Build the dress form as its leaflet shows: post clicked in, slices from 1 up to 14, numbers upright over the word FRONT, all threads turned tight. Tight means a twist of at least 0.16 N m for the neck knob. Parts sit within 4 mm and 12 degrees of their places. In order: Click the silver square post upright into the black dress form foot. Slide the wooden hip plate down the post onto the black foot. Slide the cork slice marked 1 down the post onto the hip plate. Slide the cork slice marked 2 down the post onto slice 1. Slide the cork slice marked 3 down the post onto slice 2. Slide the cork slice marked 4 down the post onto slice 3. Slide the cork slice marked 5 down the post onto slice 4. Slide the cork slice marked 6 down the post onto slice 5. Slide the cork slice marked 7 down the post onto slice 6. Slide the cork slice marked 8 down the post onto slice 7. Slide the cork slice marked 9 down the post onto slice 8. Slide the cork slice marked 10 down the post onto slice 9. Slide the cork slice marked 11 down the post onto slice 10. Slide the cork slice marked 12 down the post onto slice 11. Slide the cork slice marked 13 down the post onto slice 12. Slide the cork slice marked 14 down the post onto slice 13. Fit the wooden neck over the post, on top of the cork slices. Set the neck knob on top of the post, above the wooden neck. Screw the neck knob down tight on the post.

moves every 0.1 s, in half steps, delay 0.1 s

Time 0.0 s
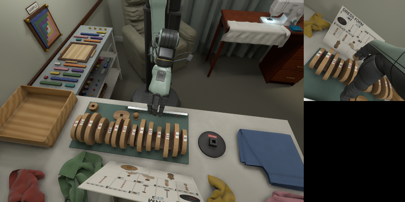C554 R514638351500600500473500404115t519487648i527625649m505626650r484626645e512642441

hold
B499500505
B498500516
B496500531
B493500543
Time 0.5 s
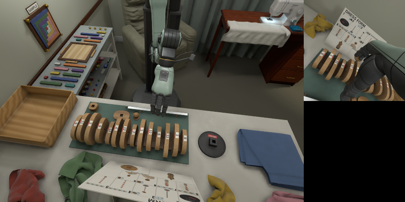C554 R518638351500600500476500403115t519487648i527625649m505626650r484626645e514642441

R504500502 B492500550
R504498502 B492500550
B493500545
B495500536
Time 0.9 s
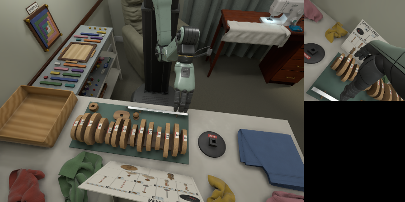C554 R542638357500600500491500400115t519487648i527625649m505626650r484626645e522642445

B497500522
hold
R496500499
hold
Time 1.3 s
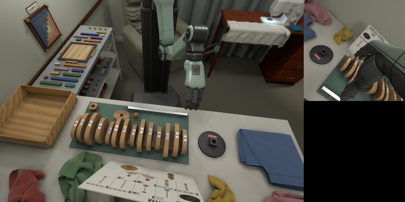C554 R549638360500600500497500400115t519487648i527625649m505626650r484626645e527642447

hold
hold
hold
hold
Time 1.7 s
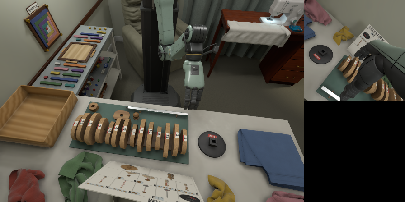C554 R549638360500600500496500400115t519487648i527625649m505626650r484626645e527642447

Ri501500500r500494501
Ri502500500m501500500r500468498
Ri503500500m502500500r501431472
Rm503500500r503434442
Rr505466444
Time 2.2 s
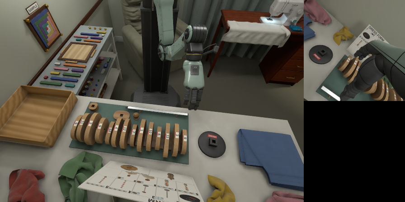C554 R549638360500600500496500400115t519487648i530625649m507626650r482566629e527642447

Rr501492469
Rr500498491
Rr500500495
R494500501t500503501i500495501m500497500
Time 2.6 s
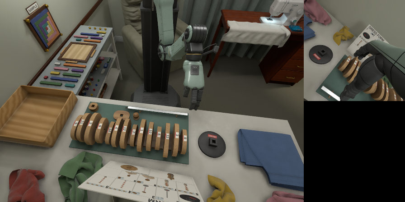C554 R549638360500600500496500400115t519487647i530625649m508626650r487547583e527642447

R481504507500502500500t500506501i500491501m500494500
R459508516500504500500t500509501i500490500m500491500
R433514528500506500500t500510500i500490500m500490500
R413518537502508500500t500510500i500491500m500490500
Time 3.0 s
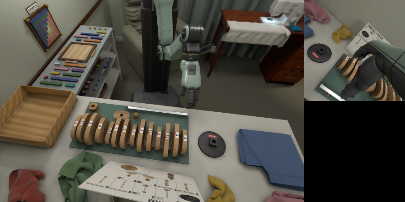C554 R544639361500600500495500400105t520494649i530615650m508619650r486549580e525643449

R405520540502508500500t500510500i500490500m500490500
R407520540502508502500t500510500i500490500m500489500
R419520536502508502500t500510500i500489500m500489500
R435516528502506502500t500511500i500489500m500489500
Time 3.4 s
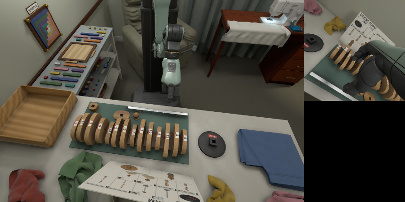C554 R524643370500600501489501401078t520507649i530602650m508606650r486549580e517647460

R456510519502504502500t500510500i500489500m500490500
R476506512t500510500i500490500m500490500
R489502504t500509500i500495500m500490500
Rt500509500i500495500m500495500
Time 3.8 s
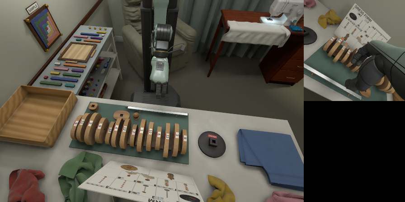C554 R514646375499600501486501401048t520521649i530587650m508590650r486549580e514648465

Rt500503500m500495500
Rt500503500m500496500
Ri500498500m500498500r500500499
Rt500509498i500495499m500496499r500500497
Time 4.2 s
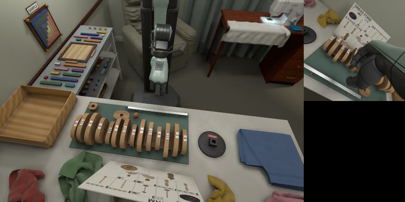C554 R514646374499600501486501401037t520527649i530583650m508583650r486549580e514648465

Rt500502500i501500500m500499500r500499500
Rr500500501
Ri500502500m500501500
Rm500501500
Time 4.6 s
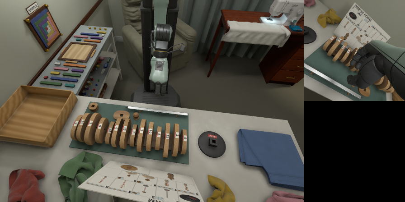C554 R514646374499600502486501401032t519530649i531582650m508582650r487548579e514648465

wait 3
R500502500
R500510500e500510500
R500522500e500524500
R500534500e500536500
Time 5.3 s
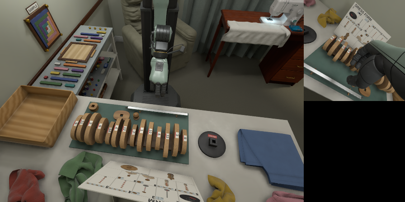C554 R514648374499600502486501401034t519530649i531582650m508583650r486548580e514651465

R500544500e499542504
R500554500e500544510
R500548500e501542506
R500540500e500540500
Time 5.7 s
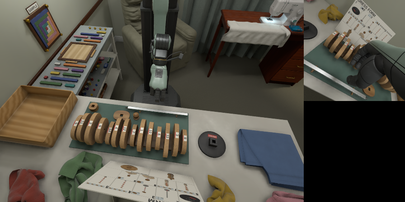C554 R514659374499600502486502401034t519530649i531582650m508583650r486548580e514660467

R500538500e500540498
R500540500e500540498
R500540500e500540498
R500538500e500540498
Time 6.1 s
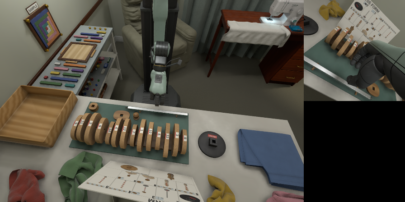C554 R514667374499600502486501401034t519530649i531582650m508583650r486548580e514667467

R500540500e500540500
R500540500e500540500
R500540500e500540500
R500538500e500540498
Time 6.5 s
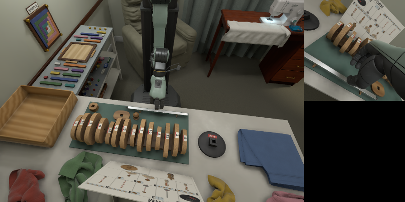C554 R514677374499600502486501401034t519530649i531582650m508583650r486548580e514678467

R500538500e500540498
R500532500e501540492
R500520500e500530490
hold
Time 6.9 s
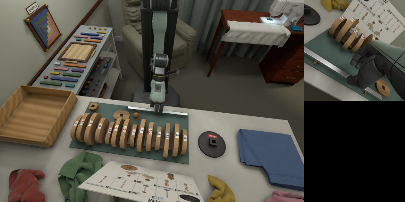C554 R514683374499600501486501401034t519530649i531582650m508583650r486548580e514685466

hold
hold
hold
hold
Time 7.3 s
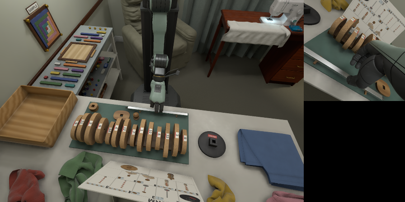C554 R514683374499600501486501401034t519530649i531582650m508583650r486548580e514686465

R500514500500502500500
R502530500502502498500
R502546500
R500556500
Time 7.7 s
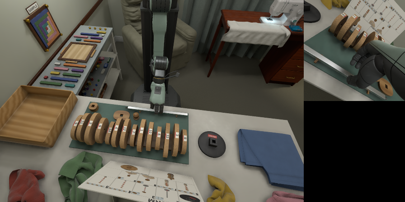C554 R514689374500600503485503401034t519530649i531582650m508583650r486548580e514687469

R500550502
R500536502
R500518500
R500506500
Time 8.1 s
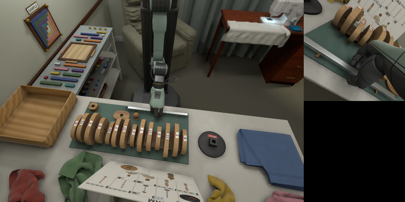C554 R514697375500600503485503401034t519530649i531582650m508583650r486548580e514687474

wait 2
Rt500503500i500499500m500499500
Rt500506500i500496500m500495500
hold
Rt500505500i500496500m500495500
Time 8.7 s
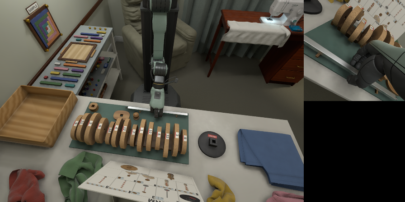C554 R514698375500600502485502401029t520532649i531581650m508581650r486548580e514687475

Rt500504500i500496500m500495500
Rt500504500i500496500m500495500
Rt500505500i500496500m500495500
Rt500505500i500496500m500495500
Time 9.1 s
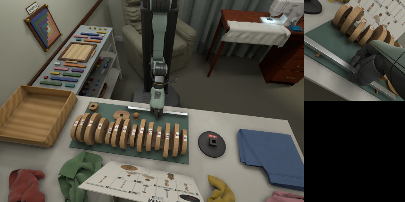C554 R514698375500600502485502401016t520539649i531575650m508573650r486548580e514687475

Rt499500500i500496500m500500499
Rt500500499i500495500m500501499
Rt501509497i500498499m500495498r500500499
Rt502523493i498492497m499489497r500500497
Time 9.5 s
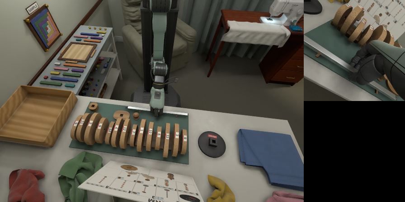C554 R514698375500600502485502401014t520539649i531571650m508573649r486549580e514687475

Rt504534486i497487494m499484493r500500496
Rt504535485i497484494m499483492r500500496
Rr500500497
R500492500r500500497
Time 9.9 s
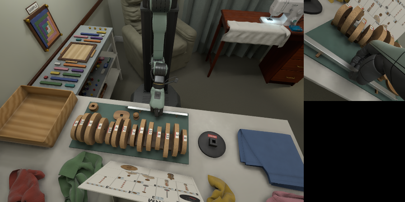C554 R514698375500600502485502401010t520543648i530571650m509571650r486549576e514687475

R500484500r500501497
R500474500r500501497
R500466500498498502500r500501497
R502462498493494507500
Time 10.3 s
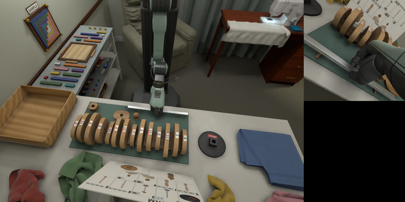C554 R514694375500600502485502401010t520543648i530572650m509571650r486550571e514687472

R509466495490488513500r500501497
R520464489485482518500
R527460482482480522500
R532460477480478521500
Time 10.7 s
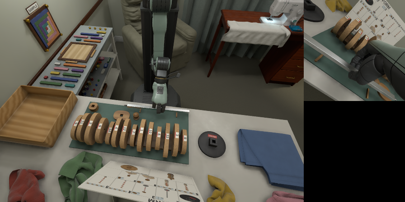C554 R516687373491599494494494400010t520543648i530572650m509571650r486551568e515687472

R537464471480476521500
R539464468480476521500m498482491r500501499
R542466464479476519500
R544466462479476519500
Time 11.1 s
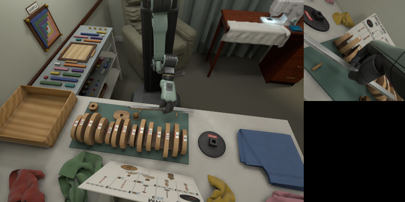C554 R524677365476594475516478404010t520543648i530572650m509571650r486551567e517687470

R544466462481476519500
R547468461481474519500
R547468461478474521500
R547468461478476521500
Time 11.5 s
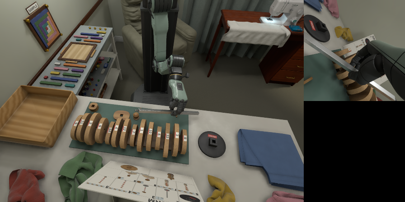C554 R533670357469586459535470411010t520543648i530572650m509571650r486552567e519686468

R549468461479476519500
R549470459479476519500
R549470459480478521500
R549470459478478521500
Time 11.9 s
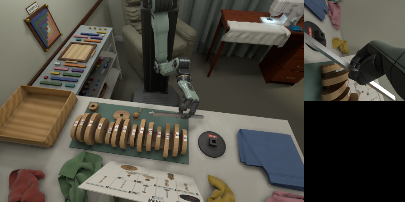C554 R543663347466572440555464425010t520543648i530572650m509571650r486552567e521686464

R551472459478476521500
R551472461478476521500
R551474461478478521500
R551476459478478521500t503533486m498482491
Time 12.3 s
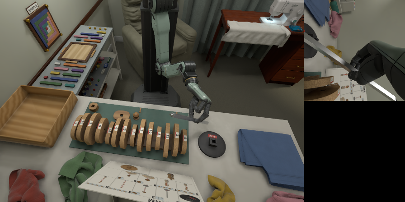C554 R556655336466554423575465444010t520543648i530572650m509571650r486552567e525684458

R551478459478478521500
R551482459478478521500
R551486461478480523500
R546494465480482521500
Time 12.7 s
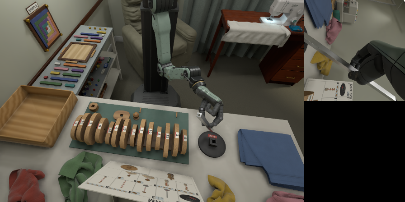C554 R566650328471537412586470459010t520543648i530572650m509571650r486552567e527683454

R539500470483484518500
R525502480488488512500
R514502488493494507500
R507500495
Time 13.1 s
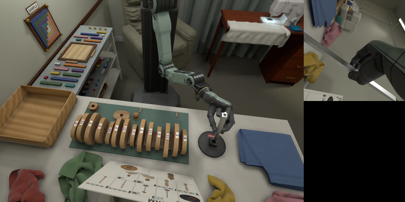C554 R575649321477522405594479472010t520543648i530572650m509571650r486552567e529681451

R502500498500498500500
hold
hold
R498508502500498502500
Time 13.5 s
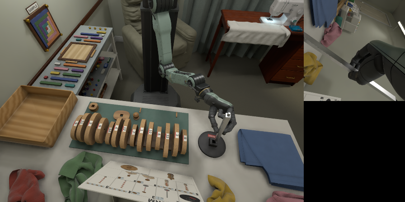C554 R576649320478521405594479474010t520543648i530572650m509571650r486552567e529681450

R498514502497496504500t503532486m497481490
R498516502497498504500
R498512500
R494508497m500483491
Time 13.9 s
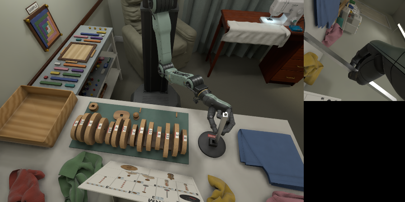C554 R576652320479519404595481475009t520542648i530572650m506570649r486552567e528682452

R492504497500500502500
R509502506494500509500
R526500516489500519500
R537502522486500522500t502532486
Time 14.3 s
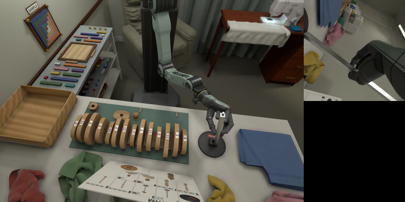C554 R576652320479517404596483476010t520542648i530572650m506570649r486552567e528682452

R539506522486500524500
R537512522488500522500
R531520519491500519500
R520528511496500514500
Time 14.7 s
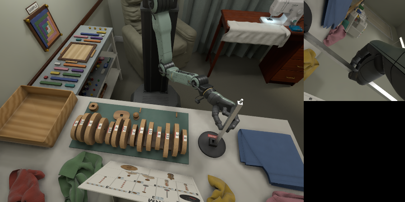C554 R584651326477501403597498477010t519542648i529572650m506570649r486552567e530683456

R510536504
R502544498
R501550496t506534485m501484493
R501550496
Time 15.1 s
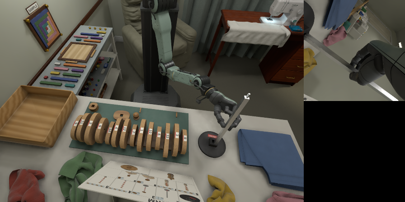C554 R586653327477497403597501477010t514542648i529572650m506570649r486552567e530683458

R500550498
hold
R499534496
R499518496
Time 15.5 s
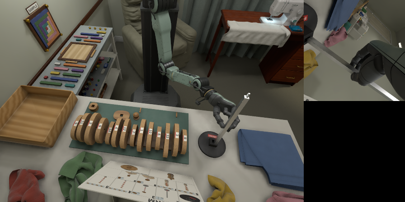C554 R586656327477497403597501477010t511542648i529572650m506571650r486552567e529683459

R501504496
R501502496
hold
hold
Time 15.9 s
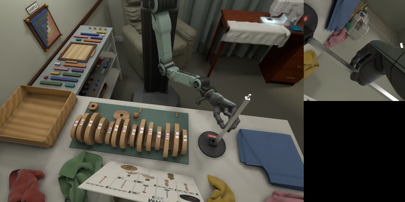C554 R586656327477498403597502477010t513542648i530572650m507571650r486552567e530683458

R498496500500500500500
R498490498502500498500
R491488493507500493500
R480490489512498488500
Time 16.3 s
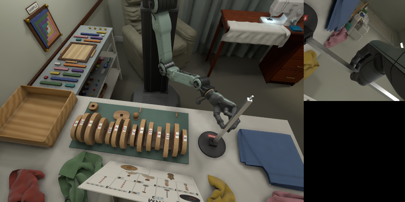C554 R586655326477500403597501477010t513542648i530572650m507571650r486552567e530683457

R468494483517496480500
R461494478520496477500t509534486
R465492480518496478500
R474494486515498484500
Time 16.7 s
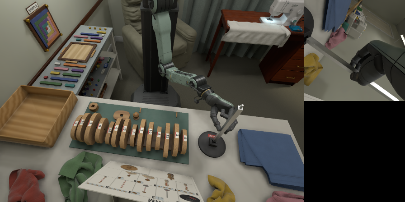C554 R580654323480514403597491479010t513542648i530572650m507571650r486552567e529682454

R487498492507500491500
R496498497503500496500
hold
hold
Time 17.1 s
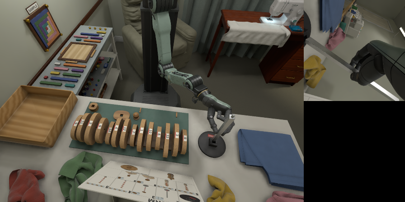C554 R577654321483522404597485479010t512542648i530572650m507571650r486552567e528681451

R502506502496500497500
R502512502493500493500
R500514502
R498512500
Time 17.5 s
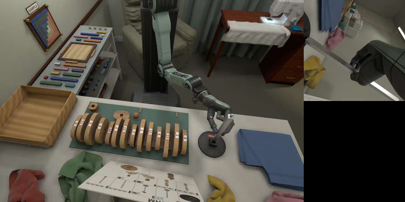C554 R577655321483520404596482479010t512542648i530571650m507571650r486552567e527682453

R493508495498500500500
R489504494498500502500
R502502502494500511500
R522500514489500519500
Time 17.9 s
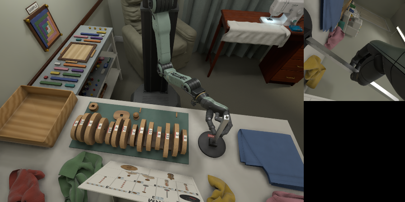C554 R576657320483518403596482480010t513542648i530572650m507571650r486552567e527682454

R533502521486500522500
R535506522486500524500
R533508519486500522500
R529508519489500520500
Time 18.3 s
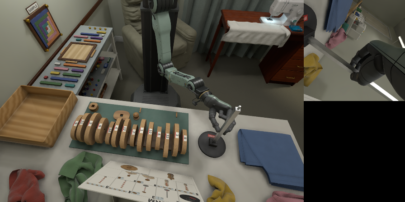C554 R582657324481507402598495481010t513542648i530572650m507571650r486552567e528683456

R519504511494500513500
hold
R500498500
hold
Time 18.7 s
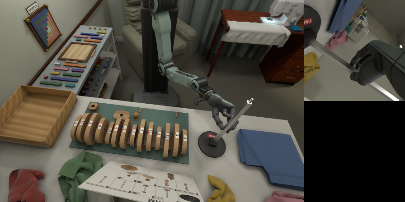C554 R586658326480500402598503481010t513542648i530572650m507571650r486552567e529683458

R500500502
R500510502
R502520502500500498500
R502524502
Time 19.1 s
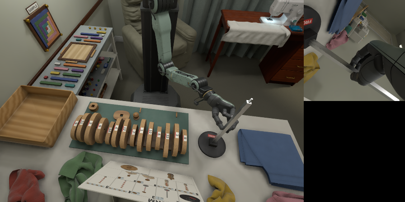C554 R586658327481500402598503481010t513542648i530572650m507571650r486552567e529684459

R500524500
R500520500
R500518500
R500518500
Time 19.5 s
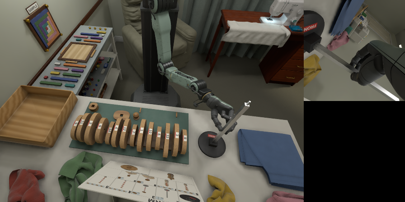C554 R586662327481499402598502481010t511542648i530571650m507571650r486552567e528684460

R498516500
R498504500
R500492500
R500490498
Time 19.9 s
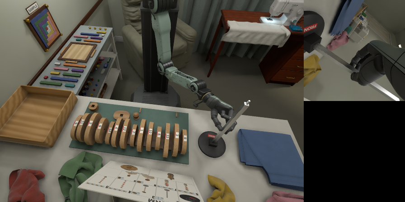C554 R586662327481500402598502481010t512542648i530572650m507571650r486552567e528684460

hold
hold
hold
R500508502498498500500
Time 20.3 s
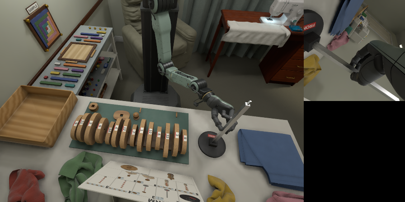C554 R586661327481500402598502481010t512542648i530572650m507571650r486552567e528684459

R500518502
R498524502
R500528500
R500528498
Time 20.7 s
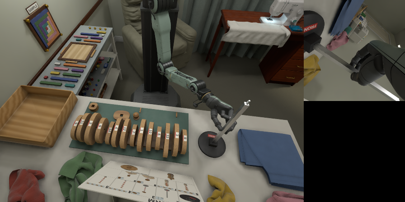C554 R586662327481498402598501481010t511542648i530571650m507571650r486552567e528684460

hold
hold
R499522504
R499504504504500503500
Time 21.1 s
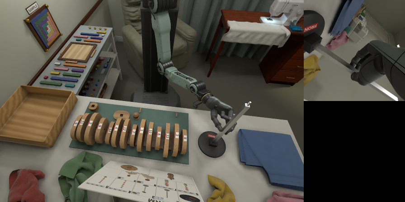C554 R586662327482498402598501482010t511543647i530572650m507572651r486552567e528684460

R499488504
R499486504
hold
R499488504
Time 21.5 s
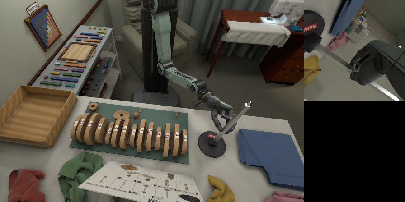C554 R586662327482500402598502482010t513543648i530572650m507572651r486552567e528684460

hold
R500498502500500500500
hold
hold
hold
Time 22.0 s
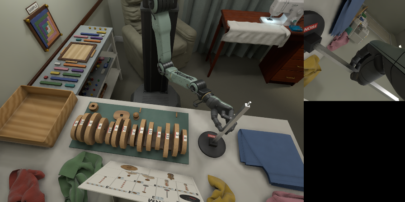C554 R586662327482500402598502482010t513543648i530572650m507571651r486552567e528684460

R500498500
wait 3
Rt508532487i498485494m500484492
Rt504516495i499492497m500492496
Rt500499500i499500500m499500500
R500500502i499500500m499500500
Ri500501500m499500500
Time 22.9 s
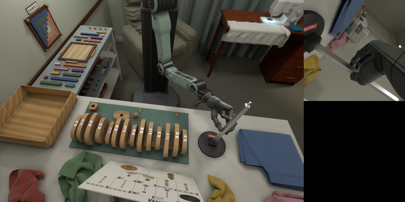C554 R586662327482500402598502482013t513541648i530573650m507573651r486552567e528684460

Rt500500499m500501500
Rt500499500i500501500
Rt501495500i500505500m500505499r500499501
Rt503491501i500509500m501508499r500498506
Rt505490500i500510499m501509499r500499507
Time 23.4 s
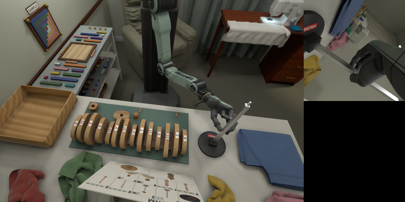C554 R586662327482500402598502482024t514535648i530579650m507578650r486550569e528684460

Rt504492501i500507500m501507500r500499507
Rt503496500i500502500r500499506
Rm500501500r500499505
R501498506r500499503
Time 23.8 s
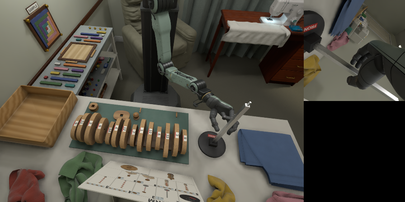C554 R586662327482500402598502482038t518528649i530585650m508585650r487549577e528684460

R503494517
R505494533498500500500r500500501
R508498550
R509500544
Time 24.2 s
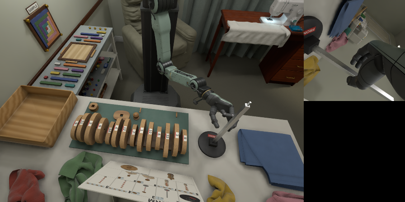C554 R588661334482499402598502482038t519528648i530585650m508585650r487548580e526685465

hold
R500500502
hold
hold
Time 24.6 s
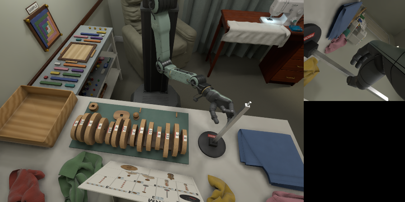C554 R588661336482499402598502482038t519528648i530585650m508585650r487549580e526686466

Rt500498501i500503501m500499499
Rt500489502i498513502m499486491
Rt500475502i495526502m499471470
Rt501470500i494532498m500471457
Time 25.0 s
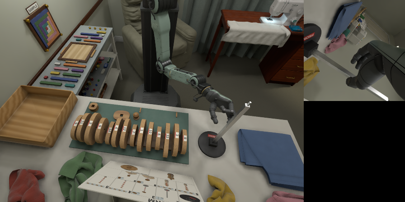C554 R588661336482499402598502482045t519521650i529595652m507574643r486549580e526686466

Rt501471497i493524496m502487459
Ri494513497m501499474
Rm500500486
hold
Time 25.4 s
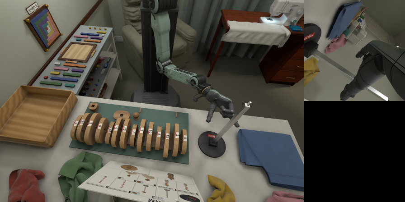C554 R588661336482499402598502482082t520488648i521625649m508554594r487549580e526686466

hold
R500496500
R500488500e500488500
R500478500e500476500
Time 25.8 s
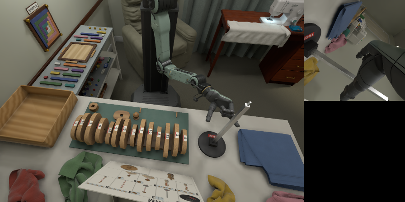C554 R588660336482499402598502482082t520487647i520624649m508552590r487549580e526686466

R500468500e500466500
R500460500e500462500
R500450500e502458498
R500448500e502458498
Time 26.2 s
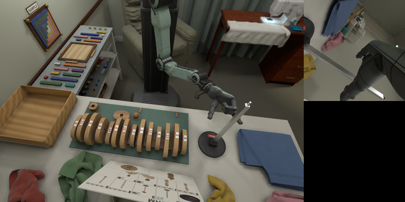C554 R588651336482499402598502482082t520487647i520624649m508552590r487549580e526677466

R500456500e500458498
R500462500e500460500
R500460500e500460500
R500462500e500460502
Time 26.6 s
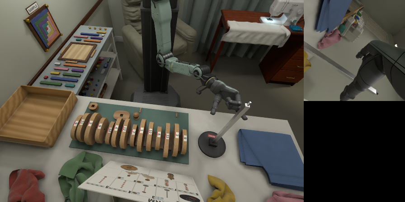C554 R588642336482499402598502482082t520487647i520624649m508552590r487549580e526670466

R500460500e500460502
R500458502e500460500
R500460500e500460500
R500462500e500460500
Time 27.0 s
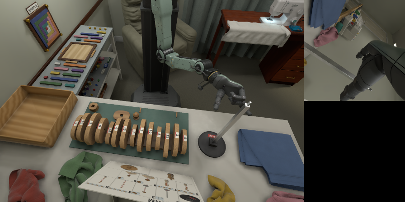C554 R588633336482499402598502482082t520487647i520624649m508552590r487549580e526661466

R500460500e500460500
R500460500e500460500
R500460500e500460500
R498460500e500460500
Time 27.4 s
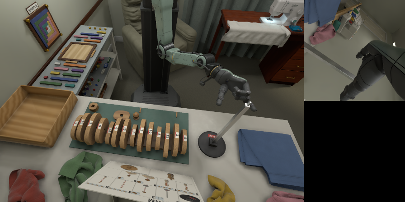C554 R588624336482499402598502482082t520487647i520624649m508552590r486549580e526652466

R498462500e500460502
R500460500e500460500
R500462500e500460500
R500466500e500460502
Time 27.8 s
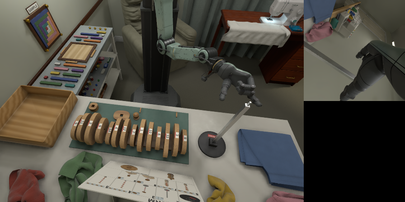C554 R588616336482499402598502482082t520487647i520624649m508552590r486549580e526643466

R500476500e497462504
R500484500e497476504
hold
hold
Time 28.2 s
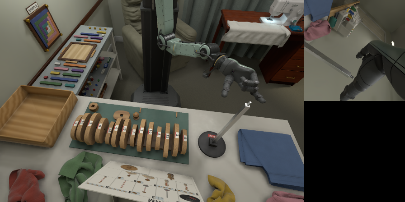C554 R588611336482499402598502482082t520487647i520624649m508552590r487549580e526635466

R500498500
hold
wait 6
R489504504503502496500t500506501i500498500
R476512508507502491500t500510501i500495501
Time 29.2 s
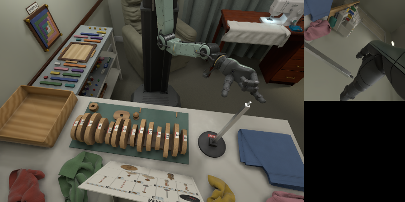C554 R588611336481499402598502481082t520487647i520623649m508552590r486549580e525636467

R455522513515504484500i500495501
R439528517520508479500
R428532519520510477500
R426534521522512475500
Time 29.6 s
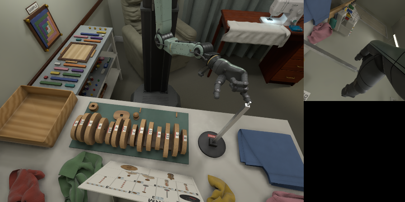C554 R579616339479511403597493478067t520497648i520612652m508552590r486549580e522637471

R428534521522512473500
R430534519522512475500i499505498
R428534519522512475500t500502501i500508498
R428534519522514475500t500508502i500501500m500500498r500500498
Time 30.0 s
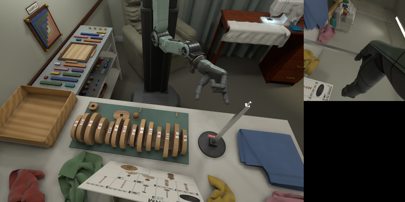C554 R561626345475534409591477466066t520497648i520612652m508552590r486549580e515638481

R430534519522514475500t500499500i500505498m500500499r500499500
R430534519522514475500t500497499i500502498r500500501
R430534519522516475500m500500501r500500501
R432534520522516475500
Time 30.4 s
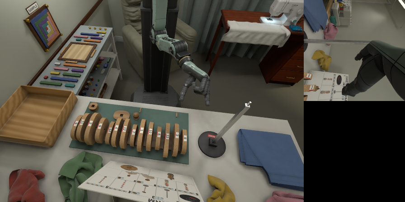C554 R545634349476554419582467453066t520497649i520612652m508552589r487548580e514638488

R432536520522516475500
R432536520522516477500i499505498
R432536520522516477500t500506501i500505499r500500499
R432536522522516475500t500514502i500496501m500500497r500500497
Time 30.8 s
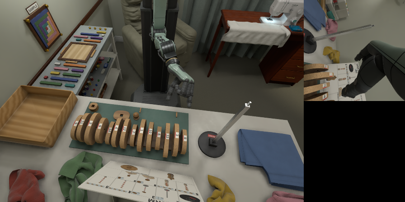C554 R530643354479571432568461438066t520497648i520612652m508552589r486548580e514638492

R432536522522516475500t500521502i500487502m500500496r500500496
R430536519522516477500t500517501i500485502m500500496r500500496
R430538519520518477500t500487498i500513497m500500503r500500503
R432538520520518477500i500516496
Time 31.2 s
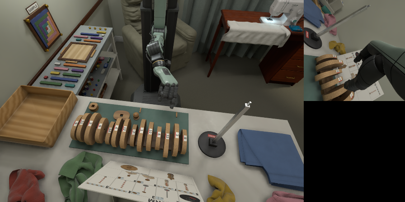C554 R517650359486583445555460426041t520516651i520601654m508552586r487548576e515637492

R432538522522516475500i500512497
R432536520522516475500i500501499
R430538519520516477500t500498500
R430540521520516477500
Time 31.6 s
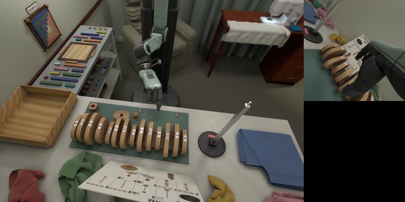C554 R503659364498592460537463415068t520498648i520616650m508552590r486548580e516638490

R428540521520516475500
R428540519522516475500
R428540517522518475500
R429540515520518475500
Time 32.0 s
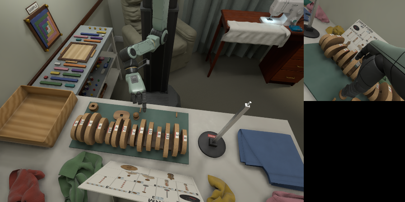C554 R486669370515596475518473405068t520497649i520615650m508552590r486548580e513638482

R427540515520516477500
R427540511520516477500
R426542507520516475500
R427542501520516475500
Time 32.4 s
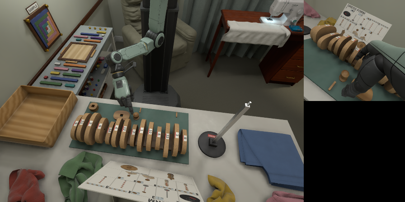C554 R470678373531594486501485401068t520497649i520615650m508552590r486548580e503637473

R434536494517514480500
R445532489515512484500
R461522490510510489500
R477512492507506495500
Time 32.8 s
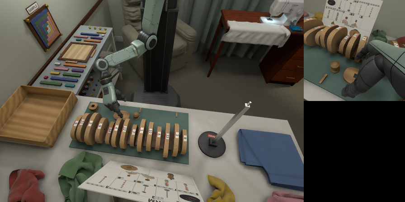C554 R457686372546589494490498401068t520497649i520615650m508552590r486548580e492633464

R490506496
hold
hold
hold
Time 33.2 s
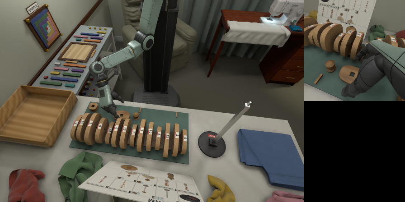C554 R455687372547588495488500401068t520497649i520615650m508552590r486548580e491633463

R502512500
R502526500
R500540500
R500548500
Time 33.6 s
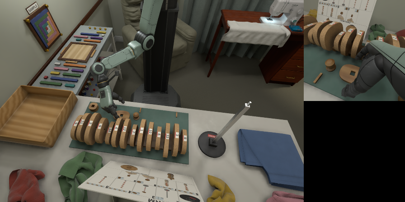C554 R456690372547588495488500401068t520497649i520615650m508552590r486548580e491633463

R500542500
R500530500
R500514500
hold
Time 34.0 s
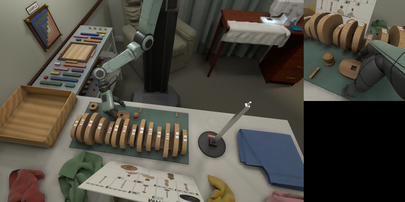C554 R456699372547588495489500401068t520496649i520615650m508552590r486548580e490632462

hold
hold
Rt498502500
Rt499506500i499497500
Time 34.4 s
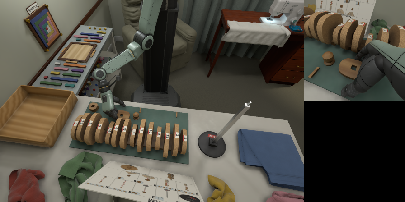C554 R456699372546588495489500401069t520496649i520615650m508552590r486548580e490632462

Ri499496500
Rt499507500
Rt499507500i500496500
Rt499507500i500496500
Rt499507500i500495500
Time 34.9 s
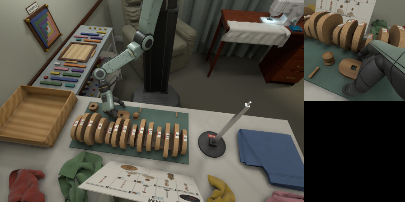C554 R455699372546588495488500401061t521502648i520612650m508552590r486548580e490632462

Rt499507500i500495500
Rt498507500i500494500
Rt498507500i499494500
Rt498507500i499494500
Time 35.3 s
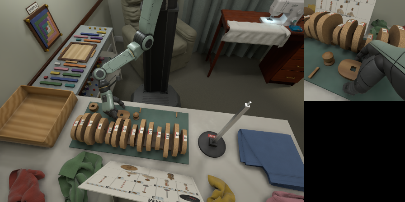C554 R455699372546588495488500401053t521508648i520607650m508552590r486548580e490632462

Ri500494500
Rt498506500i500494500
Ri500494500
Rt499506500i500494500
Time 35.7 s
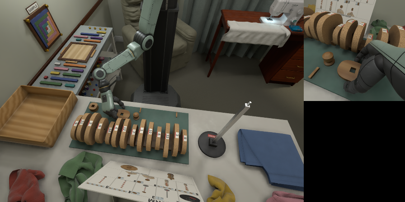C554 R455699372546588495488500401048t521511648i520603650m508552590r486548580e490632462

Ri500494500
Rt499505500i500494500
Rt499503500i500497500
Rt499512500i501489500m500500497r500500498
Rt500521498i502480498m500499496r500500496
Rt500525497i502476497m500500496
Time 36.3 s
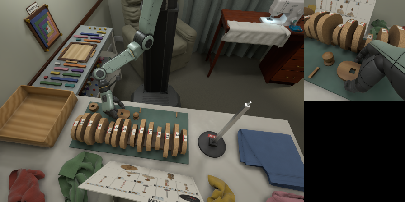C554 R455699372546588495488500401042t521514649i520598650m508552588r486548579e490632462

R502498500m500500496r500500496
R502490500t500525496i502476497m500500496r500500497
R500478500m500500496r500500497
R500466500m500500496r500501497
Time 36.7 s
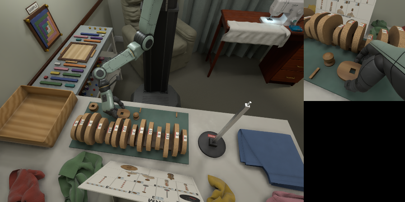C554 R456697372546588495488500401041t520515649i520598650m508552582r487548574e490632462

R507452505
R515438508504500499500m500500496r500501497
R531422507508500499500
R549410500510500502500m500501498r500501497
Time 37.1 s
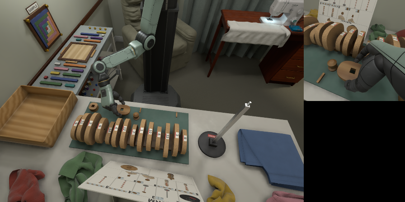C554 R459683373546589497488503401041t520516649i520598650m508552577r486550570e494634465

R562410492510500500500
R568412482508498499500
R570416477506498499500m500501499r500501499
R573420475506498499500
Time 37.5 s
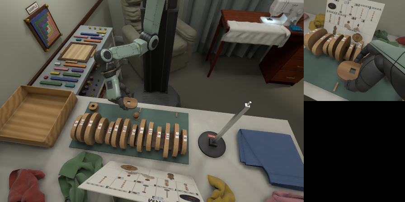C554 R473664370545589502488508401041t520516649i520598650m508553576r486551568e498635465

R575422471506498499500
R576422469506500499500
R576424469506500499500
R578426470
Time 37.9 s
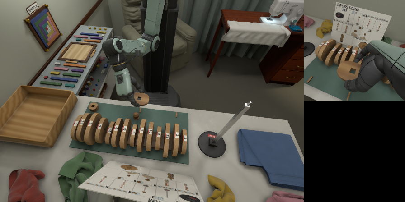C554 R488649365544589506488512402041t520516649i520598650m508554576r486551567e500634460

R578426470502500500500
R578428470504500501500
R580430468
R582430468502502498500
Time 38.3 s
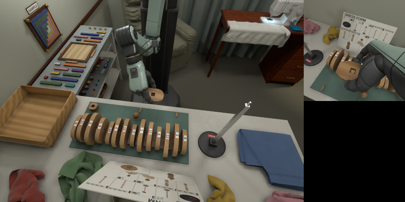C554 R505633358543590508487515402041t520516649i520598650m508554576r486551567e502631450

R582432468
R582434468498502500500
R582436466496502499500t502524497
R584438467496502497500
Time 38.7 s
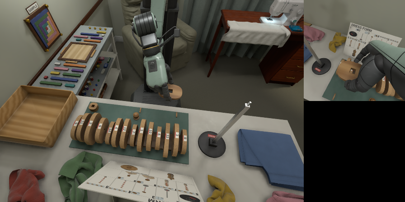C554 R523618351543590507485515402041t520516649i520598650m508554576r486551567e506626438

R586442465494502497500
R587444463494504497500
R589446463492504497500
R591450464492504497500
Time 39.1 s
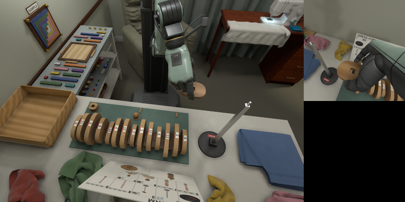C554 R542605343545589503483512402042t520515649i520598650m508554576r486551567e515620427

R591456464492504499500
R593460462490506498500
R597468461490506496500
R599478461490506498500
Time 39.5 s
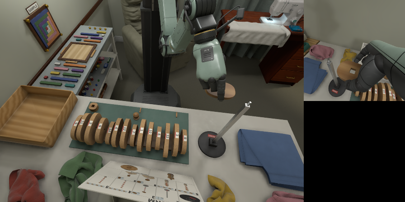C554 R566595333546588495479506402042t520515649i520598650m508554576r486551567e529612418

R590494466490504500500
R580508470492504501500
R556516478494504499500
R532514487
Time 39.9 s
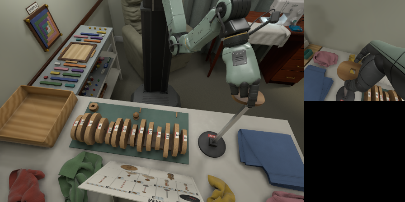C554 R583596326546588490477501403042t520515649i520598650m508554576r486551567e539609418

R513510494
hold
hold
hold
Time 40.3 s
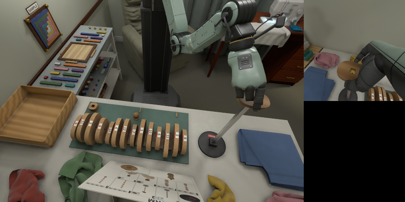C554 R585597325546588489476500403042t520515649i520598650m508554576r486551567e540609419

R498504498498498498500
R499508496499496496500
R498520498t503525497
R498528500
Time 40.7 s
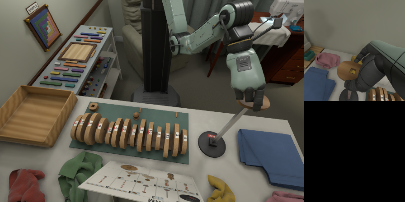C554 R585598325548587489478500402042t521515649i520598650m508554576r486551567e539610419

R500528500
R500524500
R500524502
R498522500
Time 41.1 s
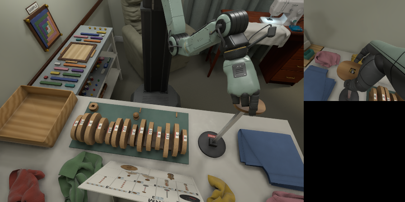C554 R585605325548587489478500402042t522515649i520598650m508554576r486551567e538613422

R498520500
R500520500
R500512500
R500504500
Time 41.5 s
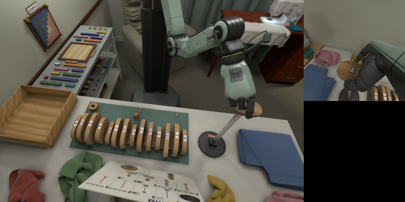C554 R585609325548587489478500402042t522515649i520598650m508554576r486551567e537615424

Rt500525496
hold
R500502500
R500522500
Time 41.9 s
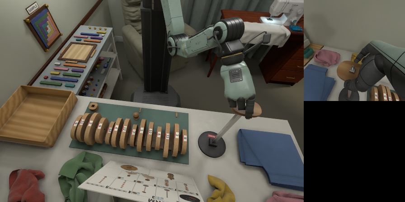C554 R585609325548587489478500402042t521515649i520598650m508554576r486551567e537615424

R500546500
R500574500
R500594500
R500602500
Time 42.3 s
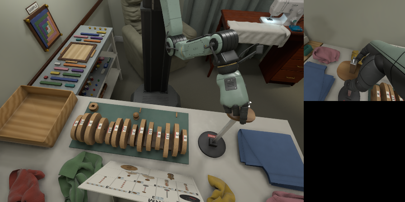C554 R585624325548587490478500402042t521515649i520598650m508554576r486551567e534620431

R500602500
R500602500
R498604500500498500500
R500604500
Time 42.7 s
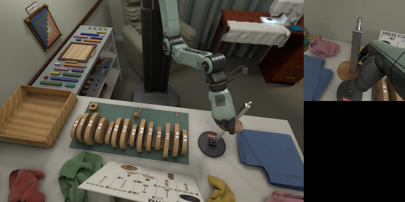C554 R585647325548587490479501402042t521515649i520598650m508554576r486551567e532625438

R500602500
R500602500
R500602500
R500602502
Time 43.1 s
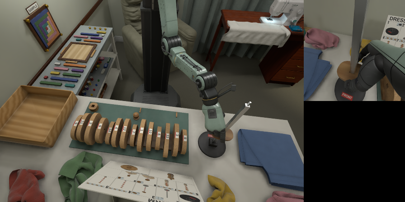C554 R585670325548587491480501402042t521515649i519598650m508554576r486551567e530627441

R500600500
R500580500
R500556500
R500536500
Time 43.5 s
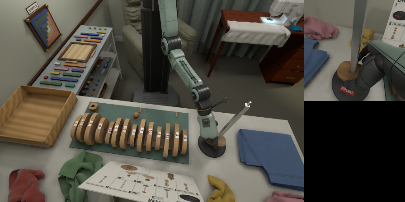C554 R585687325548587491479501402042t521515649i519598650m508554576r486551567e530627441

R500520500
R500508500
hold
hold
R500502500t501512499i501487499
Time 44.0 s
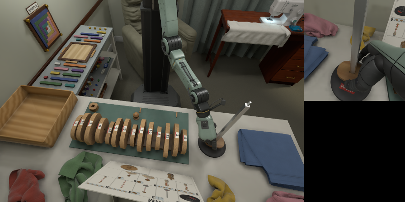C554 R585691325548587490479500402042t521515649i519598650m508554576r486551567e531626440

Rt499500500i500499500
Rt500499500i500501500
hold
Rt500499500i500501500
hold
Rt500495500i500504500m500500501r500500501
Rt499492500i500508500m500499506r500498506
Rt499492500i500508500m500498509r500497508
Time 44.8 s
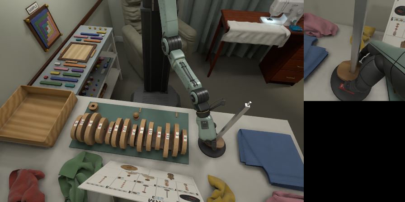C554 R585691325548587490479500402049t521510649i519603650m508554576r486551568e531626440

Ri500504500m500498509r500498508
Rm500500507r500499506
Rr500500504
R496494499m500501503
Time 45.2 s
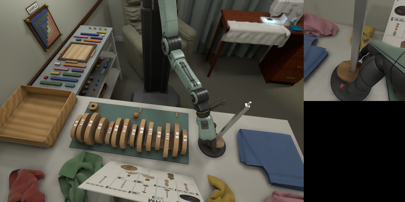C554 R585691325548587490479500402057t520504649i519609650m508552587r487548577e531626440

R491488503
R483478505
R471468506
R473470504
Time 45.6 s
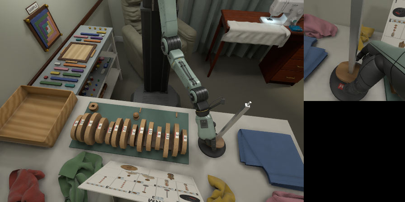C554 R582687326548587490479500402058t520504649i519609650m508553590r486548579e529628443

R487486504
R498498502
hold
hold
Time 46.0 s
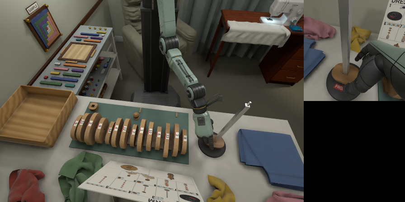C554 R580684326548587490479500402058t520504649i519609650m508553590r486548579e528628444

hold
R493498503494500497500i500498500
R485496506489498494500t500504500i500494500
R474490510479498491500t500507500i500491500
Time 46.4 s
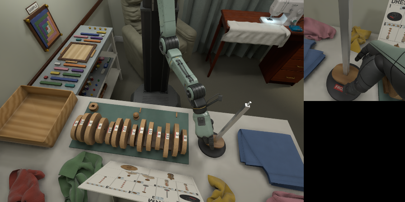C554 R579684326549586488479498402057t520504649i519608650m508553590r486548579e526630446

R465484515472498487500t500510500i500490500
R458482522468498485500t500510500i500495500
R456480523466500485500t500503500i500495500
R458480524466504487500t500502500
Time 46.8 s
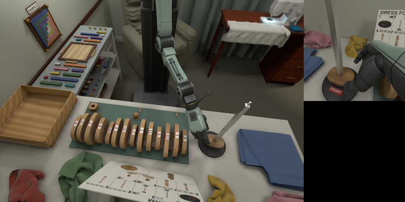C554 R571680329557577471480479404041t520515649i519598650m508553590r486548579e520635459

R461480526468508487500
R466482523473510490500t500499500
R473486520479510493500t500502500
R479486519483510493500t500506499i501494499m500500499
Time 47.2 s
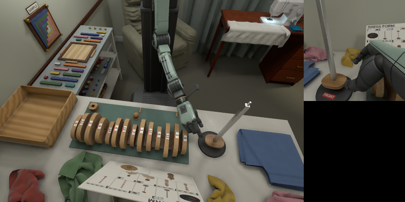C554 R564676333560566454473462411040t520515649i519595650m508553590r486548579e517637469

R479488517485510496500t500500499i500499500m500499500
R482492513488510496500t500501500
R484494510492510497500t500499500i500503500m500500501
R489496508494508497500
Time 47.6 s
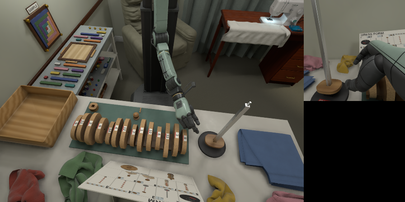C554 R559673336558558443465454418036t520517648i520593650m508552589r486548579e516637475

R493492509492506497500i500501500
R493490509492506499500
R491492509494508499500
R486496510496510497500
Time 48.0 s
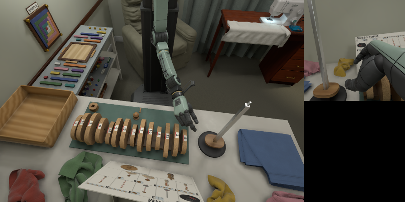C554 R556671338555553436460450424037t520518648i520595650m508552590r486548579e515638479

R482496511498514498500
R478496513500518500500
R473496516500522500500
R467500519502526498500
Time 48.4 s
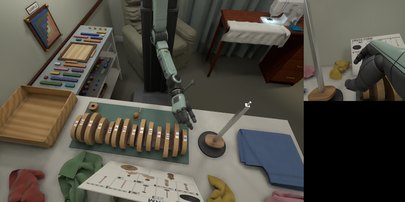C554 R552670340549551430452449429037t520518648i520595650m508552590r486548579e515638483

R465500515504526499500
R466498513506528499500
R461498514512530498500
R457500514516532499500
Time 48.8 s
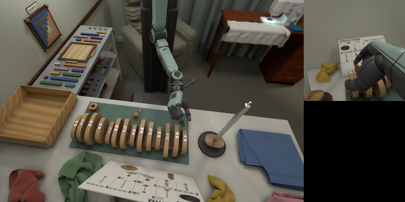C554 R545670343536553423439451437037t520518648i520595650m508552590r486548579e514638486

R457500514520532499500
R459500514522530499500
R460498512523530497500
R460498510525530498500
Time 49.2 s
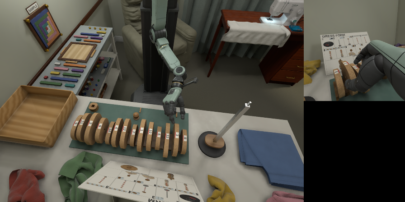C554 R535670346519564425425461447037t520518648i520595650m508552590r486548579e513638487

R460498510527528498500
R458498510527528496500
R458496510527526496500
R460496508527526498500
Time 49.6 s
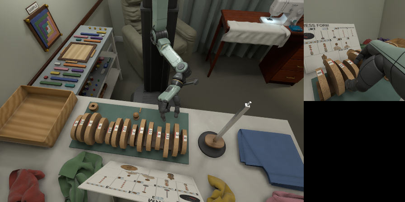C554 R525671350507577436413473458037t520518648i520595650m508552590r486548579e515638482

R460496508527526498500
R458496508529526496500
R458496508529526496500
R458496508529528496500
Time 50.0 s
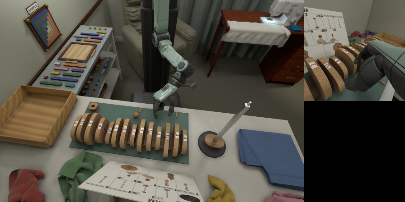C554 R515671353498590456405484472037t520518648i520595650m508552590r486548579e518637471

R458498508529526496500
R457498505529526494500
R457500501529526494500
R458502499529524494500
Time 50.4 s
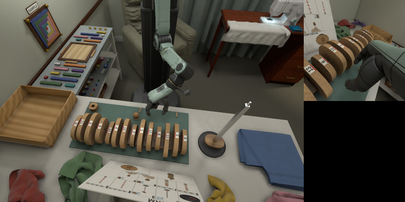C554 R507672356496596474401492486037t520518648i520595650m508552590r486548579e520635461

R458504497529524494500
R458506495529524494500
R463508492527522494500
R467510491523518496500
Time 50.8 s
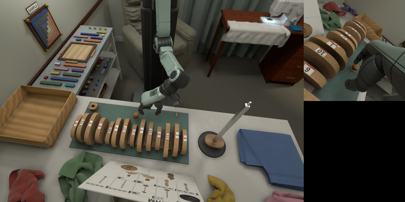C554 R498673356498600496400498503037t520518648i520595650m508552590r486548579e519630446

R477508494517512497500
R484504498511508498500
hold
hold
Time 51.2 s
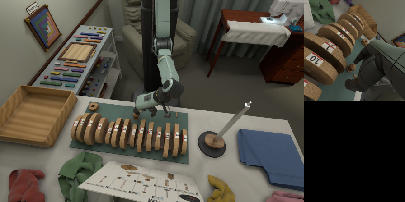C554 R493675356501599510401500514037t520518648i520595650m508552590r486548579e518625435

R500500500502500500500
hold
hold
R498504488498500500500
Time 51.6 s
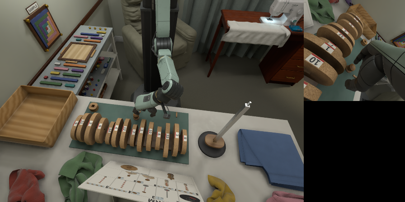C554 R493675356501599511401500514037t520518648i520595650m508552590r486548579e518625435

R496506475
R495508467
R496510463
R495510469
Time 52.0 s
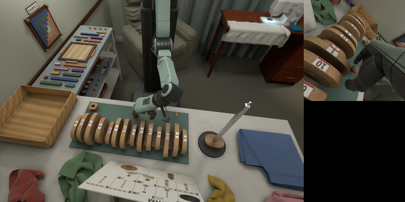C554 R492676351502599510401500514037t520518648i520595650m508552590r486548579e517623431

R497506477
R500502488
hold
R500500500
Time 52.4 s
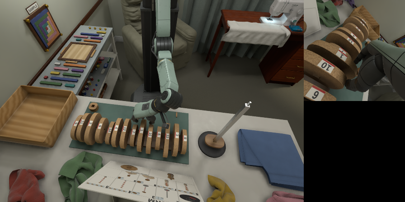C554 R492678346502599511401500514037t520518648i520595650m508552590r486548579e517619426

hold
Rt500502500i500499500
Rt500505500i500495500
hold
Rt500504500i500496500
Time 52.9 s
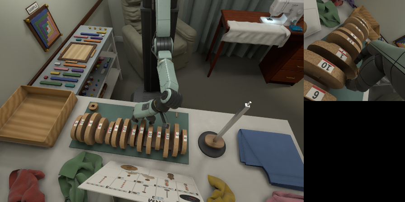C554 R492678346502599510401500514033t519520648i520592650m508552590r486548579e517619426

Rt500503500i500496500
Rt500503500i500496500
Rt501503500i500496500
Rt501504500i500496500
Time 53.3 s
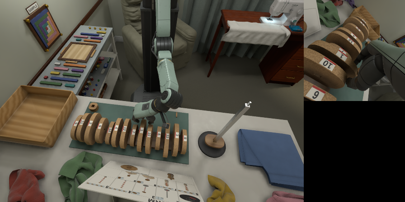C554 R492678346502599510401500514026t519524648i520587650m508552590r486548579e517619426

Ri500496500
Rt500503500i500496500
Rt500503500i500496500
Rt500504500i500496500
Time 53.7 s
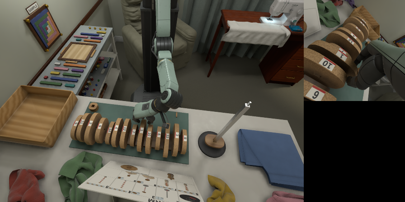C554 R492678346502599510401500514021t520527648i520583650m508552590r486548579e517619426

Ri500496500
Rt500504500i500496500
Rt500504500i500496500
Rt500504500i500495500
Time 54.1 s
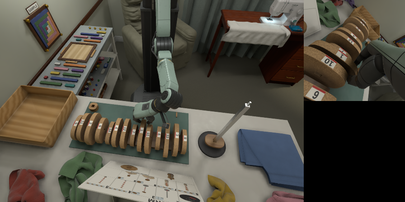C554 R492678346502599510401500514015t519531648i520579650m508552590r486548579e517619426

Rt500504500i501495500
Rt500504500i501495500
Rt500499500i500499500
Rt501511497i502488496m500500498r500500499
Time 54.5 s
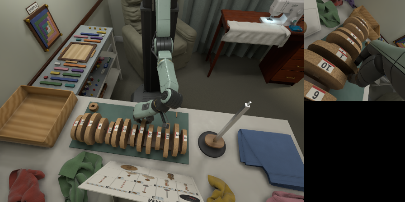C554 R492678346502599510401500514009t520535649i521574651m508552590r486548579e517619426

Rt502525491i504476490m500499496r500500496
Rt504534486i506468485
R500498500t504533487m500500496r500500496
R500490500m500500496r500500497
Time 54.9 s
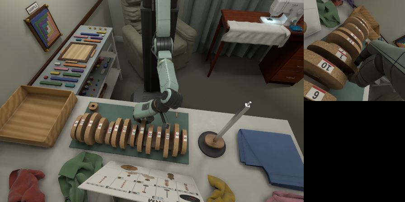C554 R492678346501599510401500514005t520537648i521572649m508552587r486549576e517619426

R500480500m500500496r500500497
R500466500m500500496r500501497
R500454500498502502500
R500448502488504500500m500500496r500501497
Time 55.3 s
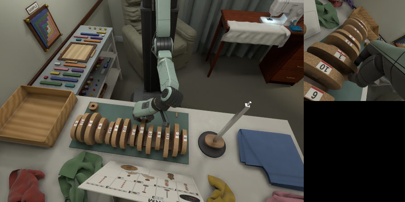C554 R491672346501599510401500514005t519538648i521572649m508552581r486549571e517619426

R500448502476506498500
R497444504470508499500m500501497r500501497
R495438503466512499500
R502440500464514496500
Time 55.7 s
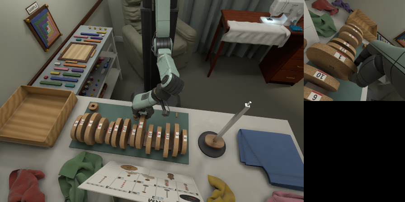C554 R491662345502600494402503518005t519538648i521572649m508553578r486550569e517623431

R510446500466514497500m500501499r500501500
R521448497466514495500
R533450495467514493500
R544452493467514489500
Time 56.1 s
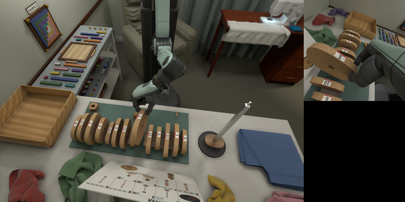C554 R494647344503593464405514527006t519538648i521572649m508554576r486551568e518627438

R554456492468514487500
R560456491468514487500
R564456492470514485500
R568454492470514483500
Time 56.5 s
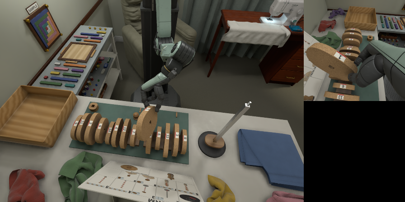C554 R507637341506581442410530532006t519538648i521572649m508554576r486551568e522628440

R572454491470514483500
R576452492471516481500
R578452494471516481500
R580450494473516480500
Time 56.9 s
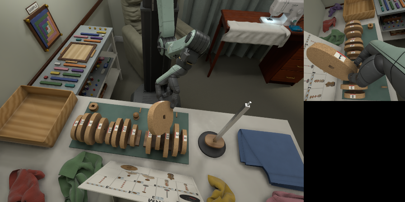C554 R521627339508567426418547534006t519538648i521572649m508554576r486551568e526627440

R582450495475514478500
R582450497475514478500
R583448497475516478500
R585448497475516476500
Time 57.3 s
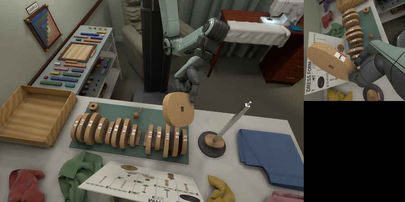C554 R541614337507548412433568531006t519538648i521572649m508554576r486551568e536624438

R585450497475516476500
R585452497478514474500
R587454498478514474500
R587458498478514474500
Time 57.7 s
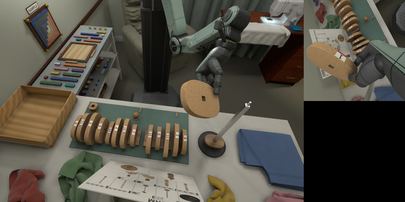C554 R558603336503532405449582526006t519538648i521572649m508554576r486551568e544621436

R589464498478514472500
R590472496480514473500
R590482494480514473500
R589496490480514473500t506532487
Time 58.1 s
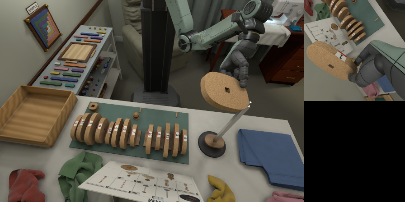C554 R578595335497517401470594517006t519538648i521572649m508554576r486551568e554616435

R587506487480514473500
R579514486484512475500
R567518486485508477500
R546516491490504484500
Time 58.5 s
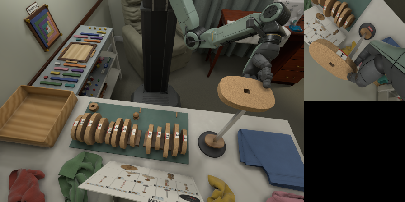C554 R598595332486503401493600504006t522538648i521572649m508554576r486551568e563612437

R525510494493502491500
R511504498497500495500
Rt502532487
R498500500
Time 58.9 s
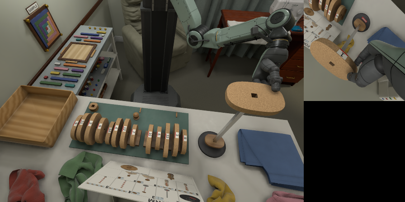C554 R603597331484500401500600500006t522538648i521572649m508554576r486551568e564611437

R498500498500498500500
hold
R500500500500500502500
R500506498501498508500
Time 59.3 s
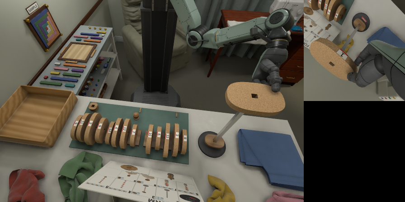C554 R603597331485500401500600500006t522538648i521572649m508554576r486551568e564611437

R503516496500498512500
R501524496
R500528498499500504500
R498528500
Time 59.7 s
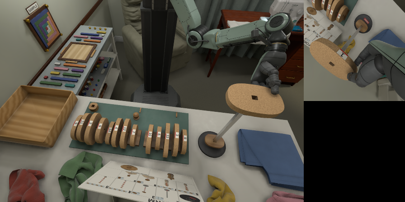C554 R604600330485499401495600500006t522538648i521572649m508554576r486551568e564612438

R498526502
R500522502t501532487
R500520500
R500518500
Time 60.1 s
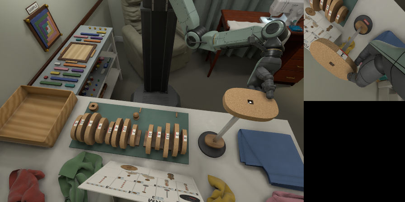C554 R604607330485499401494600500006t521538648i521572649m508554576r486551568e562614439

R500518500
R500510502
hold
hold
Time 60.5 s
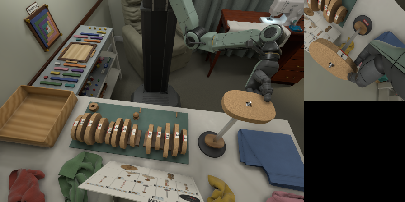C554 R604610330485499401494600500006t521538648i521572649m508554576r486551568e562615440

hold
Rt500517495i503483494
Rt501500500i500499500
R500500500t500499500i500501500
hold
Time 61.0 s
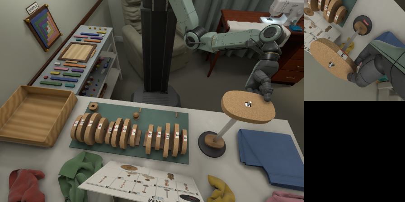C554 R604610330485499401494600500009t522536648i521574650m508554576r486551568e562615440

Rt499500499i500500499
Rt499499500
Rt499496500i499504500m500500501r500500501
Rt498493500i499508500m500501504r500498505
Rt498495500m500499508r500499506
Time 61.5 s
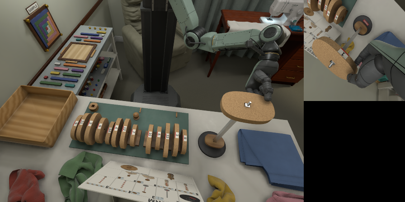C554 R604610330485499401494600500014t521533648i521577650m508554577r486551568e562615440

Rm500499505r500499507
R498516500m500499507r500499506
R498548500500500498500m500498505r500498505
R500578500t500501501m500499504r500499503
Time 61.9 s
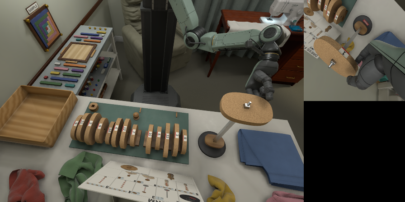C554 R604611330485499401494600500020t519529648i520583650m508553584r486549576e561615440

R500598500500500498500m500500503
R500608500500500498500
R500610500500500498500
R500612502501500496500
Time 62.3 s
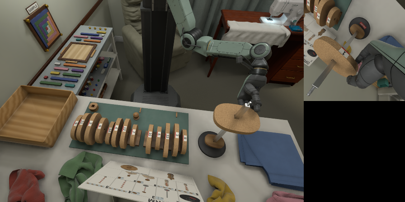C554 R604631330485499401495600500019t519530649i520584650m508552589r486548579e558619443

R500610502
R500610502500498498500
R500612502501498496500
R500604502
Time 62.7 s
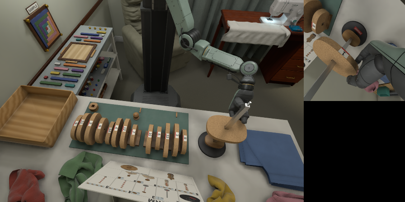C554 R603659330484498401497600499019t520530649i520584650m508552589r486548579e557620444

R500590500
R502580500502498498500
R502566500
R502546498502500498500
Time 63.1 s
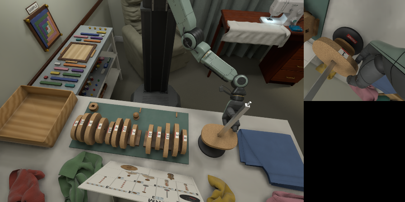C554 R603677330484499401499600499019t520530649i520584650m508552589r486548579e560617442

R500536498
R500534500
R504528503502498498500
R509514507
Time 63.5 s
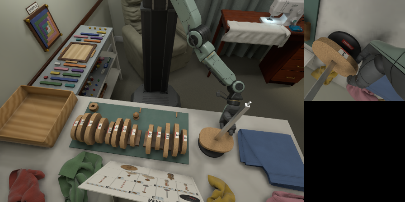C554 R603686330484499401499600499019t520530649i520584650m508552589r486548579e565610436

R513504510i500499501
R514500512
R516498515i500499500
R520496517
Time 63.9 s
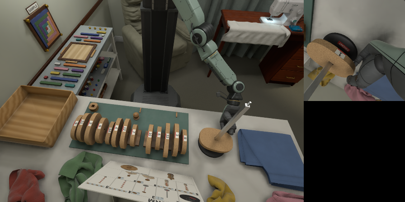C554 R606688332485500401500600500019t520530649i520584650m508552589r486548579e568607435

R518494515502500502500
R506494513507500505500
R496496512515496508500
R485498516519494511500
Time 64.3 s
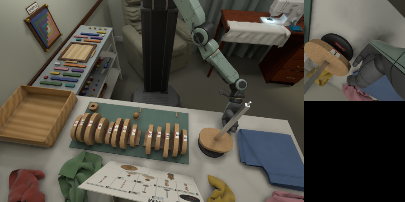C554 R609687336485504401497600504018t520530649i520583650m508552589r486548579e567611439

R480496521520494511500
R472496524522492512500
R464494525522492512500
R456492525524492512500
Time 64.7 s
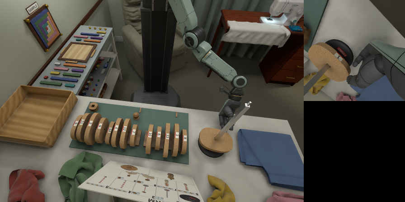C554 R604687341490519402488597521018t520530649i520583650m508552589r486548579e557620445

R443488526526490512500
R428484523528486515500
R418482521530486515500
R410480518530486515500
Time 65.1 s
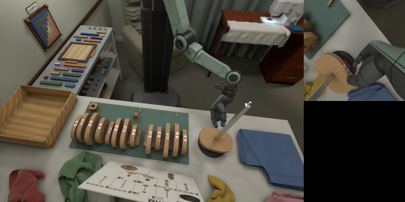C554 R591685347497539408476589539018t520530649i520583650m508552589r486548579e545627450

R402478517530486517500
R398478516527484518500
R395478514527484518500
R393480513527486518500
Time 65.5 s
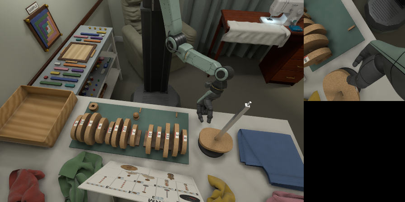C554 R573681351503557418462577552018t520530649i520583650m508552589r486548579e537630453

R391480513526486516500
R389482513526484516500
R389484511526484514500
R387486509524484514500
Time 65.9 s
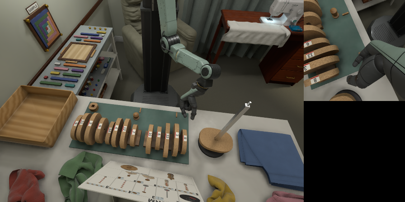C554 R550677355506573432446560559018t520530649i520583650m508552589r486548579e530632454

R387488509522482512500
R387492509523482510500
R388494507523484510500
R386496506520482511500
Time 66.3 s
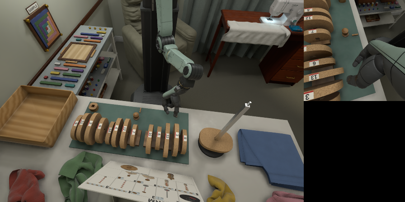C554 R523675359510586449432543560018t520530649i520583650m508552589r486548579e521633453

R386498506519480511500
R388500507519482511500
R386500506519482511500
R386502506519480511500
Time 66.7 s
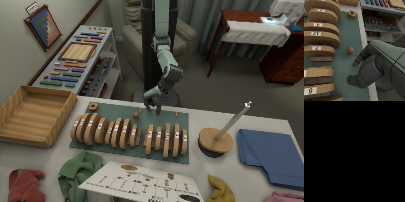C554 R502675360511592462422532554018t520530649i520583650m508552589r486548579e517633452

R386500506519480511500
R388498507519480509500
R388496507519480509500
R388496507519480511500
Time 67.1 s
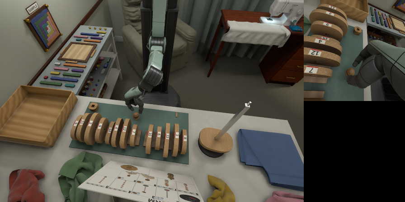C554 R478675363512597478413521544018t520530649i520583650m508552589r486548579e510631449

R388496505519480511500
R386498504520480511500
R386496502520478511500
R390498503519478509500
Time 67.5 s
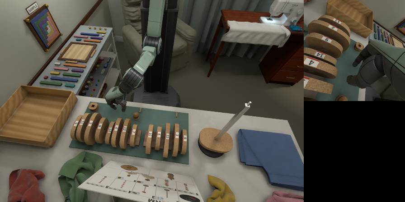C554 R454675365508599494406510531018t520530649i520583650m508552590r486548579e503629444

R401498501517482509500
R417498499513484508500
R441498499509488507500
R464500500505494505500
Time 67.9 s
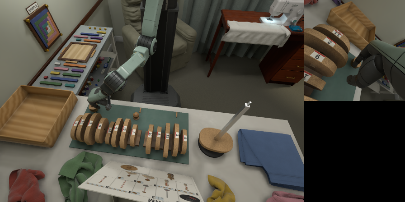C554 R433674366504600508402503517018t520530649i520583650m508552590r486548579e495625439

R482500499501498504500
hold
hold
hold
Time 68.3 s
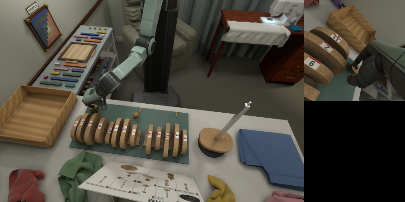C554 R428674366502599511401500514018t520530649i520583650m508552590r486548579e493624438

R499500496500498502500t500498500i500502500
R499500492t500495500i499505500
R500502488t500492500i499508500
R498504486t500490500i499510500
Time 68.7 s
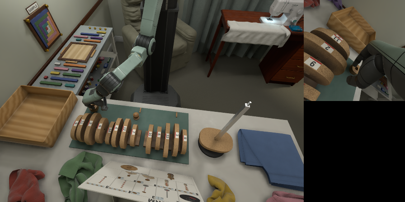C554 R428674365501599510401499513022t519528649i520585650m508552590r486548579e493624437

R496508473i500507500
R494510461
R496508463
R496506475
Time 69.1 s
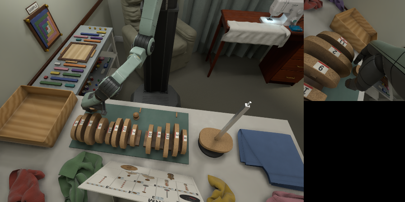C554 R427676359501599511401499514036t519518649i519594650m508552590r486548579e492620432

R498504488
hold
hold
hold
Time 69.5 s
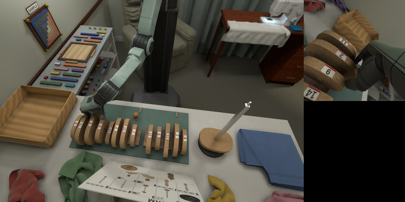C554 R426677356501599511401499514036t519518649i519595650m508552590r486548579e491618429

Rt500505500i500498500
Rt500508500i500495500
Ri500495500
Rt500505500i500495500
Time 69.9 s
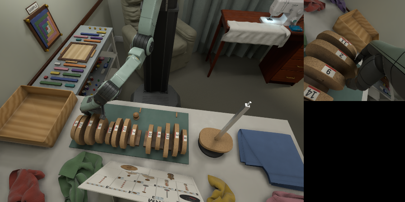C554 R426677356501599510401499514029t519524649i519592650m508552590r486548579e491618429

Rt500504500i500495500
Rt500505500i500495500
Rt501505500i501495500
Rt501505500i501495500
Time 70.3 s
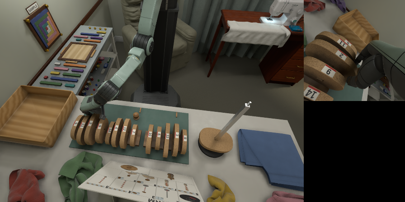C554 R426677356501599510401499514021t519529649i519586650m508552590r486548579e491618429

Rt500505500i500495500
Rt500505500i500495500
Rt500505500i501494500
Rt500506500i501494500
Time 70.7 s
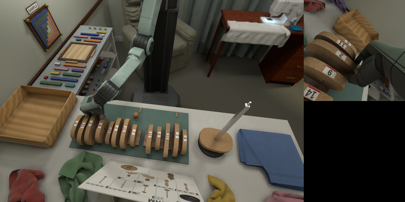C554 R426677356501599510401499514012t520535649i520581650m508552590r486548579e491618429

Rt500506500i501494500
Rt500506500i501494500
Rt501513496i502487496m500500498r500500499
Rt503525490i504475490m500500496r500500496
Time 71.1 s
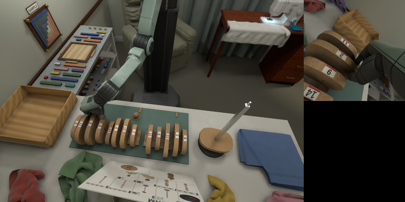C554 R426677356501599510401499514006t519539650i521577651m508552590r486548579e491618429

R500498500t504535484i506466485
R500490500m500500496r500500496
R500480500t504535485i506466485m500500496r500500497
R500464500m500500496r500500497
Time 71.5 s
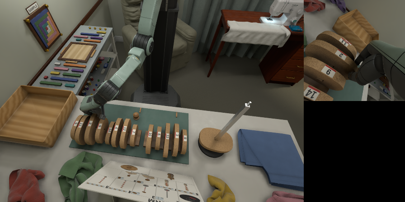C554 R426676356501599510401499514004t520541649i521575650m508552585r486548575e491618429

R500450500498500502500m500500496r500501497
R504434503489502502500
R507422505479504503500m500500496r500501497
R513410508471508506500
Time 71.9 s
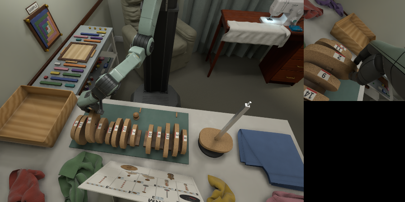C554 R427664356499600505401498515003t518541648i523575650m508552580r486549571e492620432

R523406510469512505500t507534485m500501497r500501497
R540414506467514501500
R557426501468514497500
R573438497468514495500t509534486m500501499r500501499
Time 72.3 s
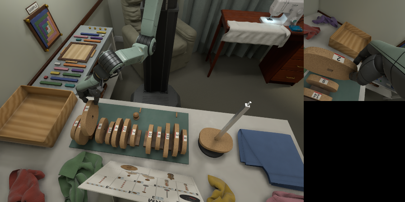C554 R433644356496598480403501524003t517542648i523575650m508553576r486551568e496625437

R584448495467516493500
R594458493467516491500
R599462489469514489500
R601466486469512489500
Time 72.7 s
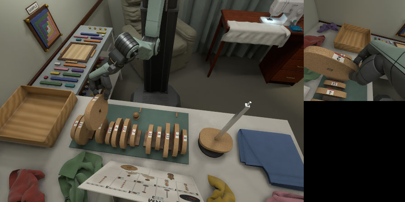C554 R449634354497591460406511532004t518541648i523575650m508554575r486551567e502627440

R599468485470512487500t509534485i504466485
R601472486470512487500
R602472484470512487500
R602472484470512487500
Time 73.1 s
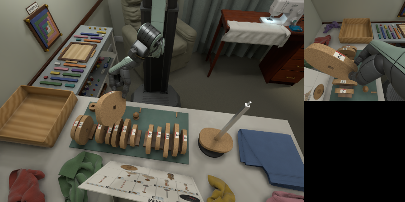C554 R474625350499578437412528537005t521541649i521575650m508554575r486551567e512629444

R602472484470512485500
R604474484470512483500
R603474486472510483500
R603472486474510484500
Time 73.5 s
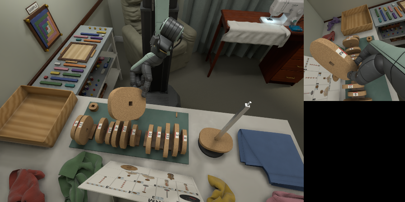C554 R494619347499564423418544537005t523541649i521575650m508554575r486551567e517630445

R603470486475512482500
R603472486476512482500
R603472486477510480500t502534485
R603470488477510480500
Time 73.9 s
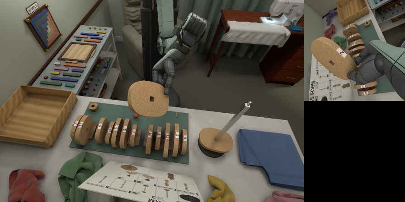C554 R519611343498547412430562534005t524541649i521575650m508554575r486551567e528628443

R603470490479510478500
R605468490479510478500
R603468490481510477500
R603468490481510477500
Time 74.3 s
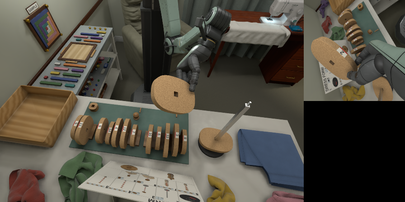C554 R542604341496532405444578528005t523541649i521575650m508554575r486551567e539624440

R603470492481510477500
R603474490480508475500t501534485
R605478488480508473500
R605482488482508473500
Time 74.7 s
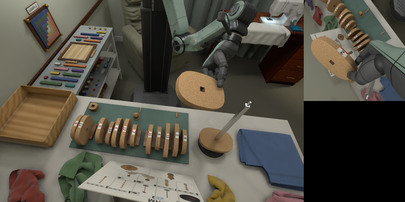C554 R562598339494520402460589521005t523541649i521575650m508554575r486551567e547621438

R605488486482508473500
R606498482482508473500t500534485
R602506480482508471500
R592512480484506473500
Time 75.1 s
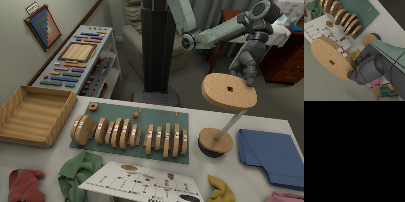C554 R585595335489508401481598511005t523541649i521575650m508554575r486551567e558615437

R578514482487504478500
R553510486490502484500
R530508491493500491500
R513504496497498495500
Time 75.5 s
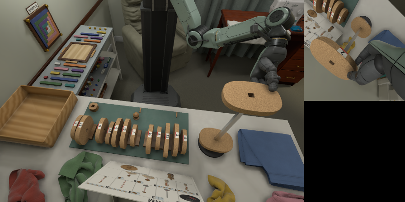C554 R602597332484501401498600501005t522541649i521575650m508554575r486551567e564611437

R502500500500498498500
Rt499534485
hold
R500502498500498502500
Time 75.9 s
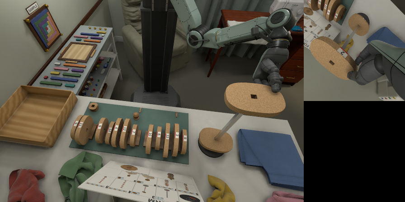C554 R604597331484500401500600500005t522541649i521575650m508554575r486551567e565611437

R501506496502498511500
R501512494505500517500
R501518496
R500524500501500504500
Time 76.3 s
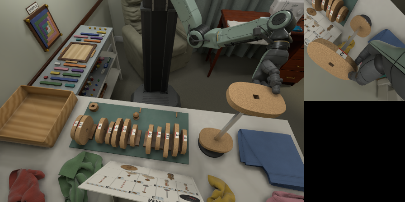C554 R604599330485501401493600502004t520541649i521575650m508554575r486551567e565610437

R500526502
R500524500
R498522500
R498520500
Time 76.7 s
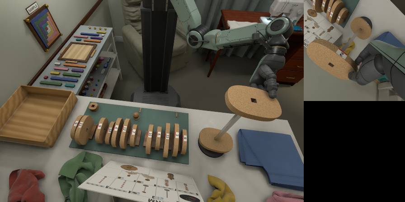C554 R604604330485501401492600502004t520541649i521575650m508554575r486551567e564611438

R500518500
R500516500
R500510502
hold
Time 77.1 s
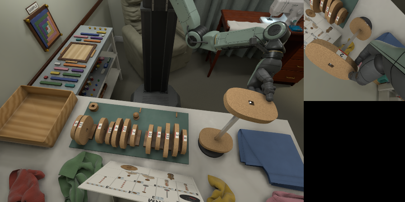C554 R604608330485501401492600502004t519541648i521575650m508554575r486551567e563613439

R500500500
hold
R498498500500500498500
R498494500500500490500
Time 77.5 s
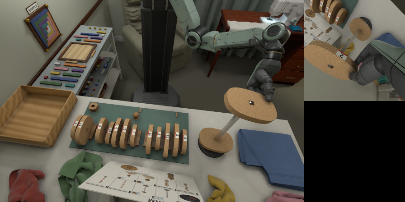C554 R604609330485501401492600502004t518542648i521575650m508554575r486551567e563613439

R498488500499502482500
R496484499498502475500
R496484499497502477500t505533486i507465484
R498492500500502486500
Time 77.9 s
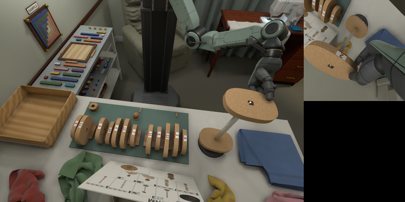C554 R604606330484503401507600502004t518542648i521575650m508554575r486551567e561614438

R500500500501500496500
R500506500
R500510500
R500512500
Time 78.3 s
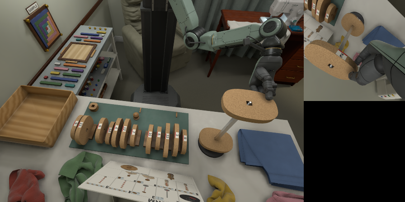C554 R604606330484504401511599502004t519541648i521575650m508554575r486551567e561614438

R500510500
R500506502
hold
R500500500
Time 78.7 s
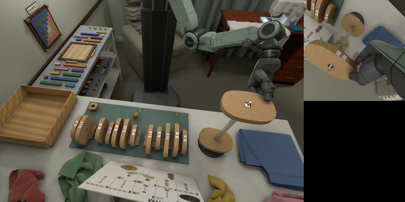C554 R604609330484503401511599502004t519541648i521575650m508554575r486551567e560615439

hold
Rt503526491i505473490
Rt501509498i502490498
Rt500500499i499500500
R498500500t500500499i499500500
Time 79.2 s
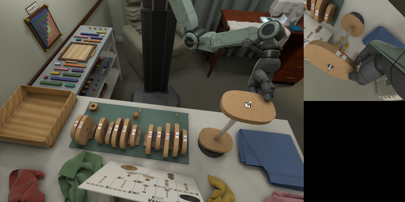C554 R604609330484503401511599502005t519541649i522576650m508554575r486551567e560615439

Rt499500499i499500499
Rt499500500i500500499
Rt500498500i500502499
Rt500492500i499506500m500498503r500499504
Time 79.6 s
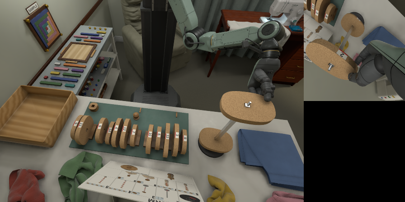C554 R604609330484503401511599502009t519538649i520578650m508554575r486551567e560615439

Rt501490500i499509500m500499507r500498506
Rt500493500i499505500m500500507r500499507
Ri500501500m499500507r500499507
Rm499500507r500499506
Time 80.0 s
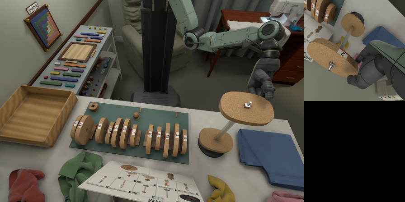C554 R604609330484503401510599502021t519530649i519586650m508553582r486550573e560615439

R500504500m500499505r500499504
R500532500i500498500m500500503
R500566500m500500502r500500501
R500592500t501501500
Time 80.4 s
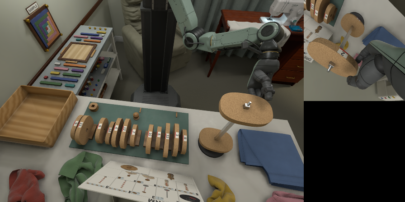C554 R604614330483503401510599502021t519529648i520586650m508552588r486549579e559617441

R500604502
R500610502
R500610502
R500610502
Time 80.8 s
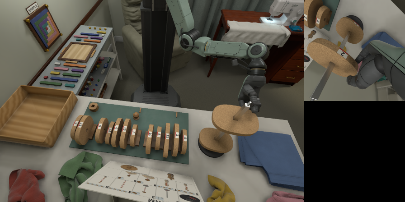C554 R604634330483503401510599501020t520530649i520586650m508552589r486549579e555620444

R500612502
R500612500
R500610500
R500596500
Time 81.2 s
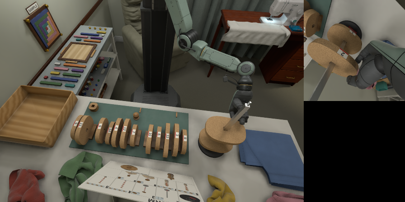C554 R604661330483503402510599501020t520530649i520586650m508552589r486549579e554621445

R502578502
R507548507
R512520512
R516512513
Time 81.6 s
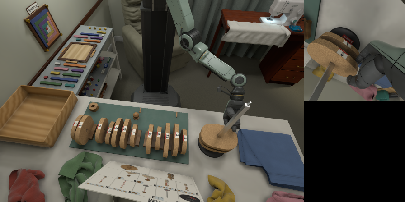C554 R604675331483503401510599501020t520530649i520585650m508552589r486549579e557619444

R516520513
R520528515
R521532520
R511516518507492505500
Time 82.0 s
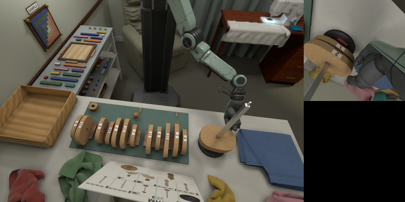C554 R608680334483503401510599501020t520530649i520585650m508552589r486549579e559618443

R500496514514484512500
R487486516518482517500i500499500
R482480522519480519500i500498500
R478476523519478519500
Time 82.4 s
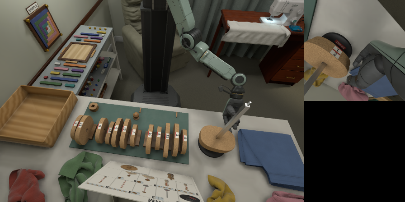C554 R609681338492511401502599511020t520530649i520585650m508552589r486549579e557620446

R474474522519478519500
R470472522519478519500
R467470517519478521500
R462472510519478521500
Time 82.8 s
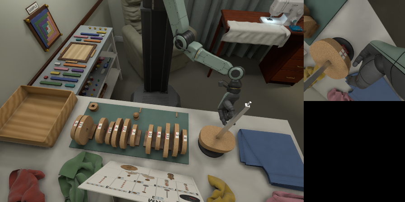C554 R603675344509528404482595526019t520530648i520583650m508552589r486549580e547627451

R459474506519480521500
R457478501519480521500
R455478493519480521500
R452480486521480522500
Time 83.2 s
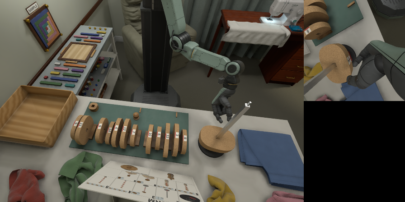C554 R596671346518542411465587534019t520530648i520583650m508552589r486549580e544628451

R448482482521482523500
R447486477519482523500
R447488475519482523500
R449490474521482523500
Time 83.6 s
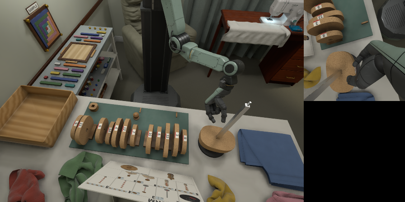C554 R584668342523560423443572539019t520530648i520583650m508552589r486549580e543625444

R448492472521482523500
R446492473521482523500
R445492475521482523500
R445490477519482523500
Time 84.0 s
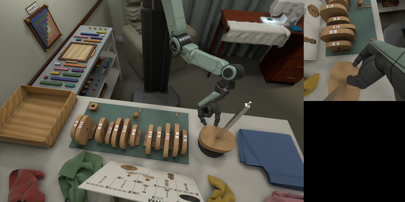C554 R574667337522573436428557540019t520530648i520583650m508552589r486549580e543622438

R443490477518482525500
R440492480518482525500
R440490482519482523500
R435490486519482523500
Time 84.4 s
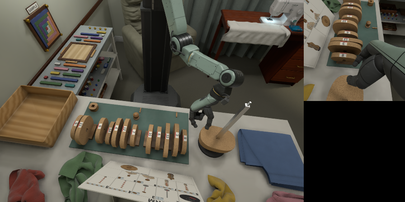C554 R561665333516585450414537535019t520530648i520583650m508552589r486549579e542618430

R435488488519482523500
R435492490519480523500
R437492490517480523500
R442492493515484521500
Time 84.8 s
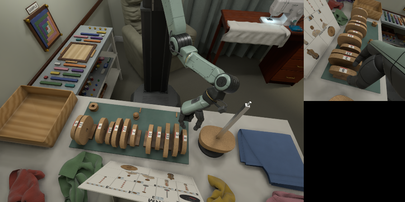C554 R546663331507594465405516525019t520530648i520583650m508552589r486549580e539615426

R452492495513486518500
R466494497508490513500
R480498499505494507500
R492500501
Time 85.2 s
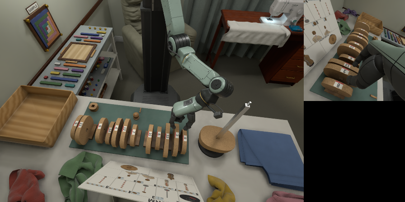C554 R535662330498597475401502515019t520530648i520583650m508552589r486549580e537615424

R498500500500500502500
hold
hold
R500512500
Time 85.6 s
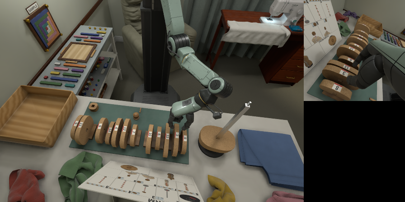C554 R534662330497597476401500514019t520530648i520583650m508552589r486549580e537615424

R500526498
R501540496
R501548494
R499544496
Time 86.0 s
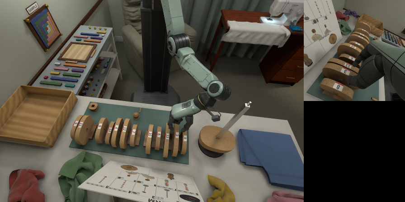C554 R534667330496597476401500514019t520530648i520583650m508552589r486549580e537615424

R498530498
R500514500500500500500
R500504500
hold
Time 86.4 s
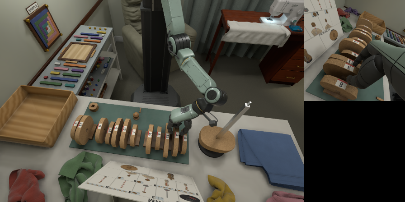C554 R534674329496597476401500514019t520530648i520583650m508552589r486549580e537614423

hold
Rt499502500i500496500
Rt500504500i501494500
Rt500504500i501494500
Rt500504500i500494500
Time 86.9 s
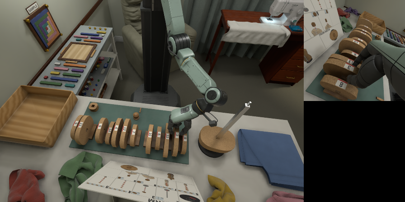C554 R534674329496597476401500514014t520532648i521579650m508552589r486549580e537614423

Rt500504500i500494500
Ri501494500
Rt500499500i500498500
Rt501512497i502487496m500500498r500500499
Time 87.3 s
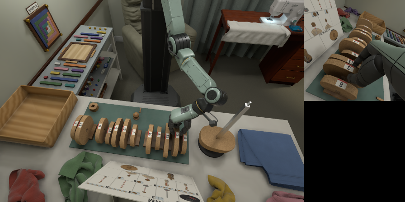C554 R534674329496597476401500514009t520535649i521574651m508552589r486549580e537614423

Rt502525492i504475490m500500496r500500496
Rt504535486i506467484
R500494500i506468485m500500496r500500496
R500484500t504534486i506467484m500500496r500500497
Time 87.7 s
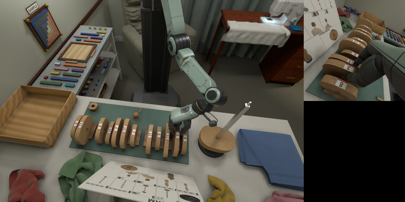C554 R534674329496597476401500514006t520537648i522571650m508552586r486549576e537614423

R500470500m500500496r500500497
R500458500m500500496r500501497
R500444502494500501500
R499430504482504501500m500500496r500501497
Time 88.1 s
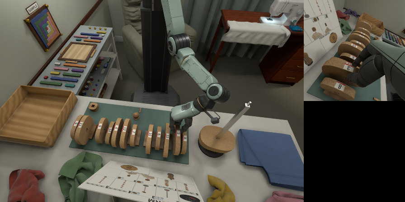C554 R534667329496597475401500514005t519538648i523572650m508553580r486549572e537614423

R501420508474510500500
R502414511470514499500t506533487m500501497r500501497
R507418509466516499500
R511424508466518497500
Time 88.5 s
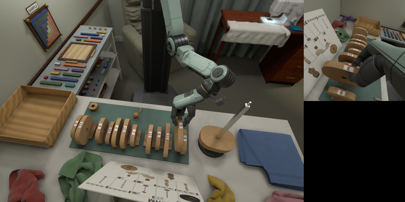C554 R534647330494588454403505523006t519538648i523572650m508553576r486551568e537619430

R517430507469518493500
R523434508469518491500
R527440506467518491500
R531442507467520491500
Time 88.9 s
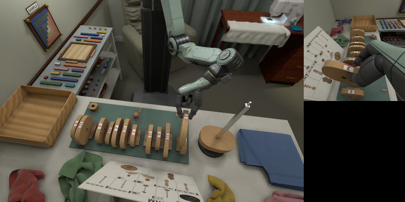C554 R538633331492577437407516532006t519538648i523572650m508554576r486551568e539620432

R532444505469520489500
R534446503469518489500
R534448503470516487500t507534486r500501500
R532450505470516487500
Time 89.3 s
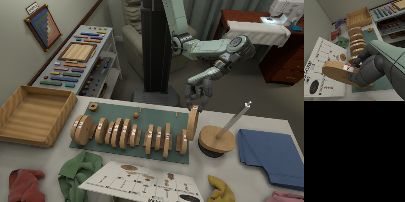C554 R546619331487559420415535540006t519538648i523572650m508554576r486551568e544618432

R532448503470518487500
R532450503470518485500
R534450503470518485500
R534452503470518485500
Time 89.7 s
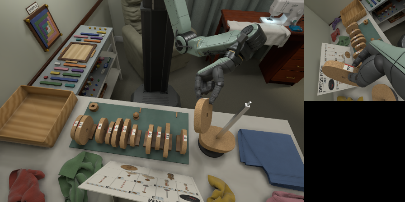C554 R552608332481543412424551541006t519538648i523572650m508554576r486552568e548616432

R534452503470516483500
R532456503473516482500
R532460501473516482500t508534487i505467485
R534464501473516480500
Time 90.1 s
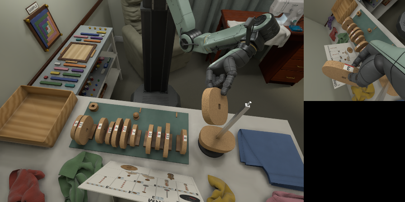C554 R559597332474526407437569537006t519538648i523572650m508554576r486552568e554613431

R536470502473514480500
R540474500473514480500
R542482503473514478500
R548492505475514476500
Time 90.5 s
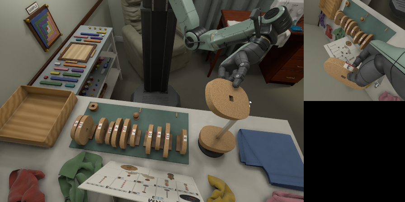C554 R567590332466512407454584527006t522538648i521572650m508554576r486552568e559609430

R554502506476512474500
R557510509478510472500
R559516511478510472500t503533486
R563522512478510470500
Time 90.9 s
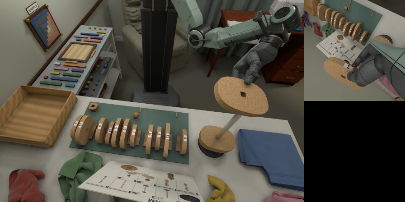C554 R581592334457502410477596513006t523538648i521572650m508554576r486552568e566607432

R561526512482508471500
R553526510484506473500
R539522508487504480500
R525516506492502487500
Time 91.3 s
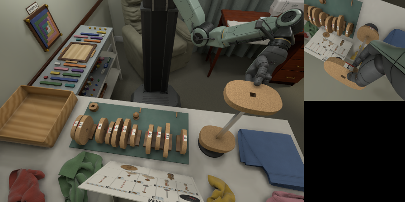C554 R591597336452500412495600502006t522538648i521572650m508554576r486552568e569606434

R514508504497500493500
hold
hold
hold
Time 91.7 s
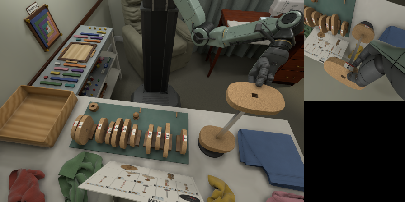C554 R594598337451500413500600500006t522538648i521572650m508554576r486552568e569607435

Rt502533486i507466484
hold
R500504498503498509500
R501512496504498515500
R503522496502498511500
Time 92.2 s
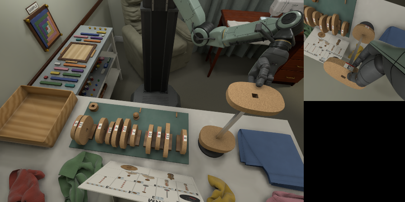C554 R594599337452500412497600501006t522538648i521572650m508554576r486552568e569606435

R502530498
R500530500
R498524502500500500500
R498522502
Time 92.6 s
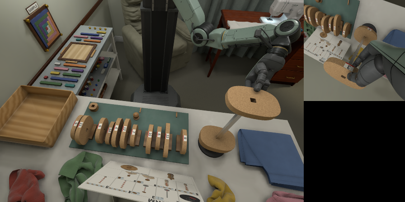C554 R594605336453498412492600502006t522538648i521572650m508554576r486552568e568608437

R500520500
R500520500
R500518500
Rt502533487
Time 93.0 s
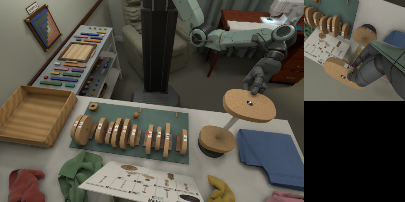C554 R594610336453498412492600502006t522538648i521572650m508554576r486552568e568609437

hold
hold
hold
R500500500t501525491i505473489
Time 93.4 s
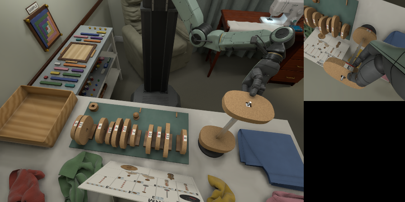C554 R594610336453498412492600502006t521538648i521572650m508554576r486552568e567609437

Rt500509498i501491498
Rt500499500i499500500
Ri499500500
Ri500500499
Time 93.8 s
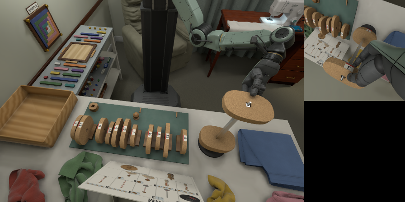C554 R594610336453498412492600502009t521535649i521574651m508554576r486552568e567609437

Rt500500499i500500499
Rt500498499i500502499
Rt500494500i499507500m500500502r500499503
Rt499493501i499510500m500500505r500499506
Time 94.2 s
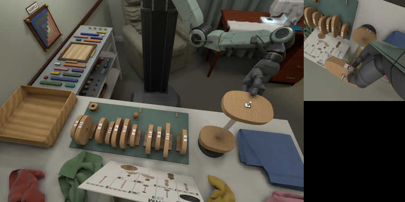C554 R594610336453498412492600502012t521534648i521576650m508554576r486552568e567609437

Rt499496501m500499505r500499506
Rt499499500m500499508r500499506
Ri500499500m500500505r500498505
R498504500i500498500m500501504r500498504
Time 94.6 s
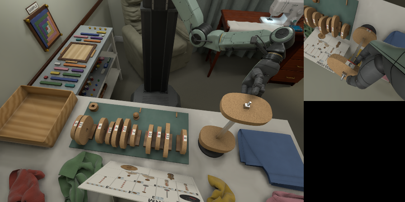C554 R594610336453498412492600502021t520529649i520585650m508552585r487549577e567609437

R498522500i500497500m500500503r500499503
R500546500m500499504
R500576500m500500502
R500598500m500500502
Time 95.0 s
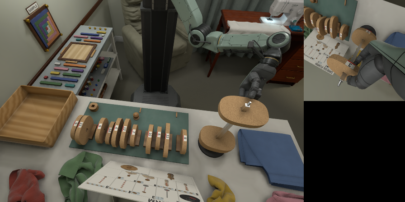C554 R594617336452498412492600502019t520529648i520583650m508552589r487548580e567610438

R500606502
R500608502
R500608500
R500606500
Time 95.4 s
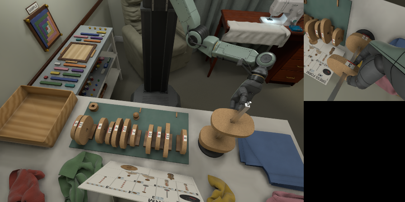C554 R594644336452497412492600502019t520529648i520583650m508552590r487548580e564613440

R500600500
R500596500
R500582500
R500564500
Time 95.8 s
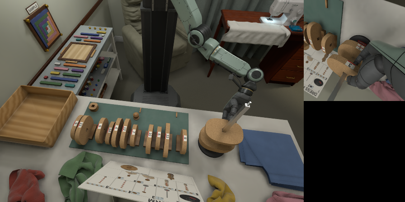C554 R594663336452497412492600501019t520529648i520583650m508552590r487548580e566611439

R503540505
R506518513
R507510517
R505510519
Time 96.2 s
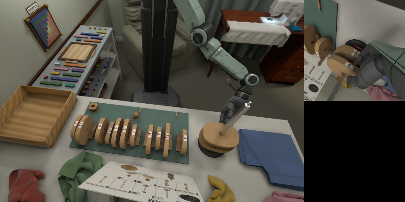C554 R595670338453498412492600502019t520529648i520583650m508552590r487548580e569608437

R507520521
R510536524
R503528519508496503500
R490510511519492507500
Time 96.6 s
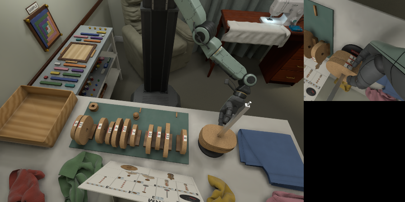C554 R597676343454499411491600504019t520529648i520582650m508552590r487548580e571607439

R477498506527488510500
R467494505527488510500
R458494508526486512500
R450492508528486513500
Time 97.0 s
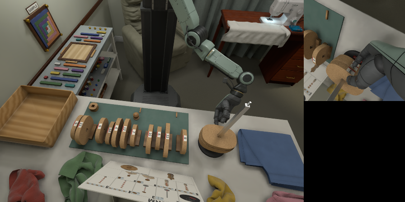C554 R592676344461513409484596521019t520529648i520582650m508552590r487548580e563615442

R442492509530484513500
R436490510530484513500
R432490509530484513500
R428488509531484511500
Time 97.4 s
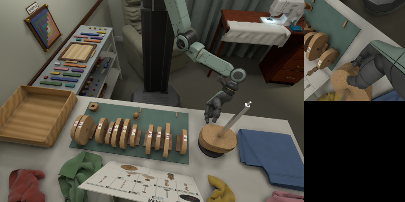C554 R577675347472534410470586542019t520529648i520582650m508552590r487548580e549624448

R425488511529484511500
R423490510529484511500
R422490510529482511500
R420488510529482511500
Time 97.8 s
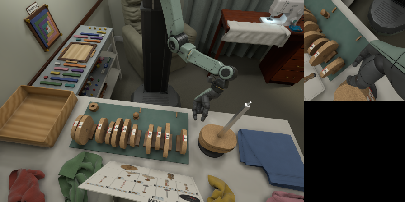C554 R563673350481550416459574553019t520529648i520582650m508552590r487548580e541628450

R418488509531482511500
R418488509531482511500
R417490511529482511500
R415490511529482511500
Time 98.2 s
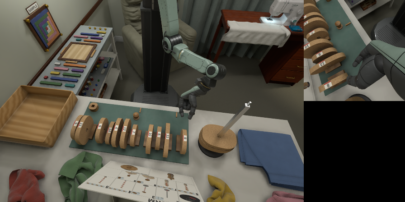C554 R546671353489567427445557561019t520529648i520582650m508552590r487548580e533630451

R414492509529480511500
R412494508529480511500
R410498508527478510500
R408500508527476510500
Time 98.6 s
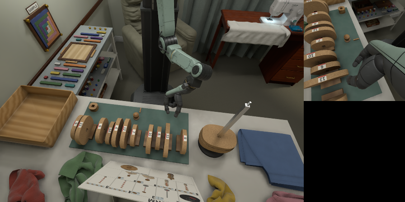C554 R527671356495581442432539562019t520529648i520582650m508552590r487548580e527631451

R404502507525476510500
R404506507525476510500
R402508507523474510500
R402508505523474510500
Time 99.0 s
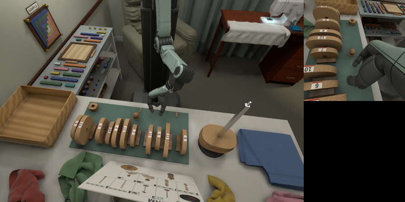C554 R506672358499591459418523553019t520529648i520582650m508552590r487548580e521632452

R402510505523472510500
R402510505521472509500
R400512505521472509500
R402512505521472509500
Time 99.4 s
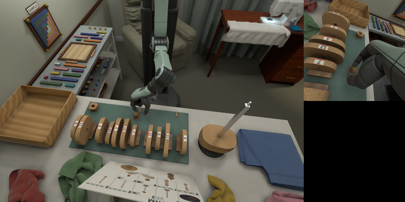C554 R484674360501597475408511537019t520529648i520582650m508552590r487548580e515632452

R406510503521474509500
R417508503517476507500
R435506502513480506500
R459506504509488506500
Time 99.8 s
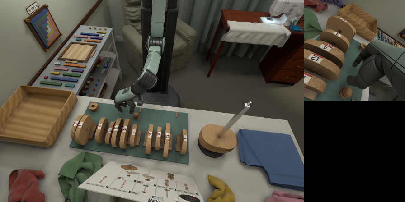C554 R464677362501600491401502517019t520529648i520582650m508552590r487548580e509632450

R477502503503494505500
R490500498
R498500500500500502500
hold
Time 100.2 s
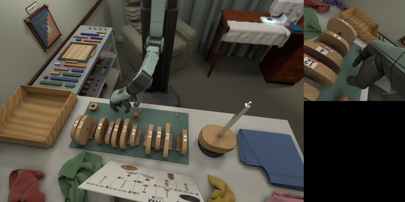C554 R461677362499600493401500514019t520529648i520582650m508552590r487548580e508632450

hold
R499502496500498500500t500497500i500504500
R499502492t499493500i499507500
R500502490t500491500i500510500
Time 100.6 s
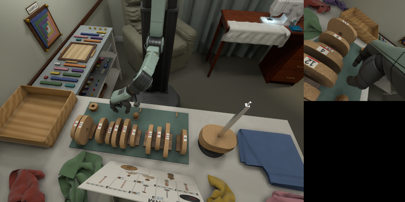C554 R460677362499600493401500513022t520528648i520585650m508552590r487548580e508632450

R498504486t500491500i500509500
R496506475i500505500
R495506465
R496508461
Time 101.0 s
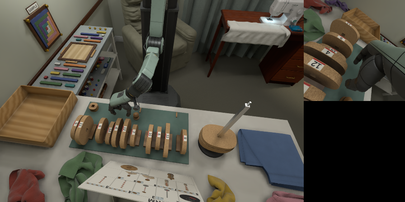C554 R460679358499600493401500513036t519518648i520594650m508552590r487548580e507630447

R494508461
R495506469
R497504479
hold
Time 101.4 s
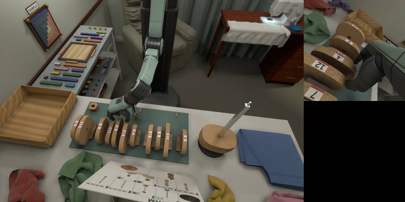C554 R459680349499600493401500513037t519517648i520594650m508552590r487548580e506626438

hold
R500500500
hold
Rt500503500i500498500
Rt500507500i500495500
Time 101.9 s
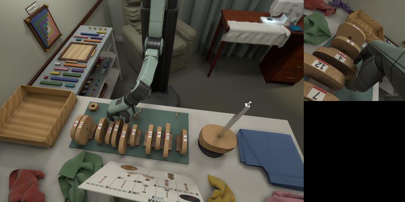C554 R459680349499600493401500513037t519517648i520594650m508552590r487548580e506626438

Ri500495500
Ri500495500
Rt500503500i500494500
Rt500503500i500494500
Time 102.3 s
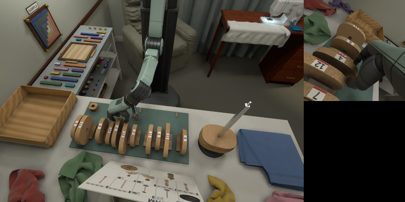C554 R459680349499600493401500513026t519524648i520587650m508552590r487548580e506626438

Rt500503500i500494500
Rt500504500i500494500
Rt500504500i500494500
Rt500504500i501494500
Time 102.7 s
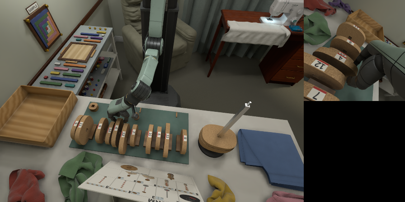C554 R459680349499600493401500513019t519528649i520580650m508552590r487548580e506626438

Rt500504500i501494500
Rt500504500i501494500
Rt500504500i500494500
Rt500505500i500494500
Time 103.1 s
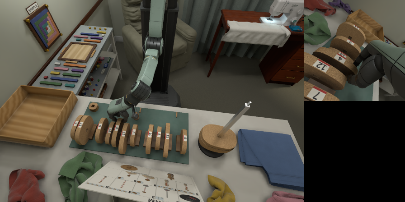C554 R459680349499600493401500513011t519533649i521573651m508552590r487548580e506626438

Rt500501500i500497499
Rt501513497i502486495m500500498r500500498
Rt503526491i505474489m500499496r500500496
Rt504535486i506467484
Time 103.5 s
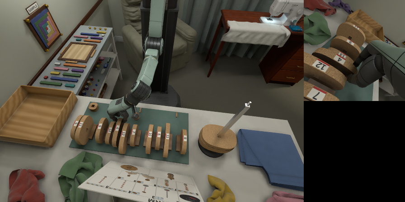C554 R459680349499600493401500513007t520535649i522570650m508552588r487548578e506626438

R500498500m500500496r500500496
R500490498t502534487i504465483m500500496r500500497
R500478498t503533487m500500496r500500497
R502464500m500500496r500501497
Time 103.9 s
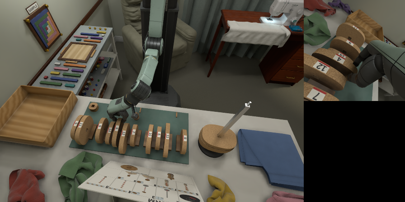C554 R459678349499600493401500514006t519536648i522570650m508552583r487548573e506626438

R502454502498500500500
R500442502490506498500m500500496r500501497
R499436504480514499500
R503430507474520498500t506533487m500501497r500501497
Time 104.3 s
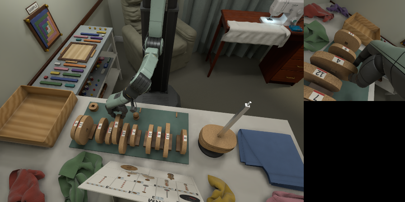C554 R459666349499599485402501519005t518536648i522570650m508552578r487550570e506627439

R509426506472522496500
R522428501471520493500
R535436499471520493500t507533487m500501499r500501499
R551442498469520491500
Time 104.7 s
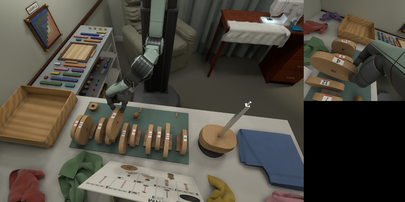C554 R463650349498593464406511533006t518536648i522570650m508553576r486551567e507628442

R566446494469518489500
R576452492470518487500
R585454489470518485500
R589456488470516485500
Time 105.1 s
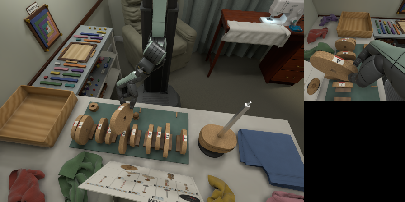C554 R477640347499584445412526540006t518536648i522570650m508554576r486551567e511629443

R591458488470516483500
R595460489470516483500
R597458487470514483500
R599458487470514483500
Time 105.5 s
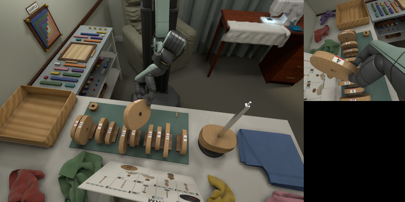C554 R500628343500567426423548542006t518536648i522570650m508554576r486551567e519629444

R601458488473514482500t508533487
R601458490473514482500
R601458490473516482500
R603458492475516480500
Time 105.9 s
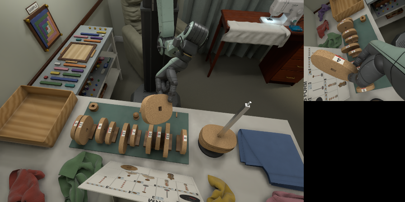C554 R519620341499552414434564540007t519536648i522570650m508554576r486551567e525628443

R602458494475514480500
R600456494475514480500
R598456493477514480500
R600456494477514480500
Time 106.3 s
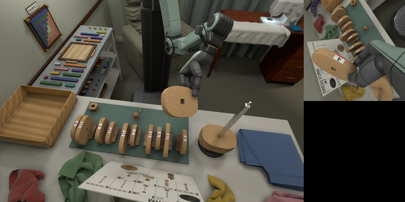C554 R541609339494535407449580533007t520536648i522570650m508554576r486551567e535625440

R602458494479516480500
R604460494479516478500
R604462494477514478500
R604468492477514478500
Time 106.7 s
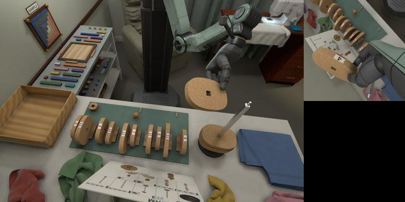C554 R566599337485519403469592523007t521536648i522570650m508554576r486551567e551618436

R605474488477516476500
R606486484477516476500
R604496482477516476500
R593508478481514479500
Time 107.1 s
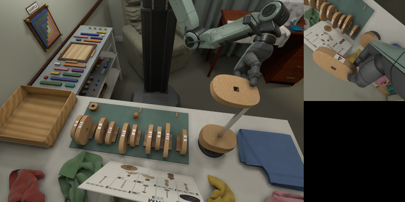C554 R587595335475507403486598511007t521536648i522570650m508554576r486551567e560612435

R576514478483510481500
R551514482488506486500
R528510488493502491500
R511504494
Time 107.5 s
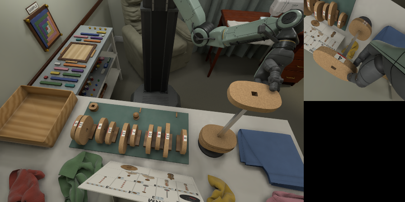C554 R601597331467500406499600500007t521536648i522570650m508554576r486551567e569606434

hold
hold
hold
R498500500500500500500
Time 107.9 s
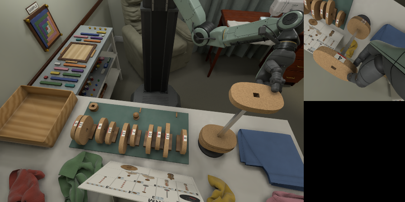C554 R602597330468500405500600500007t521536648i522570650m508554576r486551567e569606434

R498502500
R498508498498502502500
R499516496497502506500t503533487
R500526498
R500532500
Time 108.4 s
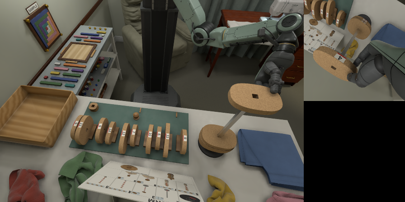C554 R602599330467498406498600499007t521536648i522570650m508554576r486551567e569606434

R500530500
R498526500
R498522500
R500520500
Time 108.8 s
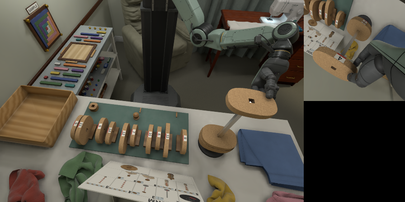C554 R602606329467498406498600498007t521536648i522570650m508554576r486551567e568608436

R500518500
R500516502
R500510500
hold
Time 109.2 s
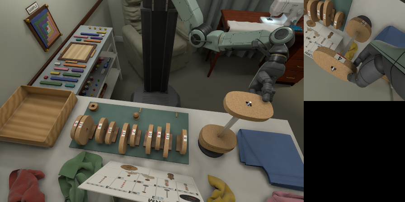C554 R602610329467498406498600499007t521536648i522570650m508554576r486551567e567609437

hold
hold
Rt502517495i503481493
Rt499500500i500499500
Rt500499500i500501500
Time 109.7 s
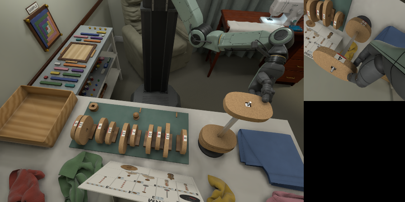C554 R602610329467498406498600499007t521536648i522571650m508554576r486551567e567609437

hold
Rt500500499i500500499
Rt500499500
Rt500496500i500504500m500500501r500500501
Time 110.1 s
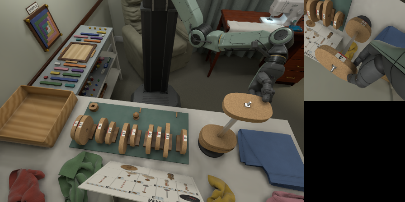C554 R602610329467498406498600499011t521534648i522573651m508554576r486551567e567609437

Rt499492500i498511499m500500502r500498506
Rt499494500m500499508r500497508
Rt499498500i499505500m500501508r500497508
Rt500502500m500500507r500499506
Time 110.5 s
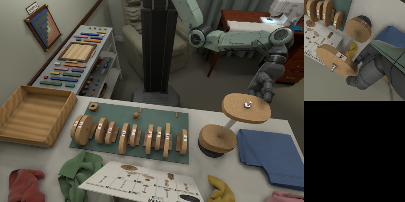C554 R602610329467498406498600499022t520527648i520584650m508553581r487549574e567609437

Rt500503500m499499506r500500504
R500516502
R500546502i499498500m500500502
R500576500t499500500m500500501r500500501
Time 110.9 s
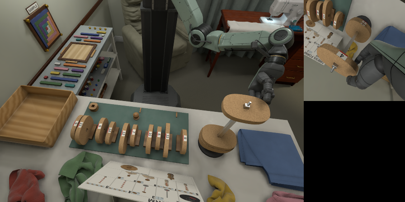C554 R602613329467498406498600498019t520529648i520584650m508552588r487548579e566610437

R500598500
R500608500
R498612500
R498612502m500501501
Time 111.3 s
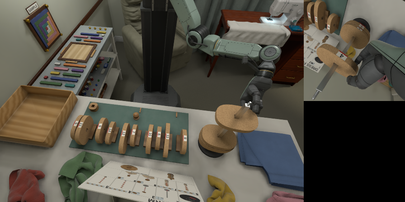C554 R602631329466497406497600498019t519530648i520583650m508552589r487548580e564613439

R500610502
R502600500
R500586500
R503560505
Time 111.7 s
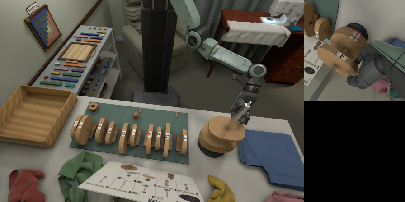C554 R602655329466497406497600498019t519529648i520583650m508553590r487548580e564612439

R509530509
R517510511
R516506513
R516514513
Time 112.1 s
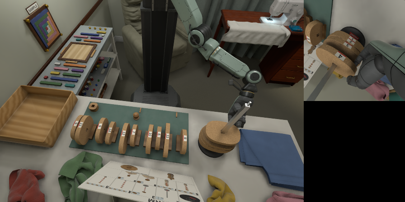C554 R604664331467497406498600498019t519529648i520583650m508553590r487548580e567610438

R516528513
R516536513
R508528513506500503500
R496512515519496509500i499506500
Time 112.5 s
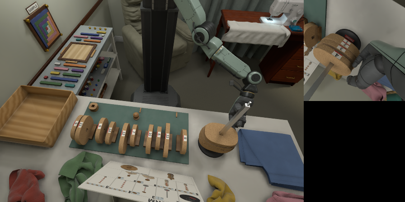C554 R607669334467497406497600498017t519529648i521578650m508553590r487548580e571606437

R481496517526494512500i499507500
R470488522530494513500i500502500
R460486524530492515500
R450486524530492515500
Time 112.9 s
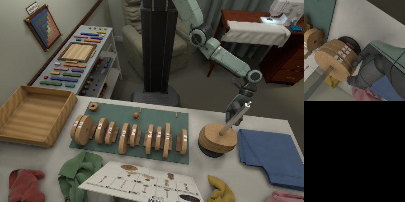C554 R604670338470511405489598515020t519529648i520584650m508553590r487548580e567611440

R437486525530492515500
R426486521530490517500
R414488519530488517500
R402488515530488515500
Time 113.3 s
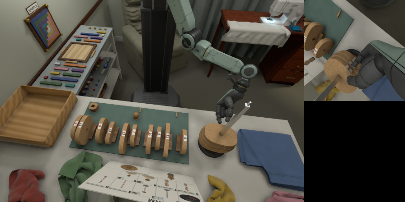C554 R590668344476533408474589538019t519529648i520583650m508553590r487548580e553621445

R395488512532488515500
R391490511532488515500
R389492511530486515500
R387494511530486513500
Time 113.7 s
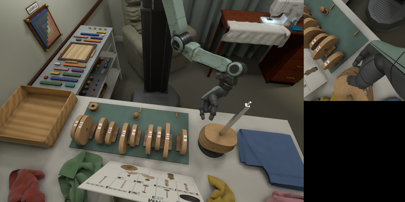C554 R570666347481549415463576553019t519529648i520583650m508553590r487548580e544626446

R385494510528486513500
R385494508527484510500
R385496508527484510500
R387498509527484510500
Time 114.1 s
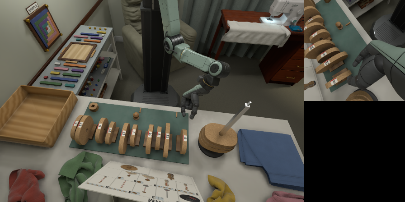C554 R543666350487567427448558563019t519529648i520583650m508553590r487548580e531630448

R387502509527484508500
R387502509525484508500
R387502509525484508500
R387504509523484506500
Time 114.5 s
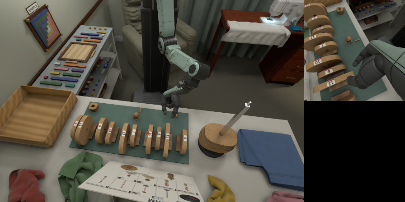C554 R519667352492580440437542565019t519529648i520583650m508553590r487548580e523631449

R387504509523482506500
R387506509523482506500
R387506509521482505500
R387508509521480505500
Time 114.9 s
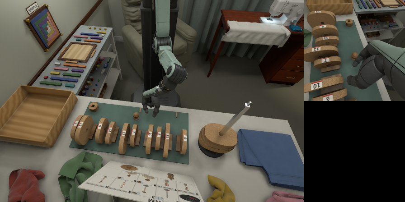C554 R495669355497589455427529562019t519529648i520583650m508553590r487548580e516631447

R387508509521480505500
R387508509519480505500
R389508509520480503500
R389508511520480503500
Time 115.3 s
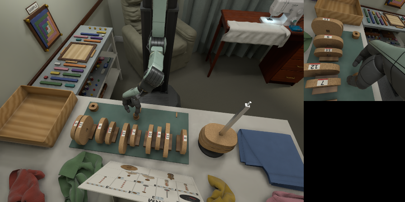C554 R473671357501595468418519554019t519529648i520583650m508553590r487548580e510630446

R389510511519480505500
R387510511519480505500
R389508511519478505500
R389508513518478503500
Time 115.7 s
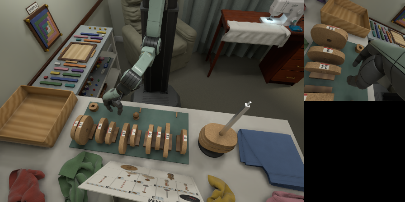C554 R450673359503598483410511543019t519529648i520583650m508553590r487548580e501627441

R389508513518478503500
R389508511517478505500
R393508513517478505500
R403506513517480505500
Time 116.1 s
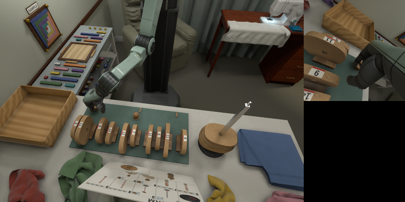C554 R426676363504600498404505528019t519529648i520583650m508553590r487548580e491623437

R417506511514482504500
R440504509510488504500
R463500506506492503500
R483498503
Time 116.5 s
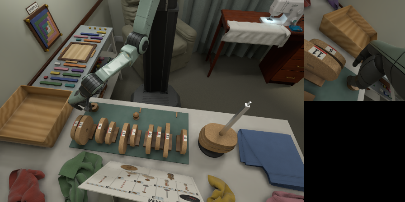C554 R408677365503600509401501516019t519529648i520583650m508553590r487548580e483618433

hold
hold
R498500500
hold
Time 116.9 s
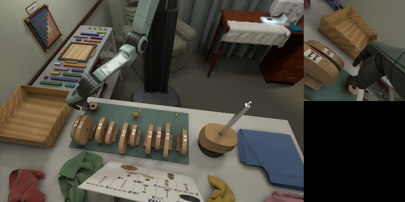C554 R406677366501599510401500514019t519529648i520583650m508553590r487548580e482618433

Rt500498500i499502500
R501500496t500494500i499506500
R499500492t500491500i499509500
R498502488t500490500i500509500
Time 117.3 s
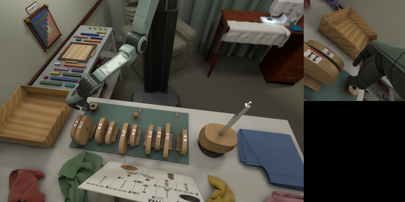C554 R405677366501599510401500514023t519527648i520586650m508553590r487548580e481617433

R499502484
R498506473
R494508461
R493508454500500502500
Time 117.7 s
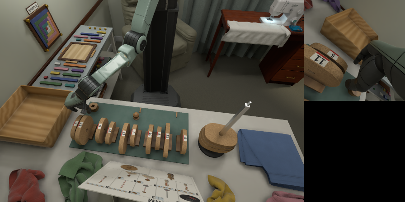C554 R405678362501599510401500514037t519518648i520594650m508553590r487548580e480614429

R493508454
R496506463
R498502475
R500502488
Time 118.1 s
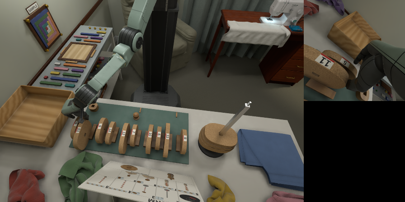C554 R403680352501599511401499514037t519517648i520595650m508553590r487548580e476603418

Rt501500501
R500500500
hold
hold
Rt501502500i500498500
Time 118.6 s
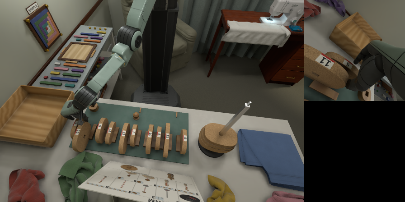C554 R403680351501599510401499514037t519517649i520595650m508553590r487548580e476602417

Rt500505499i500495500
hold
Rt500505500i500495500
Ri500495500
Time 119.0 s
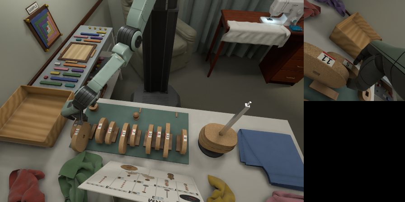C554 R403680351500600510401499514030t519522649i520590650m508553590r487548580e476602417

Rt500503500i500495500
Rt500504500i500495500
Rt500505500i500495500
Ri500495500
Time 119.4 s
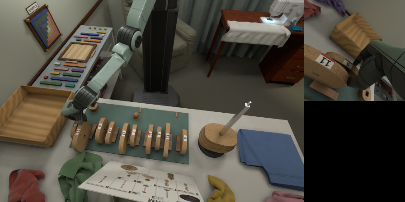C554 R403680351500599510401499514023t519526649i520584650m508553590r487548580e476602417

Rt500505500i500495500
Rt500505500i500494500
Rt500505500i500494500
Rt500505500i501494500
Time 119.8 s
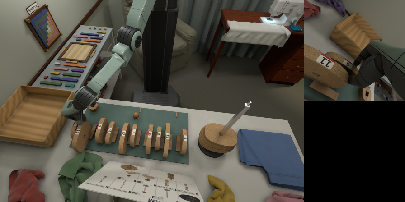C554 R403680351500599510401499514014t519532649i520578650m508553590r487548580e476602417

Rt500505500i501494500
Rt500505500i501494500
Rt501506498i501493498m500500499
Rt502519494i503481493m500500497r500501497
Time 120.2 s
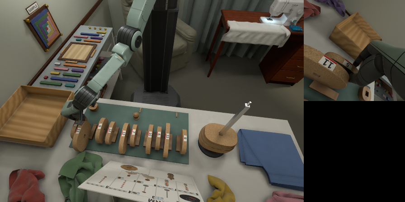C554 R403680351500600510401499514008t519535649i521573651m508553590r487548580e476602417

Rt504532488i506470486m500500496r500500496
R500498500t504535486i506468484m500500496
R500490500t504536486i506467485m500500496r500500497
R500478500m500500496r500500497
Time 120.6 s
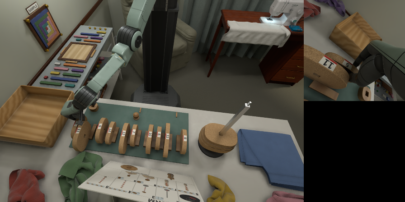C554 R403679351500599510401499514006t520537649i522571650m508553584r487548575e476603418

R500464500t504535486m500500496r500500497
R502454502i506466484m500500496r500501497
R499444504492508501500m500500496r500501497
R499434506482516501500
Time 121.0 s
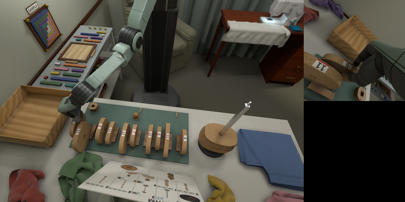C554 R403671351500600509401499515006t518538648i521572650m508553580r486549572e477605419

R502426511476520500500t506534486m500501497r500501497
R510422514474522500500
R522424514472524498500
R537430510472522498500m500500499r500502499
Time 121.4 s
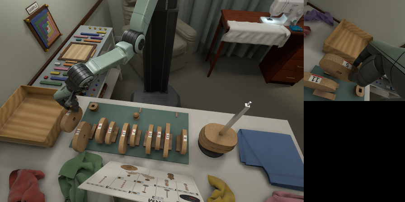C554 R406653353500599487405504532006t518538648i521572650m508554576r486550568e480613427

R554438502472520496500
R571446497471518493500
R584454495469518491500
R594460493469516489500
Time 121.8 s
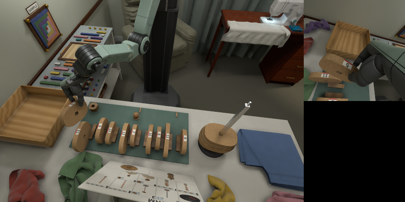C554 R418642352499595467410514542006t518538648i521572650m508554576r486552568e484617431

R599464489472514487500
R599468487474512488500
R601470488474512488500
R601472488472512485500
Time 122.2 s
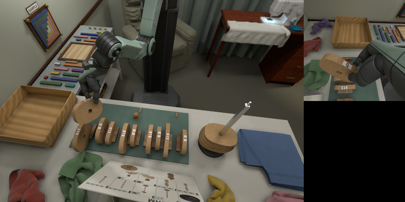C554 R439633349502585447417531546006t518538648i521572650m508554576r486552568e493622435

R601472488474512486500
R603474488474510488500
R603474488474510488500
R603474488476510486500
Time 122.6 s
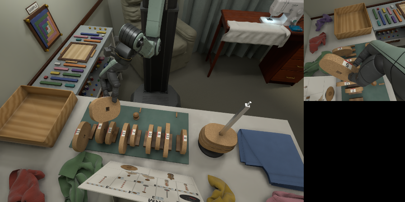C554 R462627346503572431425547546006t518538648i521572650m508554576r486552568e502626439

R603474488476510486500
R603474488476510486500
R603472490476508484500
R603472492478508484500
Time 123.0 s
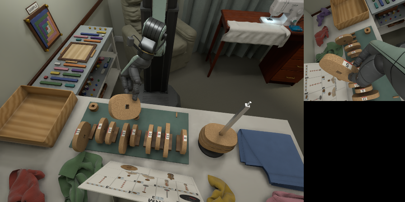C554 R487619343504556417435564541006t518538648i521572650m508554576r486552568e512629442

R603472492480510485500t507534486
R604470492480510485500
R604468494480508483500
R602468494480508483500
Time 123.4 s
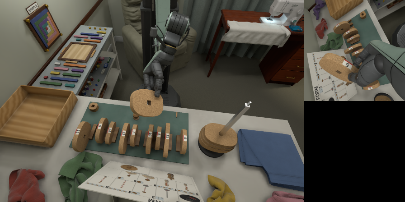C554 R507613342502544410444575536006t519538648i521572650m508554576r486552568e518629442

R602470494480510483500
R602470496482510483500
R602470496482508483500
R602468496482508483500
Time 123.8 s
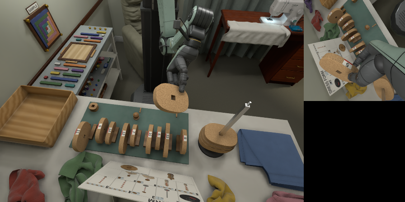C554 R532605340499530404459587527006t519538648i521572650m508554576r486552568e530627441

R602470496484508483500
R602472496485508481500
R604476494483508481500
R604476494483508481500
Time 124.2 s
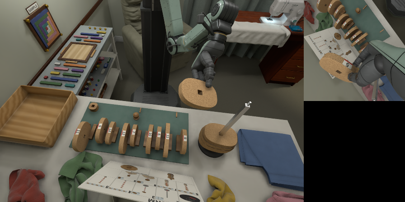C554 R552599339496520402471594520006t519538648i521572650m508554576r486552568e538624439

R606482494485508481500
R606486492485508481500
R605496488485510481500
R604502484485508481500
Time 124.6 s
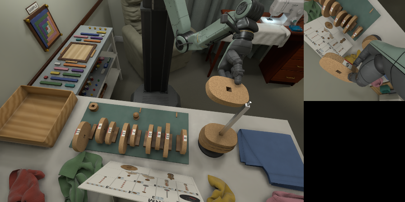C554 R578595337489507401488599509006t519538648i521572650m508554576r486552568e552619439

R592508482486506484500
R575514484490506486500
R553512488494502489500
R530508492495500493500
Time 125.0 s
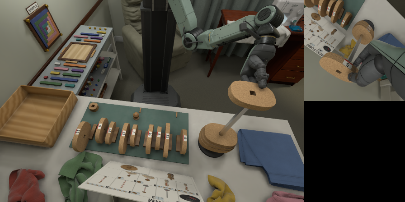C554 R594597334484501401498600501006t519538648i521572650m508554576r486552568e559615439

R511504496
hold
hold
hold
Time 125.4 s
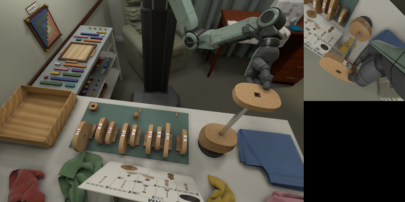C554 R596597333484500401500600500006t519538648i521572650m508554576r486552568e560615439

hold
R498506498501502496500
R498514498500504490500
R498524498
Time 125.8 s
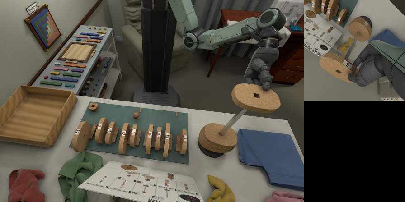C554 R596598333483500401502600500006t519538648i521572650m508554576r486552568e560615439

R498532500
R500532500
R500526502
R500522502
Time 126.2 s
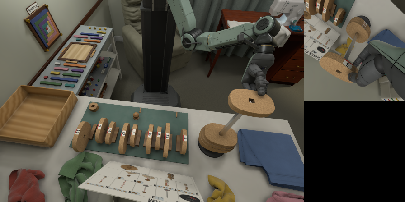C554 R596605333482500402504600500006t519538648i521572650m508554576r486552568e557617441

R500520500
R500518500
R500518500
hold
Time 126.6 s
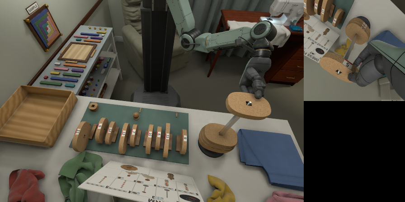C554 R596609333482500402504600500006t520538648i521572650m508554576r486552568e557618442

hold
hold
hold
R500500500t505526491i505474489
Rt501509498i501491498
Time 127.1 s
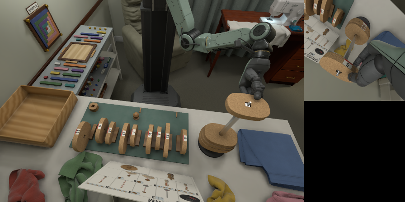C554 R596610333483500402504600500006t520538649i522572650m508554576r486552568e556619442

Rt499500500i499500500
Rt500499500i499500500
Ri500500499
Rt500500499i500500499
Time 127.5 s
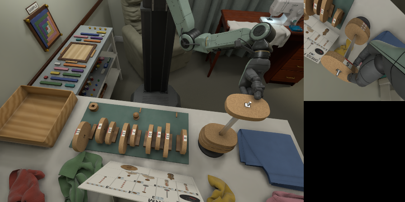C554 R596610333483500402504600500010t520535649i522574651m508554576r486552568e556619442

Rt500498499i499502499
Rt499494500i498507500m500499503r500498503
Rt499492500i498510499m500500505r500497507
Rt500496500i499506500m500499509r500497508
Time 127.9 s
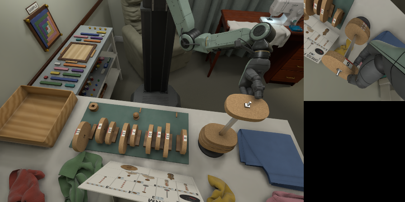C554 R596610333483500402504600500018t519530648i520582650m508553579r487550571e556619442

Ri500501500m500499507r500499507
Rm500501504r500500505
R500504500m500500503r500500503
R500522500m500500503
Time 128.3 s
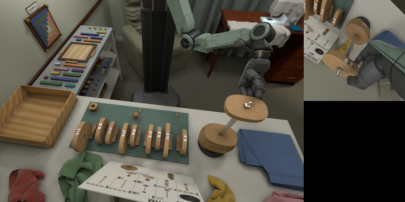C554 R596610333483500402504600500020t519529648i520584650m508553585r487549579e556619442

R500548500
R498576500m500500502
R498598502m500500502
R500608502
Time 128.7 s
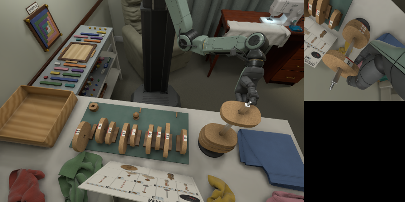C554 R596626333482500402504600499020t519529648i520583650m508552589r487549579e553622446

R500610502
R500610500
R500606502
R500584502
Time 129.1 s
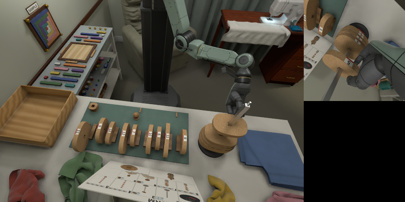C554 R596650333482500402504600499020t519529648i520583650m508552589r487549579e550625449

R500562502
R503534509
R506514515
R507508517
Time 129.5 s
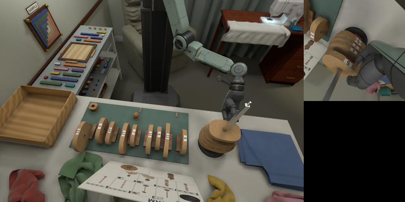C554 R597659334482500402504600499020t519529648i520583650m508552589r487549579e549625450

R509512518
R511520520
R510524524502500500500
R501516518507494507500
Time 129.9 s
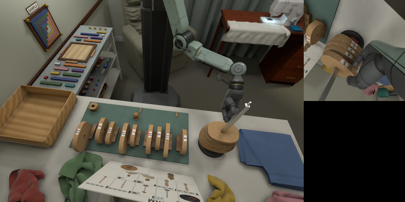C554 R599662338483500402504600500019t519529648i520582650m508552589r487549579e549626452

R491504509514488514500
R479496507520484517500
R468496511521482520500
R461498514523482522500
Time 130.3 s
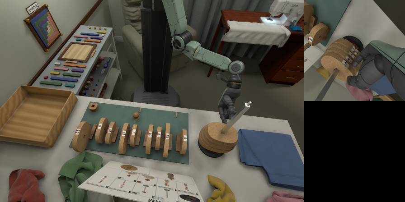C554 R596663341492511401493599511019t519529648i520582650m508553590r487549579e547627453

R457498516523482522500
R453500517523482522500
R449502516523482522500
R445504516523482522500
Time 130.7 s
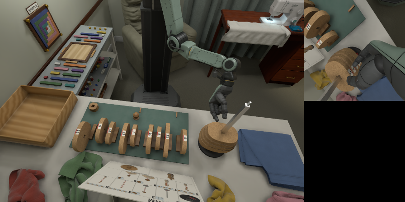C554 R587664345503528404474593526019t519529648i520582650m508553590r487549579e541630455

R445504514521482522500
R443506513523482522500
R443506513523482522500
R444508511523480520500
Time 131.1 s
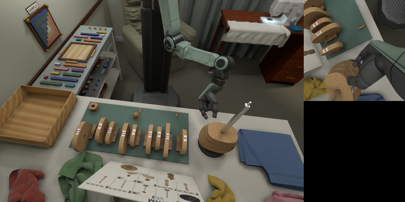C554 R575666348511545411455582536019t520529648i520582650m508553590r487549579e536631457

R442510509523480520500
R442512507523482520500
R443514505523482522500
R443514505523480522500
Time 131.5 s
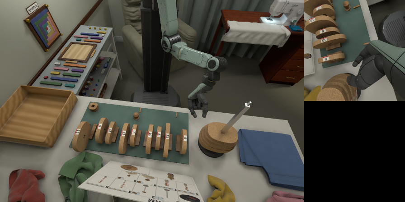C554 R561669351517564425436565541019t520529648i520582650m508553590r487549579e532632456

R443514505523480520500
R443514505523482520500
R443516505525482520500
R443516505525482518500
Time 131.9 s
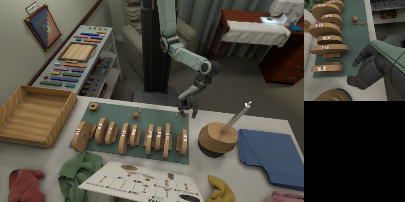C554 R550673353517577438423549540019t520529648i520582650m508553590r487549579e530632455

R444514505524480518500
R444514505523480520500
R443516505523480520500
R445516503524480518500
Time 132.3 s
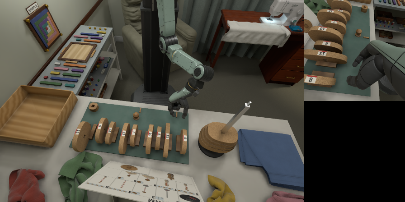C554 R537677355513589456411530534019t520529648i520582650m508553590r487549579e528632452

R444516505525480518500
R444514505525480520500
R444514505524482518500
R451514504522484516500
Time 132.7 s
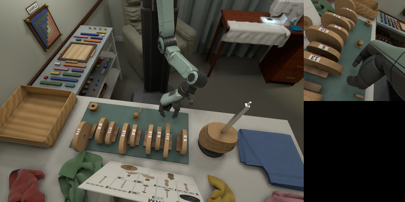C554 R523681357505597478403510522019t520529648i520582650m508553590r487549579e525631449

R459512504518486515500
R471508504513490510500
R484504501507494505500
R494500501501496504500
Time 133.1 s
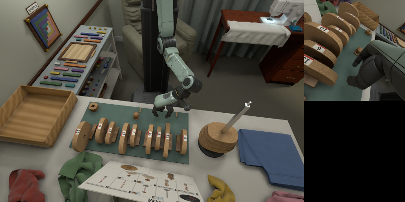C554 R516683358499599489401501514019t520529648i520582650m508553590r487549579e525630447

hold
R500500500500500500500
R500500500
Rt500498500i499503500
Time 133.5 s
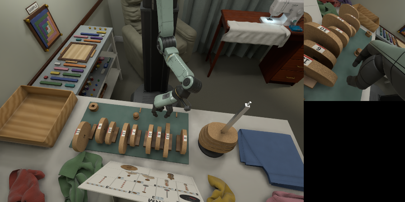C554 R515683358498599489401500514019t520529648i520582650m508553590r487549579e525630448

R501502496t500494500i499506500
R499502492t500491500i500509500
R500502490500502500500t500491500i500509500
R498502486
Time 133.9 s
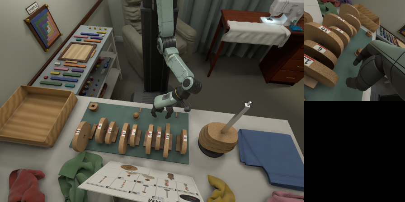C554 R515684357498599489401500514033t519520648i520592650m508553590r487549579e525630446

R496504475
R493506465
R494506459
R494506459
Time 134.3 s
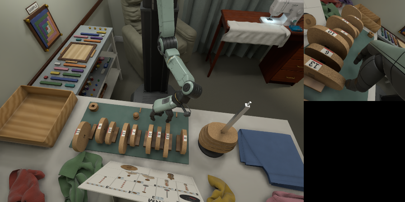C554 R514685351498599489401500515036t519518648i520594650m508553590r487549579e525628441

R494506459
R494506461
R495504469
R496502477
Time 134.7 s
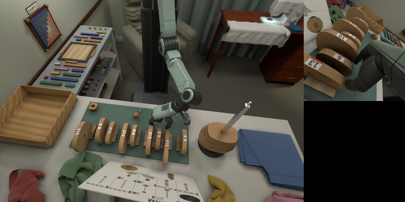C554 R513686342498599489401500515037t519518648i519594650m508553590r487549579e526623433

R498502488t501500501
hold
hold
Rt500502500i500498500
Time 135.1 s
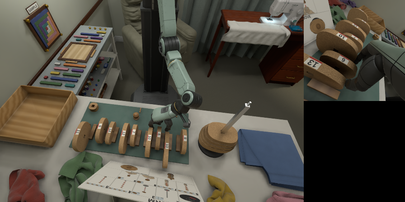C554 R513686340498599489401500515037t519518649i519594650m508553590r487549579e527621430

Rt500505500i500495500
Ri500495500
Rt500505500i500495500
Rt500505500i500495500
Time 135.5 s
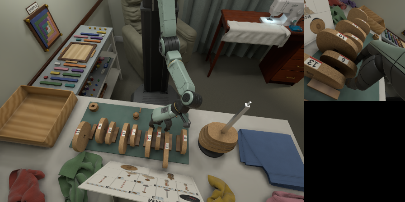C554 R513686340498599489401500515029t519523649i519589650m508553590r487549579e527621430

Ri500495500
Rt500505500i500495500
Rt500505500i501495500
Rt500506500i501494500
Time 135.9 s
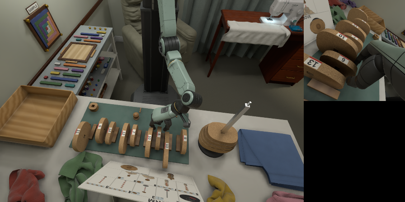C554 R513686340498599489401500515022t520527649i520584650m508553590r487549579e527621430

Rt500506500i501495500
Rt500506500i500495500
Rt500506500i500495500
Rt500506500i501495500
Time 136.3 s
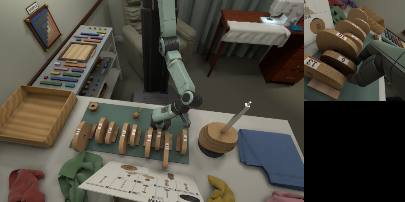C554 R513686340498599489401500515011t520535649i521578650m508553590r487549579e527621430

Rt500506500i501494500
Rt500507498i501493498
Rt502519493i503481493m500500497r500500497
Rt503531487i505470487m500499496
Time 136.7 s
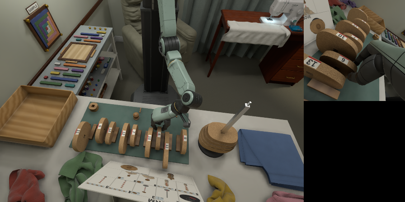C554 R513686340498599489401500515006t520538649i521575650m508553589r487549579e527621430

Rt504535485i506467485r500500496
R500498500i503466485m500500496r500500497
R500490498i501466484m500500496r500500497
R500478498m500500496r500500497
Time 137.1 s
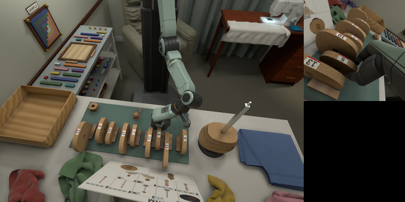C554 R513686340498599489401500515004t520540648i521574650m508552584r487549574e527621430

R500466500m500500496r500501497
R500452502498500500500m500500496r500501497
R504438503490504498500
R510428504480508497500t505533486m500501497r500501497
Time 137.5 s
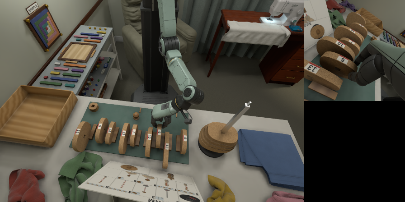C554 R513675340499599486401501516004t519540648i521574650m508552579r487550570e526622431

R515422504474512496500
R522420503471516493500
R528428502469516489500m500501499r500501499
R535434499470516487500
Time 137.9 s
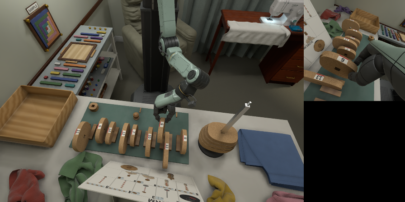C554 R517660340501595467403509524004t519540648i521574650m508553576r486551568e527625436

R541438496472518487500
R545442495472518487500
R550444494472516485500
R552446494472516485500
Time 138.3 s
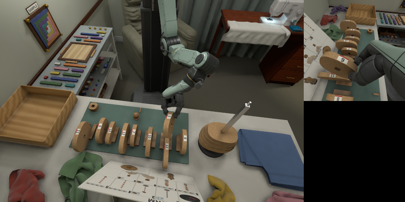C554 R526646338504584447409525532005t519540648i521574650m508554576r486551567e529625438

R552446492472516485500
R552446492472516483500
R554446492472516483500
R556446493472516483500
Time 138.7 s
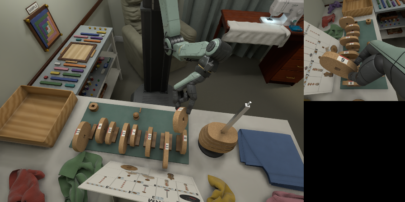C554 R540632336505568427418545536005t519540648i521574650m508554576r486551567e535624437

R556446493475518482500
R557446495475518482500
R557444495475518482500t506533486
R559442495475518482500
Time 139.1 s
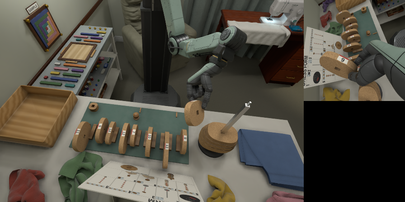C554 R552619334502552415431563536005t519540648i521574650m508554576r486551567e542621435

R561442495477518480500
R561444497477518480500
R559444497477518480500
R561448497477518478500
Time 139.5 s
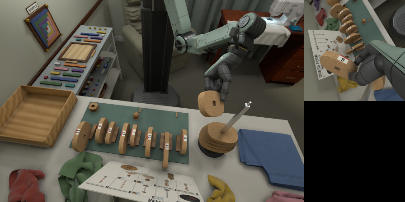C554 R566605333496536407447578533005t520540648i521574650m508554576r486551567e550616432

R561452497477516478500
R563454498477516478500
R563462498477518478500
R563470498479518478500
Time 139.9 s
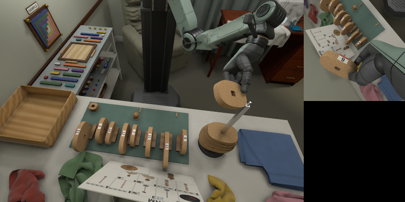C554 R579595332487521403465591524005t520540648i521574650m508554576r486551567e559610431

R561480495479516477500
R560492493477516476500
R554504492477516476500
R548516491479514477500
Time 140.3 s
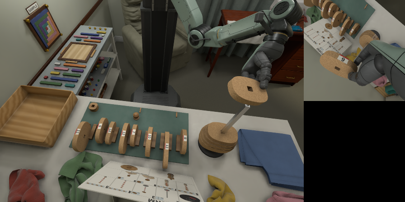C554 R592592331476508403485598512005t520540648i521574650m508554576r486551567e566607432

R540522488483512479500
R530524489484510483500
R518520491490508488500
R509514495493504493500
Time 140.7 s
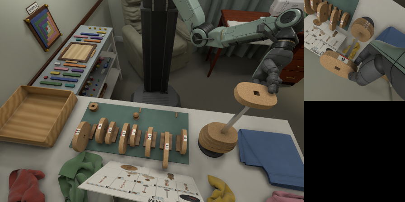C554 R598596328467501405498600501005t520540648i521574650m508554576r486551567e568606433

R504506499
hold
hold
R499504496501502494500
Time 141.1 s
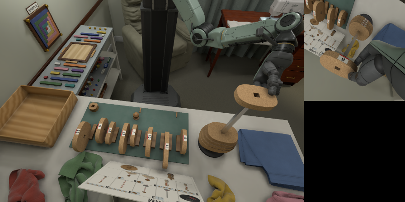C554 R599597328467499406500600499005t520540648i521574650m508554576r486551567e568606433

R499510494502506490500
R501522496
R500532498500502498500
R500530500
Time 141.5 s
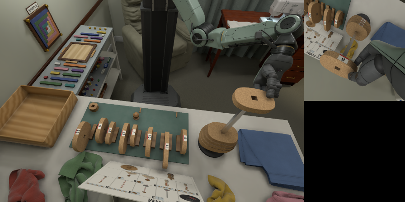C554 R599601327464502407504600500005t520540648i521574650m508554576r486551567e568606433

R500524500
R498522502
R498520502
R500518500
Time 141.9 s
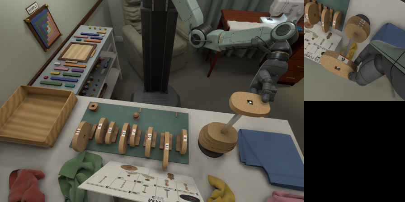C554 R599607327464502407505600500005t520540648i521574650m508554576r486551567e566608434

R500518500
hold
R500502500
hold
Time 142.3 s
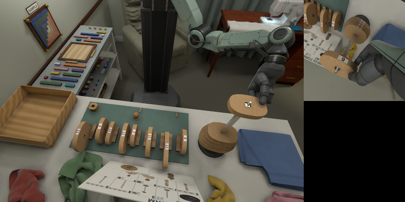C554 R599610327464502407505600500005t520540648i521574650m508554576r486551567e565609435

hold
Rt505526491i505474490
Rt501509498i501491498
Rt499500500i499500500
Rt499499500i498500500
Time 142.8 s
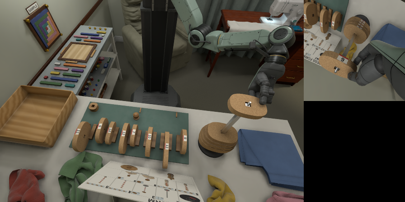C554 R599609327464502407505600500006t521539649i523575650m508554576r486551567e566609435

Ri499500499
Rt500500499i500500499
Rt500498499i500502499
Rt499492500i499506500m500499503r500499503
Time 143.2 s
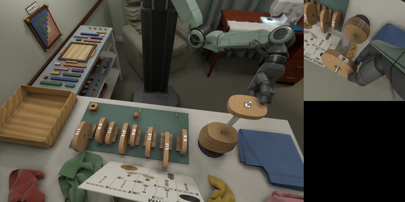C554 R599609327464502407505600500009t520537649i521577650m508554576r486551567e565609435

Rt499491500i498509500m500498508r500497507
Rt500494500i499505500m500498509r500497508
Rt500498500m499500507r500499507
Ri500499500m499501505r500500505
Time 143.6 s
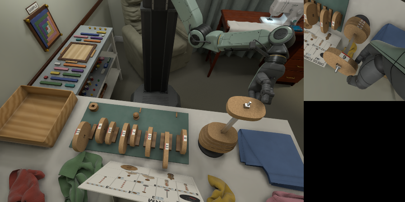C554 R599609327464502407505600500020t519529648i520585650m509552583r487548574e566609435

R500506500t500501500m500500503
R500536500i500498500m500500503r500500502
R500570500
R498594500i500499500
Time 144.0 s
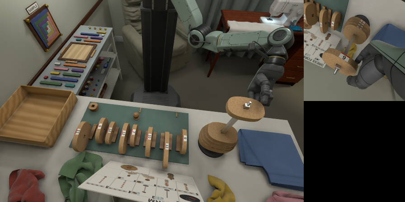C554 R599613327464502407505600500020t519529648i520585650m508552588r487548579e565609435

R500606502
R500610502
R500610502
R500598500
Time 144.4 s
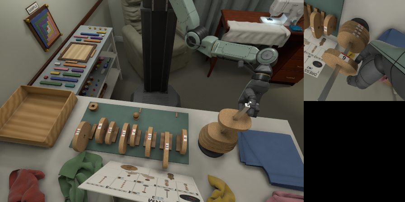C554 R599635327464501407504600500019t520530648i520585650m508552589r487548580e562613438

R502582502
R507550505
R513518508
R517504509
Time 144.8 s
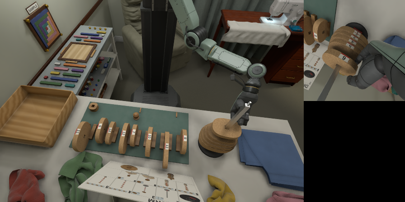C554 R600653328464501407504600499019t520530648i520585650m508552589r487548580e562614439

R517506509
R520514511
R522524514502498500500
R512518514510492504500
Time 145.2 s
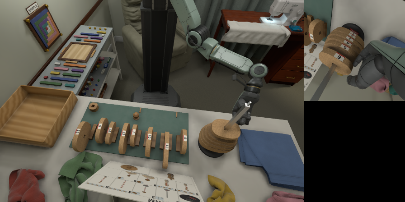C554 R604654330464501407504600500019t520530648i520584650m508552589r487548580e565612439

R499504518517486507500
R482496524522482512500i500499500
R469494530526480514500
R456496534526478514500
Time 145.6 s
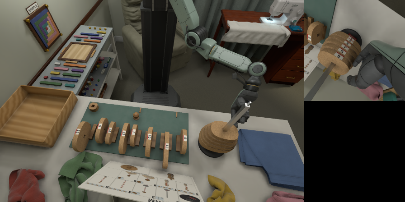C554 R603657335475513404497599514019t520530648i520584650m508552589r487548580e559617443

R446498532526478516500
R435500526525480518500
R428500523524480518500
R420502520524478518500
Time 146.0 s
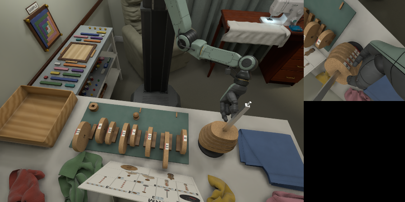C554 R592657342489530405481593531019t520530648i520583650m508552589r487548580e549625448

R414504517523478520500
R413506515523480520500
R411510512523480520500
R409512510521478520500
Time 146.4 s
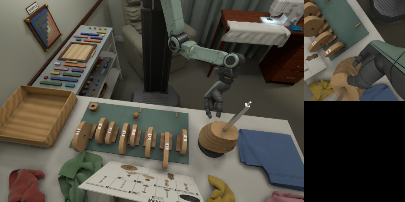C554 R576658345499543410465584541019t520530648i520583650m508552589r487548580e541628451

R409512510521478520500
R407514510521480522500
R408516508523480522500
R410516506523478520500
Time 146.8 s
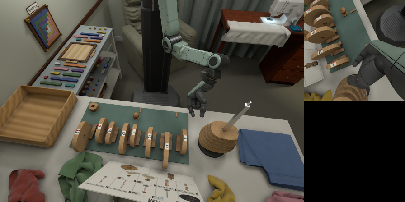C554 R554662349507560420443568546019t520530648i520583650m508552589r487548580e531632454

R410518506521478520500
R408520504521478522500
R408518504521478522500
R410520504521480520500
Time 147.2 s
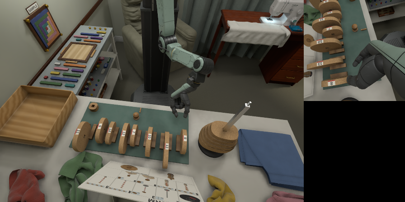C554 R534667350510574433426550545019t520530648i520583650m508552589r487548580e525633455

R412522504521480520500
R412522504523478522500
R411520502523478522500
R413520502521478522500
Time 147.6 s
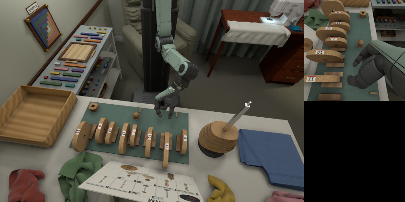C554 R517672352509584447414534539019t520530648i520583650m508552589r487548580e521633455

R413522502521478522500
R413522502521478522500
R417520501521478520500
R425518500519482519500
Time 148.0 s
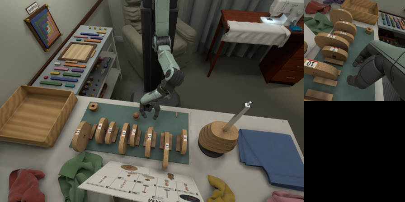C554 R495677353503594465404512525019t520530648i520583650m508552589r487548580e516633454

R435516500516484517500
R455512501510488512500
R474506500505494507500
R490502500501498504500
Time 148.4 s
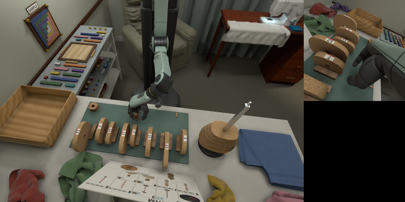C554 R483681354497597476401501515019t520530648i520583650m508552589r487548580e515633453

hold
R500500500
hold
R500500500500500500500t500497500i500502500
R499500496t500494500i499505500
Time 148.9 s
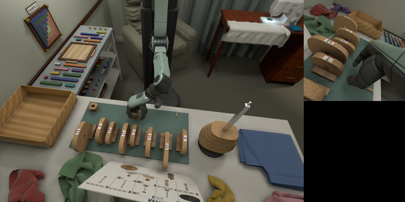C554 R482681354496597476401499514019t520530648i520583650m508552589r487548580e515633453

R499502492t500491500i499508500
R498504489t500491500i499509500
R498504486i500506500
R496504475
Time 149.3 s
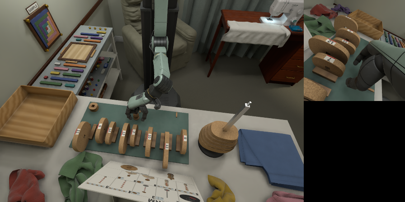C554 R481682352496597476401499514034t519520648i519593650m508552589r487548580e514632451

R495506465
R496508461
R496508461
R494506471
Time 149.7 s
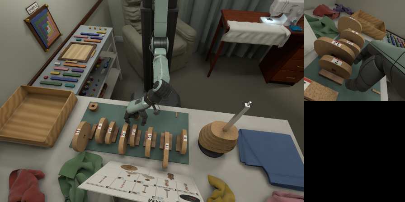C554 R480683345496597477401499514036t519518648i519594650m508552589r487548580e514629443

R497504479
hold
R500500498
hold
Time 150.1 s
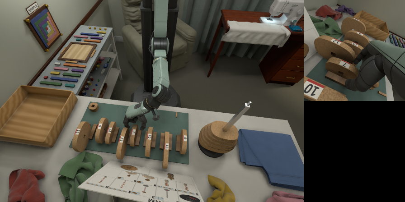C554 R480684341496597476401499514036t519518648i519594650m508552589r487548580e514628440

hold
Rt500504500i500496500
Rt500506500i500495500
Ri500494500
Rt500504500i500494500
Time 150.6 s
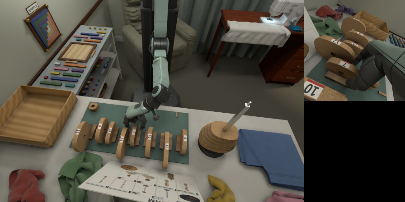C554 R480684341496597476401499514030t519522648i520591650m508552589r487548580e514628440

Rt500503500i500494500
Rt500503500i500494500
Rt500503500i500494500
Rt500504500i501494500
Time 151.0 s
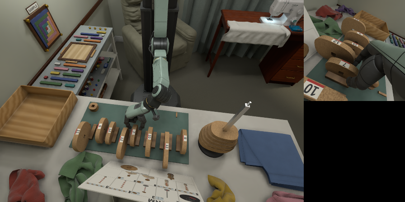C554 R480684341496597476401499514023t519526648i520584650m508552589r487548580e514628440

Rt500504500i501493500
Rt500504500i501494500
Rt500504500i501494500
Rt500504500i501494500
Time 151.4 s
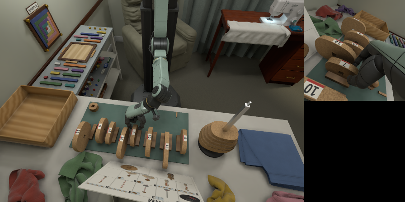C554 R480684341496597476401499514014t520531649i521576650m508552589r487548580e514628440

Rt500504500i500494500
Rt500504500i500494500
Rt500506499i501493498
Rt502519494i504480492m500500497r500500497
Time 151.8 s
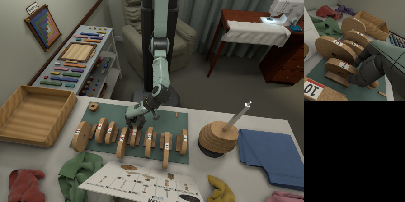C554 R480684341496597476401499514009t519534649i521571651m508552589r487548580e514628440

Rt503531488i506470485m500500496r500500496
Rt504534486i506467483m500500496
R500494500t504535487i506466484m500500496r500500497
R500484500m500500496r500500497
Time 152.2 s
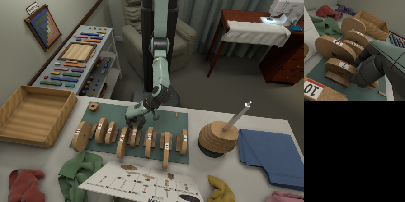C554 R480684341496597476401499514006t520535648i521570650m508552585r487548576e514628440

R500472500m500500496r500500497
R500460498m500500496r500501497
R504450501494504497500t504534487i507466483m500500496r500501497
R508446501487510494500
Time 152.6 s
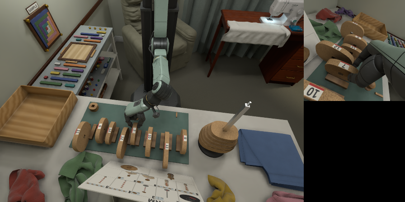C554 R480675341496597475401500515006t519536648i521570650m508553579r487549571e514628440

R518442503481516491500m500501497r500501497
R530434503478520488500
R542430501474522488500
R551430500474522488500r500502499
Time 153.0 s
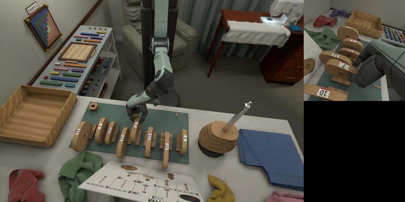C554 R486661341499591458405512528007t519536648i521570650m508554576r486550568e515629443

R559432499476520486500
R563432498474520486500
R569434497474520486500
R574436495474520486500
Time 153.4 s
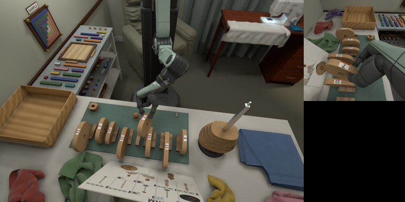C554 R498647340500582443411526537007t519536648i521570650m508554576r486552568e518629443

R574440493474520486500
R576442492474518486500
R578444492472518483500
R578444492472518483500
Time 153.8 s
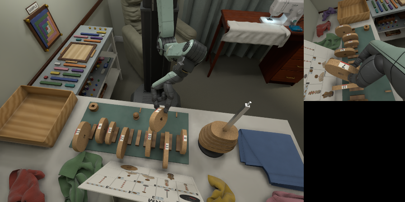C554 R515634338499569428421543543007t519536648i521570650m508554576r486552568e524627440

R578446492472518485500
R578448492472518485500
R578448492474518484500
R578450492474518484500
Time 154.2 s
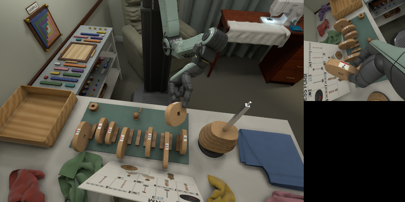C554 R532621336494553415433561542007t519536648i521570650m508554576r486552568e532625438

R578450492474518484500
R580450494474518484500
R582448497474518484500
R582448497475518482500
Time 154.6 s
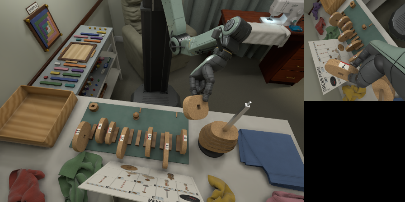C554 R549609334487536408448576538007t519536648i521570650m508554576r486552568e542621435

R582452497476518482500
R582456497476518482500
R581460499477520480500
R583468501477518480500
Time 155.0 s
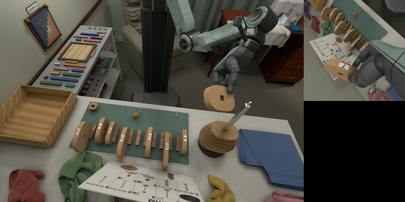C554 R569597333475520405467590528007t519536648i521570650m508554576r486552568e556612431

R581476503477518480500
R579484502477518480500
R575492500477518478500
R569506497477518478500
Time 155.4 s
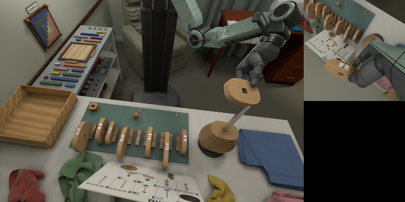C554 R586593334463508408484598515007t519536648i521570650m508554576r486552568e566606431

R558514493479516480500
R542522488482514483500
R526522488486510488500
R512516490491504493500
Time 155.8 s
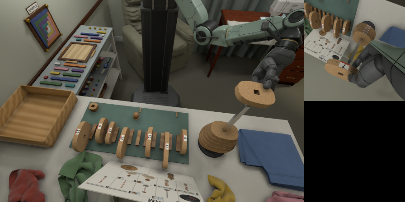C554 R596597332452500412498600502007t519536648i521570650m508554576r486552568e571602432

R505508495497502495500
R500504498t506534487
R500502500500498498500
R498500500
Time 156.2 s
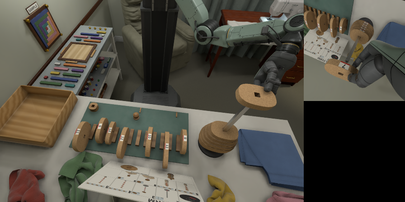C554 R597598331451500413500600500007t519536648i521570650m508554576r486552568e572602432

hold
hold
hold
R500508498494502499500
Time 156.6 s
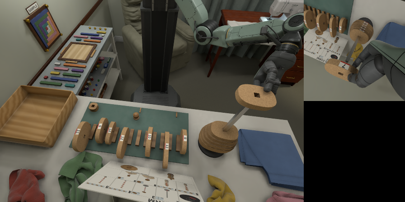C554 R596598331452500412500600500007t519536648i521570650m508554576r486552568e571602432

R501518496488504496500
R501528496490502496500
R498532500
R498530502
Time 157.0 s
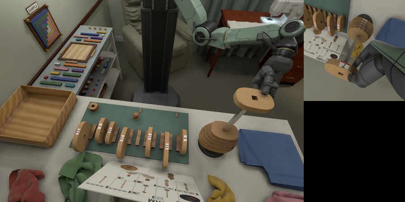C554 R596603330450496413502600494007t519536648i521570650m508554576r486552568e570605433

R500526500
R500524500
R500520500
R500518500
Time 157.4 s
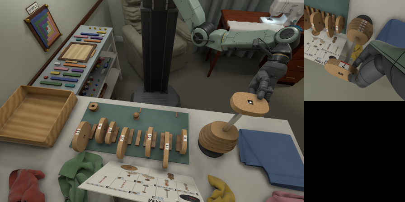C554 R596608330450496413502600494007t519536648i521570650m508554576r486552568e569606434

R500516500
R498510500
hold
hold
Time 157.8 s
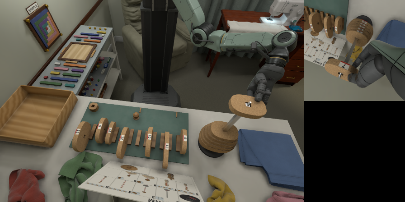C554 R596611330450496413502600494007t519536648i521570650m508554576r486552568e568607435

hold
R500500500t503518495i503482494
Rt500501500i500499500
Rt500499500i500501500
hold
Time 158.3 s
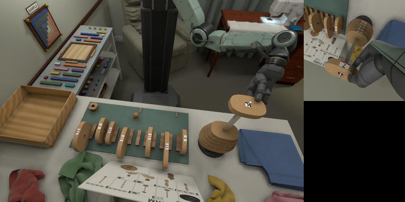C554 R596611330450496413502600494009t519534649i521571651m508554576r486552568e568607435

Rt500500499i500500499
Rt500499500
Rt500496500i499504500m500500501r500500501
Rt500492500i498511499m500499506r500498505
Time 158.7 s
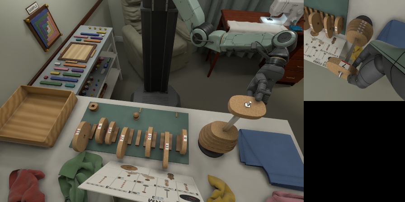C554 R596611330450496413502600494013t519532648i521573650m508554577r486552568e568607435

Rt500494500i498512499m500499505r500499506
Rt500498500i499506500m500499509r500499506
Rt500502500r500499506
Rt500503500m500500506r500498505
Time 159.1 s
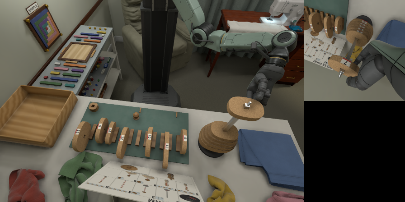C554 R596611330450496413502600494023t519526648i520584650m508552585r487550575e568607435

Rr500498504
Ri500498500r500499502
R500512500t500501500
R500534500
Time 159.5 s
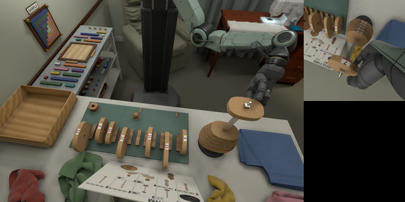C554 R596612330450496413502600494019t519529648i520583650m508552589r487548580e568607435

R500564500
R500590500
R500606502
R500608502
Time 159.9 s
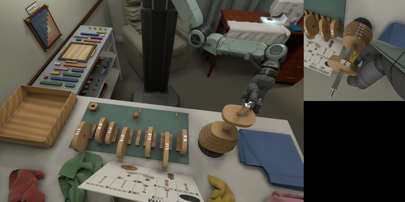C554 R596627330450496414502600494019t519530648i520583650m508552589r487548580e567609436

R498596502
R500574500
R503548505
R507524509
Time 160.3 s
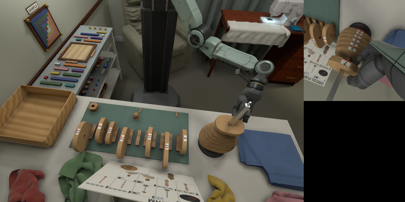C554 R596646330450495414502600494019t519530648i520583650m508552589r487548580e566610437

R510512514
R512508516
R513518518
R515536521
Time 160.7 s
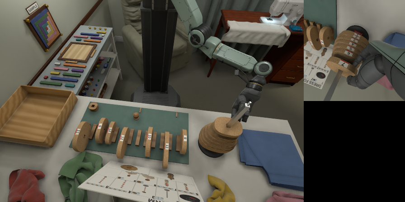C554 R599649333450496413502600494019t519530648i520583650m508552589r487548580e567610438

R511534520506498503500
R499516516515492510500i499503500
R486498510522486516500i500503500m500500501
R476492512525484518500i500501500
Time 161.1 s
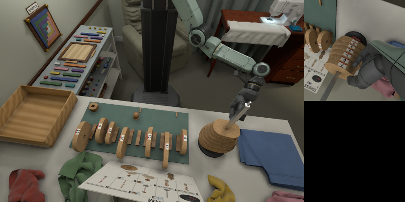C554 R600654337455501410495600504018t519530648i520582650m508552589r487548580e566612440

R469488515525482520500
R465486517525482520500
R461486514525484520500
R458488510525484522500
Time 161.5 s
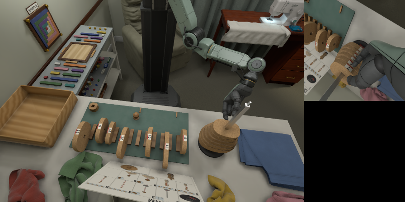C554 R594652340466512407481596519019t519530648i520583650m508552590r487548580e561617443

R454488507525484522500
R451488504525484522500
R451490502525484522500
R450492498525484522500
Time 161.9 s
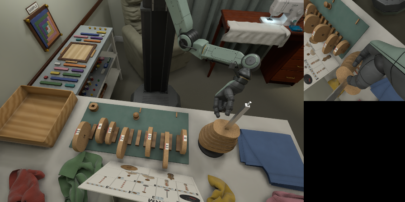C554 R584650342476526406462586534019t519530648i520583650m508552590r487548580e554621445

R450492494525484520500
R450494494525484520500
R453496493525484520500
R453496491525482520500
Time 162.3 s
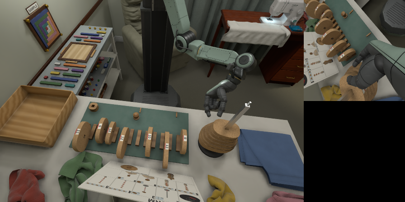C554 R572650341484543411443569544019t519530648i520583650m508552590r487548580e549623444

R455500489525482520500
R457506489525482520500
R461510488525482518500
R466512487526480516500
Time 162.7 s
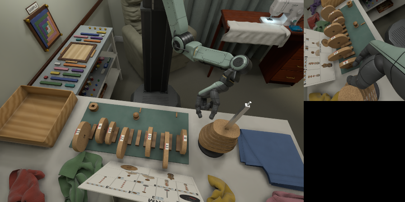C554 R564651339489556418429553546019t519530648i520583650m508552590r487548580e546623442

R468516485524480516500
R470520485524478518500
R470524485525478518500
R472524485526480516500
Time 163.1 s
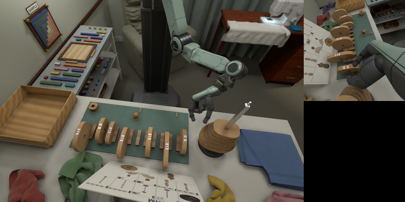C554 R557656336494570429416534541019t519530648i520583650m508552590r487548580e544622439

R472526483524478516500
R474526484524478516500
R474526484524478514500
R474526486526478514500
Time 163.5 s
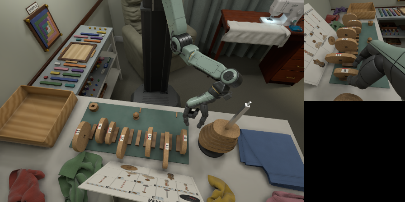C554 R551662333495582443406516531019t519530648i520583650m508552590r487548580e543620435

R474526488524478514500
R478522488520480513500
R483516491515484508500
R491510494509490506500
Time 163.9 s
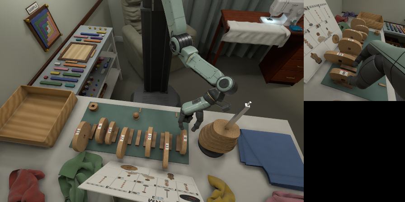C554 R546668331495591458401502516019t519530648i520583650m508552590r487548580e541618431

R494506497506496503500
hold
hold
hold
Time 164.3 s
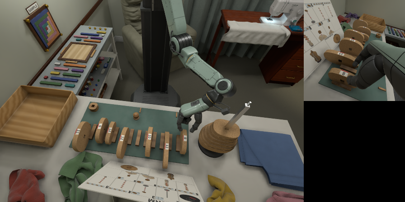C554 R545669331494592460401500514019t519530648i520583650m508552590r487548580e541618430

R500512498498500500500
R501526496
R499540492
R500546490
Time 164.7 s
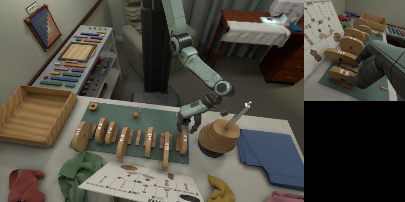C554 R545673330494591459401500514019t519530648i520583650m508552590r487548580e541618430

R499540492
R499528494
R498516498
hold
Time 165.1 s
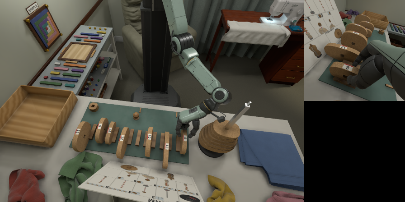C554 R545681328494591459401500514019t519530648i520583650m508552590r487548580e542616427

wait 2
Rt500501500i500498500
Rt500504500i500495500
Rt500504500i500495500
Rt500504500i501495500
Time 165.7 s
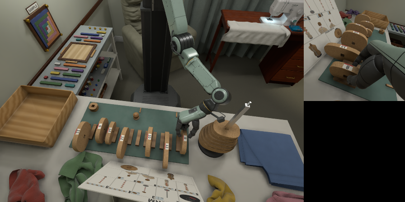C554 R545681328494591459401500514015t519532648i520580650m508552590r487548580e542616427

Rt500503500i501495500
Rt500503500i501495500
Rt500503500i500495500
Rt500499500i500499500
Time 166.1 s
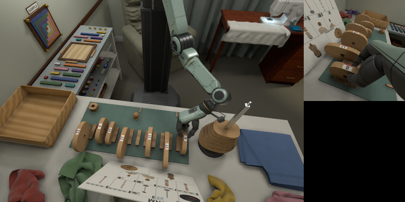C554 R545681328494591459401500514009t520535649i521575650m508552590r487548580e542616427

Rt501512497i502487496m500500498r500500498
Rt502526491i504475490m500499496r500500496
R500498500t504534487i506468485
R500490500t504533487m500500496r500500496
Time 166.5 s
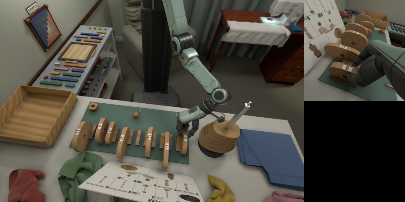C554 R545681328494591459401500514006t519537648i521572650m508552587r487548577e542616427

R500478500t504534487i506468485m500500496r500500497
R500464500m500500496r500500497
R500454500498500500500m500500496r500501497
R502448500490506496500
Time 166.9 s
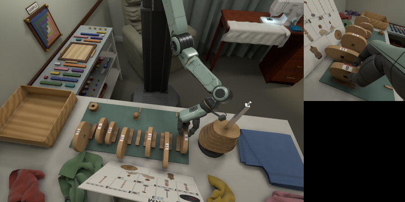C554 R545677328494591459401500514005t519538648i522572650m508552583r487548573e542616428

R504444501483514493500i505467485m500500496r500501497
R508434501478518488500
R512428504476520486500t506533487m500501497r500501497
R514426504474520486500
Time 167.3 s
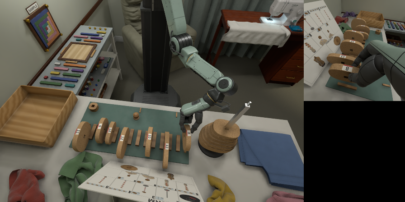C554 R546663328495586450403508522005t518538648i523572650m508552578r487550569e541618431

R516424502474520486500
R518424501474520486500t507533487m500501499r500501499
R520424501474518486500
R520424501474518486500
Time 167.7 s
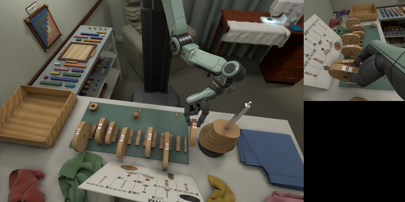C554 R550644328496573432410526535006t518538648i523572650m508553576r487551567e543619432

R520424501474518486500
R522426503472518485500
R524428504472518483500
R524426504474518484500t508533487
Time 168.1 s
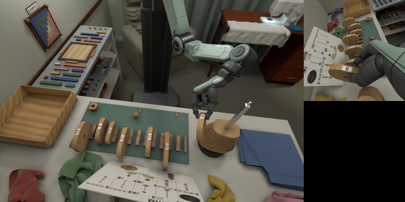C554 R555627328493559419419544539006t518538648i523572650m508554576r487551567e546617432

R524426502474518484500
R524430502474518484500
R526432504474518484500
R528434504475518482500
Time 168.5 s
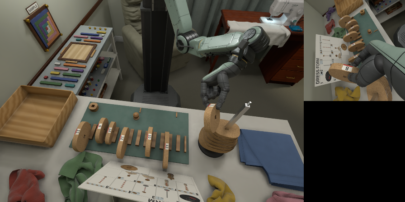C554 R560610328488543411432562539006t519538648i523572650m508554576r487551567e551614430

R530436505475520482500
R530440503475520482500
R534450503476518482500
R536460504476518482500
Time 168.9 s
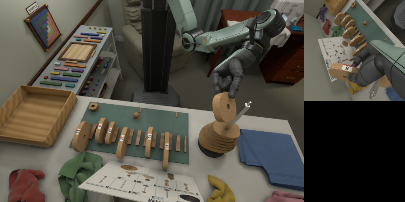C554 R566596329479528406447577535006t519538648i523572650m508554576r487551567e558609427

R541470507476520482500
R545484507477520480500
R547494507477518480500
R549502508479520480500t508534486i505468485
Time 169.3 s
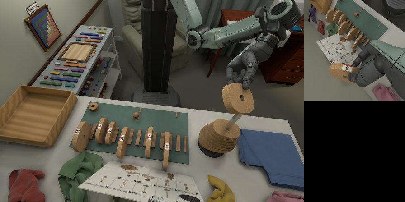C554 R574590330469516406462588528006t519538648i523572650m508554576r487551567e562606428

R551508510479520480500
R549512510479520480500
R547518511481522481500
R543522509481522481500
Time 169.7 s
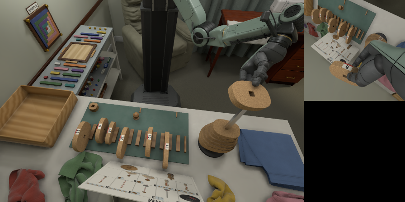C554 R585592333454506411481597516006t523538648i521572650m508554576r487551567e570602429

R538522506481520481500
R530522501482518483500t503533486
R523520497486516486500
R513514496489512490500
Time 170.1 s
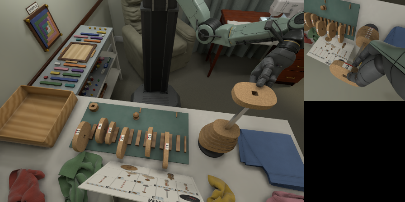C554 R592596334442501419495600505006t523538648i521572650m508554576r487551567e573599430

R507508497495506495500
R502504498
hold
hold
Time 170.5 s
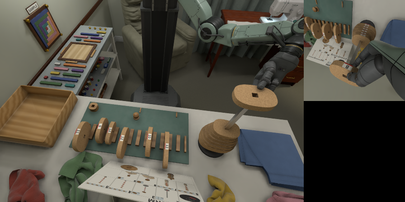C554 R594598334437500422499600500006t523538648i521572650m508554576r487551567e575597429

R500498500500500498500
Rt502533487
R500500498500500502500
R501504496505500509500
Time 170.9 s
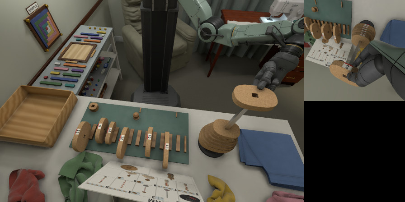C554 R594598334437500422500600500006t522538648i521572650m508554576r487551567e575597429

R501510496508500513500
R501522496506500511500
R500532498
R500530500
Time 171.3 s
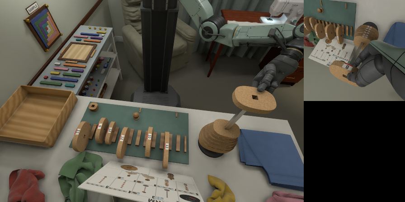C554 R594602333437498422492600504006t522538648i521572650m508554576r487551567e575595428

R500526502
R500522502
R500520500t501533487
R500518500
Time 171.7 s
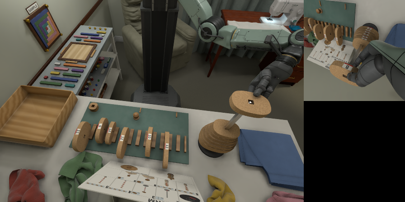C554 R594607333437498422492600504006t522538648i521572650m508554576r487551567e575597429

R500516500
R500510500
R500504500
hold
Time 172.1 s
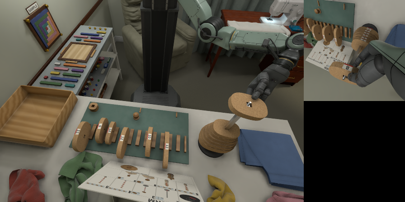C554 R594610333437498422492600504006t520538648i521572650m508554576r487551567e574597429

hold
Rt503525491i505475490
Rt501509498i502491498
Rt500499500i499500500
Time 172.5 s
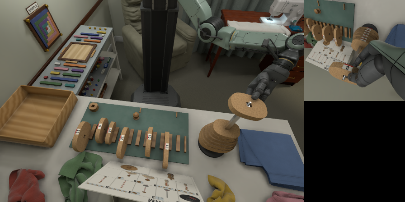C554 R594610333437499422492600504006t519538648i523572650m508554576r487551567e574597429

Ri497500500
Ri499500499
Rt500500499i499500499
Rt500498499i499502499
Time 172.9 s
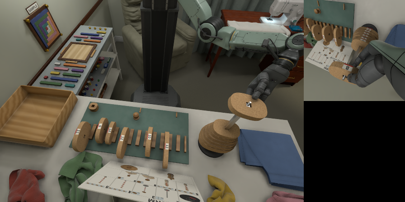C554 R594610333437499422492600504009t520535648i521574651m508554576r487551567e574597429

Rt500494500i499507500m500499503r500499504
Rt500493501i499510500m500500505r500498506
Rt500496501i499506500m500497507r500499506
R500502500m500499508r500499507
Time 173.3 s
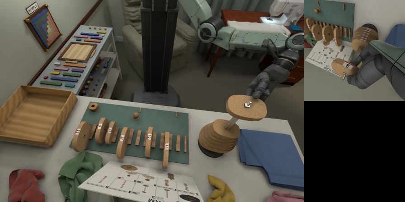C554 R594610333437499422492600504018t519530648i520581650m508553579r487550571e574597429

R500520500t500501500i500499500m500500504r500499506
R500544500m500500503r500499505
R498570500m499500503
R500588500
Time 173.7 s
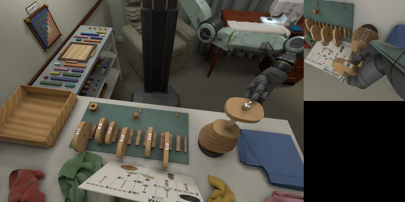C554 R594615333437498422492600504019t519529649i520583650m508552585r487549579e574598430

R500596500m500501502
R500592500m500501502
R500576500
R500554502
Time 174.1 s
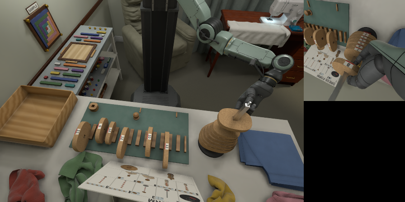C554 R594637333437498423492600504019t520530649i520583650m508552589r487548580e574598430

R503532509
R508518513
R509512518
R509512518
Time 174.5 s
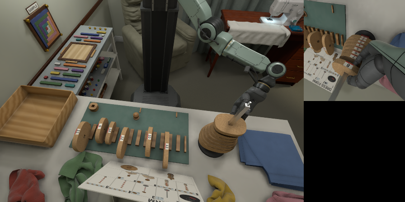C554 R595644334437498422492600504019t520530649i520583650m508552589r487548580e575598430

R509520522
R508528524502498500500
R501518518510494502500
R490500513519490505500
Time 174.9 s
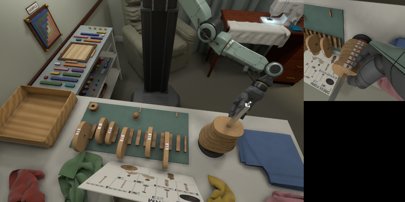C554 R597648339437499422492600505019t520530649i520583650m508552589r487548580e575599433

R474488510525486508500
R462486512529484511500
R451486513531484511500
R443488513529484511500
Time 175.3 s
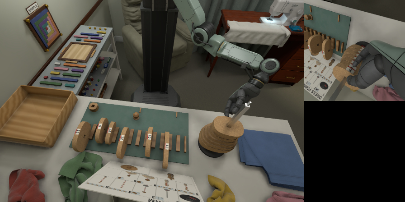C554 R592647342447513416484596524019t520530649i520583650m508552589r487548580e566610438

R434490510529482511500
R426494507528484513500
R422496504528484513500
R419500501529482511500
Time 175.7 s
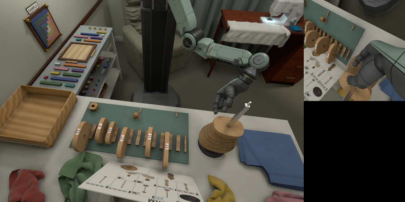C554 R577646344458528414473587542019t520530649i520583650m508552589r487548580e555619441

R413502498529482511500
R412504496529482511500
R410504494529482511500
R408506494529482511500
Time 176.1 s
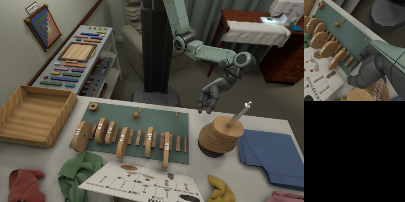C554 R561647344467543416461575553019t520530649i520583650m508552589r487548580e547623442

R406508493527480508500
R404510493527480506500
R404510493527480506500
R404512491527480506500
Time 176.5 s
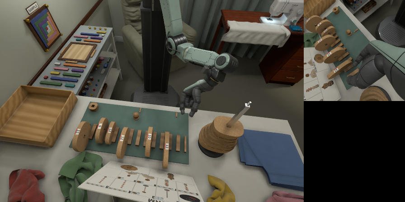C554 R538650343478561424446558561019t520530649i520583650m508552589r487548580e534626441

R405512489527480506500
R405512489527478506500
R405512489527478506500
R405512489528478504500
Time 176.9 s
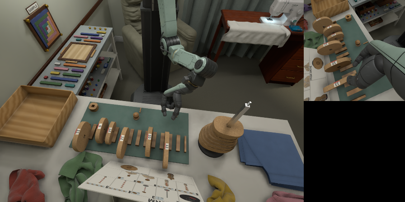C554 R520653341486574434435544562019t520530649i520583650m508552589r487548580e528626440

R405512489528478504500
R405510489528478504500
R404512491528478504500
R404512491528478504500
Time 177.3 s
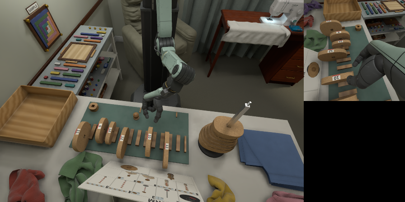C554 R499656339495586449424529558019t519530649i520583650m508552589r487548580e520625435

R404512491528478504500
R404512491528478504500
R405512489526476504500
R406512491526476502500
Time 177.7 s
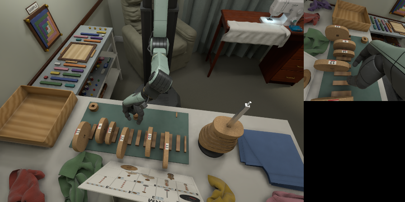C554 R478659338500595469414516548019t520530649i520583650m508552589r487548580e511621428

R406512493526476502500
R404512493526476504500
R406512493526476504500
R410510494524476504500
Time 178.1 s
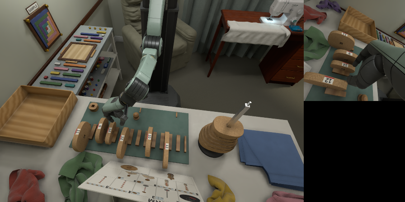C554 R454663338503600492405505531019t520530649i520583650m508552589r487548580e500613419

R418510495520478503500
R432508497518482503500
R454504499512486502500
R474502500506492503500
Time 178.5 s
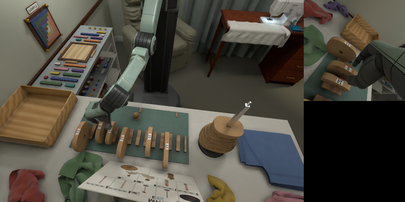C554 R437665338502600509401501517019t520530649i520583650m508552589r487548580e492606414

R488500498502496502500
hold
R502500500
hold
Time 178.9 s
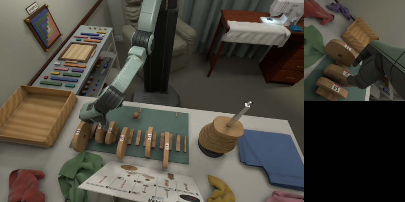C554 R435665337501599510401500514019t520530649i520583650m508552589r487548580e491605413

R500502500
R500512500
R500526500502498502500
R502542502
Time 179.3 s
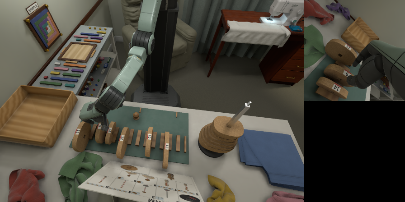C554 R435667338501599510401500514019t520530649i520583650m508552589r487548580e492606414

R502548502500498500500
R500544502
R500532502
R500516502
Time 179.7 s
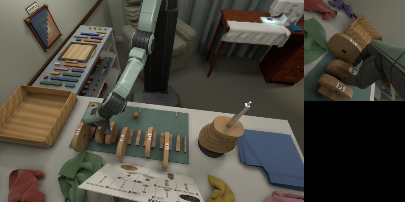C554 R435676338501599511401499512019t520530649i520583650m508552589r487548580e492605413

hold
hold
Rt500502500i500498500
Rt500505500i500495500
hold
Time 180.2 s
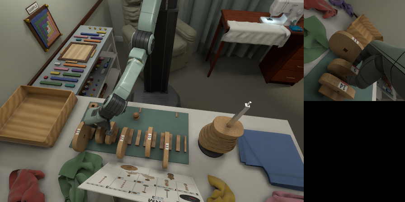C554 R435678338500599511401499512018t520530649i520583650m508552589r487548580e491605413

Rt500504500i501495500
Rt500504500i501495500
Rt500504500i501495500
Rt500504500i500495500
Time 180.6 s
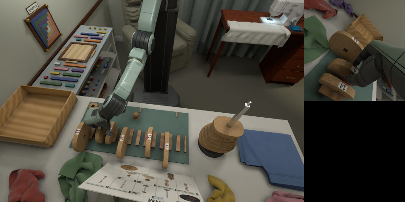C554 R435678338500599511401499512009t520536649i521577650m508552589r487548580e491605413

Rt500505498i500494498
Rt502518494i503482493m500500497r500500497
Rt503530488i505471487m500500496r500500496
R500498500t504534486i506468486
R500490498m500500496r500500497
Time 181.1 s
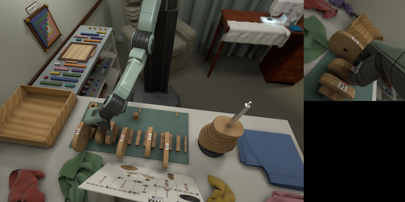C554 R435678338500599511401499513005t523539648i527573650m508552586r487549576e491605413

R500478498t500532487m500500496r500500497
R500464500t503532487m500500496r500500497
R502454502498500500500m500500496r500501497
R506442503490504500500
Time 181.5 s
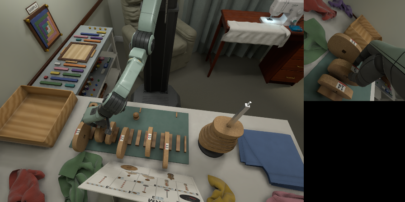C554 R435672338500599510401499512005t519539648i521573650m508552581r487549573e492607415

R509436506484510499500t505532487m500500496r500501497
R520434511480512499500
R533432511476512498500m500501497r500501497
R545432511474512498500
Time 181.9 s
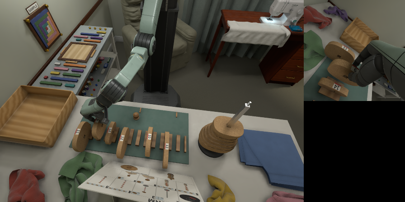C554 R438658339501600497402501519005t519539648i521573650m508553577r487550569e495614422

R559430511470514495500
R571430511468516495500
R578436508469514493500
R584442507469514493500
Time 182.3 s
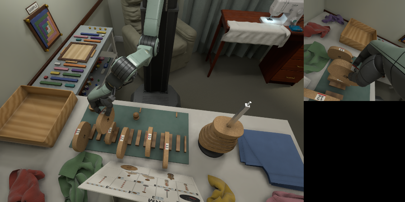C554 R452643341502596473405510528005t519539648i521573650m508554576r487551568e501620429

R588446506467514493500
R590448504467514491500
R592452504469512491500
R593456500469512491500
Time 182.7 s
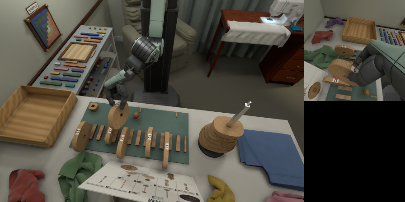C554 R469632341502588452408521533005t519539648i521573650m508554576r487551568e507624433

R595456499467512491500
R598458497467512489500
R598460497468514487500
R598460497468514485500
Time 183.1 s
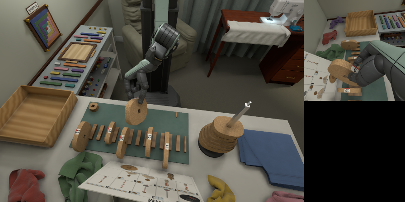C554 R489621341502573432413535535005t519539648i521573650m508554576r487551568e515626437

R598460495470512485500
R598460493472512483500
R598460493473514482500
R598460493473514480500
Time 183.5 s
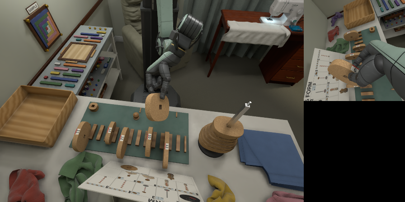C554 R511612339501555417422552534005t519539648i521573650m508554576r487551568e524626439

R598460493473512478500
R596462493475512478500
R596466493475512476500
R594466493476512474500
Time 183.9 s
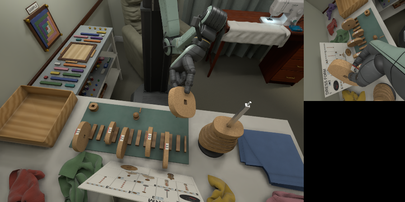C554 R532602337499538407435570529005t519539648i521573650m508554576r487551568e534624437

R592470494478512474500
R590472494478510472500
R588478494478510472500
R586482495480510473500
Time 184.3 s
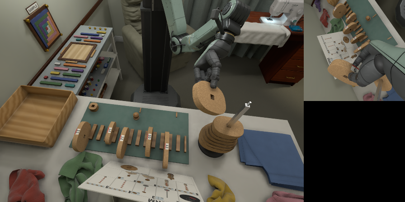C554 R553595336495521402453586521005t519539648i521573650m508554576r487551568e544621436

R583490497482508471500
R583498499481508469500
R583508503483508469500t506532487m500501500r500501500
R580516507484508471500
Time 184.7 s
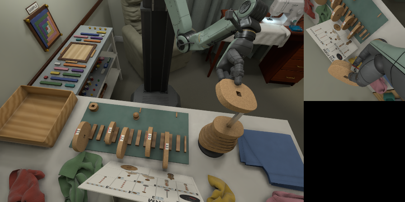C554 R571592335490508401475596510005t519539648i521573650m508554576r487551568e551618437

R569524509486506473500
R553526508489504478500
R534522505494502485500
R518516503498500489500
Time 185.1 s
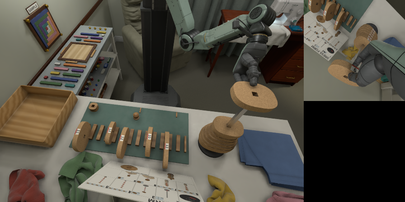C554 R587596336484501401495600501006t520539648i521573650m508554576r487551568e556618441

R506508501
hold
hold
R501502496500508498500
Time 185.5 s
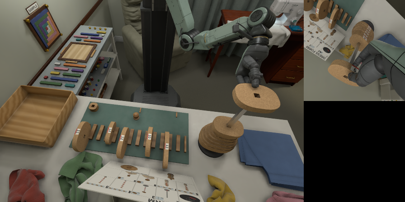C554 R589598337484500401500600500006t520539648i521573650m508554576r487552568e556619442

R503508492501516494500
R503520494501512496500
R500530498
R498530502
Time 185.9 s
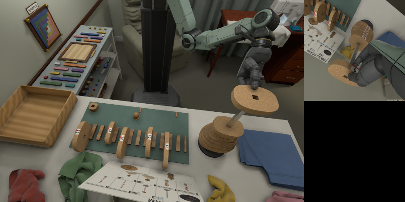C554 R589600336477501403503600501006t520539648i521573650m508554576r487552568e557617440

R498524502
R500522502500500500500
R502520500
R502518500
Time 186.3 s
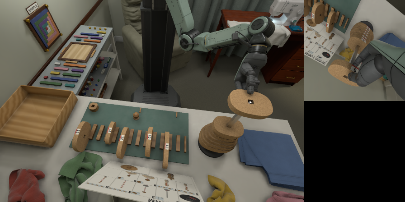C554 R589606336476501403503600500006t520539648i521573650m508554576r487552568e555619442

R500516500
R498510500
hold
hold
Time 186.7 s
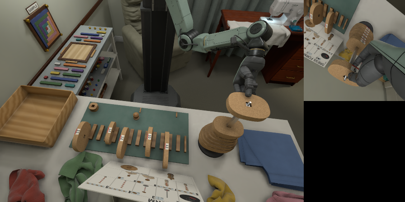C554 R589610336476501403503600500006t520539648i521573650m508554576r487552568e554620443

R500500500
Rt504525491i504476490
Rt501509498i501491498
Rt500499500i500501500
hold
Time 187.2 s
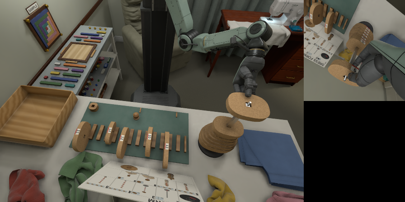C554 R589610336476501403503600501007t520538648i521574650m508554576r487552568e554620443

hold
Rt500500499i500500499
Rt501498500i500502500
Rt500493500i499507500m500498503r500499503
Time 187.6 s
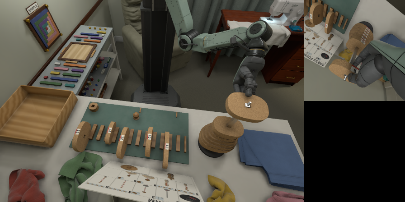C554 R589610336476501403503600500010t520536648i521576649m508554576r487552568e554620443

Rt500492500i499508500m500499504r500497507
Rt500495500i499506500m500499509r500497508
R500506500i500502500m500499509r500499507
R500530500i500499500m500500508r500500505
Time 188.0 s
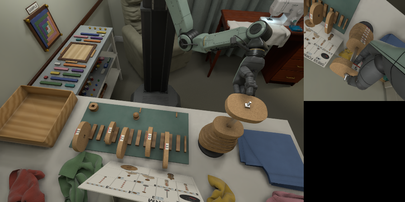C554 R589610336476501403503600500020t520529648i520585650m508552583r487548575e554620443

R500558500m500500504
R500584500m500500502
R500598502r500500501
R498592502
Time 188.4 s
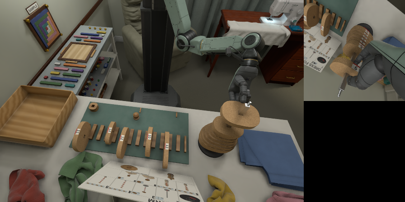C554 R589624336476501403502600500020t520529648i520584650m508552589r487548579e552623446

R500572502
R501544508m500501501
R503522517
R505512519
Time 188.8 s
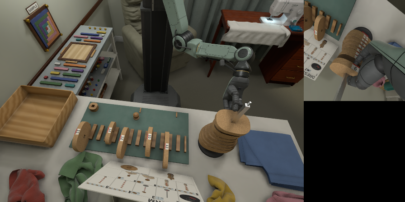C554 R589638337476501403502600500020t520529648i520584650m508552589r487548580e548626450

R505512519
R504522523
R504528527
R497516520507494507500
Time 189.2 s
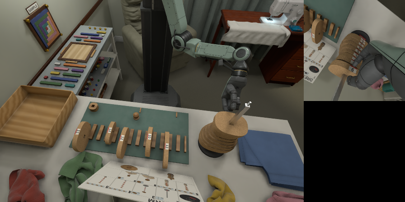C554 R590642342476501403503600501020t520529648i520584650m508553590r487548580e547627453

R486500510514486514500i500499500
R470492508519482521500
R458490510521482523500
R448490508521482523500
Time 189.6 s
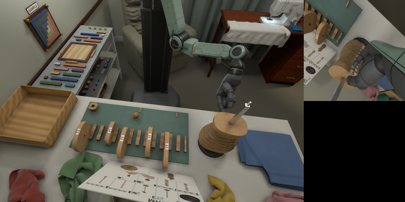C554 R587643345486510401490599511020t520529648i520583650m508553590r487548580e544629455

R443492505521480523500
R439494501523480524500
R436496496523482524500
R434502492523482524500
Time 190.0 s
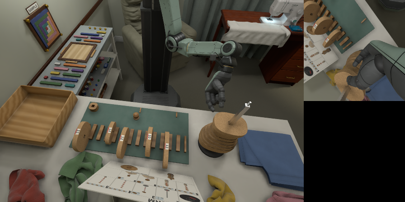C554 R575642346499525403470592524020t520529648i520583650m508553590r487548580e539631456

R435506488523482524500
R435510486523482524500
R436512484523482524500
R436514484523482524500
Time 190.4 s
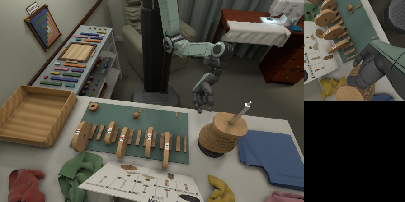C554 R560644343507542409450580533020t520529648i520583650m508553590r487548580e534631453

R436516482523482522500
R436516482523482522500
R436516482523480522500
R434516482525480522500
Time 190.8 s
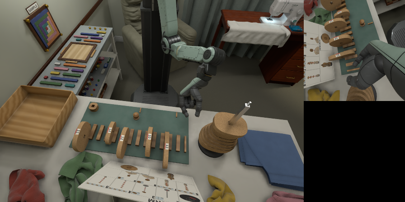C554 R546648340511558420432564537020t520529648i520583650m508553590r487548580e531630449

R434514482523482522500
R436516482523482522500
R438516480525482522500
R436516480525482524500
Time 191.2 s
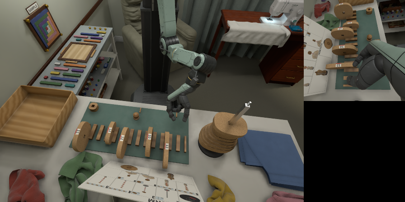C554 R530653336511576436416542535020t520529648i520583650m508553590r487548580e528628442

R436516482523482524500
R436516482523480522500
R436516482523480520500
R438516482523482522500
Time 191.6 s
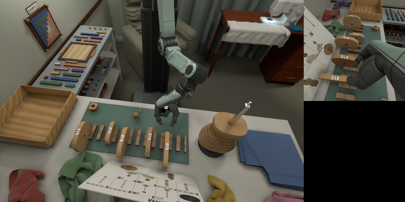C554 R516657332506588453406521527020t520529648i520583650m508553590r487548580e525625436

R438516482523482522500
R444512483521484520500
R454512487520486517500
R469508491512490512500
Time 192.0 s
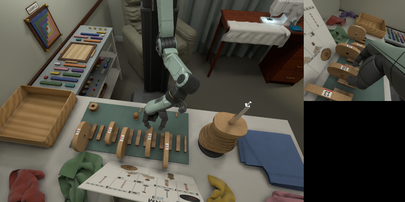C554 R504661330499594467402505517020t520529648i520583650m508553590r487548580e523623431

R481504495507494507500
R492502499
R498500500
hold
hold
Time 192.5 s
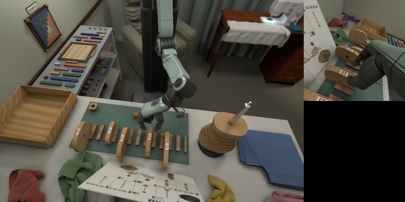C554 R500662329496596472401500513020t520529648i520583650m508553590r487548580e522621429

R500512498
R499526496
R497540493
R497548491
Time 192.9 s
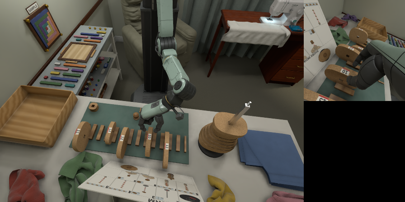C554 R500666328496596472401500514020t520529648i520583650m508553590r487548580e522621429

R499542494
R501528496
R500514498
hold
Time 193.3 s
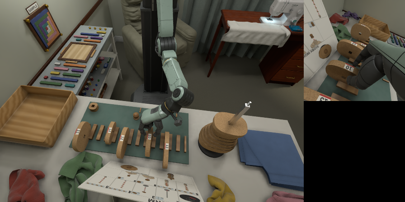C554 R500674327496596472401500514020t520529648i520583650m508553590r487548580e522621428

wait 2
Rt500503500i500496500
hold
Ri500496500
Rt499502500i500496500
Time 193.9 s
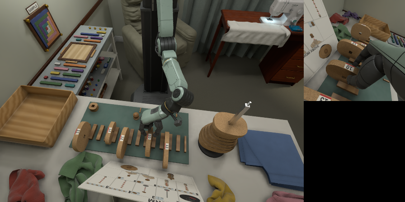C554 R500674327496596472401500514016t520532648i520580650m508553590r487548580e522621428

Rt499502500i500496500
Rt500503500i501496500
Ri500496500
Rt500503500i500496500
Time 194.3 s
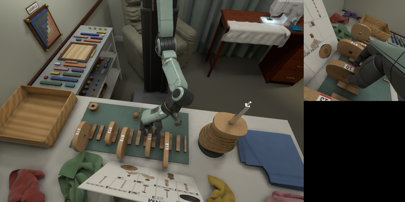C554 R500674327496596472401500514012t519534648i521576650m508553590r487548580e522621428

Ri500496500
Rt501504499i501495498
Rt502517495i503483493m500500497r500500497
Rt503529490i505472488m500499496r500500496
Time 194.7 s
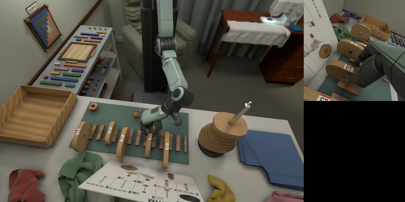C554 R500674327496596472401500514008t520535648i521572650m508553590r487548580e522621428

R500500500t504533487i506469486m500500496
R500498500t503532488m500500496r500500497
R500490500m500500496r500500497
R500480500i505469486m500500496r500500497
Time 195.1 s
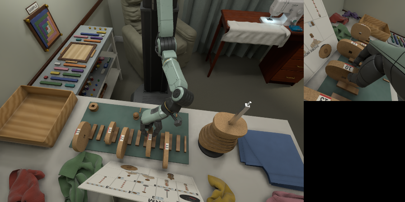C554 R500674327496596472401500514006t519537648i522572649m508553585r487549575e522621428

R500464500m500500496r500501497
R500454500498500500500m500500496r500501497
R504450501491506494500
R510450504483514489500t506532488m500501497r500501497
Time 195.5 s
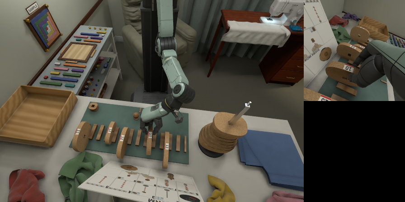C554 R500667327496596471401500514006t518537648i522571649m508553579r487549571e522621428

R519446505478520486500
R527440506476522486500
R538438506474520484500m500500499r500501499
R546440505474520484500
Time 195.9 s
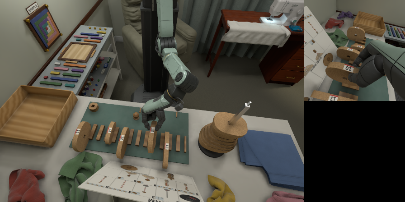C554 R504654327500590456404512526006t518537648i522572650m508554577r487550568e522622430

R548440505474522484500
R552438506472522483500
R556438507473520482500t507532488
R558440505475520482500
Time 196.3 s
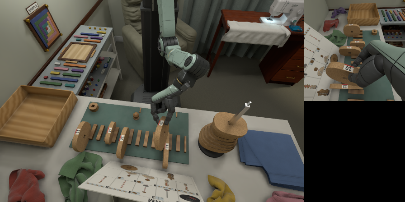C554 R514640328502579438412531536006t518538648i522572650m508554576r487551568e526622432

R558440505474520484500
R558440505474520484500
R560442507473518482500
R560442507473518482500
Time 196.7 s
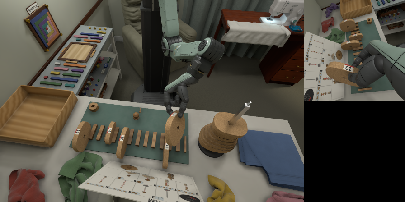C554 R527626328501565424423549541006t518538648i522572650m508554576r487551568e531621432

R560442507473520482500t508532487
R562442506475520482500
R562446506475520482500
R560448505475520482500
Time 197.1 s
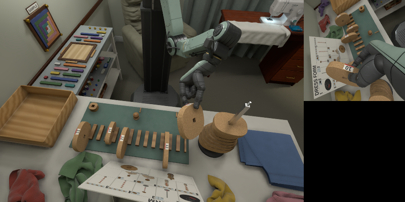C554 R542611330495546411440570539006t520538648i522572650m508554576r487551568e540619431

R562448508475520482500
R562450508475520482500
R564454508475520480500
R564458508475520480500
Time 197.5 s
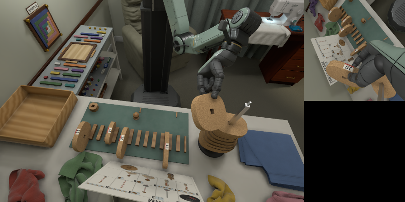C554 R554601331487531406454582533006t520538648i522572650m508554576r487551568e546616430

R566466508475520480500
R567474509477522480500
R571486509477522480500
R575498510477520480500
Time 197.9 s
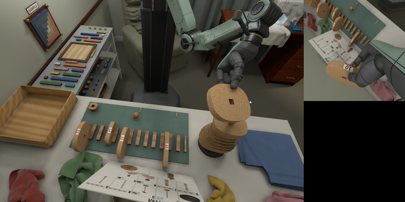C554 R568593333474516405473593523006t520538648i522572650m508554576r487551568e556612430

R579508510477520480500
R579516512477522480500
R571524515480520483500
R559524513482516485500
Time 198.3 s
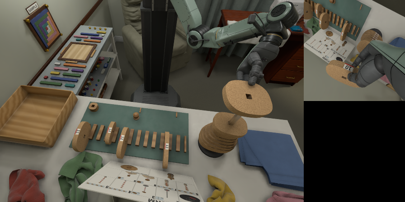C554 R584593335460505409490599509006t521538648i522572650m508554576r487551568e565608433

R539520508488510488500
R523514506493506491500
R510506502
R502502500
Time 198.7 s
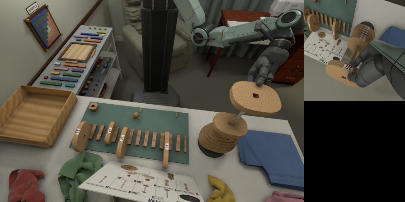C554 R594598337451500413500600500006t521538648i522572650m508554576r487551568e569607435

hold
hold
R500504498498504502500
R503510496497506504500
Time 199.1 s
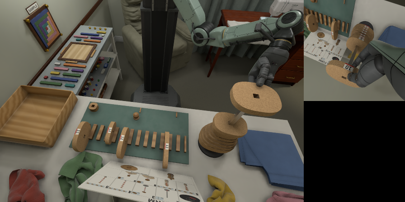C554 R594598337451500413500600500006t521538648i522572650m508554576r487551568e569607436

R502522498498504502500
R500532500
R500532500
R500524500500500500500
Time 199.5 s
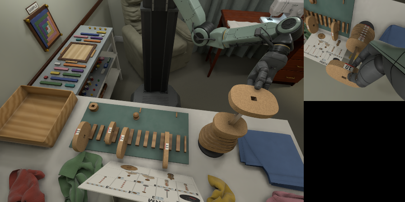C554 R594603337448498414499600498006t521538648i522572650m508554576r487551568e569607436

R498522502
R500520500
R500520500
R500518500
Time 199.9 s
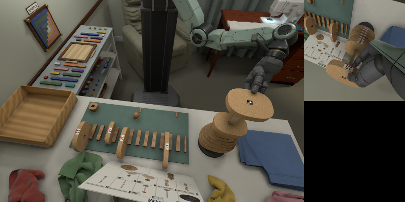C554 R594608337448498414499600498006t521538648i522572650m508554576r487551568e568608437

hold
hold
hold
hold
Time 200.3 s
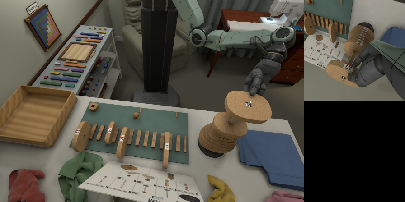C554 R594610337448498414499600499006t521538648i522572650m508554576r487551568e568609437

R498500500t504524492i503476491
Rt501508498i501492498
Rt500499500i501500500
Ri501500500
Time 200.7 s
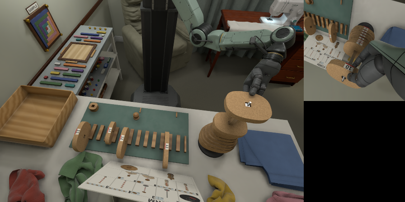C554 R594610337448498414499600499008t521536648i522573650m508554576r487551568e568609437

R500500500i500500499
Rt500500499i500500499
Rt500498500i500502500
Rt500494500i499507500m500499503r500499503
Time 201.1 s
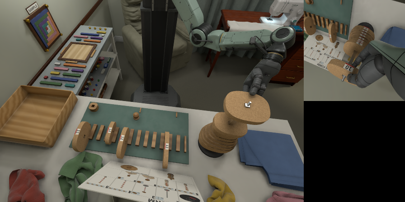C554 R594610337448498414499600498010t521535648i522575650m508554576r487551568e568609437

Ri498509500m500498508r500498507
Rt499497500i498506500m500499510r500497508
R500504500i499502500r500499507
R500520500m499501505r500500505
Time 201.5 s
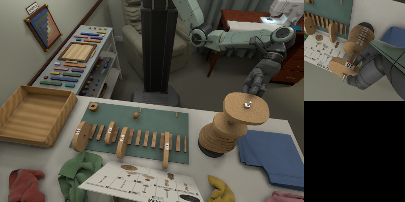C554 R594611337448498414499600498019t520529648i520583650m508552586r487548577e568609437

R500542500r500500503
R498570500m500500503
R498586500
R500576500
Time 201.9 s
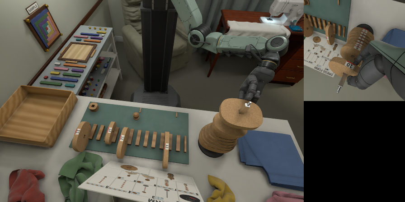C554 R594622337448498415499600498019t520529648i520584650m508552589r487548579e566611439

R502554502i500499500
R501534508
R504518515
R505512517i500498500
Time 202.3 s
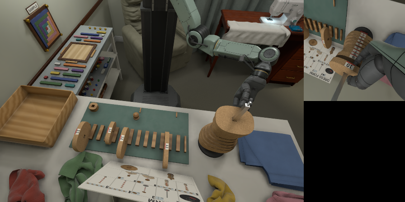C554 R595633338448498415499600498020t520529648i520584650m508552589r487548579e565613441

R507514517
R509520520t500500501
R508522524502500500500
R499512520510496504500
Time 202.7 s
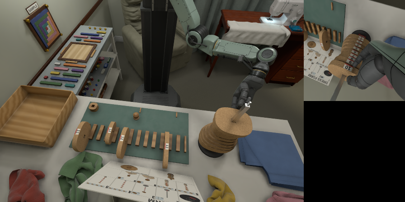C554 R597637343448498414499600499019t520529649i520583650m508552589r487548579e565615443

R486498512517492507500
R468490509525488510500
R453488513528486513500
R439488513530486513500
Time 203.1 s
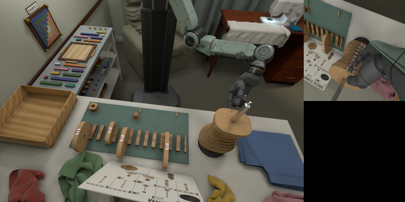C554 R591637346456510411491598516019t520529649i520582650m508552590r487548579e560618445

R429488511530486513500
R420492506530486513500
R411498498530486513500
R404502491530484513500
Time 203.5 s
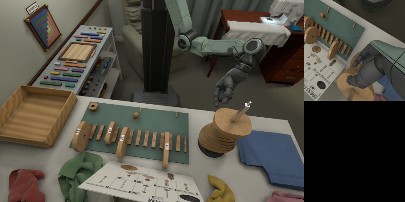C554 R577636347464525410481592534019t520529649i520582650m508552589r487548579e553622445

R401504488528484515500
R397506486528484515500
R395510485528482513500
R393512483526482512500
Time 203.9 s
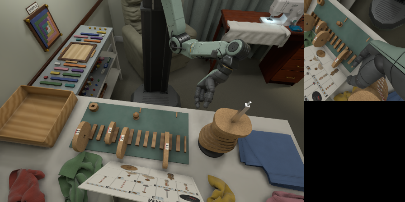C554 R555637345473542413466580549019t520529649i520582650m508552589r487548579e543625444

R394514481526482512500
R394514481525482510500
R394516481525482510500
R396516482525482510500
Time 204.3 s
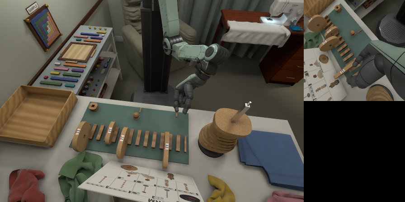C554 R532641341482557420452566558019t520529649i520582650m508552590r487548579e533627442

R395514484525480510500
R395514484525480510500
R395514484523480510500
R395514484523480510500
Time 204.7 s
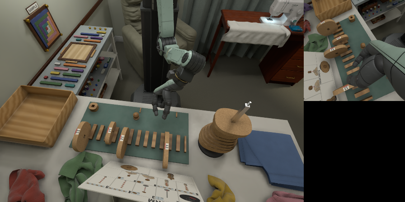C554 R506646337490572432437549560019t520529649i520582650m508552590r487548579e522626437

R395514484523480510500
R395514484523480508500
R395516485523480508500
R395514485523480510500
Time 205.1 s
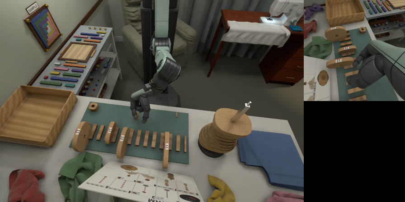C554 R486649335496582443426536557019t520529649i520582650m508552590r487548579e515624433

R395514485523478510500
R395512485521478507500
R395514487521478507500
R396514490521478509500
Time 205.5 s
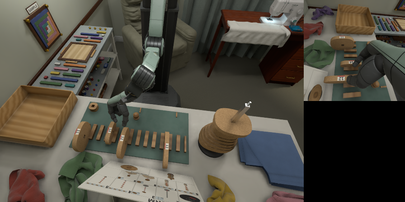C554 R462653332500591458416523549019t520529649i520582650m508552590r487548579e506620427

R396512490521478509500
R396512490521476507500
R396512490521476507500
R396510492521476507500
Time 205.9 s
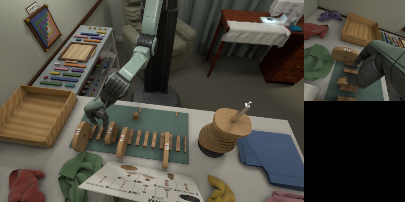C554 R439657331501597474407511536019t520529649i520582650m508552590r487548579e496613421

R396510494521476509500
R408508496517478509500
R424506496513482506500
R448504498509486506500
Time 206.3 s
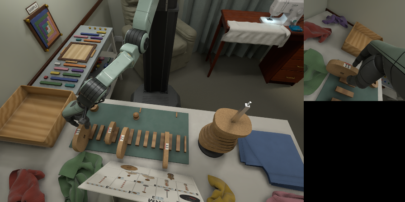C554 R418659331500599490402502520019t520529649i520582650m508552590r487548579e484604414

R470502497505492505500
R488500498502496502500
R496498497
hold
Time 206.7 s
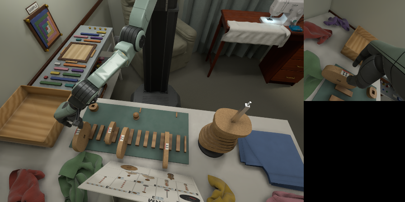C554 R411660331499600494401500514019t520530649i520582650m508552590r487548579e480599412

hold
hold
hold
R502512498500496500500
R504526499500494500500
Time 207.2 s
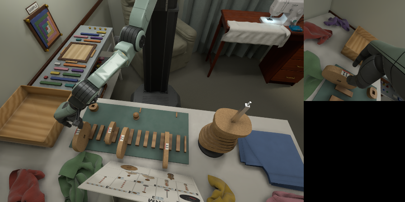C554 R412661331499600493401500513019t520530649i520582650m508552590r487548579e480599412

R504542501500496500500
R500548498
R500542498
R500528498
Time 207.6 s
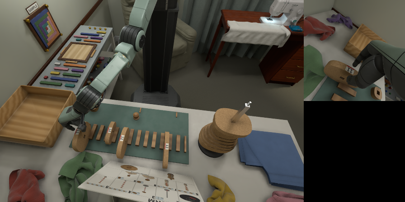C554 R412670330499600494401500511019t520530649i520582650m508552590r487548579e480598411

R502516500
hold
R500500502
hold
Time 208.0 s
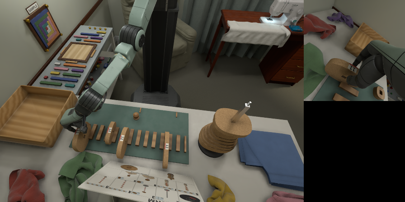C554 R412672330499600493401500511019t520530649i520582650m508552590r487548579e480598411

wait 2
Rt500505500i500497500
Rt500506500i501495500
Rt500506500
Rt500505500i501495500
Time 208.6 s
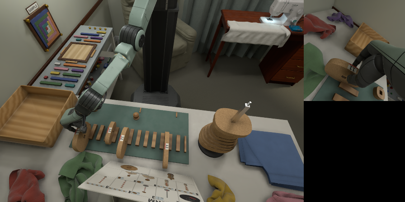C554 R412672331499600493401500511012t520534649i521579650m508552590r487548579e480598411

Rt500505500i500495500
Rt500505499i500495500
Rt500507498i500494498
Rt502519493i503482493m500500497r500500497
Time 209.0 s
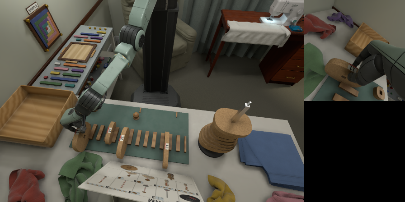C554 R412672330499600493401500511007t520538649i521576651m508552590r487548579e480598411

Rt503531487i505470487m500499496r500500496
Rt504534486i506468486m500500496
R500494498t501533486i500468485m500500496r500500497
R500484498m500500496r500500497
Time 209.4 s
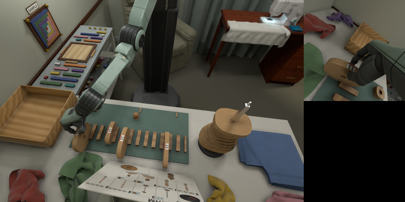C554 R412672330499600493401500512004t520540648i525574650m508552585r487548575e480598411

R500472500t504532486m500500496r500500497
R500458500m500500496r500501497
R504450501496504501500
R512454502489514502500t508531487m500500497r500501497
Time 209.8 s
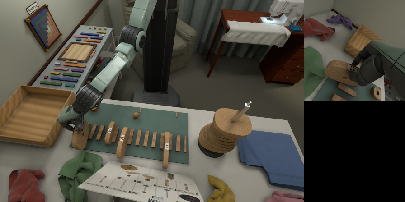C554 R412665330499600493401500512003t516541648i525575650m508552580r487549571e480600412

R528458502484522501500
R544454503480524501500t511531487m500501498r500501497
R562452502477526503500
R577450502476528500500t511531487m500502498r500502499
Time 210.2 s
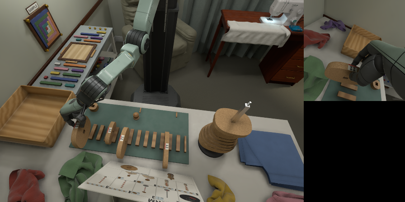C554 R421654330494597477405501530003t517541648i525575650m508553577r487550568e487608417

R587450503476526500500
R591450502476524498500
R595452503476524498500
R597454503476522498500t511531487
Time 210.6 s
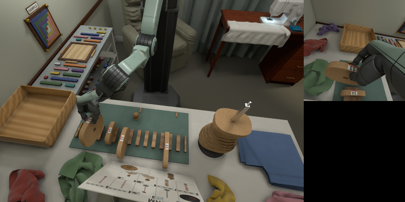C554 R438643330489592462411508545004t517541648i525575650m508554576r487552568e495613421

R599456503476520496500
R599456503476518496500
R599460503474518496500t511532486
R599460501474516496500
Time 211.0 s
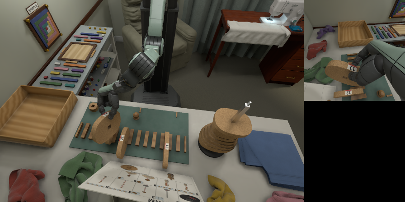C554 R459633331484583447419519555004t519541648i525575650m508554576r487552568e505617424

R599460501472516496500
R601462502471514493500
R601464502471512493500
R601464502471512493500
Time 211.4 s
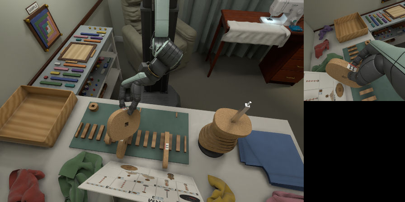C554 R481624331480571432427535558005t522540648i525575650m508554576r487552568e515620427

R601464502469512493500
R601464502467512493500
R599464503467510491500
R599464503469508489500
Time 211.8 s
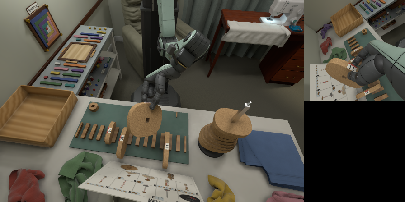C554 R503615331476554419434552555005t522540648i525575650m508554576r487552568e525621429

R601464504470510487500
R600464506470510485500
R598464505472508485500
R598464507472508483500
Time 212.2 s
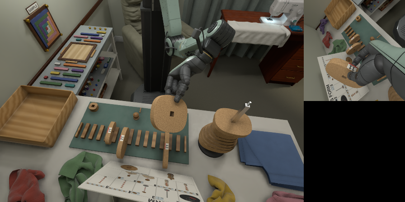C554 R527606332473535410446571544005t522540648i525575650m508554576r487552568e537620431

R598464509473508482500t509532486i503467485
R597464511473508480500
R597464511475508478500i504468486
R599468512475506476500t503533486i506469487
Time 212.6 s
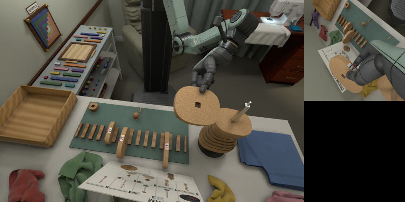C554 R546598334471522407458585533005t528540648i521574649m508554575r487552568e545618432

R602474510473506476500
R601482512473506476500t500532487
R599490512476504474500
R602504510476502472500t499532487
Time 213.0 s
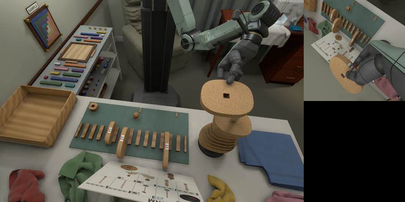C554 R569592336469509405477596517005t528540648i521574650m508554575r487552568e555614434

R594516509480502475500
R582524507483502477500
R562526506487500482500
R538520504492498489500
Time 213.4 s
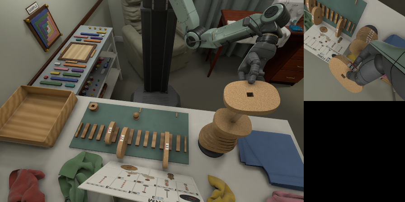C554 R588596338467501406496600503005t526540648i521575650m508554575r487552568e562613438

R518512503495498493500t499532487i506468486
hold
hold
hold
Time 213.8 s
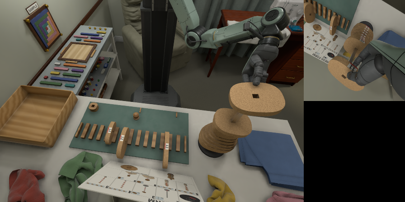C554 R592598339467500406500600500005t523540648i521575650m508554575r487552568e563614440

hold
R500502498502502511500
R501504496505506519500
R501506496505508521500
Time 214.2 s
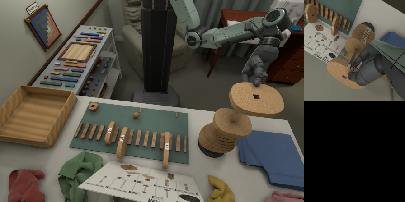C554 R592598338466499406495600501005t521540648i522575650m508554575r487552568e563613440

R500508498505508519500
R500516500502504512500
R500524500
R500528500
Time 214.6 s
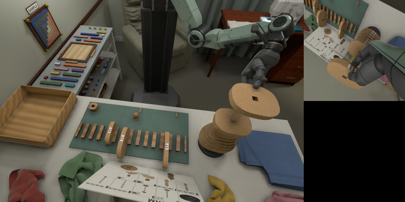C554 R592602338462497407483599504005t521540648i522575650m508554575r487552568e565612439

R500524500
R500522500
R500522500
R498520500
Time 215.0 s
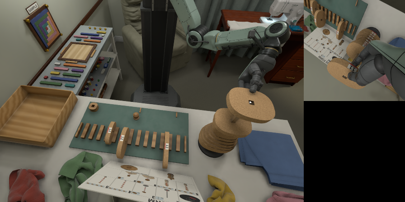C554 R592607338462497407484599504005t521540648i522574650m508554575r487552568e564613440

R498518502
hold
hold
hold
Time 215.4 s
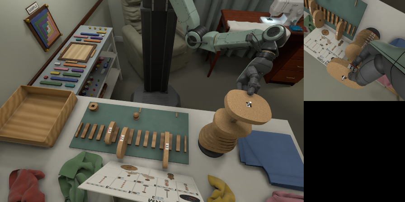C554 R592610338462497407484599504005t520540648i522575650m508554575r487552568e564614441

R500500500t503524491i504475490
Rt501508498i501491498
Rt500499500i499500500
Ri499501500
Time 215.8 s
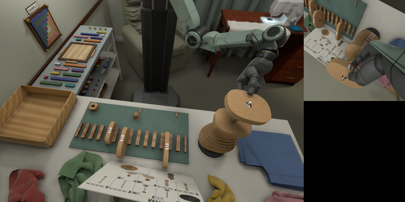C554 R592610338462498407484599504007t520539649i522575650m508554575r487552568e564614441

hold
Rt500500499i501500500
Rt500498500i500502500
Rt500491500i499507500m500499504r500499503
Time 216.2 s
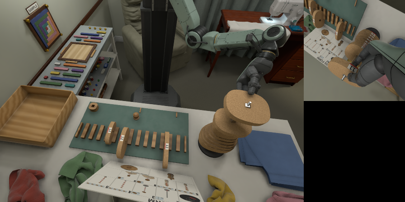C554 R592610338462498407484599504009t520537648i521577650m508554575r487552568e564614441

Ri499508499m500498508r500499506
Rt500495500i499505500m500498509r500499506
R500504500m500500507r500499506
R500530500m500500506r500498505
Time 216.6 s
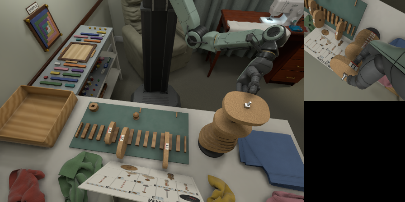C554 R592610338462497407484599504020t520529648i520586650m508552585r487550575e564614441

R500560500m500500503r500498505
R500574500m499500502
R500568502
R501546508
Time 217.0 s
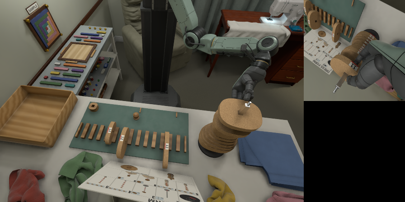C554 R592623338462497408483599504020t520529648i520586650m508552588r487548580e562616443

R504524515m500500501
R505510517t499500500
R505512519
R506522523
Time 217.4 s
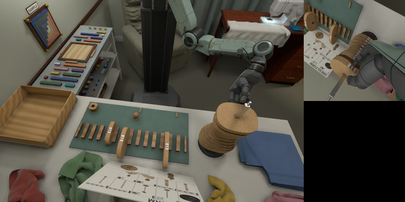C554 R593628342462497407484599504020t519529648i520585650m508552589r487548580e560618446

R506528525502500500500
R497516520509496506500
R486500512519490509500i499499500
R470490511526486512500i500498500
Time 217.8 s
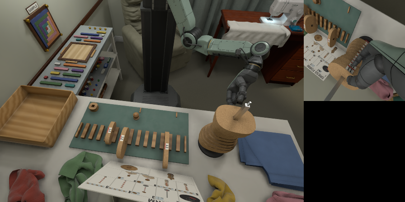C554 R593632346465501406481598508020t519529648i520585650m508552589r487548580e559620448

R455484513528486515500i500497500
R445484514528484517500
R439490513528484517500
R432494506528484517500
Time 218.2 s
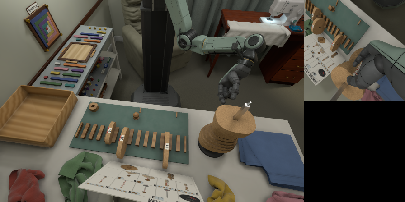C554 R582630349477520405466590527019t519529648i520583650m508552589r487548580e552624449

R425500498528484517500
R420506492528484515500
R419510487528484515500
R418512483528484515500
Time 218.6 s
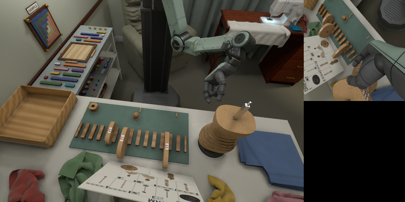C554 R568631348485536408454580539019t519529648i520583650m508552589r487548580e546626448

R416516481526482514500
R414520478526482514500
R414520478528482515500
R415522476528482515500
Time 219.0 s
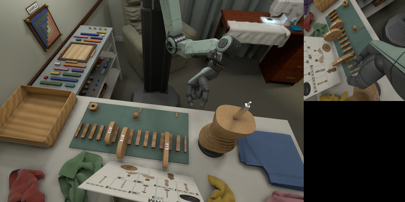C554 R549636344493554416440565546019t519529648i520583650m508552589r487548580e538627446

R413524474526480512500
R411524474526480512500
R411526474526480512500
R411526474528480513500
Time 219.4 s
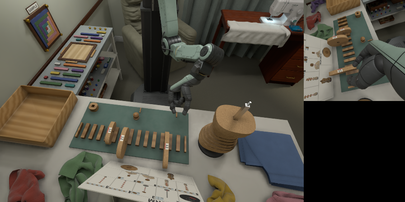C554 R530642339500570429427549548019t519529648i520583650m508552589r487548580e531627441

R411526474528480513500
R411526472526480512500
R411528474526480512500
R411528476526480512500
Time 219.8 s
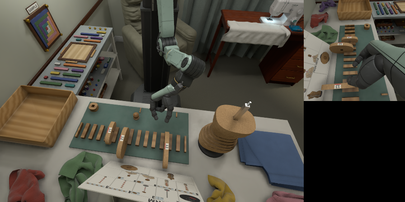C554 R510649334503584446416532544019t519529648i520583650m508552589r487548580e524624435

R411528476526480512500
R409530474524480512500
R409530474524478512500
R411528476526478512500
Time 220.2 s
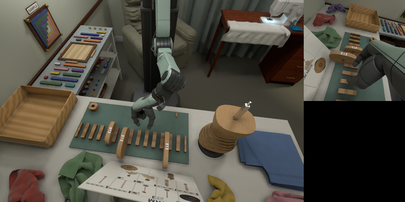C554 R490656329503593464407516534019t519529648i520583650m508552589r487548580e517620427

R412526478524478512500
R422524482520480511500
R433520485519484511500
R455512489513490508500
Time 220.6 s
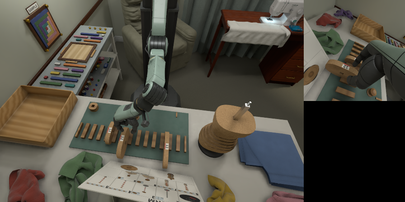C554 R472662326500599483402504520019t519529648i520583650m508552589r487548580e510614419

R475506492505494505500
R488504496502496502500
hold
hold
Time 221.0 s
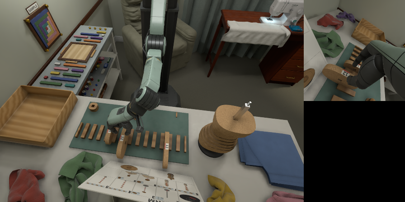C554 R466664324498599488401500516019t519529648i520583650m508552589r487548580e507611416

hold
hold
R502512498
R503526496502502500500
R501540496
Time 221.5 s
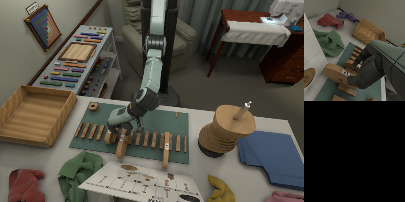C554 R466667324498599489401500517019t519529648i520583650m508552589r487548580e507611415

R499548496
R498544498
R500530498
R500514500
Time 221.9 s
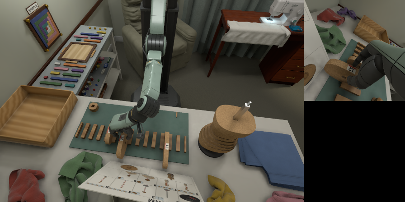C554 R466676323498599489401500517019t519529648i520583650m508552589r487548580e507609414

hold
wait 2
Rt500501500i500497500
Rt500504500i500494500
Ri500494500
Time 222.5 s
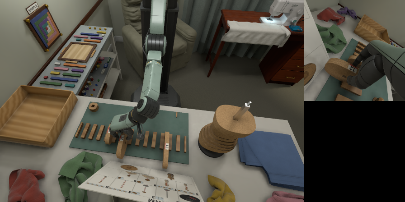C554 R466676323498599489401500517017t519530648i520581650m508552589r487548580e507609414

Rt500504500i501494500
Rt500503500i501494500
Rt500503500i501494500
Rt500504500i501494499
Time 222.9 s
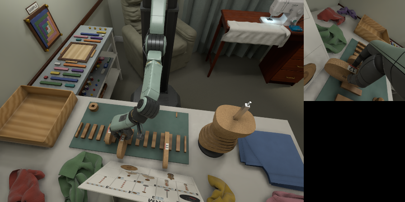C554 R466676323498599489401500517009t519535648i521574651m508552589r487548580e507609414

Rt501506499i501492498r500500499
Rt502519494i503481492m500500497r500500497
Rt503531488i505470486m500500496r500500496
Rt504534486i506468484m500500496r500500496
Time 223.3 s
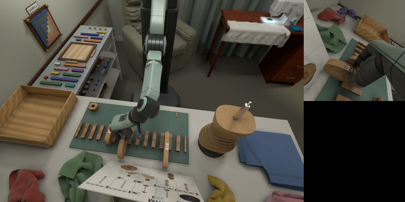C554 R466676323498599489401500517007t519536649i521571650m508552589r487548578e507609414

R500490500i505467485m500500496r500500497
R500478500t504533487m500500496r500500497
R500464500m500500496r500500497
R502454500i505466484m500500496r500501497
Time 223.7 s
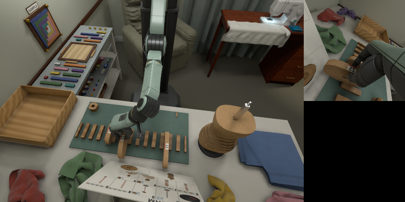C554 R466674323498599489401500517005t520537648i523571650m508552583r487548574e507610414

R508454501492508501500m500500496r500501497
R516456502482516501500
R528454504478522501500m500501497r500501497
R540448504474524500500
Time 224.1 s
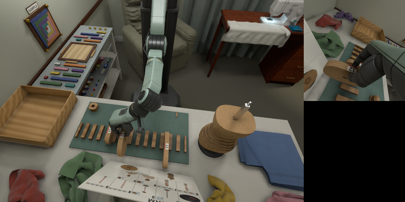C554 R469663323496598480403501525005t518537648i522571650m508552578r487549570e509613418

R552448504472524500500
R560446503472524498500t506532487m500501499r500502499
R566446502472522498500
R570446503472522498500
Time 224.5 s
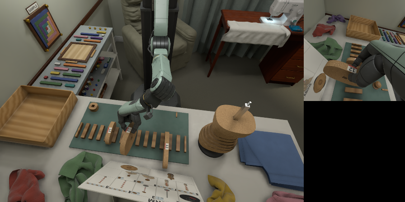C554 R479652324492592462408508539006t518537648i522571650m508554576r487551568e514616421

R574446506470522495500
R578446506470520495500
R580446507471520493500
R580446507469520491500
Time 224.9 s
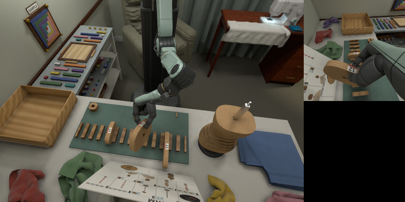C554 R497638324486580442417523551006t519537648i522571650m508554576r487552567e523618424

R578446506469518491500
R578448506469516491500
R580448505469516491500
R580448507469516489500t507532487
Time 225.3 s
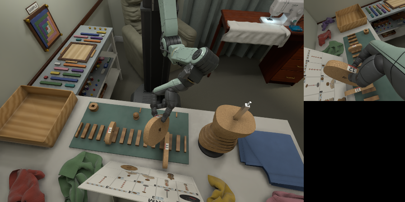C554 R512627325483568428425539554006t519537648i522571650m508554576r487552567e529618426

R578448506468514487500
R578450506468514487500
R576450508470512485500
R576450508470512483500
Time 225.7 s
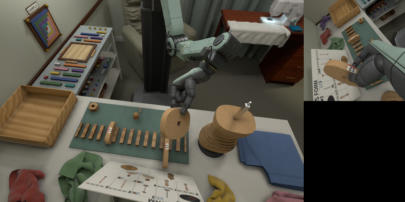C554 R531614326479548415438560550006t519537648i522571650m508554576r487552567e539616427

R575452510470512483500
R575450510471512481500
R575452510471512479500
R575454512471510479500
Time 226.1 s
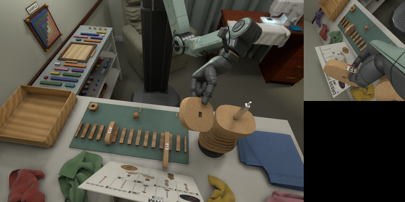C554 R548602328475531408452578539006t519537648i522571650m508554576r487552567e548614428

R575460512471510477500
R575464512473510476500
R577474514475508476500
R578484516473506476500
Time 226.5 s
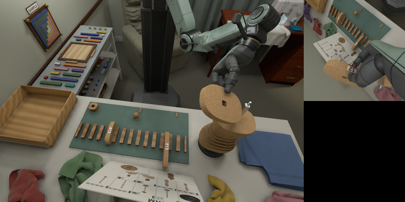C554 R562594330472518406467591527006t519537648i522571650m508554576r487552567e554612429

R582498517474506474500
R582514519476506474500
R576526518479504477500
R566530516483502479500
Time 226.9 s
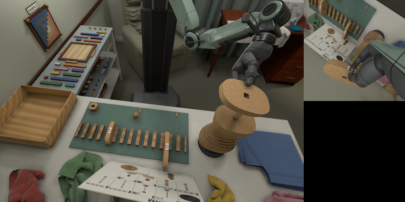C554 R580593334468505405487599510006t520537648i522571650m508554576r487552567e561611434

R545526513488500484500
R525518508493500491500
R510508504
R502502500
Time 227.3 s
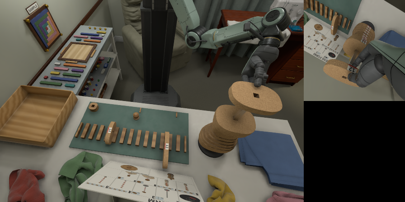C554 R591598337467500406500600500006t520537648i522571650m508554576r487552567e563613439

R500500500500498500500
hold
R498500500498500498500
R498504500497502491500
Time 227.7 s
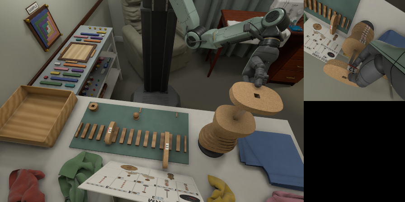C554 R592598337468500405500600500006t520537648i522571650m508554576r487552567e562614439

R500510498496504487500
R500520498495502491500t507533487i506467484
R500530500
R498532502500500500500
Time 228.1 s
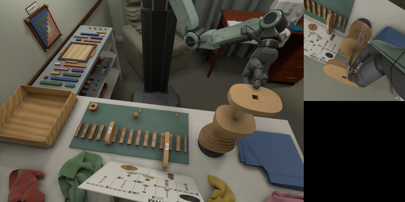C554 R592601336466500406507600497006t520537648i522571650m508554576r487552567e561615440

R500526500
R500522500
R500520502
R500518500
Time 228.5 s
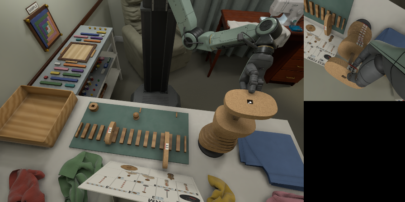C554 R591607336466500406507600497007t522537648i521571650m508554576r487552567e559617442

R500516500
R500510500
hold
Rt503533487
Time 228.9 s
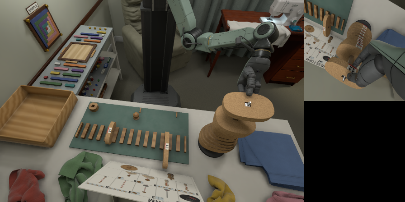C554 R592610336466500406507600497007t522537648i521571650m508554576r487552567e558618442

hold
Rt502525491i505474489
Rt501509498i501491498
Rt501500500i499500500
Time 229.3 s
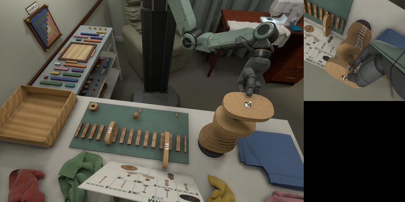C554 R592610336466500406507600498007t521537648i525572650m508554576r487552567e558618442

Rt501499500i497500499
Ri499500499
Rt500500499i499500500
Rt500498500i499502500
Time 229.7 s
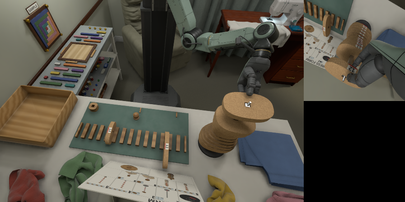C554 R592610336466500406507600497010t522535648i521574650m508554576r487552567e558618442

Rt500494500i499508500m500498503r500498503
Rt499493500i499510499m500499505r500497507
Rt498496500i499507499m500499509r500497508
Rt498500500i499503499m500500508r500499507
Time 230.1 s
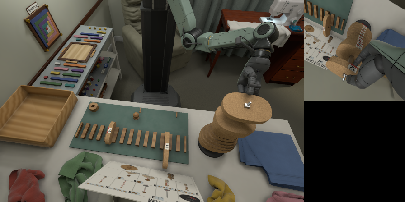C554 R592610336466500406507600497018t521529648i520581650m508553579r487550571e558618442

Ri500499500m500501505r500500505
Rm500500503
Rm500500503r500500502
Ri500498500
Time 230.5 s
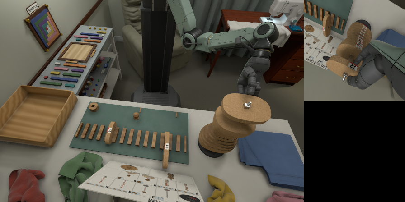C554 R592610336466500406507600497020t519529648i520584650m508552588r487549579e558618442

Rm500500502
R498502500i500498500
R498518500i500497500
R500534500
R500542500i500499500
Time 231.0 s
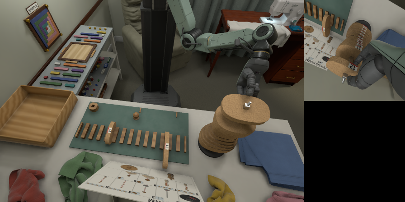C554 R591614336466500406507600497019t519529648i520582650m508552589r487549579e557619443

R500540502
R501524508
R504510515
R505506517
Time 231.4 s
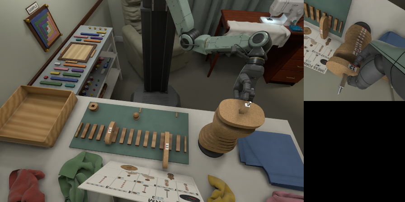C554 R592620337466500406507600497019t519529648i520582650m508552589r487549579e556620445

R505508517i500501500
R505512521i499500500
R504514523i500499500
R499510520501496508500
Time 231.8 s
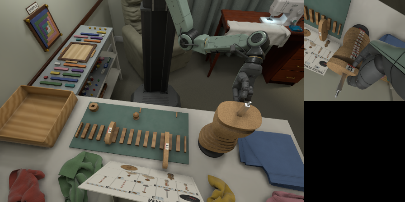C554 R593622342466500406507600497019t519529648i520583650m508552589r487549579e555622448

R488504514503492519500
R470500513506488527500
R455498515507486532500
R443498513509484532500
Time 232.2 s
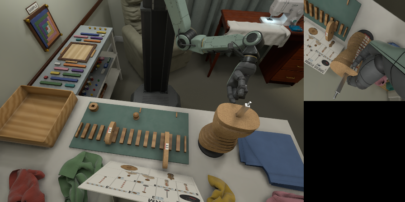C554 R589623345473498404491600501019t519529648i520583650m508552589r487549579e553624451

R438498508513486532500
R437502502515486531500
R436508496518488529500
R436512492520488529500
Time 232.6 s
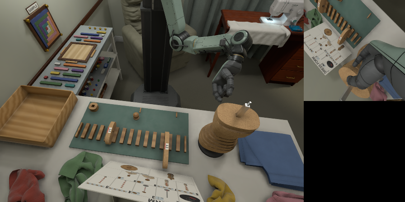C554 R576623347485504401467594508019t519529648i520583650m508552589r487549579e545629455

R437512490520488527500
R439516486522488526500
R442520483524486526500
R446524481524486526500
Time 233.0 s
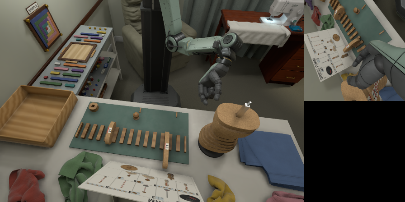C554 R561628343494520402445581520019t519529648i520583650m508552589r487549579e538631455

R450528482525488524500
R452532480525488524500
R455534479525486524500
R455538477527486524500
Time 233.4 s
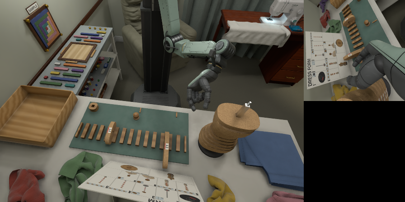C554 R552634340499535406430567526019t519529648i520583650m508552589r487549579e535631453

R455540475527486522500
R457542475525486522500
R459544475525486524500
R459546475525486524500
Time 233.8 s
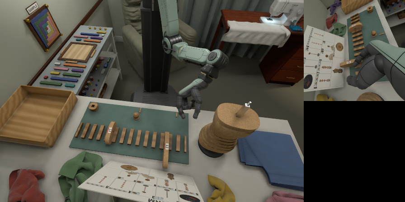C554 R541646334501555417415545529019t519529648i520583650m508552589r487549579e533629448

R457548475525486524500
R459550475525484524500
R459550475525484522500
R459550477525486522500
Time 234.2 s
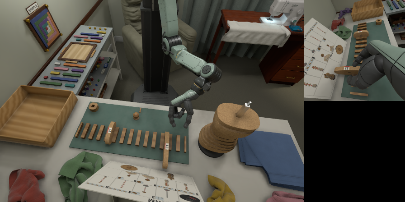C554 R533656329499568427407525525019t519529648i520583650m508552589r487549579e532628445

R461550478525486524500
R465546478521486522500
R470538483518488517500
R478526488512490512500
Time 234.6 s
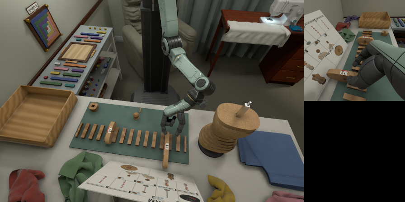C554 R524668325494580440402506518019t519529648i520583650m508552589r487549579e531626439

R487516494507494507500
R494508497
hold
R500500500500500500500
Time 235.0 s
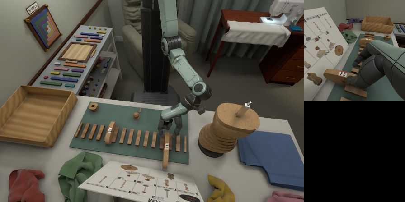C554 R522671324492582443401500514019t519529648i520583650m508552589r487549579e530625437

hold
hold
R499510496502498500500
R499524492502494502500
R498538489
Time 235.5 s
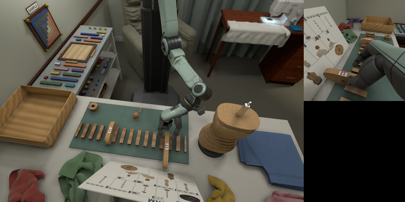C554 R522673323493583444401499512019t519529648i520583650m508552589r487549579e530624436

R498548489
R500542490
R499530494
R501514496
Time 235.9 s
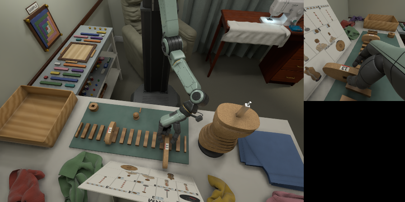C554 R521682321493583444401499511019t519529648i520583650m508552589r487549579e531623434

hold
R500498500
hold
Ri500497500
Rt500504500i500494500
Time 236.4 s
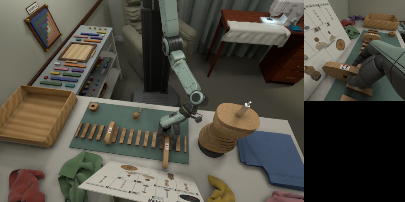C554 R521683321493583444401499511019t519529648i520583650m508552589r487549579e531622433

Ri501494500
Ri501494500
Rt500503500i501494500
Rt500503500i500494500
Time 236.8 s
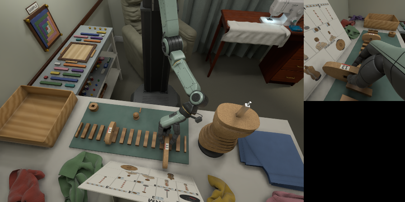C554 R521683321493583444401499511012t520533648i521575650m508552589r487549579e531622433

Rt500504501i501494500
Rt500504499i501493498
Rt501518495i503481493m500500497r500500498
Rt503530488i505470486m500500496r500500496
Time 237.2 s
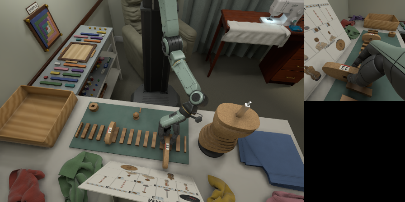C554 R521683321493583444401499511009t520534649i521572651m508552589r487549579e531623433

R500498500t504535486i506468484m500500496
R500490500t504535486i506466484m500500496r500500497
R500478498m500500496r500500497
R500464500m500500496r500500497
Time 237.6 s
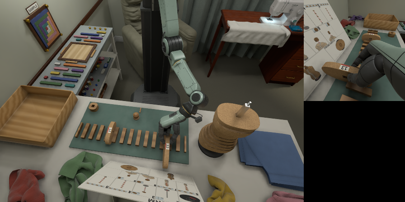C554 R521681320493583444401499511006t520536648i522570650m508552583r487549575e531623433

R500454502498502498500m500500496r500501497
R502450502491506494500m500500496r500501497
R505448505485512490500
R511444510480518487500m500501497r500501497
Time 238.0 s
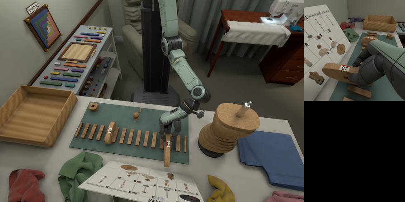C554 R522673321493581442401502514006t519537648i521571650m508553579r487550571e530624435

R515436510476522484500
R519434511476522484500
R525432510476522484500r499501499
R529434511476524484500
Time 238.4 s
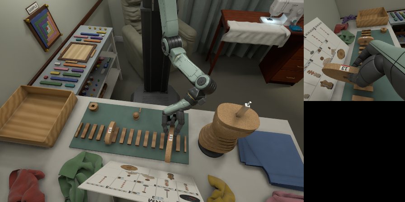C554 R525658322493571430405516527006t519537648i521571650m508554576r487551568e531625438

R531434511476524484500
R532434513478522484500
R533432511478522484500
R535432512476524484500
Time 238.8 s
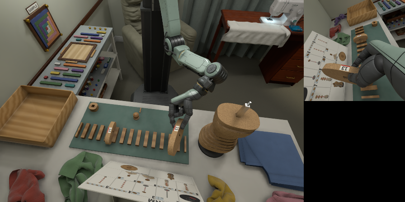C554 R531643325488559420414533538006t519537648i521571650m508554576r486552568e534624437

R535434512476524484500
R537434510476522484500
R537436510476522484500
R537438510474522484500
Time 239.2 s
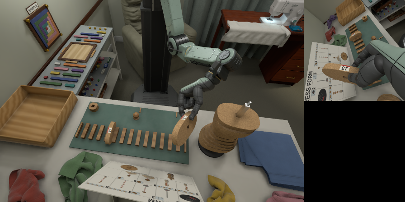C554 R538628327480546414426551545006t519537648i521571650m508554576r486552568e540621435

R537438510474522486500
R539440510476520486500
R541440509474518484500t506533487
R539444508474520484500
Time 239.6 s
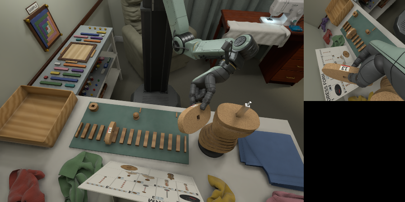C554 R546614329470532410441567544006t519537648i521571650m508554576r486552568e546617432

R541446509474520484500
R543448509474520484500
R543452507474518484500
R548456505474518484500
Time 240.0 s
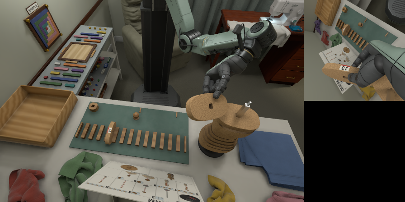C554 R555601332459519411457582537006t519537648i521571650m508554576r486552568e553612429

R550460506474520484500
R558468507474520484500
R562478506476520484500
R572490505478520482500
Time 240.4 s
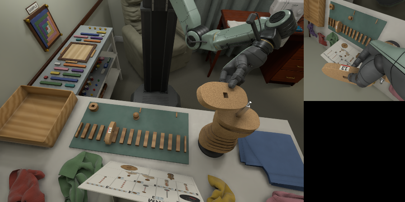C554 R566592333447507415473593525006t519537648i521571650m508554576r486552568e562606427

R580500507478522482500
R583512503478522482500
R583520499478522482500
R572526493482518485500
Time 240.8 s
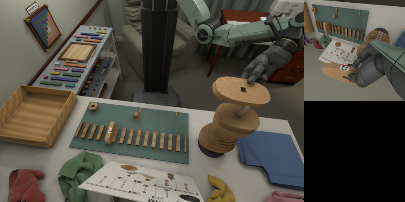C554 R582592335434501425488599512006t519537648i521571650m508554576r486552568e572596426

R556528489486514486500
R534522487490508488500
R516514488493504493500
R505508493
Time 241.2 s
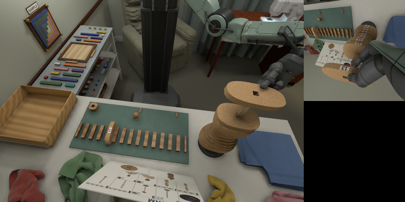C554 R595597333425499434498600501006t519537648i521571650m508554576r486552568e580585424

R500502498500500498500
hold
hold
R500506498496500497500t507534487
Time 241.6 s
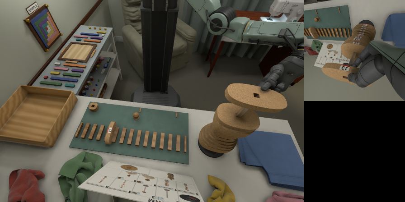C554 R596598332424500435500600500006t519537648i521571650m508554576r486552568e581584423

R501512496493500495500
R498522498
R498530500
R500532500500500500500
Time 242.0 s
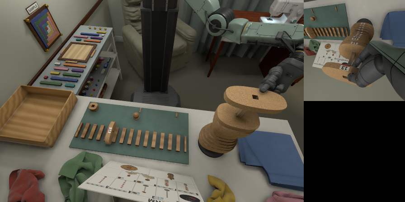C554 R596602332424500435503600497006t520537648i521571650m508554576r486552568e580586424

R500526500
R500522500
R500520500
R500518500
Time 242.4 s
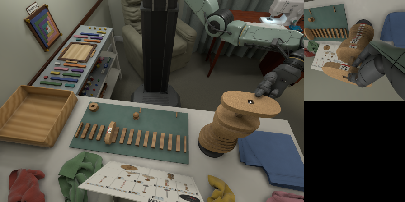C554 R596607332424500435503600497006t520537648i521571650m508554576r486552568e579587424

R500516502
R500510502
hold
R498500500
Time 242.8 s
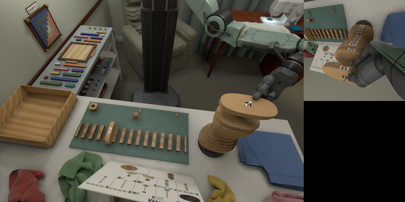C554 R596611332424500435503600497006t520537648i521571650m508554576r486552568e579587424

hold
hold
hold
Rt502518495i503482494
Rt499500500i500499500
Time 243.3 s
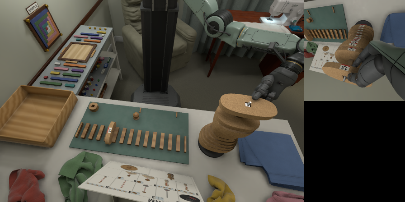C554 R596611332424500435503600497007t520537648i521571650m508554576r486552568e579587424

Rt500499500i500501500
hold
Rt501500499i500500499
Ri500500499
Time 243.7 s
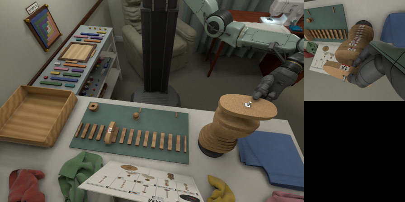C554 R596611332424500435503600497010t520534649i521573651m508554576r486552568e579587424

Rt500496500i499504500m500500501r500500501
Rt500492500i499510499m500500502r500498505
Ri499511499m500499508r501497508
Rt499498501i499505500m500499506r501498508
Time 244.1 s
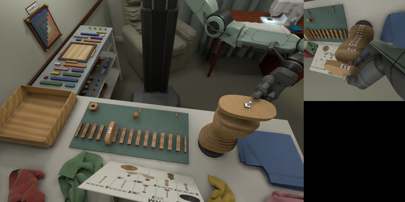C554 R596611332424500435503600497019t520528648i520580650m508553578r486550571e579587424

Rt500502501m500500507r500499506
Rt500503500m500500506r500500504
Ri500498500m500499504
Rm499500503
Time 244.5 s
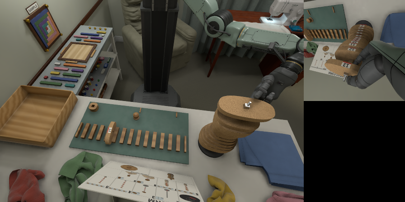C554 R596611332424500435503600497020t520529649i520584650m508552587r486548579e579587424

R500506500i500498500
R500518500
R501520504
R504514511m500500501
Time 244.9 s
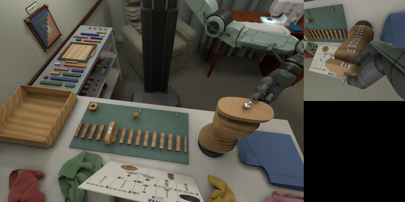C554 R596613332424500435502600497019t520530648i520583650m508552589r487549579e579588425

R508506515
R508504515
R509508518
R511514522
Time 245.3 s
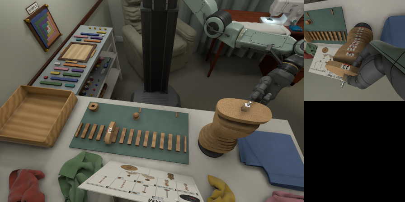C554 R597615335424500435503600497019t520530648i520583650m508552589r487549579e579589426

R505510521504498503500
R492500515509492509500
R476490510516486517500
R460480512521484520500
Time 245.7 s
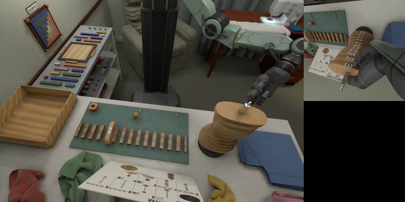C554 R596616339428500430496600503019t520530648i520583650m508552589r487549579e577595430

R445476514523484522500
R433476516523484524500
R423480514525482522500
R416486509525482520500
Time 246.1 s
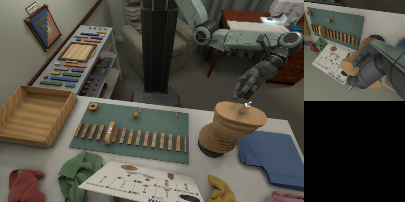C554 R583611342439503421479596520019t520530648i520583650m508552589r487549579e568606434

R410494504525482518500
R411502500525480518500
R409512498526480516500
R409520498528480515500
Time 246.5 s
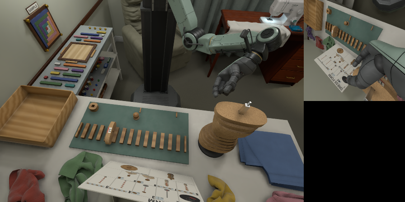C554 R564612342452513413463587534019t520530648i520583650m508552590r487549579e556616437

R412524496528480513500
R412528494529482511500
R414532495529482511500
R415534497531480509500
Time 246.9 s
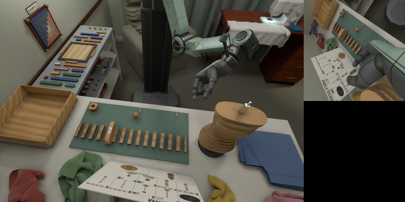C554 R547617341463527411451576544019t520530648i520583650m508552590r487549579e546622439

R417536497531480509500
R417536497531482509500
R417536497531482507500
R417536497531482507500
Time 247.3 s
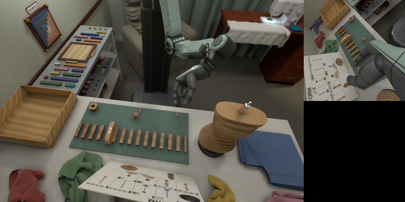C554 R529626340474546415439561552019t520530648i520583650m508552590r487549579e536626441

R417536497531482507500
R419538497531482507500
R419540497531480507500
R420540495532480505500
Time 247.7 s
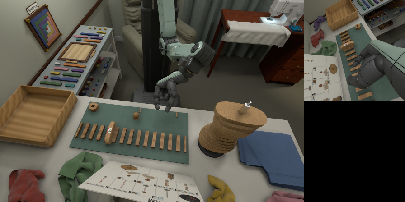C554 R509637340485567427427542554019t520530648i520583650m508552590r487549579e525627441

R418540495532480505500
R418542493529480507500
R418544493529478507500
R416546493529478507500
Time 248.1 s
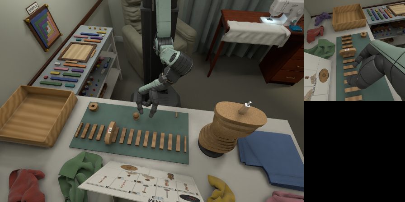C554 R494646339491580441419529551019t520530648i520583650m508552590r487549579e520627439

R416546493529478507500
R416548493529478507500
R416548493527478506500
R416550493528476504500
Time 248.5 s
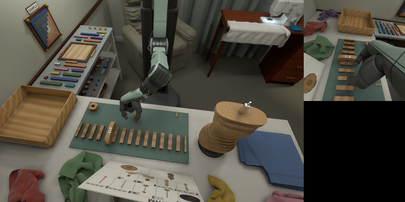C554 R475657338496592460410514541019t520530648i520583650m508552590r487549579e512625436

R416550493528476504500
R416548491527476506500
R422546492525476506500
R432540495521480505500
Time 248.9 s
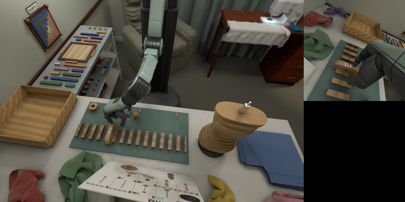C554 R457668338499598481403504525019t520530648i520583650m508552590r487549579e505622430

R448528498515484504500
R466518499510488504500
R482510497506494503500
hold
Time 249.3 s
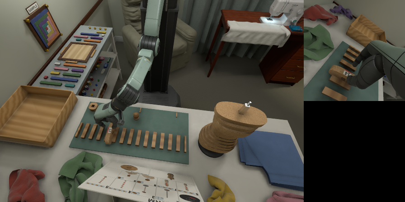C554 R446675338499600493401500514019t520530648i520583650m508552590r487549579e499618425

hold
hold
hold
R500512500
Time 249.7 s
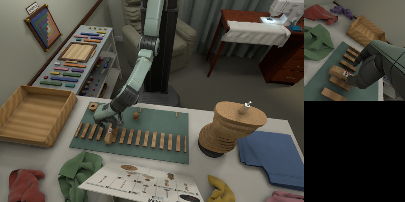C554 R446675338499600492401500514019t520530648i520583650m508552590r487549579e499618425

R500526500
R500540498
R498548498
R498544500
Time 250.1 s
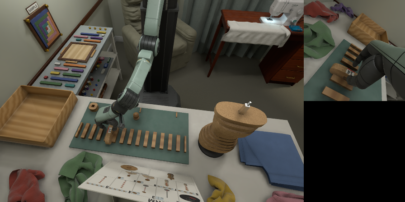C554 R446682337499600493401500514019t520530648i520583650m508552590r487549579e499617425

R500530500
R502514500
hold
hold
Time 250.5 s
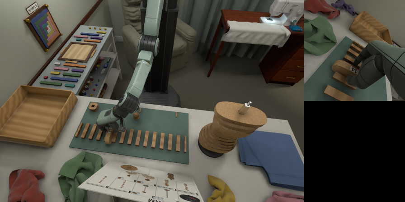C554 R446687337498600492401500514019t520530648i520583650m508552590r487549579e499617424

hold
Rt500502500i501495500
Rt500504500i501494500
Ri501494500
Rt499504500i500494500
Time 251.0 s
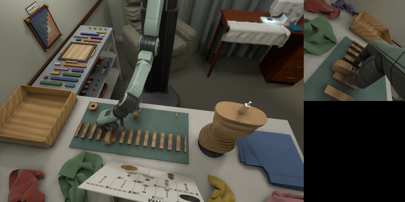C554 R446687337498600492401500514014t520532648i521578650m508552590r487549579e499617424

Rt499503500i500494500
Rt500503500i501494499
Rt501500500i500497499
Rt501513497i502486496m500500498r500500499
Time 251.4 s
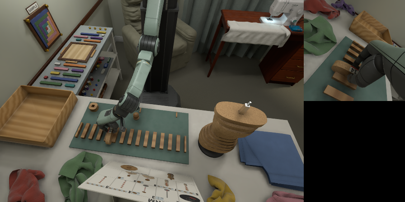C554 R446687337498600492401500514009t519534649i521573650m508552590r487549579e499617424

Rt502526491i504475490m500499496r500500496
Rt503535486i506467484
R500496500m500500496r500500496
R500486500i507466484m500500496r500500497
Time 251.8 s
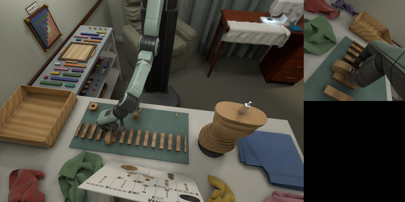C554 R446687337498600492401499514005t520537648i522571650m508552585r487549575e499617424

R500472500m500500496r500500497
R500458500t504533487i506466484m500500496r500501497
R504450501494504497500
R510446502487510494500m500500496r500501497
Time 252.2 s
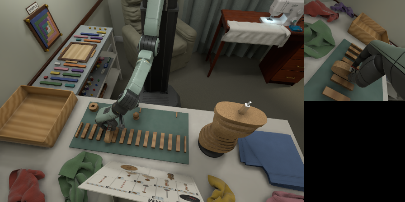C554 R446679337499600490401500515005t519537648i521571650m508552580r487550571e499618426

R523444506479514493500
R539438508473518490500m500501497r500501497
R554434506471520489500
R564432506474520488500
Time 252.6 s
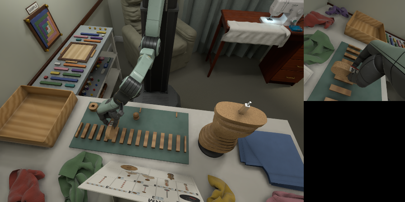C554 R454665338503596471404511527006t519537648i521571650m508553577r487551568e502623433

R574434506474520488500m500501499r500501499
R578436506472520487500
R582436505472518487500
R587438503474518486500
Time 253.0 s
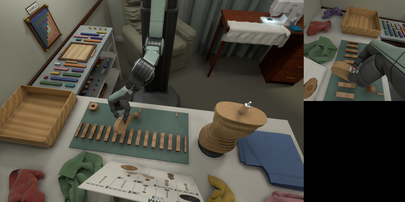C554 R469652339505588453410524536006t519537648i521571650m508554576r487552567e507626437

R587440502474520486500
R587442502474520486500
R589442500474518488500
R589442498472518487500
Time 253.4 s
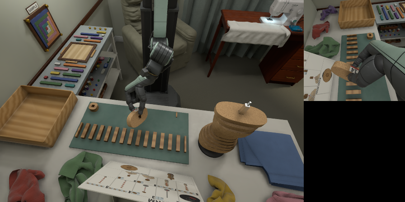C554 R490636339504574433420543542006t519537648i521571650m508554576r487552567e515627440

R591444498472518485500
R591446498472518483500
R592446496472518483500
R592446494472518483500
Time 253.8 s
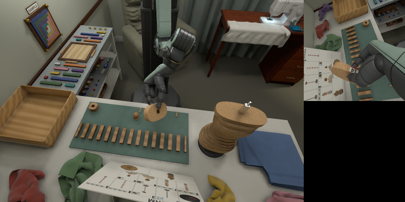C554 R507625338502560420430558542006t519537648i521571650m508554576r487552567e520627440

R592448494472518483500
R590450496474518484500
R590450496475518482500
R590450496475516482500
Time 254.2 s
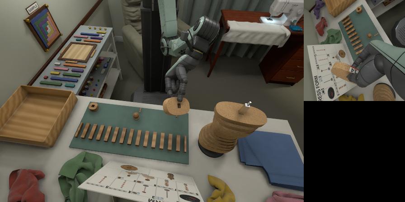C554 R527612337495543410444574538006t519537648i521571650m508554576r487552567e529625438

R589452498475516480500
R589454498475518480500
R590458496475518480500
R590460496475516478500
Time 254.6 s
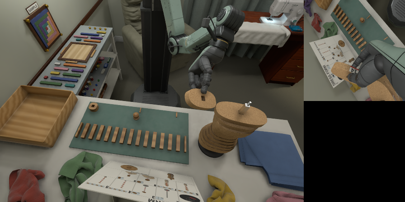C554 R549600336486524404463589527006t519537648i521571650m508554576r487552567e543621435

R590466496477516478500
R590472496477514478500
R590482494477514476500t506533487i506467485
R592496492477514476500
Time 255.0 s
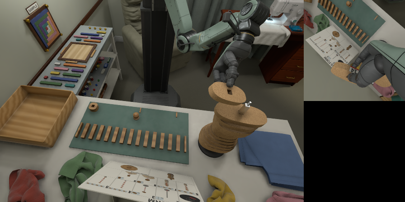C554 R569593334477510403482597515006t519537648i522571650m508554576r487552567e553616434

R588510492479514477500
R580520490481512479500
R562524490486508486500
R540520492491502491500
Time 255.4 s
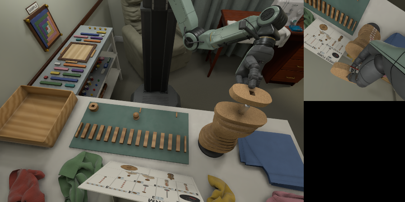C554 R586596332467501406497600502006t519537648i523571650m508554576r487552567e561613436

R517512497495500495500
R504506499
R500502500
hold
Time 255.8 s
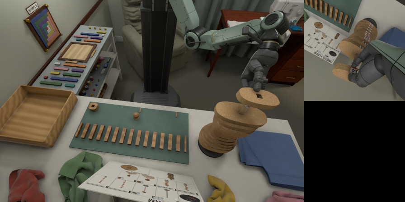C554 R588598332467499406500600499006t519537648i523571650m508554576r487552567e561613436

hold
R498502500501506494500
R496504501502512488500
R496504501502514486500
R498508502502514486500t507534486
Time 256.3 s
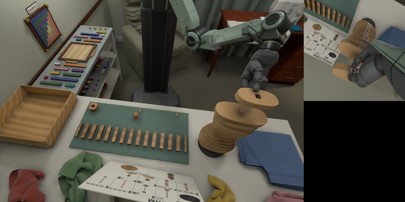C554 R588599332462502408505600500006t519537648i523571650m508554576r487552567e562611435

R500518502
R500528500
R498530500
R498526500
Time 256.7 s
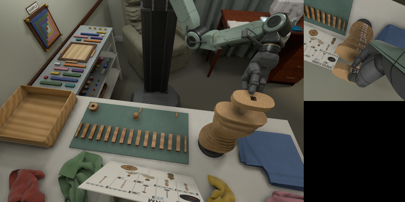C554 R588604332457505410510599500006t520537648i523571650m508554576r487552567e561612436

R500520500
R500516500
R500514502
R500512502
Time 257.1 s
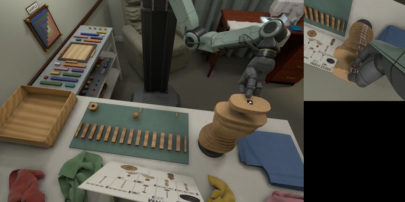C554 R587608332457505410510599500006t520537648i523571650m508554576r487552567e560614437

hold
hold
hold
R500500500t503517495i502482494
Rt499500500i500499500
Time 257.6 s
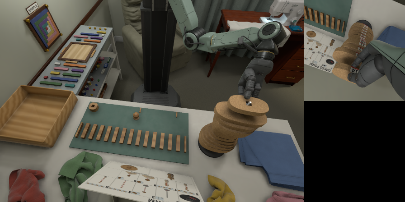C554 R587609332458505410510599501006t520537648i522571650m508554576r487552567e560614437

Rt500499500i500501500
hold
Rt501500499i500500499
Ri500500499
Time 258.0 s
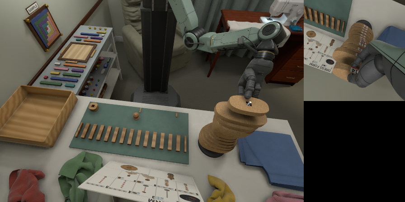C554 R587609332458505410510599501010t520535648i522574651m508554576r487552567e560614437

Rt500496500i499504500m500500501r500500501
Rt500494501i499508500m500500502r500498506
Rt499495501i498507500m500499508r500497508
Rt500499501i499503500m500500507r500497508
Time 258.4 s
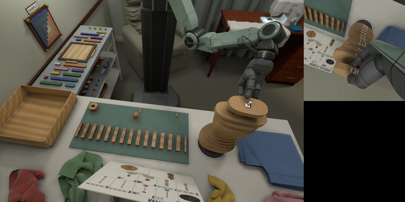C554 R587609332458505410510599501015t520532648i522578650m508554577r487551569e560614437

R500500502t500502500i499499500m500501506r500499506
R503502509m500501504r500500504
R504504515
R503506517m500500502r500500501
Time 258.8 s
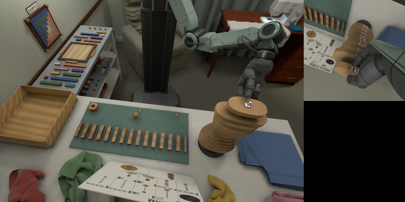C554 R588609333458505410510599501017t520531649i520581650m508554585r487548578e560614438

R505512519m500500502r500500501
R506516523
R506508525500502500500m500499502
R504490523
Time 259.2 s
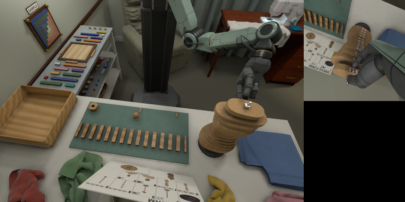C554 R589612338458505410510599501017t520532649i520581650m508554588r487548580e560616441

R505480521
R505478521m500500501
R503482517
hold
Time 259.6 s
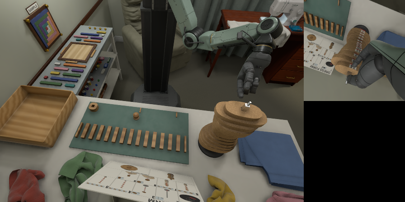C554 R590609343457505410510599501016t520532649i520581650m508553589r487548580e561616442

hold
hold
R493504505497500504500t500497500i500503499
R482508513494498511500t499494500i499506499
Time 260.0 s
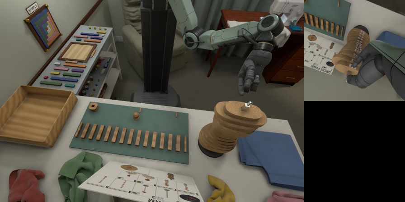C554 R590608344457504410510600500016t520531649i520581650m508553590r487548580e560617443

R466518523491496521500t499491500i499510500
R453528529487496528500t500490500i499511500
R447536530485496532500t501489500i500511500
R443540527483496532500t500489500i500510500
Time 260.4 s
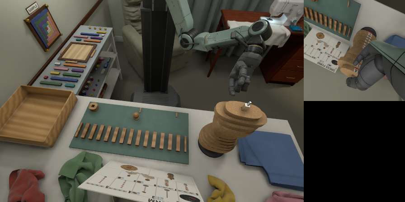C554 R582612349460491409493599493033t519521649i519592650m508553590r487548580e551625453

R442542523483496534500
R440544519485494534500t500496500
R439544515485494534500
R440546511485494534500
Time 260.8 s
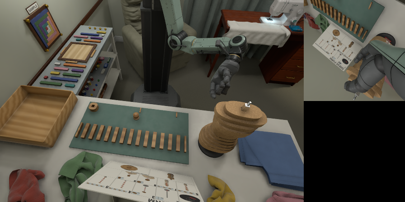C554 R571619353468473409472594482046t519512649i519600650m508553590r487548580e541632462

R438548506485494532500
R437550504487492532500
R435550504487492534500
R432550506487492534500
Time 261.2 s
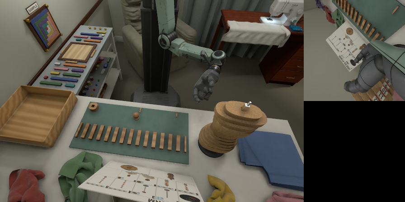C554 R558629354481456412451581470046t520511649i519600650m508553590r487548580e527636472

R430552505488492535500
R431552503490492535500
R431548503491492533500
R429546503491492533500
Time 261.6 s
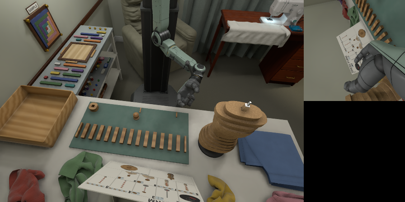C554 R544639355500445416433562459046t520511649i519600650m508553590r487548580e517638481

R431544503493492533500
R435542504497492532500
R437538502499494530500
R439536503499496530500
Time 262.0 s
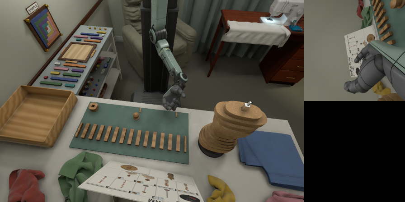C554 R528650356523444420422539450046t520511649i519600650m508553590r487548580e513638488

R443532503500496528500
R445528503502496527500
R444526505502496527500
R446524506502496525500
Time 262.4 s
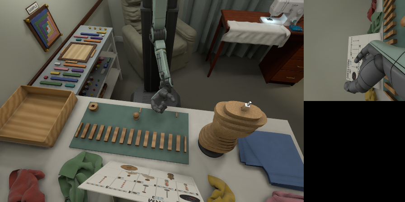C554 R517657357538451422418521447046t520511649i519600650m508553590r487548580e514638489

R447522504504496525500
R449522504506496525500
R449522504506496525500
R449520504506494525500
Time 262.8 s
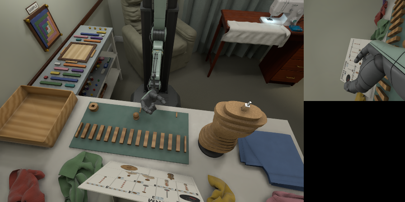C554 R507662358548460422417509445046t520511649i519600650m508553590r487548580e515638488

R448520506508494526500
R446520506508494526500
R444518505510492526500
R443518505510492528500
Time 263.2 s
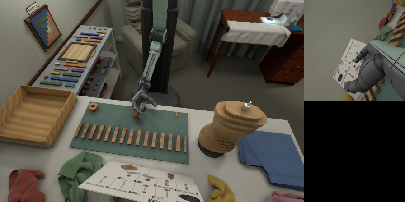C554 R495667359558475423420496441046t520511649i519600650m508553590r487548580e514638485

R436518508511492530500
R432516509513490530500
R429516513515488531500
R429516513515486531500
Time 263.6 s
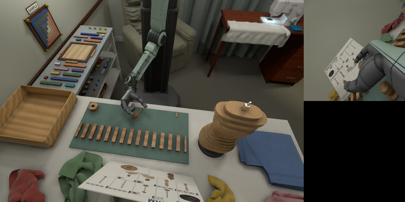C554 R482672361567495426426484434046t520511649i519600650m508553590r487548580e510638479

R429514515518486529500
R428514517520486529500
R428512517520486529500
R428510517520486529500
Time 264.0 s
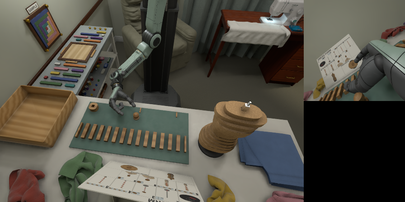C554 R464677366573523435439478424046t520511649i519601650m508553590r487548580e498636472

R428508517520484529500
R428508517520484529500
R430506517520486529500
R430504517522486530500
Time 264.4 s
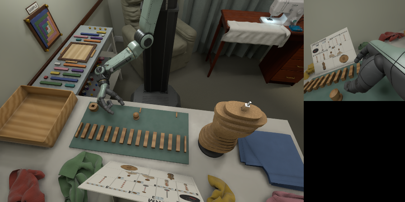C554 R448680370572547449453478414046t520511649i519601650m508553590r487548580e486632467

R430504517522484530500
R432504518522484528500
R432504520522486528500
R432504520522486528500
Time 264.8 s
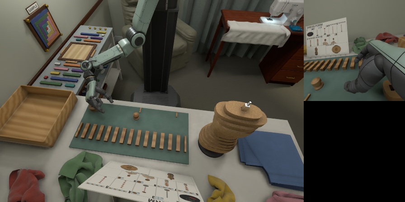C554 R435682375565566463466483408046t520511649i519601650m508553590r487548580e476628464

R434504520522486528500
R434504520522486530500
R441502517518486525500
R449502514517488523500
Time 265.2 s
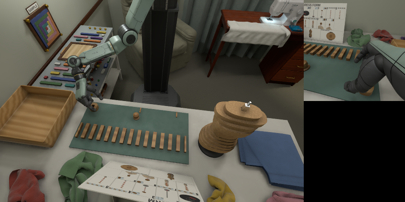C554 R418684381551585484480493402046t520511649i519601650m508553590r487548580e463620458

R464502511514492516500
R479500507508496511500
R489500504
hold
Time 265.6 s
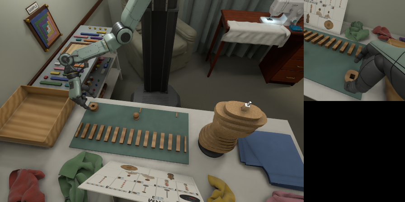C554 R410685383543590493486499401046t520511649i519601650m508553590r487548580e460618457

hold
hold
R502512498502500500500
R502526498
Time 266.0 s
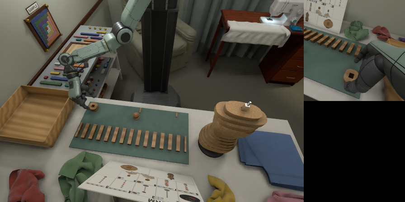C554 R410685383542591493486500401046t520511649i519601650m508553590r487548580e460618457

R500540498
R498548498500500502500
R500544500
R500530500
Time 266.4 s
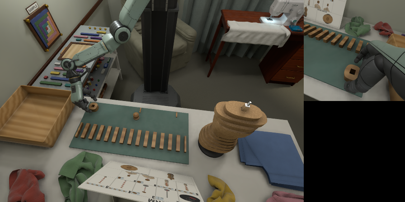C554 R410695383542591494486500401046t520511649i519601650m508553590r487548580e458615455

R500514500
hold
hold
Rt500503500i500498500
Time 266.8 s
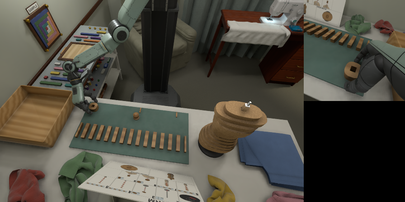C554 R410697383541591494486500401046t520511649i519601650m508553590r487548580e456614454

Rt500506500i500495500
Ri500495500
Rt500505500i500495500
Rt500504500i500495500
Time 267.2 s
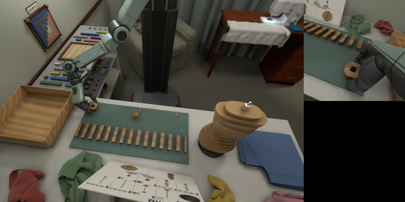C554 R410697383541591494486500401038t520517649i519595650m508553590r487548580e456614454

Rt500504500i500495500
Rt500504500i500495500
Rt500504500i500495500
Rt500504500i500499500
Rt501507499i501492499m500500499r500500499
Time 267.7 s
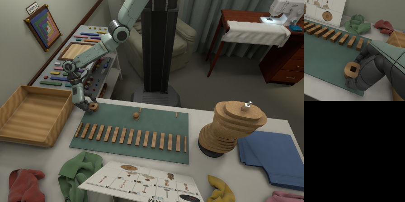C554 R410697383541591494486500401031t519522649i519590650m508553590r487548580e456614454

Rt501517497i502482497m500499496r500500496
Rt502524495i504474494
Rm500500496r500500496
R500492500t502526494i504474493m500500496r500500497
R500484500m500500496r500500497
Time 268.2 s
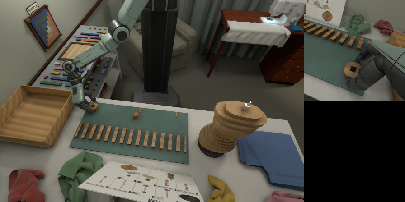C554 R410697383541591494486500401028t520523649i520588650m508552585r487548575e456614454

R500474500m500500496r500501497
R502464500500498500500
R513450494500488498500m500500496r500501497
R527440484501478496500
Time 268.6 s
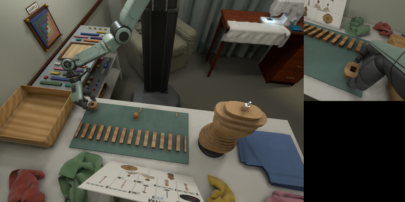C554 R410690383541591495487500401028t520523649i520588650m508552580r487549571e459616455

R547432471503474496500m500501497r500501497
R564428464503472494500
R578432458501470494500
R582436456501472494500m500501499r500501499
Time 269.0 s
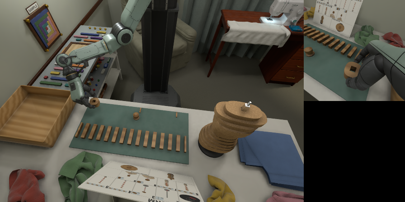C554 R420677378543590503504501400028t520523649i520588650m508553577r487550568e461617452

R584440456501474492500
R584442455501476492500
R586442455501476494500
R588444455501476494500
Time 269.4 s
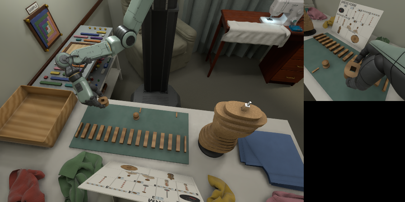C554 R438664369545589512524502403029t520523649i520588650m508554576r486551567e467617445

R590446457501478494500
R590446457501478496500
R590446457499478496500
R590448457499480496500
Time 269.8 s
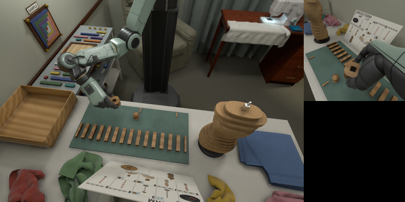C554 R460650359543588522543501410029t520523649i520588650m508554576r486551567e474615435

R590450457499480496500
R590450455499480496500
R590450457499482496500
R590452457499482496500
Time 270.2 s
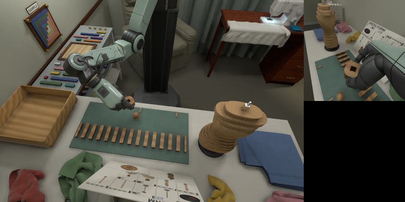C554 R480639349541587528556500417029t520523649i520588650m508554576r486551567e480612426

R591454460499482496500
R593452460496484497500
R591452460496484497500t503526494
R591450462496484497500
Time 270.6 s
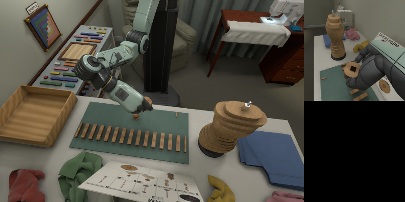C554 R497630342539587531565498424029t520523649i520588650m508554576r486551567e485608419

R593450464496482497500
R594450466498482498500
R594450468498482500500
R594450470498482500500
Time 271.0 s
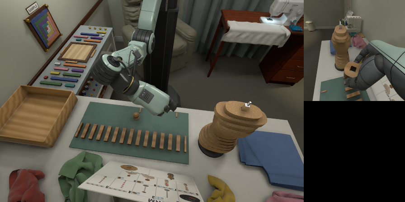C554 R518619334536587535575496434029t520523649i520588650m508554576r486551567e493601408

R595448473498482500500
R597448477496482501500
R596448479496482501500
R598450481498482502500
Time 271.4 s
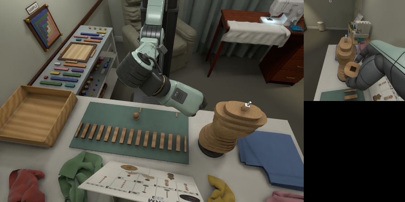C554 R541607327528588539585496448029t520523649i520588650m508554576r486551567e507587396

R600452483497480504500
R601456488497480504500
R605462490497480504500
R606470492495480503500
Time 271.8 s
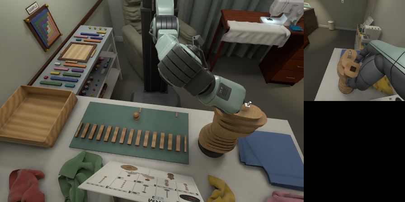C554 R563597324520589542592498462029t520523649i520588650m508554576r486551567e520571389

R598484497495482503500
R583496501495486503500
R559504501495492503500
R534504501496496501500
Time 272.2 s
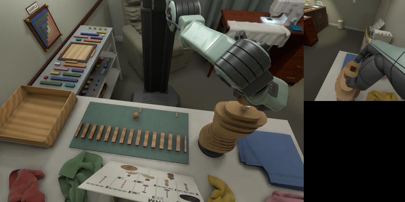C554 R581594324512590542596500473029t520523649i520588650m508554576r486551567e530560386

R514502500498498500500
hold
hold
hold
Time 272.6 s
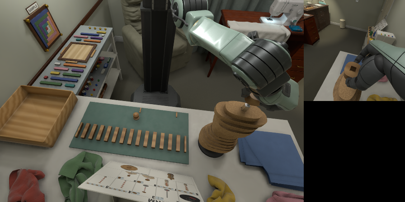C554 R586595324510590541597500476029t520523649i520588650m508554576r486551567e533558386

hold
R500504500498502502500
R500510498
R500522498
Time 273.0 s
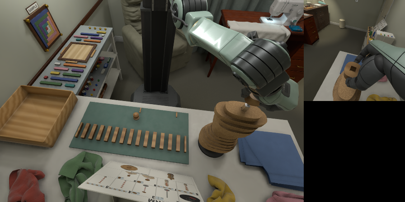C554 R586596324510591540597500475029t520523649i520588650m508554576r486551567e533560387

R498530498
R498530500
R500526500
R500524500
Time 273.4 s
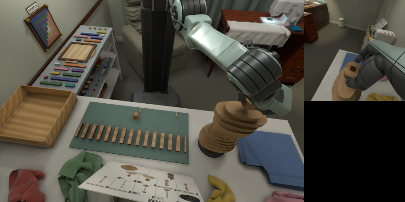C554 R586602323510591540597500475029t520523649i520588650m508554576r486551567e533561387

R500522500
R500522500
R500522500
R500520500
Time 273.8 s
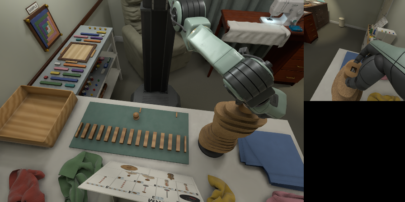C554 R586606324510591540597500475029t521523649i520587650m508554576r486551567e533562387

R498514498
R498506498
R498502498
hold
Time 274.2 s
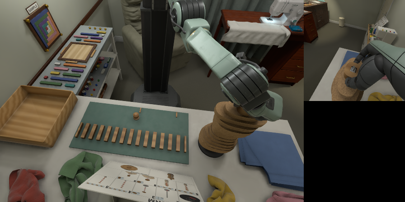C554 R586609324510591540597500475029t521523649i521587650m508554576r486551567e533563388

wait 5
Rt501523495i502479495
Rt500510499i500491499
Rt500499500i501500500
Ri500501500
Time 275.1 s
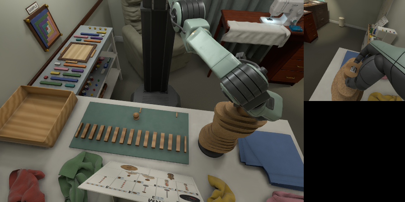C554 R586609324510591540597500475029t521523649i520588650m508554576r486551567e533563388

hold
R500500500t499500500i500501500
Rt499498500i500501500
Rt499494500i500506500m500499503r500499502
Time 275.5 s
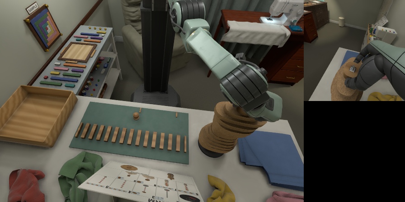C554 R586609323510591540597500475033t521520649i521590650m508554576r486551567e533563388

Rt499491500i500509500m500498508r500499506
Rt499494500i499507500m500498509r500497508
Ri499504500m500500507r500498508
Rm500500505r500499506
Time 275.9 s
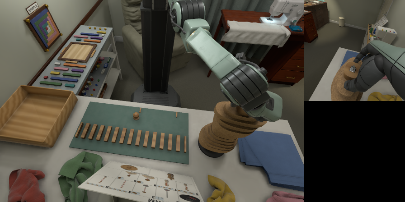C554 R586609323510591540597500475043t520513649i520598650m508552583r487549573e533563388

R500498500m500500504
R500490500r500500502
R500480500
R498464500
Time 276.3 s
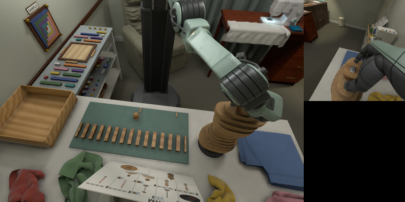C554 R586608323510591540597500475044t520512649i520600650m508552589r487548579e533562388

R498452500
R481452503499502496500
R463460506494502489500
R444474509492502485500
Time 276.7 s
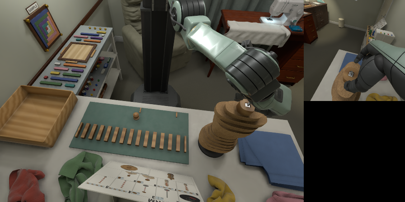C554 R585599323511591539597499474044t520512649i520600650m508552589r487548580e532563388

R423492514492502487500
R412510521494502489500
R409532524493504491500
R409550526493504493500
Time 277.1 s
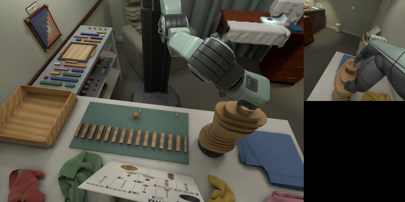C554 R567597326522592531595487472044t520512649i520600650m508552589r487548580e518583394

R414562529492504497500
R418568530492506499500
R422572532494506499500
R426570533494504501500
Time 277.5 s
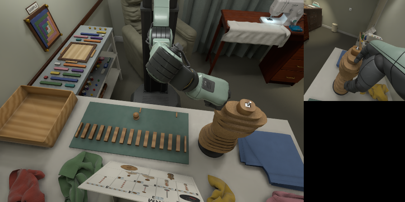C554 R549611332526594523593482469044t520512649i520600650m508552589r487548580e508599404

R428570535493504503500
R428570535493506505500
R428570535493504505500
R429570537495504505500
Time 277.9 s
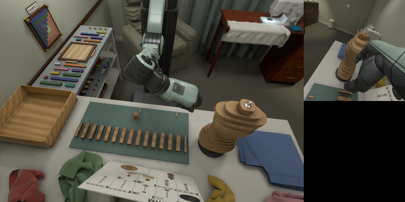C554 R534625339525595518592482466044t520512649i520600650m508552589r487548580e503608413

R429570537495504507500
R429570537494504509500
R431568538494502509500
R432570536494502511500
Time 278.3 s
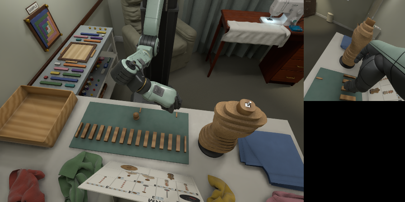C554 R518640347521597512592484464044t520512649i520600650m508552589r487548580e498617425

R432572536494504511500
R432572536496506512500
R432572534496504512500
R434572534494504511500
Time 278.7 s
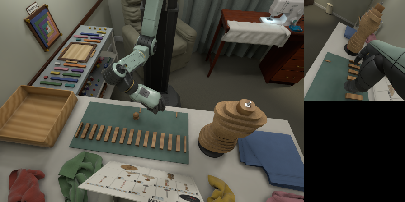C554 R503656355514599507592490462044t520512649i520600650m508552589r487548580e495623435

R434572534494504513500
R434570532494504513500
R441562529494504511500
R451554527496504512500
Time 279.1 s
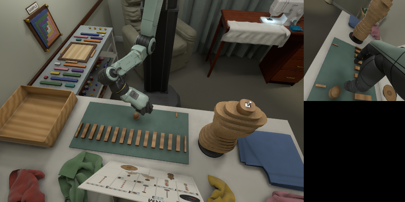C554 R486674362505600502591496459044t520512649i520600650m508552589r487548580e493628445

R465536519496504510500
R480522511
R491510505
R498502502500500502500
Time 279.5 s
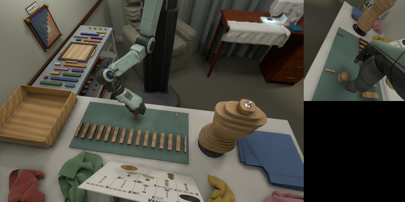C554 R479681366501600500590499457044t520512649i520600650m508552589r487548580e493629448

hold
hold
R502504498t499501500i500498500
R503512496t499505500i500495500
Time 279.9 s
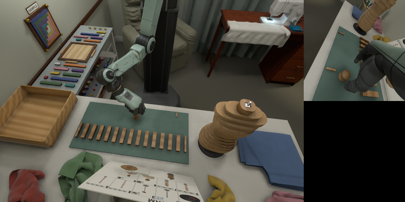C554 R479681366500600500590500457044t520512649i520600650m508552589r487548580e493629448

R502534498
R500554500t500504500i500495500
R500552500t500504500i500496500
R500538500500500502500t500501500i500498500
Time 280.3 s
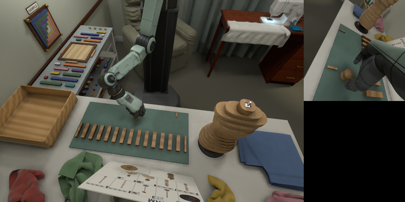C554 R479689366500600500590500457037t519517649i520594650m508552589r487548580e493629448

R500520500t501510499i501490499m500500498r500500498
Rt500502500i500499500m500500501r500500501
Rr500500501
Rt500497500r500500501
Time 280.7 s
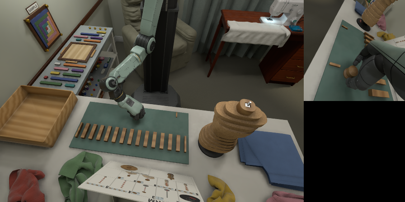C554 R479694366500600500590500457027t519524649i520587650m508552588r487548579e493629448

Rt500501500i499498500
Rt500506500i500495500
Ri500495500
Rt500505500i500495500
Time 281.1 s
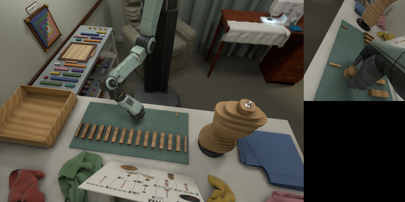C554 R479694366499600500590500457026t519525649i519587650m508552590r487548580e493629448

Rt500504500i500495500
Rt500504500i501495500
Rt500504500i501494500
Rt500505500i501495500
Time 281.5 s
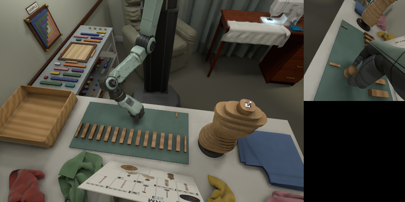C554 R479694366499600500590500457018t519530649i520582650m508552590r487548580e493629448

Rt500501500i500499500
Rt501507498i501494498m500500498r500500498
Rt501512497i501488497m500499496r500500496
Rt501515496i502485496
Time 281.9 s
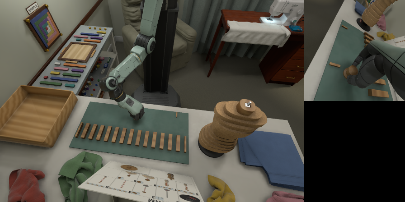C554 R479694366499600500590500457016t520531649i521580650m508552589r487548579e493629448

R500498500m500500496r500500496
R500492500t501515496i502485496m500500496r500500497
R500484500m500500496r500500497
R500474500m500500496r500501497
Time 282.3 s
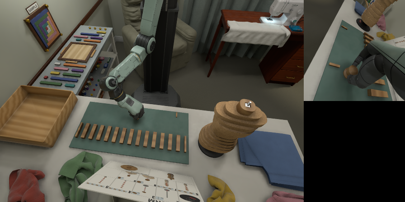C554 R479693366499600500590500457014t519532648i520579650m508552583r487548574e493629448

R502464500
R509450495500496498500m500500496r500501497
R518436489503490496500
R534422479503488496500m500501497r500501497
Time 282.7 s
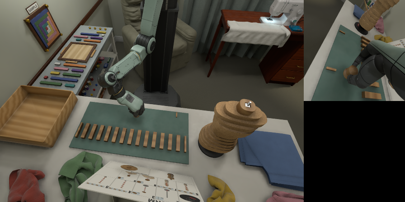C554 R481681365500600500592500460014t519533648i520579650m508552578r487550570e493628447

R551414472503488496500
R562414465503488494500
R567418462501488494500t502514497m500502499r500501499
R569424460501490496500
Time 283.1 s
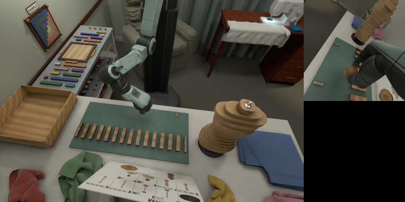C554 R492665359503600501595498467014t519533648i520579650m508553576r487550568e494626441

R571428459499490496500
R574428457497492493500
R576430457497492495500
R578432458497492495500
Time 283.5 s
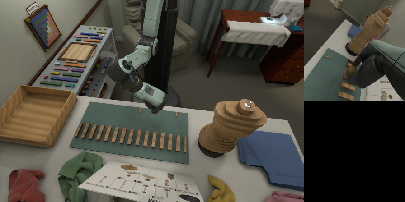C554 R510647348505600500597495475016t520532649i520579650m508554576r487551567e498620429

R578434458497494495500
R575434459497494495500
R575432459497492495500
R577430461496492497500
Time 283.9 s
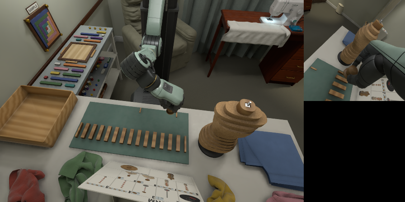C554 R525634340508600498598492480016t520532649i520579650m508554576r487551567e502615421

R577430463496492497500
R578428466498492498500
R578430466498492500500
R578430468498492500500
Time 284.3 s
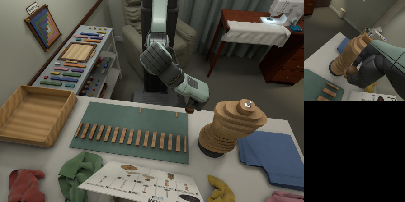C554 R545616331508600498599491487016t520532649i520579650m508554576r487551567e511602407

R578428470498492500500
R581428474498490500500
R585430477498490502500
R588434483499488504500
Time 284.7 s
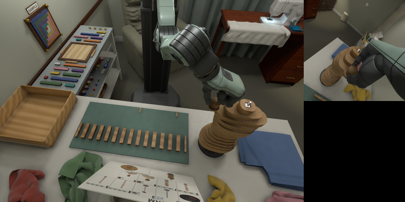C554 R560603326508600498599492493016t520532649i520579650m508554576r487551567e518592399

R591442488501486506500
R588458496501486508500
R581476503501488508500
R558490505501490506500
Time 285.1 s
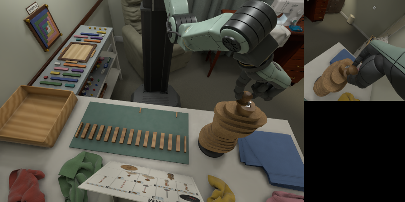C554 R579592324502600500600498504016t520532649i520579650m508554576r487551567e531577392

R534498505499494504500
R514502502
R504500501
Rt500515496
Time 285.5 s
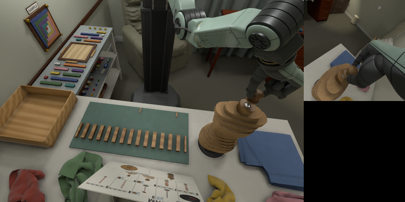C554 R586591324500600500600500508016t520532649i520579650m508554576r487551567e538572392

hold
hold
R500504500501500496500
R498508500501498494500
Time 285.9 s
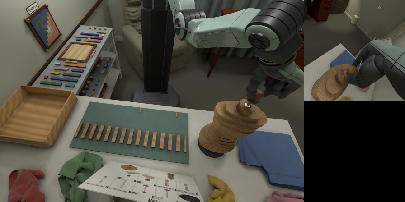C554 R586591325500600500600500507015t519532648i520579650m508554576r487551567e537572392

R498512500
R500514500
R500514500
R500512500
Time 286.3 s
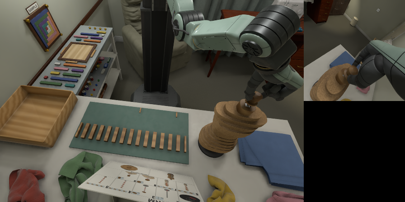C554 R586594324503600500600497508016t518532648i520579650m508554576r487551567e537574392

R500510500
R500508500
R500508500
R500506500
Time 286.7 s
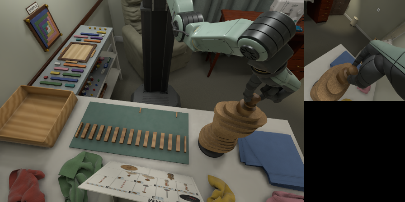C554 R586597324502600500600498508015t519532648i520579650m508554576r487551567e536575393

R500504500
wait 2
Rt501508498i501492498m500500501r500500501
Rt500496500i500504500m500500503r500499502
Rt498496500i502505500r500499503
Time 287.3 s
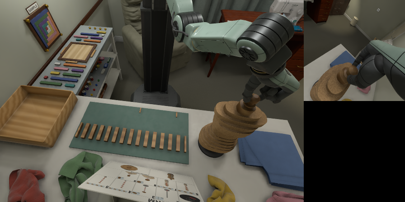C554 R586597324503600500600497508016t519531648i520579650m508554576r487551568e536575393

Rt491498500i509502500m500500503r500499503
Rt484504500i515496500m500500503r500500503
Rt482509500i516491500
Rt488510500i510491500m500500502
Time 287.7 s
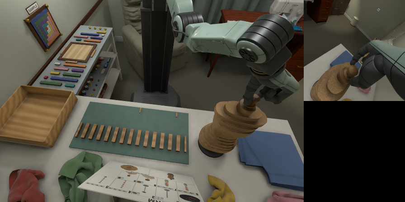C554 R586597324502600500600498508017t506531649i533580650m508554580r487550572e536575393

Rt499511500i501490499r500500501
Rt509514499i494487497
Rt513515498i492485495m500500501r500499501
Rt514508500i493489497
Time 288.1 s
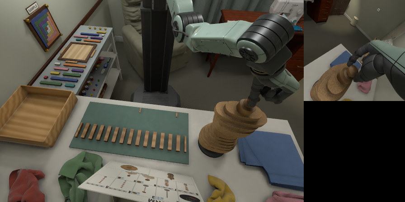C554 R586597324502600500600498508002t501542649i538571650m508554582r487550573e536575393

Rt514507500i493489496r500500501
Rt514508499i492489496m500500501
Rt514510498i492489495
Rt515511497i492488495
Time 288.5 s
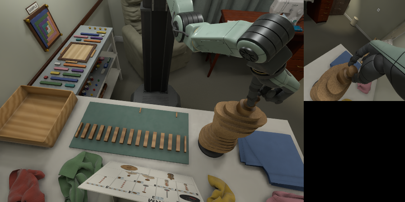C554 R587597324503600500600497508008t505537649i534574651m508554583r487550574e536575393

Rt516513496i493487495
Rt515515495i493486494
Rt514516495i495486495
Ri497485495r500500501
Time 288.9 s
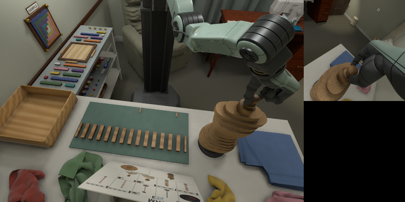C554 R587597324503600500600497508015t514532649i524578650m508554583r487550574e536575393

Rt503499500i498502500
Rt501496500i499505500
Ri501505500
Rt495498500i506502500
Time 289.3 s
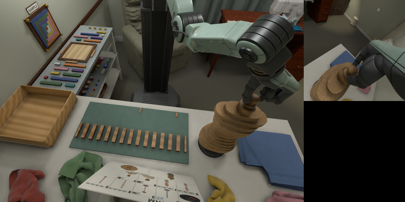C554 R586597324503600500600497508020t518529649i520582650m508554583r487550575e536575393

Rt487502500i513498500
Rt482507500i516493500
Rt485510500i514490500
Rt495511499i505490499
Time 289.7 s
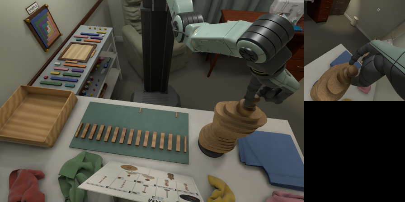C554 R586597324502600500600498508015t502532649i537578650m508554583r487550575e536575393

Rt505513499i496488497
Rt512515499i491485496
Rt514509500i492488497
Rt514509500
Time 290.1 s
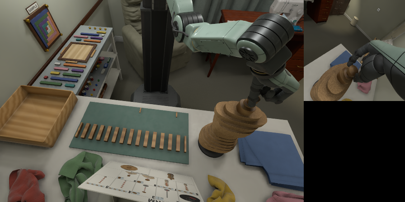C554 R586597324503600500600497508003t502540649i537571650m508554583r487550575e536575393

Rt514509499i493489496
Rt514510498i493489495
Rt515511497i492489494
Rt516513496i492488494
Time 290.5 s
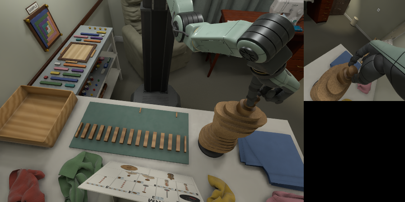C554 R587597324503600500600497508009t507536649i532575650m508554583r487550575e536575393

Rt515514496i492487495
Rt514515495i494486495
Rt512517495i496485495
Rt504500499i497501500
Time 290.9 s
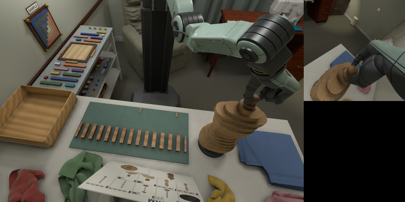C554 R587597324502600500600498508015t516532649i522578650m508554583r487550575e536575393

Rt502498499i499503500
Rt501496500i500505500
Rt497497500i503503500
Rt490500500i510500500
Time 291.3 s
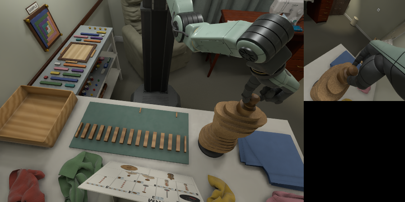C554 R586597324503600500600497508021t518529649i521583650m508554583r487550575e536575393

Rt484506500i516494500
Rt483510500i516491500
Rt490510500i509491500
Rt501512500i499489499
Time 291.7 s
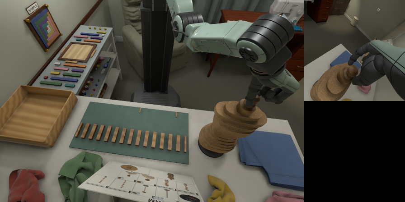C554 R586597324502600500600498508012t499534649i539576650m508554583r487550575e536575393

Rt511514499i493486496
Rt513515498i491485495
Rt514508500i493489496
Rt514508500i493489496
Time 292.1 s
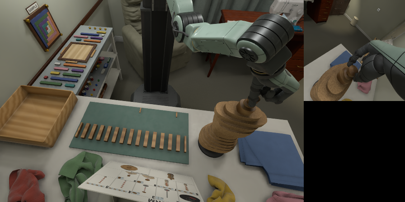C554 R586597324503600500600497508003t502541649i537571650m508554583r487550575e536575393

Rt514509498i493489495
Rt514510497i492489495
Rt515511496i492488494
Rt515513496i492487495
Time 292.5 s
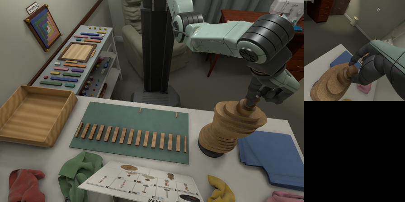C554 R587597324503600500600497508010t507535649i532575650m508554583r487550575e536575393

Rt514515495i494486495
Rt512517495i495486495
Rt511518495i498485496
Rt503499500i498503500
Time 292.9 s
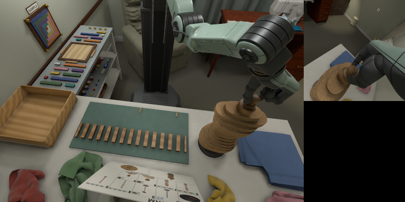C554 R587598324503600500600497508016t517531649i522578650m508554583r487550575e536575393

Rt500496499i499505500
Rt498496500i501504500
Rt492499500i507501500
Rt485504500i514497500
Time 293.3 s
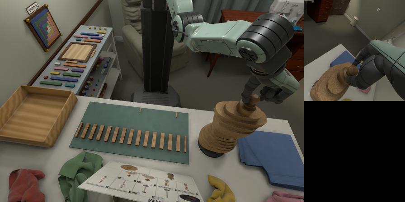C554 R586597324503600500600497508022t516528649i523583650m508554583r487550575e536575393

Rt483509500i517492500
Rt487510500i512491500
Rt497511500i503490499
Rt507513499i495487497
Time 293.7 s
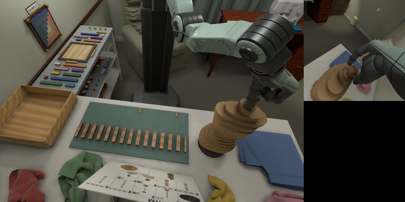C554 R586597324502600500600498508009t498536649i540574650m508554583r487550575e536575393

Rt513515498i492485495
Rt514509499i492488496
Ri493489496
Rt514509499i492489496
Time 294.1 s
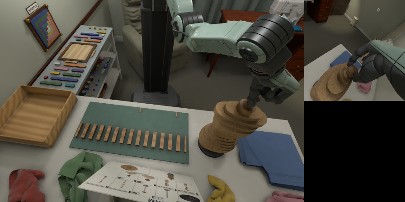C554 R587597324503600500600497508005t503539649i537572650m508554583r487550575e536575393

Rt514510498i492489495
Rt515511497i492489495
Rt516513496i493488495
Rt515514496i493487495
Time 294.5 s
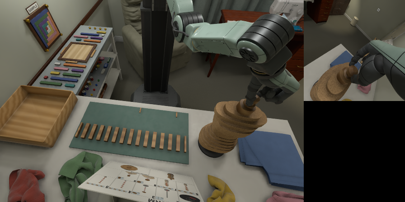C554 R587597324503600500600497508012t509534649i529576650m508554583r487550575e536575393

Rt514516495i494486495
Rt512517495i496485495
Rt504500500i497501500
Rt502497500i499504500
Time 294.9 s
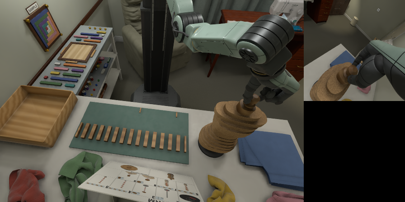C554 R587597324503600500600497508016t518531649i521578650m508554583r487550575e536575393

Rt501496500i500505500
Rt496498500i504503500
Rt488501500i511499500
Rt482507500i516494500
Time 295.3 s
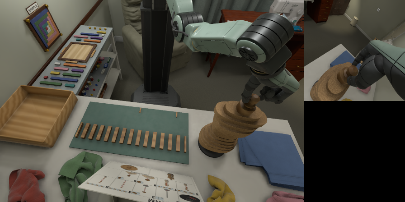C554 R586597324502600500600498508022t516528649i523583650m508554583r487550575e536575393

Rt484510499i515490499
Rt493510499i508490499
Rt504512499i498489498
Rt511514499i492486496
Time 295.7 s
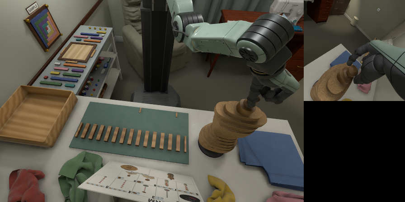C554 R586597324502600500600498508006t499539648i540572649m508554583r487550575e536575393

Rt512514499i491486496
Rt514509500i493489497
Ri493489496
Rt515509498i493489495
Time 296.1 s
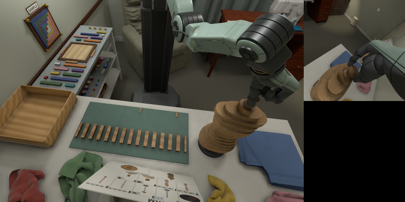C554 R586597324503600500600497508005t502539649i536572650m508554583r487550575e536575393

Rt515511497i492489495
Rt516512497i492488495
Rt515513496i492487495
Rt515515495i494486495
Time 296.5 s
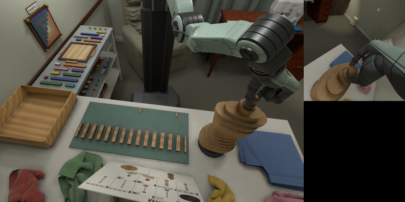C554 R587597324503600500600497508013t511533649i527577650m508554583r487550575e536575393

Rt513517495i496485495
Ri498485495
Rt502498500i498503500
Rt500496499i499505500
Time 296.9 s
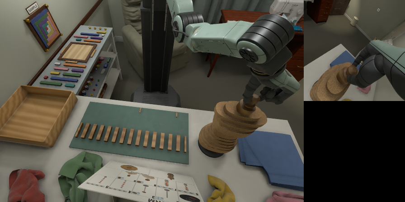C554 R586597324503600500600497508016t519532649i520579650m508554583r487550575e536575393

R500500502t498496500i502504500
Rt491499500i508501500
Rt484504500i515496500
Rt483509500i517491500
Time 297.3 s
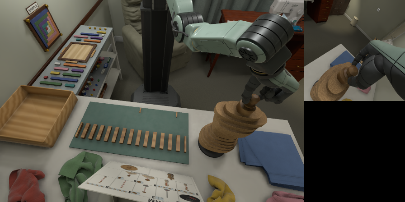C554 R586597324502600500600498508021t512528649i526583650m508554583r487550575e536575393

Rt489510500i511490500
Rt499512500i501490499
Rt509514499i494487497
Rt513515498i492485495
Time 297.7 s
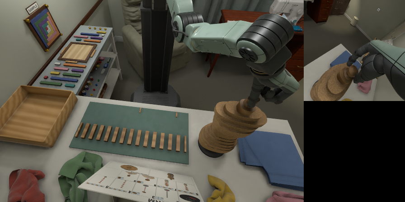C554 R586597324502600500600498508004t500540649i539571650m508554583r487550575e536575393

Rt514509499i493488496
Rt513508499
Rt514508499i492489496
Rt514510498i491489495
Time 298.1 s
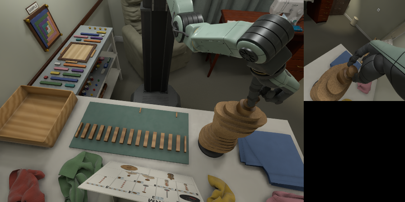C554 R587597324503600500600497508006t504538649i536572650m508554583r487550575e536575393

Rt515511497i491489495
Rt516513496i492488494
Rt515515496i493487495
Rt514516495i495486495
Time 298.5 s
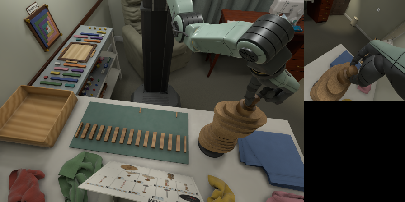C554 R587598324503600500600497508014t511533649i527577650m508554583r487550575e536575393

Ri497485495
Rt503499499i497502500
Rt501496500i499505500
Rt500496500i501505500
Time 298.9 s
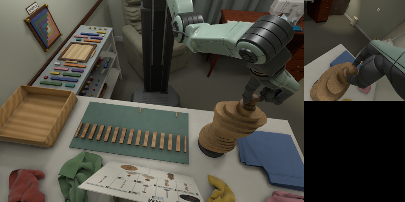C554 R586597324503600500600497508019t518530649i520581650m508554583r487550575e536575393

Rt495498500i506502500
Rt487502500i513498500
Rt482508500i516493500
Rt485510500i514490500
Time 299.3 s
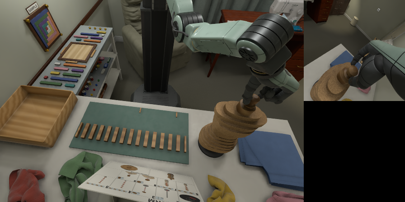C554 R586597324502600500600498508020t509529649i531582650m508554583r487550575e536575393

Rt495511499i505490499
Rt506513499i497488497
Rt512515499i491485496
Rt514509500i492488497
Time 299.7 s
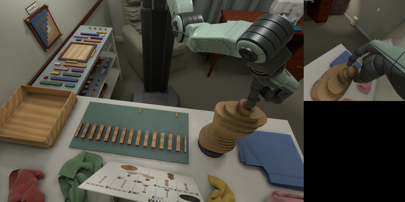C554 R586597324502600500600498508002t501541649i539571649m508554583r487550575e536575393

hold
Rt514509499i493489496
Rt514510498i492489495
Rt515511497i492489494
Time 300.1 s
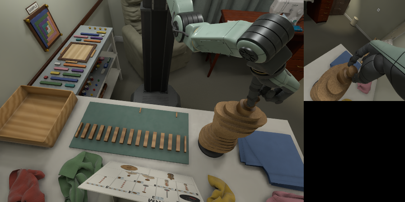C554 R587597324503600500600497508007t504538649i535573651m508554583r487550575e536575393

Rt516513496i492488494
Rt516514496i493487495
Rt514515495i494486495
Rt512517495i496485495
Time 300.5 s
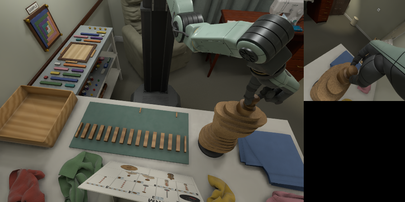C554 R587597324502600500600498508014t513532649i525578650m508554583r487550575e536575393

Rt504500500i496501500
Rt502498500i499504500
Rt501496499i500505500
Rt498497500i503503500
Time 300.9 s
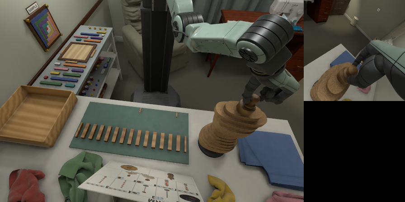C554 R586597324503600500600497508019t518530649i520581650m508554583r487550575e536575393

Rt490500500i510500500
Rt484506500i516494500
Rt483510500i516491500
Rt490510500i509490500
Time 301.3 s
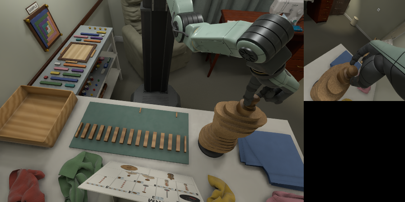C554 R586597324502600500600498508017t505531649i535580650m508554583r487550575e536575393

Rt502512499i500489498
Rt511515499i493486497
Rt513514498i491485495
Rt514508500i493489496
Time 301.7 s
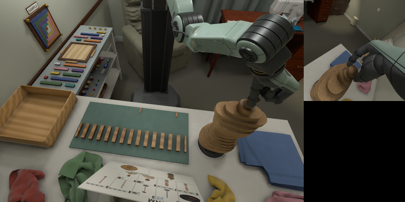C554 R586597324502600500600498508001t501542649i538570650m508554583r487550575e536575393

Ri493489496
Rt514508498i492489495
Rt514510497i491489495
Rt516511497i492489495
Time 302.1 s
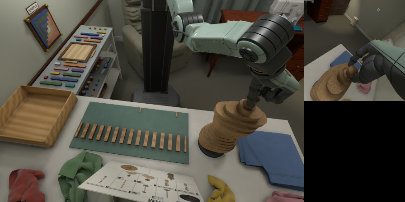C554 R587597324503600500600497508009t506536649i533574650m508554583r487550575e536575393

Rt516513496i493488495
Rt515515496i494487495
Rt513517495i495485495
hold
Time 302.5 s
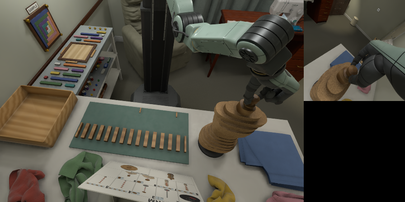C554 R587598324503600500600497508015t515532649i524578650m508554583r487550575e536575393

Rt502499499i497502500
Rt501496499i499505500
Rt499496500i500505500
Rt493499500i507502500
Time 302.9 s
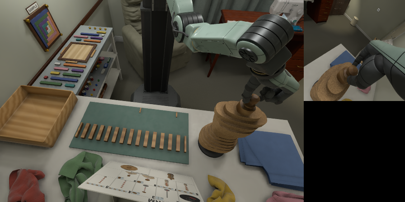C554 R586597324503600500600497508021t518528649i521583650m508554583r487550575e536575393

Rt486503500i514497500
Rt483509500i517492500
Rt487510500i512490500
Rt496511500i503490499
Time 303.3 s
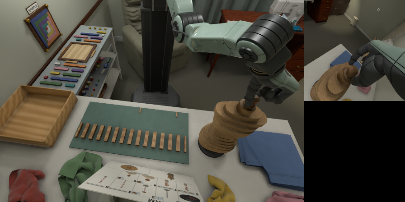C554 R586597324502600500600498508011t500535649i539576650m508554583r487550575e536575393

Rt507513499i495487497
Rt513515498i492485495
Rt514509499i493488496
Rt513508500i493489496
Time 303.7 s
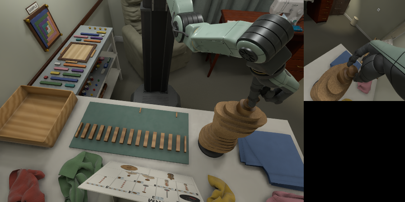C554 R586597324502600500600498508001t502542648i538570650m508554583r487550575e536575393

Rt514508499i492489496
Rt514510498i492489495
Rt516511497i492489495
Rt516513496i492488494
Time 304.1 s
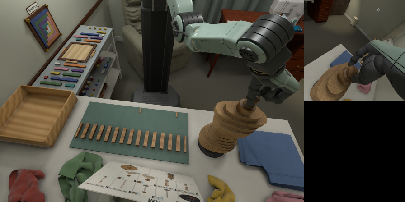C554 R587597324503600500600497508009t506536649i533574650m508554583r487550575e536575393

Rt516514496i493487495
Rt514516495i494486495
Rt512517495
Rt504500500i496501500
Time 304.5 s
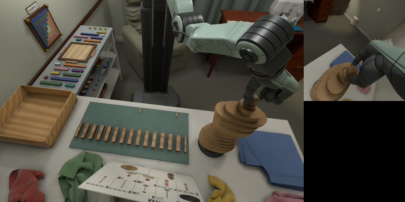C554 R587598324502600500600498508015t516532649i523578650m508554583r487550575e536575393

Rt502497499i499504500
Rt501496500i500505500
R500500502t496498500i504503500
Rt488501500i511499500
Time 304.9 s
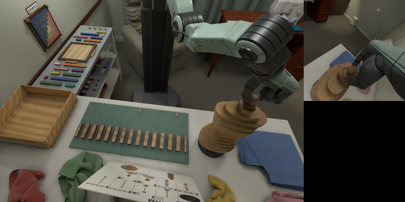C554 R586597324503600500600497508022t518528649i522583650m508554583r487550575e536575393

Rt483507500i516493500
Rt484510500i515490500
Rt492510500i507490500
Rt504512499i498489498
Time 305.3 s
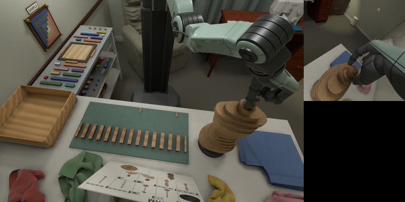C554 R586598324502600500600498508011t499535649i540575650m508554583r487550575e536576393

Rt512515499i492486496
Rt513514498i492486495
Rt514509500i493489496
Rt515508499i493489496
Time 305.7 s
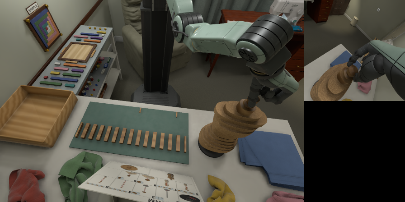C554 R586598324503600500600497508003t502541649i537571650m508554583r487550575e536575393

Rt515509498i492489495
Rt516510497i492489495
Rt516512497i492488495
Rt515513496i492488495
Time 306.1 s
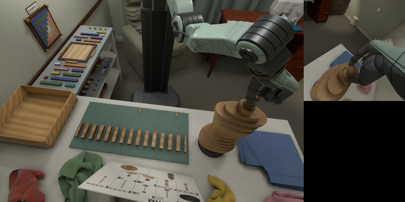C554 R587598324502600500600497508010t507535649i532575650m508554583r487550575e536575393

Rt514515496i493486495
Rt513517495i495485495
Ri498485495
Rt503498500i498503500
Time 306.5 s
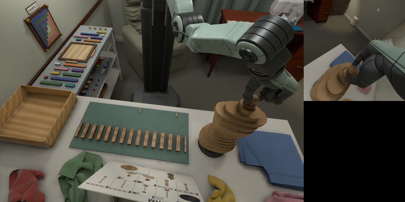C554 R587598324503600500600497508016t518532649i521578650m508554583r487550575e536575393

Rt501496499i500505500
Rt498496500i502504500
Rt491499500i508501500
Rt484504500i515496500
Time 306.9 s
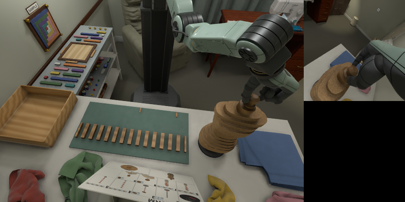C554 R586597324503600500600497508022t515528649i524583650m508554583r487550575e536576393

Rt483509500i517492500
Rt489510500i511490500
Rt499512500i501489499
Rt509515499i494486497
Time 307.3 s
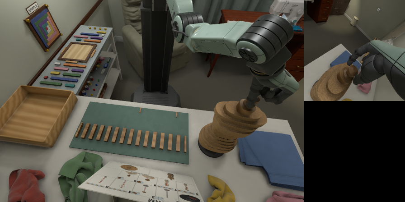C554 R586598324502600500600498508008t498536649i540573650m508554583r487550575e536576393

Rt513515498i491485495
Rt514509499i492489496
Rt514508499
Ri493489495
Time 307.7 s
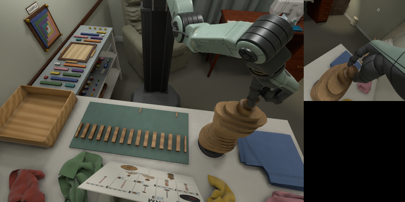C554 R587598324503600500600497508005t504539649i536572650m508554583r487550575e536575393

Rt514511498i493489495
Rt515512497i492489495
Rt515513496i492488495
Rt515514495i493486494
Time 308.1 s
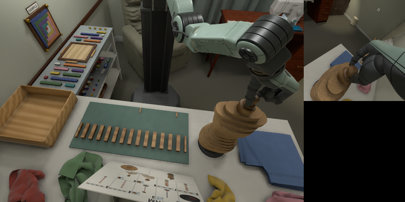C554 R586598324502600500600498508012t509535649i530576650m508554583r487550575e536575393

Rt513516495i494485495
Rt511517495
Rt503500499i497502500
Rt501497499i500505500
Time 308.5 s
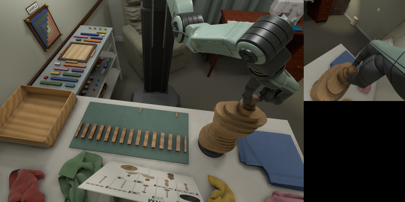C554 R586598324503600500600497508016t519531649i520578650m508554583r487550575e536576393

Rt500496500
Rt494498500i506502500
Rt487502500i513498500
Rt482508500i517493500
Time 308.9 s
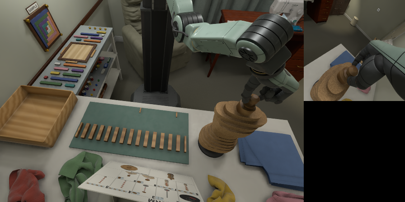C554 R586597324502600500600498508021t512528649i528582650m508554583r487550575e536575393

Rt485510500i514491500
Rt494511500i505490499
Rt506513499i496488497
Rt513515499i492485496
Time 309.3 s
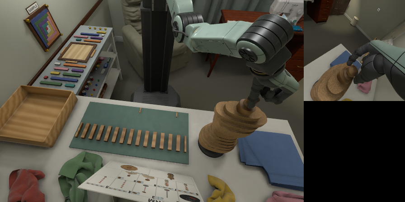C554 R586597324502600500600498508005t499539649i540572650m508554583r487550575e536576393

Rt515509500i493488497
Rt514508500i493489497
Rt514509499i492489496
Rt514510498i492489495
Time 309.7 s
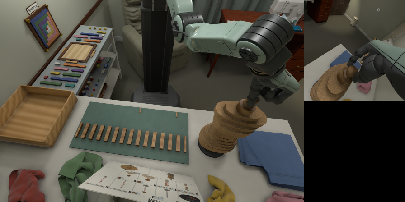C554 R587597324503600500600497508005t503539649i537572650m508554583r487550575e536575393

Rt515511497i492489495
Rt516513496i492488495
Rt516514496i493487495
Rt515516495i494486495
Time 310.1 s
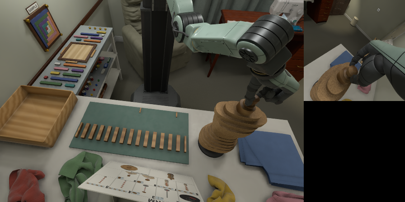C554 R587598324503600500600497508014t512533649i527577650m508554583r487550575e536575393

Ri496485495
Rt505500499i496502499
Rt502498500i498504500
Rt501496500i499505500
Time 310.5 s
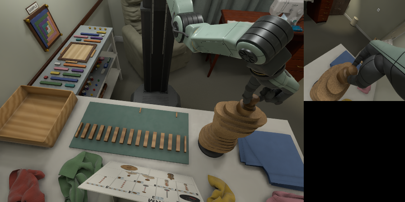C554 R586598324503600500600497508017t518530649i521580650m508554583r487550575e536575393

Rt498497500i503503500
Rt490500500i510500500
Rt484506500i516495500
Rt483510500i516491500
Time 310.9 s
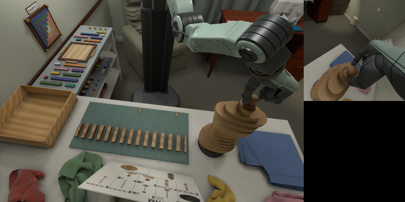C554 R586597324502600500600498508021t511528649i528583650m508554583r487550575e536576393

Rt490510499i509490499
Rt501512499i499489498
R500500500t510514499i493486497
Rt513514499i492485496
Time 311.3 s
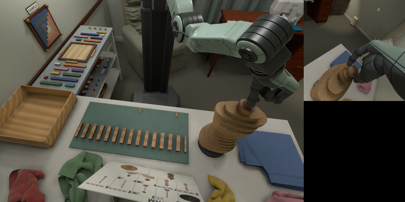C554 R586597324502600500600498508003t500540649i539571649m508554583r487550575e536576393

Rt514509500i493489497
Rt514509499
Rt515509498i492489495
Rt515510498i492489495
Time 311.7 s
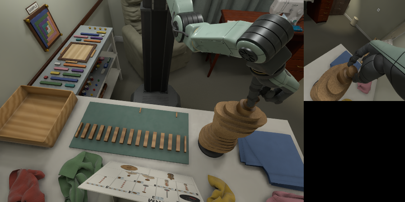C554 R587597324503600500600497508006t503538649i536572650m508554583r487550575e536575393

Rt516512497i491489495
Rt516513496i492488495
Rt515515496i493487495
Rt513516495i495485495
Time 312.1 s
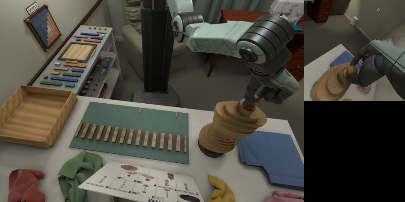C554 R587598324503600500600497508014t513532649i525578650m508554583r487550575e536575393

Rt511518495i498485495
Rt503499499i498502500
Rt501496499i500505500
Rt499496500
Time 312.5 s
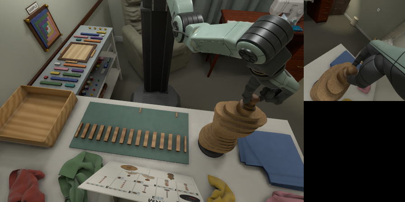C554 R586598324503600500600497508018t519530649i521580650m508554583r487550575e536575393

Rt493499500i507502500
Rt485503500i513497500
Rt482509500i517492500
Rt487510500i513490500
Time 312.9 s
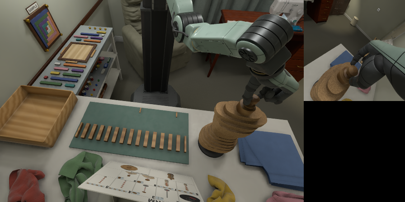C554 R586598324502600500600498508019t507530649i532581650m508554583r487550575e536576393

Rt497511500i504490499
Rt507513499i495487497
Rt512515498i491485495
Rt513508500i492489496
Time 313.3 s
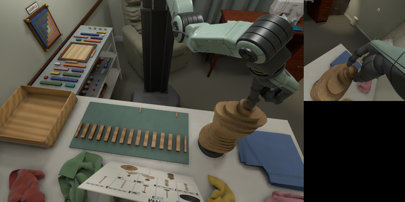C554 R586598324502600500600498508001t501542648i538570650m508554583r487550575e536576393

Rt514507500
Rt514508499i493490496
Rt514510498i493489495
Rt515511497i492489495
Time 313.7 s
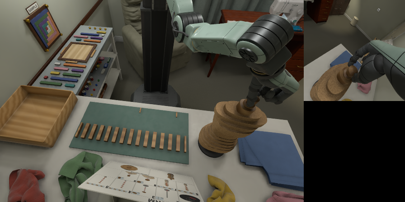C554 R587598324502600500600498508008t506537649i534574650m508554583r487550575e536575393

Rt515512496i492488495
Rt515514496i492487495
Rt514516495i494486495
Rt512517495i496485495
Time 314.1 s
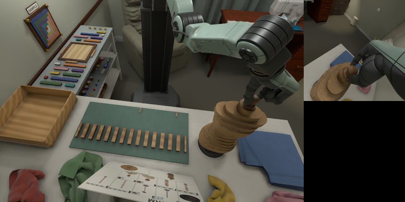C554 R587598324502600500600498508015t514532649i525578650m508554583r487550575e536575393

Rt504500499i497501499
Rt501497499i499504500
Rt500496500i500505500
Rt496498500i504503500
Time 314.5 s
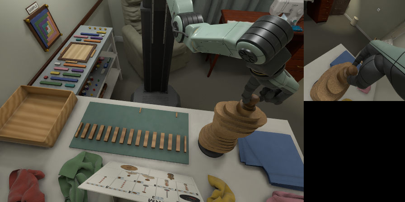C554 R586598324503600500600497508019t519529648i521581650m508554583r487550575e536575393

Rt488501500i511499500
Rt483507500i517493500
Rt484510500i515490500
Rt492510500i507490500
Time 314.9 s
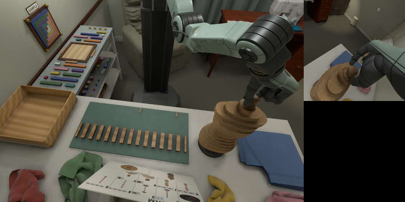C554 R586598324502600500600498508016t503532649i536579650m508554583r487550575e536576393

Rt504512499i498489498
Rt511515499i492486496
Rt513514498i492486495
Rt514509500i493489496
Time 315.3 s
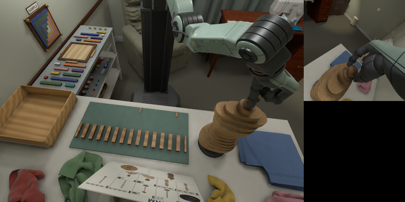C554 R586598324502600500600498508002t501541649i538571650m508554583r487550575e536576393

Rt515508499i493489496
Rt515509498i492489495
Rt516510497i492489495
Rt516512497i492488495
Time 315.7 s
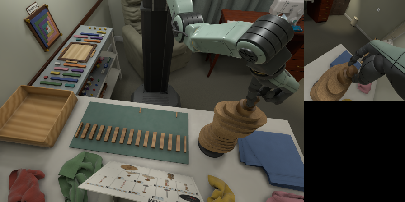C554 R587598324502600500600497508009t506536649i533574650m508554583r487550575e536575393

Rt515513496i492488495
Rt514515496i493486495
Rt513517495i495485495
Ri498485495
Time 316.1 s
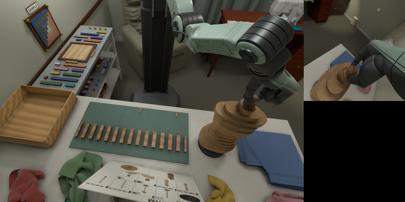C554 R587598324503600500600497508015t515532649i523578650m508554583r487550575e536575393

Rt502498499i498503500
Rt501496499i500505500
Rt498496500i502504500
R500500502t492499500i509501500
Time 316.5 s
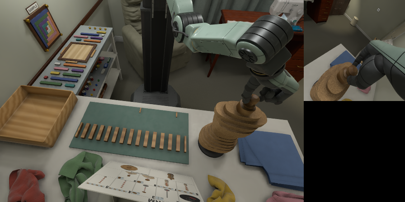C554 R586598324503600500600497508020t519529648i521582650m508554583r487550575e536575393

Rt484504500i515496500
Rt482509500i516492500
Rt488510500i510491500
Rt500512500i502490499
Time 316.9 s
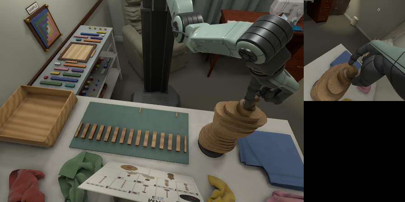C554 R586598324502600500600498508013t500533649i538577650m508554583r487550575e536576393

Rt509514499i494486497
Rt513515498i492485495
Rt514508500i493489496
Rt513508500i493489496
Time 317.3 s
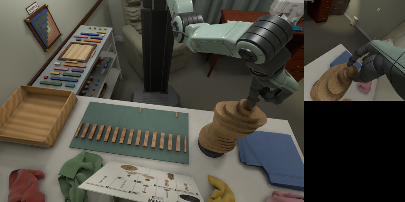C554 R587598324502600500600498508001t502542648i538570650m508554583r487550575e536576393

Rt514508499i493490496
Rt514509497i492489495
Rt515510497i492489495
Rt515512496i492488495
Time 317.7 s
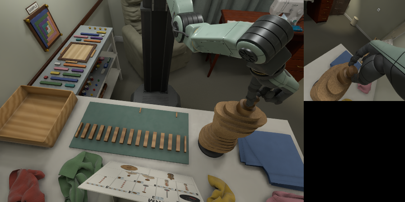C554 R587598324502600500600498508009t507536649i533574650m508554583r487550575e536576393

Rt515514496i493487495
Rt513516495i494486495
Rt511517495
Rt503499500i497502500
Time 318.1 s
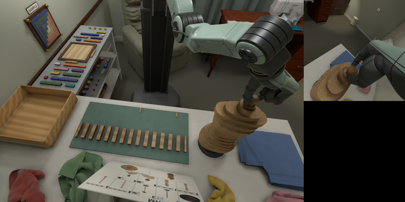C554 R586598324503600500600497508015t517532649i522578650m508554583r487550575e536576393

Rt501496500i499505500
hold
Rt495498500i505502500
Rt487502500i513498500
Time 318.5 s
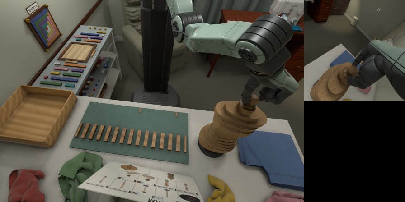C554 R586598324503600500600497508021t518528649i521583650m508554583r487550575e536576393

Rt482507500i517493500
Rt485510499i514491499
Rt495511499i505490499
Rt506513500i497488498
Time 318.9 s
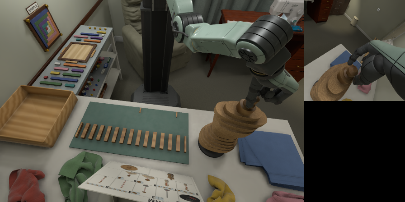C554 R586598324502600500600498508010t499536649i540575650m508554583r487550575e536576393

Rt512515499i492485496
Rt514509500
Ri493489496
Rt514508499i492489496
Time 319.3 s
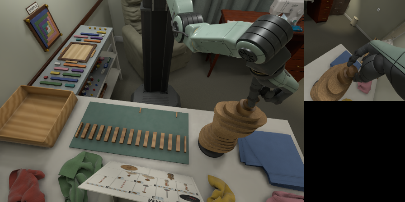C554 R586598324503600500600497508002t503541649i538570650m508554583r487550575e536576393

Rt514509498i492489496
Rt515510497i492489495
Rt516512496i492489495
Rt516514496i492488495
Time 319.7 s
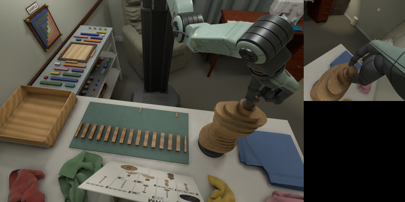C554 R587598324503600500600497508012t509534649i531575650m508554583r487550575e536576393

Rt514516495i493487495
Rt512517495i495485495
Rt505500500i496501500
Rt502498500i498504500
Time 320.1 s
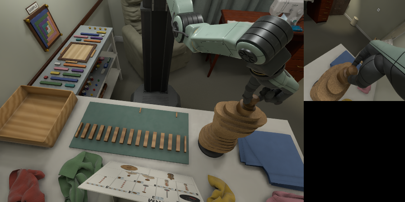C554 R587598324503600500600497508016t518531649i521578650m508554583r487550575e536576393

Rt501496500i500505500
Rt497497499i503503499
Rt490500500i510500500
Rt484506500i516495500
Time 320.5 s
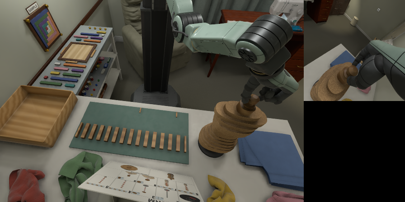C554 R586598324502600500600498508022t516528649i523583649m508554583r487550575e536576393

Rt483510500i516491500
Rt490510500i509490500
Rt501512499i499489498
Rt511515499i493486497
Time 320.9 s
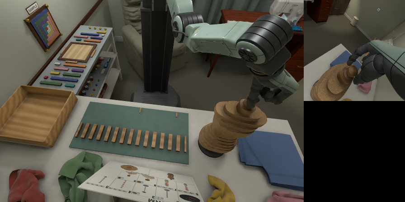C554 R586598324502600500600498508007t498537649i540573650m508554583r487550575e536576393

Rt513515498i492485495
Rt514509500i493489497
Rt514508499
Rt515509499i492489496
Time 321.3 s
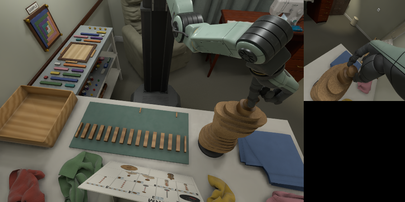C554 R586598324503600500600497508004t502540649i537571650m508554583r487550575e536576393

Rt515510498i492489495
Rt516512496i492489494
Rt516513496i492488495
Rt515515495i493487495
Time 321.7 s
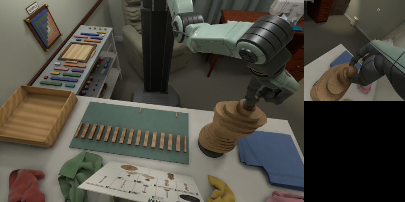C554 R587598324503600500600497508011t509534649i530576650m508554583r487550575e536576393

Rt513516495i494486495
Rt511518495
Rt503499500i497502500
Rt501496499i500505500
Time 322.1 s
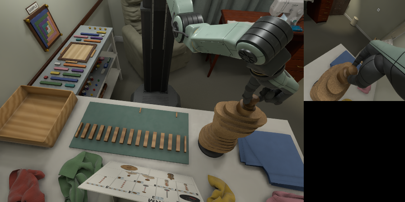C554 R587598324503600500600497508016t518532649i520578650m508554583r487550575e536576393

Rt499496499i501505500
Rt493499500i507502500
Rt486503500i514497500
Rt483509500i517492500
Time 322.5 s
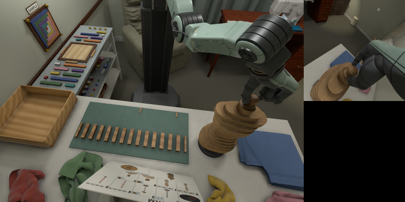C554 R586598324502600500600498508022t513528648i525583650m508554583r487550575e536576393

Rt487510500i512490500
Rt496511500i503490499
Rt507513499i495487497
R500500500t513515499i492485496
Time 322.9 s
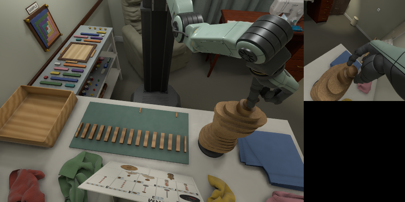C554 R586598324502600500600498508004t499540649i539571649m508554583r487550575e536576393

Rt514508500i493489497
Ri493489496
Rt514508499i493489496
Rt513510498i492489495
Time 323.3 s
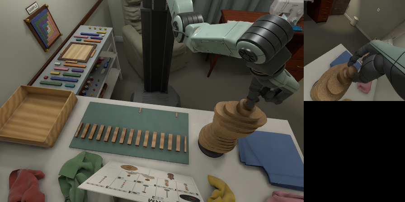C554 R587598324503600500600497508005t504539649i536572650m508554583r487550575e536576393

Rt515511497i492489495
Rt515513496i492488495
Rt515514495i493487495
Rt513516495i494486495
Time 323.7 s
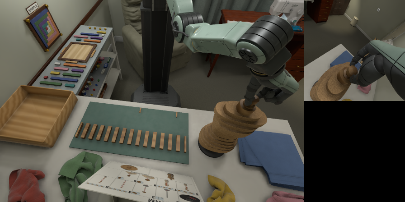C554 R587598324503600500600497508014t513532649i526577650m508554583r487550575e536576393

Rt511517495
Rt504500500i497502500
Rt502497500i499504500
Rt500496500i499505500
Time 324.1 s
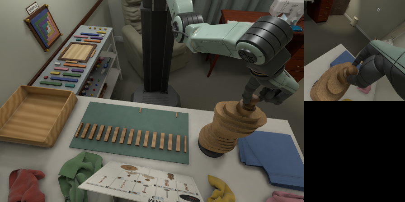C554 R586598324503600500600497508017t518530649i521580650m508554583r487550575e536576393

Rt496498499i504503499
Rt488501500i511499500
Rt483507500i516494500
Rt484510500i515490500
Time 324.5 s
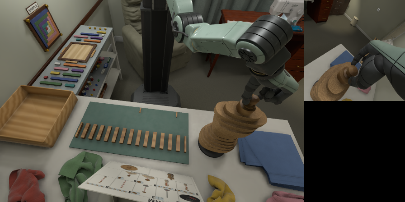C554 R586598324502600500600498508020t510529649i529582650m508554583r487550575e536576393

Rt492511499i507490499
Rt504512499i498489498
Rt511515499i492486497
Rt512513499i492486496
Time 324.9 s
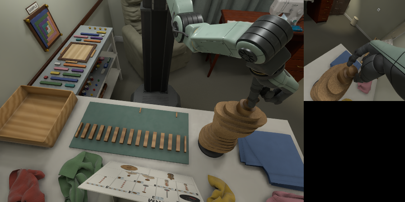C554 R586598324502600500600498508001t501542648i538571650m508554583r487550575e536576393

Rt514508500i494489496
Rt514508499i493489496
Rt515509498i492489495
Rt515510498i491489495
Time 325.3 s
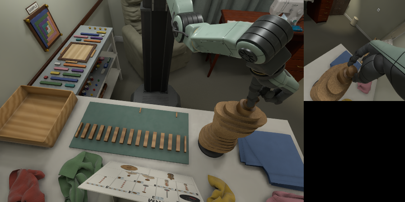C554 R587598324503600500600497508007t505538649i535573650m508554583r487550575e536575393

Rt516512497i492488495
Rt516514496i493487495
Rt515515495i494486495
Rt513517495i495485495
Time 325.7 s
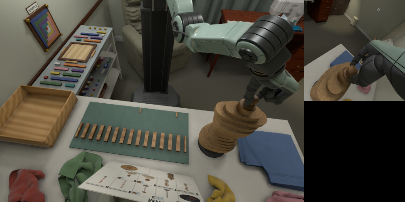C554 R587598324503600500600497508014t514532649i525578650m508554583r487550575e536576393

hold
Rt503498500i498503500
Rt501496500i500506500
Rt498496500i502505500
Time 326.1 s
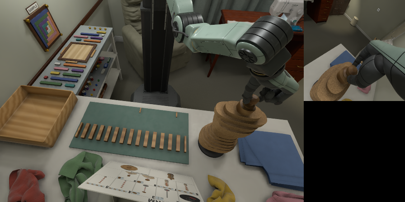C554 R586598324503600500600497508018t518530649i520580650m508554583r487550575e536576393

Rt491499500i508501500
Rt485504500i515495500
Rt483509499i517491499
Rt489510499i511490499
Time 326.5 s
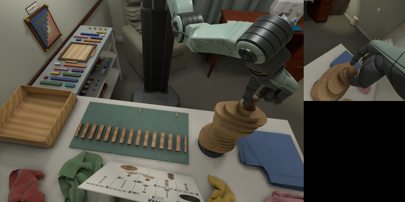C554 R586598324502600500600498508018t506530649i533580650m508554583r487550575e536576393

Rt499511500i501490499
Rt509514499i494487497
Rt512515499i491485496
Rt514509500i493489497
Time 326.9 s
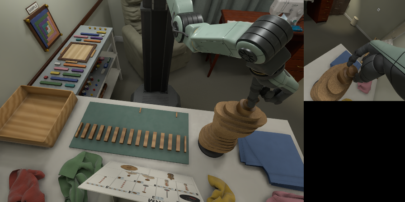C554 R586598324502600500600498508002t501541649i538570650m508554583r487550575e536576393

Ri493489496
Rt514509498i492489495
Rt515510497i492489495
Rt516511497i492489495
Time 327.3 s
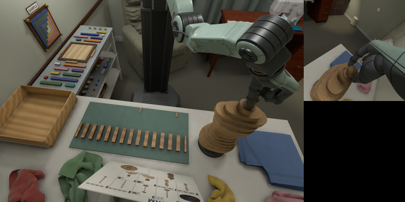C554 R587598324503600500600497508009t505536649i533574650m508554583r487550575e536576393

Rt515513496i492488495
Rt515515496i493487495
Rt514517495i495486495
Ri497485495
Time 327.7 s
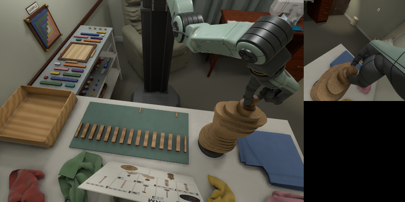C554 R587598324503600500600497508015t514532649i525578650m508554583r487550575e536576393

Rt504499500i497502500
Rt501496499i499505500
hold
Rt494498500i505502500
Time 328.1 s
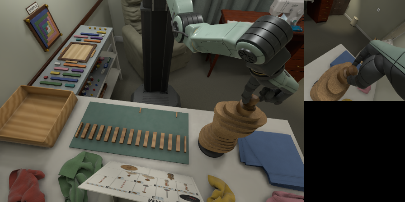C554 R586598324503600500600497508020t519529649i521582650m508554583r487550575e536576393

Rt487502500i513498500
Rt482508500i517493500
Rt485510500i514491500
Rt495511500i505490499
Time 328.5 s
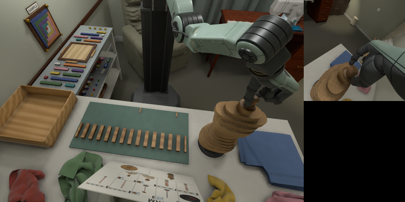C554 R586598324502600500600498508015t502532649i537578650m508554583r487550575e536576393

Rt506513499i496488497
R500500500t512515499i491485496
Rt514509500i493488497
Ri494489497
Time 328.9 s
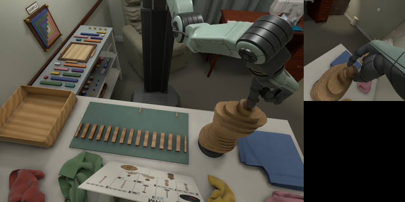C554 R587598324502600500600498508002t501542649i537571650m508554583r487550575e536576393

Rt514508499i493489496
Rt514510498i492489495
Rt515511497i492489495
Rt515513496i492488494
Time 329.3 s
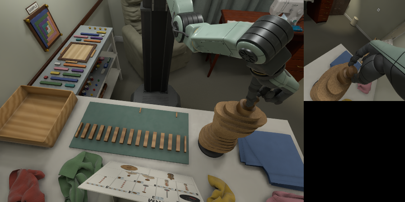C554 R587598324503600500600497508010t507535649i532575650m508554583r487550575e536575393

Rt515514496i492487495
Rt514516495i493486495
Rt513517495
Rt505500499i497501500
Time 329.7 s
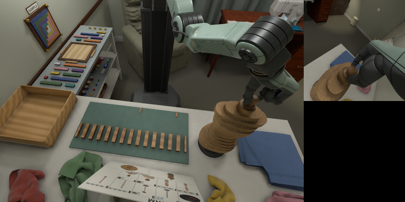C554 R587598324503600500600497508016t517531649i522578650m508554583r487550575e536576393

Rt502498499i499504500
Rt500496499i499505500
Rt497498500i503503500
Rt490500500i510500500
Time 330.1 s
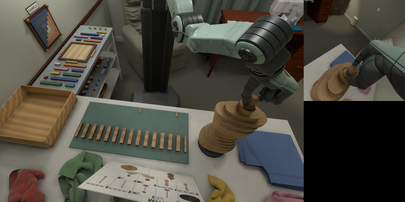C554 R586598324502600500600497508022t518528648i521583650m508554583r487550575e536576393

Rt484506500i516495500
Rt483510500i516491500
Rt490510500i509490499
Rt501512500i499489498
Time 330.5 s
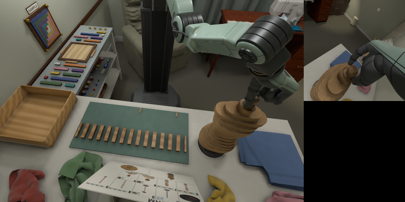C554 R586598324502600500600498508009t498536649i540574650m508554583r487550575e536576393

Rt510514499i493486496
Rt513515499i492485496
Rt514509500i493489497
Rt514508499i492489496
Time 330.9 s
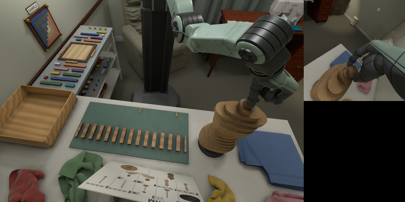C554 R586598324503600500600497508002t501541649i538570650m508554583r487550575e536576393

Rt515509498i492489495
Rt514510497i492489495
Rt515512497i492489495
Rt515514496i492488495
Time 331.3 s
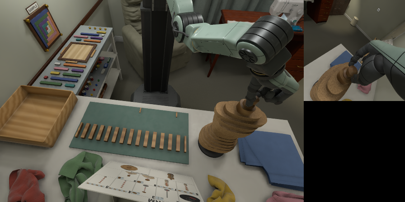C554 R587598324503600500600497508011t508534649i531575650m508554583r487550575e536576393

Rt515515495i494487495
Rt513517495i495486495
Rt511518495
Rt503499500i497502500
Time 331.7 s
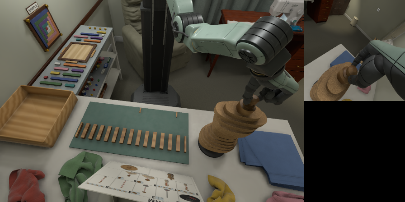C554 R587598324503600500600497508015t517532649i522578650m508554583r487550575e536576393

Rt500496499i499505500
Ri501505500
R500500502t493499500i507502500
Rt486503500i514497500
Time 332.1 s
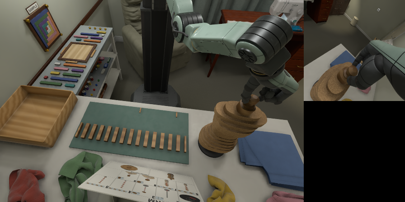C554 R586598324503600500600497508021t518528648i522583650m508554583r487550575e536576393

Rt482508500i517492500
Rt487510500i512490500
Rt497511500i503490499
Rt507514499i495487497
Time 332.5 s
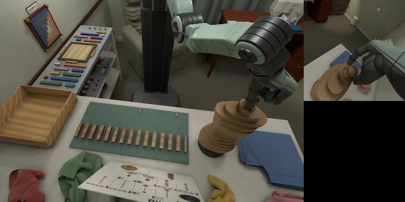C554 R586598324502600500600498508006t499538649i540573650m508554583r487550575e536576393

Rt513515499i492485496
Rt514509500i493488497
Ri493489496
Rt514509499i492489495
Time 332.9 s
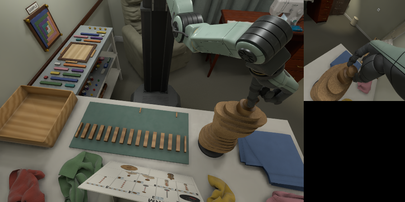C554 R586598324503600500600497508004t503539649i537571650m508554583r487550575e536576393

Rt515510498i492489495
Rt516511497i492489495
Rt516513496i492488495
Rt515514496i492487495
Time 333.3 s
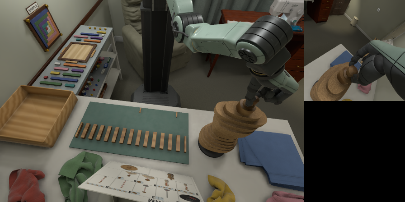C554 R587598324502600500600498508010t507535649i531575650m508554583r487550575e536576393

Rt515515496i493486495
Rt515516495i496486495
R498498500498502500500t509499500i496502500
Rt508496500i498505500
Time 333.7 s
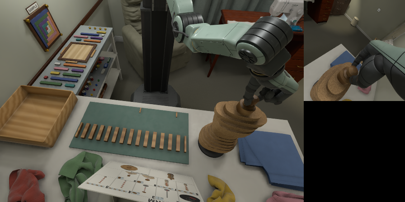C554 R587598324503600500600497509015t513532648i521578650m508554583r487550575e536576393

Rt506495500i500506500
Rt498498500i505503500
Rt488501500i511499500
Rt483507500i516493500
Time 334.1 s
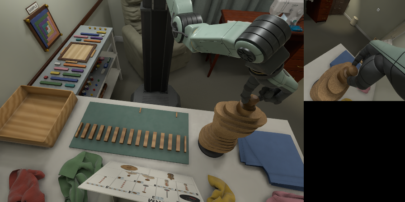C554 R586598324503600499600497508022t516528649i524583650m508554583r487550575e536576393

Rt484510500i515490500
Rt492510500i507490499
Rt504512500i498489498
Rt511515499i492486496
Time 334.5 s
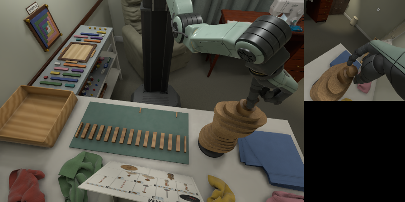C554 R586598324503600500600497508006t498538649i540572650m508554583r487550575e536576393

Rt513514498i492485495
Rt514509499i493489496
Rt514508499
Rt515509499i492489496
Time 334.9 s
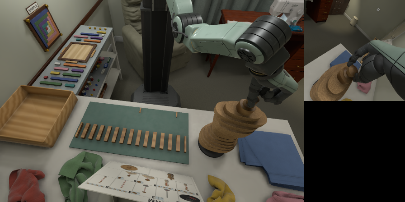C554 R586598324503600500600497508003t501540648i537571650m508554583r487550575e536576393

Rt517509498i492490495
Rt518510498i491490495
Rt519511497i491489495
Rt520512497i492488495
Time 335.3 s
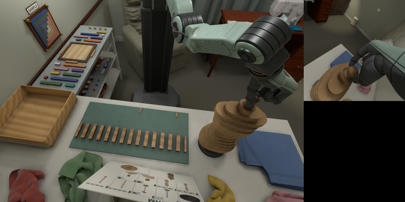C554 R587598325503600500600497509008t504537648i530575650m508554583r487550575e536576393

Rt519513497i495487496
Ri497487496
Rt505494500i498505500
Rt501490501i499509501
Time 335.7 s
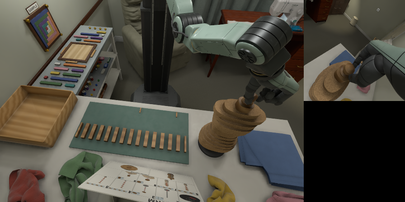C554 R586598324503600499600497508008t518537648i521574649m508554583r487550575e536576393

Rt499491501i502509501
Rt493498500i509501500
Rt485504500i515495500
Rt483509500i516491500
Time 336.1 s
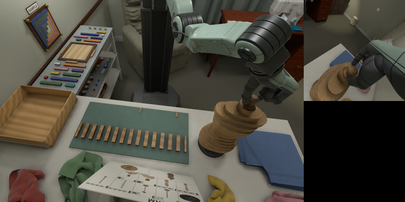C554 R586598324503600499600497508020t509529649i531582650m508554583r487550575e536576393

Rt489510500i510491500
Rt499511500i501490499
Rt509514499i494487497
Rt513515498i492485495
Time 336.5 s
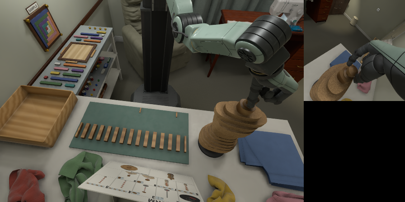C554 R586598324503600499600497508003t500540649i539571650m508554583r487550575e536576393

Rt513508500i493489496
Rt513508500
hold
Rt513508499i494489496
Rt514508499i493489496
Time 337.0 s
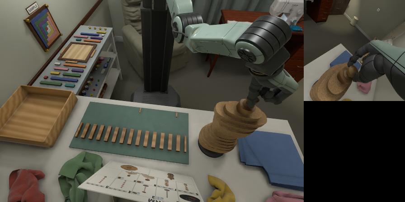C554 R586598324503600500600497508003t502541648i536571650m508554583r487550575e536576393

hold
Rt515509499i494490496
hold
Rt516509499i495489495
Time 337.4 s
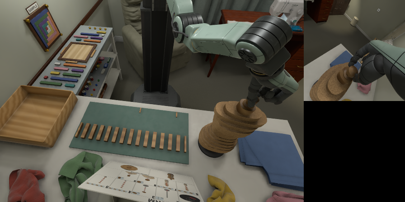C554 R587598324503600500600497509005t502540648i533573650m508554583r487550575e536576393

Rt512510498i496489495
Rt507501500i499497498
Rt503493501i502504500
Rt502492501i501506500
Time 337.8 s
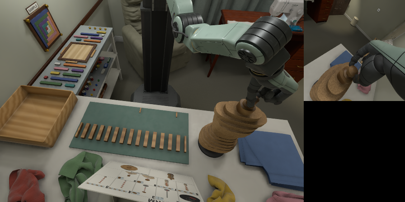C554 R587598324503600500600497509007t503538647i533575650m508554583r487550575e536576393

Rt505493501i498505500
Rt508494500i492505500
Rt511496500i489504500
Rt501500500i499500500
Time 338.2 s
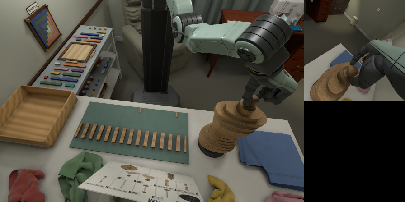C554 R586598324503600499600497508020t511529648i528582650m508554583r487550575e536576393

Rt500501500i500500501m500499502r500500501
R500500500t505499500i496501500m499499505r500499504
Ri493502500m499499505r500498505
Rt505504501i495499500m500499504r500499503
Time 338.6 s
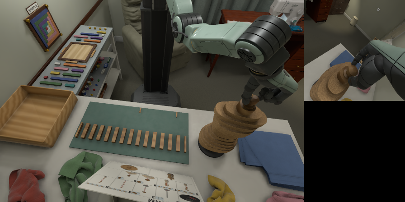C554 R586598324503600499600497508021t517528648i522584650m508553588r487549579e536576393

Rt502505500i499496500
Rt501505500i500494500m500500501
Rt501500500i501494500
Rt501507499i501494499
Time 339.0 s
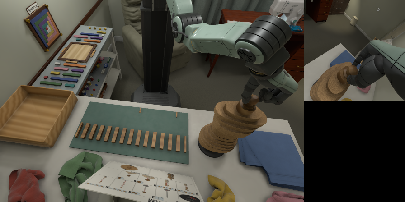C554 R586598324503600499600497508017t519530649i521580651m508552590r487548580e536576393

Rt502519495i502483495m500500497r500500497
Rt503530490i504473490m500499496r500500496
Rt504533489i505471489m500500496
Rt504533489i506470489m500500496r500500497
Rm500500496r500500497
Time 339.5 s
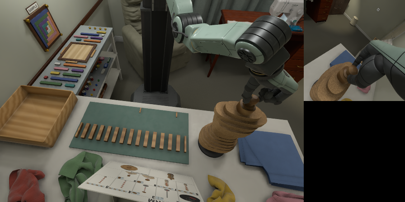C554 R586598324503600499600497508014t519533649i522579650m508552585r487548576e536576393

R502500502502502500500i503470488m500500496r500500497
R501500506502508500500t501532489m500500496r500501497
R501500506500512500500
R501498504500516500500m500500496r500501497
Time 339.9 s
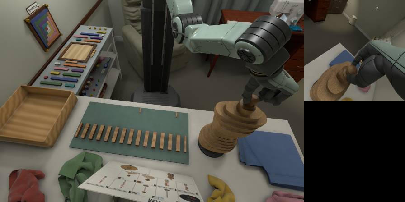C554 R586598324503600500600497504013t520533649i523579650m508552581r487549572e536577394

R500498502500518500500
R500500500500516500500t507532488m500501498r500501497
R502498500500516500500
R502498502500516500500
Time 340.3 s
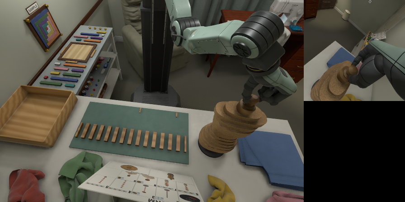C554 R586598324503600500600497492013t516533648i524579650m508553577r487550569e536582396

R500498500500514500500
R500498500500512500500t512532489m500501499r500501500
R500498500500512500500
R500498500500512500500
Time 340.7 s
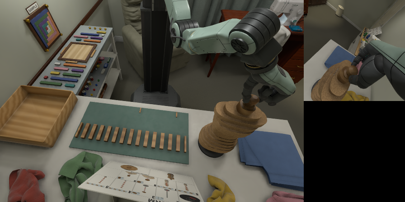C554 R586598324503600500598497481014t514533648i524578650m508554576r486551568e536585398

R500498500500510500500
Rt514533489
R500498500500504500500
Rt516533489
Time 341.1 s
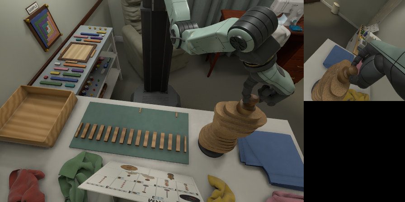C554 R586598324503600500597497476014t514533648i524578650m508554576r486552568e536586398

hold
Rt517533489
hold
Rt518533488
hold
R502498502
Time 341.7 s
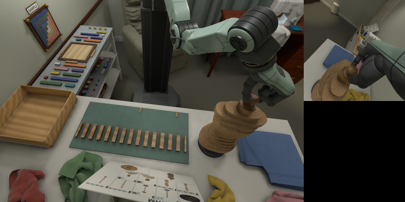C554 R586598324503600500597497476014t515533648i524578650m508554576r486552568e536586398

hold
Rt518533488i501471489
Rt515532489
Rt508516496i500486496
Rt499500500i502500500
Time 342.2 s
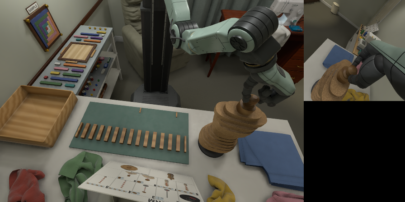C554 R586598324503600500597497476014t516533648i521578650m508554576r486552568e536586398

Ri502501500
Rt501500500
Rt501500500i501500500
Rt501499500i501501500
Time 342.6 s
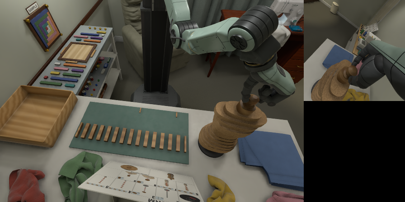C554 R586598324503600500597497475018t514530649i523580650m508554576r486552568e536586398

Rt502495499i501505500m500500501r500499501
Rt504491500i498509500m500499506r500498506
Rt504490500i497511500m500498509r500497508
Rt503491500i497511500m500498509r500498508
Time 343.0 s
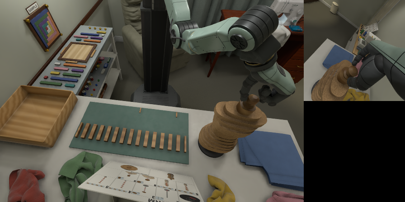C554 R587598324503600500597497475028t517524648i523587650m508553580r487550572e536586398

Ri498507500m500500507r500499506
hold
Ri499500500m500501503
hold
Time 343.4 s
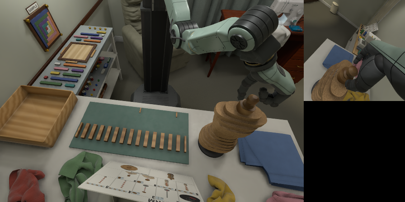C554 R587598324503600500597497475038t519517648i520596650m508553589r487548579e536586398

R500494500m500500501
R500484500
R500476500
R500474500
R491470503496500499500r500500501
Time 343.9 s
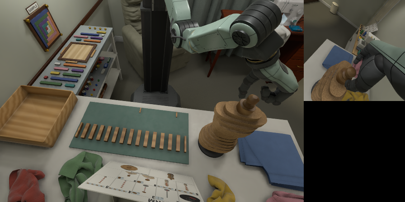C554 R587595324503600500597497475039t520516648i520595650m508553590r487548579e536585397

R479468505488500500500
R454472507482500501500
R430480509475500502500
R415494511475500504500
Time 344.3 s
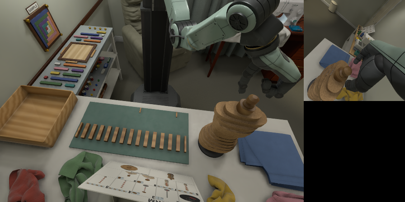C554 R582588325503600491597495475039t520516648i520595650m508553590r487548580e534586398

R415512513477498504500
R425522511479500505500
R438524508483500505500
R456518507489500504500
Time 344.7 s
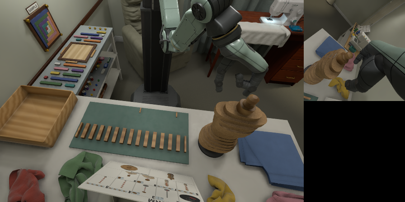C554 R564589327500596472597493476039t520516648i520595650m508553590r487548580e525597404

R473512504493500503500
R486508502495500503500
hold
hold
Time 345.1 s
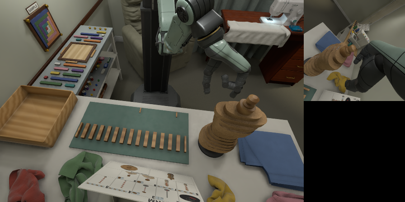C554 R557592327498594466597493477039t520516648i520595650m508553590r487548580e521602407

hold
hold
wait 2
R500502500
hold
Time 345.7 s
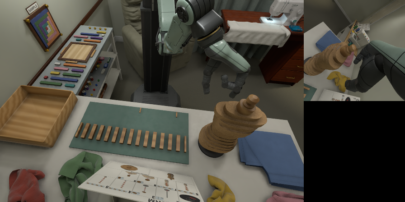C554 R557592327498594466597494477039t520516648i520595650m508553590r487548580e522602407

hold
hold
hold
hold
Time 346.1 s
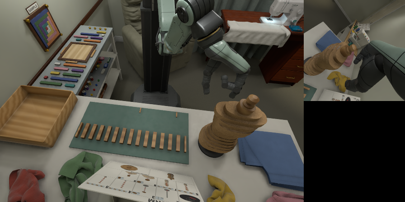C554 R557593327498594466597494477039t520516648i520595650m508553590r487548580e522602407

hold
hold
hold
hold
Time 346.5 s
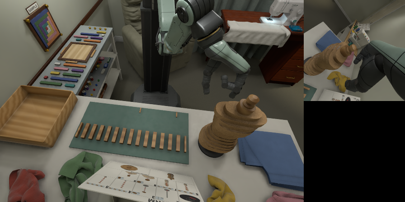C554 R557593327498594466597494477039t520516648i520595650m508553590r487548580e522602407

done
